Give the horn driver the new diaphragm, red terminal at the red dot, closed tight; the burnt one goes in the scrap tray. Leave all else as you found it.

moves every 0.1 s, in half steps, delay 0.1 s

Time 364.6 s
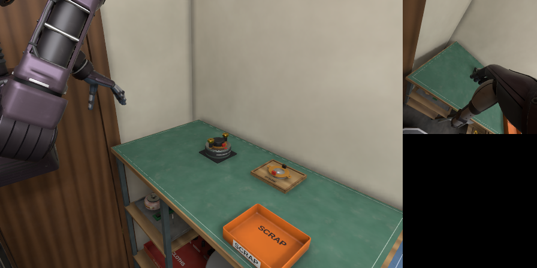C525 R419561443500600500580500561081t513490603i518589604m503590605r489590602l476588586e441480389

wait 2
Ri501500500r500491501l500498501
Rm501500500r500464495l502480506
Ri502500500m502500500r502446473l505455497
Rr502456456l506448473
Rr502478462l504466460
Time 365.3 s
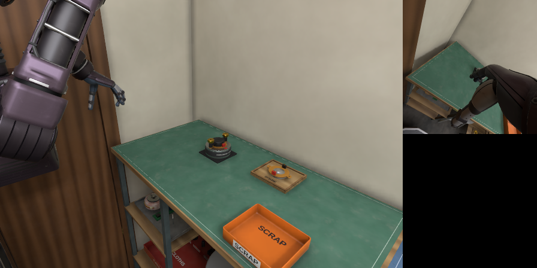C525 R419561443500600500580500561081t513490603i519589604m505590605r490544588l479555590e441480389

hold
Rr500500495l500500487
Rr500501496l500500496
R500496500r500501496l500500498
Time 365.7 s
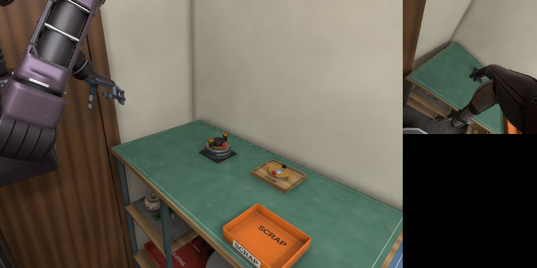C525 R419561443500600500580500560081t513489603i520589604m505590605r491533559l482533552e441480389

R500484500r500500498e500484500
R498468500r500500499e500466502
R498454502e500454500
R498446502e501454494
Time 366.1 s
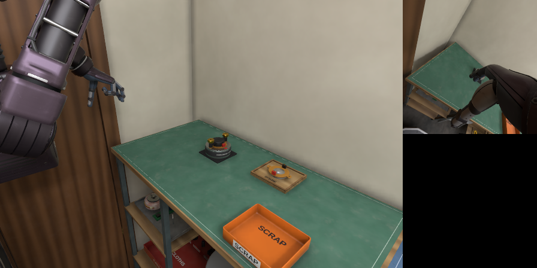C525 R419556443500600500580500561081t513489603i520589604m505590605r491534556l482533550e441474389

R500448500e501456494
R500456500e500458498
R498460500e500460502
R498460502e500460502
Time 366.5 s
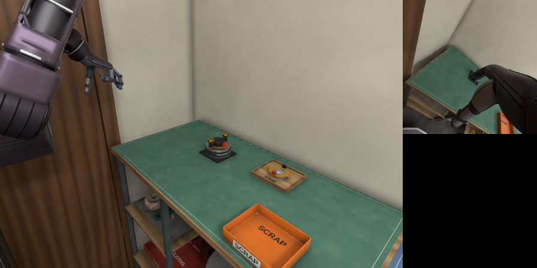C525 R419545443500600500580500560081t513489603i520589604m505590605r491534556l482533550e441465388

R498460500e500458502
R500460500e500458502
R500468500e499460506
R500482500e497474508
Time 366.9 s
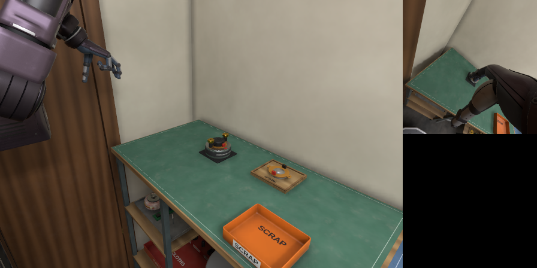C525 R419537443500600500580500560081t513489603i520589604m505590605r491534556l482533550e441456388

hold
hold
hold
hold
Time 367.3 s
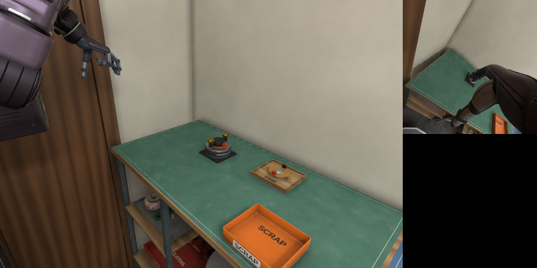C525 R419536443500600500580500561081t513489603i520589604m505590605r491534556l482533550e441455389

hold
R498500502500502502500
R496504499501508508500
R490510498499516520500e510504500
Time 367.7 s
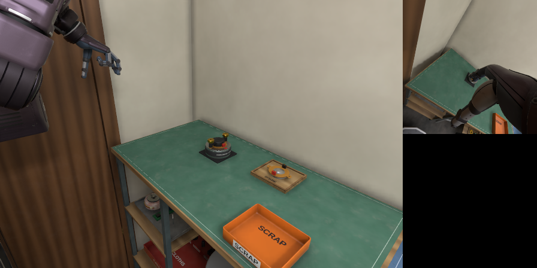C525 R419536443499600500580501560081t513489603i520589604m505590605r491534556l482533550e442455389

R486514498499526532500e516506499
R480516499498540546500e523510498
R473514502498552559500e531512497
R468510509498564569500e537516498
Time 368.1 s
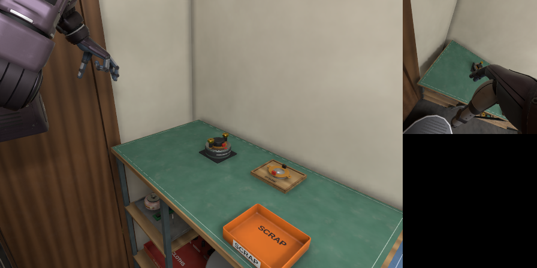C525 R415539443472596502588524540081t513489603i520589604m505590605r491534556l482533550e446457389

R464502518497578579500e543520497
R466492531493590586500e547526496
R474480546491602592500e552530495
R489468563488612597500e554536493
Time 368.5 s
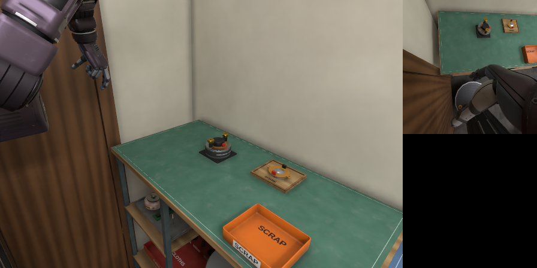C525 R407538449432567530567573489081t513489603i520589604m505590605r491534556l482533550e455462388

R511460579483622603500e556540491
R543458593478632608500e559544490
R579462597473636611500e557546487
R616474595468640614500e557550485
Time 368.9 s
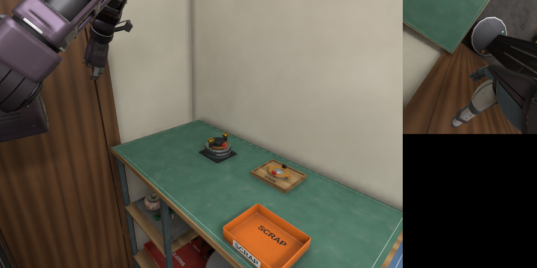C525 R412528468452527583471585456081t513489603i520589604m505590605r491534556l482533550e467471386

R646496582467638612500e554550483
R672520564464638614500
R684544537465636610500
R687566509468634606500
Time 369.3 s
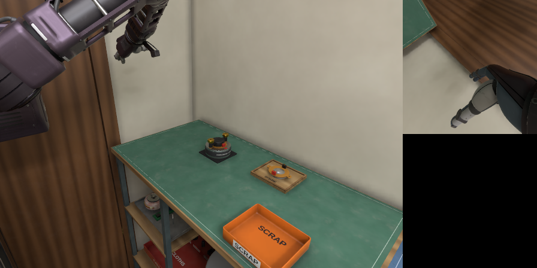C525 R447530484522540589403520515081t513489603i520589604m505590605r491534556l482533550e477481383

R680584482469628600500
R663598459472622595500e534552477
R642604441473616585500e532552477
R616604428475606575500e526546478
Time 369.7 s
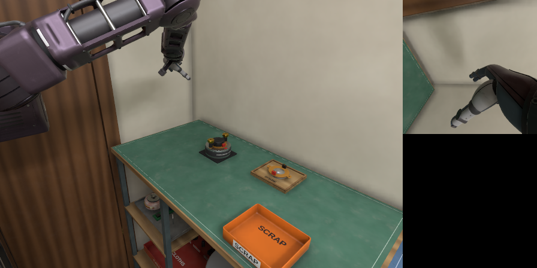C525 R484549477540582542458476587081t513489603i520589604m505590605r491534556l482533550e484492378

R590594424477594563500e519536481
R567584426481582554500e517534483
R548568433483570542500e513526486
R532556445486556532500e508518489
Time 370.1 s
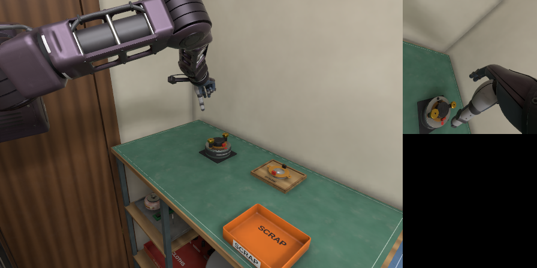C525 R502569461514599509530487595081t513489603i520589604m505590605r491534556l482533550e488499374

R519538459490540523500e505512493
R508522475494522513500e505512495
R502510490497510506500e502506498
hold
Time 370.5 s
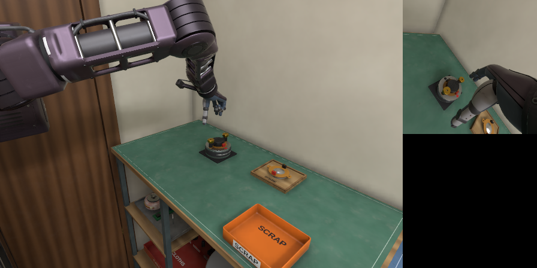C525 R506577452500600500554500584081t513489603i520589604m505590605r491534556l482533550e489501373

hold
hold
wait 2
R496496499
R494496501
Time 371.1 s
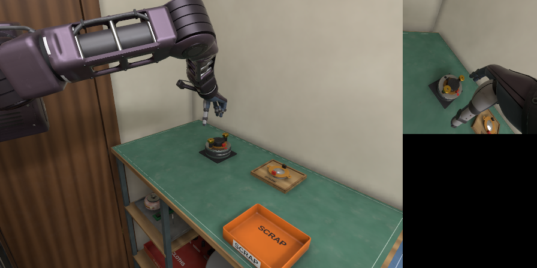C525 R506577453500600500554500584081t513489603i520589604m505590605r491534556l482533550e489501373

hold
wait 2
R498498500
R498498498 B500500501
R499498496 B500500502
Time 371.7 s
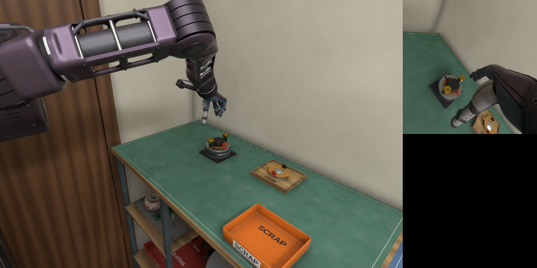C525 R505577453500600500554500584081t513489603i520589604m505590605r491534556l482533550e489501373

R499500494500502500500 B501499504
R502500490 B501499505
R502500488498504500500 B501499507
R502498486 B502499508
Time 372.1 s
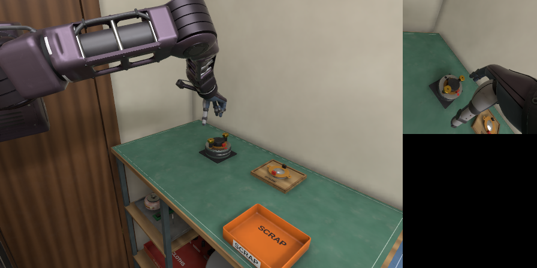C525 R506577452500600500554500584081t513489603i520589604m505590605r491534556l482533550e490501373

R503498484500504500500 B502499509
R505500481500504500500 B502499510
R506500479500504500500 B502498512
R506498477500506500500 B502498513
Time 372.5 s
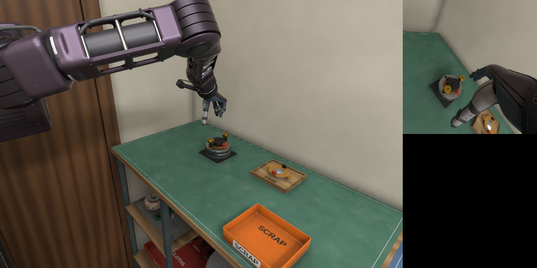C525 R505577453500600500554500584081t513489603i520589604m505590605r491534556l482533550e492500373

R506498475500506500500 B503498514
R507498473500506500500 B503498515
R507500471500506500500 B503497516
R509500469500508500500 B503497517
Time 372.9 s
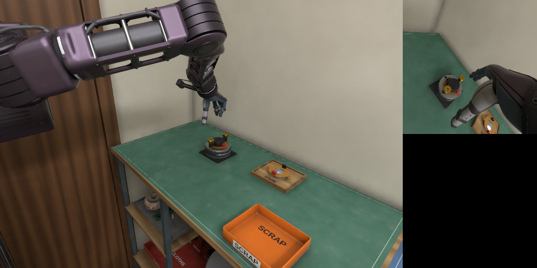C525 R505577452499600500554500584081t513489603i520589604m505590605r491534556l482533550e495500373

R510498467500508498500e504492474 B504498518
R510498465498508500500 B504498519
R508498465498508500500 B504497520
R510498463500508500500 B504497521
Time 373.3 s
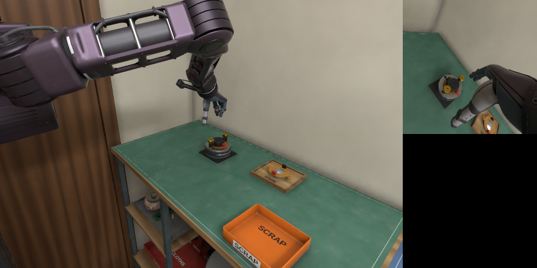C525 R505577453500600500554500584081t513489603i520589604m505590605r491534556l482533550e498499374

R513498460500508500500 B504497522
R511500459500510500500 B504497522
R511500459500510500500 B504496523
R513498458500510500500 B504497523
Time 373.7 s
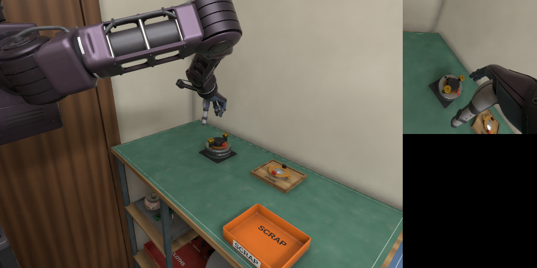C525 R505577452500600500555500584081t513489603i520589604m505590605r491534556l482533550e502500374

R514498456500510500500 B505497524
R512500455498510500500e507498461 B505497524
R511500457498510500500e504494464 B505496524
R514498456500510500500 B504496525
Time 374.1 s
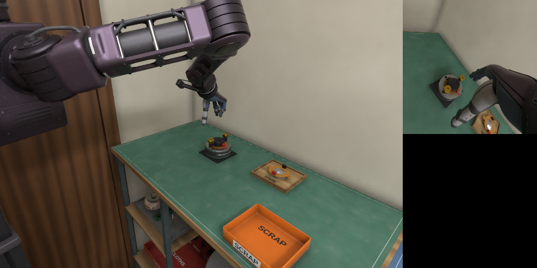C525 R506577452500600500555500584081t513489603i520589604m505590605r491534556l482533550e506500375

R514498456500510500500 B505496525
R514498454500510500500 B505497525
R514500456500510500500 B505497525
R514500456500510500500 B505497525
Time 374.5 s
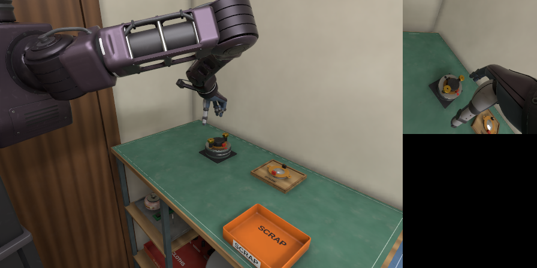C525 R506577453499600500554500584081t513489603i520589604m505590605r491534556l482533550e510501375

R512500453498510498500 B505496525
R514500456498510500500 B504496525
R514498456500510500500 B504496525
R514498456500510500500e504506454 B505497524
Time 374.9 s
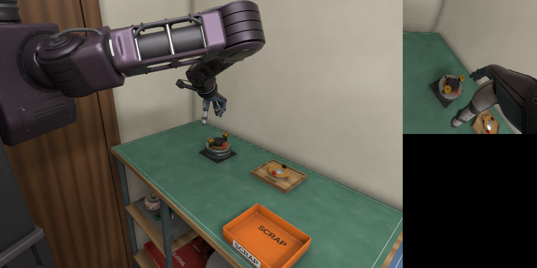C525 R506577452500600500554500584081t513489603i520589604m505590605r491534556l482533550e513503375

R512498455500510500500e501506456 B505497523
R513500460500510500500 B504497523
R513500460500510500500 B504497523
R511500459500508500500 B504497522
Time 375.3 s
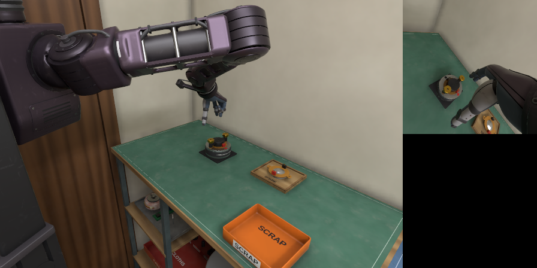C525 R505577452500600501555500584081t513489603i520589604m505590605r491534556l482533550e516505375

R511500461498508500500 B504497521
R510500463498508500500 B504497520
R510498465500508500500 B504497519
R510498467500508500500 B504497519
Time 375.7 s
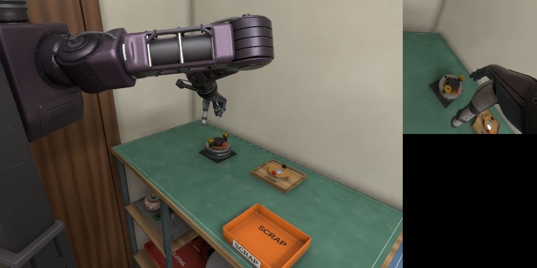C525 R505577452500600500554500584081t513489603i520589604m505590605r491534556l482533550e518508374

R510500467500508498500 B503497518
R509500471500506498500 B503498517
R509500473500506500500 B503498515
R506500475498506500500 B503498515
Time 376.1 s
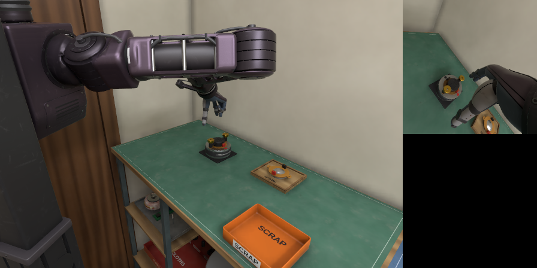C525 R505577452500600501554499584081t513489603i520589604m505590605r491534556l482533550e519513373

R506500477498506500500 B503498513
R506500479500506500500 B502498512
R505498481 B502498511
R505498483500504500500 B502498510
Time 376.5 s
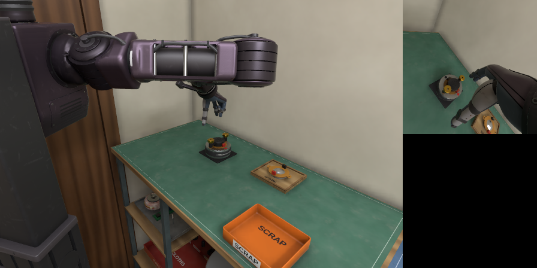C525 R505577452500600500554500584081t513489603i520589604m505590605r491534556l482533550e520517372

R503500484 B502499509
R502500488500504500500 B501499507
R501500492 B501499506
R501500492 B501499504
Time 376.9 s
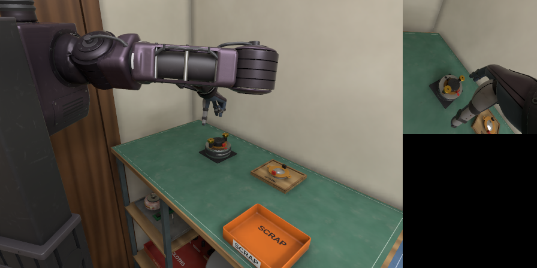C525 R505577453500600500554500584081t513489603i520589604m505590605r491534556l482533550e520520372

R501500494 B501500503
hold
hold
hold
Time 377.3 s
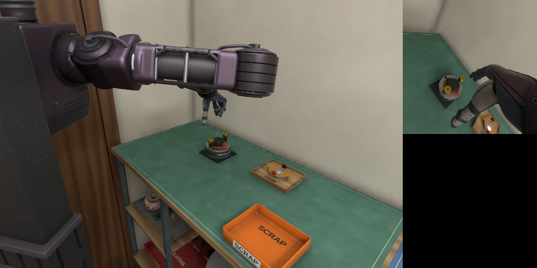C525 R505577453500600500554500584081t513489603i520589604m505590605r491534556l482533550e520521371

hold
R498512510t500510501i500487501m500489500
R499530520500502500500t500512501i500485501m500488500
R498550536500504500500t500513501i500487500m500488500
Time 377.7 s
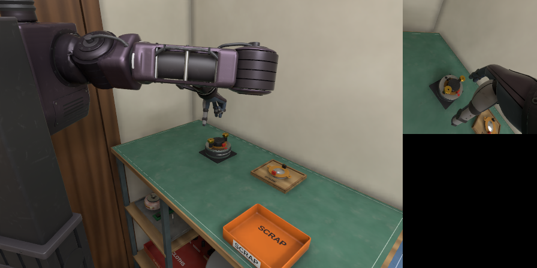C525 R505579454500600500554500584070t513497605i520578606m505581605r491534556l482533550e521518375

R499564544500504500500t500512500i500490500m500488500
R497556540t500512500i500489500m500488500
R497542528500502500500t500511500i500495500m500489500
R498520514t500504500i500495500m500495500
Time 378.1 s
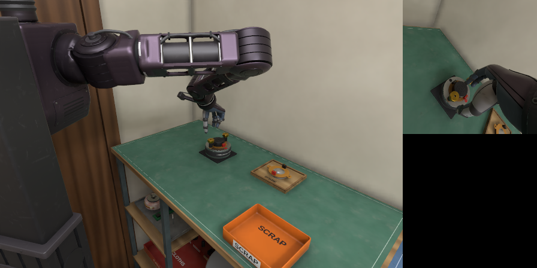C525 R505591462500600500556500583043t513511605i520566605m505568605r491534556l482533550e521513391

Rt500503500m500497500
Rt500504499i500496499m500497499r500500499
Rt501521496i499489498m500489497r500500498l501500498
R498498500500504500500t500505499i500497499m500497499r500500499l500500499
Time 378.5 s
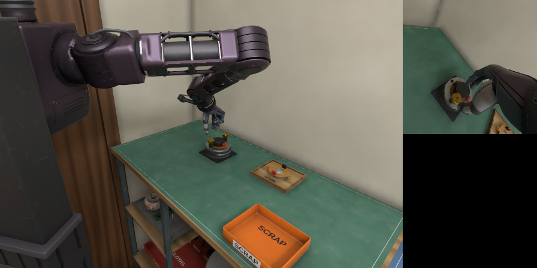C525 R505592463500600500557500582031t513518604i520561605m505562604r491534555l482533550e521513392

R498502502500518498500t500499501i500501501m500501501r500500501e500508512
R498504502500536498500t499491502m500504502r500500501l500500501e498518526
R498508500500560500500t500495501
R498510500500578500500
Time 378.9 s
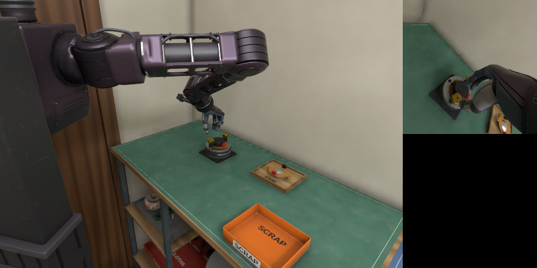C525 R506593463500600500575500566032t512517605i520562605m505562605r492534555l482533550e520515397

R496514501500586500500
R496518501500586500500
R498522500500586500500e458462606
R500522500500586500500e450462603
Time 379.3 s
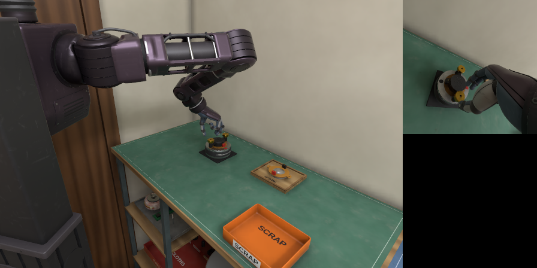C525 R505597463499600501600501510033t513517604i520562606m505562605r492534556l482533550e515513417

R500522502498586500500e453482583
R498524500498584500500e463504561
R498520498500570500500e472514544
R498514500500550500500e484510524
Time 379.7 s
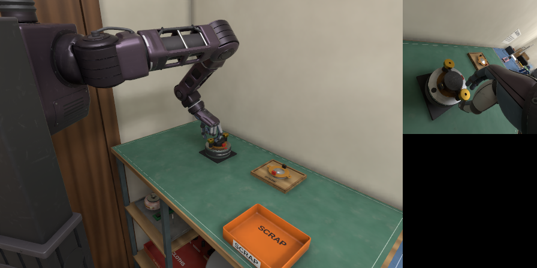C525 R505602463500600500588500453033t513517604i520562606m505562605r492534556l482533550e507512431

R498506500500526500500e492504511
hold
hold
R498500498
hold
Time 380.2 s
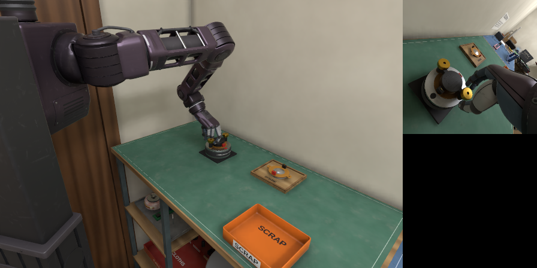C525 R505603463500600500582500443033t513517604i520562606m505562605r492534556l482533550e505513432

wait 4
R500500500t500512500i500488500m500488500
Rt500513500
Rt500510500
Rt501506498i500498499m500498498r500500499
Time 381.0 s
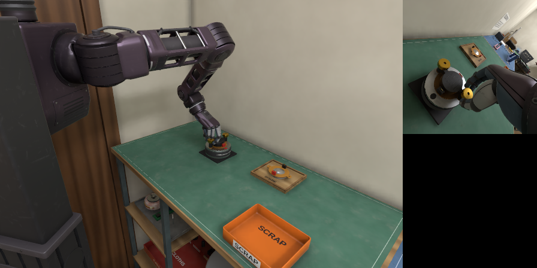C525 R506603463500600500582500443019t513523605i520554606m505555607r492534556l482533550e505513432

Rt501515495i499495497m500495496r500500498l501500498
Rt501516494m500494496r500500497
R498498498500494500500
R499498496500484498500t501516495i499492498m500491497r500500498l501500498
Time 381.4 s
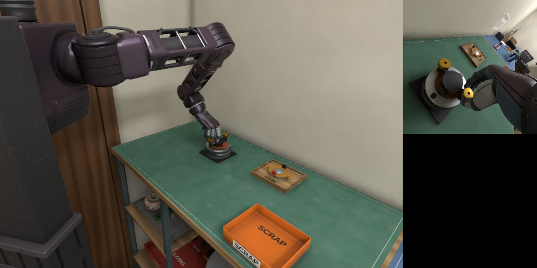C525 R505603463499600500583501445018t513524604i520554605m505556605r492534553l483533548e506513432

R501498496500468498500r500500498
R501496496500452500500t501518494i499491498m499491497r500500498l500500498
R500496498500432500500t501521493m499491497r500500498l500500498
R500498498500408500500t502524492i498490497m499490496r500500498
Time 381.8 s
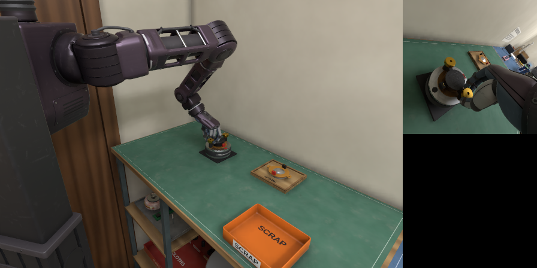C525 R506603463500600500597500475017t513523605i520553605m505554605r492533551l482533546e508511429

R498498498500394500500t501524491r500500498l500500498
R498498498500388500500r500501498l500501498e554520400
R498498498502386500500e556542374
R498498498502386500500
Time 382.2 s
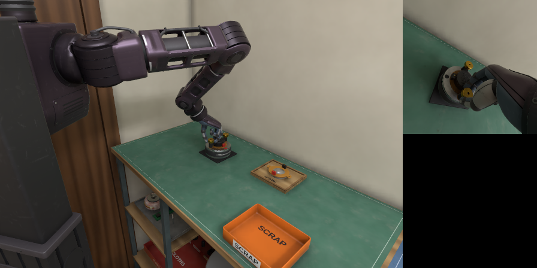C525 R505603463499600500587501550017t514524604i520553605m504554605r492534549l482534544e517514411

R498498498502386498500
R500498498502386498500t499523491r500501499l500501499
R500498498500396500500
R500498498500410500500
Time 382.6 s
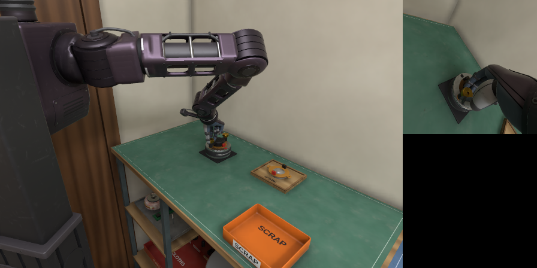C525 R505603463500600499525501597016t515525604i520554606m504554605r492535548l482534543e521516393

R500498498502424500500
R500498500502438500500t498521492i498488496r499501499
R502498500502450500500
R502498500502454498500
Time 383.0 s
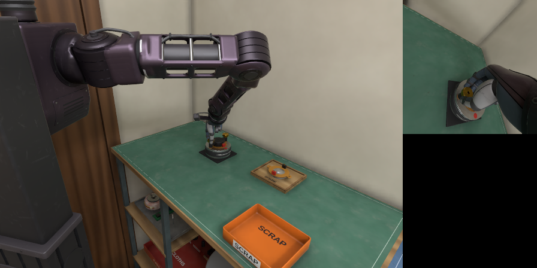C525 R505603462500600499483501599017t514526604i520555606m504555605r491536547l482535543e521516390

R502498502502454498500
R502498502500446498500
R502498500500438500500
R500498502502424500500e495542515
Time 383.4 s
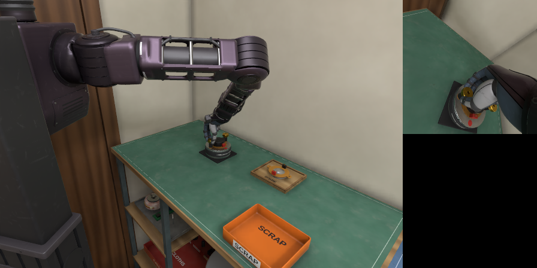C525 R506603462501600499444501583017t514526604i520555606m504555605r491536547l482535543e521520392

R500498502502404500500
R500498502502392500500
R500498502500388502500
R498498502500388500500
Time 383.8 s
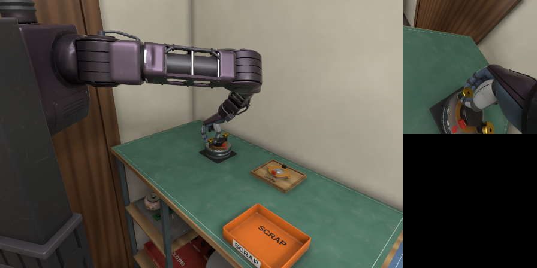C525 R506603462500600500403500525017t513526604i520555606m504555605r491536547l482535543e519527403

R498498502500386500500e467510598
R498498502500410500500e470498582
R498496502500454500500
hold
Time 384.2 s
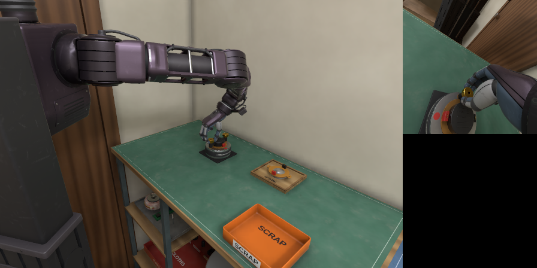C525 R506603463499600500406500466017t512526604i520554605m504555605r491536547l482535543e514527417

hold
Rt499514496i499491497m501491497
hold
R496496501
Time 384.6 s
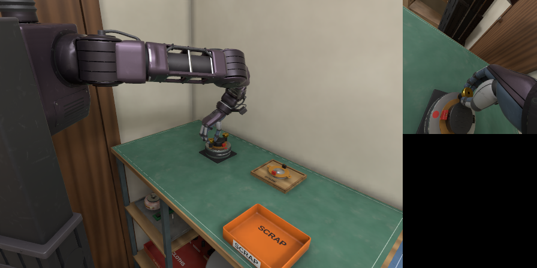C525 R506603463499600500406500465017t512525604i520554605m505555606r491536547l482535543e514527418

R495496503t499516494
Rt500519493i499490497m500490496
Rt500521492m500489495
Rt501522492i498489496
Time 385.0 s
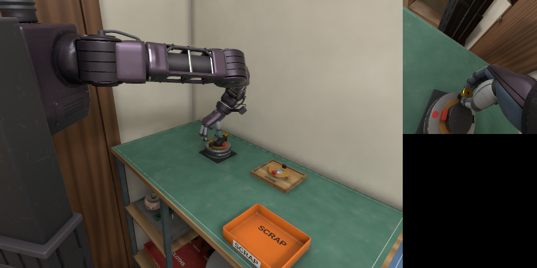C525 R506603463499600500406500465017t512525604i521554605m506555606r491536547l482535543e514527418

hold
R496496501500502500500t500511497i498494498m499494498
R496496501500508500500t500500499i501500500m499500500
R496496501500532500500t500498500i500502500m500502500
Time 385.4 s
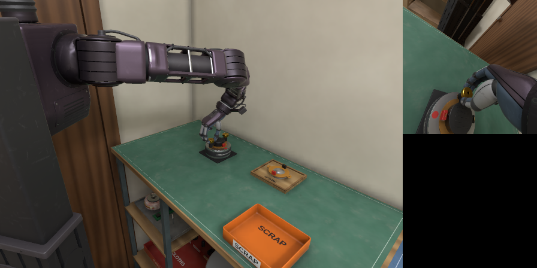C525 R506603463500600500405500468018t512524604i521554605m506556606r491536547l482535543e514527417

R496496501500570500500t500496500i500504500m500504500
R498498500500596500500t500495500i499506500m500506500r500500501l500500501e529488428
R500498498500606500500t501495500i499505500m500504500r501497503l500499504
R498498498500608500500t501497500r500498505
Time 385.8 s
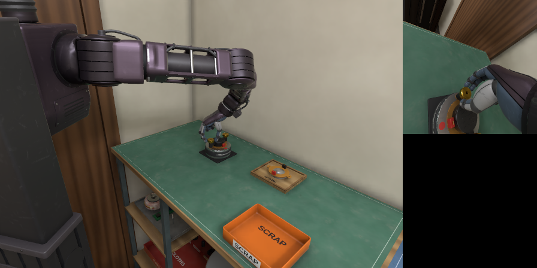C525 R506603463500600500404500527029t512519604i520560605m506561606r491535548l482534544e519525404

R498498498500608500500t501499500r500499503e516480416
R498498498502598500500r500500502l501499503
R496498497502580500500r500500502l501499503
R496500499500570500500
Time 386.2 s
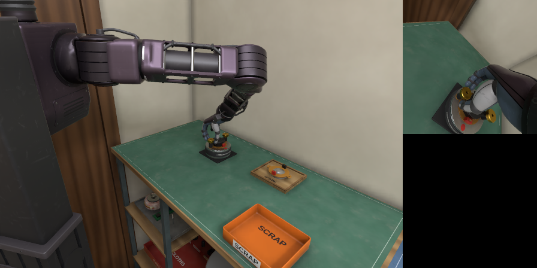C525 R506603463500600500443500582031t513518604i520561605m506561606r492534552l482533548e521522390

R498500500500560500500r500500502
R496498499500550500500r500500502l500500501
R496498499500548502500
R496498501500548500500r500500502
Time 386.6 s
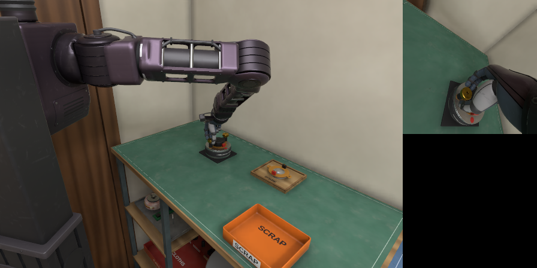C525 R506603463500600500479500598031t513518604i520561605m506561606r492534554l482533550e521520387

R498500500500556500500
R500500500500568500500
R500498502500580498500
R499498504502590498500
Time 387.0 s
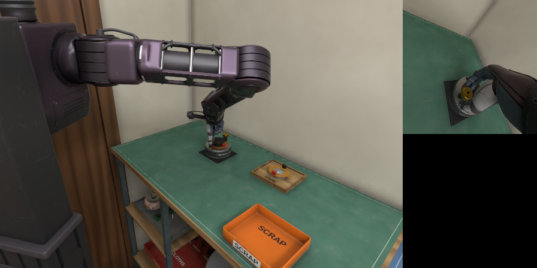C525 R505603462500600499525501597031t513518604i520561605m506561606r492533556l482533550e521523387

R499498504502602498500
R500498502502606500500
R498500502500606500500e487518577
R494502501498592500500e483496588
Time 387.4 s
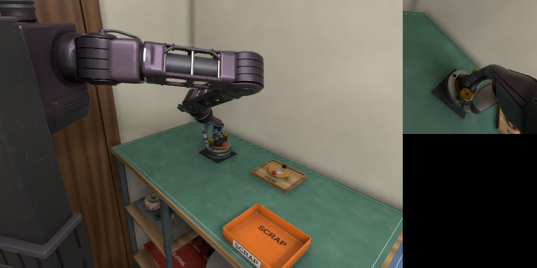C525 R506602463499600501579500562031t513518604i520561605m506561606r492533556l482533550e520526395

R494502501498576500500e476454603
R498500500498578500500e467428612
R504496499498594500500
R504494499498606500500
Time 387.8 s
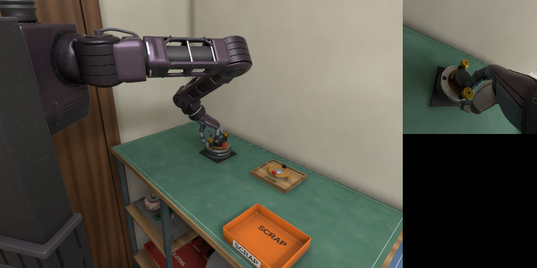C525 R505603463499600501600501498031t513518604i520561605m506561606r492533556l482533550e513517421

R500496498498608500500e450468581
R498496500498586500500e460476558
R498498502500544500500
R498498500
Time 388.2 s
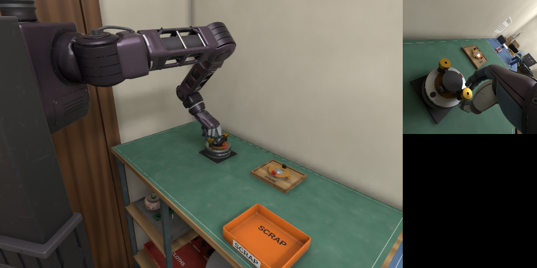C525 R505603463500600501583500444031t513518604i520561605m506561606r492533556l482533550e506513432

hold
hold
hold
hold
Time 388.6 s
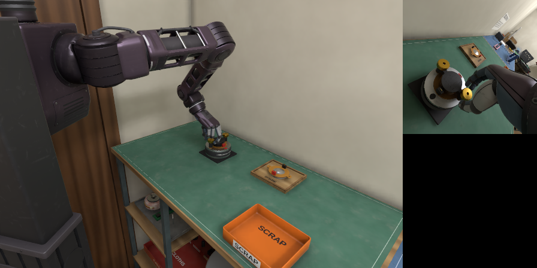C525 R505603463500600501582500443031t513518604i520561605m506561606r492533556l482533550e506513432

R500500500
R500500498
R498500498
hold
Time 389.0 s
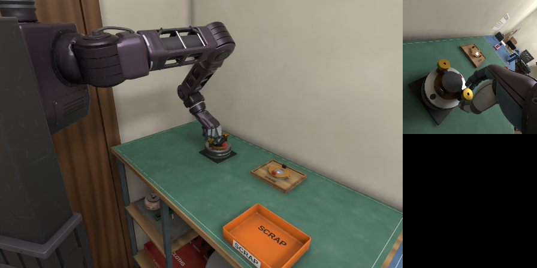C525 R506603463500600501582500443031t513518604i520561605m506561606r492533556l482533550e506513432

hold
R496498497500498500500t500510500i500490500m500494500
R496498497500496500500
R498498498500494500500t500505500i500494500m499494500
R498498498500492500500t500498500m499494500
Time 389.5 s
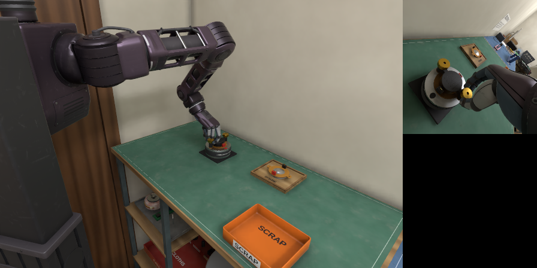C525 R505603463500600500584501445020t513523605i520554606m506556606r492533556l482533550e506513432

R498500500500486500500t500505499i499496499m500498499
R498500500500476500500t500512497i499493498m500496498r500500498l500500498e500488498
R498498500500444498500t500515496i499493498l501500498
R498498500500412498500t500513496r500500497e522488467
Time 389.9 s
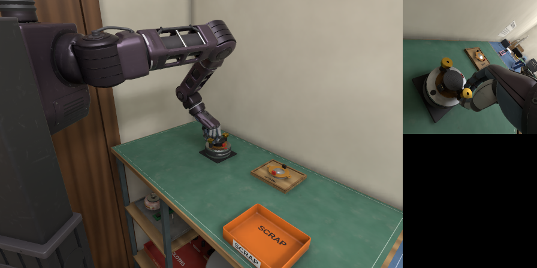C525 R506603463500600500594500465018t513523605i520553606m505554605r492533554l482533549e506511431

R498498498500396500500t501513496i499493498m500495498l501501498e539504440
R498500498500394500500t501514496i499492498m500494498r500500498e548512419
R498500498500394500500t501516495i498491497r500500498l500500498e552532395
R496500499502394500500t501518495i498490497m500493497r500500498l500500498e552544375
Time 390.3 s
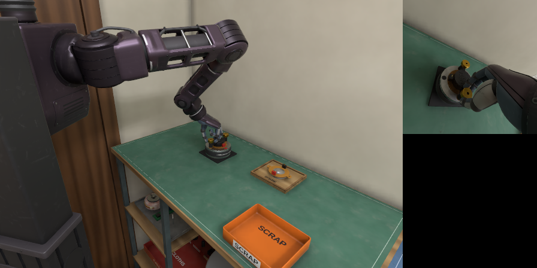C525 R505603463500600500592500539018t513524604i521553606m505554605r492533552l482533547e515513415

R496500497502394500500t501517495r500500498
R498498498502392500500r500500498l500500498
R498500500500392500500r500500498l500501498
R498500498500396500500
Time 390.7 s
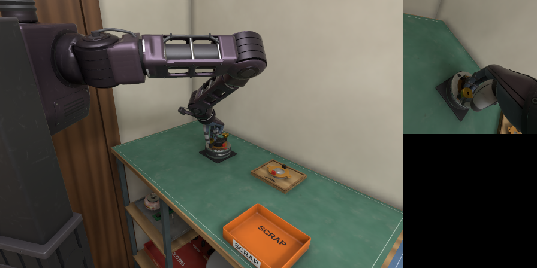C525 R505603463500600500539500592017t513524604i520554606m505555605r492533549l482534544e521516395

R498500498500412500500
R500500498500428500500r500501499l500501499
R500498500502444500500
R500498500502454500500
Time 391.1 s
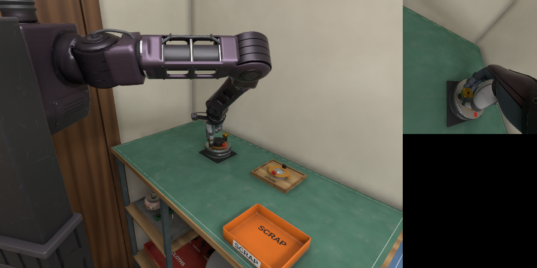C525 R505603463500600500485500599017t512524604i520554606m505555605r492534548l482535543e521516390

R500500500500458500500t502514496r500501499
R500500500500454500500
R498500500500446498500t501516495
R498500498500436500500r499501499
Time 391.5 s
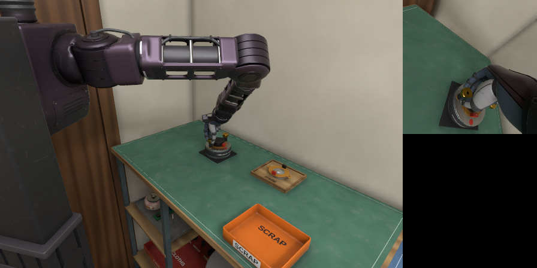C525 R506603463500600500454500589017t513524604i520554606m505554605r492535547l482535543e521519391

R498500500500426500500e495540517
R498498500500410500500i498489496
R498498500500398500500
R498500500500392500500
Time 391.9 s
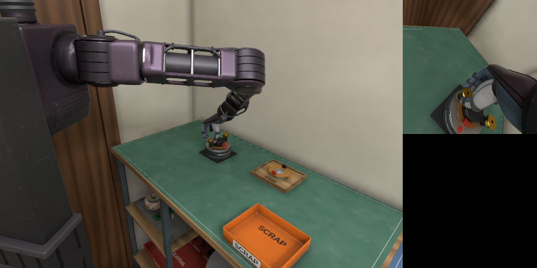C525 R506603463500600501416500554017t513524604i520554606m505555605r491536547l482535543e521524394

R498500500498392500500
R498498500498392498500e470512592
R498498500498404498500e469500584
R498498500498444498500
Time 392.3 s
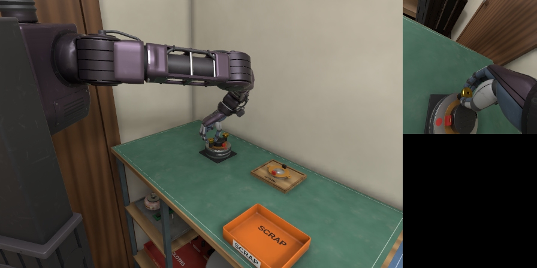C525 R506603463499600501404500474017t513524604i520554605m505555605r491536547l482535543e515528415

hold
R498498498498496500500
hold
Rt500513496i498491497m500495498r500501500
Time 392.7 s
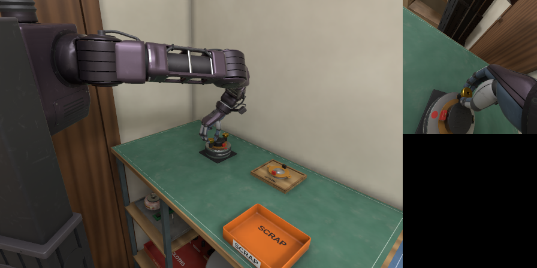C525 R506603463499600500406499465017t513524604i520554605m505555605r491536547l482535543e514528418

R498498500500502498500t500507498i499494499m500497499
R498498500500506498500t500502500i500499500m500499500r500500499
R498498500500522500500t500499500i500501500m500501500r500499500
R498500498500558500500t500497500i500503500m500503500e519492461
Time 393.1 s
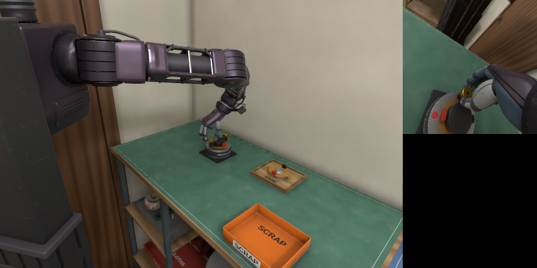C525 R506603463500600500404500472020t513523605i521555606m506556605r491536547l482535543e514528416

R498500498500590500500t500495500i500507500m500506500r500500501l500500501
R498498498500604500500t500495500i499506499r500500501l500499503
R498498498500606500500t500497500m500503500r500499505
R496498497502608500500i499501500r500499503l501498504e518480416
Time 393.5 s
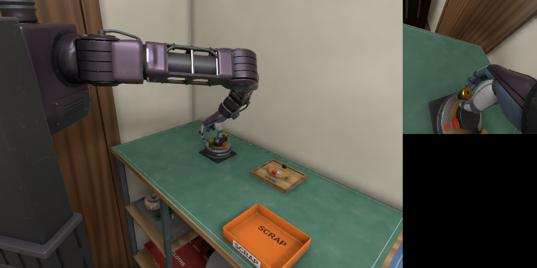C525 R506603463500600499408500540030t512518605i520561605m506561605r491535549l481534545e520525400

R496498497502604500500r500500504l500499502
R498498500500588500500i500499500r500500504
R498500500500572500500l500500501
R498498502500560500500r500499503
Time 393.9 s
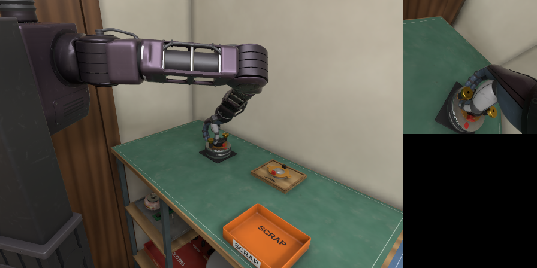C525 R506603462501600499451501587030t512518604i520560605m506561605r491534554l481533547e521521389

R494498501502552500500l501500501
R496498499500550500500l501500501
R496498499500550502500l500500501
R498500500500554500500l500500501
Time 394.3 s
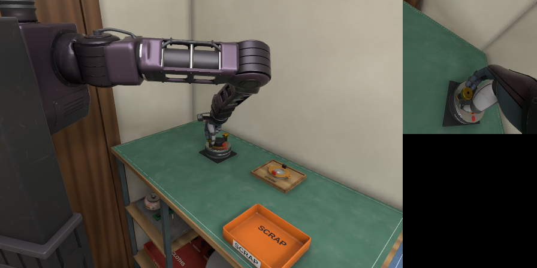C525 R505603462500600499485501599030t512518604i520560605m506561605r492534555l482533548e521520387

R498500500500566500500l500500502
R500500502500578498500
R499498504502588498500
R499498504502600498500
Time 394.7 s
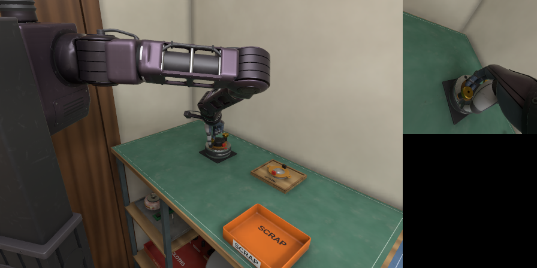C525 R505603462500600499538501593030t512518605i520560605m506561605r492534555l482533550e521524388

R500498502502606500500
R498500502500606500500
R496500501498594500500e484504584
R494502501498578500500e479462600
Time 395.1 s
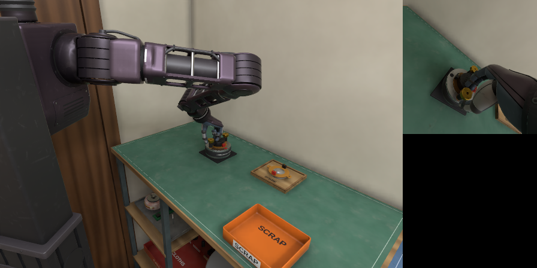C525 R505603463499600501586500551030t512518604i520560605m506561605r492534555l482533550e520527398

R498500500498574500500e472432607
R502496498498588500500
R504496499498600500500
R502496500498608500500
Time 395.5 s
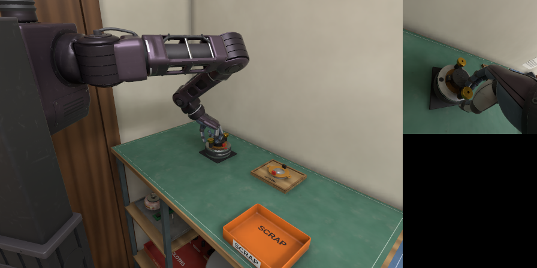C525 R505603463499600501599501485030t512518605i520560605m506561605r492534555l482533550e511516423

R500496500498596500500e456476566
R498496500498558500500
hold
hold
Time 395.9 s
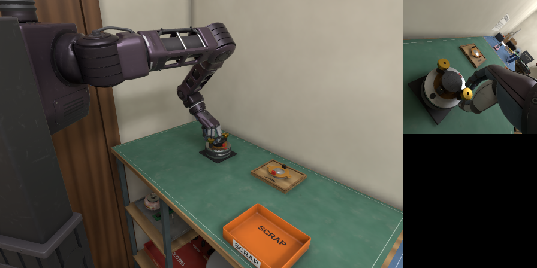C525 R506603463500600500582500443030t512518604i520560605m506561605r492534555l482533550e506513432

hold
R498500500500498500500t500509500i500493500m500491500
R498500500500496500500t500504499i500499500m500498499
R498500500500492500500t501509498i500496499m500496498r500500499l501500499
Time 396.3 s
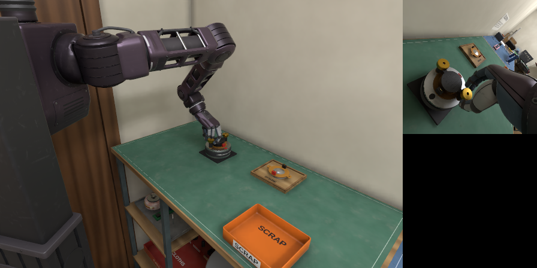C525 R506603463500600500583500444024t512521605i520557605m506557606r492534555l482533550e506513432

R498498500500490500500t500499500i500495500m500495500r500500501l501500500
R498498498502486500500i500496501m500496501
R498498498502476500500i500497501m500502501r500500501e503488494
R498498500500444498500t500506499i500500499m500500499r500500499
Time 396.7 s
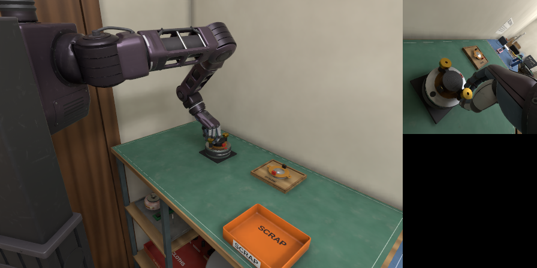C525 R506603463499600501589501454022t513520605i520554606m506555606r492533556l483533550e506512431

R498498500500414498500t501514497i499498499m499497498r500500498l500500498
R496500497500398500500t501517495i499495497m499493497r500500497
R498500498500394500500i499494498e548510419
R498500498500394500500t499515495i499492497m500492497r500500498l500500498e555530394
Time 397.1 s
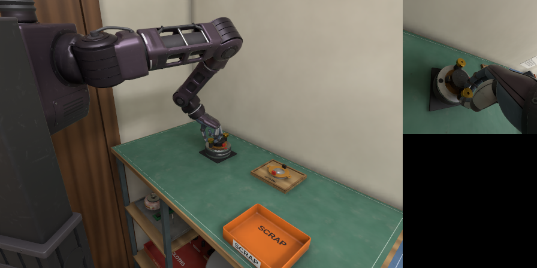C525 R505603463500600500598500521018t514524604i520554605m505555605r492533553l482533548e512511421

R498498498502394500500t499514496i499492498r500500498e552544373
R498498498502392500500r500500498l501500498
R500498498502392500500t499514496r500500498l501501498
R500500498500394498500
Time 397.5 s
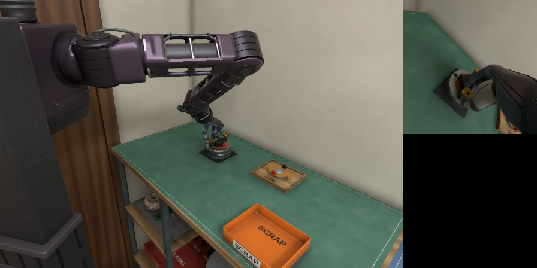C525 R505603463499600500556501583017t514524604i520554605m505555604r492533551l483533546e520516398

R500500498500400500500r500500498l500500498
R500500498500412500500
R500498498502428500500
R500498498502442500500t498514496r500501498l500501499
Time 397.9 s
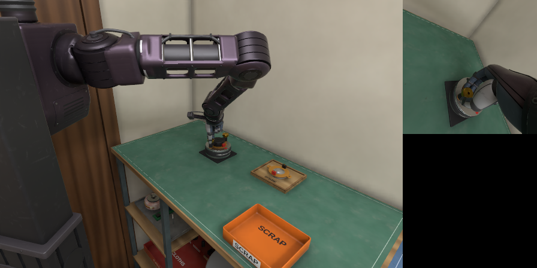C525 R505603463500600499495501600017t513525604i520554605m505555605r492533549l482533544e521516390

R502500500502454500500
R502500500500458500500
R502500500500456500500
R502500500500446500500
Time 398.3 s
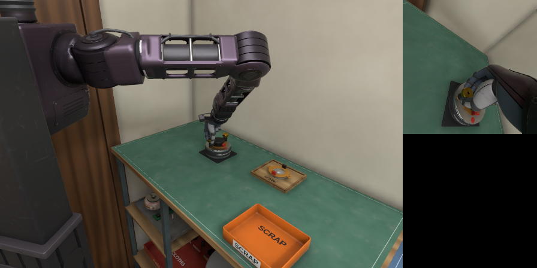C525 R505603463501600500463500593017t513524604i520554605m505555605r492534548l482535544e521517391

R500498500500436500500
R500498500500426502500e495540517
R500500502500412502500
R500500502500400502500
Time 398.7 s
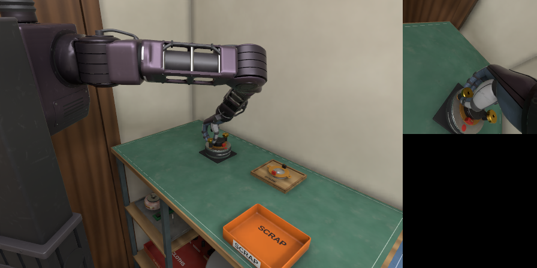C525 R506603462500600500420500561017t513525604i520554605m505555605r492534548l482535544e521524395

R500498502500396500500
R498498502500394500500
R498500502500392500500e470514592
R498500502498406500500e468498584
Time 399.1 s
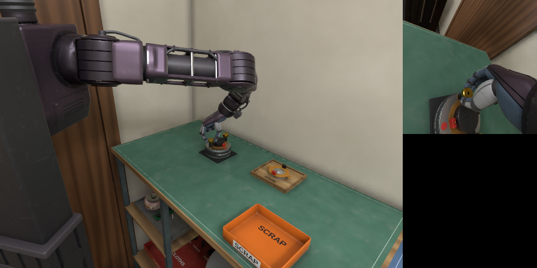C525 R506603462500600501401500489017t513525604i520554605m505555605r492534548l482535544e516528411

R498498502498444500500
hold
hold
R498498502500506500500t499513496i499493498r500501500l500501499
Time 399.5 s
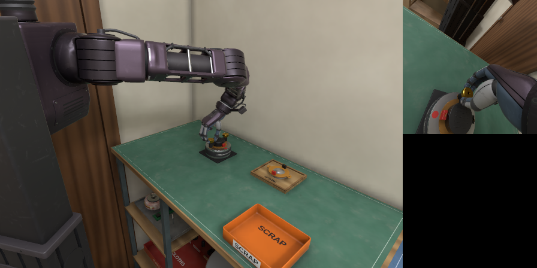C525 R506603462500600501406500465017t512524604i520554605m505555605r492534548l482535544e514527418

R498498502500516500500t499506498i500497499m500496499
R496498501500550500500t500499500i500501500m500501500r500499500l500500501
R498500502500586500500t500497500i500503500m500503500r500499500l500499501e526490433
R498498500500604500500t500496500i499505500m500505500
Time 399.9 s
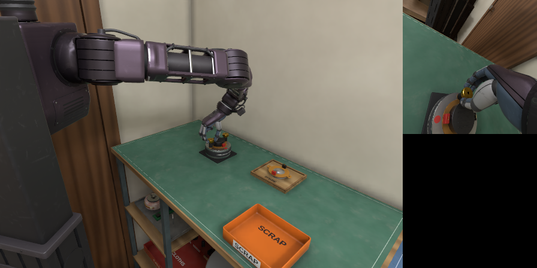C525 R506603463500600500401500488020t512523604i520555605m505556605r492534548l482535543e515527414

R498498498500608500500
R498498498500608500500t501497500i500502500m500502500e520480420
R498498498502606502500i500501500r500500502l500500501
R496498499502590500500i500501500r500500504
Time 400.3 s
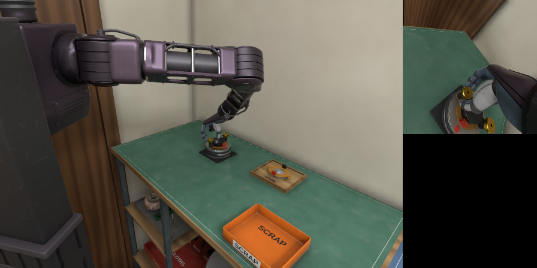C525 R506603463500600500427501568028t513519604i520559605m505560605r492534548l482534544e521523394

R498498500500576500500t500499500m500501500l501499505
R498498500500562500500
R496500499502554502500i500501500r500500502
R496500499502550502500l500499502
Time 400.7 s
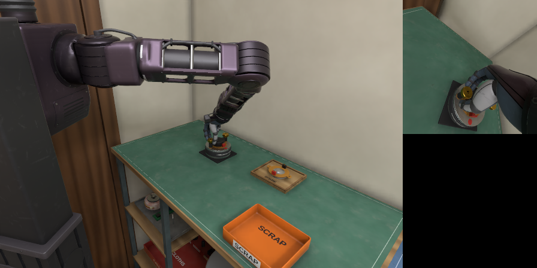C525 R506603463500600500466500594029t513518604i520560605m505561605r492534552l482533549e521520388

R496498499500548500500r500500502l500500501
R496498499498550500500l500500501
R498500502500560500500r500500502
R500500502500574498500
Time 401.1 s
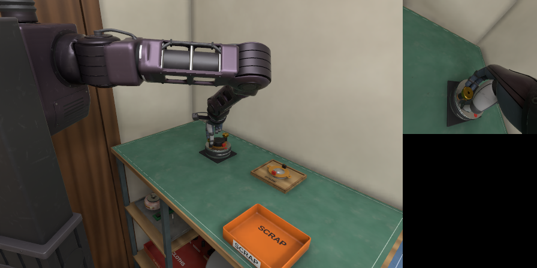C525 R505603462499600499503501600030t513518604i520561605m505561605r492534554l482533550e521522386

R500498502502586498500
R499498504502598498500
R499498504502604500500
R500500502500608500500
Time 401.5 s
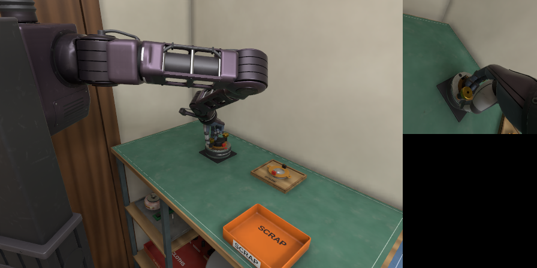C525 R506603463500600501564500577030t513518604i520561605m505561605r492534555l482533550e521525393

R498500500500600500500e484512581
R494502501498582500500e480478594
R496500501498572500500e474444603
R500498500498582500500
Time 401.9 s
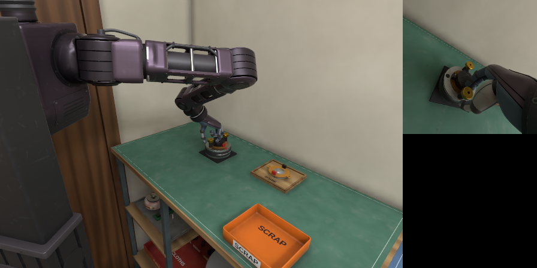C525 R505603463499600501597501524030t513518604i520561605m505561605r492534555l482533550e517522412

R502496498498598500500
R502496498498606500500e448456593
R500496500498604500500e453472573
R498496502498570500500
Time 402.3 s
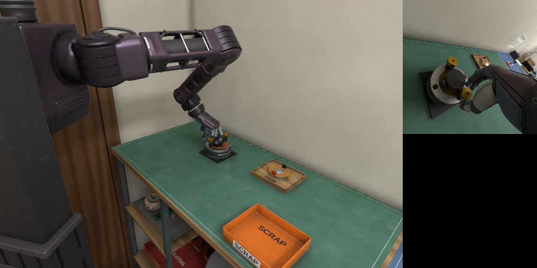C525 R506603463500600501589500455030t513518604i520561605m505561605r492534555l482533550e507514430

R498498500500530500500e487496518
hold
hold
R498496500500498500500t500504500i500496500m500496500
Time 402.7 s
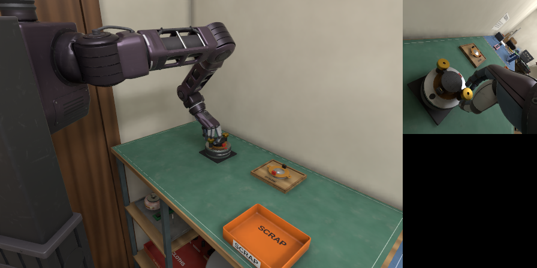C525 R506603463500600501582500443030t513518604i520561605m505561605r492534555l482533550e506513432

R498496500500496500500
R498496500500494500500t500506499i500498500m500498500l500500499
R498498500500490500500t500503500i500497500m500496500l500499500
R498498500500486500500t500499500i500496500m500496500
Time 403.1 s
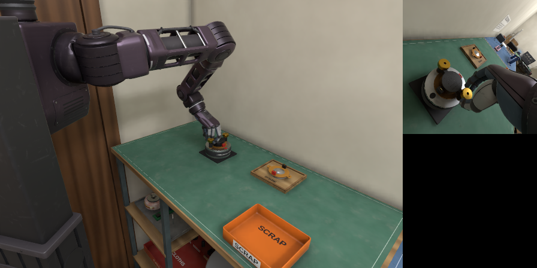C525 R506602463500600501585500447023t513522604i520557605m505557605r492534555l482533550e506512432

R498498498500476500500m500496500l500500501
R498498498500444500500i500496500m500501500
R498498500500412500500t500503500i500499500m500499500
R498498498500398500500t500509498i500497499m500496499r500500499l500500499e534494445
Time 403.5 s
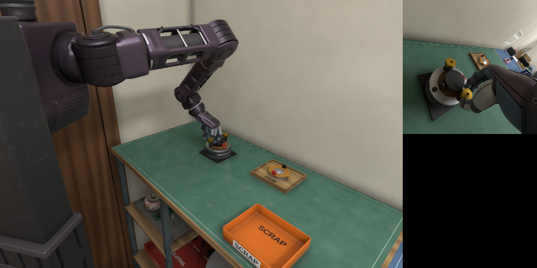C525 R506602463500600500596500474022t513520604i520554605m505555605r492534555l482533550e507511430

R496500497500394500500t501515496i499495498m500493497r500500497l501500498e543508424
R496500497500394500500t500516495i499493497m500493497e550528399
R496500497502394500500t500516496i499492498m500492497l501500498e552544373
R498500498502396500500t499514496r500500498l500500498
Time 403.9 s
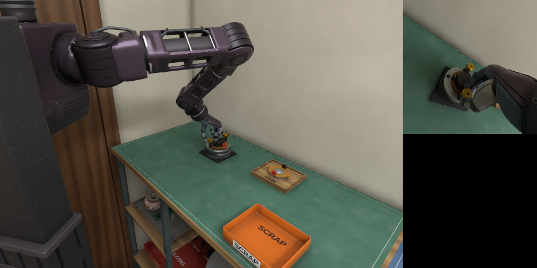C525 R505603463499600499583501556017t514524604i520553605m505554605r492533553l483533548e518515408

R498498498502394500500r500500498l500500498
R498500498500394500500t498514496r500500498l500500498
R501500496500400500500
R501500496500414500500r500500498l500500498
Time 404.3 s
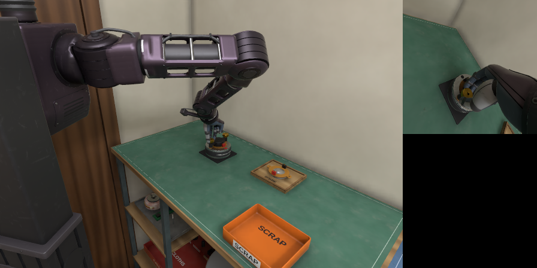C525 R505602463500600499522501597017t514524604i520553605m505555605r492533550l482533546e521516392

R500500498502426500500
R502500500502442500500
R502500500502454500500r499501499l500501499
R502500500500458500500
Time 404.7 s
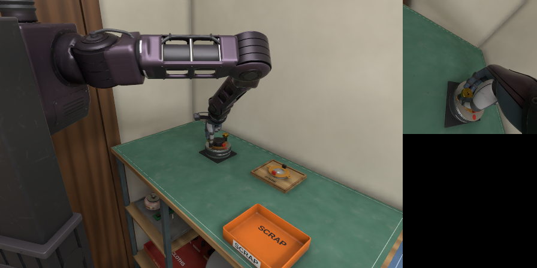C525 R505602463500600500481500598017t514524604i520553605m505555605r492533549l482533545e521516390

R502500500500456500500
R502500500498446500500
R502500500500436502500t498514496r500501499l500501499
R500500500500424502500
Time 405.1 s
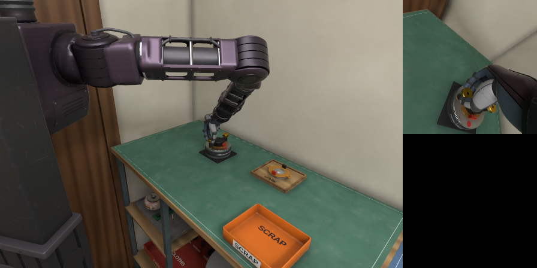C525 R505602463501600500442501582017t514524604i520554605m505555605r491534548l482534544e521520391

R500500500500410502500e492542537
R500500502500398500500
R500500502500394500500
R500500502500394500500e477520589
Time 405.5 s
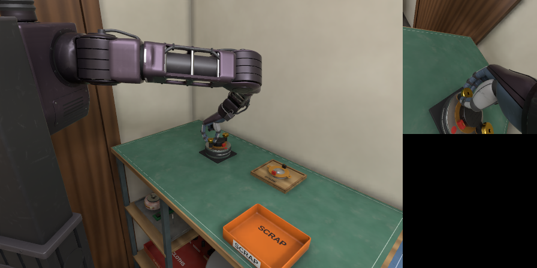C525 R506602462501600501403500525017t514524604i520554605m505555605r492535547l482535543e519527402

R498500502498392500500e470510594
R498498502498408500500e470494582
R498498502498450500500
R498498502498484500500
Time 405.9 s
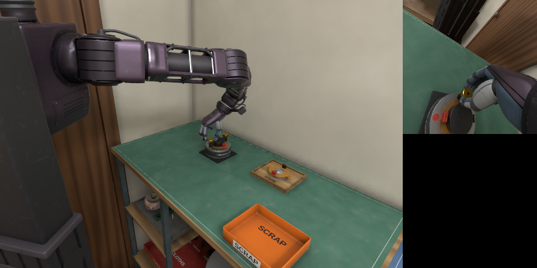C525 R506602462500600501406500467017t514524604i520553605m505555605r492535547l482535543e515527415

hold
hold
R498500502500506500500t498508498i499495499m500494498r500501500
R498500502500518500500t500501500i500499500m500499500r500501500
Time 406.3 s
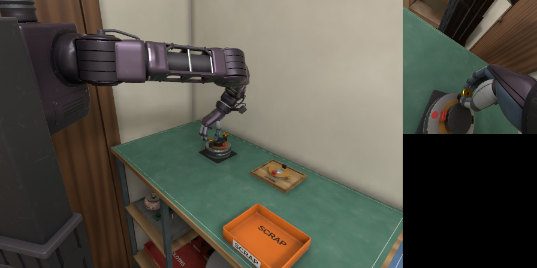C525 R506602463500600500406500466017t514524604i520553605m505555605r492535547l482535543e514527417

R498500502500552500500t500498500i500502500m500502500r500499500
R498500502500586500500t500497500i500504500m500504500r500499500e526490433
R498500500500604500500t500495500i500506500m500505500r500499501l500500501
R498498498500606500500t499495500i499506500r500500503l500499503
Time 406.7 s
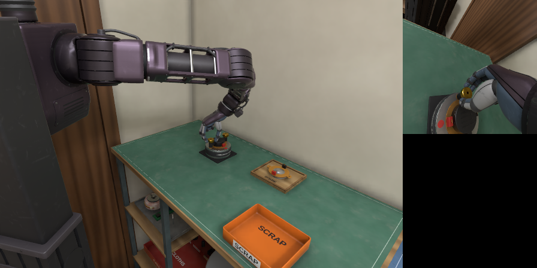C525 R506603463500600500400500508023t514521604i521557606m505557605r492535548l482535543e517526410

R498496498500608500500t499497500i499504500r500499503e519482414
R498496500502604500500t499499500i499501500r500499505l501499504
R496498499502592500500l500500503
R496500499502574502500r500500503
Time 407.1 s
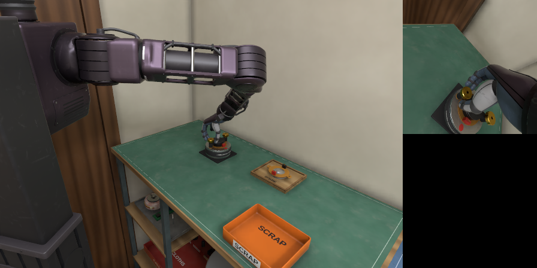C525 R506602463501600500438501579031t513518604i520561606m505561606r492533553l482534548e521522391

R498498500500562502500r500500503
R496498499500554502500l501499502
R496498501500550500500
R496500499500550500500
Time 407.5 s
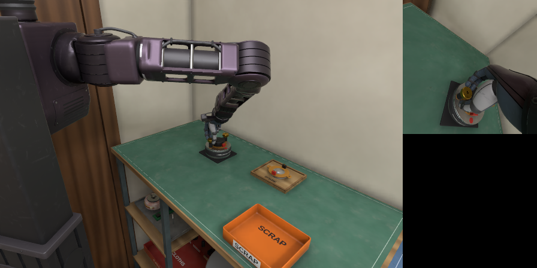C525 R506602462500600500474500597030t513518604i520561606m505561606r492533555l482533550e521520387

R498500500500552500500
R498500500500564500500
R500500502500574498500
R499498504502586498500
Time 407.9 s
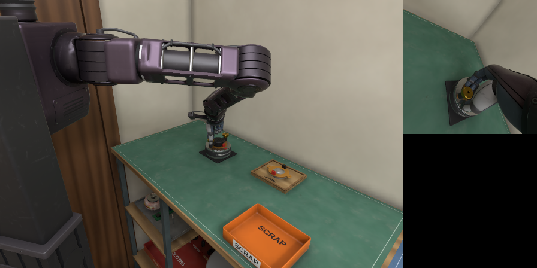C525 R505603462500600499512501599030t513518604i520561606m505561606r492533556l482533550e521522386

R499498504502598500500
R499498504502606500500e493516566
R498498502500608500500
R498498502498598500500e484512581
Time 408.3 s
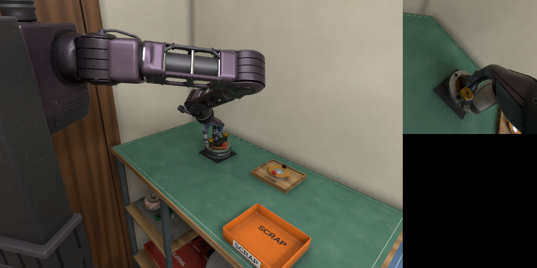C525 R506602463499600501580500561030t513518604i520561606m505561606r492533556l482533550e520526398

R494502499498580500500e480474592
R496502499498572500500e472440607
R502498500498584500500
R504496499498600500500
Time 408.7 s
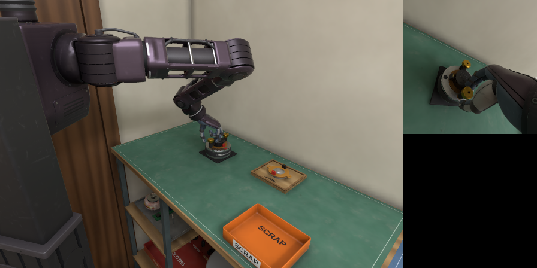C525 R505603463499600501600501507030t513518604i520561606m505561606r492533556l482533550e514518418

R502496498498606500500e448454589
R500496500498602500500e453470571
R498496502498566500500
R498498500500526500500
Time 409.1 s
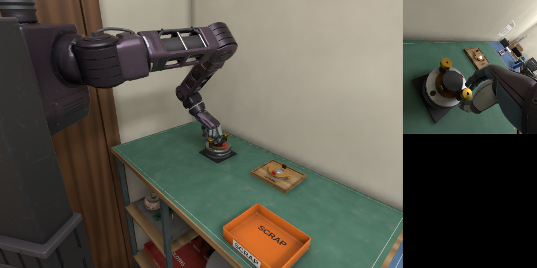C525 R506602463500600500583500445030t513518604i520561606m505561606r492533556l482533550e506513431

R498498498
R498498500500500500500
hold
hold
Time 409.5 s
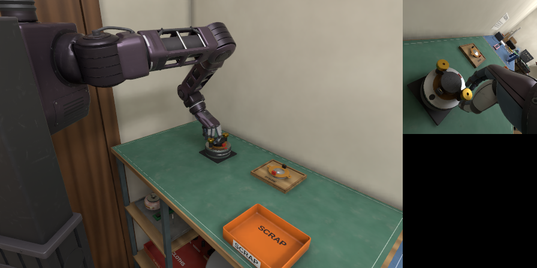C525 R506602463500600500582500443030t513518604i520561606m505561606r492533556l482533550e506513432

R496498497500498500500t500506500i500494500m500494500
R496498497500496500500t500510500
R498498498500494500500t500505500i500494500m500494500
R498498500500490500500t500499500i500494500m500494500
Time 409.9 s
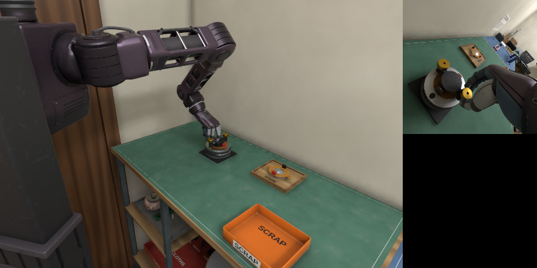C525 R505602463500600500584500445021t513523605i520556606m505556606r492533556l482533550e506513432

R498500500500486500500t500505498i500496498m500497498r500500499
R498500500500476500500t501513496i499494498m500495497r500500498l500500498e503488494
R498498500500444500500t501518494i499493497m500494496r500500497
R498498500500412498500t501517495
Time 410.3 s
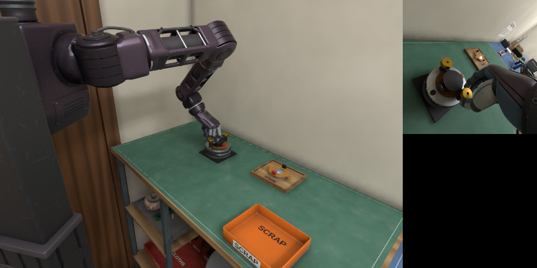C525 R505603463500600500594500465018t513523604i520554605m505554605r492533554l482533549e507511430

R498498498500398500500m500493498r500500497l501500498
R498498498500396500500i499493498
R498498500502394500500r500500498l501500498e555530392
R498500500502394500500r500500498l500500498e554544371
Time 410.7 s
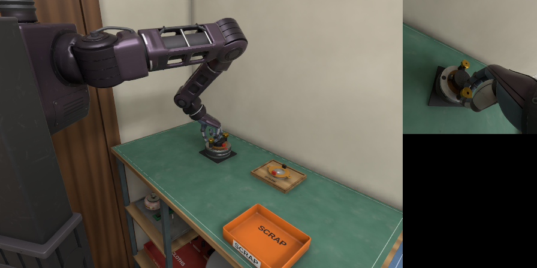C525 R505603463500600499596501530017t513524604i520554605m505554605r492533551l483533547e512510421

R498498500502392500500
R498498500502394500500r500500498l500500498
R498500500500394500500
R498500498500396500500
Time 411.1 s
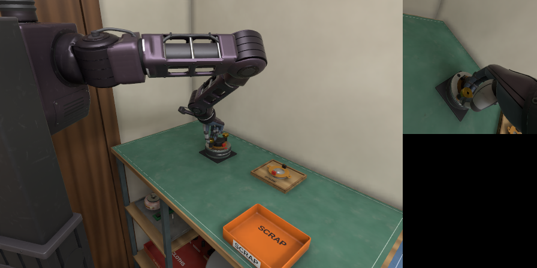C525 R505602463499600500548501588017t513524604i520554605m505554605r492533549l482533545e520516398

R498500498500412500500
R498500500502428500500i499492498m500492497r500501499l500501499
R498498500502442500500
R498498500502454500500
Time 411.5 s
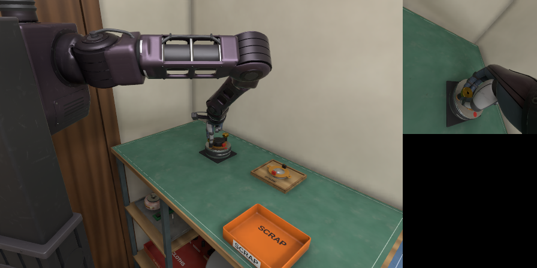C525 R506602463500600500485500599017t513525604i520555605m505555605r492534548l482534544e521516390

R498500500500456498500
R498500500498454498500t500514496r499501499l500501499
R496500499498444500500
R496500499500432500500
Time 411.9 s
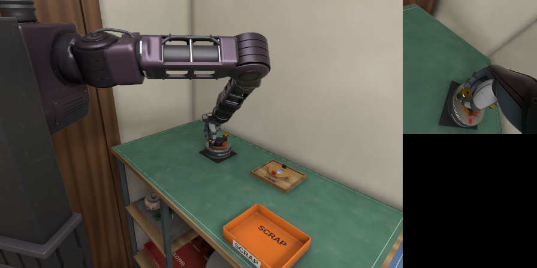C525 R506602463501600499453501588017t514524604i521555605m506554605r492535547l482535543e521518391

R496500499502418500500e495542519
R496498499500406500500r500501500
R496498499500398500500
R496500499500392500500
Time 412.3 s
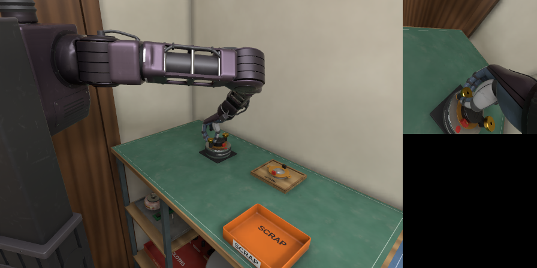C525 R506602463500600500409500542017t513524604i521554605m506554605r491535547l482535543e520525399

R496500499500392500500
R496500499500392500500e468510590
R498498500498414498500e471494576
R498496500498452498500
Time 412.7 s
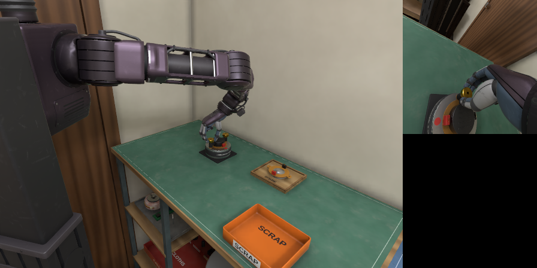C525 R505602463499600501404499471017t513524604i521554605m506554605r492535547l482535542e514527416

R498494498
R498494498
R498494498500500498500
Re500490502
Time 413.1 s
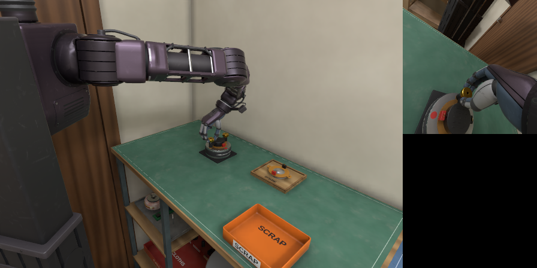C525 R506602463499600500406499465017t513524604i521554605m506554605r492535547l482535542e514527418

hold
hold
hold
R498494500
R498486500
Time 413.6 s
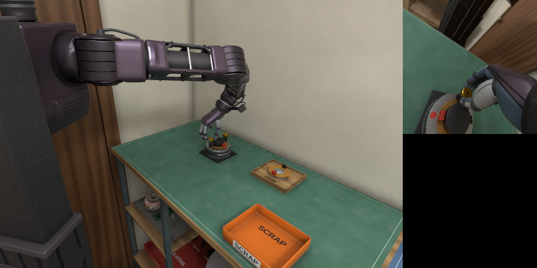C525 R506601463500600500406500465017t513524604i521554605m506554605r492535547l482535542e514525418

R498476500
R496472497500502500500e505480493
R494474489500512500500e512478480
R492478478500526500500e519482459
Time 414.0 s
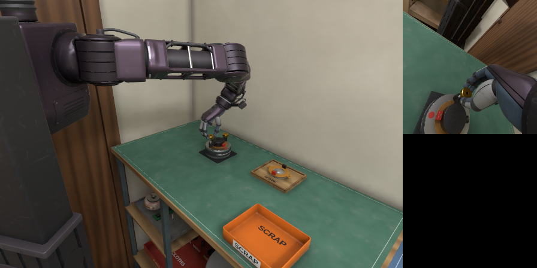C525 R505597463500600500406500466017t512524604i521554605m506554605r492535547l482535542e515522416

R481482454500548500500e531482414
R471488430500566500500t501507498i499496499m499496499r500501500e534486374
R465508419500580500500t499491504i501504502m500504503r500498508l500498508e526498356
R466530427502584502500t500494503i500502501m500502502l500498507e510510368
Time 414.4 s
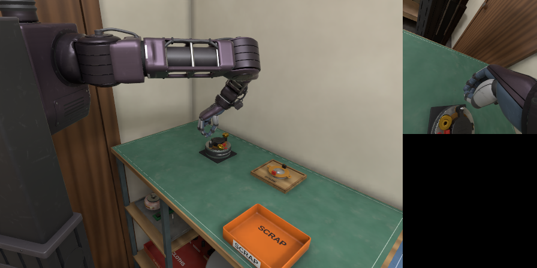C525 R501594452501600500400501503000t513538601i519547603m505546603r492536547l482535543e521519393

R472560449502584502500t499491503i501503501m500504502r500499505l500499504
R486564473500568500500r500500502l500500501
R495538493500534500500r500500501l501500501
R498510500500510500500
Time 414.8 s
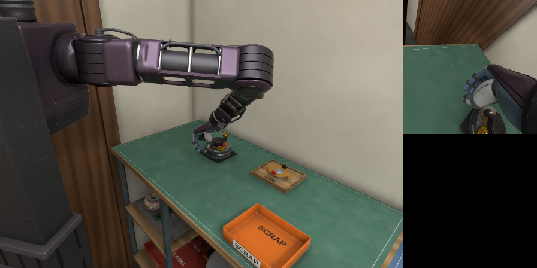C525 R497605443500600500416500554008t513529604i520550605m505550605r492534554l482533549e521522380

R498500502
hold
R498498500500500500500
Rt500498501i500504502m500499499
Rt500488502i499515503m500492492
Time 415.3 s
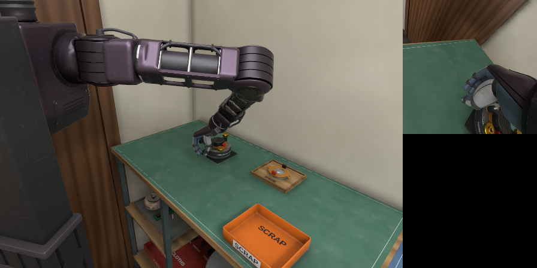C525 R497606443500600500417500555010t512528604i520551605m505550605r492534555l482533550e521522380

Rt500475502i498524502m499485477
Rt500469499i496531498m500488469
Rt501475498i494525496m500495470
Rt500482497m501500481
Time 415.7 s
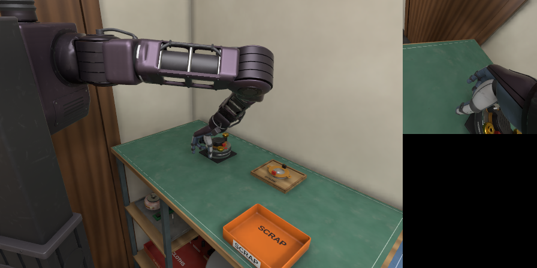C525 R497606443500600500417500555047t512499605i516582606m504536573r492534555l482533550e521522380

Ri496507498m501500491
Rm501500495
Rm500500497
R498496502500498498500t500515501i500488502
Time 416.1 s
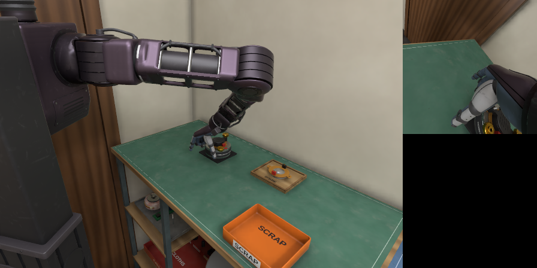C525 R497606443500600500417500555060t512490603i513590604m505536564r492534555l482533550e521522380

R500488502503492496500t500516501
R505478505507484495500t500514501i500487501
R511468508511476496500t500511500i500489500
R520468516513470494500t500506500i500489500
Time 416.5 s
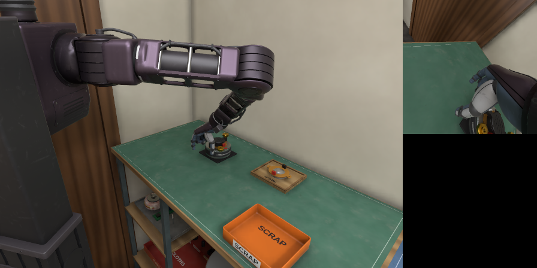C525 R499602444502600505411500546036t512506605i513574606m505536562r492534555l482533550e521521379

R529478523513468494500t500505500i500491500
R535488530515468494500t500503500i500496500
R541498535515470494500t500503500i500498500
R543502536515470496500t500499500i500498500
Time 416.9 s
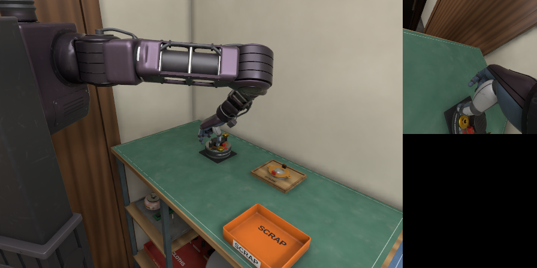C525 R506598450504599517403500524027t512512605i513566606m505536562r492534555l482533550e521521384

R541504533513472496500t501505499i501492499m500500499
R535504530511476498500t500501500i500499500m500501500
R525502522509484497500
R514500513506490499500i499504500m500500501
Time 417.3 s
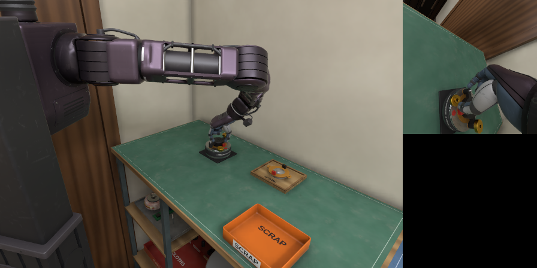C525 R514599457502597525400500508024t513514604i513563606m505537562r492534555l482533550e521523392

hold
R498500500
hold
hold
R498508500
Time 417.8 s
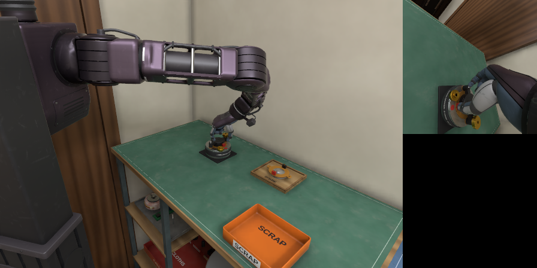C525 R515599457501597526400500505025t512513605i512565605m505536563r492534555l482533550e521523393

R500518500
R500524500
R498526500
R496526499
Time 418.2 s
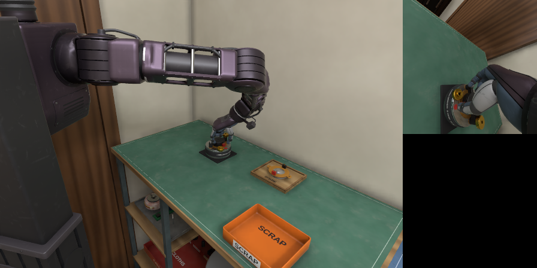C525 R515603457501597526400500506025t512513605i512565605m505536563r492534555l482533550e520525395

R498522500
R498516500
R498512500
hold
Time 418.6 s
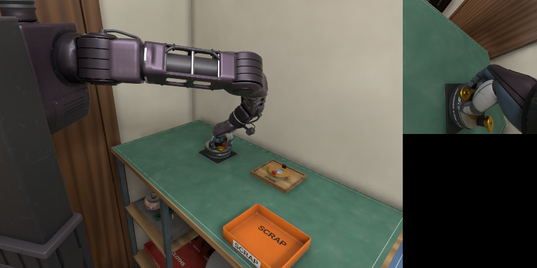C525 R515608457501597526400500506025t512513605i512565605m505536563r492534555l482533550e520527397

hold
hold
Rt500513500i500488500
hold
Rt500513500i500488500
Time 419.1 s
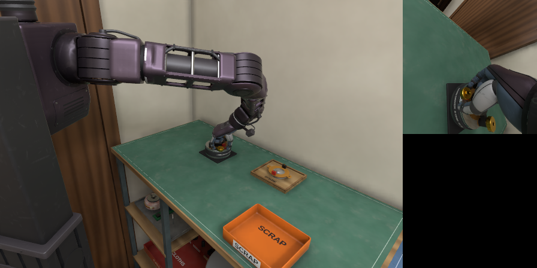C525 R515609457501597526400500506017t512518605i512560606m505536563r492534555l482533550e520527397

Rt501503499i501497499
Rt501506498i502493498m500500498r500500498l500500499
Rm500500497l500500498
R498496500t501509498i501491498r500500497
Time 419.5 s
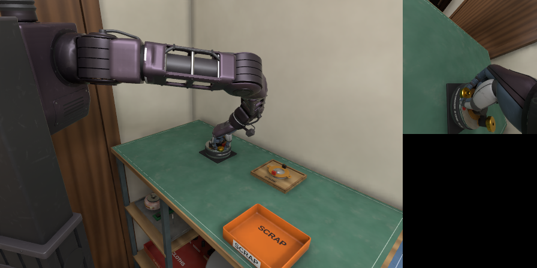C525 R515609457501597526400500506011t513523605i513556605m505536562r492534554l482533549e520527397

R498492500t500508498m500500497l501500498
R498484500i500492498m500500497r500500498l501500498
R496476499r500500498
R496472499t501508498m500500497r500500498l500500498
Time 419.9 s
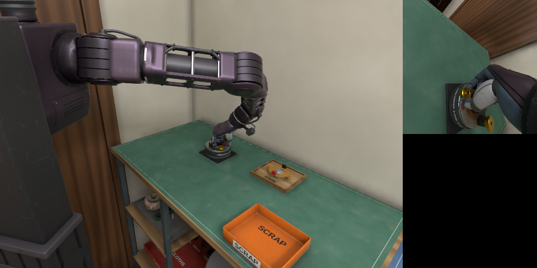C525 R515606457501597526400500506010t512523605i513555605m505537558r492533552l483533547e520526396

R496474499
R490478498498502500500
R477476494498504500500m500501498r500501498l500501499
R457478489498508500500
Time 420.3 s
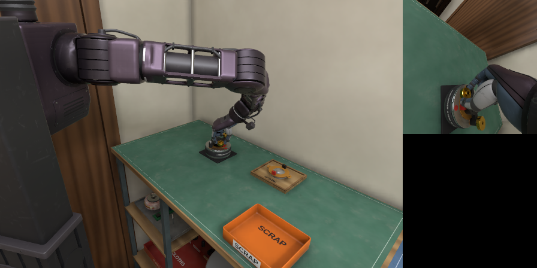C525 R514602457502597525400500506010t513523604i512555605m505537556r492533550l482533545e521524392

R438484485496512499500
R423494485494514501500
R417500488491518503500
R416504492491520503500
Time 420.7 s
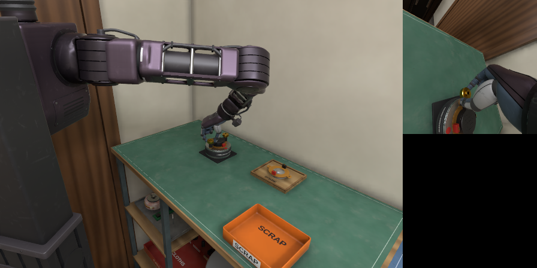C525 R503599454504597523401501514011t513523604i512555605m505538554r492534549l482534544e521522388

R413508497491522503500
R411512499491524503500e501496518
R411512499491524505500
R415516498491522505500
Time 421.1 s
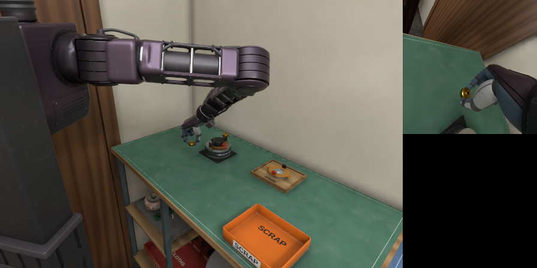C525 R483601453505599515405501531011t513523604i512555605m505538554r492534549l482534544e521522390

R423528497491520503500e496514536
R434540497493518503500e494524537
R444550497495516503500e491528541
R454550496495512503500
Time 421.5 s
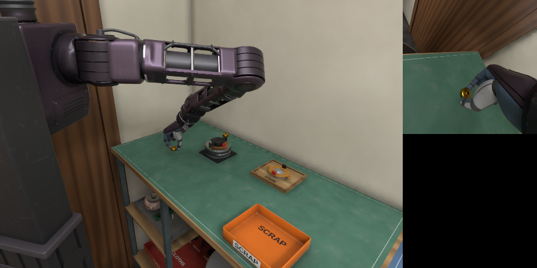C525 R468608453505599509410500544011t513523604i512555605m505538554r492534549l482534544e520526399

R466544496
R480534497500504502500
R492526499
R496518499
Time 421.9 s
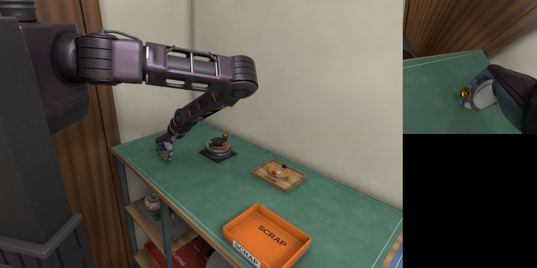C525 R462617452503600507412499548011t513523604i512555605m505538554r492534549l482534544e518531403

R498512500
R498506500500500498500
hold
hold
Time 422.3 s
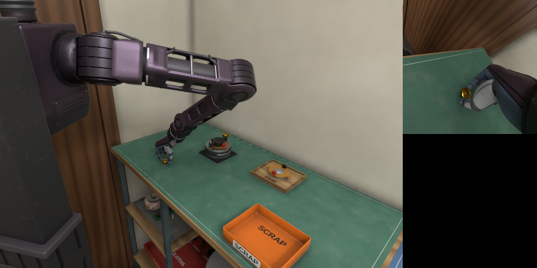C525 R462619452504600507412500548011t513523604i512555605m505538554r492534549l482534544e518533404

hold
Rt500504499i501496499
Rt500499500i500499500
Rt500498500i500502500
Rt500496500i500504500
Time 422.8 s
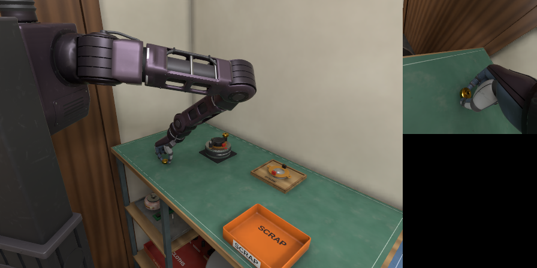C525 R462619452504600507412500548012t512522605i513556605m505538554r492534549l482534544e518533404

Rt500491500i500510500m500500502r500500502l500500501
Rt500491500i500511500m500499504l500500502
Rt500491500i500510500m500499506r500501504l500500503
Rt500496500m500499506r500500503
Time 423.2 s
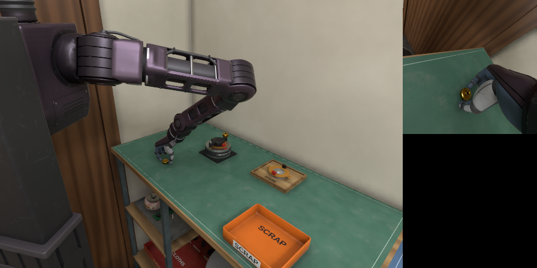C525 R462619452504600507412500548022t512515605i513563605m505537556r492534550l482534545e518533404

Rt501500500m500500504r500500503l500500502
Rt500502500
R496500499505500497500t500506500i500497500r500499502l500499502
R496500497512500492500t501510499i501491500m500500498r500500499l501499500
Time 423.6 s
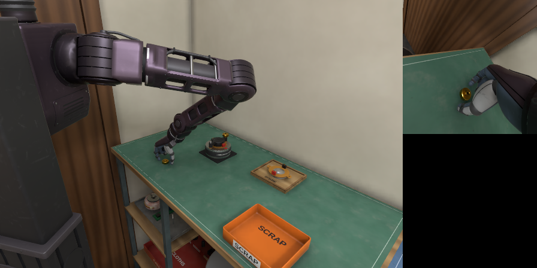C525 R462619452504600508412500548028t512512605i513569605m505537562r492534554l482534548e518533403

R495500493522500488500m500500497r500500498l500500498
R495500491536500482500i501492499l501500498
R497500491542500477500t500494501i500502500m500500502r500500502l500500502
R497502493545500475500t499493501i499504500r500500502l500500501
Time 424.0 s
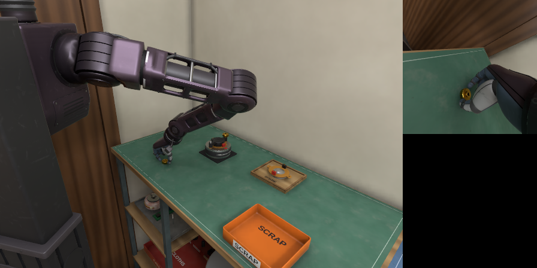C525 R462619451514595526412500548015t513521604i513560605m505537559r492534552l482533547e517541392

R496502497545500475500m500500503l500500501
R494504497545500475500r500500501l500500501
R495504495541500476500
R495504495534500481500
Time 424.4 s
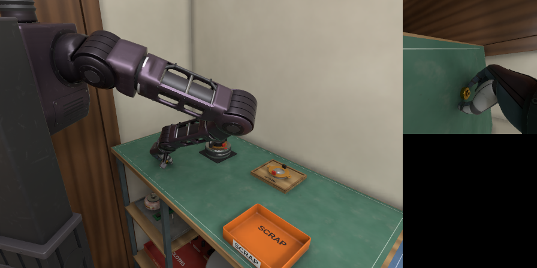C525 R462619451530579553413500549024t512514605i512565605m505536562r492534555l482533549e514550382

R496502497522498490500
R498502500
R498502502502500498500
R498500502
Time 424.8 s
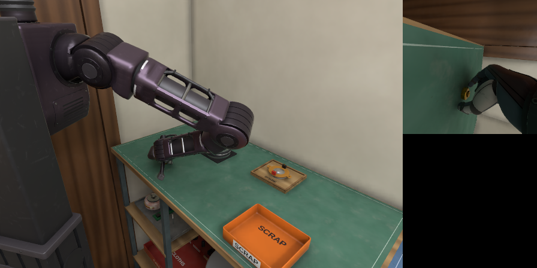C525 R462619451534569563412499548024t512514605i512565605m505536562r492534555l482533550e513552379

hold
Rt500513500i500488500
hold
Rt500512500i501488500
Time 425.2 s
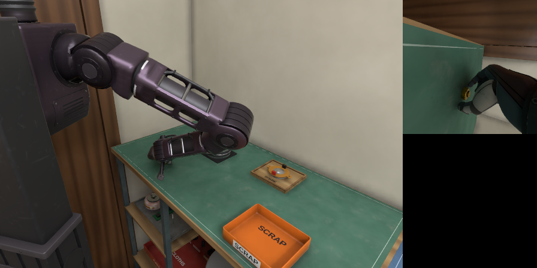C525 R462619451535569563413499548017t512519605i512560605m505536562r492534555l482533550e513552379

Rt501504499i501496499
Rt501507498i501493498m500500498r500500498l500500498
Rt501507497m500500497
R500498502t501510498i501491498r500500497l501500498
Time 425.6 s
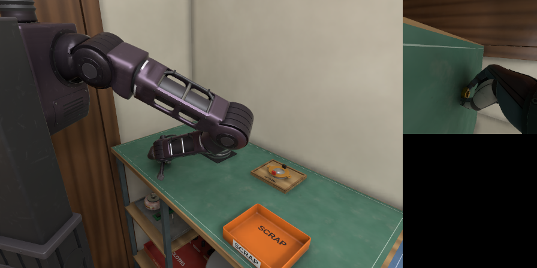C525 R462619451535569563412499548010t513523605i513556605m505537561r492534554l482533549e513552379

R500494502m500500497l501501498
R500488502493500503500
R499484504485500508500m500500497r499500498l500500498
R499484504473500514500
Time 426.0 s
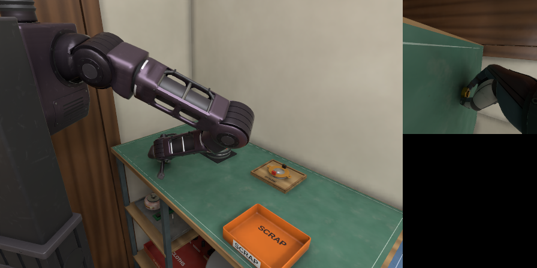C525 R462618451533572561412500548010t513524605i512556605m505537558r492534552l483534546e514550381

R501488506462500520500
R501492506456500523500m500500498r500501498l500501498
R501494506453500526500
R501494506453500526500
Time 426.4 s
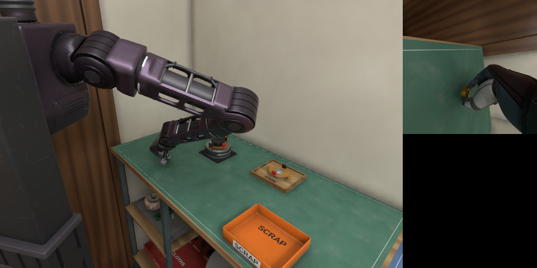C525 R462616451522589539412500548010t513524605i512556605m505537556r492534550l482534545e517542389

R501494506455500525500e507448566
R501496506458500523500
R505496509460502522500
R503498509460502520500e495482544
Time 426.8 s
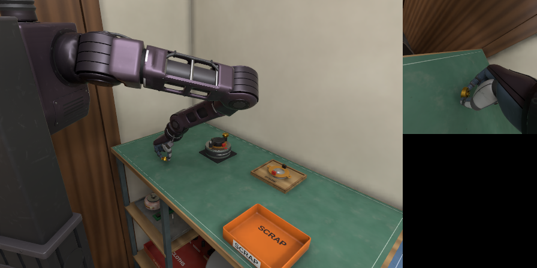C525 R463616452505599509412500548010t513524605i512556605m506537555r492535549l482534544e518532402

R501498506460502522500e492510525
R499496504455500525500
R499496506453500526500
R499498508453500526500
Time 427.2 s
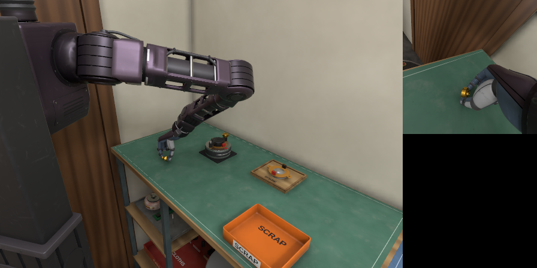C525 R463616452489597479412501548010t513524605i512556605m506537555r492535549l482534544e516535408

R499500508453500526500
R501500506453502526500
R499502504459502524500
R500506502471500517500
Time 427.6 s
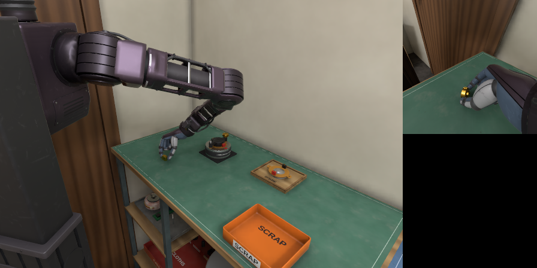C525 R463615453471581449413500549010t513524605i512556605m506537555r492535549l482534544e510542416

R500510502482500509500
R498514500491500503500
R498514498
R498510498
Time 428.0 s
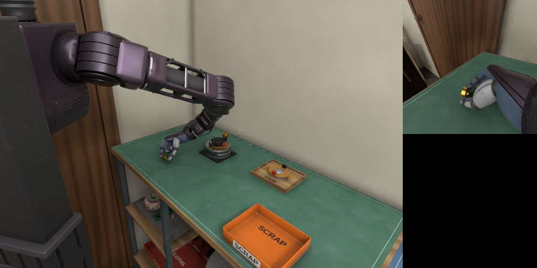C525 R463617453466572439413500548010t513524605i512556605m506537555r492535549l482534544e507546420

R498504500500500500500
hold
R498500500
hold
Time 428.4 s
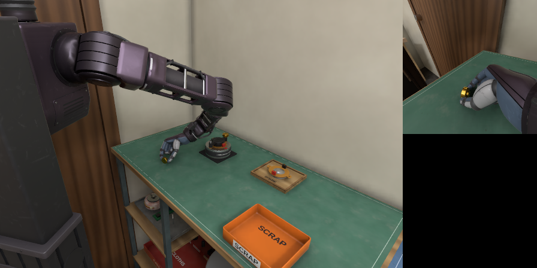C525 R463618453466572439413500549010t513524605i512556605m506537555r492535549l482534544e507547420

Rt500508498m500501499r500501499
Rt500504499i501496499
Rt500499500i500501500m500499500r500499500
Rt500498500i500503500m500499501r500499501
Rt500496500i500504500
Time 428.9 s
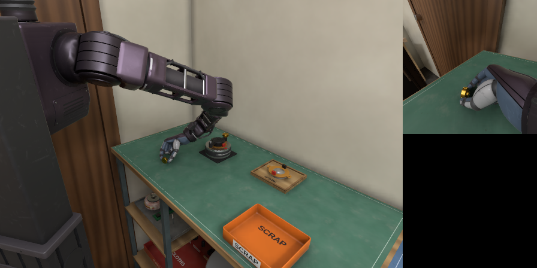C525 R463618453466572439413500549012t513523605i513557606m506537554r492535548l482534544e507547420

Rt500489500i500510500m500500502r500500502l500500501
Ri500507500m500500505l500499503
Rt500494500i500504500m500500505
Rm500500505r500500502l501498503
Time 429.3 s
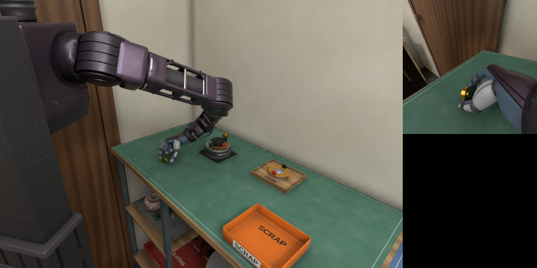C525 R463618453466572439413500549025t513513605i513565606m506536558r492534550l482534546e507547420

Rl501499503
Rr500500502
R498498498507500497500m500500501r500500502
R496498497516500491500l500500501e516478487
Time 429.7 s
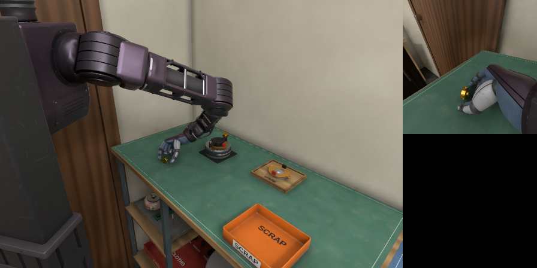C525 R463618453467573441413500549025t513513605i513565606m506536562r492534553l482532549e507546419

R495496495529500483500r500500502l500500501
R495494493543500475500
R495492491551500472500
R493492491551500472500
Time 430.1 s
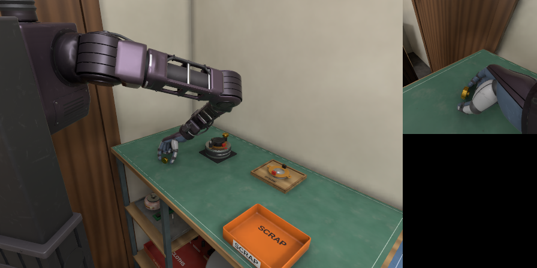C525 R463618453478589459413501548025t513513605i513565606m506536562r492534555l482532550e512541414

R493494491549500472500
R493496493547500474500e517466472
R493498493544500477500e512476476
R493498493540498478500e510496465
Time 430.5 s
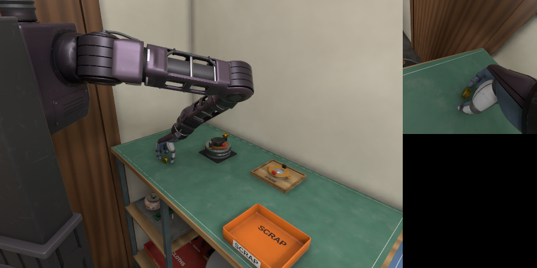C525 R463618452499600497413501549025t513513605i513565606m506536562r492534555l482532550e517532405

R493500493538498480500e505526446
R493502493538500478500e501544433
R495502493542500477500e496550426
R497502495547500474500
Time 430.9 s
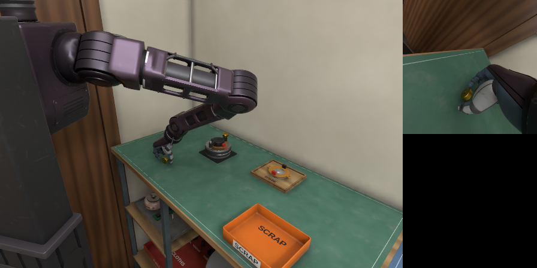C525 R462618451513596524412500548025t513513605i513565606m506536562r492534555l482532550e518540392

R497504493552500470500
R495506495549500472500
R495504495540500478500
R496502497529500485500
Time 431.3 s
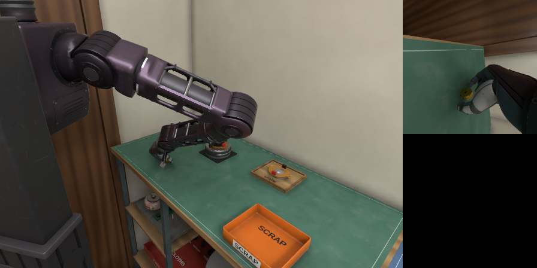C525 R462618451530579553413500549025t513513605i513565606m506536562r492534555l482532550e514549381

R498502500516500491500
hold
hold
hold
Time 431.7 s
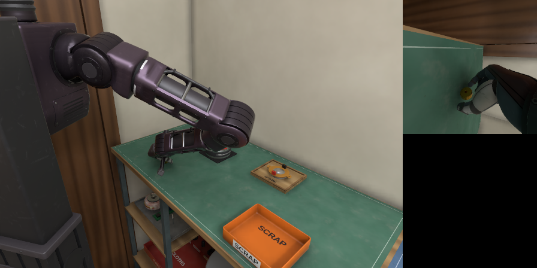C525 R462618451533574559413500549025t513513605i513565606m506536562r492534555l482532550e513551379

hold
R498498502500512500500
R496498501500524500500
R496500501500520500500
hold
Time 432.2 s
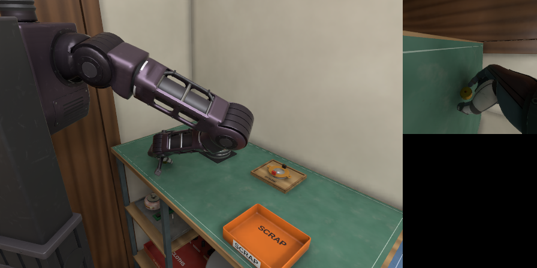C525 R462618451538574555418500557025t513513605i513565606m506536562r492534555l482532550e512554379

hold
hold
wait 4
R500500502t500513500i500487500
hold
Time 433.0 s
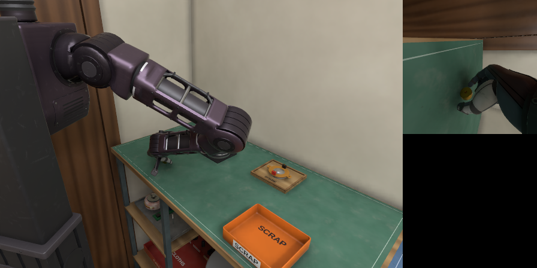C525 R462618451539574554419500559022t513515605i512563606m506536562r492534555l482532550e512554379

Rt500513499i501488499
Rt500506498i501494498
Rt501508497i502491497m500500498r500500498l500500498
Rm500500497
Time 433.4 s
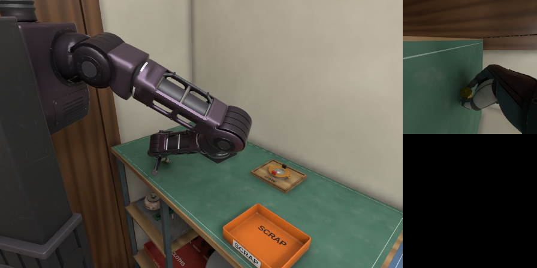C525 R462618451539574554419500559010t513523605i513555605m506536562r492534555l482532549e512554379

R498496502t501509498i501492498r500500498l501500498
R498492502t500504499i500496499m500500497r500500498l501500498
R498488502495500503500i499501500r500500498
R500486502486500510500i499501500m500500498r500500498l500501499
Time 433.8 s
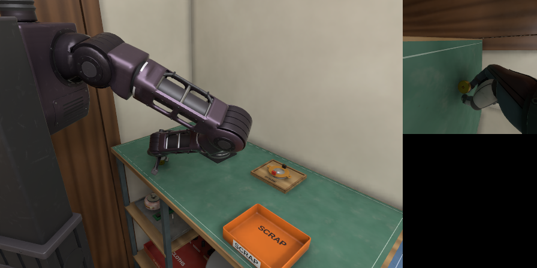C525 R462617451539575553419500559000t513529603i514548604m506536558r492534552l483532547e512553379

R501486504477500516500t499496501i499504501m500500504r500500504l500500503
R501490504468500523500t500501500i500499500m500500503r500500503l500500502
R503496507461500528500t500503500i500497500m500501500r500501500l500501500
R503498507458500529500m500500497r500500498l500500498
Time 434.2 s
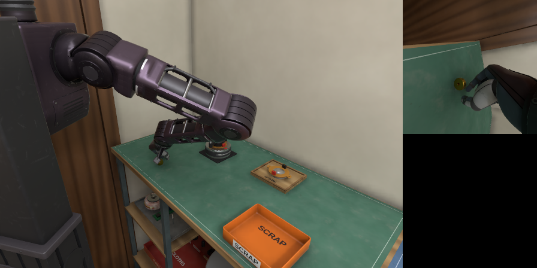C525 R462615451526590536419500558001t513529603i513549604m506536560r492534554l482533548e516546384

R503498507456500531500t500499501i500502501m499500502r500499502l500500502
R501498506456500531500t500501500i500501500r500499502l500500502
R501498506467500525500t500498501i500502501r500500503l500500502
Rt500504499i500496499m500501500r500501499l500500499
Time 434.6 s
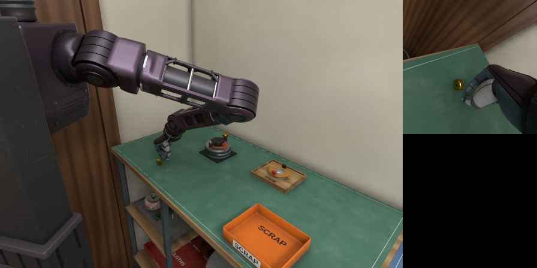C525 R462615452507599509419500558000t513530604i514549604m505536562r492534555l482533549e518540392

Rt500505499i500495499m500500497r500500497l500500498
Rt500498501i500502501m500500501r500500501l500500501
R498498500t500491501i499509501
R498494500502496498500t500481501i499519501m500500502r500500502
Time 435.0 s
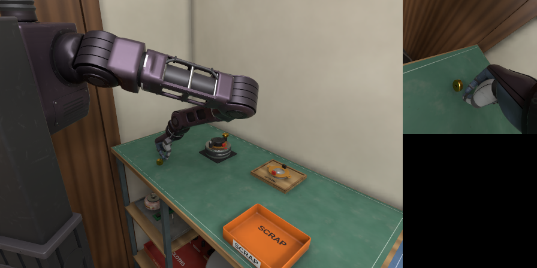C525 R462615452505600507419500558001t513529604i514550605m505536562r492534555l482533550e518540393

R498488500505490497500
R496480497509482493500
R494474497516474491500
R493478493520466491500
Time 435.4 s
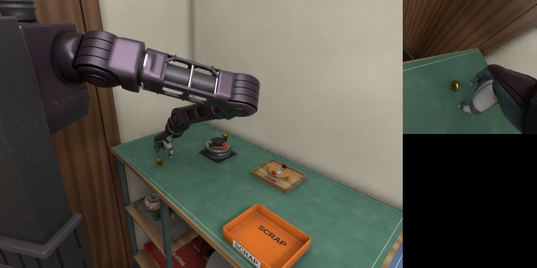C525 R462612452508599515412500548024t513514604i513565605m505536562r492534555l482533550e518537392

R493488491522462492500
R491496490524460492500
R490500488526458492500
R490502488525458494500
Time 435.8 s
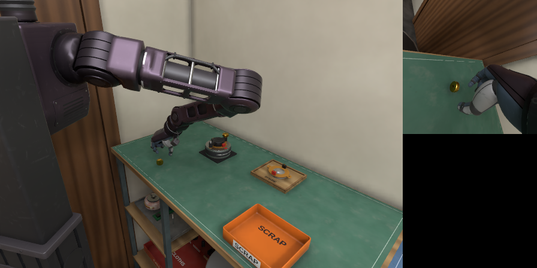C525 R461610450506594534402499520024t513514604i513565605m505536562r492534555l482533550e519535390

R492502488525458496500
R491502490527458498500
R493504491528456501500
R493504491526458502500
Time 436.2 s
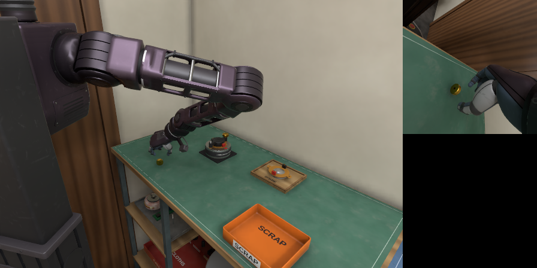C525 R459610449494586551400499490024t513514604i513565605m505536562r492534555l482533550e519534389

R493504491524460504500
R493500493520470503500
R494500497514480502500
R496500499508490501500
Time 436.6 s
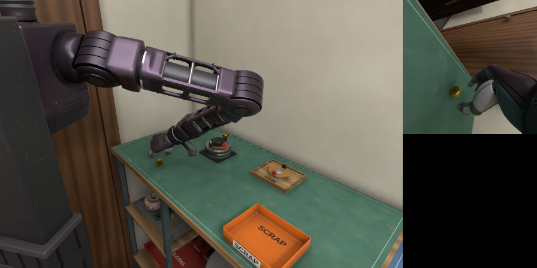C525 R458611447480578560405500469024t513514604i513565605m505536562r492534555l482533550e519536387

hold
hold
R498506500500498500500
R498514502
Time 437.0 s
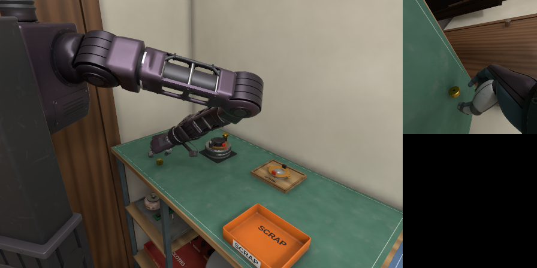C525 R458611447479577561406500467024t513514604i513565605m505536562r492534555l482533550e519537387

R498520502500498500500
R498520502
R498520500
R498520500
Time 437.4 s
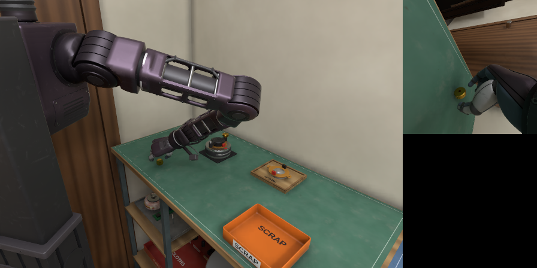C525 R458615447478577560406500466024t513514604i513565605m505536562r492534555l482533550e518540388

R498516500
R498510502
hold
R498502500
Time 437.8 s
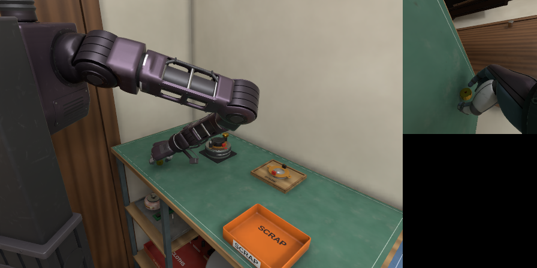C525 R458618448478577560406500466024t513514604i513565605m505536562r492534555l482533550e517541389

hold
hold
Rt500506500i500495500
Rt500512500i500489500
Rt500512500i500489500
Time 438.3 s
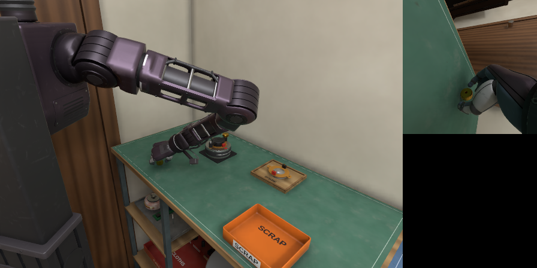C525 R458618447478577560406500466018t513518604i513561605m505536562r492534555l482533550e517541389

Rt500511500i501489500
Rt500500499i500499499
Rt500504498i501494498m500500498r499500498l500500498
Rm500500497l501500498
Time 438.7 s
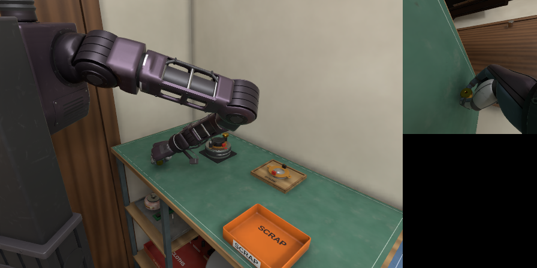C525 R458618447478577560406500466012t513522604i513556605m505536562r492534555l482533550e517541389

Rt501508498i501493498r500500497
Rm500500497l501500498
Rm500500497r500500498
Ri500494499r500500498l500500498
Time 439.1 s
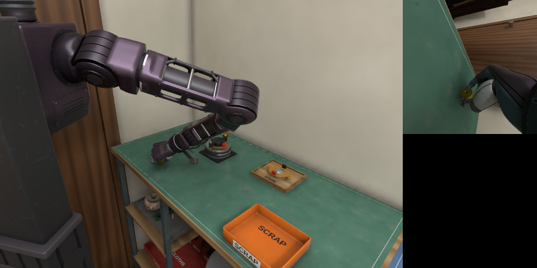C525 R458618447478577560406500466011t513523604i513555605m505537558r492534552l483533548e517541389

Rm500500497r500500498l500500498
R498496502
R498490502498500500500r500501498l500501498
R500488502490506496500
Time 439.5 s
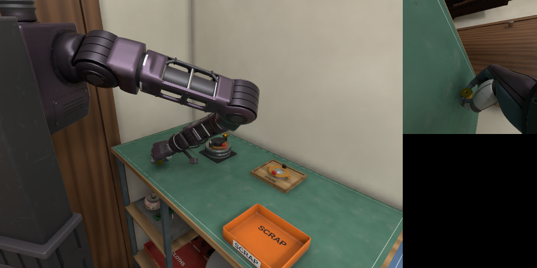C525 R458617448478577560406500466011t513523604i512556605m505537555r492534550l482533545e518541389

R503488505481510493500
R505490509469516491500e504474535
R506492513459522489500t500507499m500501499r500501499l500501499e502474545
R508494515453526488500
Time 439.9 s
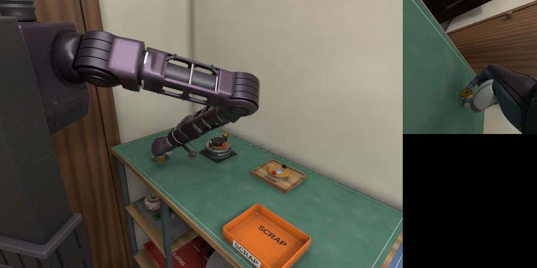C525 R459616448487587548403500474011t513523604i512556605m505537555r492535549l482534544e518538392

R508498514451526492500
R510498514450526494500
R510498514450526496500
R510498514452524498500
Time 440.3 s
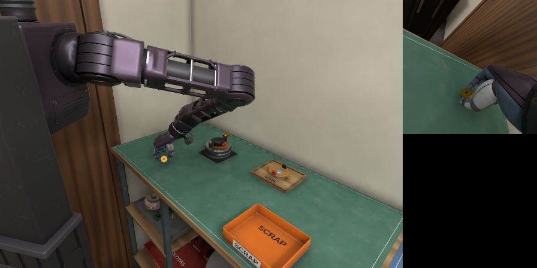C525 R462616451499599512400500495011t513523604i512556605m505537554r492535548l482535544e517535404

R510500514451524500500
R512500514451526502500
R512500514453526504500
R512502514452524506500
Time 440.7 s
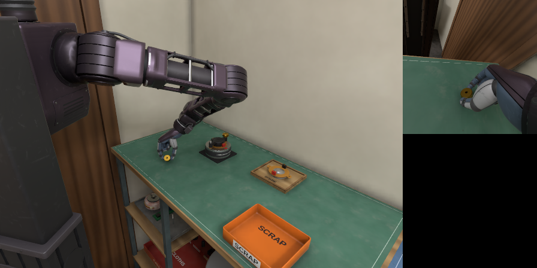C525 R465616452497597477401500513011t513523604i512556605m505537554r492535548l482535544e514537413

R512502512454524508500e479514541
R510504512460522507500
R509506510470516507500
R505510505481510505500
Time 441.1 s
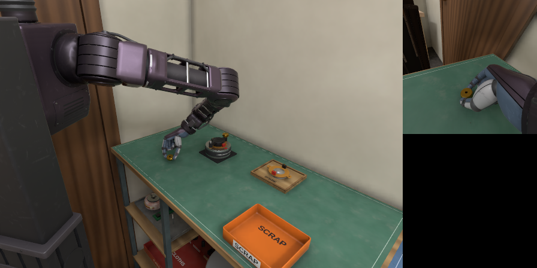C525 R467617454485586451404500528011t513523604i512556605m505537554r492535548l482535544e509541420

R502514500491506503500
R498512500
R498508498
hold
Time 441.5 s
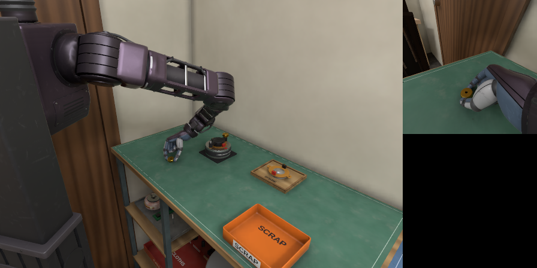C525 R468619454483584448405500531011t513523604i512556605m505537554r492535548l482535544e508543421

hold
hold
Rt500503499i501496499
Rt500499500i500499500
Rt500498500i500502500
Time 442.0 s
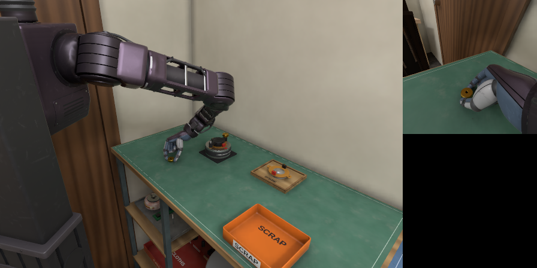C525 R468619454483584449405500531012t513522604i513556605m505537554r492535548l482535544e508543421

Rt500496500i500504500
Rt500491500i500509500m500500502r500500502l500500501
Rt500492500m500499505l500498502
Rt500495500i500505500m500499506r500499505l500499502
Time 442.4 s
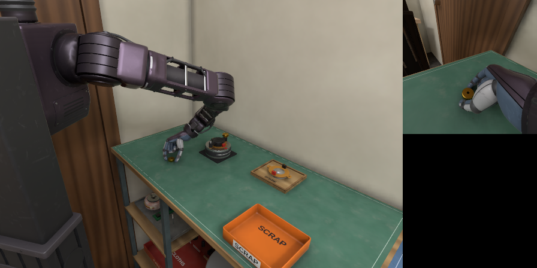C525 R468619454483584449405500531023t513515604i512564605m505537556r492535550l482534544e508543421

Ri500501500m500500505l501498503
Rm500500504r499500503
Rr500500502l501499503
R498494500r500500502
R498488500
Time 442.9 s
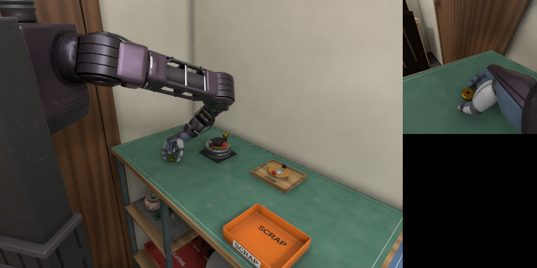C525 R468619454483584449405500531024t513514604i512565605m505536562r492535554l483532548e508543421

R498476500502502498500r500499501l500500501
R498464498511506496500
R499458496524516490500l500500501
R497458491540526482500
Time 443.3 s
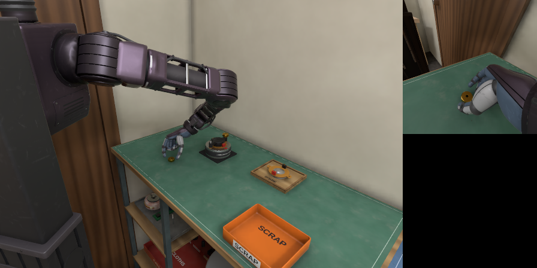C525 R468613455483587454406500534024t513514604i512565605m505536562r492534555l482532549e513538415

R498462489547532475500
R495466491549534472500e532448418
R493470495544530477500
R490476496533522483500
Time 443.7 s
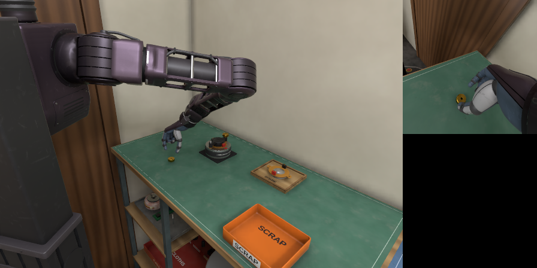C525 R468606454494599488416502555024t513514604i512565605m505536562r492534555l482532550e520528398

R494486499518512489500
hold
R498500502502502498500
hold
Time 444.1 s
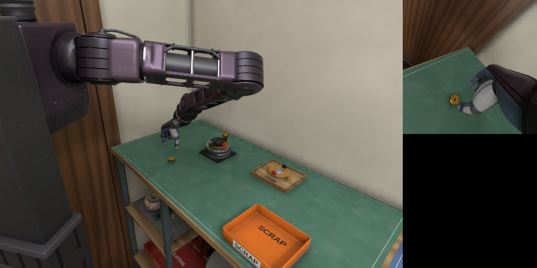C525 R468604454500600500421500561024t513514604i512565605m505536562r492534555l482532550e520526395

hold
hold
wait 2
Rt500497501i501504501m500500504
Rt500490501i503512501m499504519
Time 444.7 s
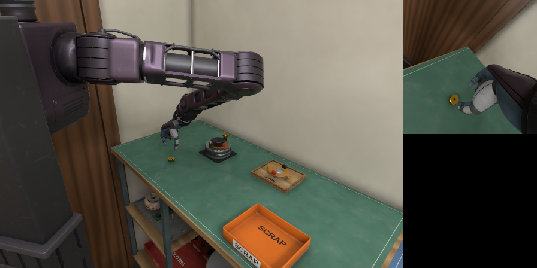C525 R468604454500600500421500562025t513513605i513566606m505536563r492534555l482532550e520526395

Rt500482500i504518500m499520535
Rt500480499i505517499m500546538
Rt500485498i505513498m501545524
Rt500492498m501535508
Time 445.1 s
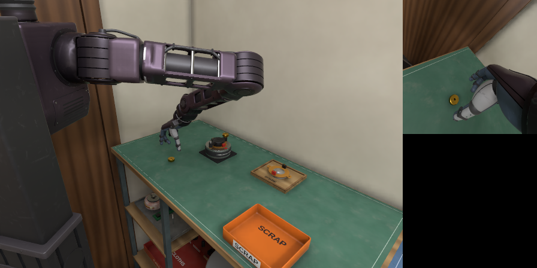C525 R468604454500600500421500562075t513492604i518586605m505573605r492534555l482532550e520526395

Rm501516500
hold
hold
R508492503500514500500t500507501i500496501m500495500
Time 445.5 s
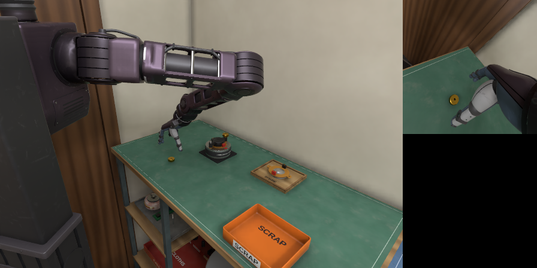C525 R468604454500600500421500562081t513490603i520589604m506589605r492534555l482532550e520526395

R519482507500530500500t500517501i500488501m500488500
R536470514500554500500i500487501m500488500
R551460521498576500500t500512500i500489500m500488500
R561460525500590500500t500511500i500490500m500488500
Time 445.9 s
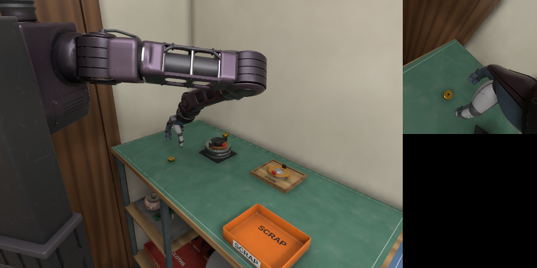C525 R474600456500600500441500581060t513505604i520577606m505578605r492534555l482532550e521525391

R568466530500596500500i500490500m500488500
R574478533500598500500i500501500m500499500
R579490536500600498500t500509499i500500499m500499499r500500498l500501499
R581498536500600498500t500501500i500499500m500499500r499500500l500501500e498508534
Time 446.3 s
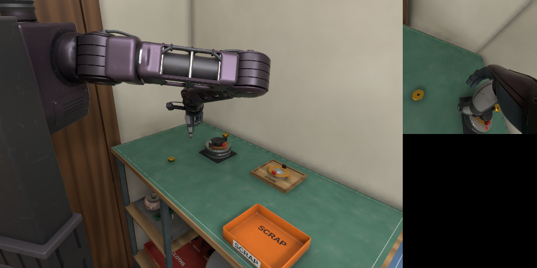C525 R491594463500600500516500599042t513515604i520571606m505569605r492533555l482533550e521525387

R579500534500596500500t500503499i500494499m500494499r500500499l500500499e497508544
R581498534500598498500t500497500i500496500m500496500r500500501l500500501e495508552
R579500534500598498500t500501500i500499500m500499500
R577500533498596498500t500498500i500498500m500500501
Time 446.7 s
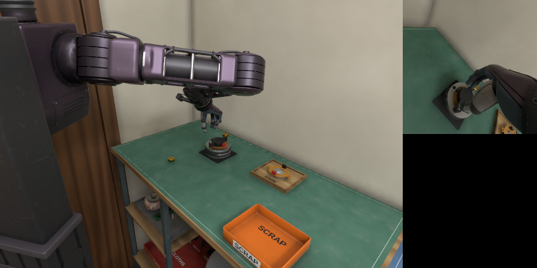C525 R508593470500600501575500566036t513516604i520566605m505564605r492533555l482533550e520527397

R570502530498588500500e483502574
R553502523498568500500t500498500e485482566
R536498516500544500500e490468549
R515498507500522498500
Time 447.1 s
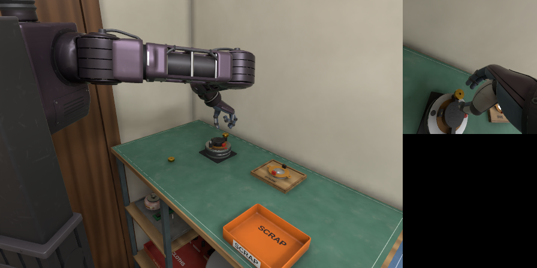C525 R520594476499600500598501522037t513515604i520564605m505564606r492534555l482533550e517525410

R504498501
R498498498
hold
hold
hold
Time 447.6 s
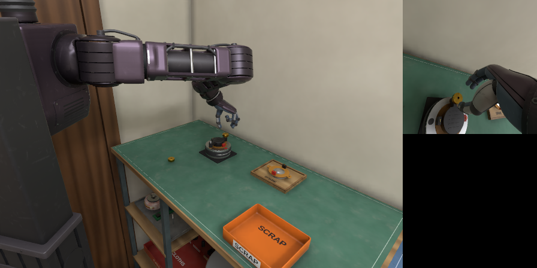C525 R521594476500600500598500518037t513515604i520564605m505564606r492534555l482533550e517524411

R496498497
hold
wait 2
R496506499500520500500t500502500m500498499e491478527
R498512500500542502500t500507500i500497500m500495499r500501498l500500498e481464554
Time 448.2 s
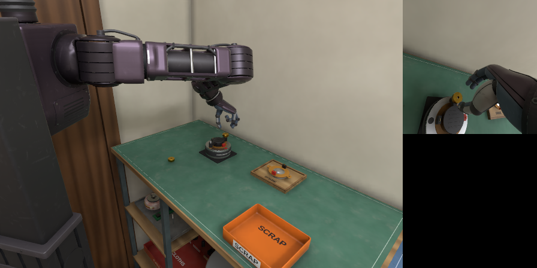C525 R521594475500600500599500517037t513515604i520564605m505564606r492534555l482533550e516523413

R498518502500560500500t500501500i500499500m500498499r500501500l501500500e469462574
R500524502498570500500t500505500i500497500m500497500r500500499l500500499e460476578
R500526500498570498500t500498500i500500501m500501500r500500501l500500501e457490574
R498526500500564498500e462506556
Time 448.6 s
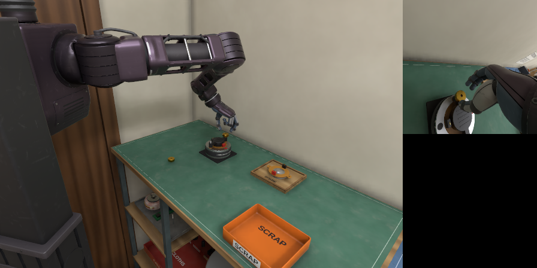C525 R521598476499600500598501480031t513518604i520562605m505561605r492534555l482533549e511518424

R498522498500548500500r500500501e471512542
R496516497500534500500i500500499e479512527
R496506499500518500500i500500499e487504516
hold
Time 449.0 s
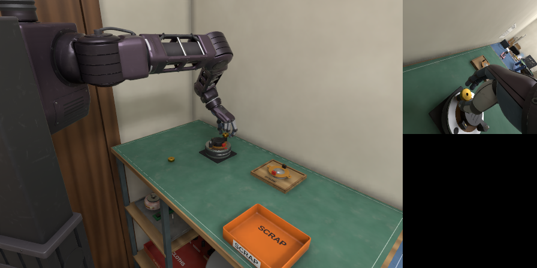C525 R521603476500600500583500444033t513517604i520562605m505562605r492534555l482533550e504519435

hold
hold
hold
hold
R501498496
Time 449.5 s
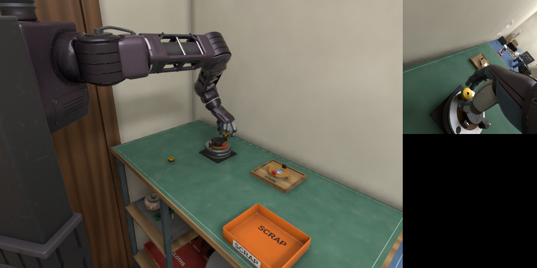C525 R521603476500600500582500443033t513517604i520562605m505562605r492534555l482533550e504519435

hold
hold
hold
Rt500505500i500495500m500495500
Rt500511500i500489500m500489500
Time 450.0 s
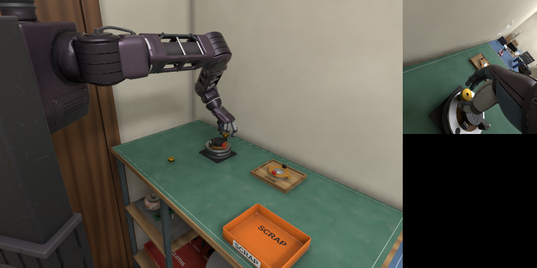C525 R521603475500600500582500443031t513517604i520561605m505561605r492534555l482533550e504519434

Rt500511500i500489500m500489500
Rt500504500i500494500m500495500
Rt501505498i500502499m500501499r500500499
Rt501513495i499498498m499497497r500500497l500500498
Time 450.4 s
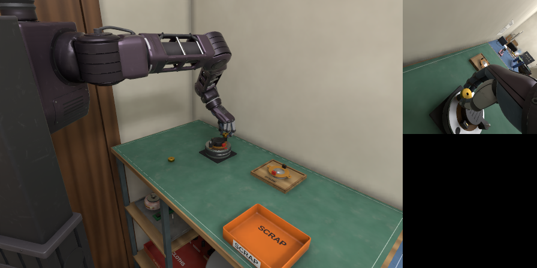C525 R521603476500600500582500443020t513521605i520554605m506554605r492534555l482533550e504519434

Rt502521492i499494497m499493496l501500498
Rt502520494
R500498498500498500500t502520494i499491498m500491497r500500498l501500498
R498498498500490500500r500500498
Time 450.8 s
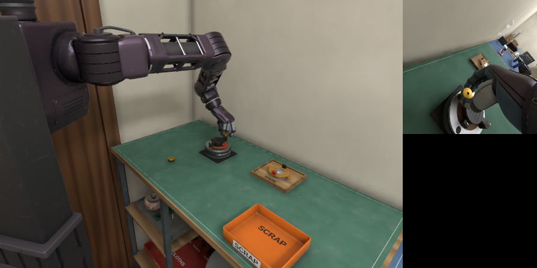C525 R521603476499600500583500444017t513524604i520554604m505554604r492534552l483533548e504519435

R498498498500478498500r500500498l500500498
R498498498500460498500r500500498l500500498
R498498500500444500500t501520493r500500498
R498500498500422502500
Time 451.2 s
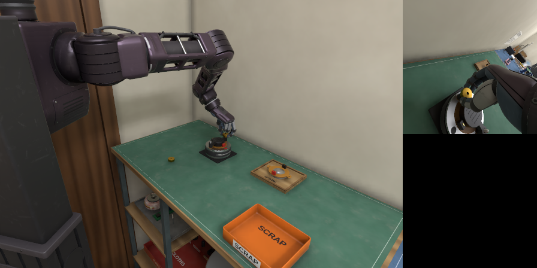C525 R521603476500600500595500467017t513524604i520553605m505553604r492534550l482533545e507517431

R498500498500404502500r500501498l500501498
R498500498500394500500
R498500498502394500500
R498500500502394500500
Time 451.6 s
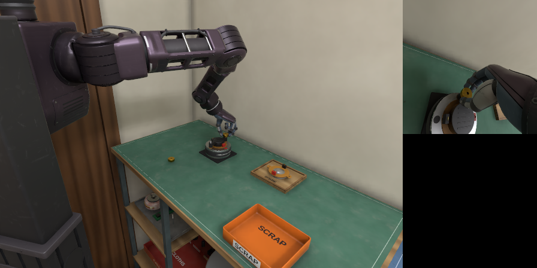C525 R521603476500600500592500538017t514524604i520553605m505553604r492535548l482534544e514514418

R498500500500394500500t500520493i498491497r499501499l500501499
R498500498500394500500
R498500498500398500500
R498500498500412500500
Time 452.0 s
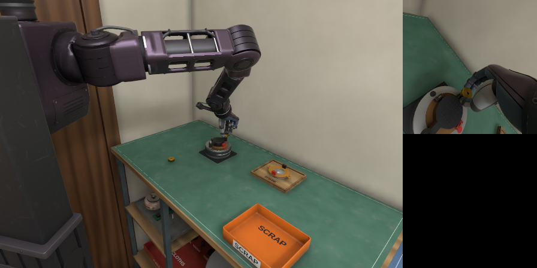C525 R521603476500600499541501591017t513524604i520554605m505554605r491535547l482535543e519513405

R498500498500428502500e510526465
R498500498502446500500
R500498500502456500500t500518494r500501500
R500500500500460500500
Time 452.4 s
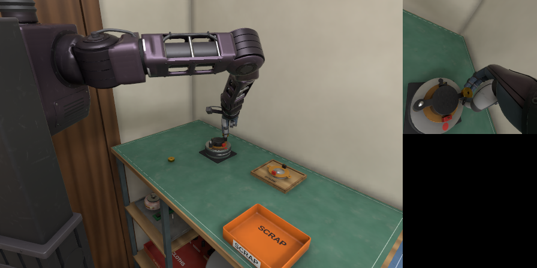C525 R521603475500600500500500600017t513525604i520554605m505554605r491536547l482535543e519515403

R500500500500456500500
R500500498500444500500e501566472
R500500498500436500500e496562489
R500500500500420500500
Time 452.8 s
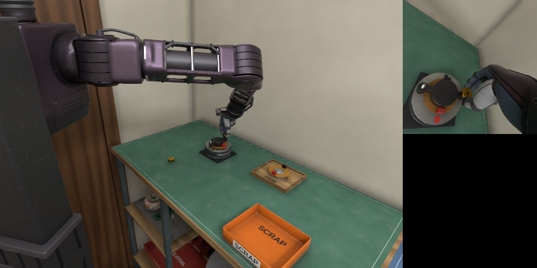C525 R521603475501600499469501595017t513525604i520554605m505554605r491536547l482535543e520523399

R498500500500406502500
R498500500500396502500
R498500500500394502500
R496498499500418500500t499518493i499489496e458520592
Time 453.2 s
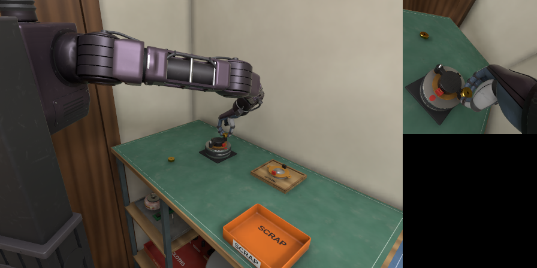C525 R521603476500600500412500547017t513525604i520555605m505554605r491536547l482535543e514534414

R496498499500460500500
hold
hold
Rt499515495i498492497m500493497
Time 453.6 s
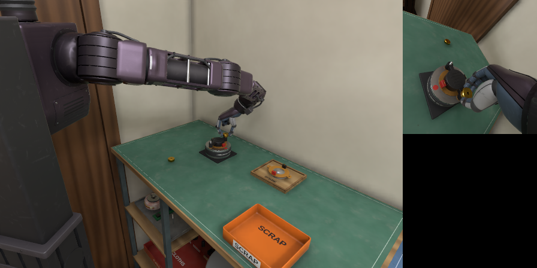C525 R521603475499600500405499530017t512524604i520553604m505554605r491536547l482535543e511535420

Ri498493498
Rt500515495
R498500502
hold
Rt501516495i499491497m500492497
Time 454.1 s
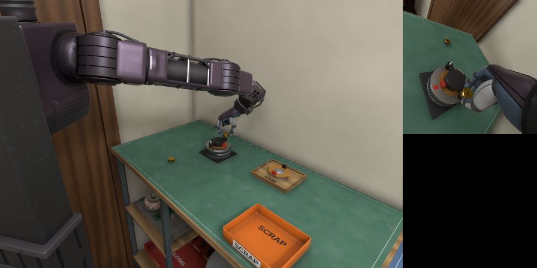C525 R521603476500600500405500531017t511524604i520554605m505554605r491536547l482535543e511535420

Rt501518494i499490496m500491496
hold
Rt500513496i498493498m500494498
R498498502500504500500t500504499i499498500m500498500
R498498502500518500500t500499500i500502500m500502500
R498500502500554498500t500497500i500503500m500504500
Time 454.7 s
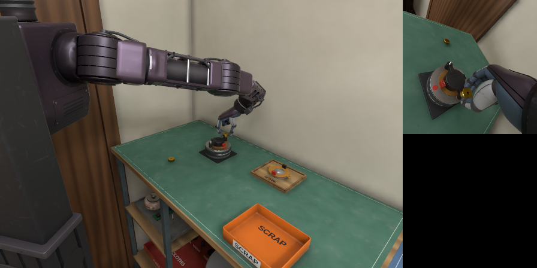C525 R521603476500600500406500535019t512523604i520555605m505555605r491536547l482535543e512535419

R498500500500588498500t500497500i500504500m500504500e544468410
R496498497500604500500
R497498495500604500500t500498500
R496496497502588500500i500501500m500502500r500498502l500499503
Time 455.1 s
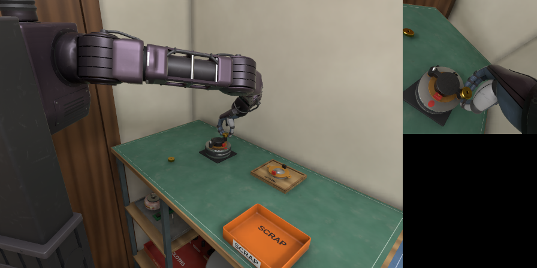C525 R521603476501600499442501581026t512520604i520558605m505559605r491536547l482535543e518530405

R496496499502572500500t500498500i500501500r500499503
R496498501502560500500i500502500r500498506l500498505
R496500499502554500500
R496500499500550502500t501499501r500500503l500500502
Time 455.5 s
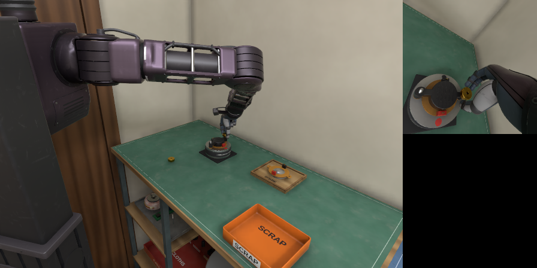C525 R521603476500600500493500600029t512518604i520560605m505560605r491534553l482533547e520522397

R496498499500552502500r500500502l501500501e500510488
R498498500500558500500r500500502l501500501
R500500498500574498500l501500502
R500498502500590498500e496514522
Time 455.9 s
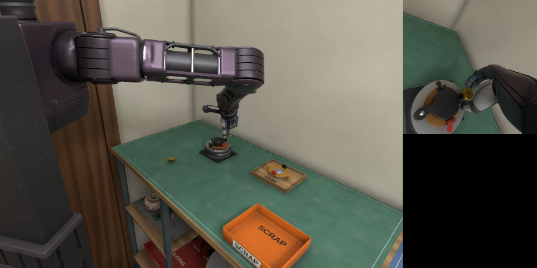C525 R521603475499600499535501593030t512518605i520561605m505560605r492534555l482533549e520525396

R499496504502600498500l500500501
R499496504502606498500
R500498502500608498500
R498500500498606500500e474506581
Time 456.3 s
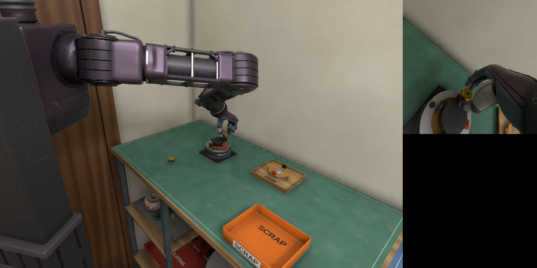C525 R521603476499600501584500554030t513518605i520561605m505560605r492534555l482533550e519528403

R496502499498606502500e468480592
R496500499498602500500e458454602
R498498500498604498500e445448610
R500494500498604498500e438456601
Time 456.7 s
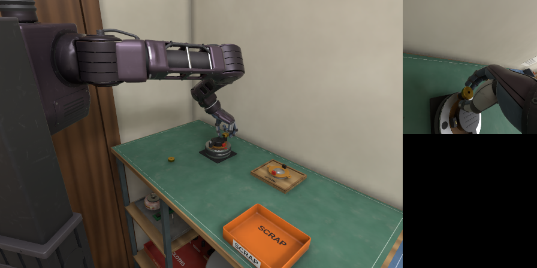C525 R520604476499600500596501473030t512518605i520561605m505560605r492534555l482533550e509522427

R500494502500574500500
R500494502500532500500e480490525
hold
hold
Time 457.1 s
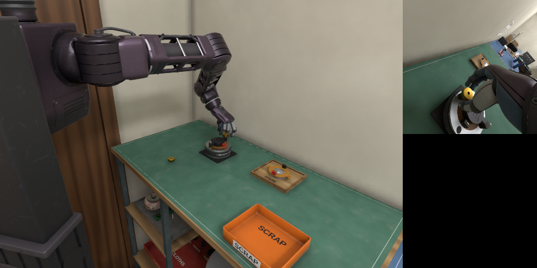C525 R521603476500600500582500443030t513518605i520561605m505560605r492534555l482533550e504519435

R498498498500498500500t500504500i500498501m500497501
R498498498500496500500t500506500i500490501m500490501
R499498496500494500500t500506500m500495500
R499498496500492500500t500505500i499493500m500494500
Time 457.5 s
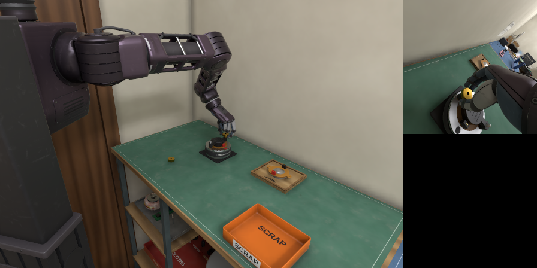C525 R521603476500600500584500445021t513521605i521554606m506555606r492534555l482533550e504519434

R498498498500486500500t500504499i499498499m500497499
R498498500500474500500t500511497i499496498m500495498r500500499l500500499
R498498500500442500500t501514496i499495498m499494497r500500497l501500498
R498498498500410500500t500513496i499494498
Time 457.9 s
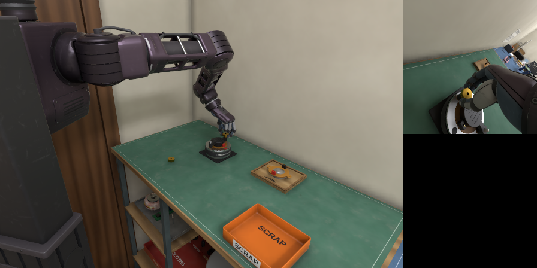C525 R521603476500600500591500459019t513522605i520554606m506554606r492534555l482533549e505518433

R496500497500392500500t500515496i499493498m500493497l501500498e552502420
R496500497502390500500t500516495i499492497m500492497r500500498l500500498
R496498497502388500500t499517495i499491497r500500498
R498498498500390500500r500500498l500500498
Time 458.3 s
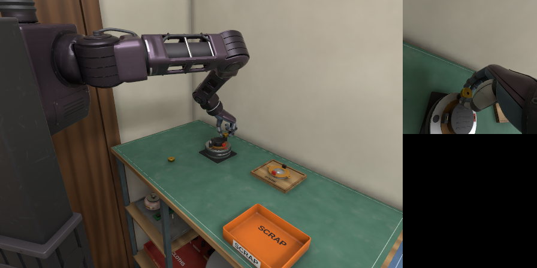C525 R521603476500600500590500543017t514523604i520553605m505553605r492534551l482533547e516517415

R498498498500390500500m500491497r500500498
R498498498500390500500r500500498l500501498
R498498498500402500500
R498498498500418502500
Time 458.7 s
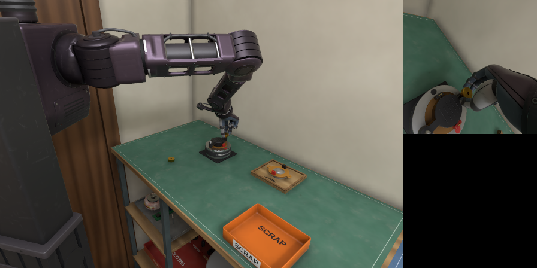C525 R521603476500600499536501593017t514524604i521554605m505554606r492534549l482534544e519515403

R498498498502436502500t499516495i498490497m500490496r500501498l500501499
R498498498502452500500
R500498498502460500500
R500498498500460500500
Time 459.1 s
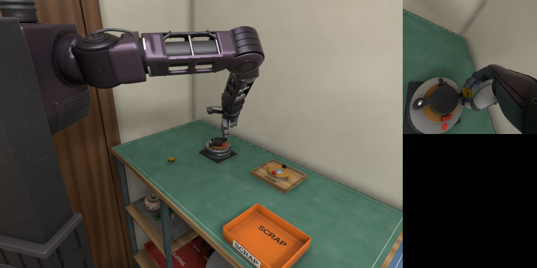C525 R521603476500600499499501600017t513524604i521554605m506554606r492535548l482535543e519515402

R500498498500452500500
R500498498500442500500e500574476
R500498498500432500500
R500498498500412502500
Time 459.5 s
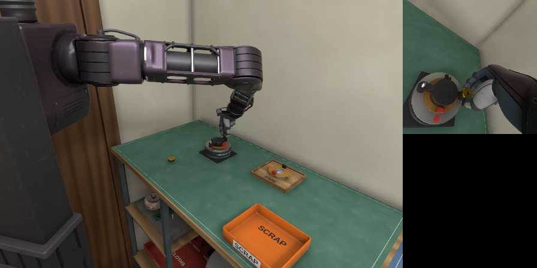C525 R521603476501600499460501592017t513524604i521554605m506554606r492535548l482535543e520527399

R498498498500396502500
R498498500502390502500
R498498498500400502500e453526610
R498498498500438500500
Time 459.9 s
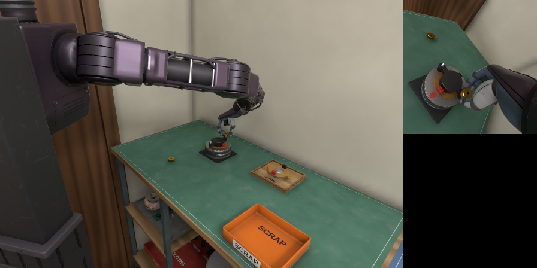C525 R521603475500600500409500541017t513524604i521554605m506554606r492535548l482535543e513534416

R498496500
R498498498500496500500
hold
hold
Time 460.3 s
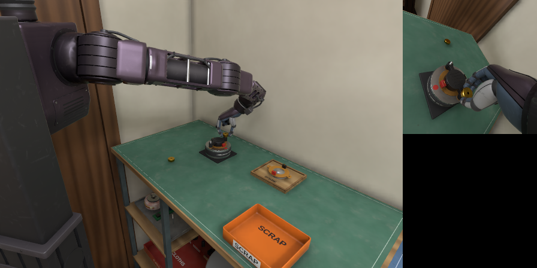C525 R521603476499600500405499530017t512524604i521553605m506554606r492535548l482535543e511535420

R498498500500506498500t500511497i498493498m499492497r500501500
R498498498500518498500t500503499i500498499m500498499r500501500
R498498498500552500500t500499500i500501500m500501500r500499500
R500498500500586500500t500497500i500503500m500503500r500499500e539472411
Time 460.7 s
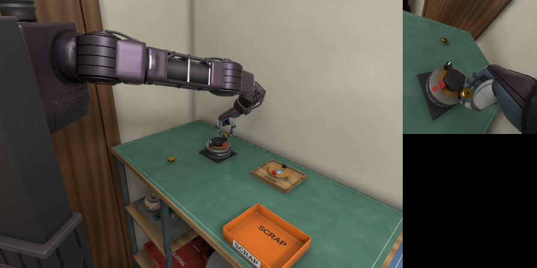C525 R521603476500600500408500539019t512523604i521554605m505555606r492535548l482535543e512534418

R500498498500604500500t500495500i500506500m500506500
R498498498500606500500t501494500i499506500m500506499r500500503l501498502
R496496499502590500500t501497500i499505500r500499503l501498503
R494496501502574500500i499502500m500501500r500500506e509462471
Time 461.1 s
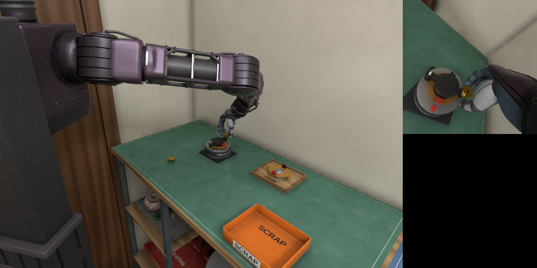C525 R521603475501600499462501592031t513518604i521561606m506562605r492534550l482533545e520527398

R496498501502562500500i499500500m500499500r500500504l500500504
R496498499500552500500i500499500r500500503
R494498499500548502500r500500502e501494492
R494498499500552502500l500500502
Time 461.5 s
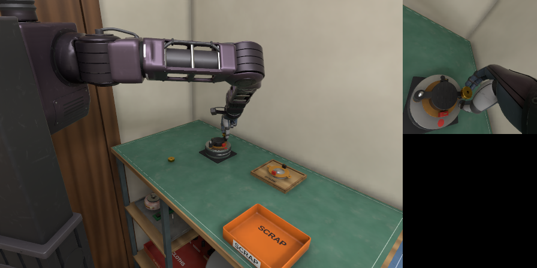C525 R521603475500600499501501600031t513518604i520561606m506561605r492534554l482533549e520521397

R498500498500556500500
R500498500500570498500r500500501
R500498502500588498500
R499498504502602498500
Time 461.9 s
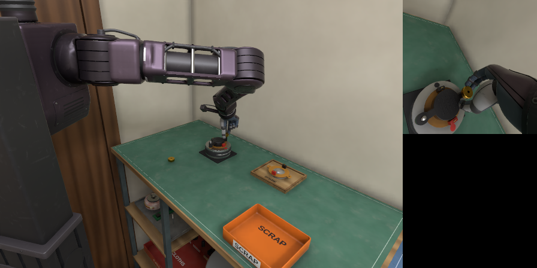C525 R521603475499600499549501587031t513518604i520561606m506561605r492534555l482533550e520525397

R499498504502606498500
R500498502500608498500e480518570
R498500500498608500500e474508581
R496502499498606500500e468486594
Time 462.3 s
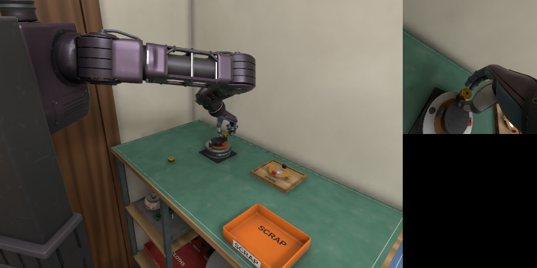C525 R521603476499600500596500529031t513518604i520561606m506561605r492534556l482533550e516528410

R496502499498602500500e460462603
R500496500498602500500e449448607
R500494498498604498500e441452597
R500492500500578498500e454472567
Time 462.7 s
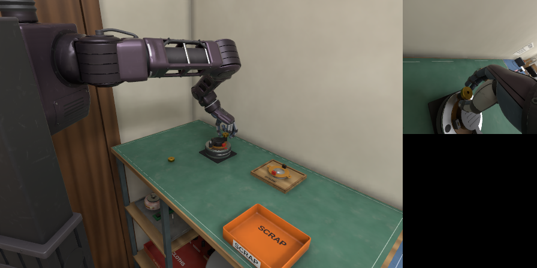C525 R521603475500600500590500457031t513518604i520561606m506561605r492534556l482533550e507520431

R500494502500536500500e477490531
R500496500500510500500
hold
hold
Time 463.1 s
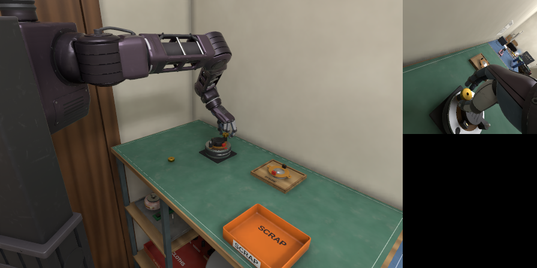C525 R521603475500600500582500443031t513518604i520561606m506561605r492534556l482533550e504519435

R496498499500498500500t500502500i500497500m500497500
R496498499500496500500t500510500i500494500m500495500
R498498500500494500500i500494500m500495500
R498498500500490500500t500505500i500494500m500494500
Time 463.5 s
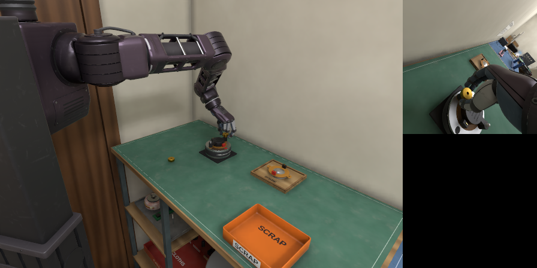C525 R521603476500600500584500445021t513523605i520556606m506557605r492534556l482533550e504519434

R498498498500486500500t500498500i500494500m500494500
R498498498500476500500t500505498i499497499m500498499
R498500500500444500500t501513496i499495498m500497498r500500498l500500498
R498500500500410500500t501520494i498494497m499495497
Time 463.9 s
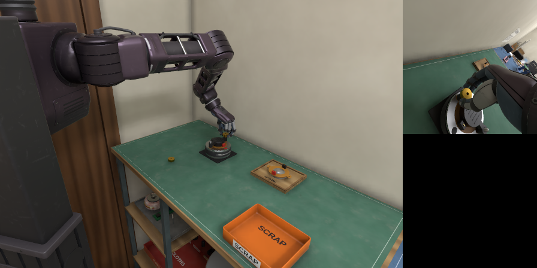C525 R521603476500600500594500465019t513523605i520554605m505555605r492534555l482533550e506517431

R496500497500392500500t501519494i499493498m499494497r500500497l501500498e552502420
R496500497500388502500l501500498
R498498498502388502500t500516495i499492498m500493497r500500498
R500498500502390500500r500500498l500500498
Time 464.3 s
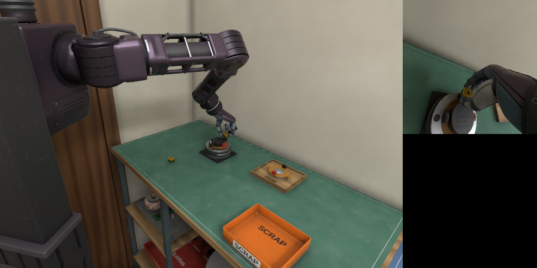C525 R520603476499600499591501542017t514525604i520554605m504555605r492534552l483533547e516517415

R500498500502390500500t499516495r500500498l500500498
R500498498500392500500
R500498498500402500500r500500498l500500498
R498498500500418500500
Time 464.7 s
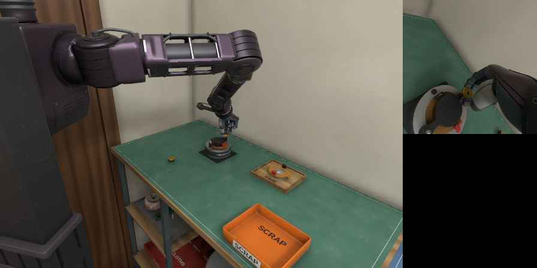C525 R521603475500600499536501593017t514525604i520554605m505555605r492533550l482533545e519515403

R498498500502436500500
R500498500502452500500t499516495r499501498l500501499
R502498500502458500500
R500498502500460498500
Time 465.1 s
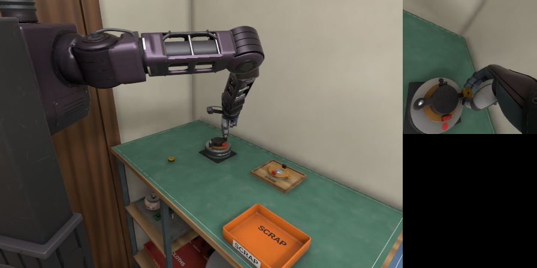C525 R521603475500600500499500600017t513525604i520554605m505555605r492534548l482534544e519515403

R500498500500450498500
R500498500500440500500e500574476
R500498500500430500500
R500498500500412500500
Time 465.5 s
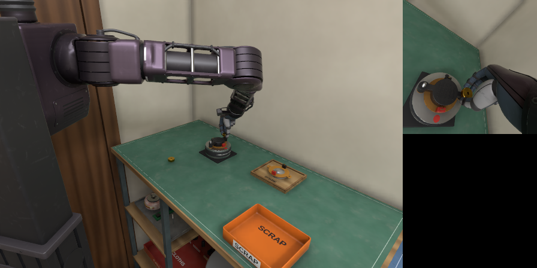C525 R521603475501600499459501591017t513525604i520555606m505555605r491534548l482534544e520527399

R498498502500396502500
R498498502500388502500
R498498502500398502500e451526611
R496498501500438500500
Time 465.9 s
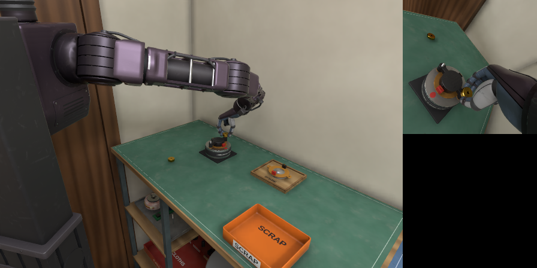C525 R521603475500600500412500548017t513525604i520555606m505555605r491534548l482534544e515533411

hold
hold
R496498499498498500500
Rt497516495i498491497r500501499l500501499
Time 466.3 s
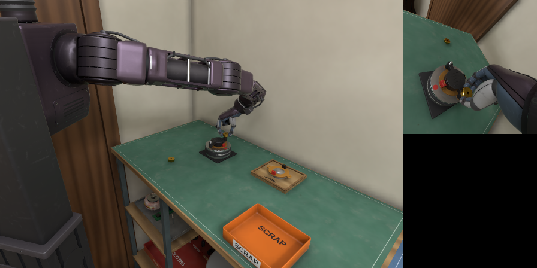C525 R521603476500600501405500531017t514525604i520555606m505554605r491534548l482534544e511534420

hold
Rt498511497i499494498m500496499
R498498500500506500500t500504499i500498500m500499500r500500501l500499501
R498498500500520500500t501499500i500502500m500501500r500499501l500499501
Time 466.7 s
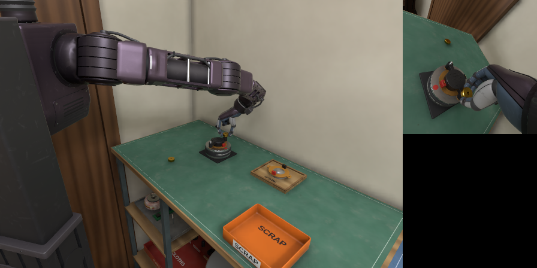C525 R521603476500600501405500532018t513524605i520555605m505555605r491535547l482535543e511534419

R498498500498554500500t500497500i500504500m500503500
R496498499498588500500t500495500i500506500m500505500
R496498497500604500500t499495500i500505500m500505500r500500503l501499502e536466407
R497498495500604500500i500503500l501499505
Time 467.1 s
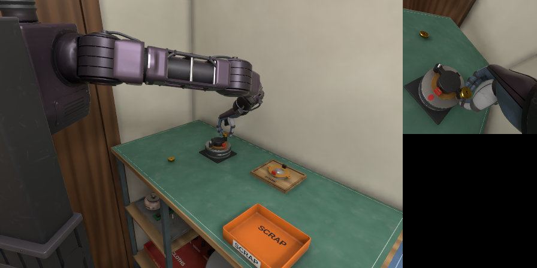C525 R521603476501600500435501576028t513519605i520560606m505560605r492534549l482534544e518530404

R496498497500588500500r500501504l501499504
R496498499502572500500i500499500r500500504
R496498501502560500500t500501500r500499504l500500501
R496498499500552500500t500501500l500500501
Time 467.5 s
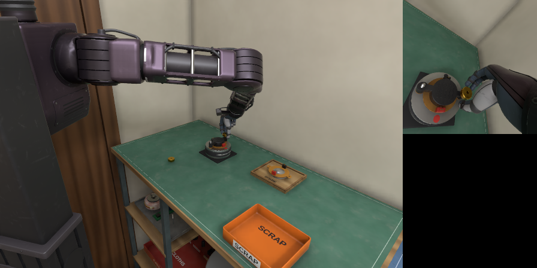C525 R521603476500600500485500599031t513517605i520561606m505561605r492534554l482533548e520523397

R494498499500548502500l500500502
R496498499500550502500e500508488
R498500500500554500500
R500500500500570498500
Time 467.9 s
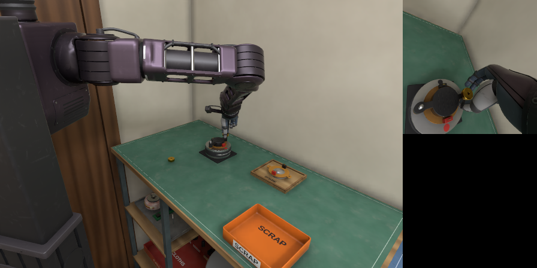C525 R520603475499600499520501598030t513518605i520560606m505561605r492533555l482533550e520524396

R500498502500586498500e497512520
R500496502502600498500
R499496504502604498500
R500500500500608498500
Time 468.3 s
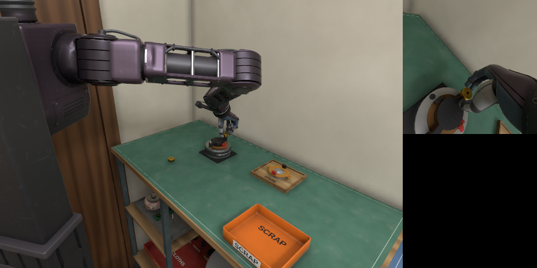C525 R521602476499600500577500564030t513518605i520560606m505561605r492533555l482533550e519527402

R498502500498608500500e474510581
R496502499498608500500e468486592
R496500501498604500500e457460608
R498498500498604500500e447446611
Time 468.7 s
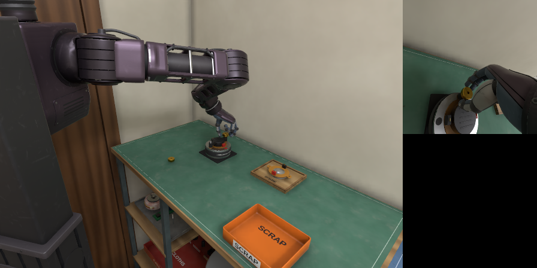C525 R520603476499600500600501494030t513518605i520560606m505561605r492533555l482533550e513525420

R502492500498606498500e440456599
R502492500500578498500e454476567
R500494500500536500500e476488532
R498496498
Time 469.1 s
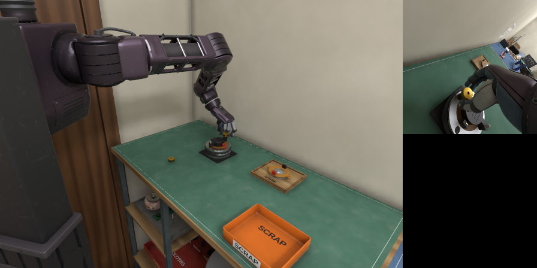C525 R521603476500600500583500444030t513518605i520560606m505561605r492533555l482533550e504519434

hold
hold
hold
R498498500500498500500t500506500i500494500m501492500
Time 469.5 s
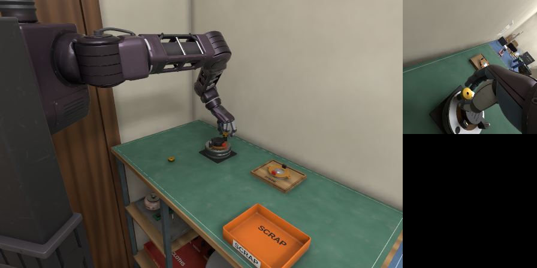C525 R521603476500600500582500443030t513518605i520560606m505561605r492533555l482533550e504518435

R500498500500496500500m501490500
R500498498500494500500i500494500m500495500
R498498498500492500500t500501500i500498500
R498500500500486500500t500508498i499497499m500498499l500500499
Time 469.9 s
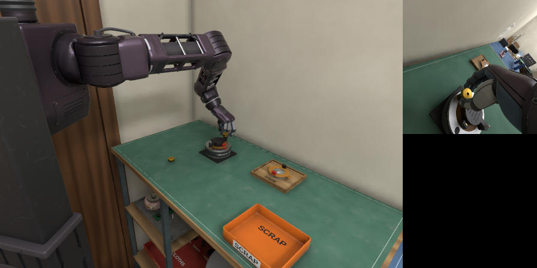C525 R521603476500600500584500446021t513522605i520555606m505555606r492533555l482533550e504518435

R498500500500474500500t500514496i499494498m500495498r500500498l500500498
R498498498500442500500t500513496i499495498l501500498
R498498498500410500500i499494499m500493498r500500497l501501498
R496500497502394500500t500513497i499494499l501501498e552504420
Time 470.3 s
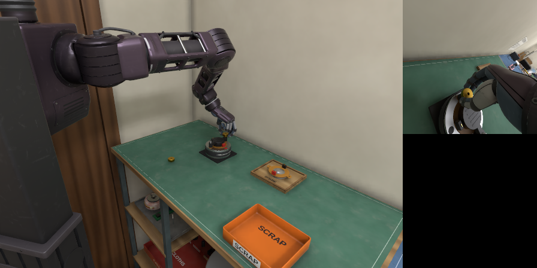C525 R521603476500600499599500484018t514523604i520553605m505555605r492533553l482533548e508515429

R496498497502390500500t500515496i499494498m500493497r500500498
R498498498502388500500t500516495i499492497m499492496r500500498l500500498
R498498498500388500500t499517495r500500498l500500498
R500498498500390500500i499493498m500492497r500500498
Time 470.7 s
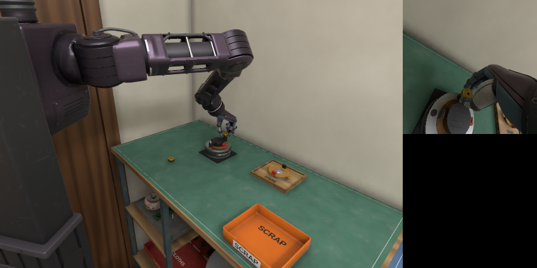C525 R521603476499600499581501559017t514524605i520553605m505554605r492533551l482534546e517516411

R500498498502392500500r500500498l500500498
R501498496502402500500
R500498498500418500500
R500498500500436500500t498516495r500501499l500501499
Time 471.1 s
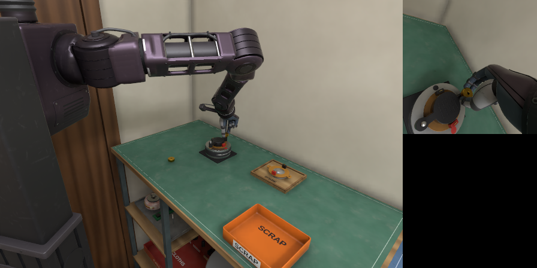C525 R520603476500600499524501597017t515524605i520554605m506555605r492533549l482534544e519514403

R500498500502450500500
R502498498502458500500t497515495
R502498500502458498500r500501499
R502498500500450498500t497516495
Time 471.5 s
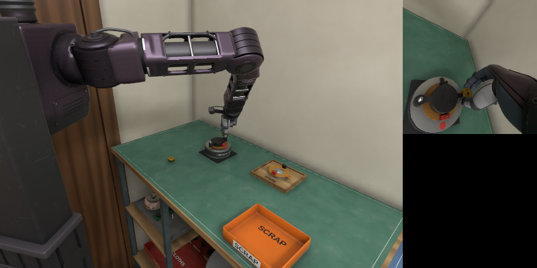C525 R521603476500600499491501600017t514524605i520553605m506554605r492534548l482535543e520517401

R502498498500440500500e500572478
R502498500500430502500r499501499
R502498500500410502500
R500498502502394500500
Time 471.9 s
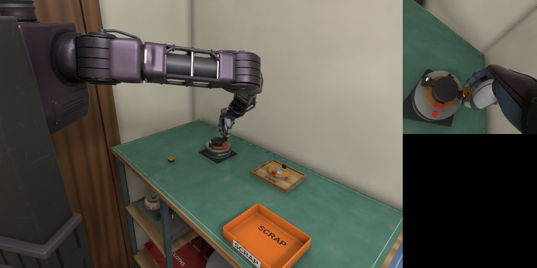C525 R521603475500600499443501582017t514524605i521554605m506555605r491535547l482535543e519529402

R500498502502390500500
R500498502500402502500e451528609
R500498502500442502500
hold
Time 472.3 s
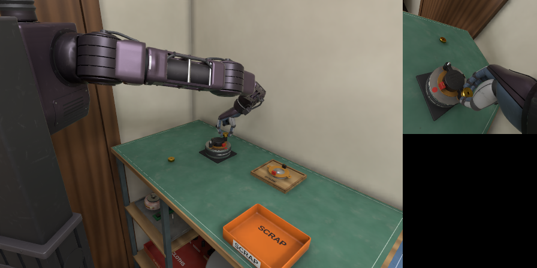C525 R521603476500600500405500531018t514524605i521554605m506555605r491535547l482535543e511535419

hold
R498498500498506500500t498514496m499492497r500501500
R498498502498518500500t499506498i499496499m500496499
R498498502498552498500t500499500i500501500m500501500r500499500
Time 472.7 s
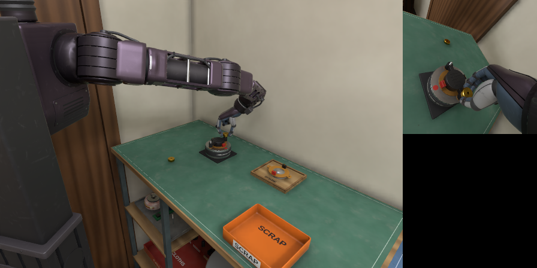C525 R521603475500600500406500535018t514524605i521554605m505555605r491536547l482535543e512534418

R500498502500586498500t500498500i500503500m500503500r500499500
R500498500500606500500t500496500i500505500m500505500e538466407
R498498498500606500500t500495500i500506500m500506500r500500501l500499502
R496498499502592500500t499496500i499505500m500503500r500499505l500499503
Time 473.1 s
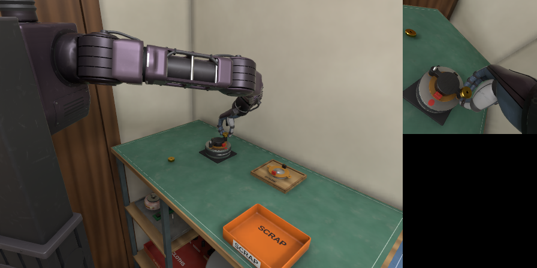C525 R521603476501600499448502585027t514520605i521559606m506560606r491535547l482535543e519528401

R494498499502574500500i499502500
R496498499502562500500l501499504
R496498499502554502500
R496498501500550502500i500499500r500500502l501499503
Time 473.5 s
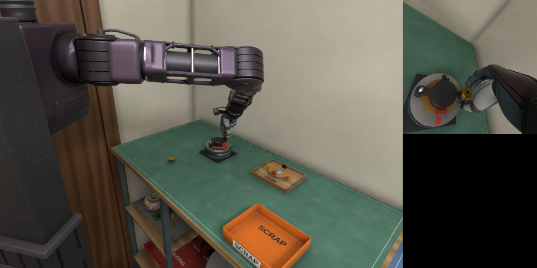C525 R521603476500600500493500600031t513518605i520561606m506561606r491534552l482533548e520523397

R496498499500552500500
R498498500500556500500r500500502
R500498500500572500500r500500502l500500501
R500498502500588498500
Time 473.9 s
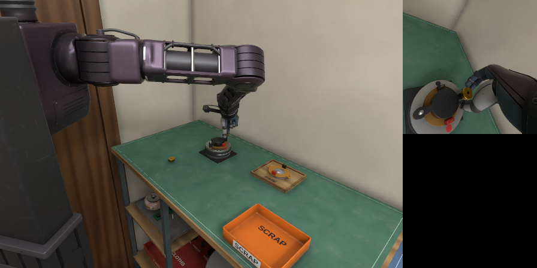C525 R521603475499600499534501594030t513518605i520561606m506561606r491534554l482532549e520524396

R499498504502600498500
R497498504502604498500
R498500500500606498500
R498500500498608500500e474508583
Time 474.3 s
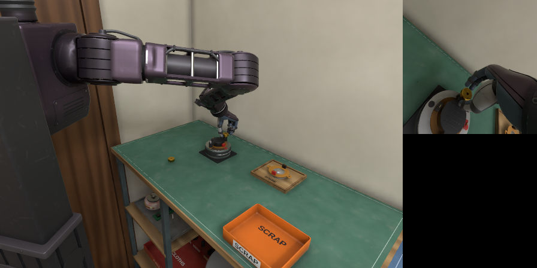C525 R521602476500600501588500547030t513518605i520561606m506561606r491534555l482533550e518528405

R496502499498606502500e467484596
R496500501498602500500e457458608
R498498500498602498500e447448609
R502494498498604498500e440454599
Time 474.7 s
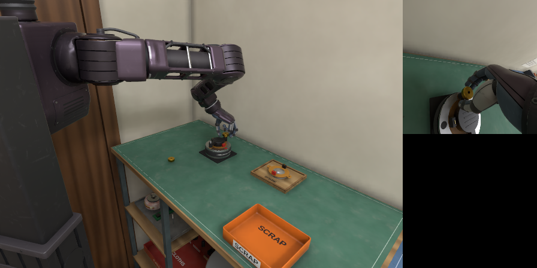C525 R521603476499600500597501475030t513518605i520561606m506561606r491534555l482533550e510522426

R502492500500578498500e454476567
R500492502500536500500e477488531
Re492496511
hold
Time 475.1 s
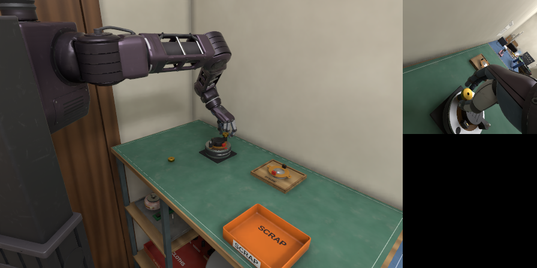C525 R521602476500600500582500443030t513518605i520561606m506561606r491534555l482533550e504519434

R498498498500500500500t500503500i500496500m500497500
Rt500506500i500494500m500494500
R496500497500496500500i500494500
R496500497500494500500t500505500i500494500m500494500
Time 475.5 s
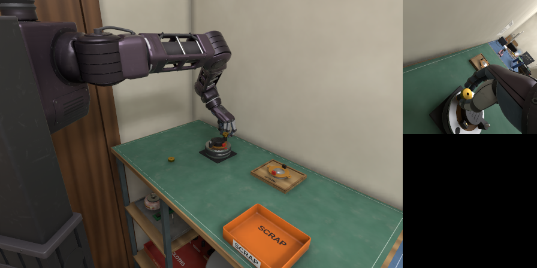C525 R521603476500600500583500444022t513522605i520556606m506556606r491534555l482533550e504518435

R498500498500492500500t500501500i500497500
R498498498500488500500t500507498i499496499m500497499r500500499
R498498500500482500500t500514496i499494498m499495497r500500497l500500498
R498500500500454500500t501518494i499492497m499493496l501500498
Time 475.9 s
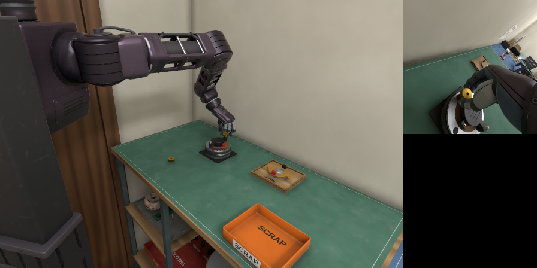C525 R521602476500600500587500450020t514522605i520554606m506554606r491534555l482533550e504518434

R498500498500418500500
R497500495502396500500t501518494i499491497m500492497r500500498l501501498e549496425
R497500495502390500500t500517495r500500498
R496498497500390500500t499517495r500500498l500500498
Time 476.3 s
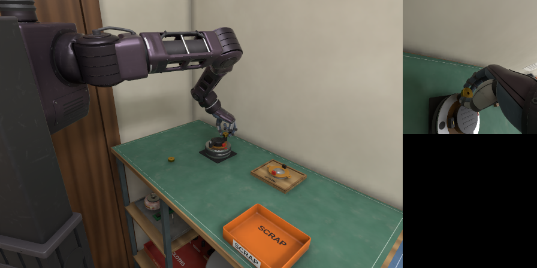C525 R521603476500600500599500517017t515524604i521553605m505554605r492534552l483533547e513516421

R498498498500388500500
R498498498500388500500t498517495r500500498l500500498
R499498496500388500500
R501498496500400500500
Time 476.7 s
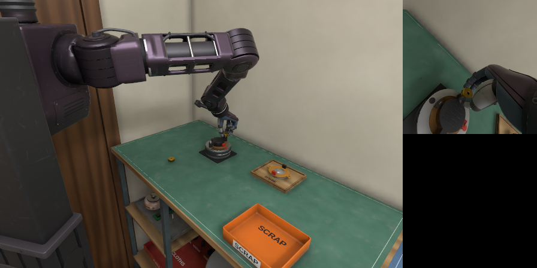C525 R521603476500600499556501583017t514524604i521553605m505554605r492534549l482533545e519515406

R499498496500414500500t498516495r500501498l500501498
R500498498502430500500
R500498498502446500500
R502498498502458500500
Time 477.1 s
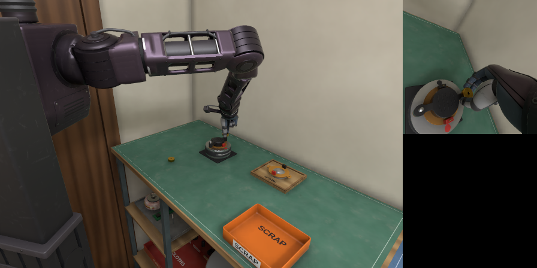C525 R520603475500600499507501600017t513525604i521554605m505555605r492535548l482534543e519514403

R502498500500460500500
R502498500500454500500r500501499l500501500
R502498498500446500500e501566472
R502498498500438500500
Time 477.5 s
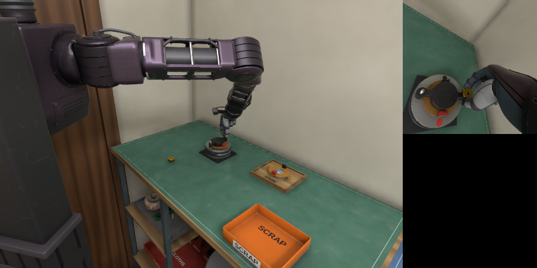C525 R521603476501600499474501597017t513524604i521553605m505555605r492535547l482535543e520523399

R502498498500420500500
R500498500502402502500
R500498500502392502500
R500500500500392502500
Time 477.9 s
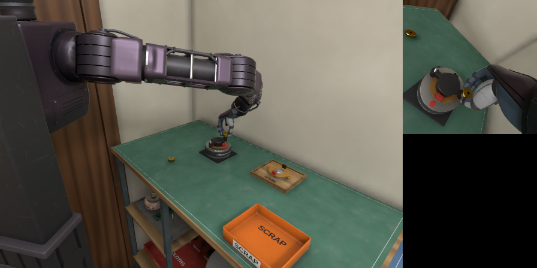C525 R521603475501600500421501561017t513525604i521554605m505555605r492536547l482535543e516531409

R498498500500424502500
R498498502500468502500
hold
hold
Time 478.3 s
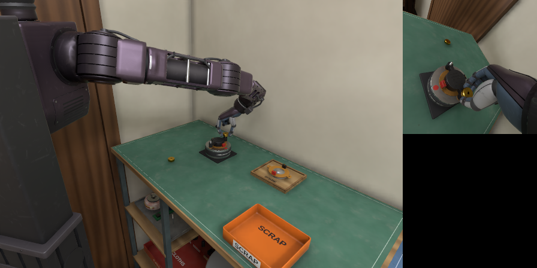C525 R521603475500600500405500530017t513525604i521554605m505555605r492536547l482535543e511535420

R498498500500506500500t498513496i498491497m500492497
R498498500500518500500t499505499i499496499m500496499
R498498500500552500500t500499500i500501500m500501500e532478445
R500498500500586498500t501498500i500503500m500503500
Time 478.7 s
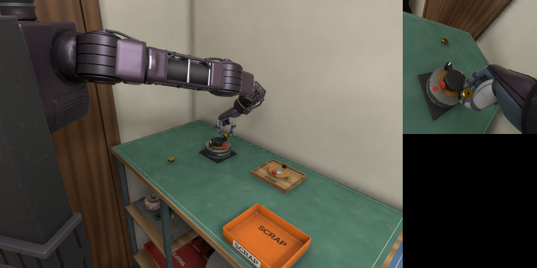C525 R521603476500600500411500545019t513523605i521554606m505556605r492536547l482535543e514533414

R500498498500604500500t501496500i500505500m500505500
R498498500502604500500t501495500i499506500m500506500r500500502l500499502
R496498499502592500500t500496500i499505500m500504500r500499503l501498503
R496496501502576500500t499498500i499502500m500501500r500498506l501498505e509464469
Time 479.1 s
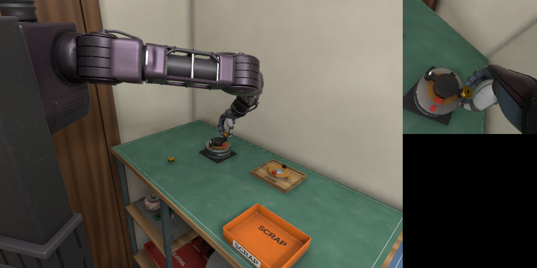C525 R521603475501600499462501592030t513519605i520561606m505562606r492535549l482534544e520527399

R496496501502562502500r500499505
R496498499502552502500r500500503l500500503
R496500499500548500500r500500502e501492492
R496500499500552500500i500499500r500500502l500500502
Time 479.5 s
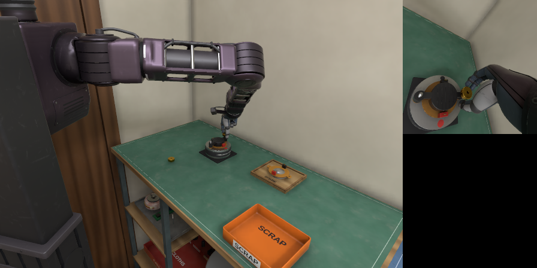C525 R521603475500600500501500600030t513518605i520561606m505561605r492534553l482533549e520522397

R498500500500558500500
R500498500500570500500
R500498502500588498500r500500501
R500496502500602498500
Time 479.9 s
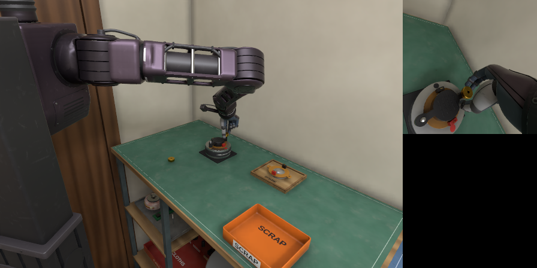C525 R521603475500600499549501587030t513518605i520560606m505561605r492534555l482533550e520525397

R500496502502606498500
R498500502500608498500e480516570
R498500502500606500500e476502581
R496500499498606500500e467484596
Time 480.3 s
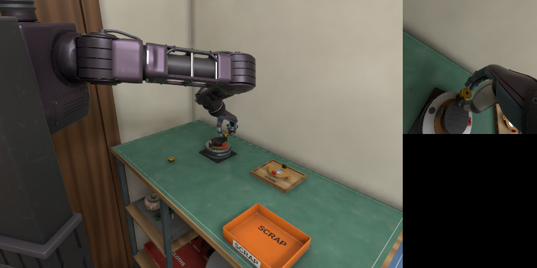C525 R521603476499600501596500528030t513518605i520560606m505561605r492534555l482533550e517528410

R496500499498602500500e458460604
R498498500498602500500e447448609
R502494500498604498500e441456595
R500492500500576498500e454474567
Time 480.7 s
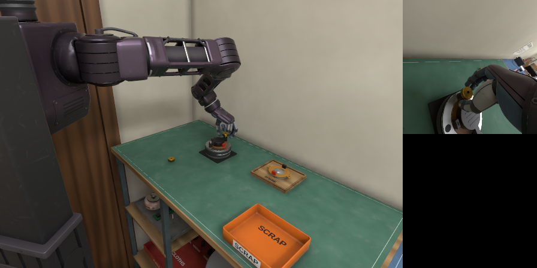C525 R521603475500600500590500457030t513518605i520560606m505561605r492534556l482533550e507520431

R498494502500536500500e477490531
hold
hold
R498498500500498500500t500503500i500497500m500497500
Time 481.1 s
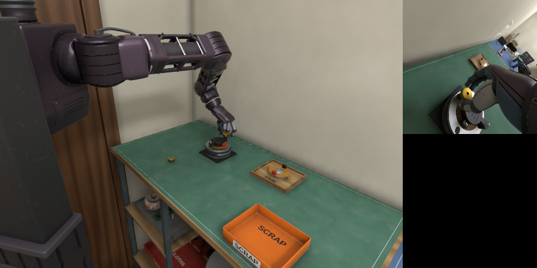C525 R521603475500600500582500443030t513518605i520560606m505561605r492534556l482533550e504519435

R498498500500496500500t500505500i500494500m500495500
R498498500500492500500t500505500i500494500m500495500
R500498500500490500500t500505500i500494500m500494500
R498498498500486500500t500499500i500495500m500494500
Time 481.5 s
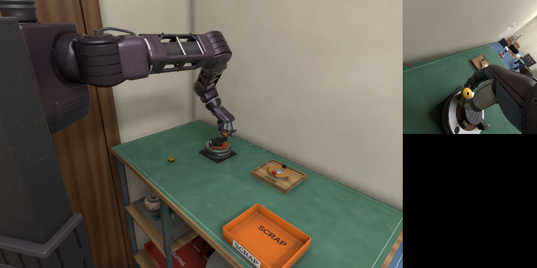C525 R521602476500600500585500447021t512522605i520555606m505556606r492534556l482533550e504518434

R498498498500476500500t500503499i500498499m500499499
R498498500500444500500t501510497i499496498m500497498r500500499l500500499
R498500500500410500500t501517495i499494497m500495497r500500497l500500498
R496500497502392500500t501518495i499493498m500494498l501500498e552502420
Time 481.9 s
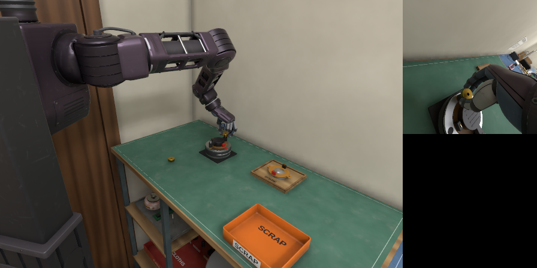C525 R521603476500600499599500484018t514523604i520553605m505554605r492534554l482533549e508516428

R497498495502390500500t500517495i499492498m500493498l501500498
R499498496502388500500m500493497r500500498l501501498
R498498498500388500500r500500498
R500498498500390500500t498515495r500500498l500500498
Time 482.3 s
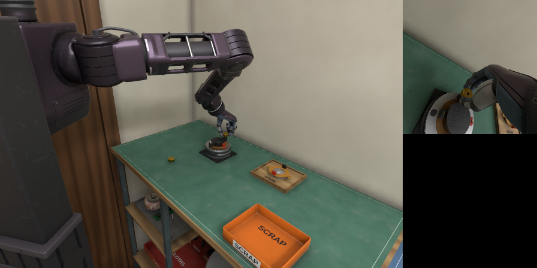C525 R521602476500600499581501559017t515524604i520553605m505554605r492534552l483534547e517516411

R501498496500392500500
R501498496500404500500r500500498l500500498
R501500496500418500500
R500498498502436500500
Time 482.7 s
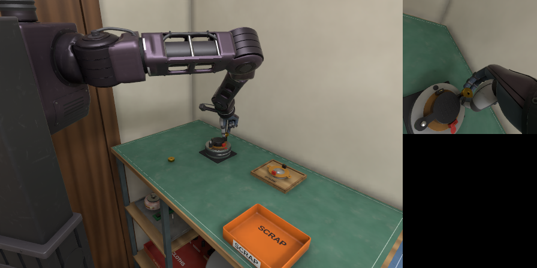C525 R520603476500600499523501597017t514524604i521553605m505555605r492534550l482534545e519514403

R502498498502452500500t498514496r500501498l500501498
R504498499502458500500
R502498498500458500500
R502498498500450500500
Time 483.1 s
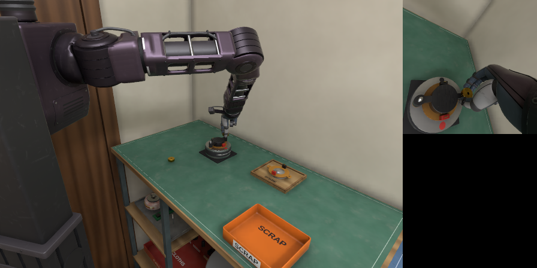C525 R520602476500600499490501600017t514524604i521553605m505555605r492535548l482534543e520517401

R502498498500440500500r499501499l500501500e500572478
R502498498500430500500
R504498499500412502500
R502498500502396502500
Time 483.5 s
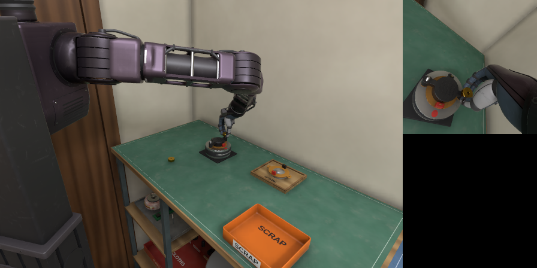C525 R521602475501600499442501582017t514525604i521554606m506555605r491536547l482535543e519529402

R500498502502390502500
R500498502500402502500e451526609
R500496502500442502500
R498494502
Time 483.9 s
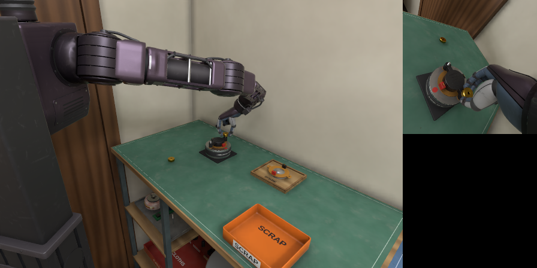C525 R521602475500600500405500531017t513525604i521554606m506556605r491536547l482535543e511534419

R498492500
hold
hold
R498490502
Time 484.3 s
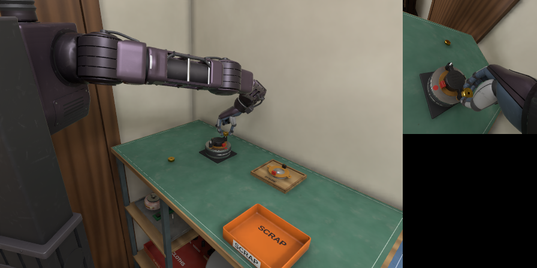C525 R521602475500600500405500530017t513525604i521553606m506556605r491536547l482535543e511534420

R498484502
R498476502
R498472498t500511497i498493498r500501500
R498472489500504500500t500509497i499495498m500493498
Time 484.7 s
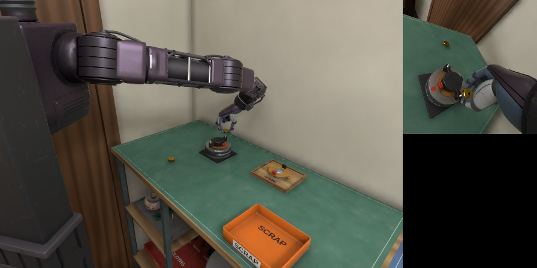C525 R521598476500600500405500530017t511524604i520553605m506556605r491536547l482535543e512533419

R500476476500510500500
R503480448500518500500t501510497m500494498
R506484420500524500500i499496499
R509490398500528500500t502512497
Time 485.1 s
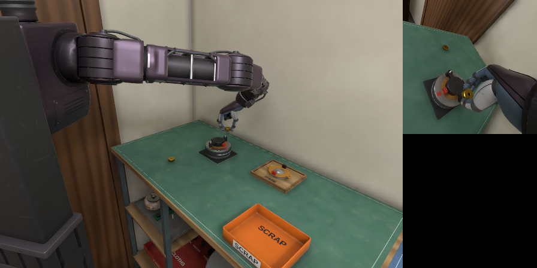C525 R522594466500600500409500541018t511523604i520552605m506555605r491536547l482535543e519527403

R509496390500528500500t503514497i499495499m499493498
R507510398500528502500t503515496i499493498m499492497
R507528412500530502500t502515496
R504558440500530500500i498492497
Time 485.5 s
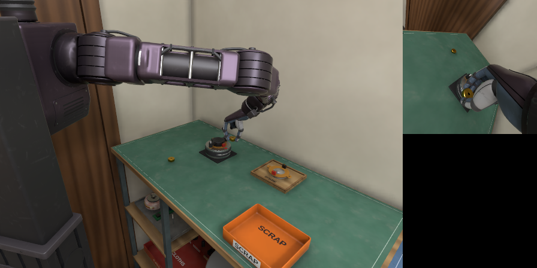C525 R525596445500600500420500560017t512524604i521552605m505555605r491536547l482535543e521523380

R502582464500528500500t501510497i498495498m500494497
R501586484498522500500m500494498
R499576492498518500500t501512497m500493498
R498554498500510500500t501514496i499494498m500493498
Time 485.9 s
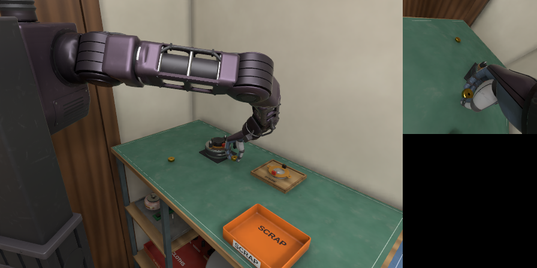C525 R525611440500600500430500572018t512523604i520552605m505555605r491536547l482535543e521525379

R498534500t502516495i499493498m500492497
R498520500t501513496i499494498m500493497e499508516
R498512500t501510498i499495499m500494498e500502512
R498504502
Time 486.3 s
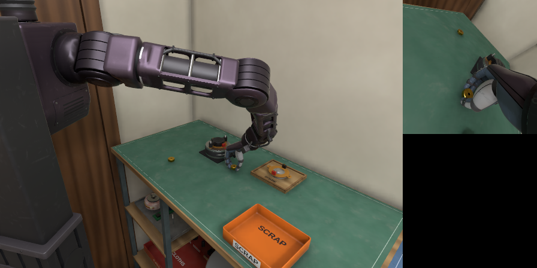C525 R525619439500600500432500574017t512524604i520553605m505555605r491536547l482535543e521528383

hold
Rt501512497
Rt501511497m500495498
Rt500508498i500496499m500496499
Rt500503500i500499500m500499500
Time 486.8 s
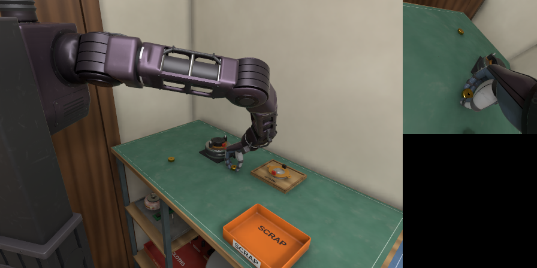C525 R525619439500600500432500574018t513523605i520553605m505555605r491536547l482535543e521528383

R498496502t500499500i500501500m500501500
Rt500497500i499503500m500503500
R498494500t500495500i499505500m500505500
R498488500t500483499i500518499m500516499r500498502l500498502
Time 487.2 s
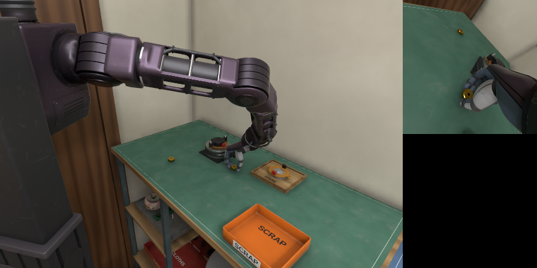C525 R525618439500600500432500573024t512520605i519555605m505558605r491536547l482535543e521528383

R498478500t500481500i500522500m500519500r500499502l500499502
R498462500i500517500r500498505l501498504
R498450502500502500500t500493500i500508500r500499503l500499503
R495452503500508500500l500500502
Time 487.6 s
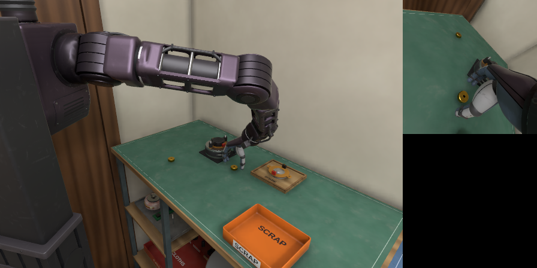C525 R525611439500600500433500574061t512502605i520576606m505576605r492534551l482533547e521525379

R495456505500516500500r500500502l500500501
R494442513500528500500l500500501
R490428523500540500500
R481436541500546500500r500500502l500500501
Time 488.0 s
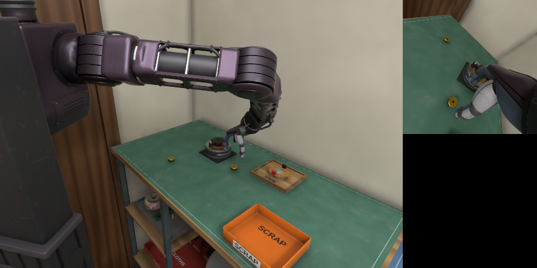C525 R525601441500600500444500583062t512502605i520577606m505577605r492534553l482533548e520521373

R474454560500550500500l501500501
R466476581498552500500r500500502l501500501
R462494591500550500500
R463506589502548500500l500500501
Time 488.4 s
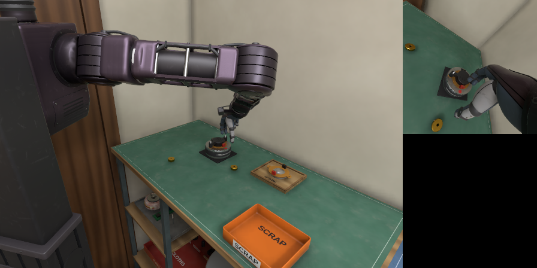C525 R519593455500600499477501597062t512502605i520577606m505577605r492534555l482533549e520520372

R467512576502546500500
R477516551500536500500
R487518526500524500500
hold
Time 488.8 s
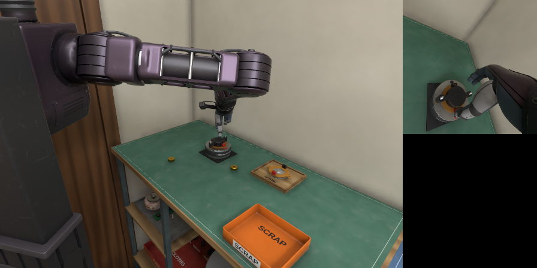C525 R513597469500600499506501600062t512502605i520577605m505577605r492534555l482533550e521525385

R498504502502504500500
hold
hold
R498508500
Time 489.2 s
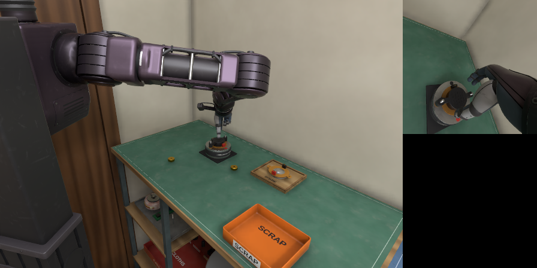C525 R513597469499600500508500600062t512502605i520577605m505577605r492534555l482533550e521525386

R498516500500502500500
R498524500
R498528500
R498528500
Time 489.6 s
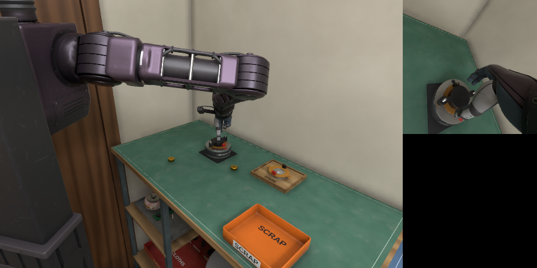C525 R513602469499600500509500600062t512502605i520577605m505577605r492534555l482533550e521527387

R498526500e500502514
R498520500e498504510
R498512500500500498500e499504506
R496508497
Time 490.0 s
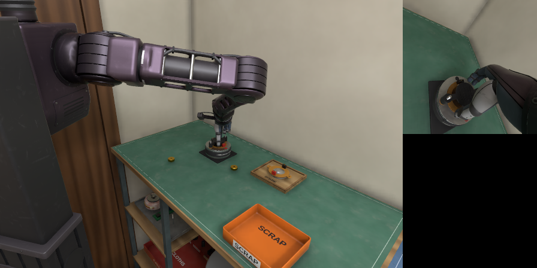C525 R513607469500600500509500600062t512502605i520577606m505577605r492534555l482533550e520528389

hold
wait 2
Rt500511500i500489500m500488500
hold
Rt500510500i500489500m500488500
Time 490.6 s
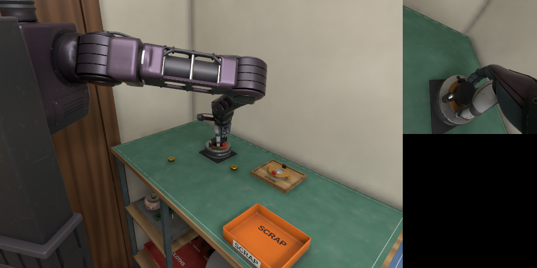C525 R513607469500600500509500600052t512506605i520571606m505571606r492534555l482533550e521528389

Rt500503500i500501500m500499500
Rt501504500i500499500m500498499
Rt501510499i500496499m500495498r500500497l500500498
Rt501514498i499493499m500493498l501500498
hold
R498496500t501516498i499492499m500491498r500500498l501501498
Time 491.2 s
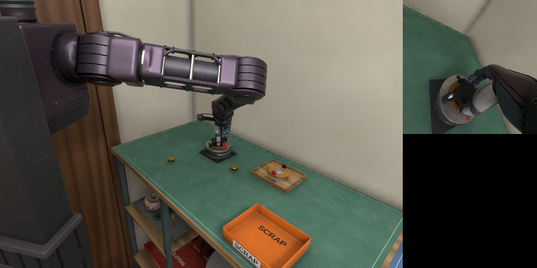C525 R513607469500600500509500600044t512510605i520567605m505567605r492534553l482533548e521528389

R498490500r500500498
R498480500r500500498l500500498
R498470500m500491498r500500498l500500498
R498460500
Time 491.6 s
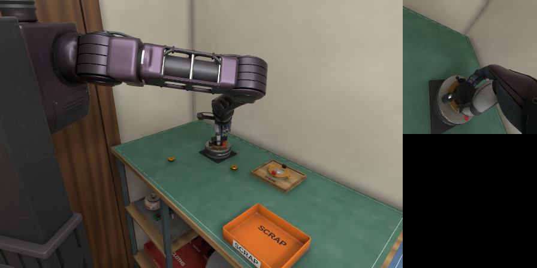C525 R513604469500600500509500600044t512510605i520567605m505567605r492534551l482534546e521527388

R498454500r500500498l500500498
R493458503
R486470510
R472480524r500501499l500501499
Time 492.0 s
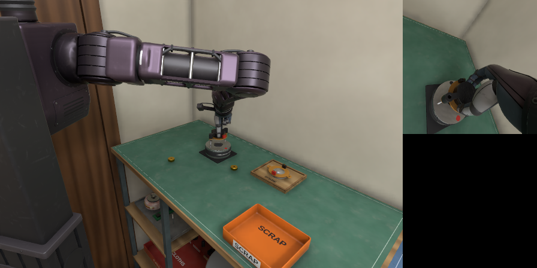C525 R513596470500600500509500600044t512510605i520567605m505566605r492534549l482534544e521524386

R452486543
R433492560
R423496570
R424510568r500501499
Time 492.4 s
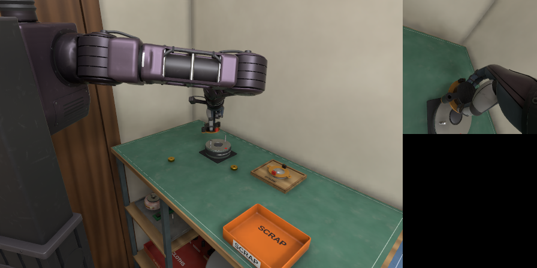C525 R502594479500600500509500600044t512510605i520567605m505566605r492535548l482535543e520528398

R431526559e476528579
R443552547e474532567
R457574535
R469582525
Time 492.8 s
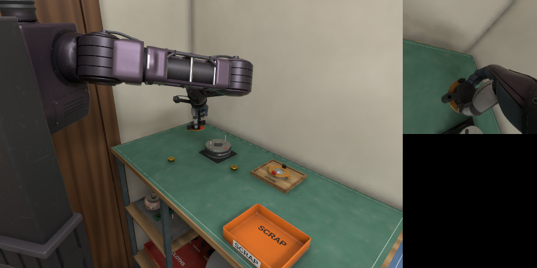C525 R489601491500600500509500600044t512510605i520567605m505566605r492536547l482535543e514535412

R479572517
R486556508
R493536503
R496522499
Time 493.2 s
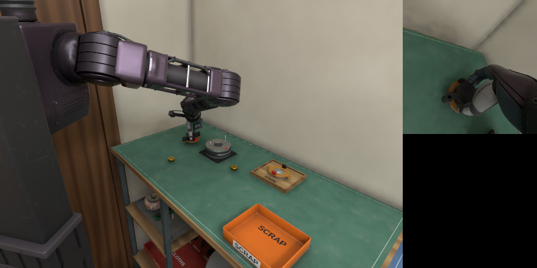C525 R486616494500600500509500600044t512510605i520567605m505566605r492536547l482535543e510542417

R498514498
R498508498
R498508498
hold
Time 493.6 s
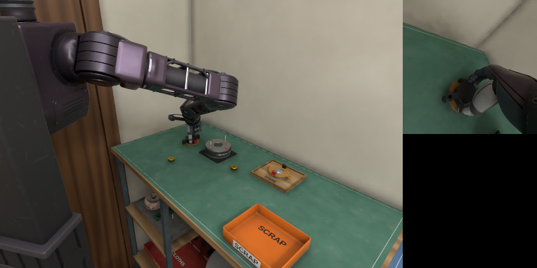C525 R486617495500600501509499600043t512510605i520567605m505566605r492536547l482535543e510543417

hold
R498502498
R498498498
R498490498
R498484500
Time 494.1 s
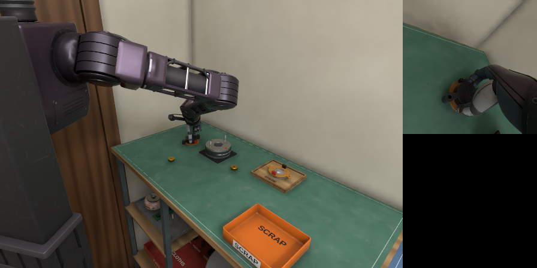C525 R486617495500600500509500600043t512510605i520567605m505566605r492536547l482535543e510543417

R498484500
hold
hold
hold
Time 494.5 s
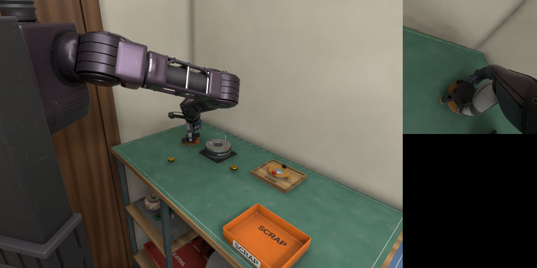C525 R486615495500600500509500600043t512510605i520567605m505566605r492536547l482535543e510542416

R498494500
R498486500
R491478494500498500500
R477474490500496500500
R457480480500492500500
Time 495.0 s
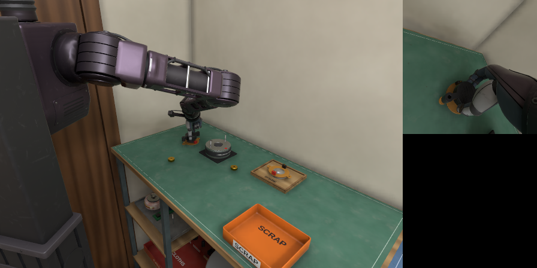C525 R485612494500600500508500600043t512510605i520567605m505566605r492536547l482535543e511540415

R440488474500488500500e502496498
R429496466500484500500
R423498465500484500500
R425508465498486500500
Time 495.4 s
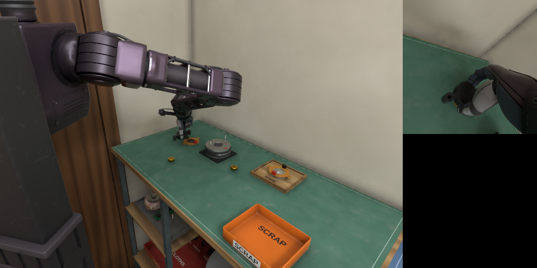C525 R472610488500600500499500600043t512510605i520567605m505566605r492536547l482535543e511541415

R436514473500488500500
R455524480500492500500
R472528487
R487528494
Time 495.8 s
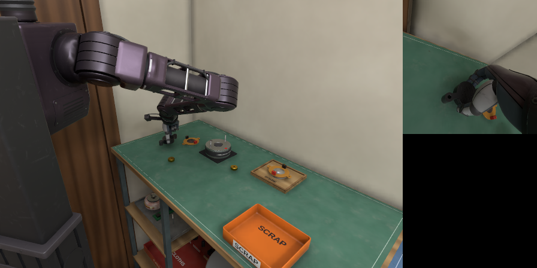C525 R461613483500600500492500600043t512510605i520567605m505566605r492536547l482535543e509545416

R494524497
R498518500
R498512500
hold
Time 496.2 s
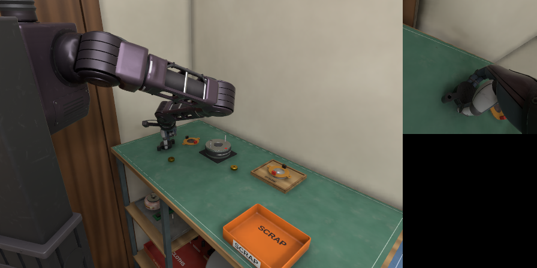C525 R460618483500600500492500600043t512510605i520567605m505566605r492536547l482535543e507548417

hold
hold
Rt500508499i500496500m500496500
R498498500t500501500i500499500m500499500
Rt500498500i500502500m500502500
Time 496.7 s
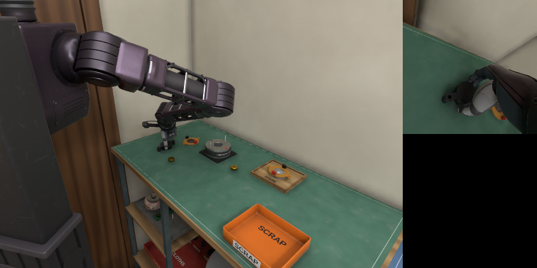C525 R460618483500600500492500600045t512509605i520567605m505567605r492536547l482535543e508548417

R498496500t500496500i500504500m500504500
R498488500t500490500i500511500m500511500r500500501l500500501
R498478500t500484499i500517500m500518500r500499504l500499503
R498464500t500487500m500514500r500499503e510476502
R500452500500498500500t500493500i500507500r500499505l501499504
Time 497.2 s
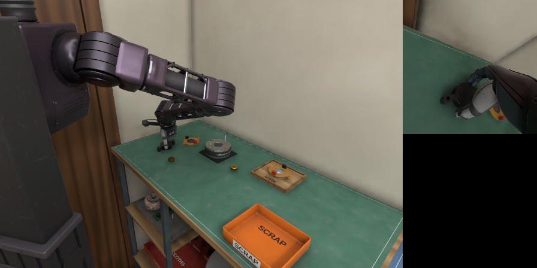C525 R460616483500600500492500600065t512500605i520578606m505577606r492535549l482534544e508547416

R508456503500492500500r500499504l500500503
R517468509500486500500r500499504
R534472516498474500500
R551472523498464500500l501499502
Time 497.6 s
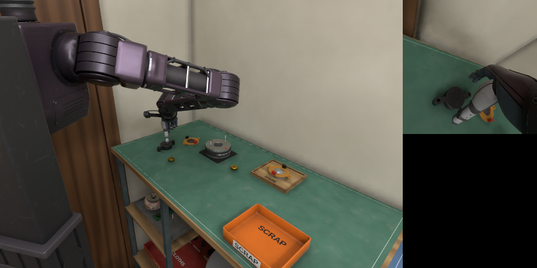C525 R462607484500600500484500599079t512493604i520585606m505585605r492534554l482534548e512539416

R562478529500458500500
R566490531500456500500
R566504531500458500500
R560514530500462500500
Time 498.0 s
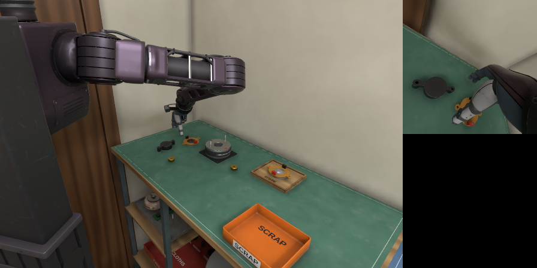C525 R476604490500600499455501590079t512493604i520585606m505585605r492533555l483533550e513529418

R548518526502468500500
R532518516502474500500
R515514507502484500500
R504506501500492500500
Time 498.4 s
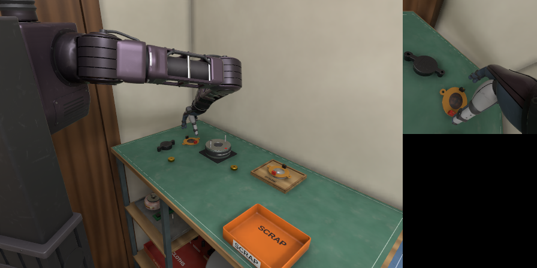C525 R485608495500600500438500578079t512493604i520585606m505585605r492533555l483533550e511534420

hold
hold
hold
R498508500
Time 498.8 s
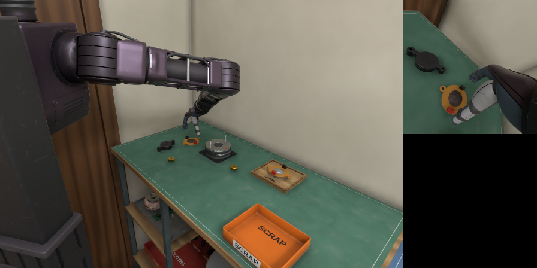C525 R486608495500600500437500577079t512493604i520585606m505585605r492533555l483533550e511535420

R498518498
R496524497
R496526497
R496526499
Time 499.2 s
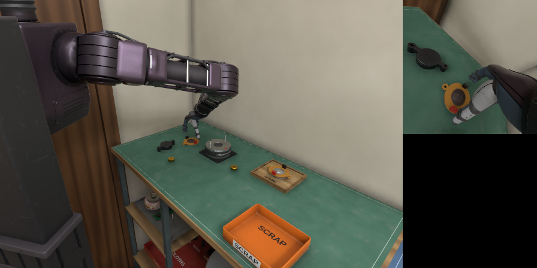C525 R486613495500600500437500577079t512493604i520585606m505585605r492533555l483533550e510538421

R498526500
R498520500
R498514498
R498506498
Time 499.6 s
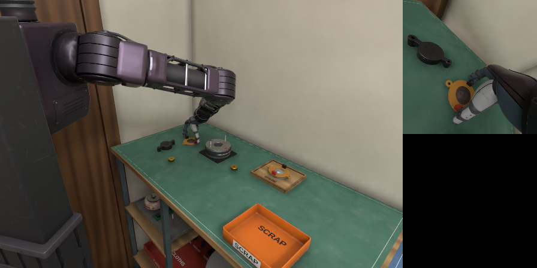C525 R486618495500600500437500577079t512493604i520585606m505585605r492533555l483533550e508541421

hold
hold
Rt500507500i500496500m500494500
Rt500513500i500490500m500488500
Ri500490500
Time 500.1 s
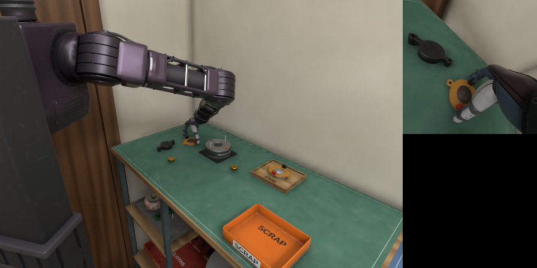C525 R486618495500600500437500577068t512499605i520580606m505580605r492533555l483533550e508541421

Rt500509500i500491499m500495500
Rt500504501i500503500m500499500
Rt501509501i499501501m500497500r500501498l500500498
Rt501511501i499500501r500500497
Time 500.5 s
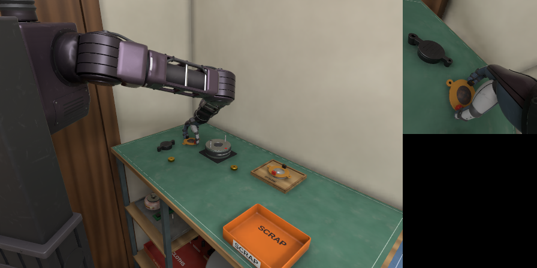C525 R486618495500600500437500577065t512501605i520580606m505578606r492534555l483533550e508541421

R498492500i500497500m500495499
R498486500t500508500i500496500m500494499r500500498l501500498
R496474499r500500498
R496464499m500494500r500500498l500500498
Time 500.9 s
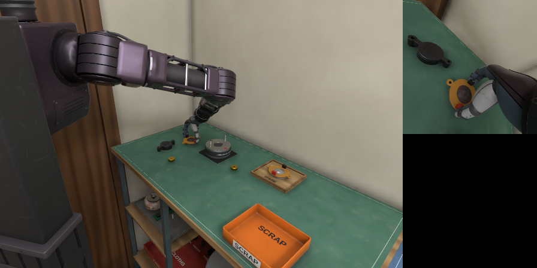C525 R486615495500600500437500577064t513502605i520579606m505578605r492534552l483533547e509539421

R498454500
R499450496r499500498l500500498
R502452490500506500500
R503456482500514500500
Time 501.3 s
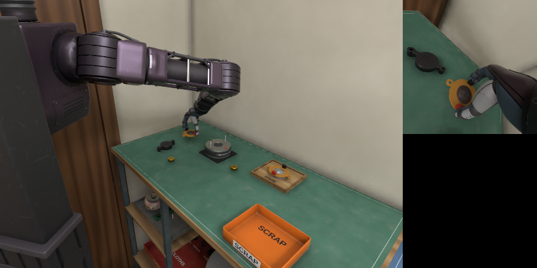C525 R486606494500600500438500578064t513502605i520579606m505578605r492533550l482533545e512534418

R510448465500528500500r500501498l500501499
R517440446500540500500
R525450423500546500500
R530468406500548500500
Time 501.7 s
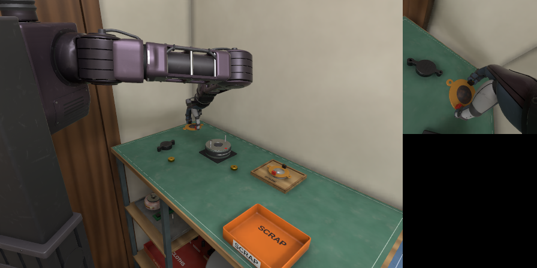C525 R490595484500600500459500591064t513502605i520579606m505578605r492534548l482534544e519525405

R534486396500550502500t499509501r500501499l500501499
R535494392500550502500
R537498391498550500500
R539500391498550500500
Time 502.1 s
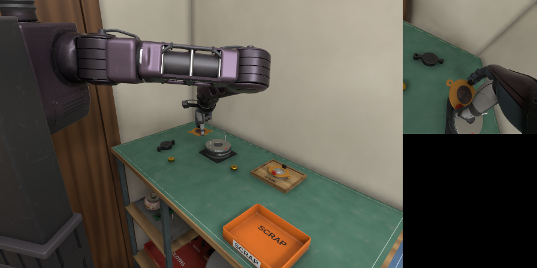C525 R498593461500600500494500600064t512502605i520579606m505578605r492535547l482535543e521522381

R538500393500550500500
R537500391500550500500
R537500391500548500500
R539500391498548500500e463486396
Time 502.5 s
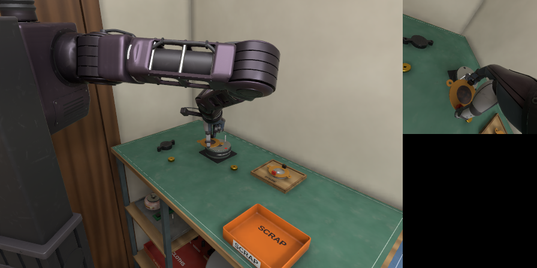C525 R506593438500600501530499595064t512502605i520579606m505578605r492535547l482535543e517516359

R539500391498550500500
R537500393500550502500
R537500393500550500500t501508500r500501500
R538502393498548500500e437488416
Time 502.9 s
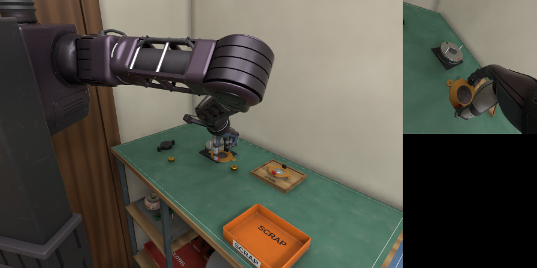C525 R515593415500600501562500579064t512502605i520579606m505578605r492535547l482535543e506514339

R538502393498548500500
R538506393498550500500
R538514395498550500500
R538522395498550500500
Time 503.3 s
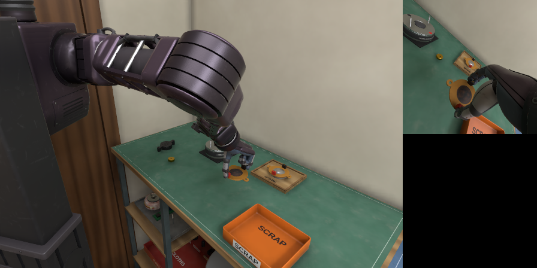C525 R523595392500600500586500552064t512502605i520579606m505578605r492536547l482535543e492512325

R538530397500548500500e453510466
R535534400500548500500e476496484
R535534404498546500500e498484500
R533532410498544500500e500490500
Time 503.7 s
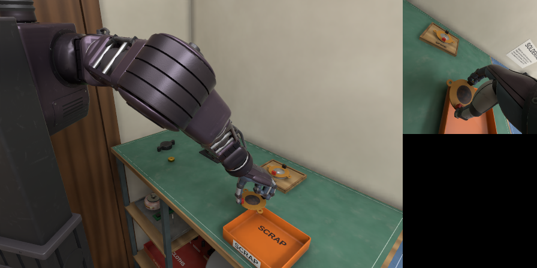C525 R531602370499600500598500519064t512502605i520579606m505578605r492536547l482535543e486512320

R526524431498534500500e496504497
R516514456498522500500e496508497
R506506479498512500500e500506500
Re504502503
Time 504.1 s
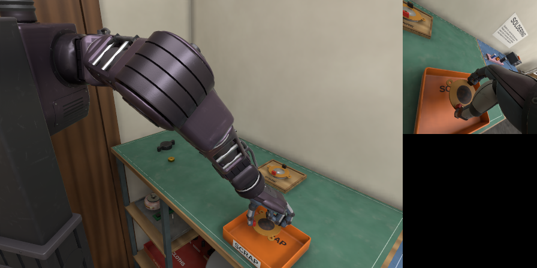C525 R535605359499600500600501501064t512502605i520579606m505578605r492536547l482535543e485513320

hold
hold
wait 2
R499498504
R499498506
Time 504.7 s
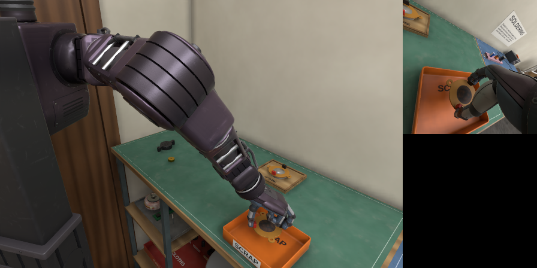C525 R535605359499600500600501501064t512502605i520579606m505578605r492536547l482535543e486513320

hold
hold
hold
R500512502
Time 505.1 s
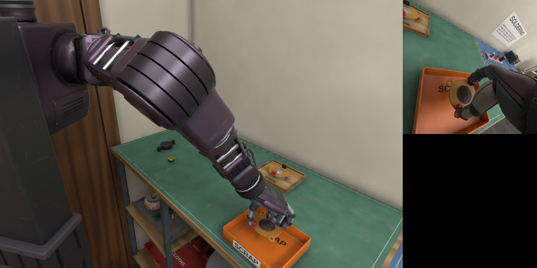C525 R535605360499600500600501501064t512502605i520579606m505578605r492536547l482535543e486513320

R500524502
R500534502
R498538502
R497536504
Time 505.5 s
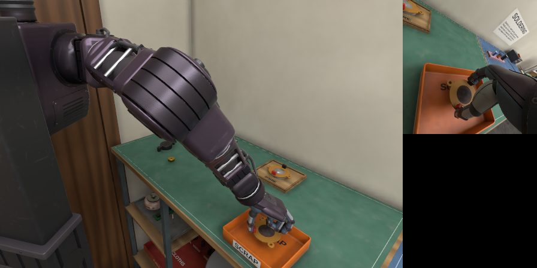C525 R535612360499600500600501501064t512502605i520579606m505578605r492536547l482535543e486519320

R497528504
R498520502
R498512502
R500506502
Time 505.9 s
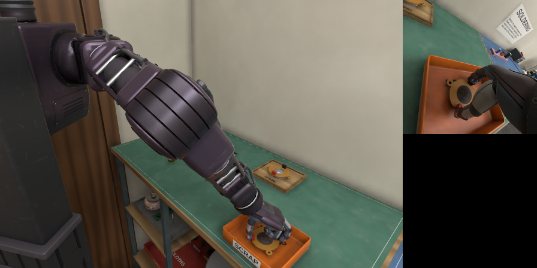C525 R535617360500600500600500501064t512502605i520579606m505578605r492536547l482535543e487523321

hold
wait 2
R498498502t500504500i500499500m500497500
R498496502t499500500i500499500m500499500
Rt500498500i500502500m500502500
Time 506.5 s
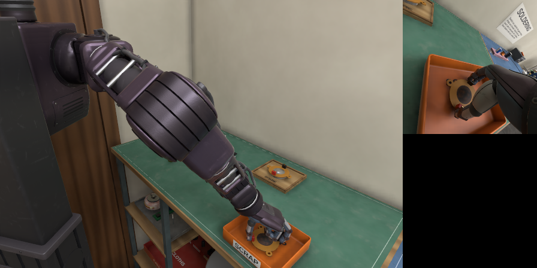C525 R535617360500600500600500501065t512501604i520579606m505578605r492536547l482535543e487523321

R500494502t500496500i500505500m500505500
R500486502t500494500i500507500m500507500r500500501l500500501
R498478502i500504500r500499504l500499503
R497466504r500499503
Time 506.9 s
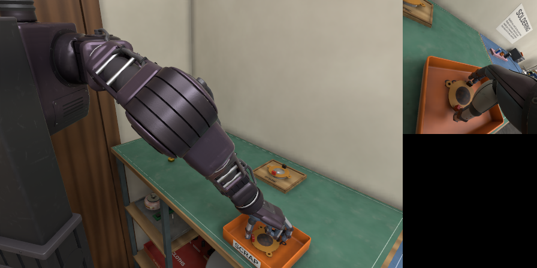C525 R535614360499600500600501501078t512495604i520586605m505585605r492536548l482535544e486521321

R498456502r500498505l501499504
R500452502r500500503l500500503
R499456506500498498500r500500503
R505472517500496498500r500500502
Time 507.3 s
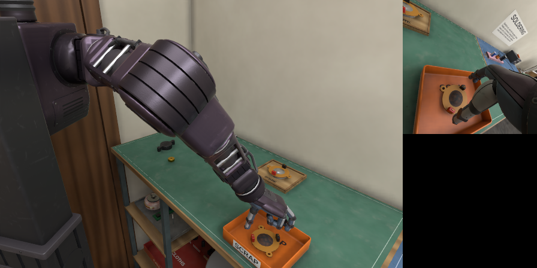C525 R535606360500600500600500501079t512494604i520585606m505585605r492534553l482534548e486515320

R511488532500492500500t501500500l500500501
R523498559500484500500r500499502l501499502
R532498585500476500500
R538498600500472500500
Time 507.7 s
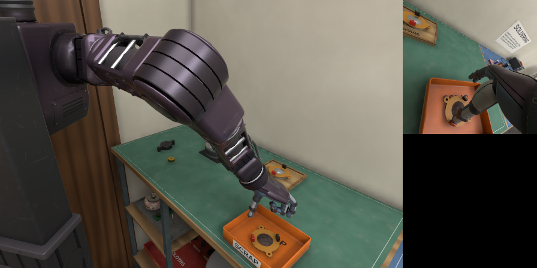C525 R540604371500600500599500512079t513494604i520585606m505585605r492534555l482533550e493512325

R539498604500472500500
R539498604500472500500
R539498604500470500500
R539498604500470498500
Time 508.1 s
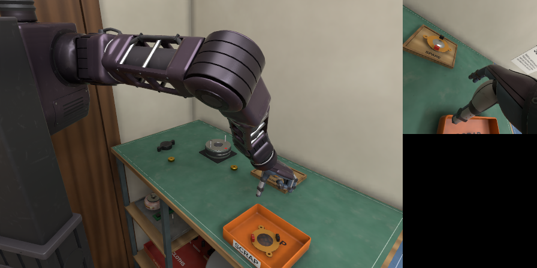C525 R547604389499600500595501530079t513494604i520585606m505585605r492533556l482533550e503513336

R539498606500470498500
R539498604500472500500
R539498604500472500500
R538496598500472498500
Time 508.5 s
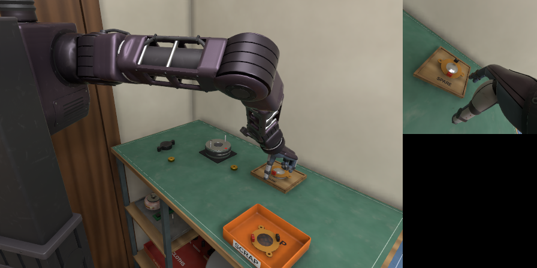C525 R557604414499600500586501552079t513494604i520585606m505585605r492533556l482533550e515515355

R535496591500474498500
R527498569500480498500
R516498547500488498500
R507496521500494498500
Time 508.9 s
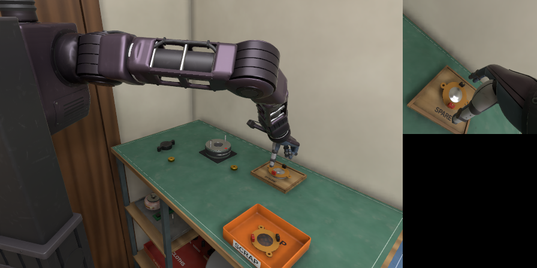C525 R563603429500600500577500564079t513494604i520585606m505586605r492533556l482533550e519519367

R501498506
hold
hold
hold
hold
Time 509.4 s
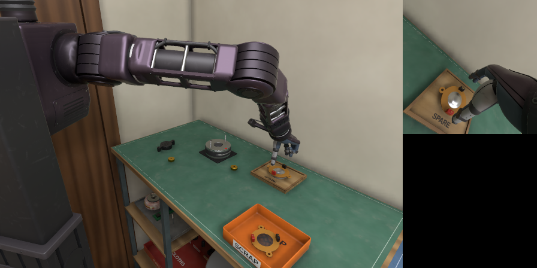C525 R563603430500600500576500565079t513494604i520585606m505585605r492533556l482533550e519519367

R496498499
R496498497
hold
hold
hold
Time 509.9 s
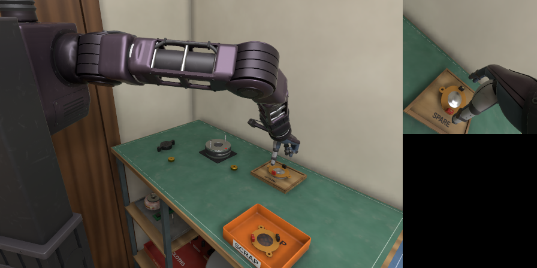C525 R563603429500600500576500565079t513494604i520585606m505585605r492533556l482533550e519519367

R498510502
R498520502
R496528499
R496530499
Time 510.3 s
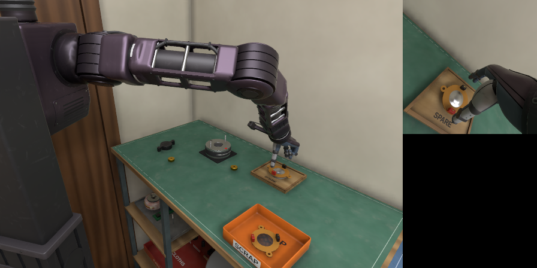C525 R563607429500600500576500565079t513494604i520585606m505585605r492533556l482533550e520520369

R498530502
R498528502
R498522500
R498516500
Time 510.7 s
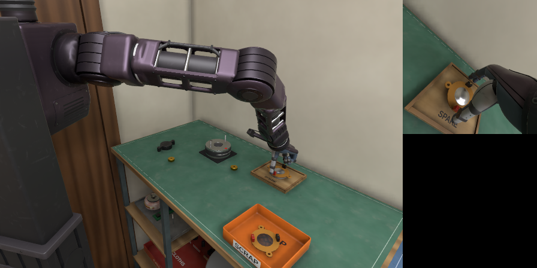C525 R563612430500600500576500565079t513494604i520585606m505585605r492533556l482533550e520522372

R498508500
hold
hold
Rt500506500i500496500m500494500
Rt500512500i500490500m500488500
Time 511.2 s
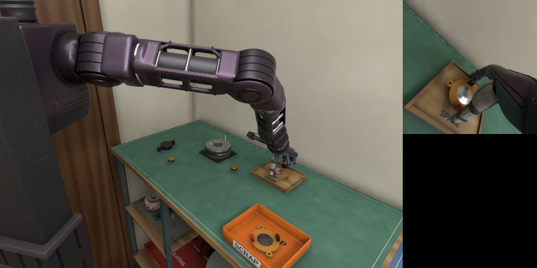C525 R563614429500600500576500565079t513494604i520585606m505585605r492533556l482533550e520523373

Rt500512500i500490500m500488500
Rt500509500i500491499m500494500
Rt500503501i500502500m500499500
Rt500509501i499501501m500498500r500500498l500500498
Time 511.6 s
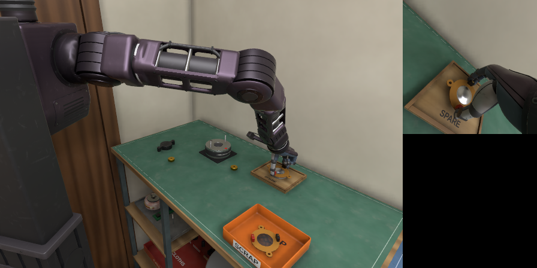C525 R563614429500600500576500565064t513500604i520577605m505577605r492533556l482533550e520523373

Rt500511501i499500501m500497500
R498496502i499496501m500495500r500500497
R498488502t500508500l501500498
R498478500i500496500r500500498
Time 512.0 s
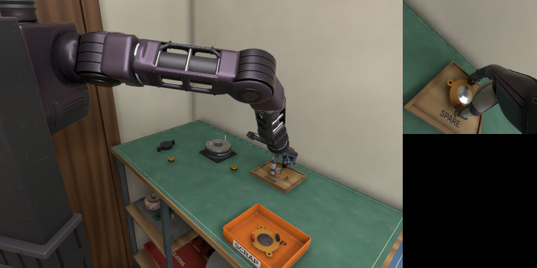C525 R563614430500600500576500565064t513502605i520579606m505579605r492533554l482533548e520523373

R496472501r500500498l501500498
R488470508500492500500r500500498l500500498
R477468516500480502500
R463454528500462502500r500500498l500500498
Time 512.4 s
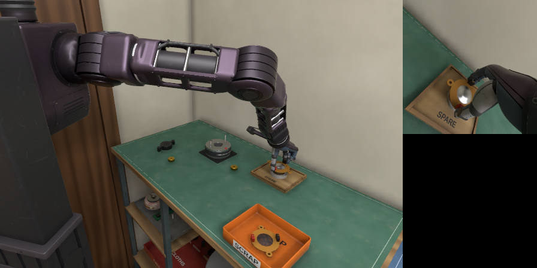C525 R563609430500600500575500566064t513502605i520579606m505578605r492533551l483533546e520521370

R449440540502448500500
R435438550502438500500
R427448557500434500500r499501498l500501499
R418468565500432500500
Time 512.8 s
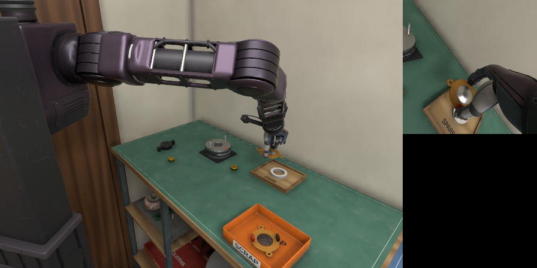C525 R551596439500600500544500590064t513502605i520579606m505578605r492533549l483533544e519517366

R413486568500432500500
R411496570500432500500
R409498572500432500500r500501499l500501499
R409500572500432500500
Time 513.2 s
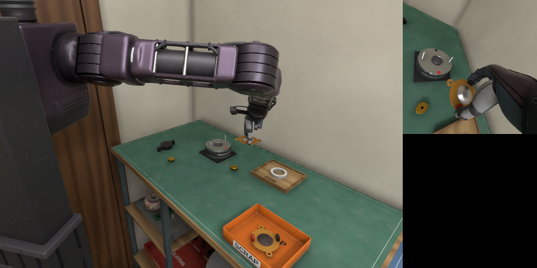C525 R534594453500600500496500600064t513502605i520579606m505578605r492534548l482534544e521521374

R411500568500434500500
R423510560500436500500e501520575
R437520548500440500500
R462526530502454500500
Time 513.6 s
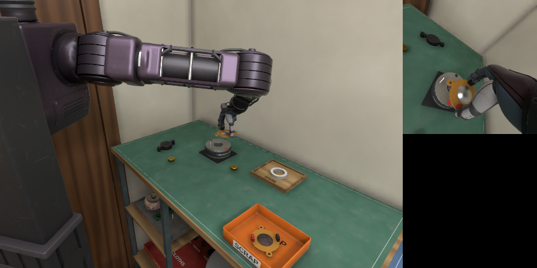C525 R517595467500600500451500587064t513502605i520579606m505578605r492535547l482535543e521525390

R480528513500470500500
R493516505
R496504499500496500500
hold
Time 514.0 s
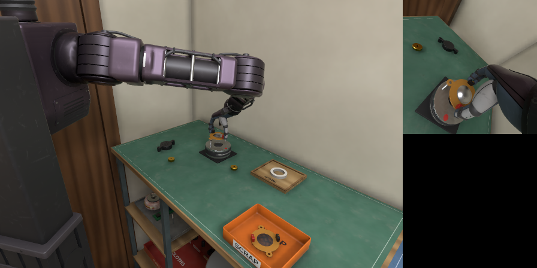C525 R513600470500600500436500577064t513502605i520579606m505578605r492535547l482535543e520528395

hold
hold
hold
R500500498503500496500
R501500496507502493500
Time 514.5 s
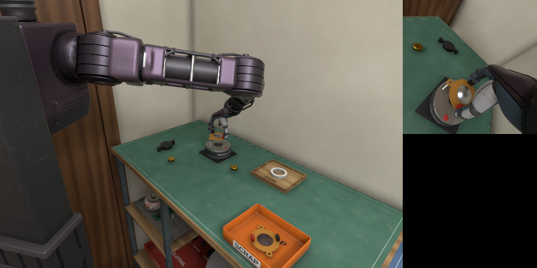C525 R513600470500600500436500577064t513502605i520579606m505578605r492535547l482535543e520528394

R499504496
R496506497
R498508500
R498510502
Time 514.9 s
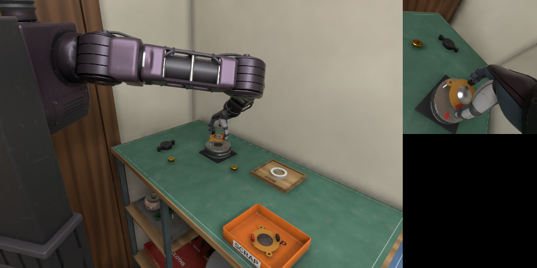C525 R514601469502600503436499577064t513502605i520579606m505578605r492535547l482535543e520528393

R498510502
R498508500
hold
hold
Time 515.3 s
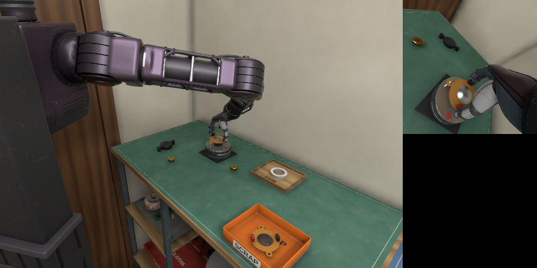C525 R514603469502600503436499577064t513502605i520579606m505578605r492535547l482535543e520529393

hold
R498506500
R498512500
R498518500
R498518500
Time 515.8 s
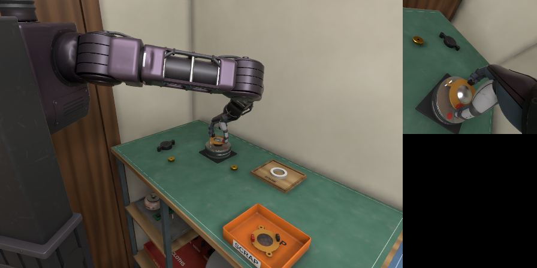C525 R514605469502600503436499577064t513502605i520579606m505578605r492535547l482535543e520530394

R498516500
R498512500
R498508500
R498506500
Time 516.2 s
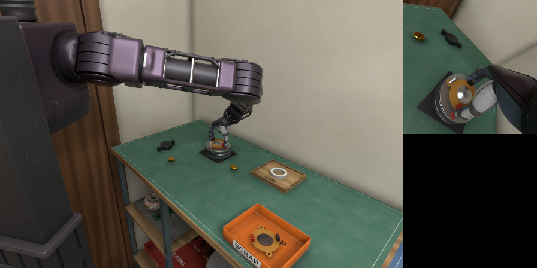C525 R514608469502600503436499577064t513502605i520579606m505578605r492535547l482535543e519532395

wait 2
Rt501506501m500496500r500501500
R498498500t500502500i500499500m500499500
R498496500t500499500i500501500m500501500r500499500
R498494500t500497500i500504500m500503500r500499500
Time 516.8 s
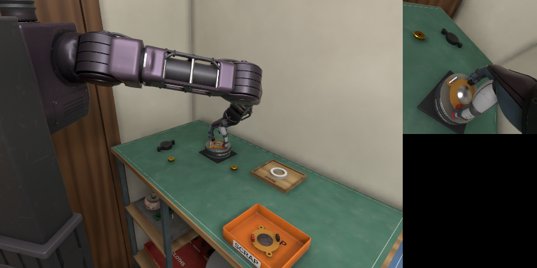C525 R514608469502600503436499577066t513501605i520579606m505579605r492535547l482535543e519532395

R498488500t500496500i500505500m500505500
R498478500i500503500m500504500
R498470502t500497500r500500503l500498502
R498464502t500498500l500498505
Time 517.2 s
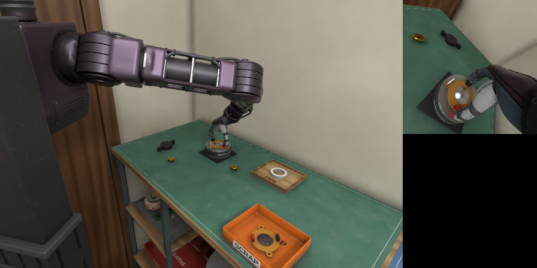C525 R514604469502600503436499577074t513497605i520584606m505584605r492534548l482534543e520530394

R498464500r500499506l500499503
R496464499l500500502
R490468500500504500500r500500502l501500501
R479472503500510500500r500500502
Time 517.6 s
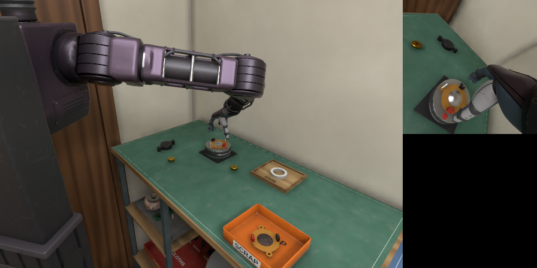C525 R513597469502600503437499578076t513495605i520583606m505584605r492533553l482533547e520527392

R456478511498516500500l500500501
R428482518498524502500l500500501
R405488524498528502500r500500501l500500501e501486518
R392494526498530502500l500500501e496496534
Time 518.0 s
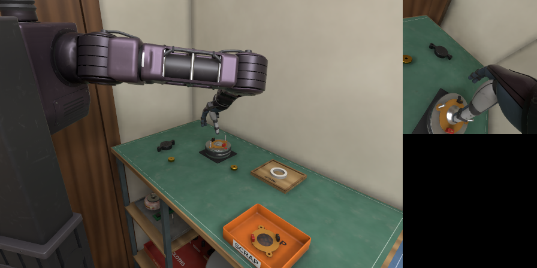C525 R500594473502600501450500587076t513495605i520583606m505584605r492533555l482533548e521525392

R386498527500530502500r500500501l500500501e492508545
R386504525500532502500l500500501
R394516527500532502500l500500501
R404532526502532502500
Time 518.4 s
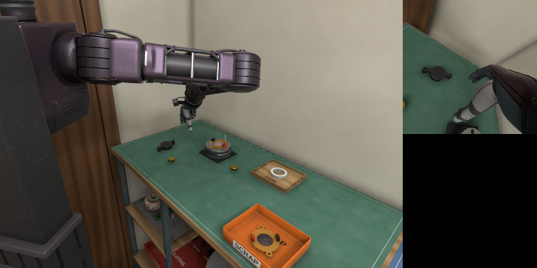C525 R477595478502600500470501595076t513495605i520583606m505584605r492533555l482533549e518528403

R415552522502532502500
R428562518502530502500
R447554513500522502500
R464536508500514500500
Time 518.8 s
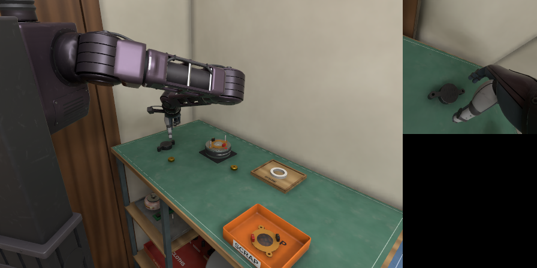C525 R462606482500600500489500599076t513495605i520583606m505584605r492533555l482533549e511541415

R481516503
hold
hold
hold
R498500500
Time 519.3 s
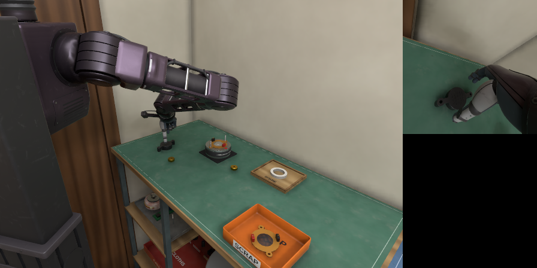C525 R460609483500600500492500600076t513495605i520583606m505584605r492533555l482533549e510544416

R498502500t500505500i500496500m500495500
R498508500
R496516497i500496500
R496524497t500503500i500497500m500496500
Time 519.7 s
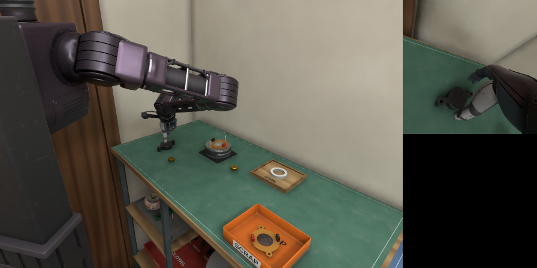C525 R460610483500600500492500600067t513500605i520579606m505579605r492533555l482533549e509545416

R498528500t500504500i500499500m500498500e495508503
R498530500t500502500i500498500m500498500
R498526500t500504500m500498500
R498520498t500499500m500499500
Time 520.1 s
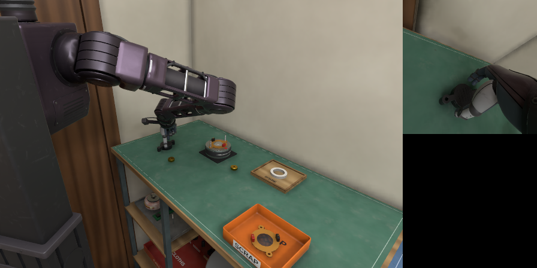C525 R460616483500600500492500600062t513503605i520577606m505577605r492533555l482533549e508546417

R498514500
hold
R498502500
hold
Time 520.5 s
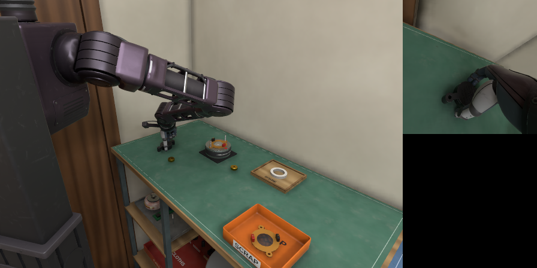C525 R460618482500600500492500600062t513502605i520577606m505576605r492533555l482533549e507548417

hold
Rt500511500i500489500m500488500
hold
Rt500511500i500490500m500489500
Rt500498500i500495500m500499500
Rt500503500i500499500m500498499
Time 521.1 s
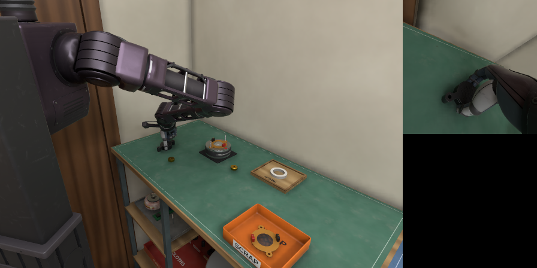C525 R460618482500600500492500600046t513509605i520567606m505567606r492533555l482533549e507548417

Rt500510499i499497499m500495498r500500498l501500499
Rt501517498i499495499m500493498l501500498
Rr500500497
R498496500t501516498i500492499m500491498l501500498
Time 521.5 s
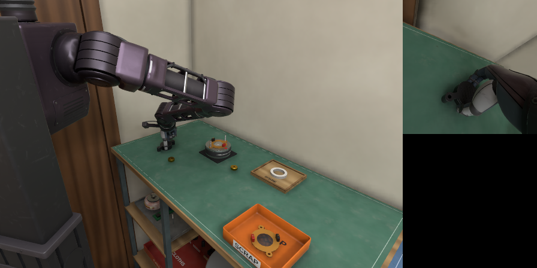C525 R460618482500600500492500600044t513510605i520567605m505566605r492533554l482533548e507548417

R498492500r500500498l500500498
R498484500r500500498
R498476500i499492499r500500498l500500498
R502470498
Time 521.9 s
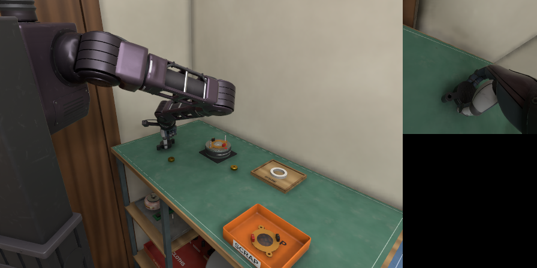C525 R460616482500600500492500600043t513510605i520567605m505566605r492533551l482533546e508547417

R509468495500502500500r500500498l500501498
R523458494500504500500
R538440490500504500500
R551426486500506500500r500501498l500501499
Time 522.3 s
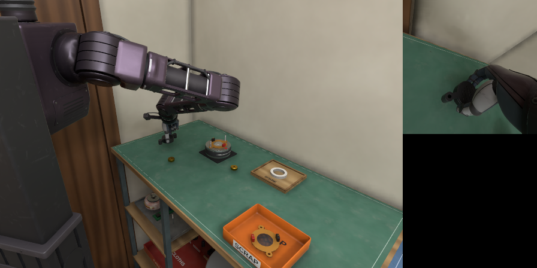C525 R465606481500600500494500600043t513510605i520567605m505566605r492533549l482534544e512541413

R558426483500506500500
R568440481500506500500
R581462479500508500500
R591480477500508500500r499501499e521462437
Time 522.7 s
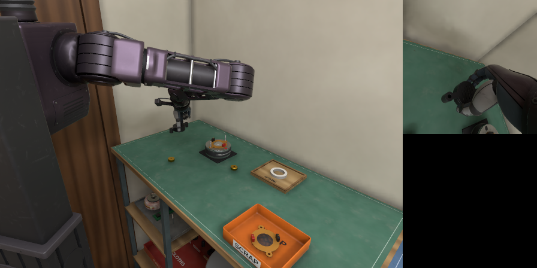C525 R479594477500600500499500600043t513510605i520567605m505566605r492534548l482535543e518532402

R595494476500506500500e516464440
R597498476498506500500
R600500474498508500500
R593506475500508500500
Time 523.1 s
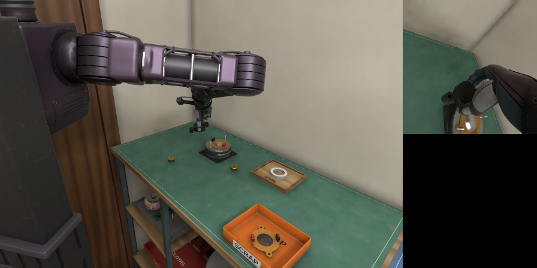C525 R500593472500600500504500600043t513510605i520567605m505566605r491535547l482535543e521526390

R581516479500508498500
R555522485500506498500
R528524493
R511520498
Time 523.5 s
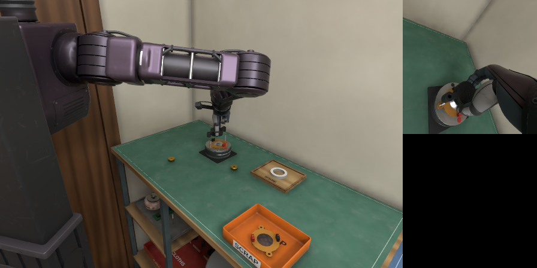C525 R513598469500600500508500600043t513510605i520567605m505566605r491535547l482535543e521525386

hold
R498502500
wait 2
R498500502
R497500504500498500500
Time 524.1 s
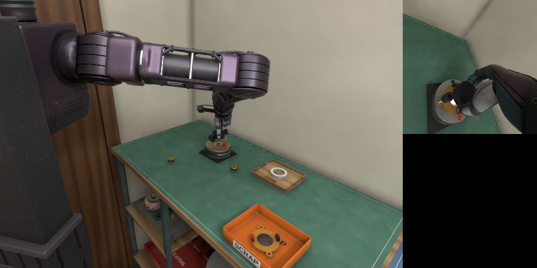C525 R513599469500600500508500600043t513510605i520567605m505566605r491535547l482535543e521526386

R498504502
R498506502
R496508499
R496508499
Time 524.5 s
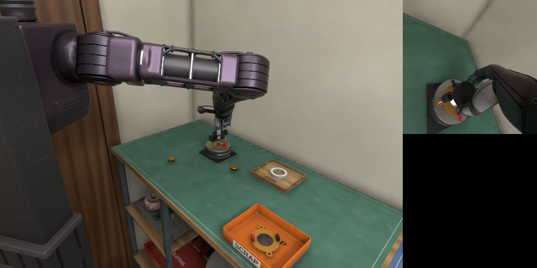C525 R513600469500600500507500600043t513510605i520567605m505566605r491535547l482535543e521526387

R498510500
R498510500
hold
hold
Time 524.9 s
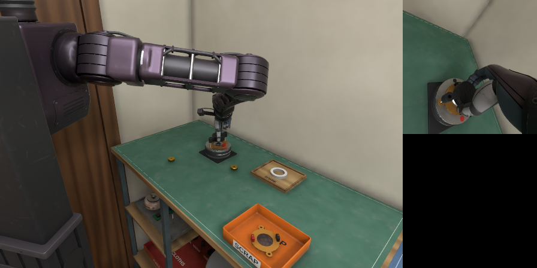C525 R513602469500600500507500600043t513510605i520566605m505566605r491535547l482535543e521527388

hold
R498506500
R498514500
R498520500
R498520500
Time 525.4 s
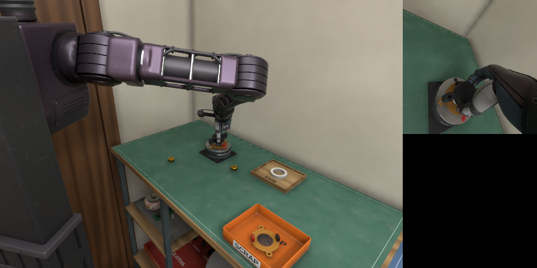C525 R513604469500600500507500600043t513510605i520566605m505566605r491535547l482535543e521528389

R496514499
R498508500
hold
hold
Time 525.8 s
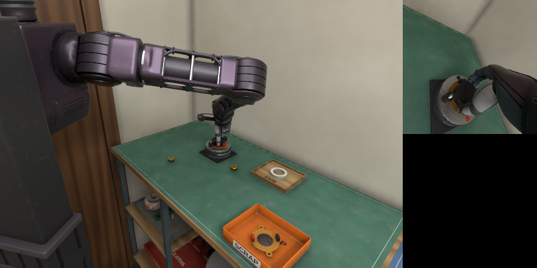C525 R513607469500600500507500600043t513510605i520566605m505566605r491535547l482535543e520529389

hold
Rt500508500i500496500m500496500r500501500
R498496500t501500500i500499500m500499500r500500499
Rt500498500i500502500m500502500r500499500
R498494500t500496500i500504500m500504500r500499500
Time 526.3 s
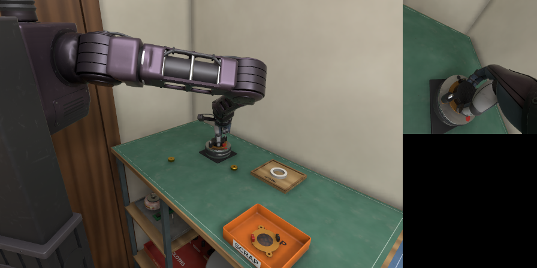C525 R513607469500600500507500600046t513508605i520567605m505566605r491535547l482535543e520529389

R498488500t500495500i500508500m500508500r500500501l500500501
R498480500i500506500r500499503l500499503
R496466499t500498500r500499506l500499502
R496456499500498500500m500501500l501499504
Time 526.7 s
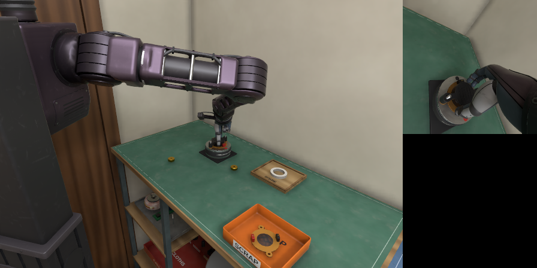C525 R514604469500600500507500600057t513504605i520574605m505574605r492534549l482534545e521527388

R499460496500492500500t500501500l500500503
R502466490500486500500r500500502
R512472467500474500500r500500502l500500501
R522474445500460500500l500500501
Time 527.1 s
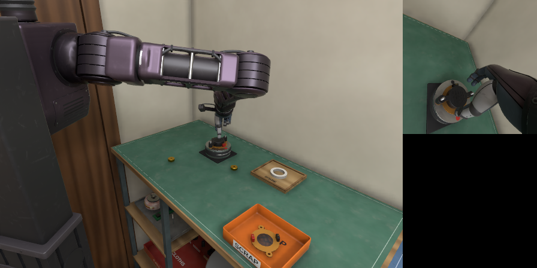C525 R514596468500600500500500600057t513504605i520574605m505574605r492533554l482534548e521524383

R530484422500454500500
R533494410500452500500
R531510412500450500500
R527526423500448500500l501499501
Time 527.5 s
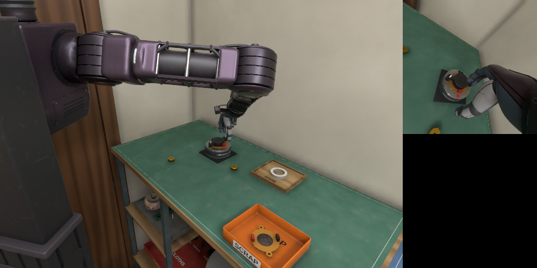C525 R521594451500600500468500595057t513504605i520574605m505574605r492533555l482534549e520519371

R519550446500450500500
R512566467500454500500
R505562483500464500500
R502544490500476500500
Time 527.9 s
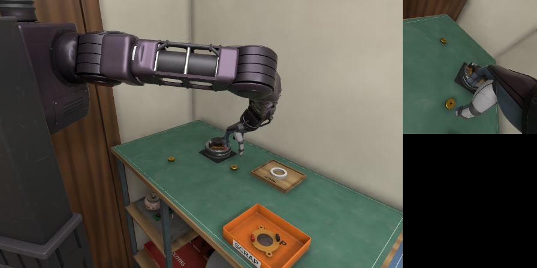C525 R525603441500600500441500581057t513504605i520574605m505574605r492533555l482533550e520521374

R499522496
hold
hold
hold
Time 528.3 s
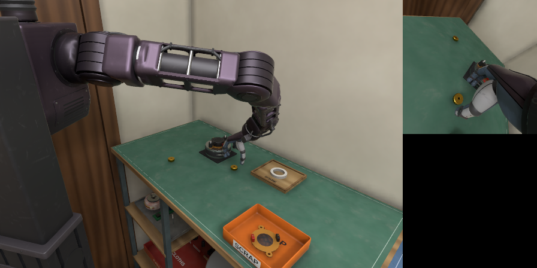C525 R525609440500600500433500574057t513504605i520574605m505574605r492533555l482533550e521524378

R500506500t500510500i500488500m500488500
R502516500500498500500
R502524502t500510500m500493500
R500528502t500503500m500496500
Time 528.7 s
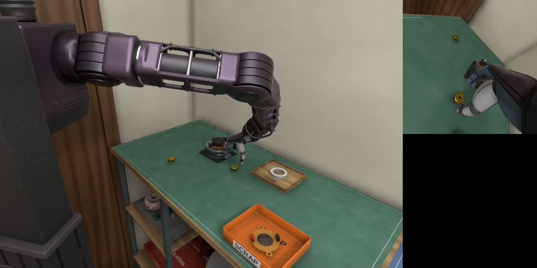C525 R526611440500600500432500573039t513512605i520564605m505564606r492533555l482533550e521526380

R500528500t500503500
R498524500t500502499i499497499m500497499
R498518500i500499500m500500499
R498512502
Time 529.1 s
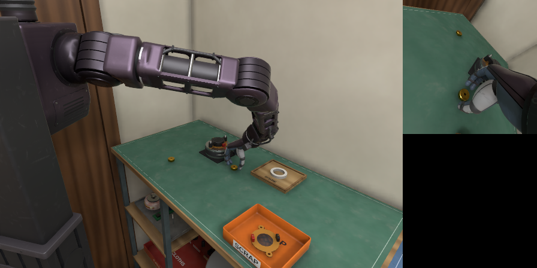C525 R526617440500600500432500573033t513516604i520561605m505561605r492533555l482533550e520529382

R498506502m500501500
Ri500501500
R498500500
hold
Rt499505500i500494500m500495500
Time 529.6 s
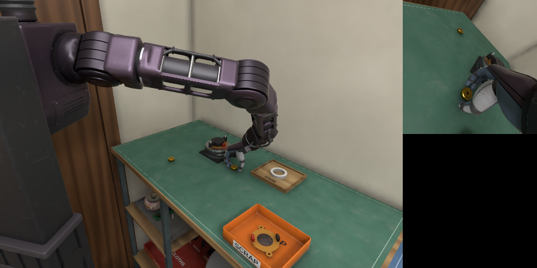C525 R526619440500600500432500573033t513516604i520562605m505562605r492533555l482533550e520529383

Rt499511500i500488500m500489500
Rm500489500
Rt500502500i499499500m500499500
Rt501508498i499499499m500499499r500501499l500500499
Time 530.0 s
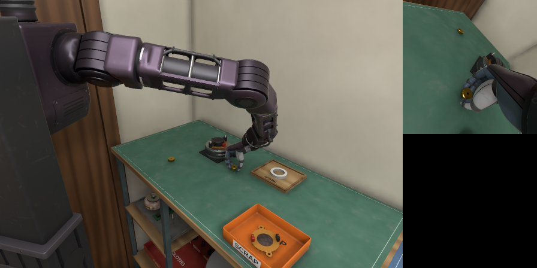C525 R526619440500600500432500573020t512522605i520554606m505555606r492533555l482533550e520529383

Rt502514495i499496497m500496497r500500497l500500498
R498498500t502515495i499493497m500494497
R498494500t502514496i499491498m500491497r500500498l501500498
R498488500r500500498l501501498
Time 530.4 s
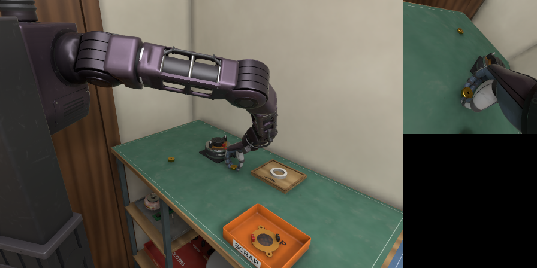C525 R526618440500600500432500573018t513525603i520555605m505556605r492533553l482533548e520529383

R498478502r500500498
R498470502500498500500m499493497r500500498l500500498
R498466502500496500500
R498460502500492500500t501515496r500500498l500500498
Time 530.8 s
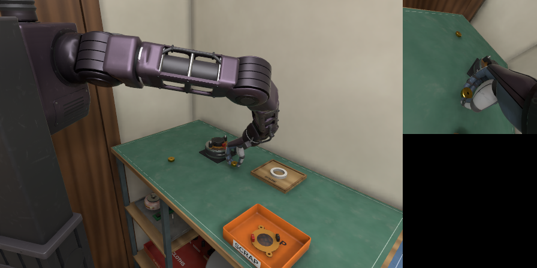C525 R526613440500600500431500572018t513524604i520554605m505555605r492533550l482533545e521526380

R497440506500484500500
R496418511500478500500
R493420527498474500500r500501499l500501499
R492436545498474500500e504494533
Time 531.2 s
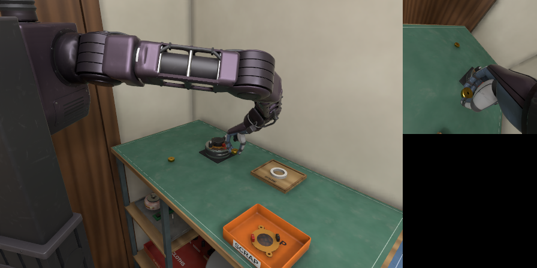C525 R526599443500600500421500562018t512524604i520554605m505555605r492534549l482534544e521523378

R488462571500474500500e504504572
R484482593500474500500e498516597
R483494603500472500500r500501499l500501499e488522616
R483502601500472500500
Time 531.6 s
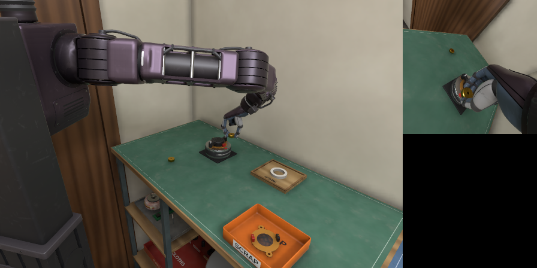C525 R523594460500600500411500545018t512524604i520554605m505555605r492534548l482535543e520525396

R485512589500474500500
R486522569500478500500
R491526541500482498500r499501499
R495526517500488498500
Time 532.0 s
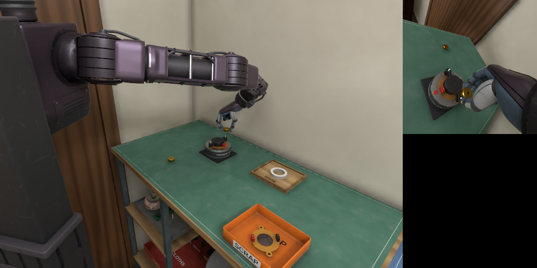C525 R521597475499600500405499531018t512524604i520554605m505555605r492535547l482535543e515530414

R497516504
hold
hold
hold
hold
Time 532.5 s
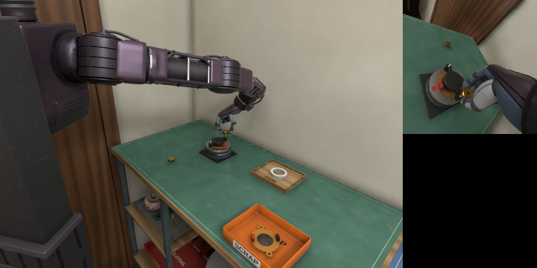C525 R521600476500600500404500527018t512524604i520554605m505555605r491536547l482536543e511533420

hold
R498496498
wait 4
R496500497
R497502495
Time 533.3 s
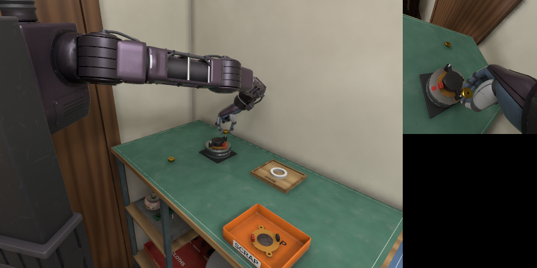C525 R521600476500600500404500527018t512524604i520554605m505555605r491536547l482536543e511533420

R498506498
R498508498
R496508499
R496508499
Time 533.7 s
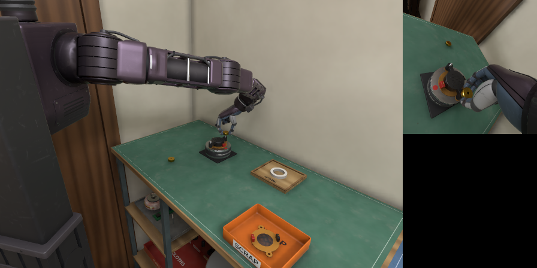C525 R521601475500600500404500527018t512524604i520554605m505555605r491536547l482536543e511534421

R496508499
hold
Rt502515495m500494498
R498500498
hold
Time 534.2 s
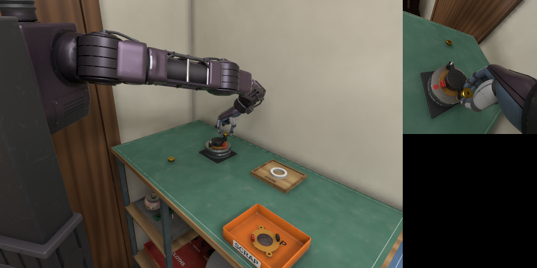C525 R521603475500600500404500527018t512524604i520554605m505555605r491536547l482536543e510535421

R498500498500504500500
R498500500500522500500
R498500500500546500500
R498500498500572498500e538474419
R498500498500594498500
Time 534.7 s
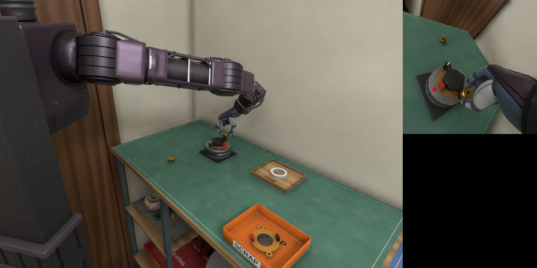C525 R521603476500600499412500548017t512524604i520554605m505555605r491536547l482536543e515532411

R498500498502600500500
R498500498502596500500e520464443
R498500500500582500500
R498500500500568500500
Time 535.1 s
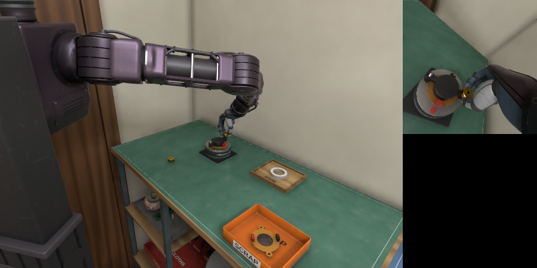C525 R521603475500600499463501593017t511525604i520554605m505555605r491536547l482536543e520524399

R498500500500556500500
R498500500500550500500e501486492
R498500500500548500500
R498500498500554500500t504514496i498491497e501522484
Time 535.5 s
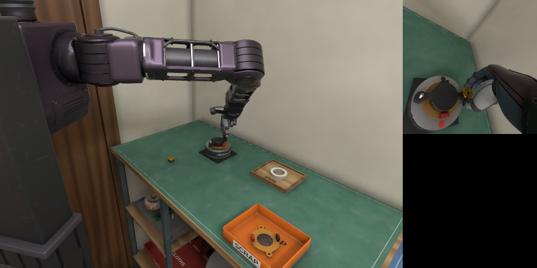C525 R521603475500600499501501600017t511525604i520554605m505555605r491536547l482536543e520521397

R498500500500564500500
R500500500500578498500
R500500500500594498500
R500500500500606498500
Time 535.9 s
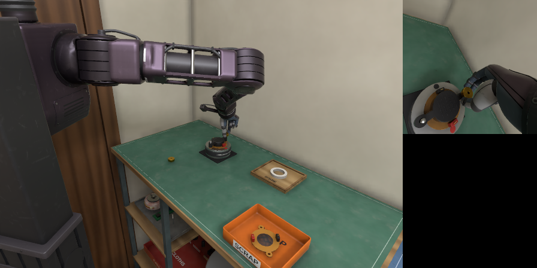C525 R521603475500600500548501588017t512525604i520555605m505555605r491536547l482536543e520526398

R500500500500608500500e483520564
R500500500500608500500
R498500498500608500500e471500588
R496502497498606500500e462464605
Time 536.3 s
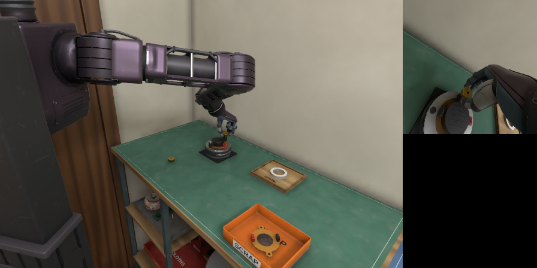C525 R521603476499600500596501529017t513524604i520554605m505554605r491536547l482536543e516529412

R498500498498606500500e453446612
R500498498498604498500e444452604
R501498496498606498500e437470595
R500498498500584498500e448484566
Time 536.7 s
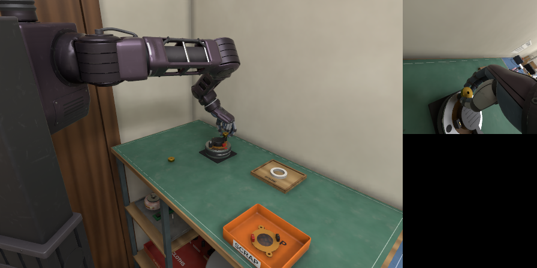C525 R521603476500600500589500455017t513524604i520554605m505554604r491536547l482536543e505519434

R498498498500544500500t501516495m501496499
R498498498
hold
hold
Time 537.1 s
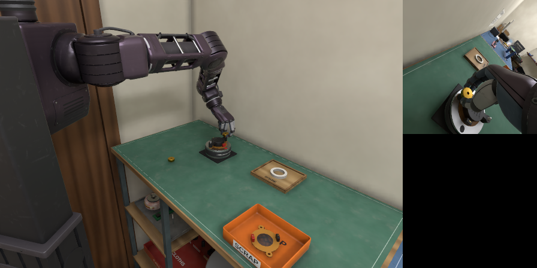C525 R521603476500600500572500431018t512524604i520554605m506554605r491536547l482536543e501519438

R498500498500494500500t501508498i499496499m500497499
R498500498500482500500t500499500i500499500m499500500
R498498498500446500500t500498500i500502500m500502500
R498500498500412500500t500496500i500504500m500505500
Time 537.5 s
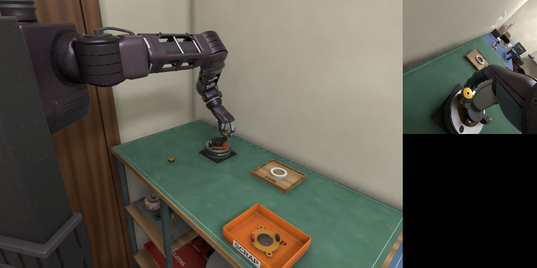C525 R521603476500600500578500438020t512522604i520554605m505555605r491536547l482536543e503517436

R496500497500396502500i500505500e547486437
R496500497500394502500e557508416
R496498499502392500500i500503500m500502500r500499502l500499502
R496498499502390500500r500499503
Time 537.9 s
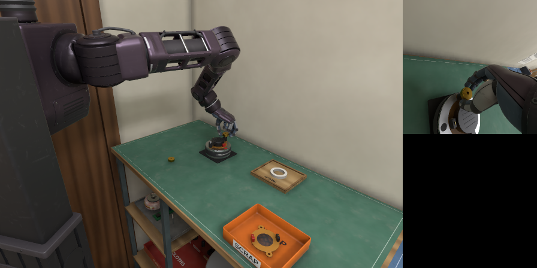C525 R521603475499600499600501507028t512519604i520559605m505559605r491536547l482536543e513516421

R496498499502392500500t500499500r500498506l501498504
R498498498502392500500r500500504l501498503
R498498498500392500500r500500503l501499504
R498500498500396500500r500500502l500499503
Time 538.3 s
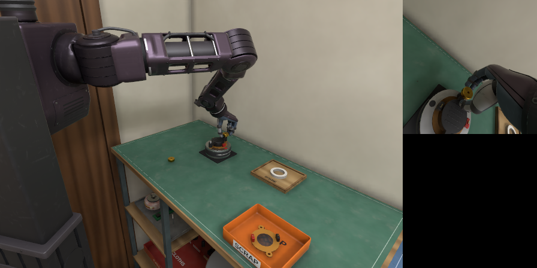C525 R521603475500600499566501576029t512518604i520560605m505560605r491534552l482533547e519515406

R500498500502412502500l500500502
R500498500502430502500r500500502l500500502
R500496502502448500500
R502498502502458498500
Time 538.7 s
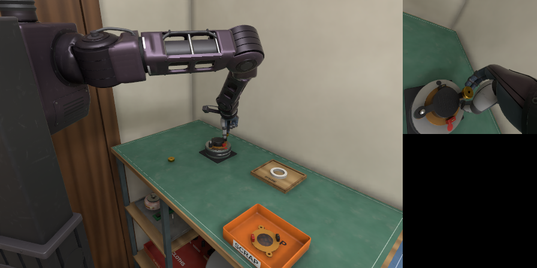C525 R520603475499600499516501599029t512518604i520560605m505560605r491534554l482533549e519514403

R500498500500460498500r500500501
R498500500500456498500
R496498497500444500500e501568468
R496498497500434500500e498568489
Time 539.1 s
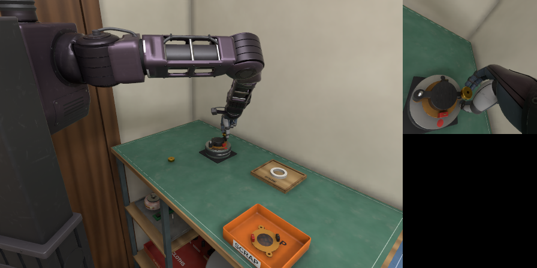C525 R521603475500600500482500598030t512518604i520560605m505560605r491534555l482533550e520522399

R496498497500420500500
R495498503502404500500
R495496505502396500500
R496498501500392500500
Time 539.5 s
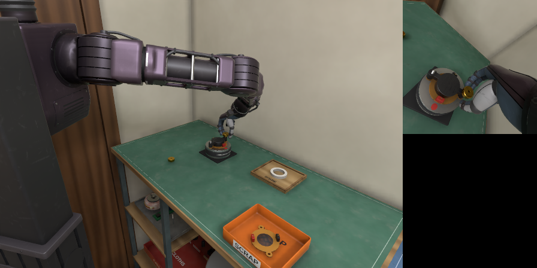C525 R521603475500600500429500571030t512518604i520560605m505560605r491534555l482533550e517532408

R496498499500410500500e452522603
R496498499500452500500
hold
R499498496
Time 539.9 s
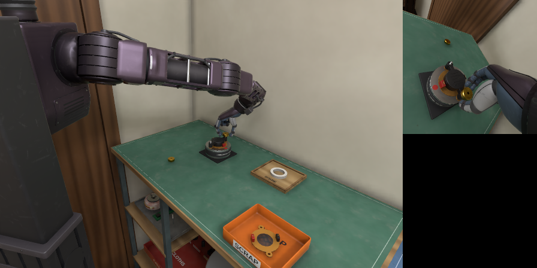C525 R521603476499600500404499528030t512518604i520560605m505560605r491534555l482533550e510535421

hold
hold
R498498502t500504500i500496500m500496500
R498496502500504500500t500510500i500495500m500490500
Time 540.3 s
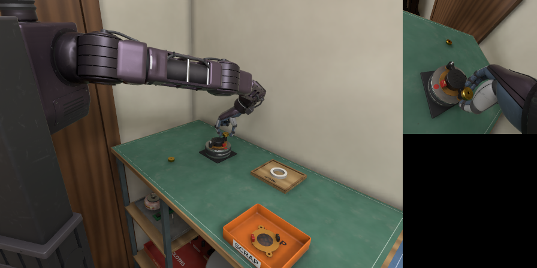C525 R521603476500600500404500528030t512518604i520560605m505560605r491534555l482533550e510535421

R498496500500508500500i500495500m500495500
R498498498500510500500t500504500i500495500m500495500
R496498497500514500500t501501499i500499499m500498499
R496498497500524500500t502508498i499496499m500494498r500500499l500500499
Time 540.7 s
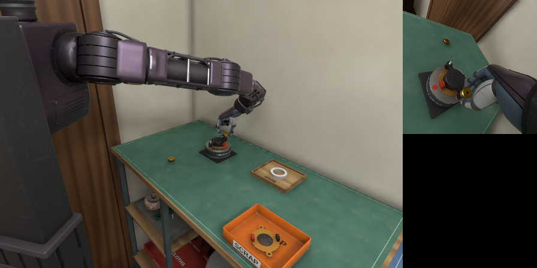C525 R521603476499600500406499533020t512523605i520556606m506555606r491534555l482533550e512534419

R498500498500556498500t502515496i499494498m499492497r500500497l501500498
R498500498500588498500t503517495i499493498m499492497
R498498498500602500500t502517495i499492498m499492497l501500498e533464414
R498498498500602500500r500500498l501500498
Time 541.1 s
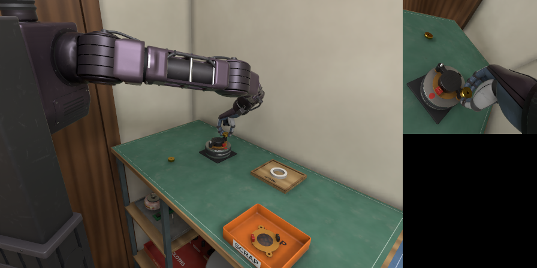C525 R521603476501600499430501572017t512524604i520555605m505554605r491534553l482533548e518530404

R498498500500590500500m500491497r500500498
R496498499502570500500r500500498l500500498
R496498499502558500500
R496500499500552500500t502513496i499494498m500493497r500500498l500500498
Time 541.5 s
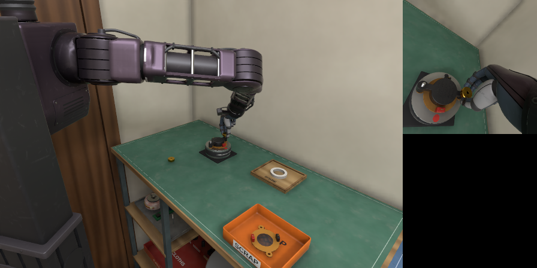C525 R521603476500600499482501598017t512524604i520555605m505554606r492534551l482533546e520523397

R496500499500550500500r500500498e501498494
R496500499500556500500t503514496m500492497l500501498
R498498500500562500500t504516495i498493498m500491496r500501498
R498498500500576500500
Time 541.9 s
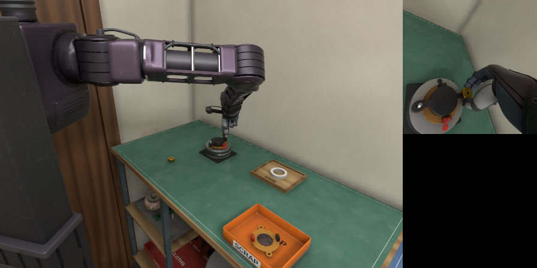C525 R521603476500600499520501598017t511524604i520555605m505554605r492534549l482533544e520524396

R498498500500594500500l500501499
R498498502500606498500r500501499
R498498502500612498500
R498498502500610498500e477518575
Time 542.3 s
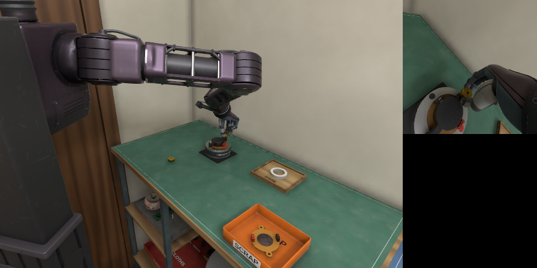C525 R521603475499600500577501564018t512524604i520555605m506554605r492535547l482535543e518528403

R498500502498608500500e474498583
R496500501498606500500e465468600
R498500500498600500500e456452606
R500498500496598499500e443448606
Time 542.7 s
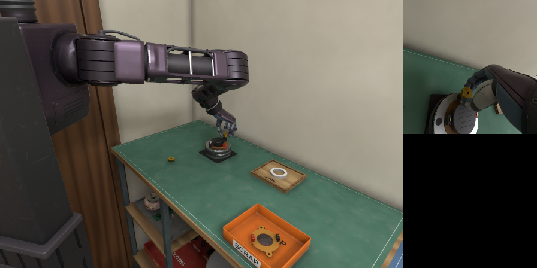C525 R521603475499600501600501493017t512524604i520555605m506554605r492535547l482535543e512524422

R500498500496604499500e437466595
R500498502498594498500e441482575
R498496502500556498500
hold
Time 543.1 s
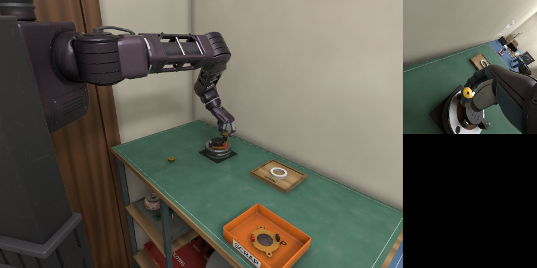C525 R521603476500600500575500434018t511524604i519554605m506554605r492535547l482535543e501519437

hold
R498498500500496502500t504514496i500495499m499493498
R498498500498484502500t501506499i500498500m500497499
R500498500498448500500t500499500i500501500m500501500
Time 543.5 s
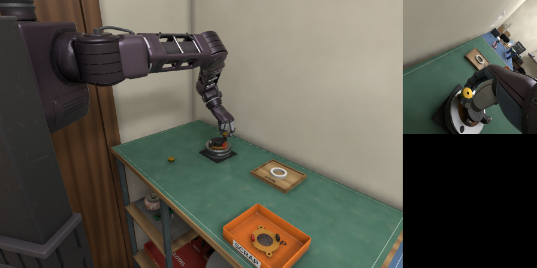C525 R521603476500600500575500434018t511524604i520554605m505554605r492535547l482535543e502518437

R500498500500414500500t500497500i499503500m501503500
R498500498500396502500t500496500i500505500m500505500e547486439
R494500497500394502500i500504500e557508416
R494498499500392502500
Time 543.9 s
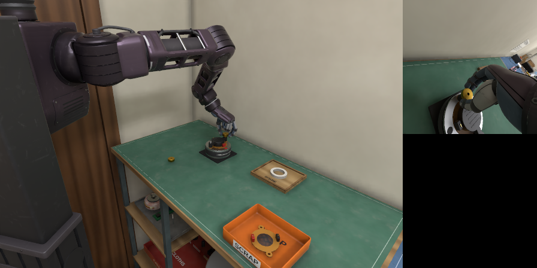C525 R521603476500600500599500488026t512520605i520558605m506558605r492535547l482535543e510516425

R496498499500390500500t500499500i500501500m500502500r500498502l500499503
R498498500500390498500t501499500i500501500r500499505
R500498498502392500500r500500504l501498503
R500498498500392500500i500501500r500500503l501499504
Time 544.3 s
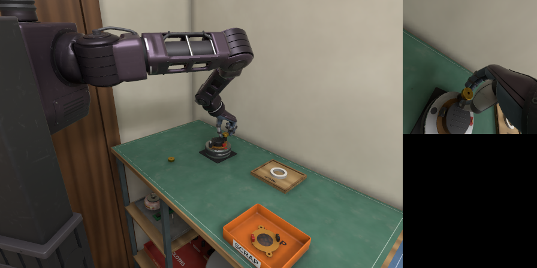C525 R520603476500600499579501562029t512518605i520560605m505560605r492534550l482534546e518516409

R501500496500394500500r500500502
R500498498500412500500
R500496500502432500500r500500502
R500498502502450500500l500500501
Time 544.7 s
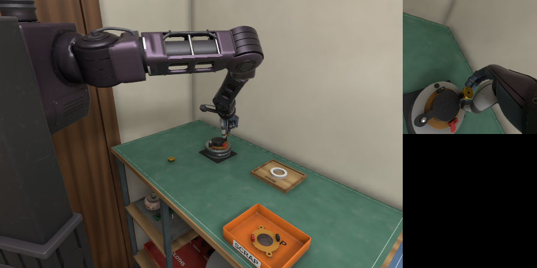C525 R521603475500600499527501596029t512518605i520560605m505560605r492534553l482533549e519514404

R502498502502460500500r500500502l500500501
R500498502500460498500
R498498500500456498500
R496500497500444500500e501568468
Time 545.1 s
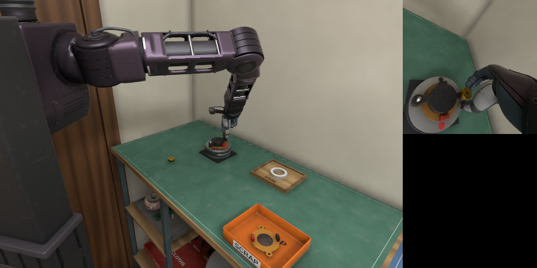C525 R521603476500600499491501600030t512518605i520560605m505560605r492534555l482533550e520519401

R496498497500432500500e497574483
R496498497500420500500
R496498501502404500500
R495496505502394502500
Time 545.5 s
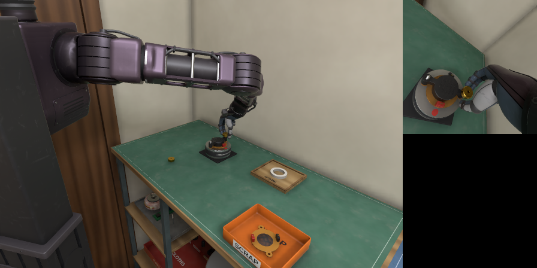C525 R521603475500600499444501583030t512518605i520560605m505560605r492534555l482533550e518531403

R495498503500392502500e453530608
R496498499500410500500
R498496500500452498500
R498496498500484498500
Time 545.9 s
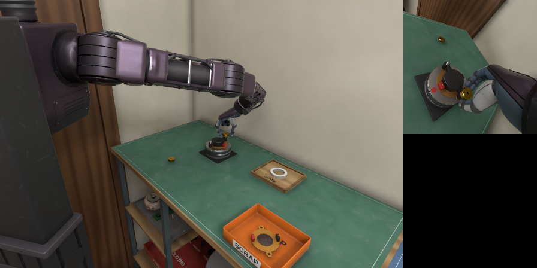C525 R521603476499600500405499530030t512518605i520560605m505560605r492534555l482533550e510536421

hold
R498498498
Rt500505500i500490500m500495500
R496498499498504500500
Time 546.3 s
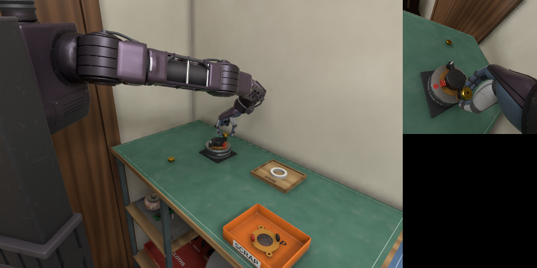C525 R521603476500600500404500527029t512518605i520560605m505560605r492534555l482533550e510536421

R496498497500506500500t500505500i500495500m500495500
R499498496500506500500i500501500m500495500
R499498496500510500500i500497499m500499499
R498498498500516500500t501508498i499492498m500496498r500500499l500500499
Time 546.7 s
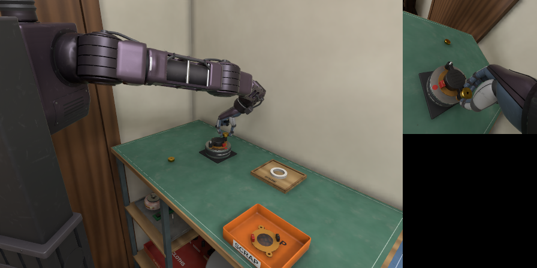C525 R521603476499600500405500531021t512522605i520556606m505555606r492534555l482533550e511535419

R498500498500536498500t502514496i499489497m500494497r500500497l501500498e523484459
R498500498500570498500t503516495i498489497m499492497
R498498498500598500500l501500498
R501498496500606500500r500500498l500500498
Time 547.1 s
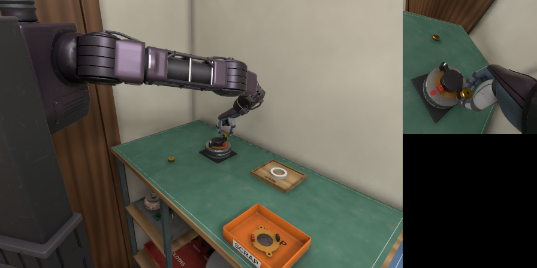C525 R521603476500600499417501556018t511523604i521554605m505554605r492534553l483533548e515532411

R500498498500598498500r500500498l500500498
R498498500502582498500r500500498l500500498e512462464
R498498500502564500500
R498498498502554500500r500500498l500501498
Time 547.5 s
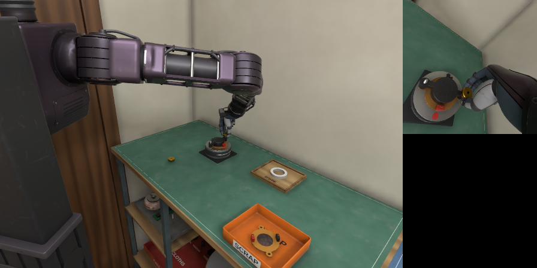C525 R521603476500600499476501597018t512524604i520554606m505554605r492534551l482533546e520524397

R498500498500550500500
R496500497500550500500e500504488
R496500497500558500500r500501498l500501499
R498498498500566500500
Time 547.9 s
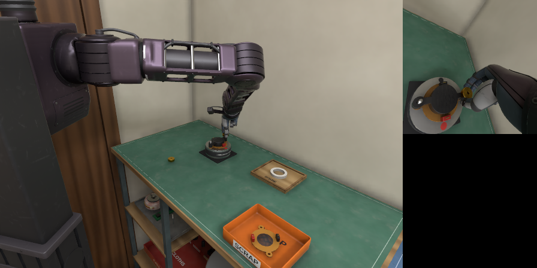C525 R521603475500600499508501600017t511524604i520554606m504554605r492534549l482534544e520522396

R500498498500580500500
R500500500500598498500
R500498500500608498500i498489496r499501499l500501499
R498498500500610500500e482518568
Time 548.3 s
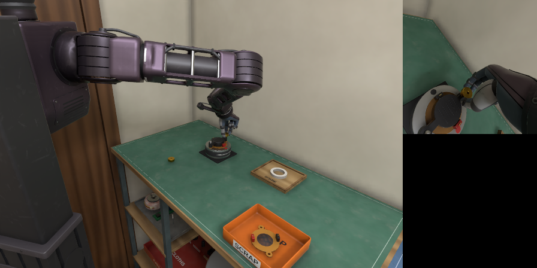C525 R521603476500600500567500574017t512524604i520554606m504554605r492535547l482535543e519528401

R498500500500608500500e479506576
R498498498498604500500e473490585
R496500497498600500500e463466601
R498500498498596500500e454452606
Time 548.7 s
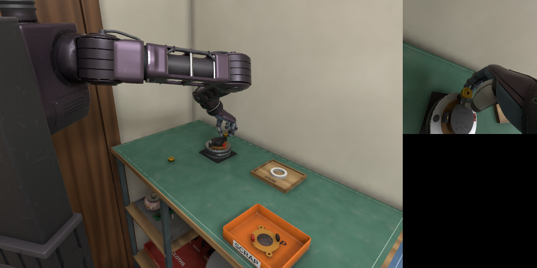C525 R521603476499600500600501506017t512523604i520553605m504553605r491536547l482535543e513526419

R498498498498598498500e444456602
R499498496498604498500e438470593
R498498498500584500500i498490497m501495498e448484568
R498496500500544500500
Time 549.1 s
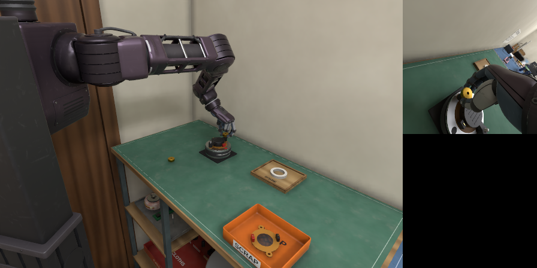C525 R521603476500600500579500439017t512523604i520553605m504553604r491536547l482535543e502519437

hold
hold
R498498498500494500500t503512497i499493498m500496499
R498498498500482500500t501504499i500498499m500499499
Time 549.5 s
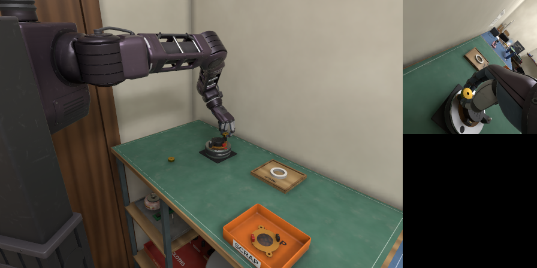C525 R521603476500600500573500431018t511523604i520553605m506554605r491536547l482535543e501519438

R498498498500448500500t500499500i500501500m500501500
R498498498500414500500t500497500i500503500m500503500
R496498497500396500500t499496500i500505500m500505500e547484437
R496500497500392502500e559510413
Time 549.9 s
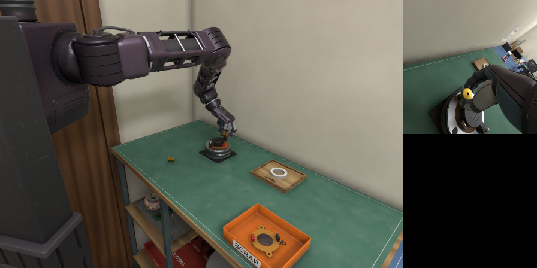C525 R521603476500600499595500469023t512520604i520555605m506556605r491536547l482535543e507515430

R496500499502394502500t500498500i500504500r500500501l500500501
R498500500502394500500t501500500i500503500m500502500r500498505l501498503
R496498499502394500500r500499504l500499503
R498498500500392500500r500498504l501498505
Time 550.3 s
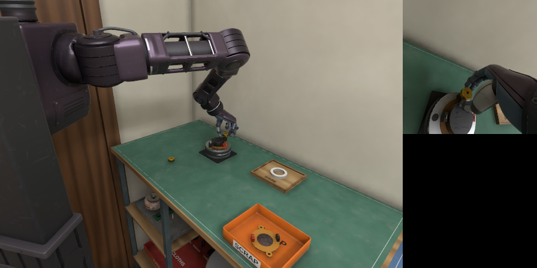C525 R521603476500600499589501545029t511518604i520560605m506560605r491535549l482534544e516516413

R500498498500392500500t501500500r500500504l500499503
R500500498500396500500l500500502
R500498498502412502500r500501503l500500501
R500498500502432502500r500500502l500500501
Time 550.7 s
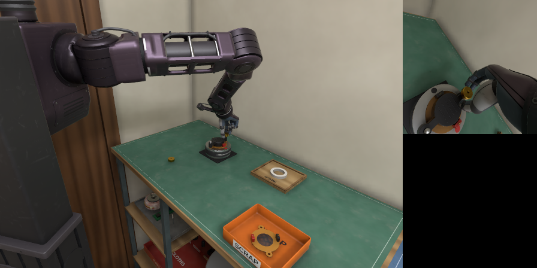C525 R521603475500600499534501594030t512518604i520560605m506560605r491534554l482533548e519514404

R500498502502448500500l501499502
R500498502502458498500l500500501
R500498500500460498500
R498498500500456500500
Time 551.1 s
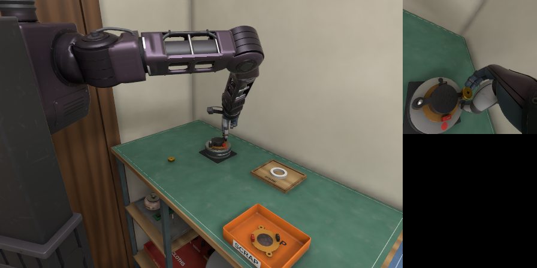C525 R521603476500600500498500600030t513518604i520560605m506560605r491534555l482533550e520516402

R496498497500446500500l501500501e502578464
R496498497500434500500
R499498496500418500500
R496498501502402500500
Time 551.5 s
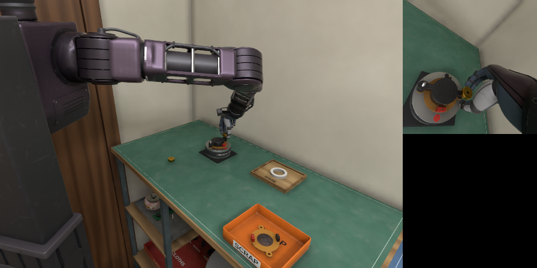C525 R521603475500600498458501591030t513518604i520560605m506560605r491534555l482533550e519528400

R495498505502396500500
R495498503502392500500
R496498499500410500500
R496496499500452500500
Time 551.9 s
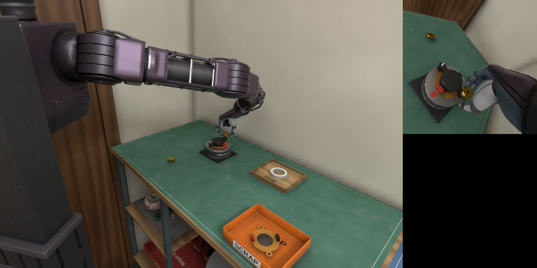C525 R521603476500600500412500547030t513518604i520560605m506560605r491534556l482533550e514534414

hold
hold
R498498498498500498500
Rt500510500i500490500m500490500
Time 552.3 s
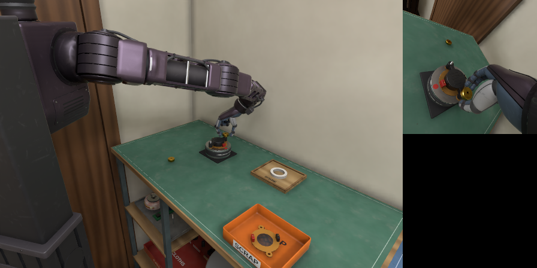C525 R521603475499600500404499528030t513518604i520560605m506560605r491534556l482533550e510536421

R496498497500502498500t500504500i499498500m500499500l500500499
R496498497500506500500i500497500m500498500l500499500e508492491
R499498496500508500500t500502500i499498500m500499500
R498498498500510500500t501508498i500494499m500495499r500500499l500500499
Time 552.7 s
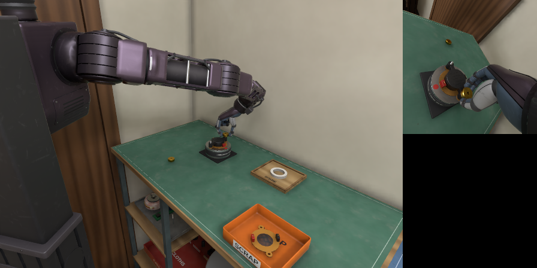C525 R521603475500600500405500530022t512522604i520557605m506557605r491534555l482533550e511535420

R498498500500516500500t502514496i499491498m499492498r500500497l501500498
R498500500500536500500t502516495i499491497m499491497
R498500498500570498500i498491497m499491497l501500498
R498498498500598498500r500500498l501500498e540468409
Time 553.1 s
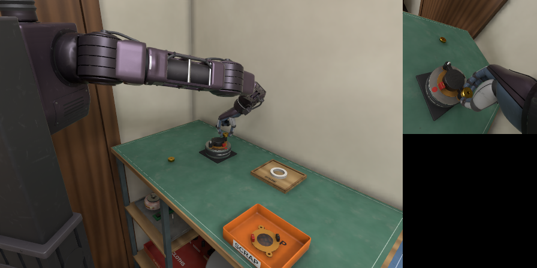C525 R521603476500600499413500549017t513524604i520554605m505555605r492534553l483532548e515533411

R500498498500606500500r500500498
R500498498502598500500r500500498l500500498
R500498498502582498500
R500498498502566498500t501515495r500500498l500500498e507462485
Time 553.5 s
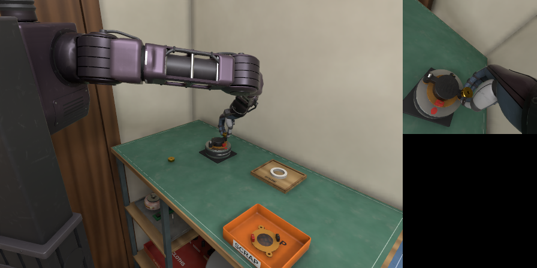C525 R521603475500600499465501594017t513525604i520555605m505555605r492534551l483533546e520526397

R500498498500554500500
R498500498500548500500e502486498
R498500500500550500500t500514496i499490497r500501498l500501499
R498498498500560500500e500522486
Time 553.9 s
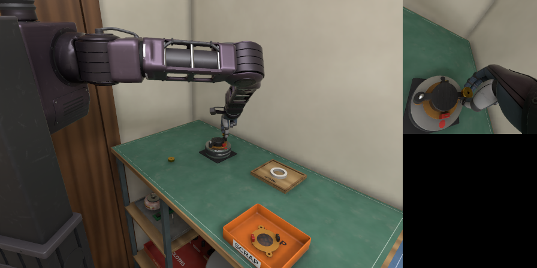C525 R521603475500600500503500600017t513525604i520555605m505555605r492533549l482533545e521522396

R500498498500568500500
R500498498500584498500
R500498500500600498500
R502498500500610498500
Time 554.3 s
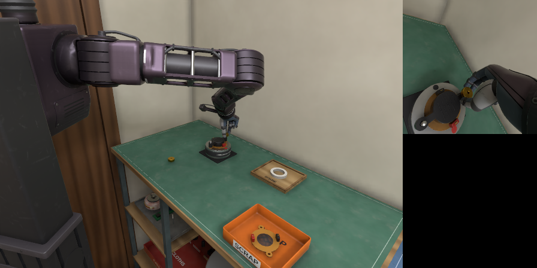C525 R521603475500600500553501585017t512525604i521554605m505555605r492534548l482534544e520527398

R500498498500610500500e480518570
R500500498500606500500
R498500498498600500500e471498584
R497502495498598500500e465462600
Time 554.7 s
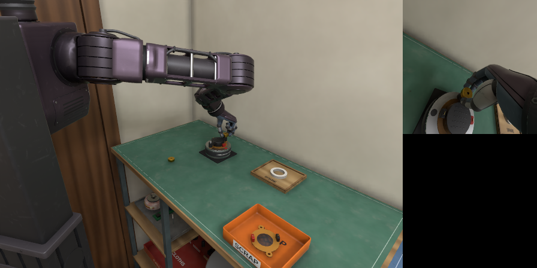C525 R521603476499600500597501523017t512524604i521553605m505554605r492534548l482534544e515529413

R499500496498598498500t502516495i498492498r500501499l500501499e453442608
R501498496498602498500e444452600
R501498496498606500500e435466594
R498498498500582500500e448484566
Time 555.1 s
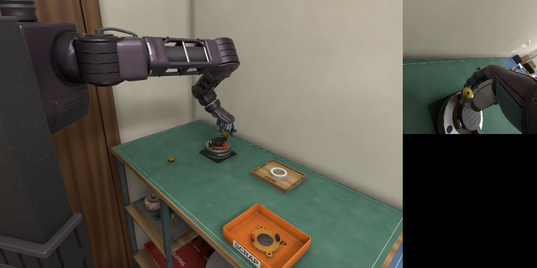C525 R521603476500600500588500453017t512523604i520553605m505553605r492535547l482534543e504519434

R498496498500540498500
hold
hold
Rt502516495i499493498m500495498r499501500l500501500
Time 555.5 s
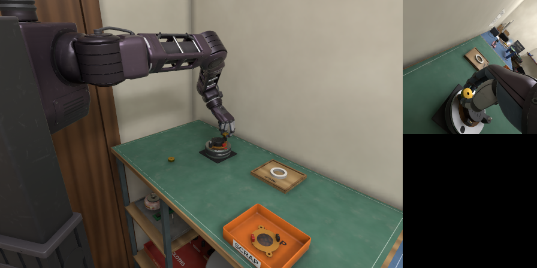C525 R521603476500600500572500431017t512523604i520553605m505553605r492535547l482535543e501519438

R498498498500492500500t501508498i499497499m500497499
R498498498500482502500t500499500i500501500m500501500r500499500l500499500
R499498496500448502500t500498500i500502500m500502500r501499500l500499500
R499500496500414500500t500496500i500504500m500504500
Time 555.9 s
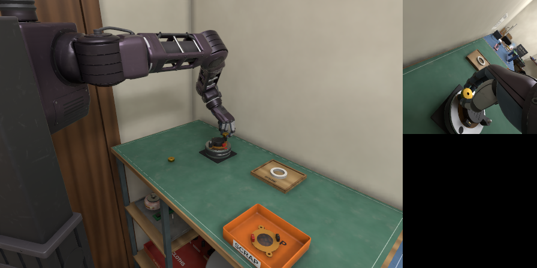C525 R521603476500600500583500444021t512521605i520554605m505554605r492535547l482534543e503517436

R496500497500396500500t500496500i500506500m500506500r500500502l500500501e547486437
R494500497500390502500t500497500r500499503l500499503e559514415
R494500499502390502500t500499500i500504500r500499506
R496498499502390500500m501501500r500499505l501499505
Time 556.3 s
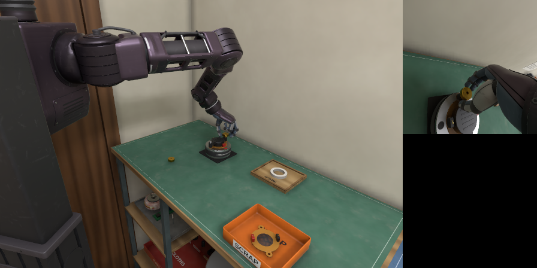C525 R521603475499600499599501517030t512517605i520560605m505560605r492534550l481533545e513517421

R496496501502392500500t500501500i500501500
R496496501502392500500l501500503
R498498500502390500500r500500502
R498500498500394500500l500500501
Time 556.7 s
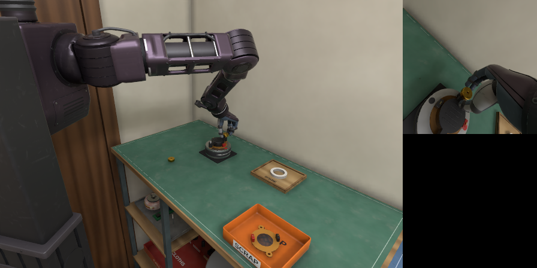C525 R521603475500600499559501581030t512518605i520561605m506560605r492533554l482533549e519516406

R498498498500410500500
R498496500502432500500
R498496502502446500500
R500498502502458500500
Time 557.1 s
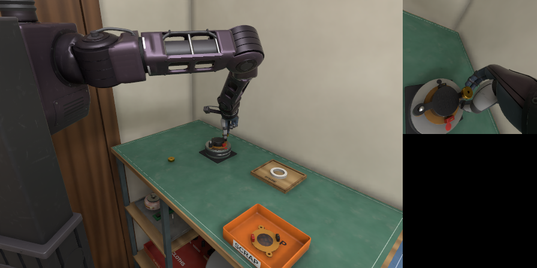C525 R521603475500600499509501600030t512518605i520561605m506560605r492533555l482533550e519514403

R500498502500460500500
R496500499500458500500
R494500497500446500500
R496498497500436500500e497570483
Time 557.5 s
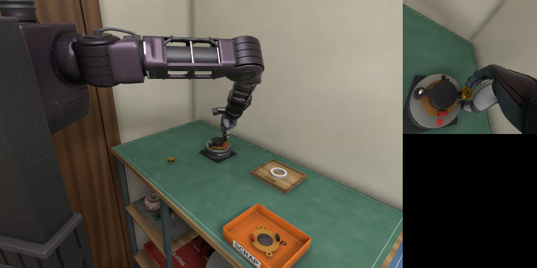C525 R521603475500600499483501599030t512518605i520561605m506560605r492533555l482533550e520519400

R496496499500422500500
R498498498502406500500
R495498503504394503500
R495498503502390500500
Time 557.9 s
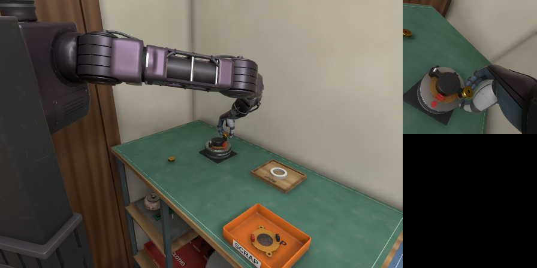C525 R521603475500600500424500565030t512518605i520561605m506560605r492533555l482533550e517533407

R496496501500406500500e451520607
R496496499498448500500
hold
hold
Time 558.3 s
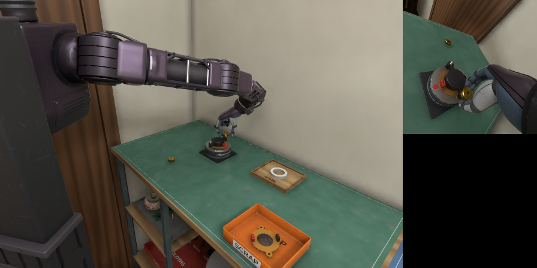C525 R521603476499600500404499528030t512518605i520561605m506560605r492533555l482533550e510536421

R498498498500500498500
hold
Rt500506500i500490500m500491500
R498498502500502498500m500490500
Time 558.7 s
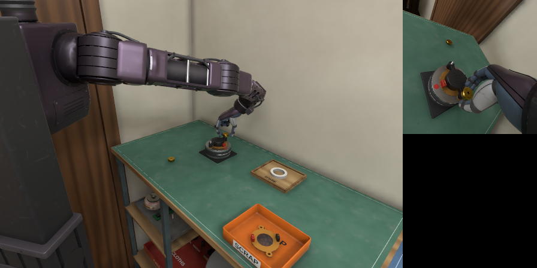C525 R521603475500600500404500527028t512519605i520559606m506559605r492533555l482533550e510535421

R498498502500506498500i500494500m500495500
R498498500500508500500i500499500m500501500
R500498500500510500500t501506498i499495498m499497498
R498498500500516500500t501512496i499492497m499493497r500500498l500500498
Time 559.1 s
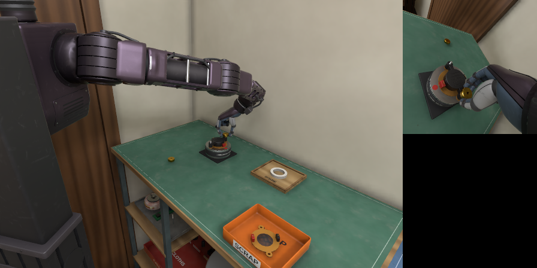C525 R521603476500600500405500532020t512522605i521555606m506555605r492533555l482533550e511535420

R498498500500532500500t502516495i498489497m499490497
R498498498500566500500m500492497r500500497l501500498
R498498498500596498500t502514496i498491498m500494498l501500498e540470407
R499498496500606498500t502515496i498490497r500500498
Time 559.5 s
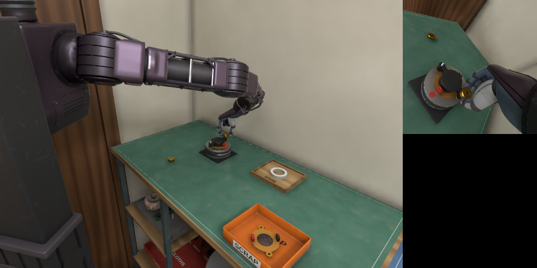C525 R521603476500600499428501569017t512523604i521554606m505553605r492533553l483533547e517531407

R498498498502600500500m500494498r500500498l500500498
R498498498502582500500m500493497r499500498l500500498
R498498498502566500500r499500498e507464481
R496498499500556500500
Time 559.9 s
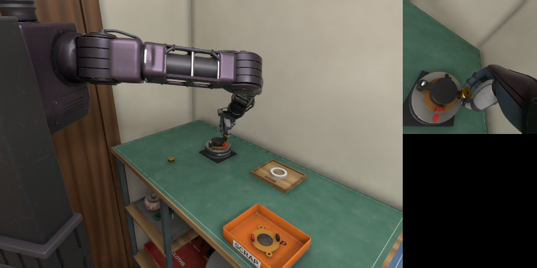C525 R521603476500600500481500598017t511524604i521554606m505553605r492533550l482533545e520524397

R496498499500550500500r500501498l500501498e502484498
R494500499500550500500t504513496i498491497m500494498
R496498497500556500500t504515496i498491497e500518488
R496498499500566500500t505516495m500493497r500501499l500501499
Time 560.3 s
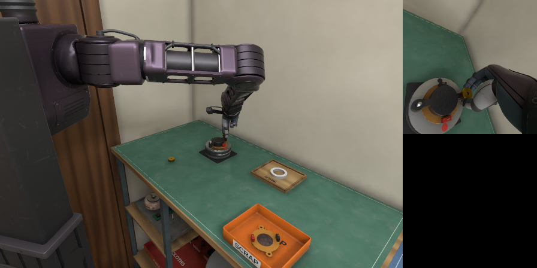C525 R521603476500600500518501598018t511523604i520553606m505554605r492534548l482534543e520524396

R498500500500582500500r500501499
R498498500500600498500i498490497
R498498500500608498500
R498498502500612500500e483516564
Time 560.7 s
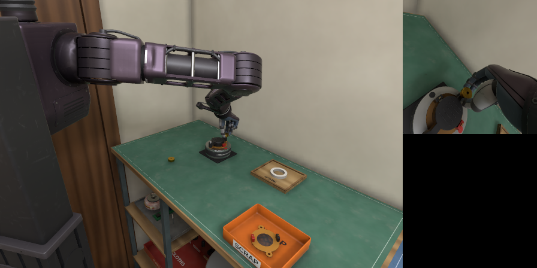C525 R521603476500600500574500567017t511523604i520554606m505553605r492535548l482535543e519528401

R498498502500610500500
R496500501498606500500r500501499e471492588
R494502501496604499500e459460609
R496498501496600499500e451444609
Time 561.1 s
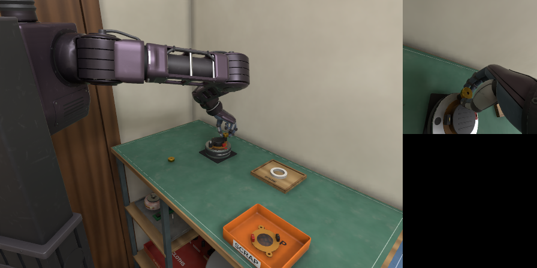C525 R521603475499600501600501498017t511523604i520554606m505553605r492536547l482535543e513526419

R498498502498602500500e441454606
R498498500498606500500e436468593
R498496502498584500500e446484568
R497496504498542500500
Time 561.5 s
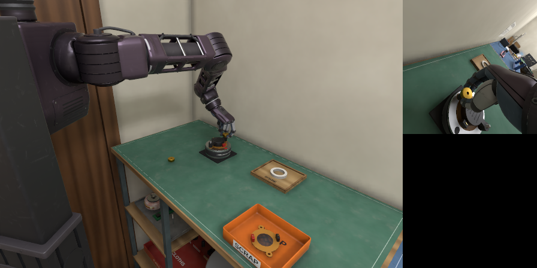C525 R521603475500600500576500435018t511523604i520553606m505553605r492536547l482535543e502519437

R498498502500512500500
Rt506516496
Rt506515496
R498498502500496500500t503508499i499496499m500497499
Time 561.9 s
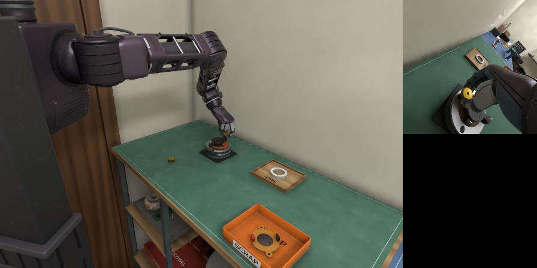C525 R521603476500600500573500431018t511523604i520553606m505553605r492536547l482535543e501519438

R498498502500492500500t499500500i500501500m500501500
R498498502498464502500t500498500i500503500m500503500
R498498502498426502500t500496500i500504500m500505500
R496500497500400502500t501495500i500507500m500506500r500500501l500500501e544480445
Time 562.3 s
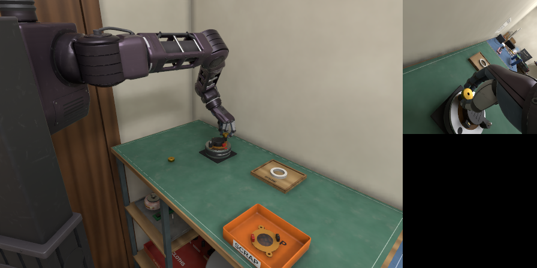C525 R521603476500600500589500454023t511520605i520556606m505557605r492536547l482535543e504516435

R494500497500394502500t501496500i500505500r500499503l500499503e556502422
R496498497500394500500t501499500r500497504l501498504
R498498500502394500500r500499505l500498505
R496498501502392500500t501501500l500500503
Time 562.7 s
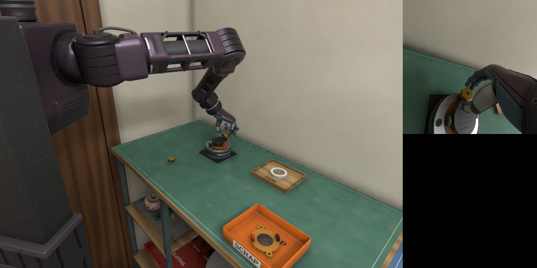C525 R521603476499600500596501529031t512517605i520561606m505561605r492534551l482533547e514515419

R498498500500392500500r500500503l500500503
R500498498500394500500
R500500498500392500500r500500502
R500500498502404500500
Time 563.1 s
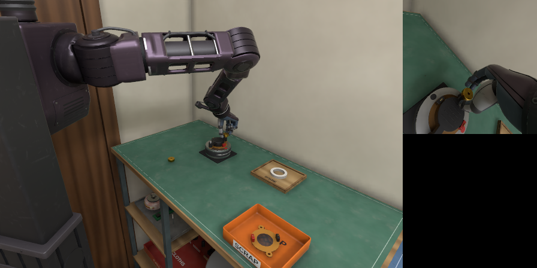C525 R520603476500600499547501588030t512518605i520561606m505561605r492534554l482533549e519515406

R502498500502424500500l500500501
R502496500502444500500r500500501e509524471
R502498500502456500500
R500498498500458500500
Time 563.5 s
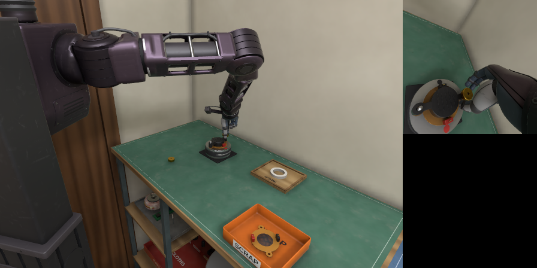C525 R521604475499600499504501600030t512518605i520561606m505561605r492534555l482533550e520516402

R499496504500458498500
R494500499500450500500
R498498498500438500500e498574475
R498498498500428500500
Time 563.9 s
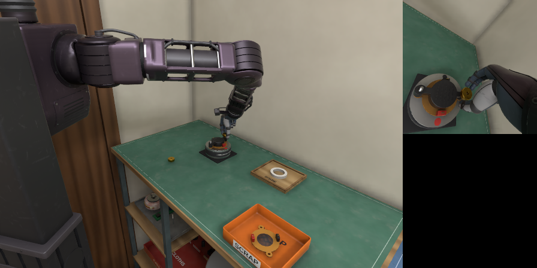C525 R521603476500600499470501596030t512518605i520561606m505561605r492534555l482533550e520525399

R498498498502410500500
R495498503504396501500
R495498503502392500500
R496498501500398500500e446524613
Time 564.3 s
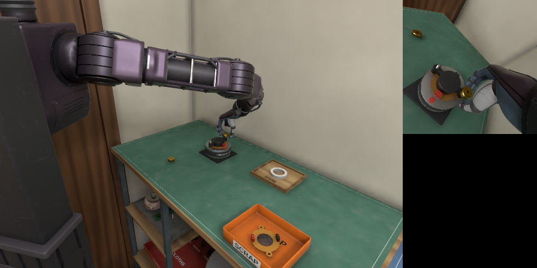C525 R521603476500600500416500554030t512518605i520561606m505561605r492534555l482533550e515534411

R494496499500434500500
hold
hold
hold
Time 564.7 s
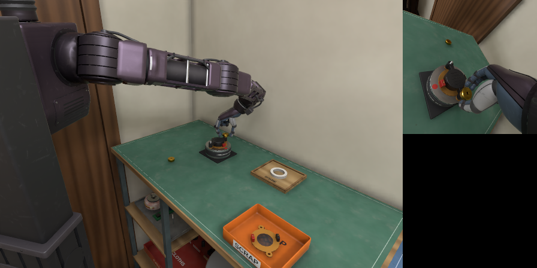C525 R521603476499600500404499528030t512518605i520561606m505561605r492534555l482533550e510536421

R500498498t500505500i500494500m500494500
R500498500498504498500m500490500
R498498498500506498500t500505500i500494500m500495500
R498498498500510500500t500505500i500496500m500497500
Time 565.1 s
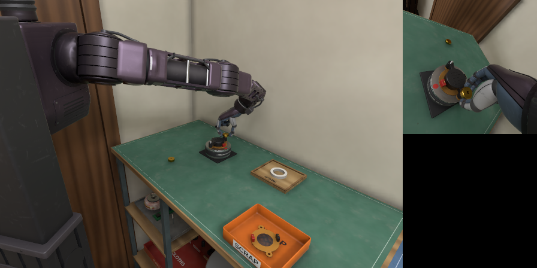C525 R521603476500600500405500530021t512522605i520556606m505555606r492534555l482533550e510535420

R499498496500514500500t500502499i500497499m500498499
R498498498500524500500t501507498i499495498m500494498r500500499l500500499
R500498498500554500500t502510497i499493498m500493497r500500497l501500498
R500498498500586498500t502511497i499493498m499492497e539472413
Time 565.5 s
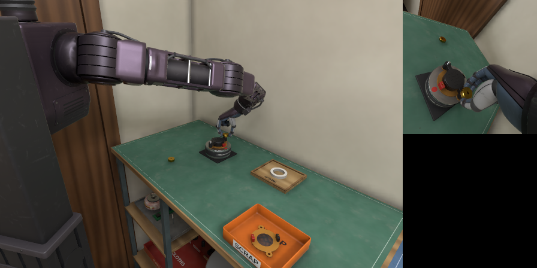C525 R521603476500600499413500549019t512523604i520555605m506555605r492534554l482533549e514534413

R498498498500602498500t502512497i499492498l501500498
R498498498500602500500t501513496i498491497m499492497r500500498l501500498
R500498498502588500500r500500498
R500498498502574500500r500500498l500500498e510466475
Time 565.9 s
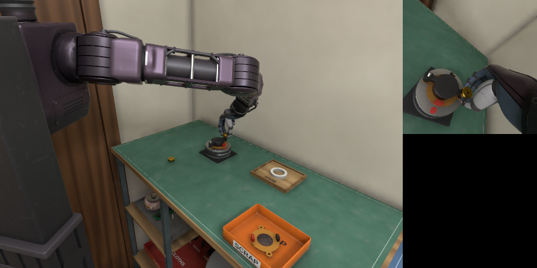C525 R521603476500600499464501593017t512524604i520555605m505554605r492534552l483533547e520527398

R498498500502562500500r500500498l500500498
R498498498502554500500e503478492
R498498498500550500500t502510497i499493498m500494498r500500498l500500498
R498498500500554500500t501509498m501495498r499500498e500514486
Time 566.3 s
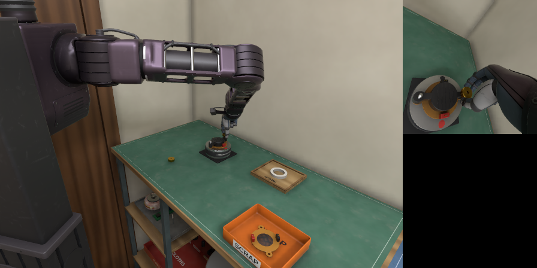C525 R521603475499600499504501600017t512524604i520555605m505554605r492534550l483533545e520522397

R498498500500560498500t502510497r499501498
R498498498500578498500t502509498i499494499l500501499
R498496500500594498500t502510497i498493498
R500496500502604498500t502511497i498492498m499493498r500501499
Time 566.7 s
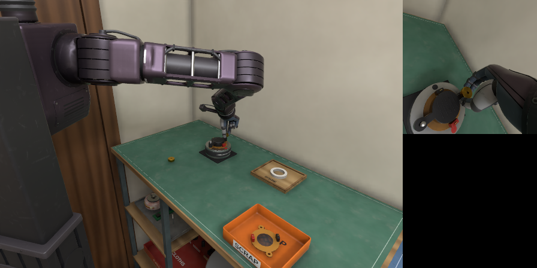C525 R521603475500600499554501584018t513524604i521555605m506554605r491535548l482534544e520527397

R500498502502606500500t502513496i498491497m499493497r500501499l500501499e486512558
R500498500500604500500t502511497i499493498m499495498
R498498500498604500500t502510498i499495499r500501499e474504583
R496500499498604500500t502513497i499495499e468472594
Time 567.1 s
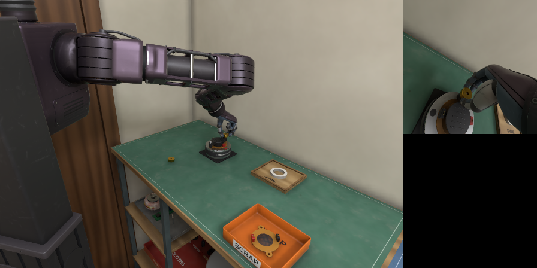C525 R521603476499600500597501524018t512523604i520553605m505553605r492535547l482535543e516530411

R498498500498602500500t503514496i499494498m500495498r500501500e458448606
R500496498498596498500i498493498m500494498e450446601
R500496498498588498500e449462585
R500496498500574498500t505512497i498495498e455476563
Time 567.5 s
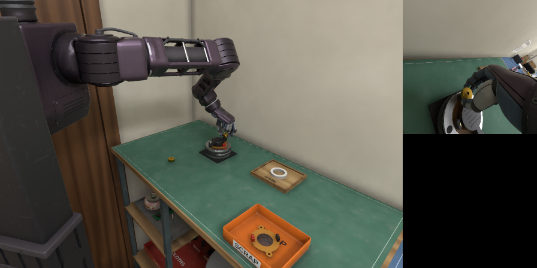C525 R521603476500600500590500456017t510523604i520553605m505554605r492536547l482535543e507520431

R500496498500560500500t506510498i499496499m500496499e464492547
R500496498500538500500t507511497i499495499m500495498
Rt507514497m500494498
Rt507515496i499494498m500493497
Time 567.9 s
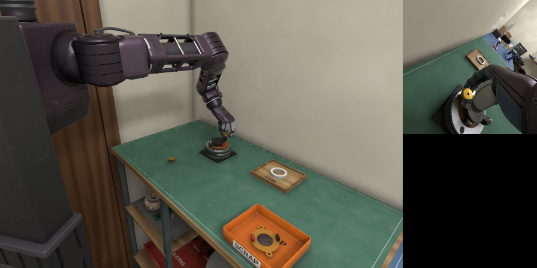C525 R521603476500600500574500432018t510523604i520553605m505554605r492536547l482535543e502519437

hold
Rt506512497i499496499m500494498
R498496498t502505499i500499500m500498499
Rt500499500i500501500m500501500
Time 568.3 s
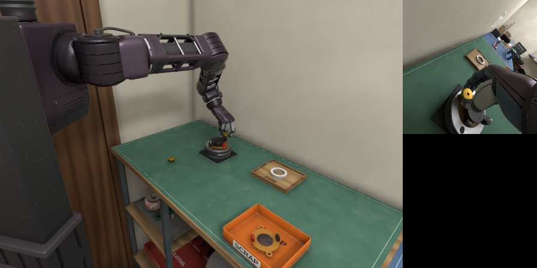C525 R521603476500600500574500433018t510522604i520553605m505554605r492536547l482535543e502519437

R498494498t500497500i500503500m500503500
R498492500t500495500i500505500m500505500e497492506
R498488500t502491500i500511500m500510500r500500501l500498502e498486502
R496480499t503493500i500509500m500508500r500498505l500498505
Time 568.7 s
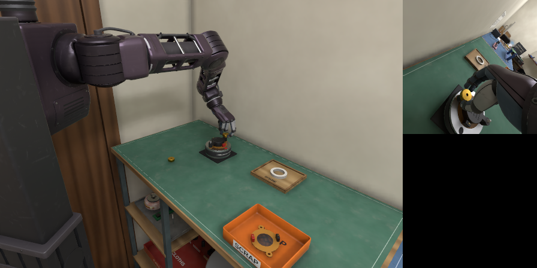C525 R521602476500600500574500433029t510517604i520558605m505559605r492536547l482534543e501518437

R496468497t502497500r500499504l500499503
R496462497t501501500r500498506l501500502e498460498
R489470494500488500500t501501500l501500501
R475486492500472500500t501501500r500499504
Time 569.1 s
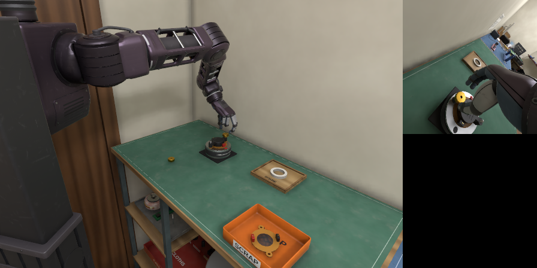C525 R521596475500600500576500435038t512514604i520564605m505564605r492534553l482533547e502511436

R456494482500448500500r500500502l500500501
R442496474500424500500l500500501
R430496470500410500500l500500501
R424496469500406500500l500500501
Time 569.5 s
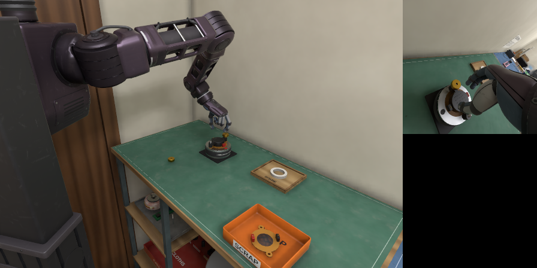C525 R510595471500600500598500479037t513514604i520564605m505564605r492534555l482533548e506505431

R420496468498404500500l500500501
R420496468500402500500l500500502
R422496469500400502500
R422496469500400502500e541534428
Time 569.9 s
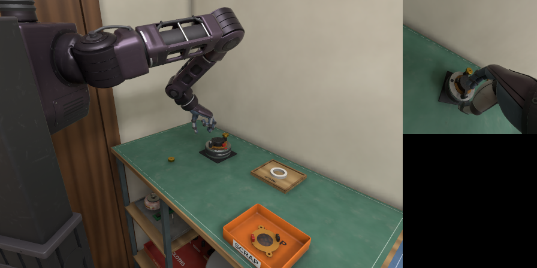C525 R496594465500600500592500540037t513514604i520564605m505564605r492534555l482533549e510504424

R424504469500402502500e540554418
R428514471500402500500
R435530475500402500500
R441546478500402502500
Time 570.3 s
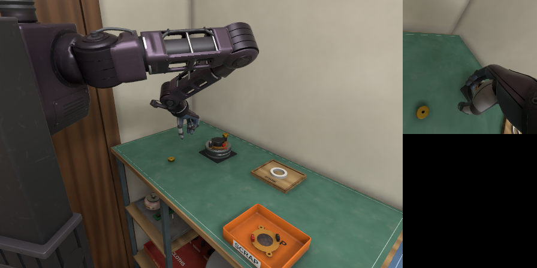C525 R479597459500600500535500594037t513514604i520564605m505564605r492534555l482533550e518513408

R449554479500404502500
R457554478500412500500
R468544484500432500500e508560451
R477532490500452500500e509574435
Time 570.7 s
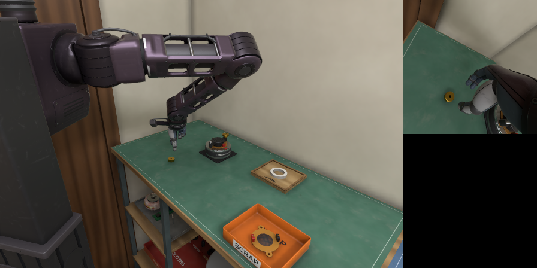C525 R469607455500600500474500597037t513514604i520564605m505564605r492534555l482533550e519521403

R493516495502476500500e506544452
R496506497
hold
hold
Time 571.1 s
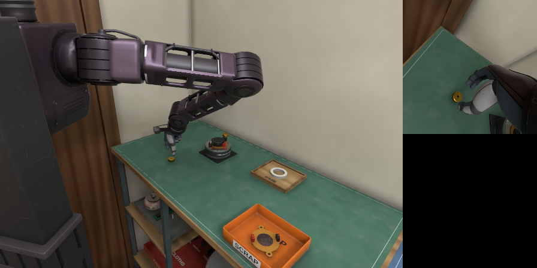C525 R468609454500600501464499593037t513514604i520564605m505564605r492534555l482533550e520527397

hold
hold
hold
R500502500498500500500
hold
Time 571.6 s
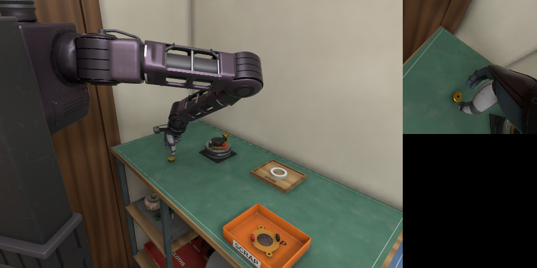C525 R468609454500600500464500593037t513514604i520564605m505564605r492534555l482533550e520527397

hold
hold
R496508501t500503500i500498500m500498500
R493518503t500508499i500496499m500496499r500500499l500500499
R495524503t500503500i500498500m500498500r499500500l501500500
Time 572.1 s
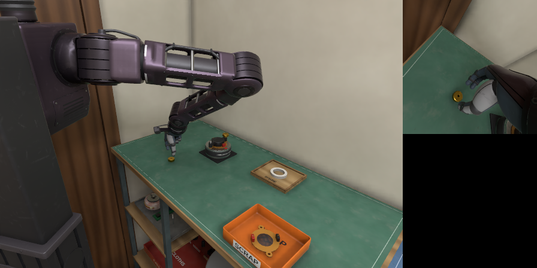C525 R468610454500600500464500593037t513515604i520564605m505564605r492534555l482533550e520528398

R498526502t500508499i499496500m500496499r500500499l501500499
R498528502t500497500i500501500m500501500r500500501l500500501
R496526499m500501500
R496520499t500495501
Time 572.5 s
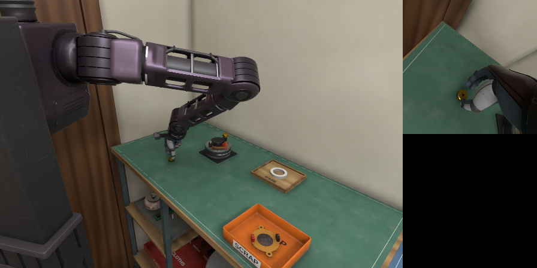C525 R468616454500600500464500593028t513520604i520561605m505561605r492534555l482533550e518532400

R498514500
hold
hold
hold
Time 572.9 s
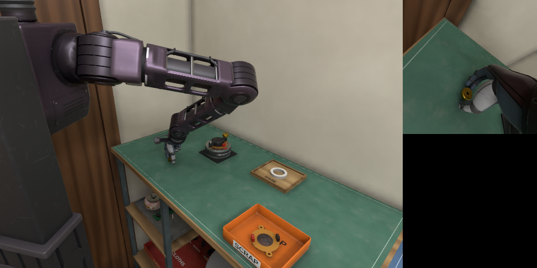C525 R468619454500600500464500593033t513516605i520562605m505562605r492534556l482533550e518533400

hold
hold
hold
R498498502
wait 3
Rt500512500i500489501m500489501
hold
Rt500506500i500490500m500492500
Rt500502499i500497499
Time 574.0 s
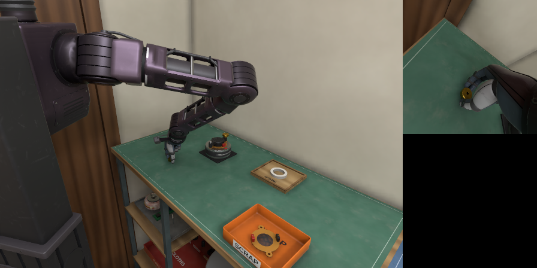C525 R468619455500600500464500593019t512523605i520555606m505555607r492534556l482533550e518533401

Rt501509497i499496498m500496497r500500499l501500499
Rt502517495i499495498m500494497r500500497l501500498
Rt502520494i498493498m499492497
Rt502518495i499492498m499492497l501500498
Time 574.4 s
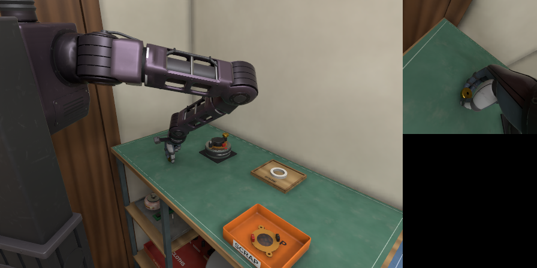C525 R468619455500600500464500593018t513524604i520554605m506554605r492534554l482533549e518533401

R498498500r500500498l501500498
R498492500i499490497m500491496r500500498
R498484500r500500498l500500498
R498476500
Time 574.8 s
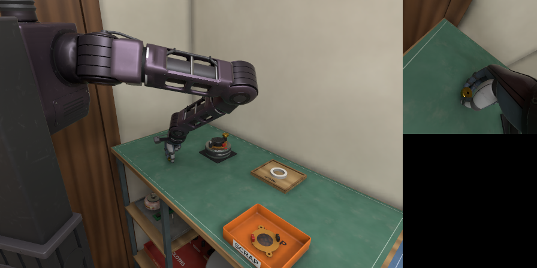C525 R468618455500600500464500593017t513525605i521554606m505554605r492534552l483533547e518532400

R502470500500494500500i498491497m500492497r500500498l500500498
R508468501500482500500
R512468502500474500500
R511470504500472500500t501517494r500501498l500501498
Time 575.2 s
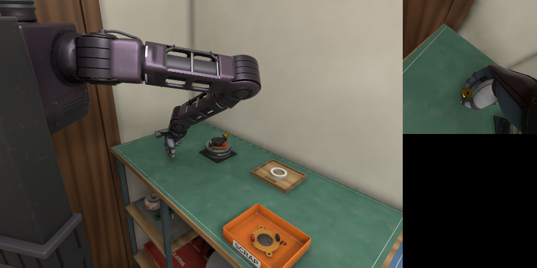C525 R469612455500600500456500590017t513524605i520554605m505554605r492534550l482533545e520526399

R510472504500472500500e504462501
R510472504500472500500e501464504
R510472502500474500500
R511472504500474500500r500501499l500501499
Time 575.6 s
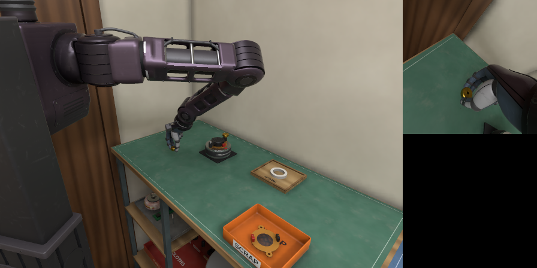C525 R472606455500600500439500579017t512524604i520554605m505554605r492534548l482534543e520518400

R515474505498472498500
R515476505498472498500e502490488
R516476503500470500500e504508478
R514476502500468502500e506516475
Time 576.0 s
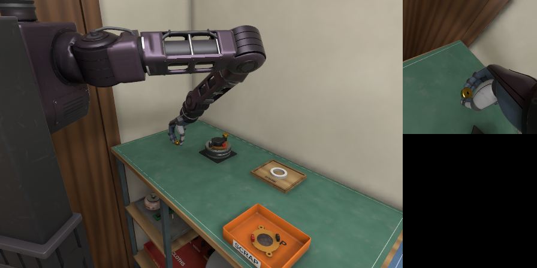C525 R475600456501600500425501566017t512524604i520554605m505554605r492535547l482535543e520514398

R514476502500466502500e505518483
R516476503500466500500e502514490
R537478508500452498500
R566484515500430498500
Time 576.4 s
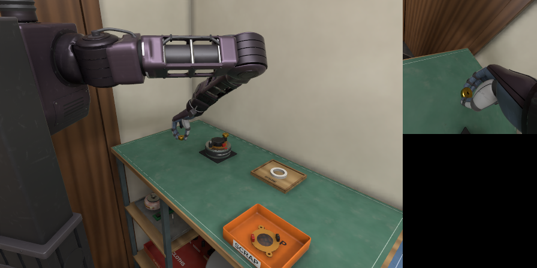C525 R479596457500600500413500549017t512524604i520554605m505554605r492535547l482535543e521517396

R586490521500414500500
R592496522500410502500
R578504519498420502500
R555514513498432500500
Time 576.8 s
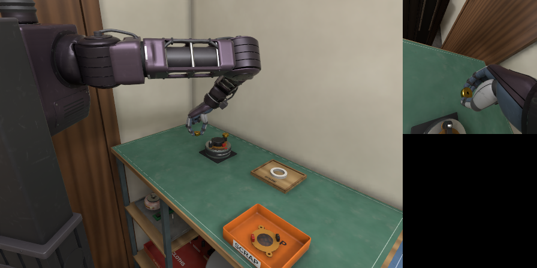C525 R497594461499600500401499488017t512524604i520554605m505554605r492535547l482535543e517520410

R539520507500440498500e469496578
R528524503501452496500e467482574
R518522503501462496500e470486560
R506518501500476498500e479498537
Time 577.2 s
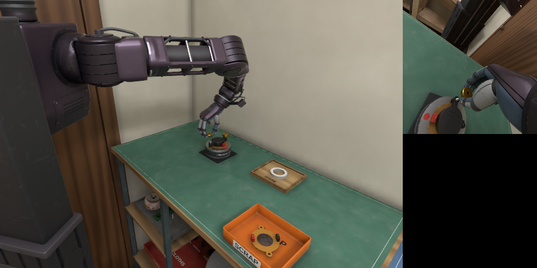C525 R505598463499600500413499451017t512524604i520554605m505554605r492535547l482535543e511519424

hold
hold
hold
R498498498500500498500t503517495r499501499
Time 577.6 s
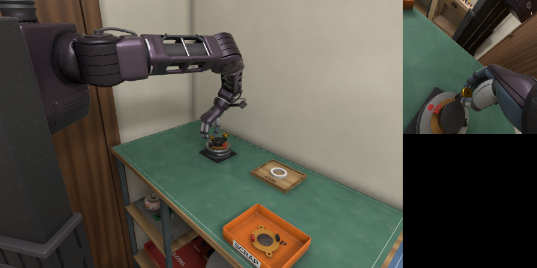C525 R506600463499600500416499445017t512524604i520554605m505554605r492535547l482535543e510519426

hold
hold
hold
R496502499
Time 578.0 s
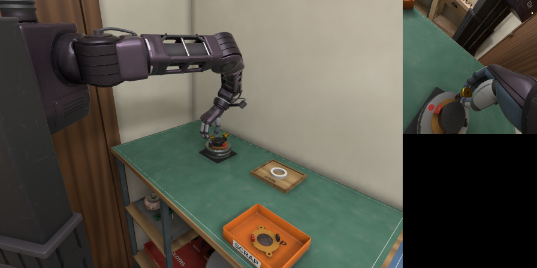C525 R506600463500600500416500445017t513524604i520554605m505554605r491536547l482535542e510519426

R496504499
R498506500
R498508498
R498508498
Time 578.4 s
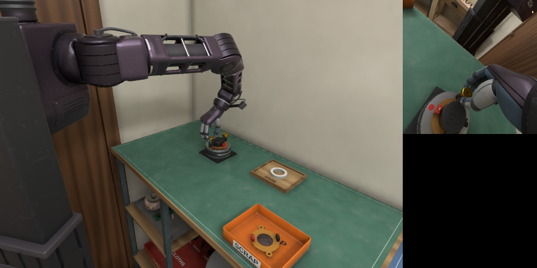C525 R506601463500600500416500445017t513524604i520554605m505554605r491536547l482535542e510520427

R498508500
R498506500
hold
hold
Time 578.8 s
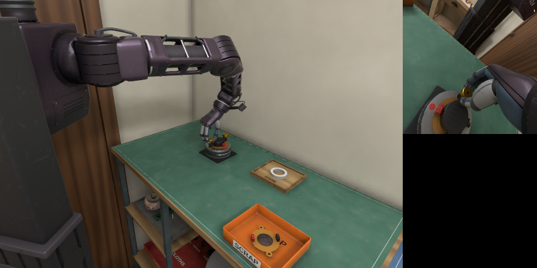C525 R506603463500600500416500445017t513524604i520554605m505554605r491536547l482535542e509521427

R498500498500522500500e514514476
R498500498500548500500e526520452
R498502498500578500500
R498502498500600500500e539514413
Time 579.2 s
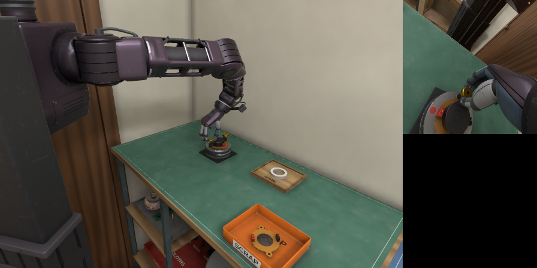C525 R506603463500600500406500465017t513524604i520554605m505554605r491536547l482535542e514523419

R498500498500610500500
R498500498500612500500
R498500500500612500500
R498502500500610500500
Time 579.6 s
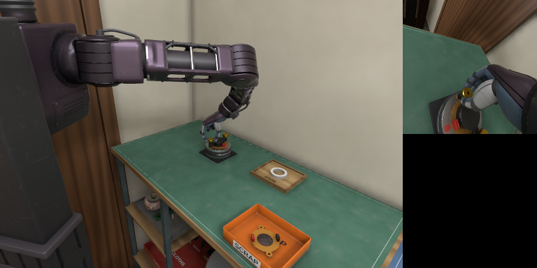C525 R506603463500600499409500541017t512524604i520554605m505554605r491536547l482535542e520523399

R498500500502598500500
R500500498502580500500
R500502500500564500500e501494470
R498502500500552500500
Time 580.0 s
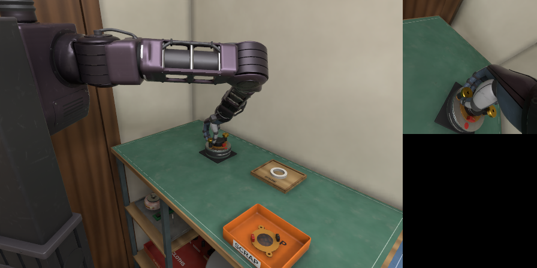C525 R506603463500600500447500585017t513525604i521554605m505554605r491536547l482535542e521520390

R496502499500546500500e499504480
R498502500500546500500
R498502500500554500500
R498502500500560500500
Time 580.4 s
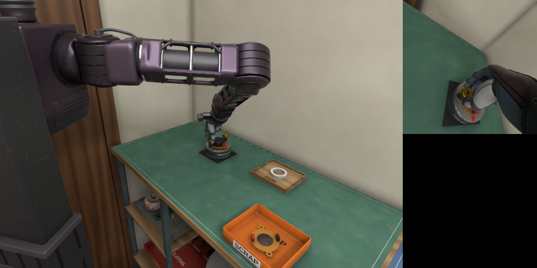C525 R506603463500600499485500599017t513525604i521554605m505554605r491536547l482535542e521522386

R498502500500568498500
R498502500500586498500
R500500500500602500500
R500500502500610500500
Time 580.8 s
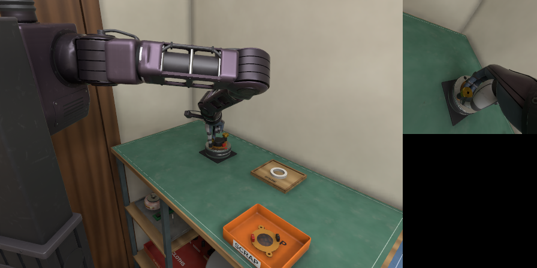C525 R506603463500600500540500592017t513525604i521554605m505554605r491536547l482535542e521525389

R500502502500606498500
R498500500500586498500
R498502500498564500500e488502559
R496502501498550500500e488464571
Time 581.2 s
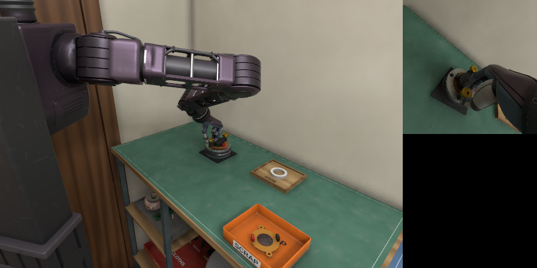C525 R506603463500600501586500551017t513524605i520554605m505554605r491536547l482535542e519529399

R498502500498548500500e482444582
R498502500498566500500e469434598
R500500500498592500500
R500500500498608500500
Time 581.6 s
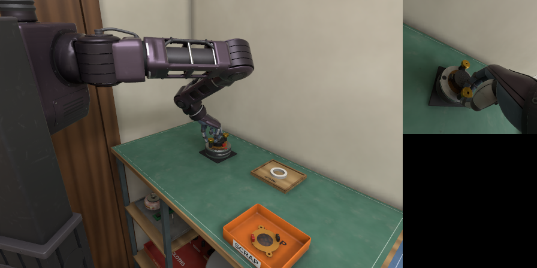C525 R505603463499600501600501505017t512524605i520554605m505554605r491536547l482535542e513517421

R500500500498610500500e450472579
R500500500498580500500e462484554
R500500500500538500500
hold
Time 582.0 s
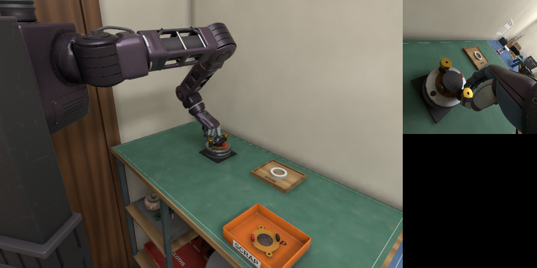C525 R506603463500600500583500444017t512524605i520553605m505554605r491536547l482535542e506513432

hold
R498500500498494500500t502512497i499495499m500495499
R498500498498482500500t501503500i500499500m500499500
R500500498500446500500t500498500i500502500m500501500
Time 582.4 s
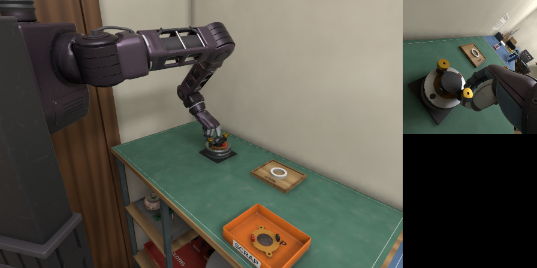C525 R506603463500600500584500445018t511524605i520554605m505554606r491536547l482535542e506513432

R500502498500408502500t500497500i500503500m500504500
R498500500500388502500t500495500i500507500m500507500r500500501l500500501
R496500497500386500500t500496499r500499503l500499503
R494500497500384500500r501497504l501498503e555526394
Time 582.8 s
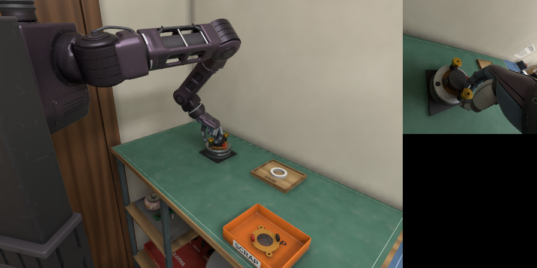C525 R506603463500600500600500507027t512519605i520558605m505559606r491536547l482535543e512511422

R496500499500384500500t500500499m500501500r500498505l500499503e557542368
R498498498502386500500r500499503
R498498498502384500500r500500502l500500502
R498498500500390500500r500500502
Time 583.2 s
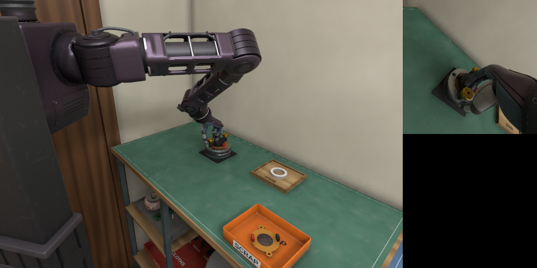C525 R505603463500600499562501579031t512518604i520561605m505561606r492534552l481534546e520516398

R500500500500396500500
R500500500502412502500r500500502l500500501
R500498500502432502500r500500502l500500501
R500498502502446500500l500500501
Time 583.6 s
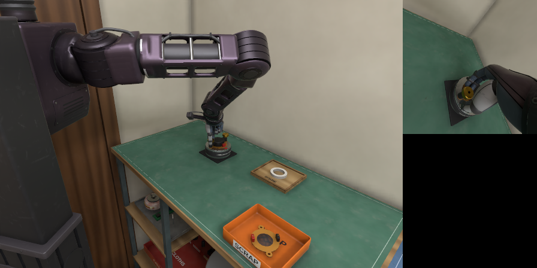C525 R505603462500600499498501600030t512518604i520561605m505561606r492534554l482533548e521516390

R500498502502454500500l500500501
R500498502500456498500
R498498502500456498500l501500501
R496500501500452500500
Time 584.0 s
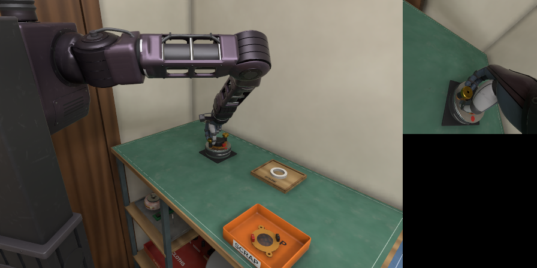C525 R506603463501600500465501594031t512518604i520561605m505561606r492534555l481533549e521517391

R496500497500436500500
R496498499500416500500e494542521
R496498501500400502500
R496498501500392502500
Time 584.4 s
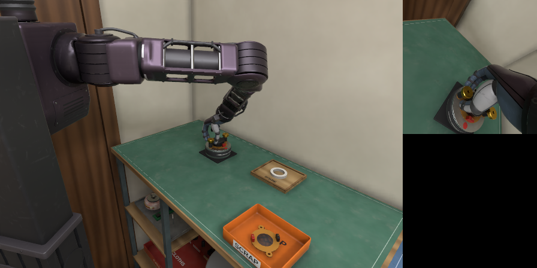C525 R506603462501600499424501565030t512518604i520561605m505561606r492534555l482533549e520524396

R496496501502386500500
R496498499500384500500e471514597
R498498500500394500500
R498498502500410500500e467490588
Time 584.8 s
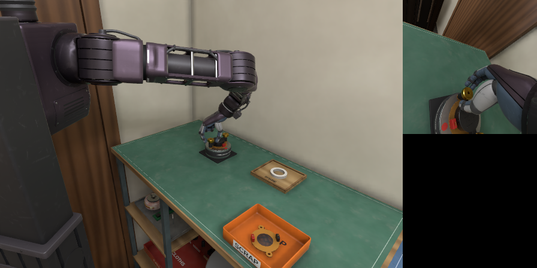C525 R506603463499600500401499490030t512518604i520561605m505561606r492534555l482533549e515528414

R496500499500424498500e465464585
R500496500501446496500e471460566
hold
R500498498500494498500
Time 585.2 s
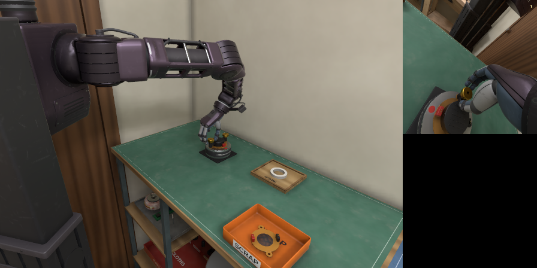C525 R505603463500600500416500446030t512518604i520561605m505561606r492534555l482533549e510522426

R500500498500498500500
hold
hold
R496498499i499498500m500498500
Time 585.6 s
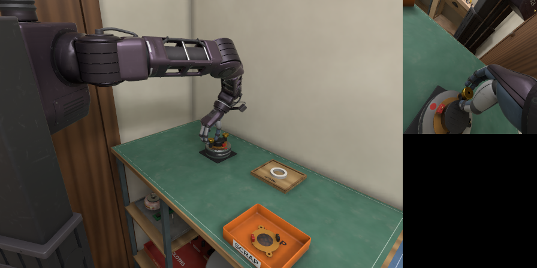C525 R506603463499600500417500445030t512518604i520561605m505561606r492534555l482533549e510522426

R496496497500502500500t500510501i499494500m500494500
R496494497500506500500
R496496497500508500500t501507501i500494500m500494500
R496498499500508500500t501500500i500494500m500494500
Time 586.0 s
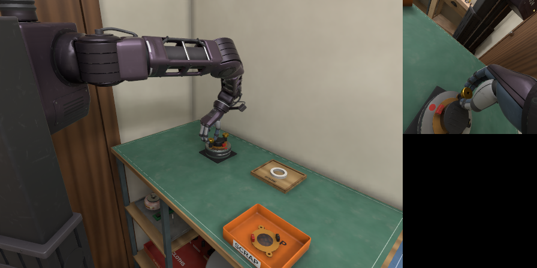C525 R506602463500600500415500447020t512523605i520556606m505556606r492534555l482533549e510522425

R498498498500514498500t501508497i500497499m500497498
R498498498500526498500t501515495i499495498m500495497r500500498l500500499
R498500500500558500500t502521493i499493497m500493496l500500498e525512449
R496500497500592500500t503519494r500500497e539520413
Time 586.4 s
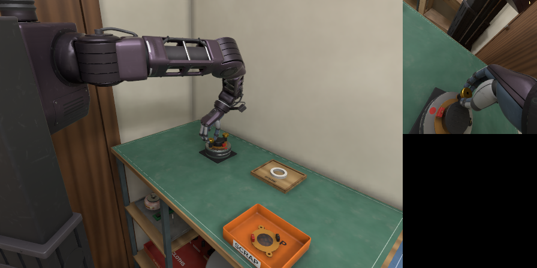C525 R505603463500600500408500461018t512524605i520555605m505555605r492534555l482533549e513523420

R498498498500610500500l501500498
R498498498502612500500r500500498l501500498
R496498499502614500500r500500498
R496498497500612500500
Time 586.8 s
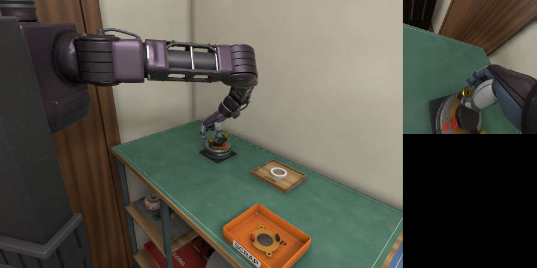C525 R506603463500600500404500527017t511525604i521554605m506555605r492533552l483533547e519523405

R498498498500600500500r500500498l500500498
R498498500500584500500
R496498499502568500500e503490468
R496498499502556500500t504517495i498491498r500501498l500501499e500500474
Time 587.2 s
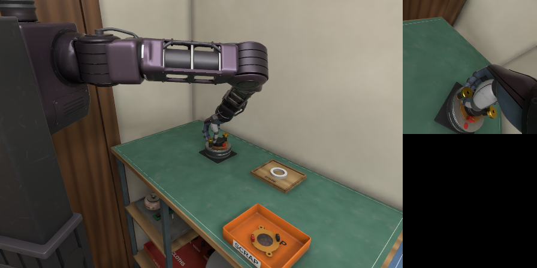C525 R506603463500600499445501583017t512525604i521555605m506555605r492533550l482533545e521521391

R496498499500548500500
R496498499500546500500e499510482
R496500501500552500500
R496500499500558500500r500501499l500501499
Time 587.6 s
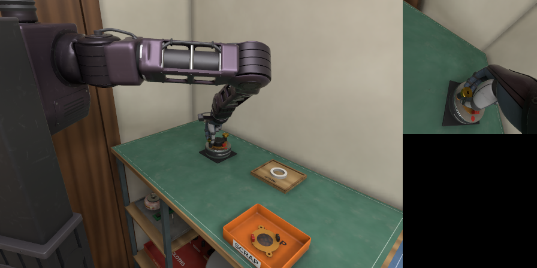C525 R506603462500600500484500599017t512525605i520555606m506555605r492534548l482534544e521522385

R496498499500564500500
R498500502500584500500
R498500502500602498500
R498498502500614498500i498491497r499501499
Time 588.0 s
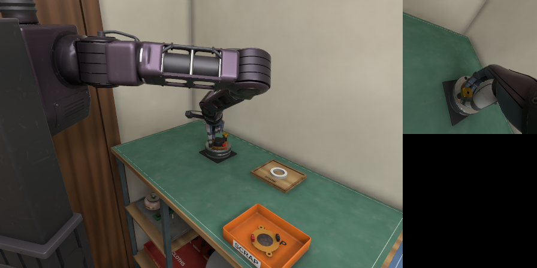C525 R505603462499600499526501596017t512525605i520555606m506555605r492535548l482535543e521524386

R498498502500610498500
R498498502498588498500
R498500500498564500500e489502555
R496500499498550500500e487470567
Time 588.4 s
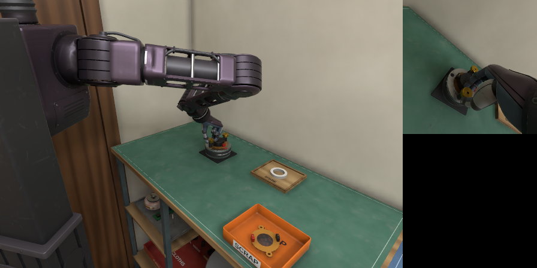C525 R505603463500600500587500549017t512525605i520555605m506555605r491536547l482535543e519528401

R498500500498548500500e482446580
R498500500498566500500e468434602
R500498500496592499500
R500498500496608497500
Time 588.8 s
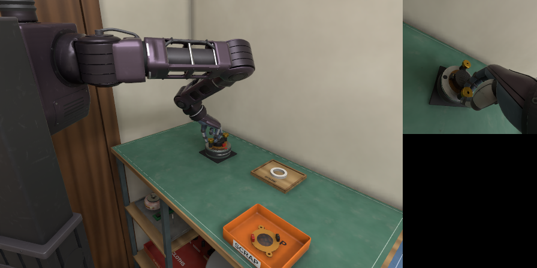C525 R505603463499600501600501508017t512525605i520555605m506555605r491536547l482535543e513517420

R500498500498614498500e447468584
R500498500498588500500e462482554
R500498500498544500500
hold
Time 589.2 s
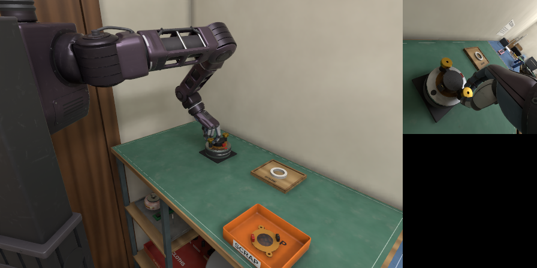C525 R505603463500600500583500444017t512525605i520555605m506555605r491536547l482535543e506513432

hold
R498498498498494500500t503513496i499494498m500495498
R498498498498482500500t501504499i500498499m500498499
R500498498500446500500t500499500i500501500m500501500e508484487
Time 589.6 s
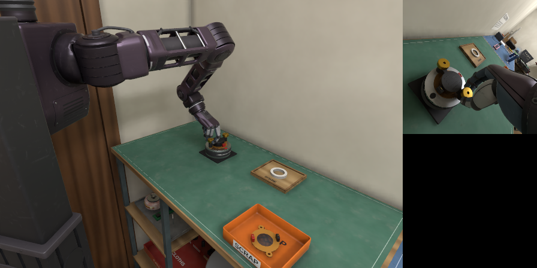C525 R505603463500600500584500446018t512524605i520555605m506555605r491536547l482535543e506513432

R500498498500410500500t499497500i500503500m500504500
R498498498500390500500t499495499i500506500m500506500e533488449
R498500498500384500500t499494499m500506500r500498502l500500502e548510419
R496500497500386500500i500503500m500503500r500498505l500498504e554526396
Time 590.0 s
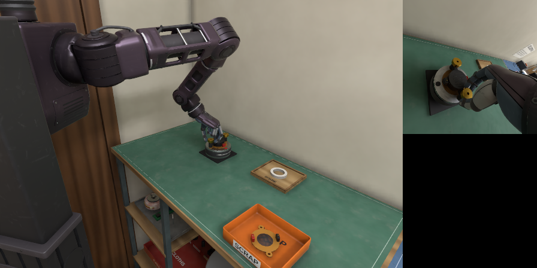C525 R506603463500600500600500497025t512521605i520558605m506558605r491536547l482535543e509510426

R496500499500384500500t501498500r500499504l501497504e554536375
R496498499500384500500t501501500m500499500r500500503l501498504
R500498498502386500500r500500502l500500502
R500498498502390500500l500500502
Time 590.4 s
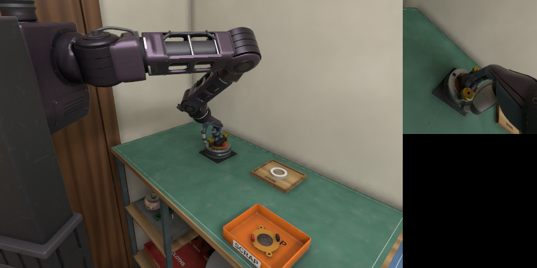C525 R505603463500600499562501578031t512517604i520561605m505561605r491534552l482533547e520515399

R500500498500396500500r500500502
R500500500500412500500
R502498500502432500500r500500502l500500501
R502496502502448500500r500500502
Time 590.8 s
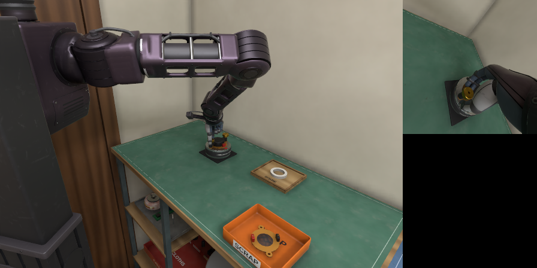C525 R505603462500600499498501600030t513518604i520561605m505561605r491534554l482533549e521516390

R500498502502454500500
R500500502500456500500
R498500502500456500500
R496498501500452500500
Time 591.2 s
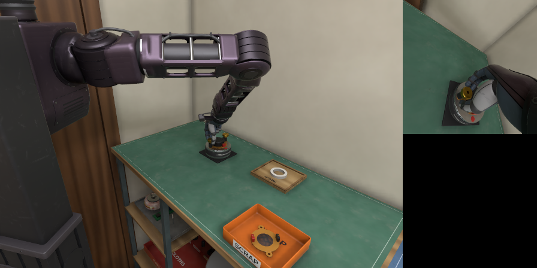C525 R506603463500600500466500594030t513518604i520561605m505561605r491534555l482533550e521517391

R496498497500438500500
R496498497500418500500e495544517
R494498501502402500500
R496498501502392500500
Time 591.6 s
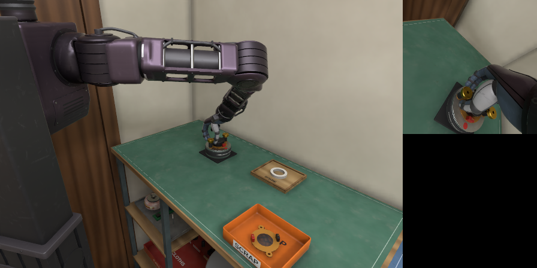C525 R506603462500600499425501566030t513518604i520561605m505561605r491534555l482533550e520524395

R495496503500386500500
R496500501500384500500e471514597
R498500500500394500500
R498498500500410500500e468490582
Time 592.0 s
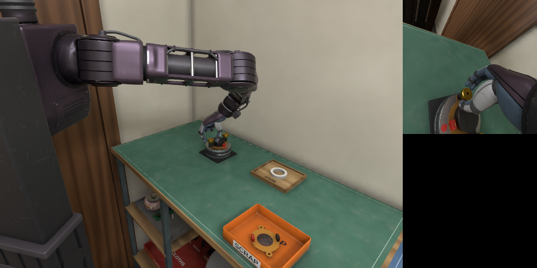C525 R505603463499600501400499492030t513518604i520561605m505561605r491534556l482533550e516528413

R496500497498424498500e466466583
R500496500501444496500e470458572
R502496500500470498500
hold
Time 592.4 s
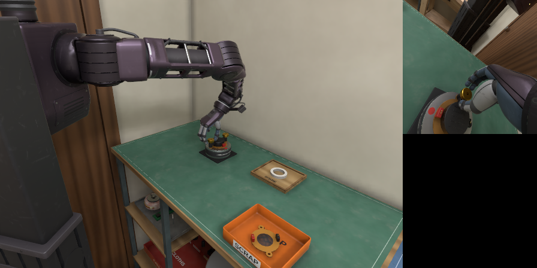C525 R505603463499600500415500447030t513518604i520561605m505561605r491534556l482533550e510522426

hold
R498498498500500498500
hold
hold
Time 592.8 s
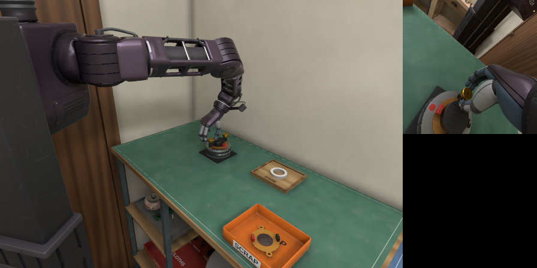C525 R505603463500600500416500445030t513518604i520561605m505561605r491534556l482533550e510522426

R498500500500502500500t500510500i500490500m500490500
R500500500500504500500t500504500i500498500m500498500
R500498498500508500500t500503500i500497500m500496500
R498498498500510500500t500501499i500498499m500498499
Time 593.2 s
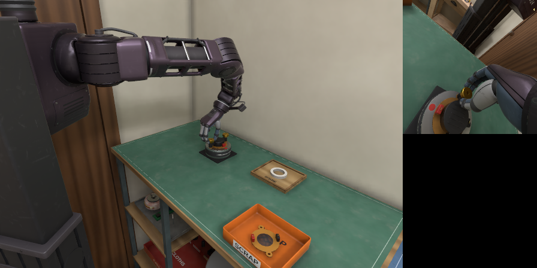C525 R506603463500600500415500447021t513522604i520557605m506556606r491534556l482533550e510522425

R498498498500514500500t501508498i499494499m500494498r500500499l501500499
R498498498500524500500t501514496i499492498m499492497r500500497l501500498e512506480
R498500500500558498500t502516496i499492498m499492497e527514450
R498500500500592498500l501500498
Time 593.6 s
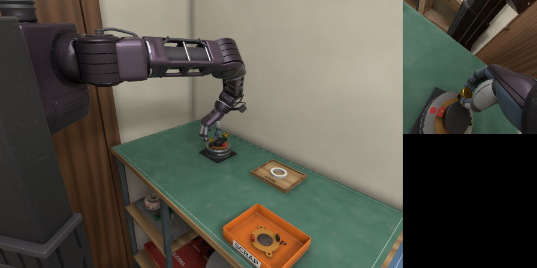C525 R506603463500600500408500461018t512524604i520555605m505555605r491534554l482533548e513523420

R498498498500610500500i499492498r500500498l501500498e539512399
R498498498500612500500r500500498
R498498500500614500500r500500498l500500498
R498498500502612500500
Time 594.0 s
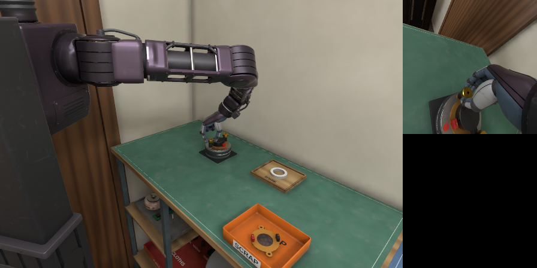C525 R506603463501600499407501536017t512525604i520555605m505555605r492534552l483533546e520523400

R498500498502598500500r500500498l500500498
R498500500500584500500
R498500500500568500500
R498498500502556500500m500492497r500501498l500501499e500496476
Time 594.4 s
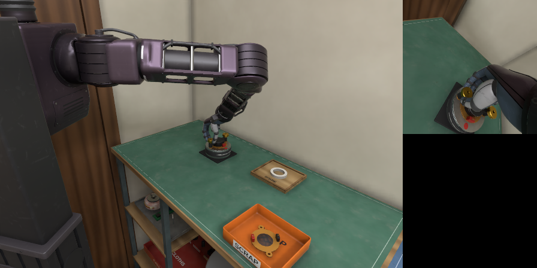C525 R506603463500600499450501587017t513525604i521555605m505555605r492533550l482533544e521520389

R496500499500548500500
R498500500500548500500e499510482
R498500500500552500500
R498500500500556500500
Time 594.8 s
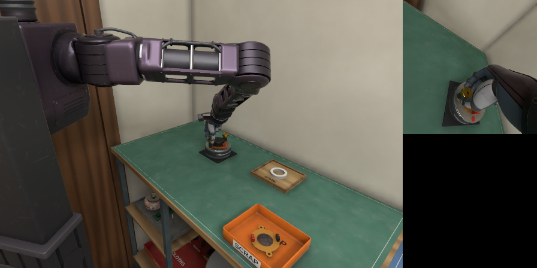C525 R506603463500600500479500598017t513525604i520555605m505555605r492534548l482534543e521521386

R498500500500564500500
R498500500500584500500
R500500502500604498500
R500498502500614498500
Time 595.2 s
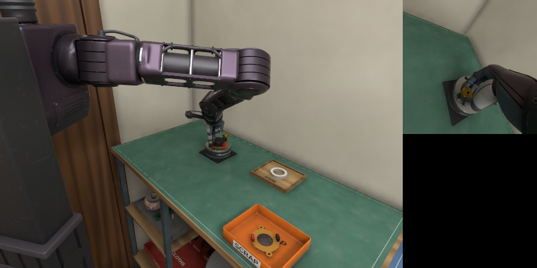C525 R505603462499600500536501593017t513525604i520555605m505555605r492534548l482534543e521525389

R500498502500610498500
R500500500500586498500
R498500500500562500500e489504553
R496500501498548502500t501515495m500494498r500501499l500501499e490472561
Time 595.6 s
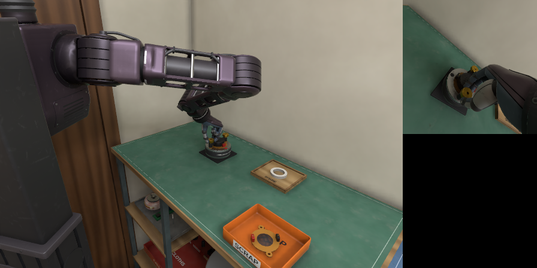C525 R505603463500600501587500549017t513524604i520554605m505554605r492534548l482534543e519529401

R498500502498546500500e485450575
R498500500498558500500e474436591
R500500500498584500500
R500498500498604500500
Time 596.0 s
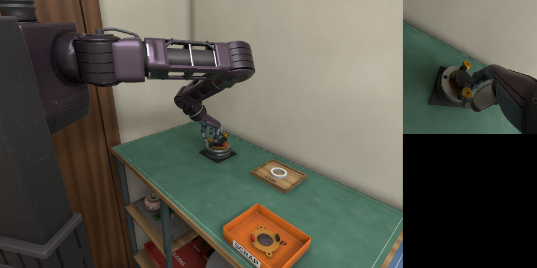C525 R505603463499600500599501512017t512524604i520554605m505554605r492535547l482535542e514518419

R500498498498614498500e446464588
R500498500498594498500e457478564
R498498500500552500500
Rt504516495i498493498r499501500
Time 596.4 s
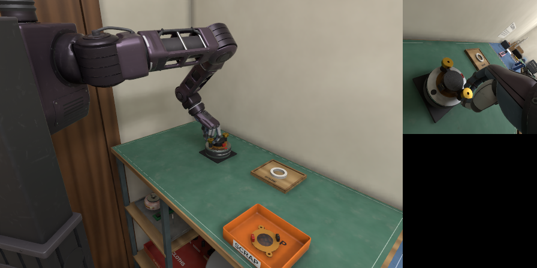C525 R506603463501600500584499445018t511524604i520553605m505554605r492535547l482535542e506513432

hold
hold
R498498500500494500500t502509498i499496499m500496499
R498498498500482500500t499501500i500499500m500499500r501500500
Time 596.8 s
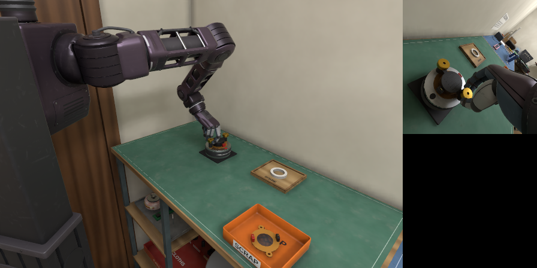C525 R506603463500600500582500443018t512524604i520554605m505554605r491536547l482535542e506513432

R500498498500446500500t499498500i501502500m500502500e508484487
R500500500500408500500t499496500i501504500m500504500
R498500500500390500500t499496500i500505500m500505500e533488449
R497500495500386500500m500504500e548508419
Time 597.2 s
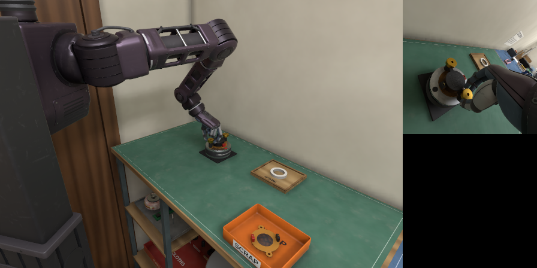C525 R506603463500600500599500487024t512520604i520556605m505557605r492536547l482535542e509510426

R495500495500386502500t500499500i500502500m500503500r500499501l500500501e555528394
R494500499500384502500t501500500i500502500l501498502e554540371
R498498500502384500500r500498505l500499503
R500498498502388498500l501498504
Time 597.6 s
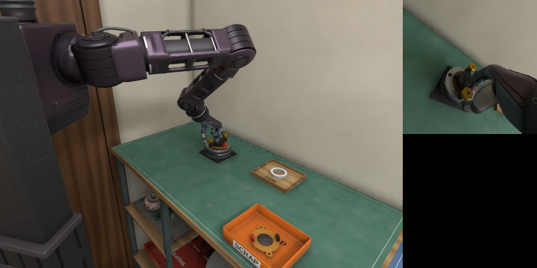C525 R505603463499600499577502564029t512518604i520560605m505560605r492535548l482534544e519516403

R498498498502394500500l500499505
R498500500500400500500
R500498500502414502500r499500502
R500498500502428502500l500500501
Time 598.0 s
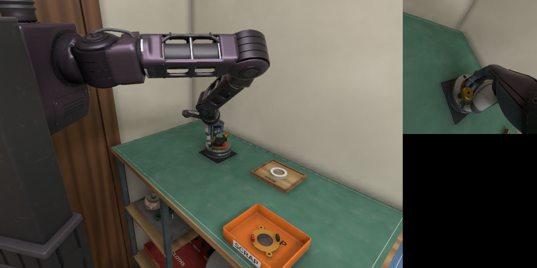C525 R505603462500600498513501599030t512518604i520561605m505561605r492534552l482532549e521516391

R500498502502442500500l500500501
R500498502502452498500r500500502
R500498502500456498500
R498500500500454500500
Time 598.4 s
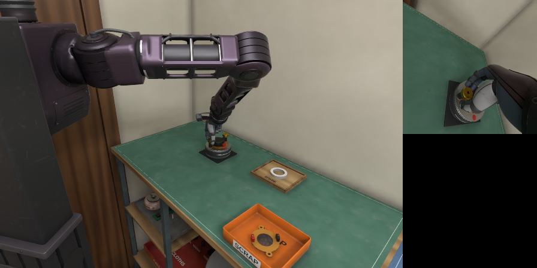C525 R506603463500600500473500596030t512518604i520561605m505561605r491533555l482532550e521516391

R496500499500450500500
R496498497500436500500
R496498499500418500500e494540521
R496498501500402502500
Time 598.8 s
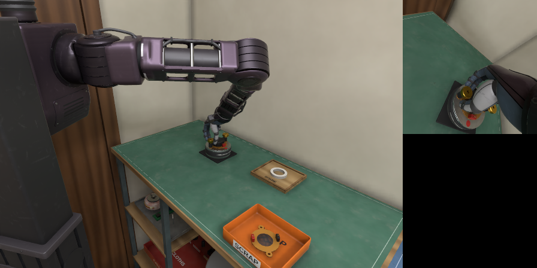C525 R506603462501600499443501582030t512518604i520561605m505561605r492533555l482532550e521520392

R496498501500392502500
R495496503502386500500
R496498501502384500500e472514595
R498498502500394500500
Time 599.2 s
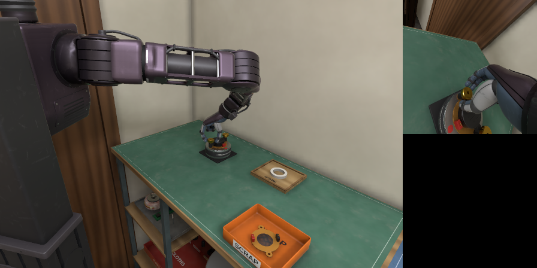C525 R506603463500600500401500511030t512518605i520561605m505561605r492533555l482532550e517528409

R498498502500412498500e468488580
R496500499498426498500e464462579
R500496498500444498500e470460570
R502496498500470498500
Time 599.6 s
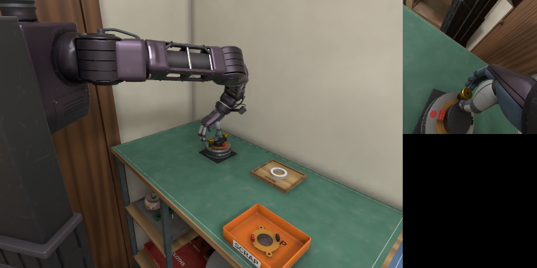C525 R505603463499600500413499452030t512518605i520561605m505561605r492533555l482532550e510523425

R500498498
hold
hold
R498498500500502498500t501505500i500495500m500495500
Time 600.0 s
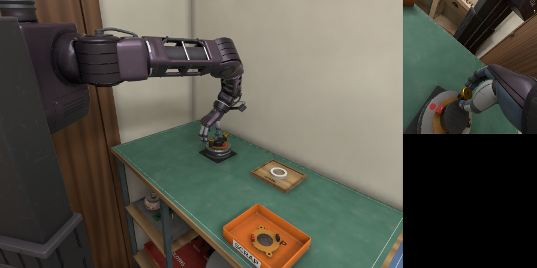C525 R506603463499600500417500445030t512518605i520561605m505561605r492533555l482532550e510522426

R496498499500506500500
R498498498500508500500t500505500i500495500m500494500
R498500498500508500500t500504500i500495500m500494500
R498500498500514500500t500499500i500494500m500497500
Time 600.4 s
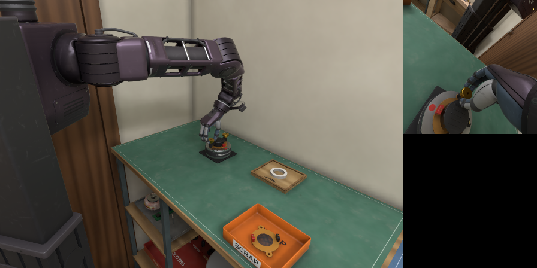C525 R506603463500600500415500448021t512522605i520556606m505556606r492533555l482532550e510522425

R498500498500526500500t501505498i499497499m500497498
R498500498500558498500t502513496i499496498m500495497r500500498l501501498e527512448
R498500500500592500500t502518494i499494497m500493496e539518415
R500498498500610500500t502512497i499496498m500496498r500500497
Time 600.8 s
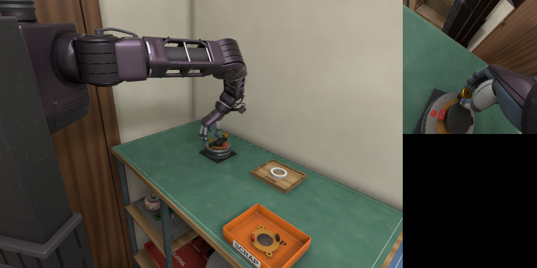C525 R505603463500600500403500477018t512523604i520554605m505554605r492534554l482533549e515524415

R498498498500612500500t502512497i499495499m500495498l500500498
R498498500500612500500t502512497i499493499m500493498r500500498
R498498500502610500500t503514496i499492498m500491497r500500498l500500498
R498498500502600498500r500500498l500500498
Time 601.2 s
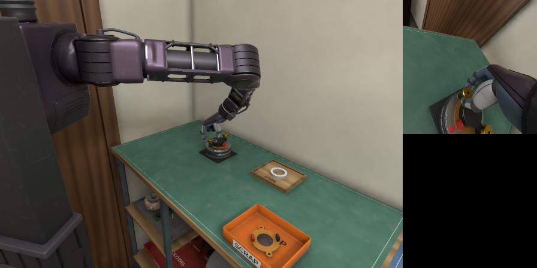C525 R506603463500600499416501554018t512524604i521555605m506555605r492533552l482533547e520522396

R498500498500586498500m499492497r500500498
R498500500500568500500r500500498l500501498e502494466
R498498500502556500500
R496498499502548500500e499502480
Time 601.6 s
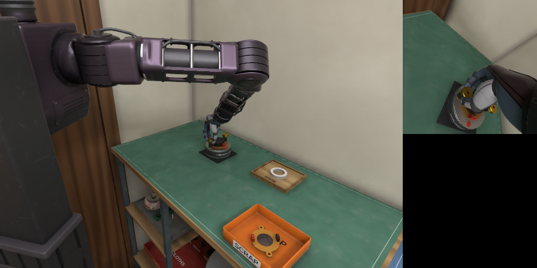C525 R506603463500600499459501591017t513525604i521555605m505554605r492533549l482534545e521520389

R496498499500548500500t501514496r500501499l500501499
R496500499498552500500e497518481
R498498500500560500500
R498498500500570500500
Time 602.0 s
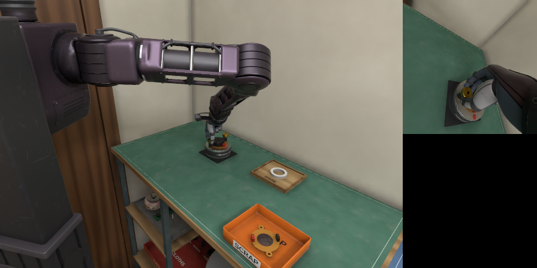C525 R505603463500600499494501600017t513524604i521554605m505555605r492534548l482535543e521523385

R498498500500586500500r500501499l500500499
R500498500500600498500
R500498502502610498500
R500498502502606498500
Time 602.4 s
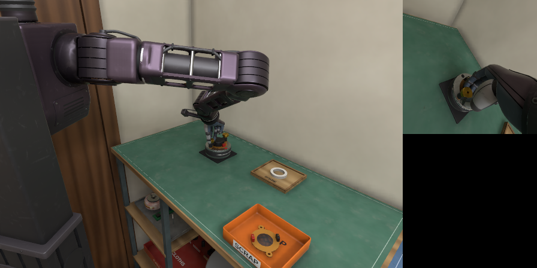C525 R506603462500600499554501584017t513524604i521555605m505554605r492535548l481535543e521527392

R500498500500586498500r500501499e490516561
R498500500498560500500e491500553
R496500501498548500500e489474565
R498500500500546500500e485450575
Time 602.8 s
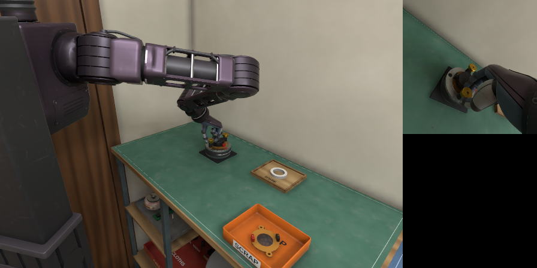C525 R505603463500600500589500546017t513524604i521554605m505554605r492536547l481535542e519529401

R498500500500554500500e477436585
R500498500498580500500
R500498500498604500500
R500498500498614500500e446462590
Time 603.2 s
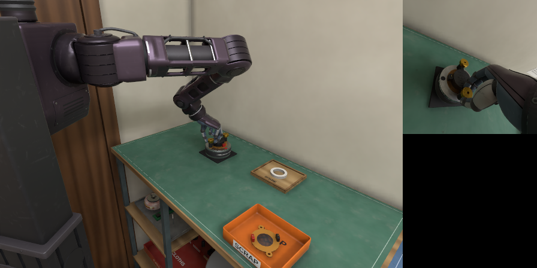C525 R505603463500600500600500494017t513524604i521554605m505554605r492536547l481535542e511516424

R500498500498596500500e457474564
R498498500500556500500
hold
hold
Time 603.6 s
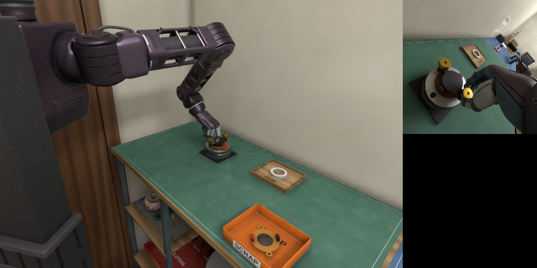C525 R506603463500600500582500443017t512524604i520554605m505554605r492536547l481535542e506513432

hold
R498498498500496500500t502510498i499496499m500496499
R498498498500482500500t500502500i500499500m500499500
R500498498500446500500t500498500i500502500m500502500
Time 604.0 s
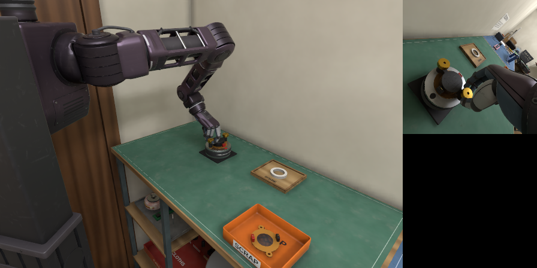C525 R506603463500600500583500444018t512524604i520554605m505554605r492536547l481535542e506513432

R500498498500408500500t500496500i500504500m500504500
R498500498500388500500t499496500i500505500m500505500
R496500497500384500500e543504426
R494500499500384502500e555524394
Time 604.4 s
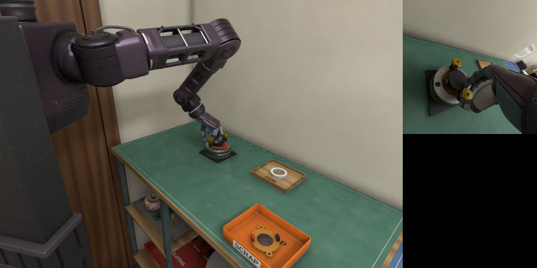C525 R506603463500600500600500508027t512519605i520558605m505558605r492536547l481535542e512511422

R494500499500386502500i500502500m500501500r500499503l500499503e554540371
R496500497502384500500t501500500m500501500
R498498498502386500500r500498506l501498505
R498498498502394500500r500499503l501499502
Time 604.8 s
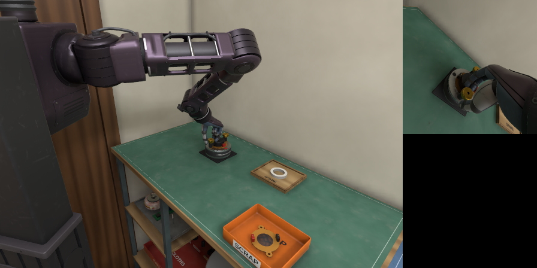C525 R505603463499600499562501579029t512518605i521560605m505560605r492535549l481534545e520516399

R500500500500400500500l501498503
R500500500500416500500r500500502
R500498500502432502500l500500501
R500498502502444500500m501501500l500500501
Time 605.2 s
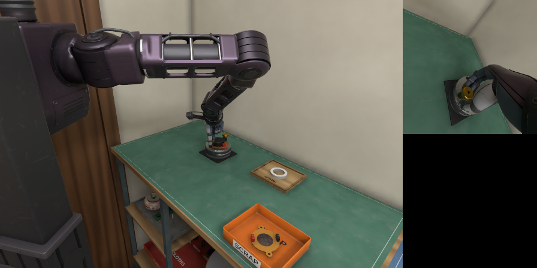C525 R505603462500600499500501600030t513518605i521560605m505560605r492534553l482532548e521516390

R500498502502452498500i499500500r500500502
R498498502500456498500l500500501
R498498502500454500500
R496500499500448500500l500501501
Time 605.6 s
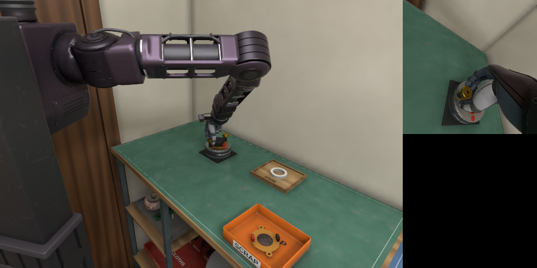C525 R506603463501600499467501594030t513518605i520560605m506561605r492534555l482532549e521517391

R496500497500434500500
R496498499500416500500
R494498501502402502500e491550541
R496498501502390502500
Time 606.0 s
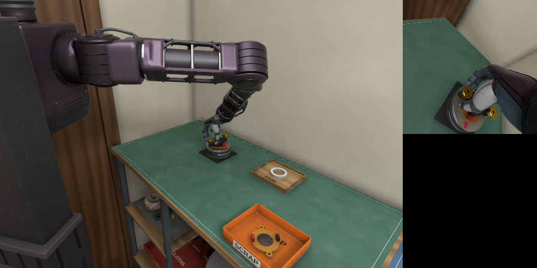C525 R506603463501600500424501565030t513518605i520560605m506561605r492534555l482533550e520524396

R498500498500386500500
R496496501500384500500e472512595
R496498501498394500500e468502594
R495498503500412498500e469480588
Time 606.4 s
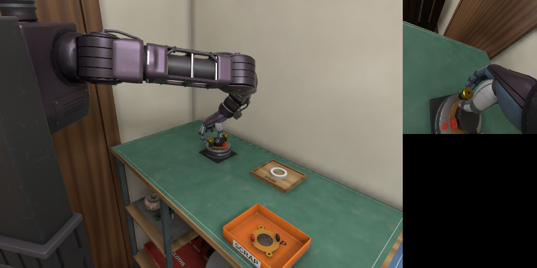C525 R506603462499600500401499489030t513518605i520560605m506561605r492534555l482533550e515529413

R498498500500426498500e465456585
R502496500500446498500e468456568
hold
R500498498498494498500
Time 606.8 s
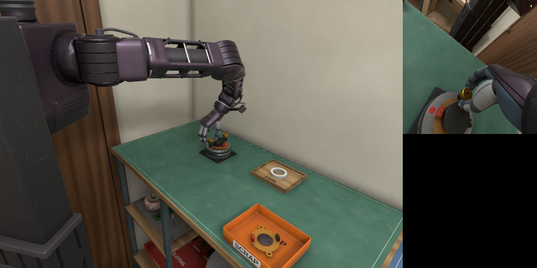C525 R505603463499600500415499448030t513518605i520560605m506561605r492534555l482533550e510523425

hold
hold
hold
R498498502500502500500t500506500i500494500m500493500
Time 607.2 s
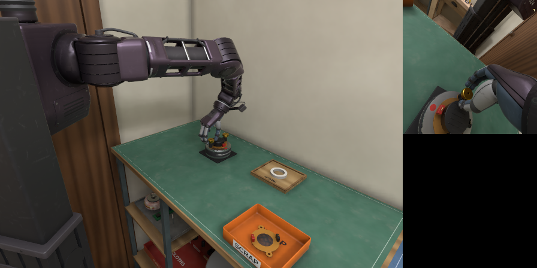C525 R506603463500600500416500446030t513518605i520560605m506561605r492534555l482533550e510522426

R498498502500504500500i500490500m500490500
R498500500500506500500t500506500i500496500m500495500
R498500498502508498500t500505500i500501500
R498500500502514498500t500504499i500498499m499497499e509504481
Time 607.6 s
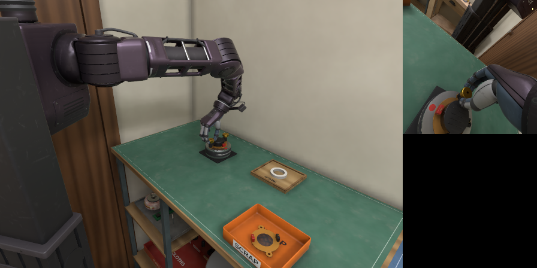C525 R505603463500600500414500448020t513522605i520556606m506555606r492534555l482533550e510522425

R498498500500524500500t501509497i499494499m499494498r500500499l500500499
R498500498500556500500t501514495i499490498m499491497r500500497l501500498e524510451
R498500498500588500500t502514496e536512419
R498498498500606500500t502515495l501500498e539512401
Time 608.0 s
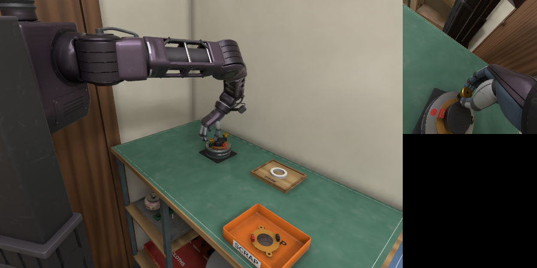C525 R505603463500600500403500475018t512524604i520555605m505554605r492534553l482533549e515524416

R498498498500608500500r500500498l500500498
R498498500500608500500r500500498
R498498500502608500500t502515496r500500498l500500498
R498498498502600500500
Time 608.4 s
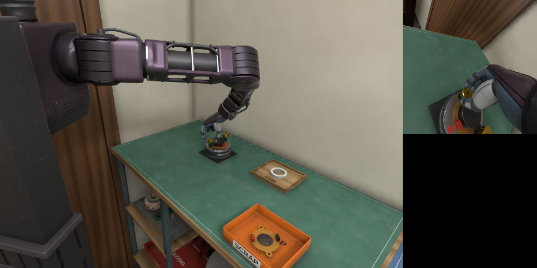C525 R506603463500600499414501551017t512524604i520554606m505554605r492534551l482533546e520523397

R498500498500590498500i498491497r499500498l500501498
R498500500500574500500
R498498500502558500500e500500474
R498498500500546500500r500501498l500501498
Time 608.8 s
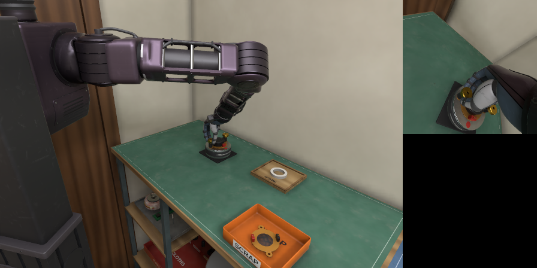C525 R506603463500600500457500590017t512524604i520554605m505554605r491534549l482534544e521521388

R498498500500544500500
R496500499500546500500
R496500499500550500500
R498500500498562500500
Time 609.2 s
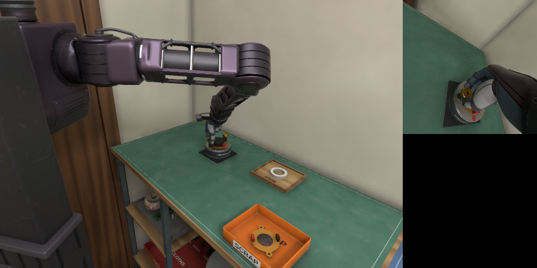C525 R505603463500600500488500599017t511524604i520554605m505554605r492535547l482535543e521522386

R498500500500578500500t504515496r500501500
R498498500500588498500
R500498500500598498500
R498498502500604500500
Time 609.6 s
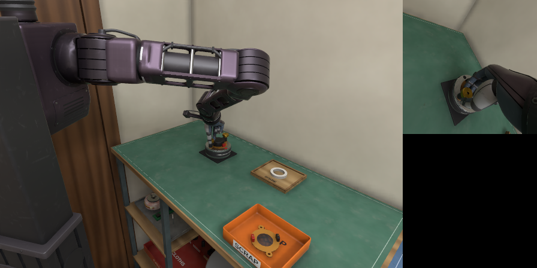C525 R506603463500600499543501590017t512524605i520554605m505554605r492535547l482535543e521525390

R498498502500596498500
R498500500500586498500e487516567
R496500501498574500500e484480584
R496500501498564500500e480450594
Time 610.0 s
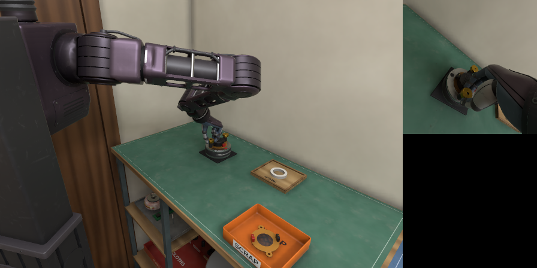C525 R505603463500600501589500545017t511524605i520554605m505554605r492535547l482535543e518527404

R498498500498558500500e474440591
R500498498498556500500t506515496m500491497r500501499e473448577
R500498498498562500500
R500498500498574500500
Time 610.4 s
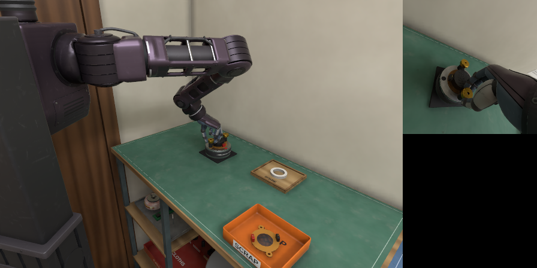C525 R505603463499600501599501510017t510524605i520554605m505554606r492536547l482535543e515518417

R498498500498574500500t507516495m500492497
R498496500498566498500e467478551
R498496502498546500500
R498498502500522500500t509516495e487492518
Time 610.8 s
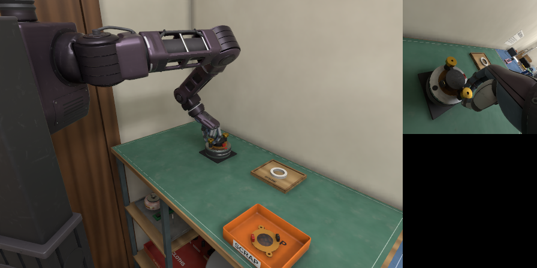C525 R505603463500600500591500458017t509524604i520554605m505554606r492536547l482535543e507514430

hold
hold
Rt510515496
R500496502t505507499i499496499m500496499
Rt500499500i500501500m500501500
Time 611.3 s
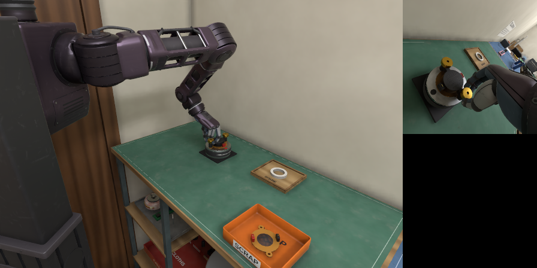C525 R505603463500600500589500453018t509524604i520554605m505554606r492536547l482535543e506513431

R500494500t500498500i500503500m500502500
R498492500t500496500i500505500m500504500
R498488500t502490500i500511500m500512499r500499502l500500501
R498480500t503478499i500522500m500524498r500499503l500499502e501480496
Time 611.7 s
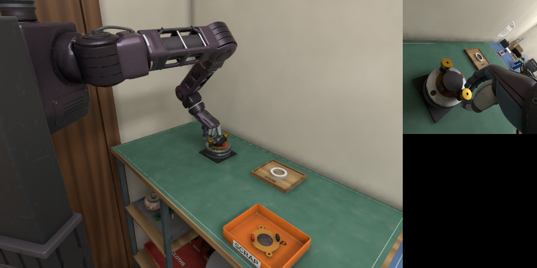C525 R506602463500600500588500453028t509519605i520559605m505559606r492536547l482535543e507512431

R498468498t503479500i500521500m500522499r500498506l500498505e498470498
R496460499500498500500l500499503e496466499
R491460507500490500500t501494500r500499503e496464497
R483464517500478500500r500500502l501500501
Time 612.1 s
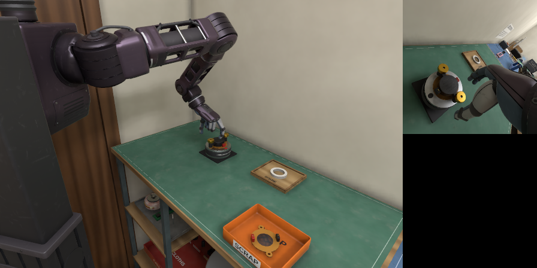C525 R505595464500600501590501456069t512498605i520580605m505581605r492534553l481533547e506505430

R470452533498458500500r500500502
R460436546498440500500l500500501
R455428551500432500500r500500502l500500501
R455430549502434500500l500500501e487450494
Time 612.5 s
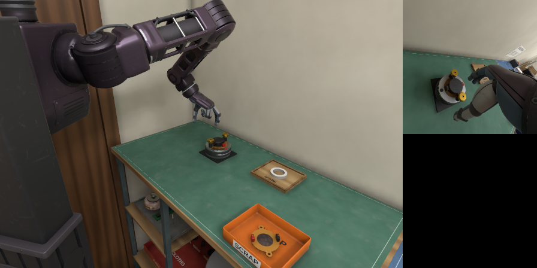C525 R499585471500600499599500486070t512498605i520580605m505581605r492534554l482533548e505500430

R465444539500450500500l500500501
R475462526500466500500l500500501
R488482512500484500500l500500501
R495494503
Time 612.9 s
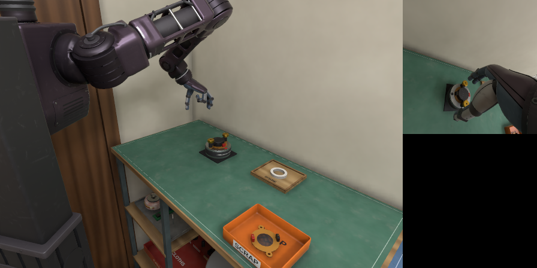C525 R493574478500600499598500520070t512498605i520580605m505581605r492534555l482533549e502491429

Rl501500501
hold
hold
hold
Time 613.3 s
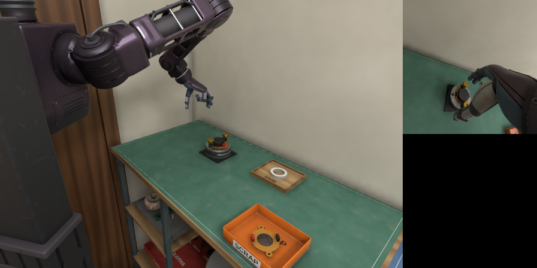C525 R493574478500600500598500520070t512498605i520580605m505581605r492534556l483533550e502491429

hold
hold
hold
hold
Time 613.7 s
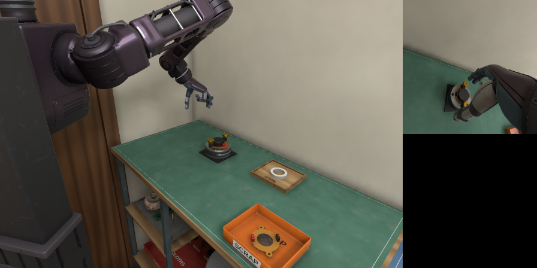C525 R493574478500600500598500520070t512498605i520580605m505581605r492534556l483533550e502491429

done
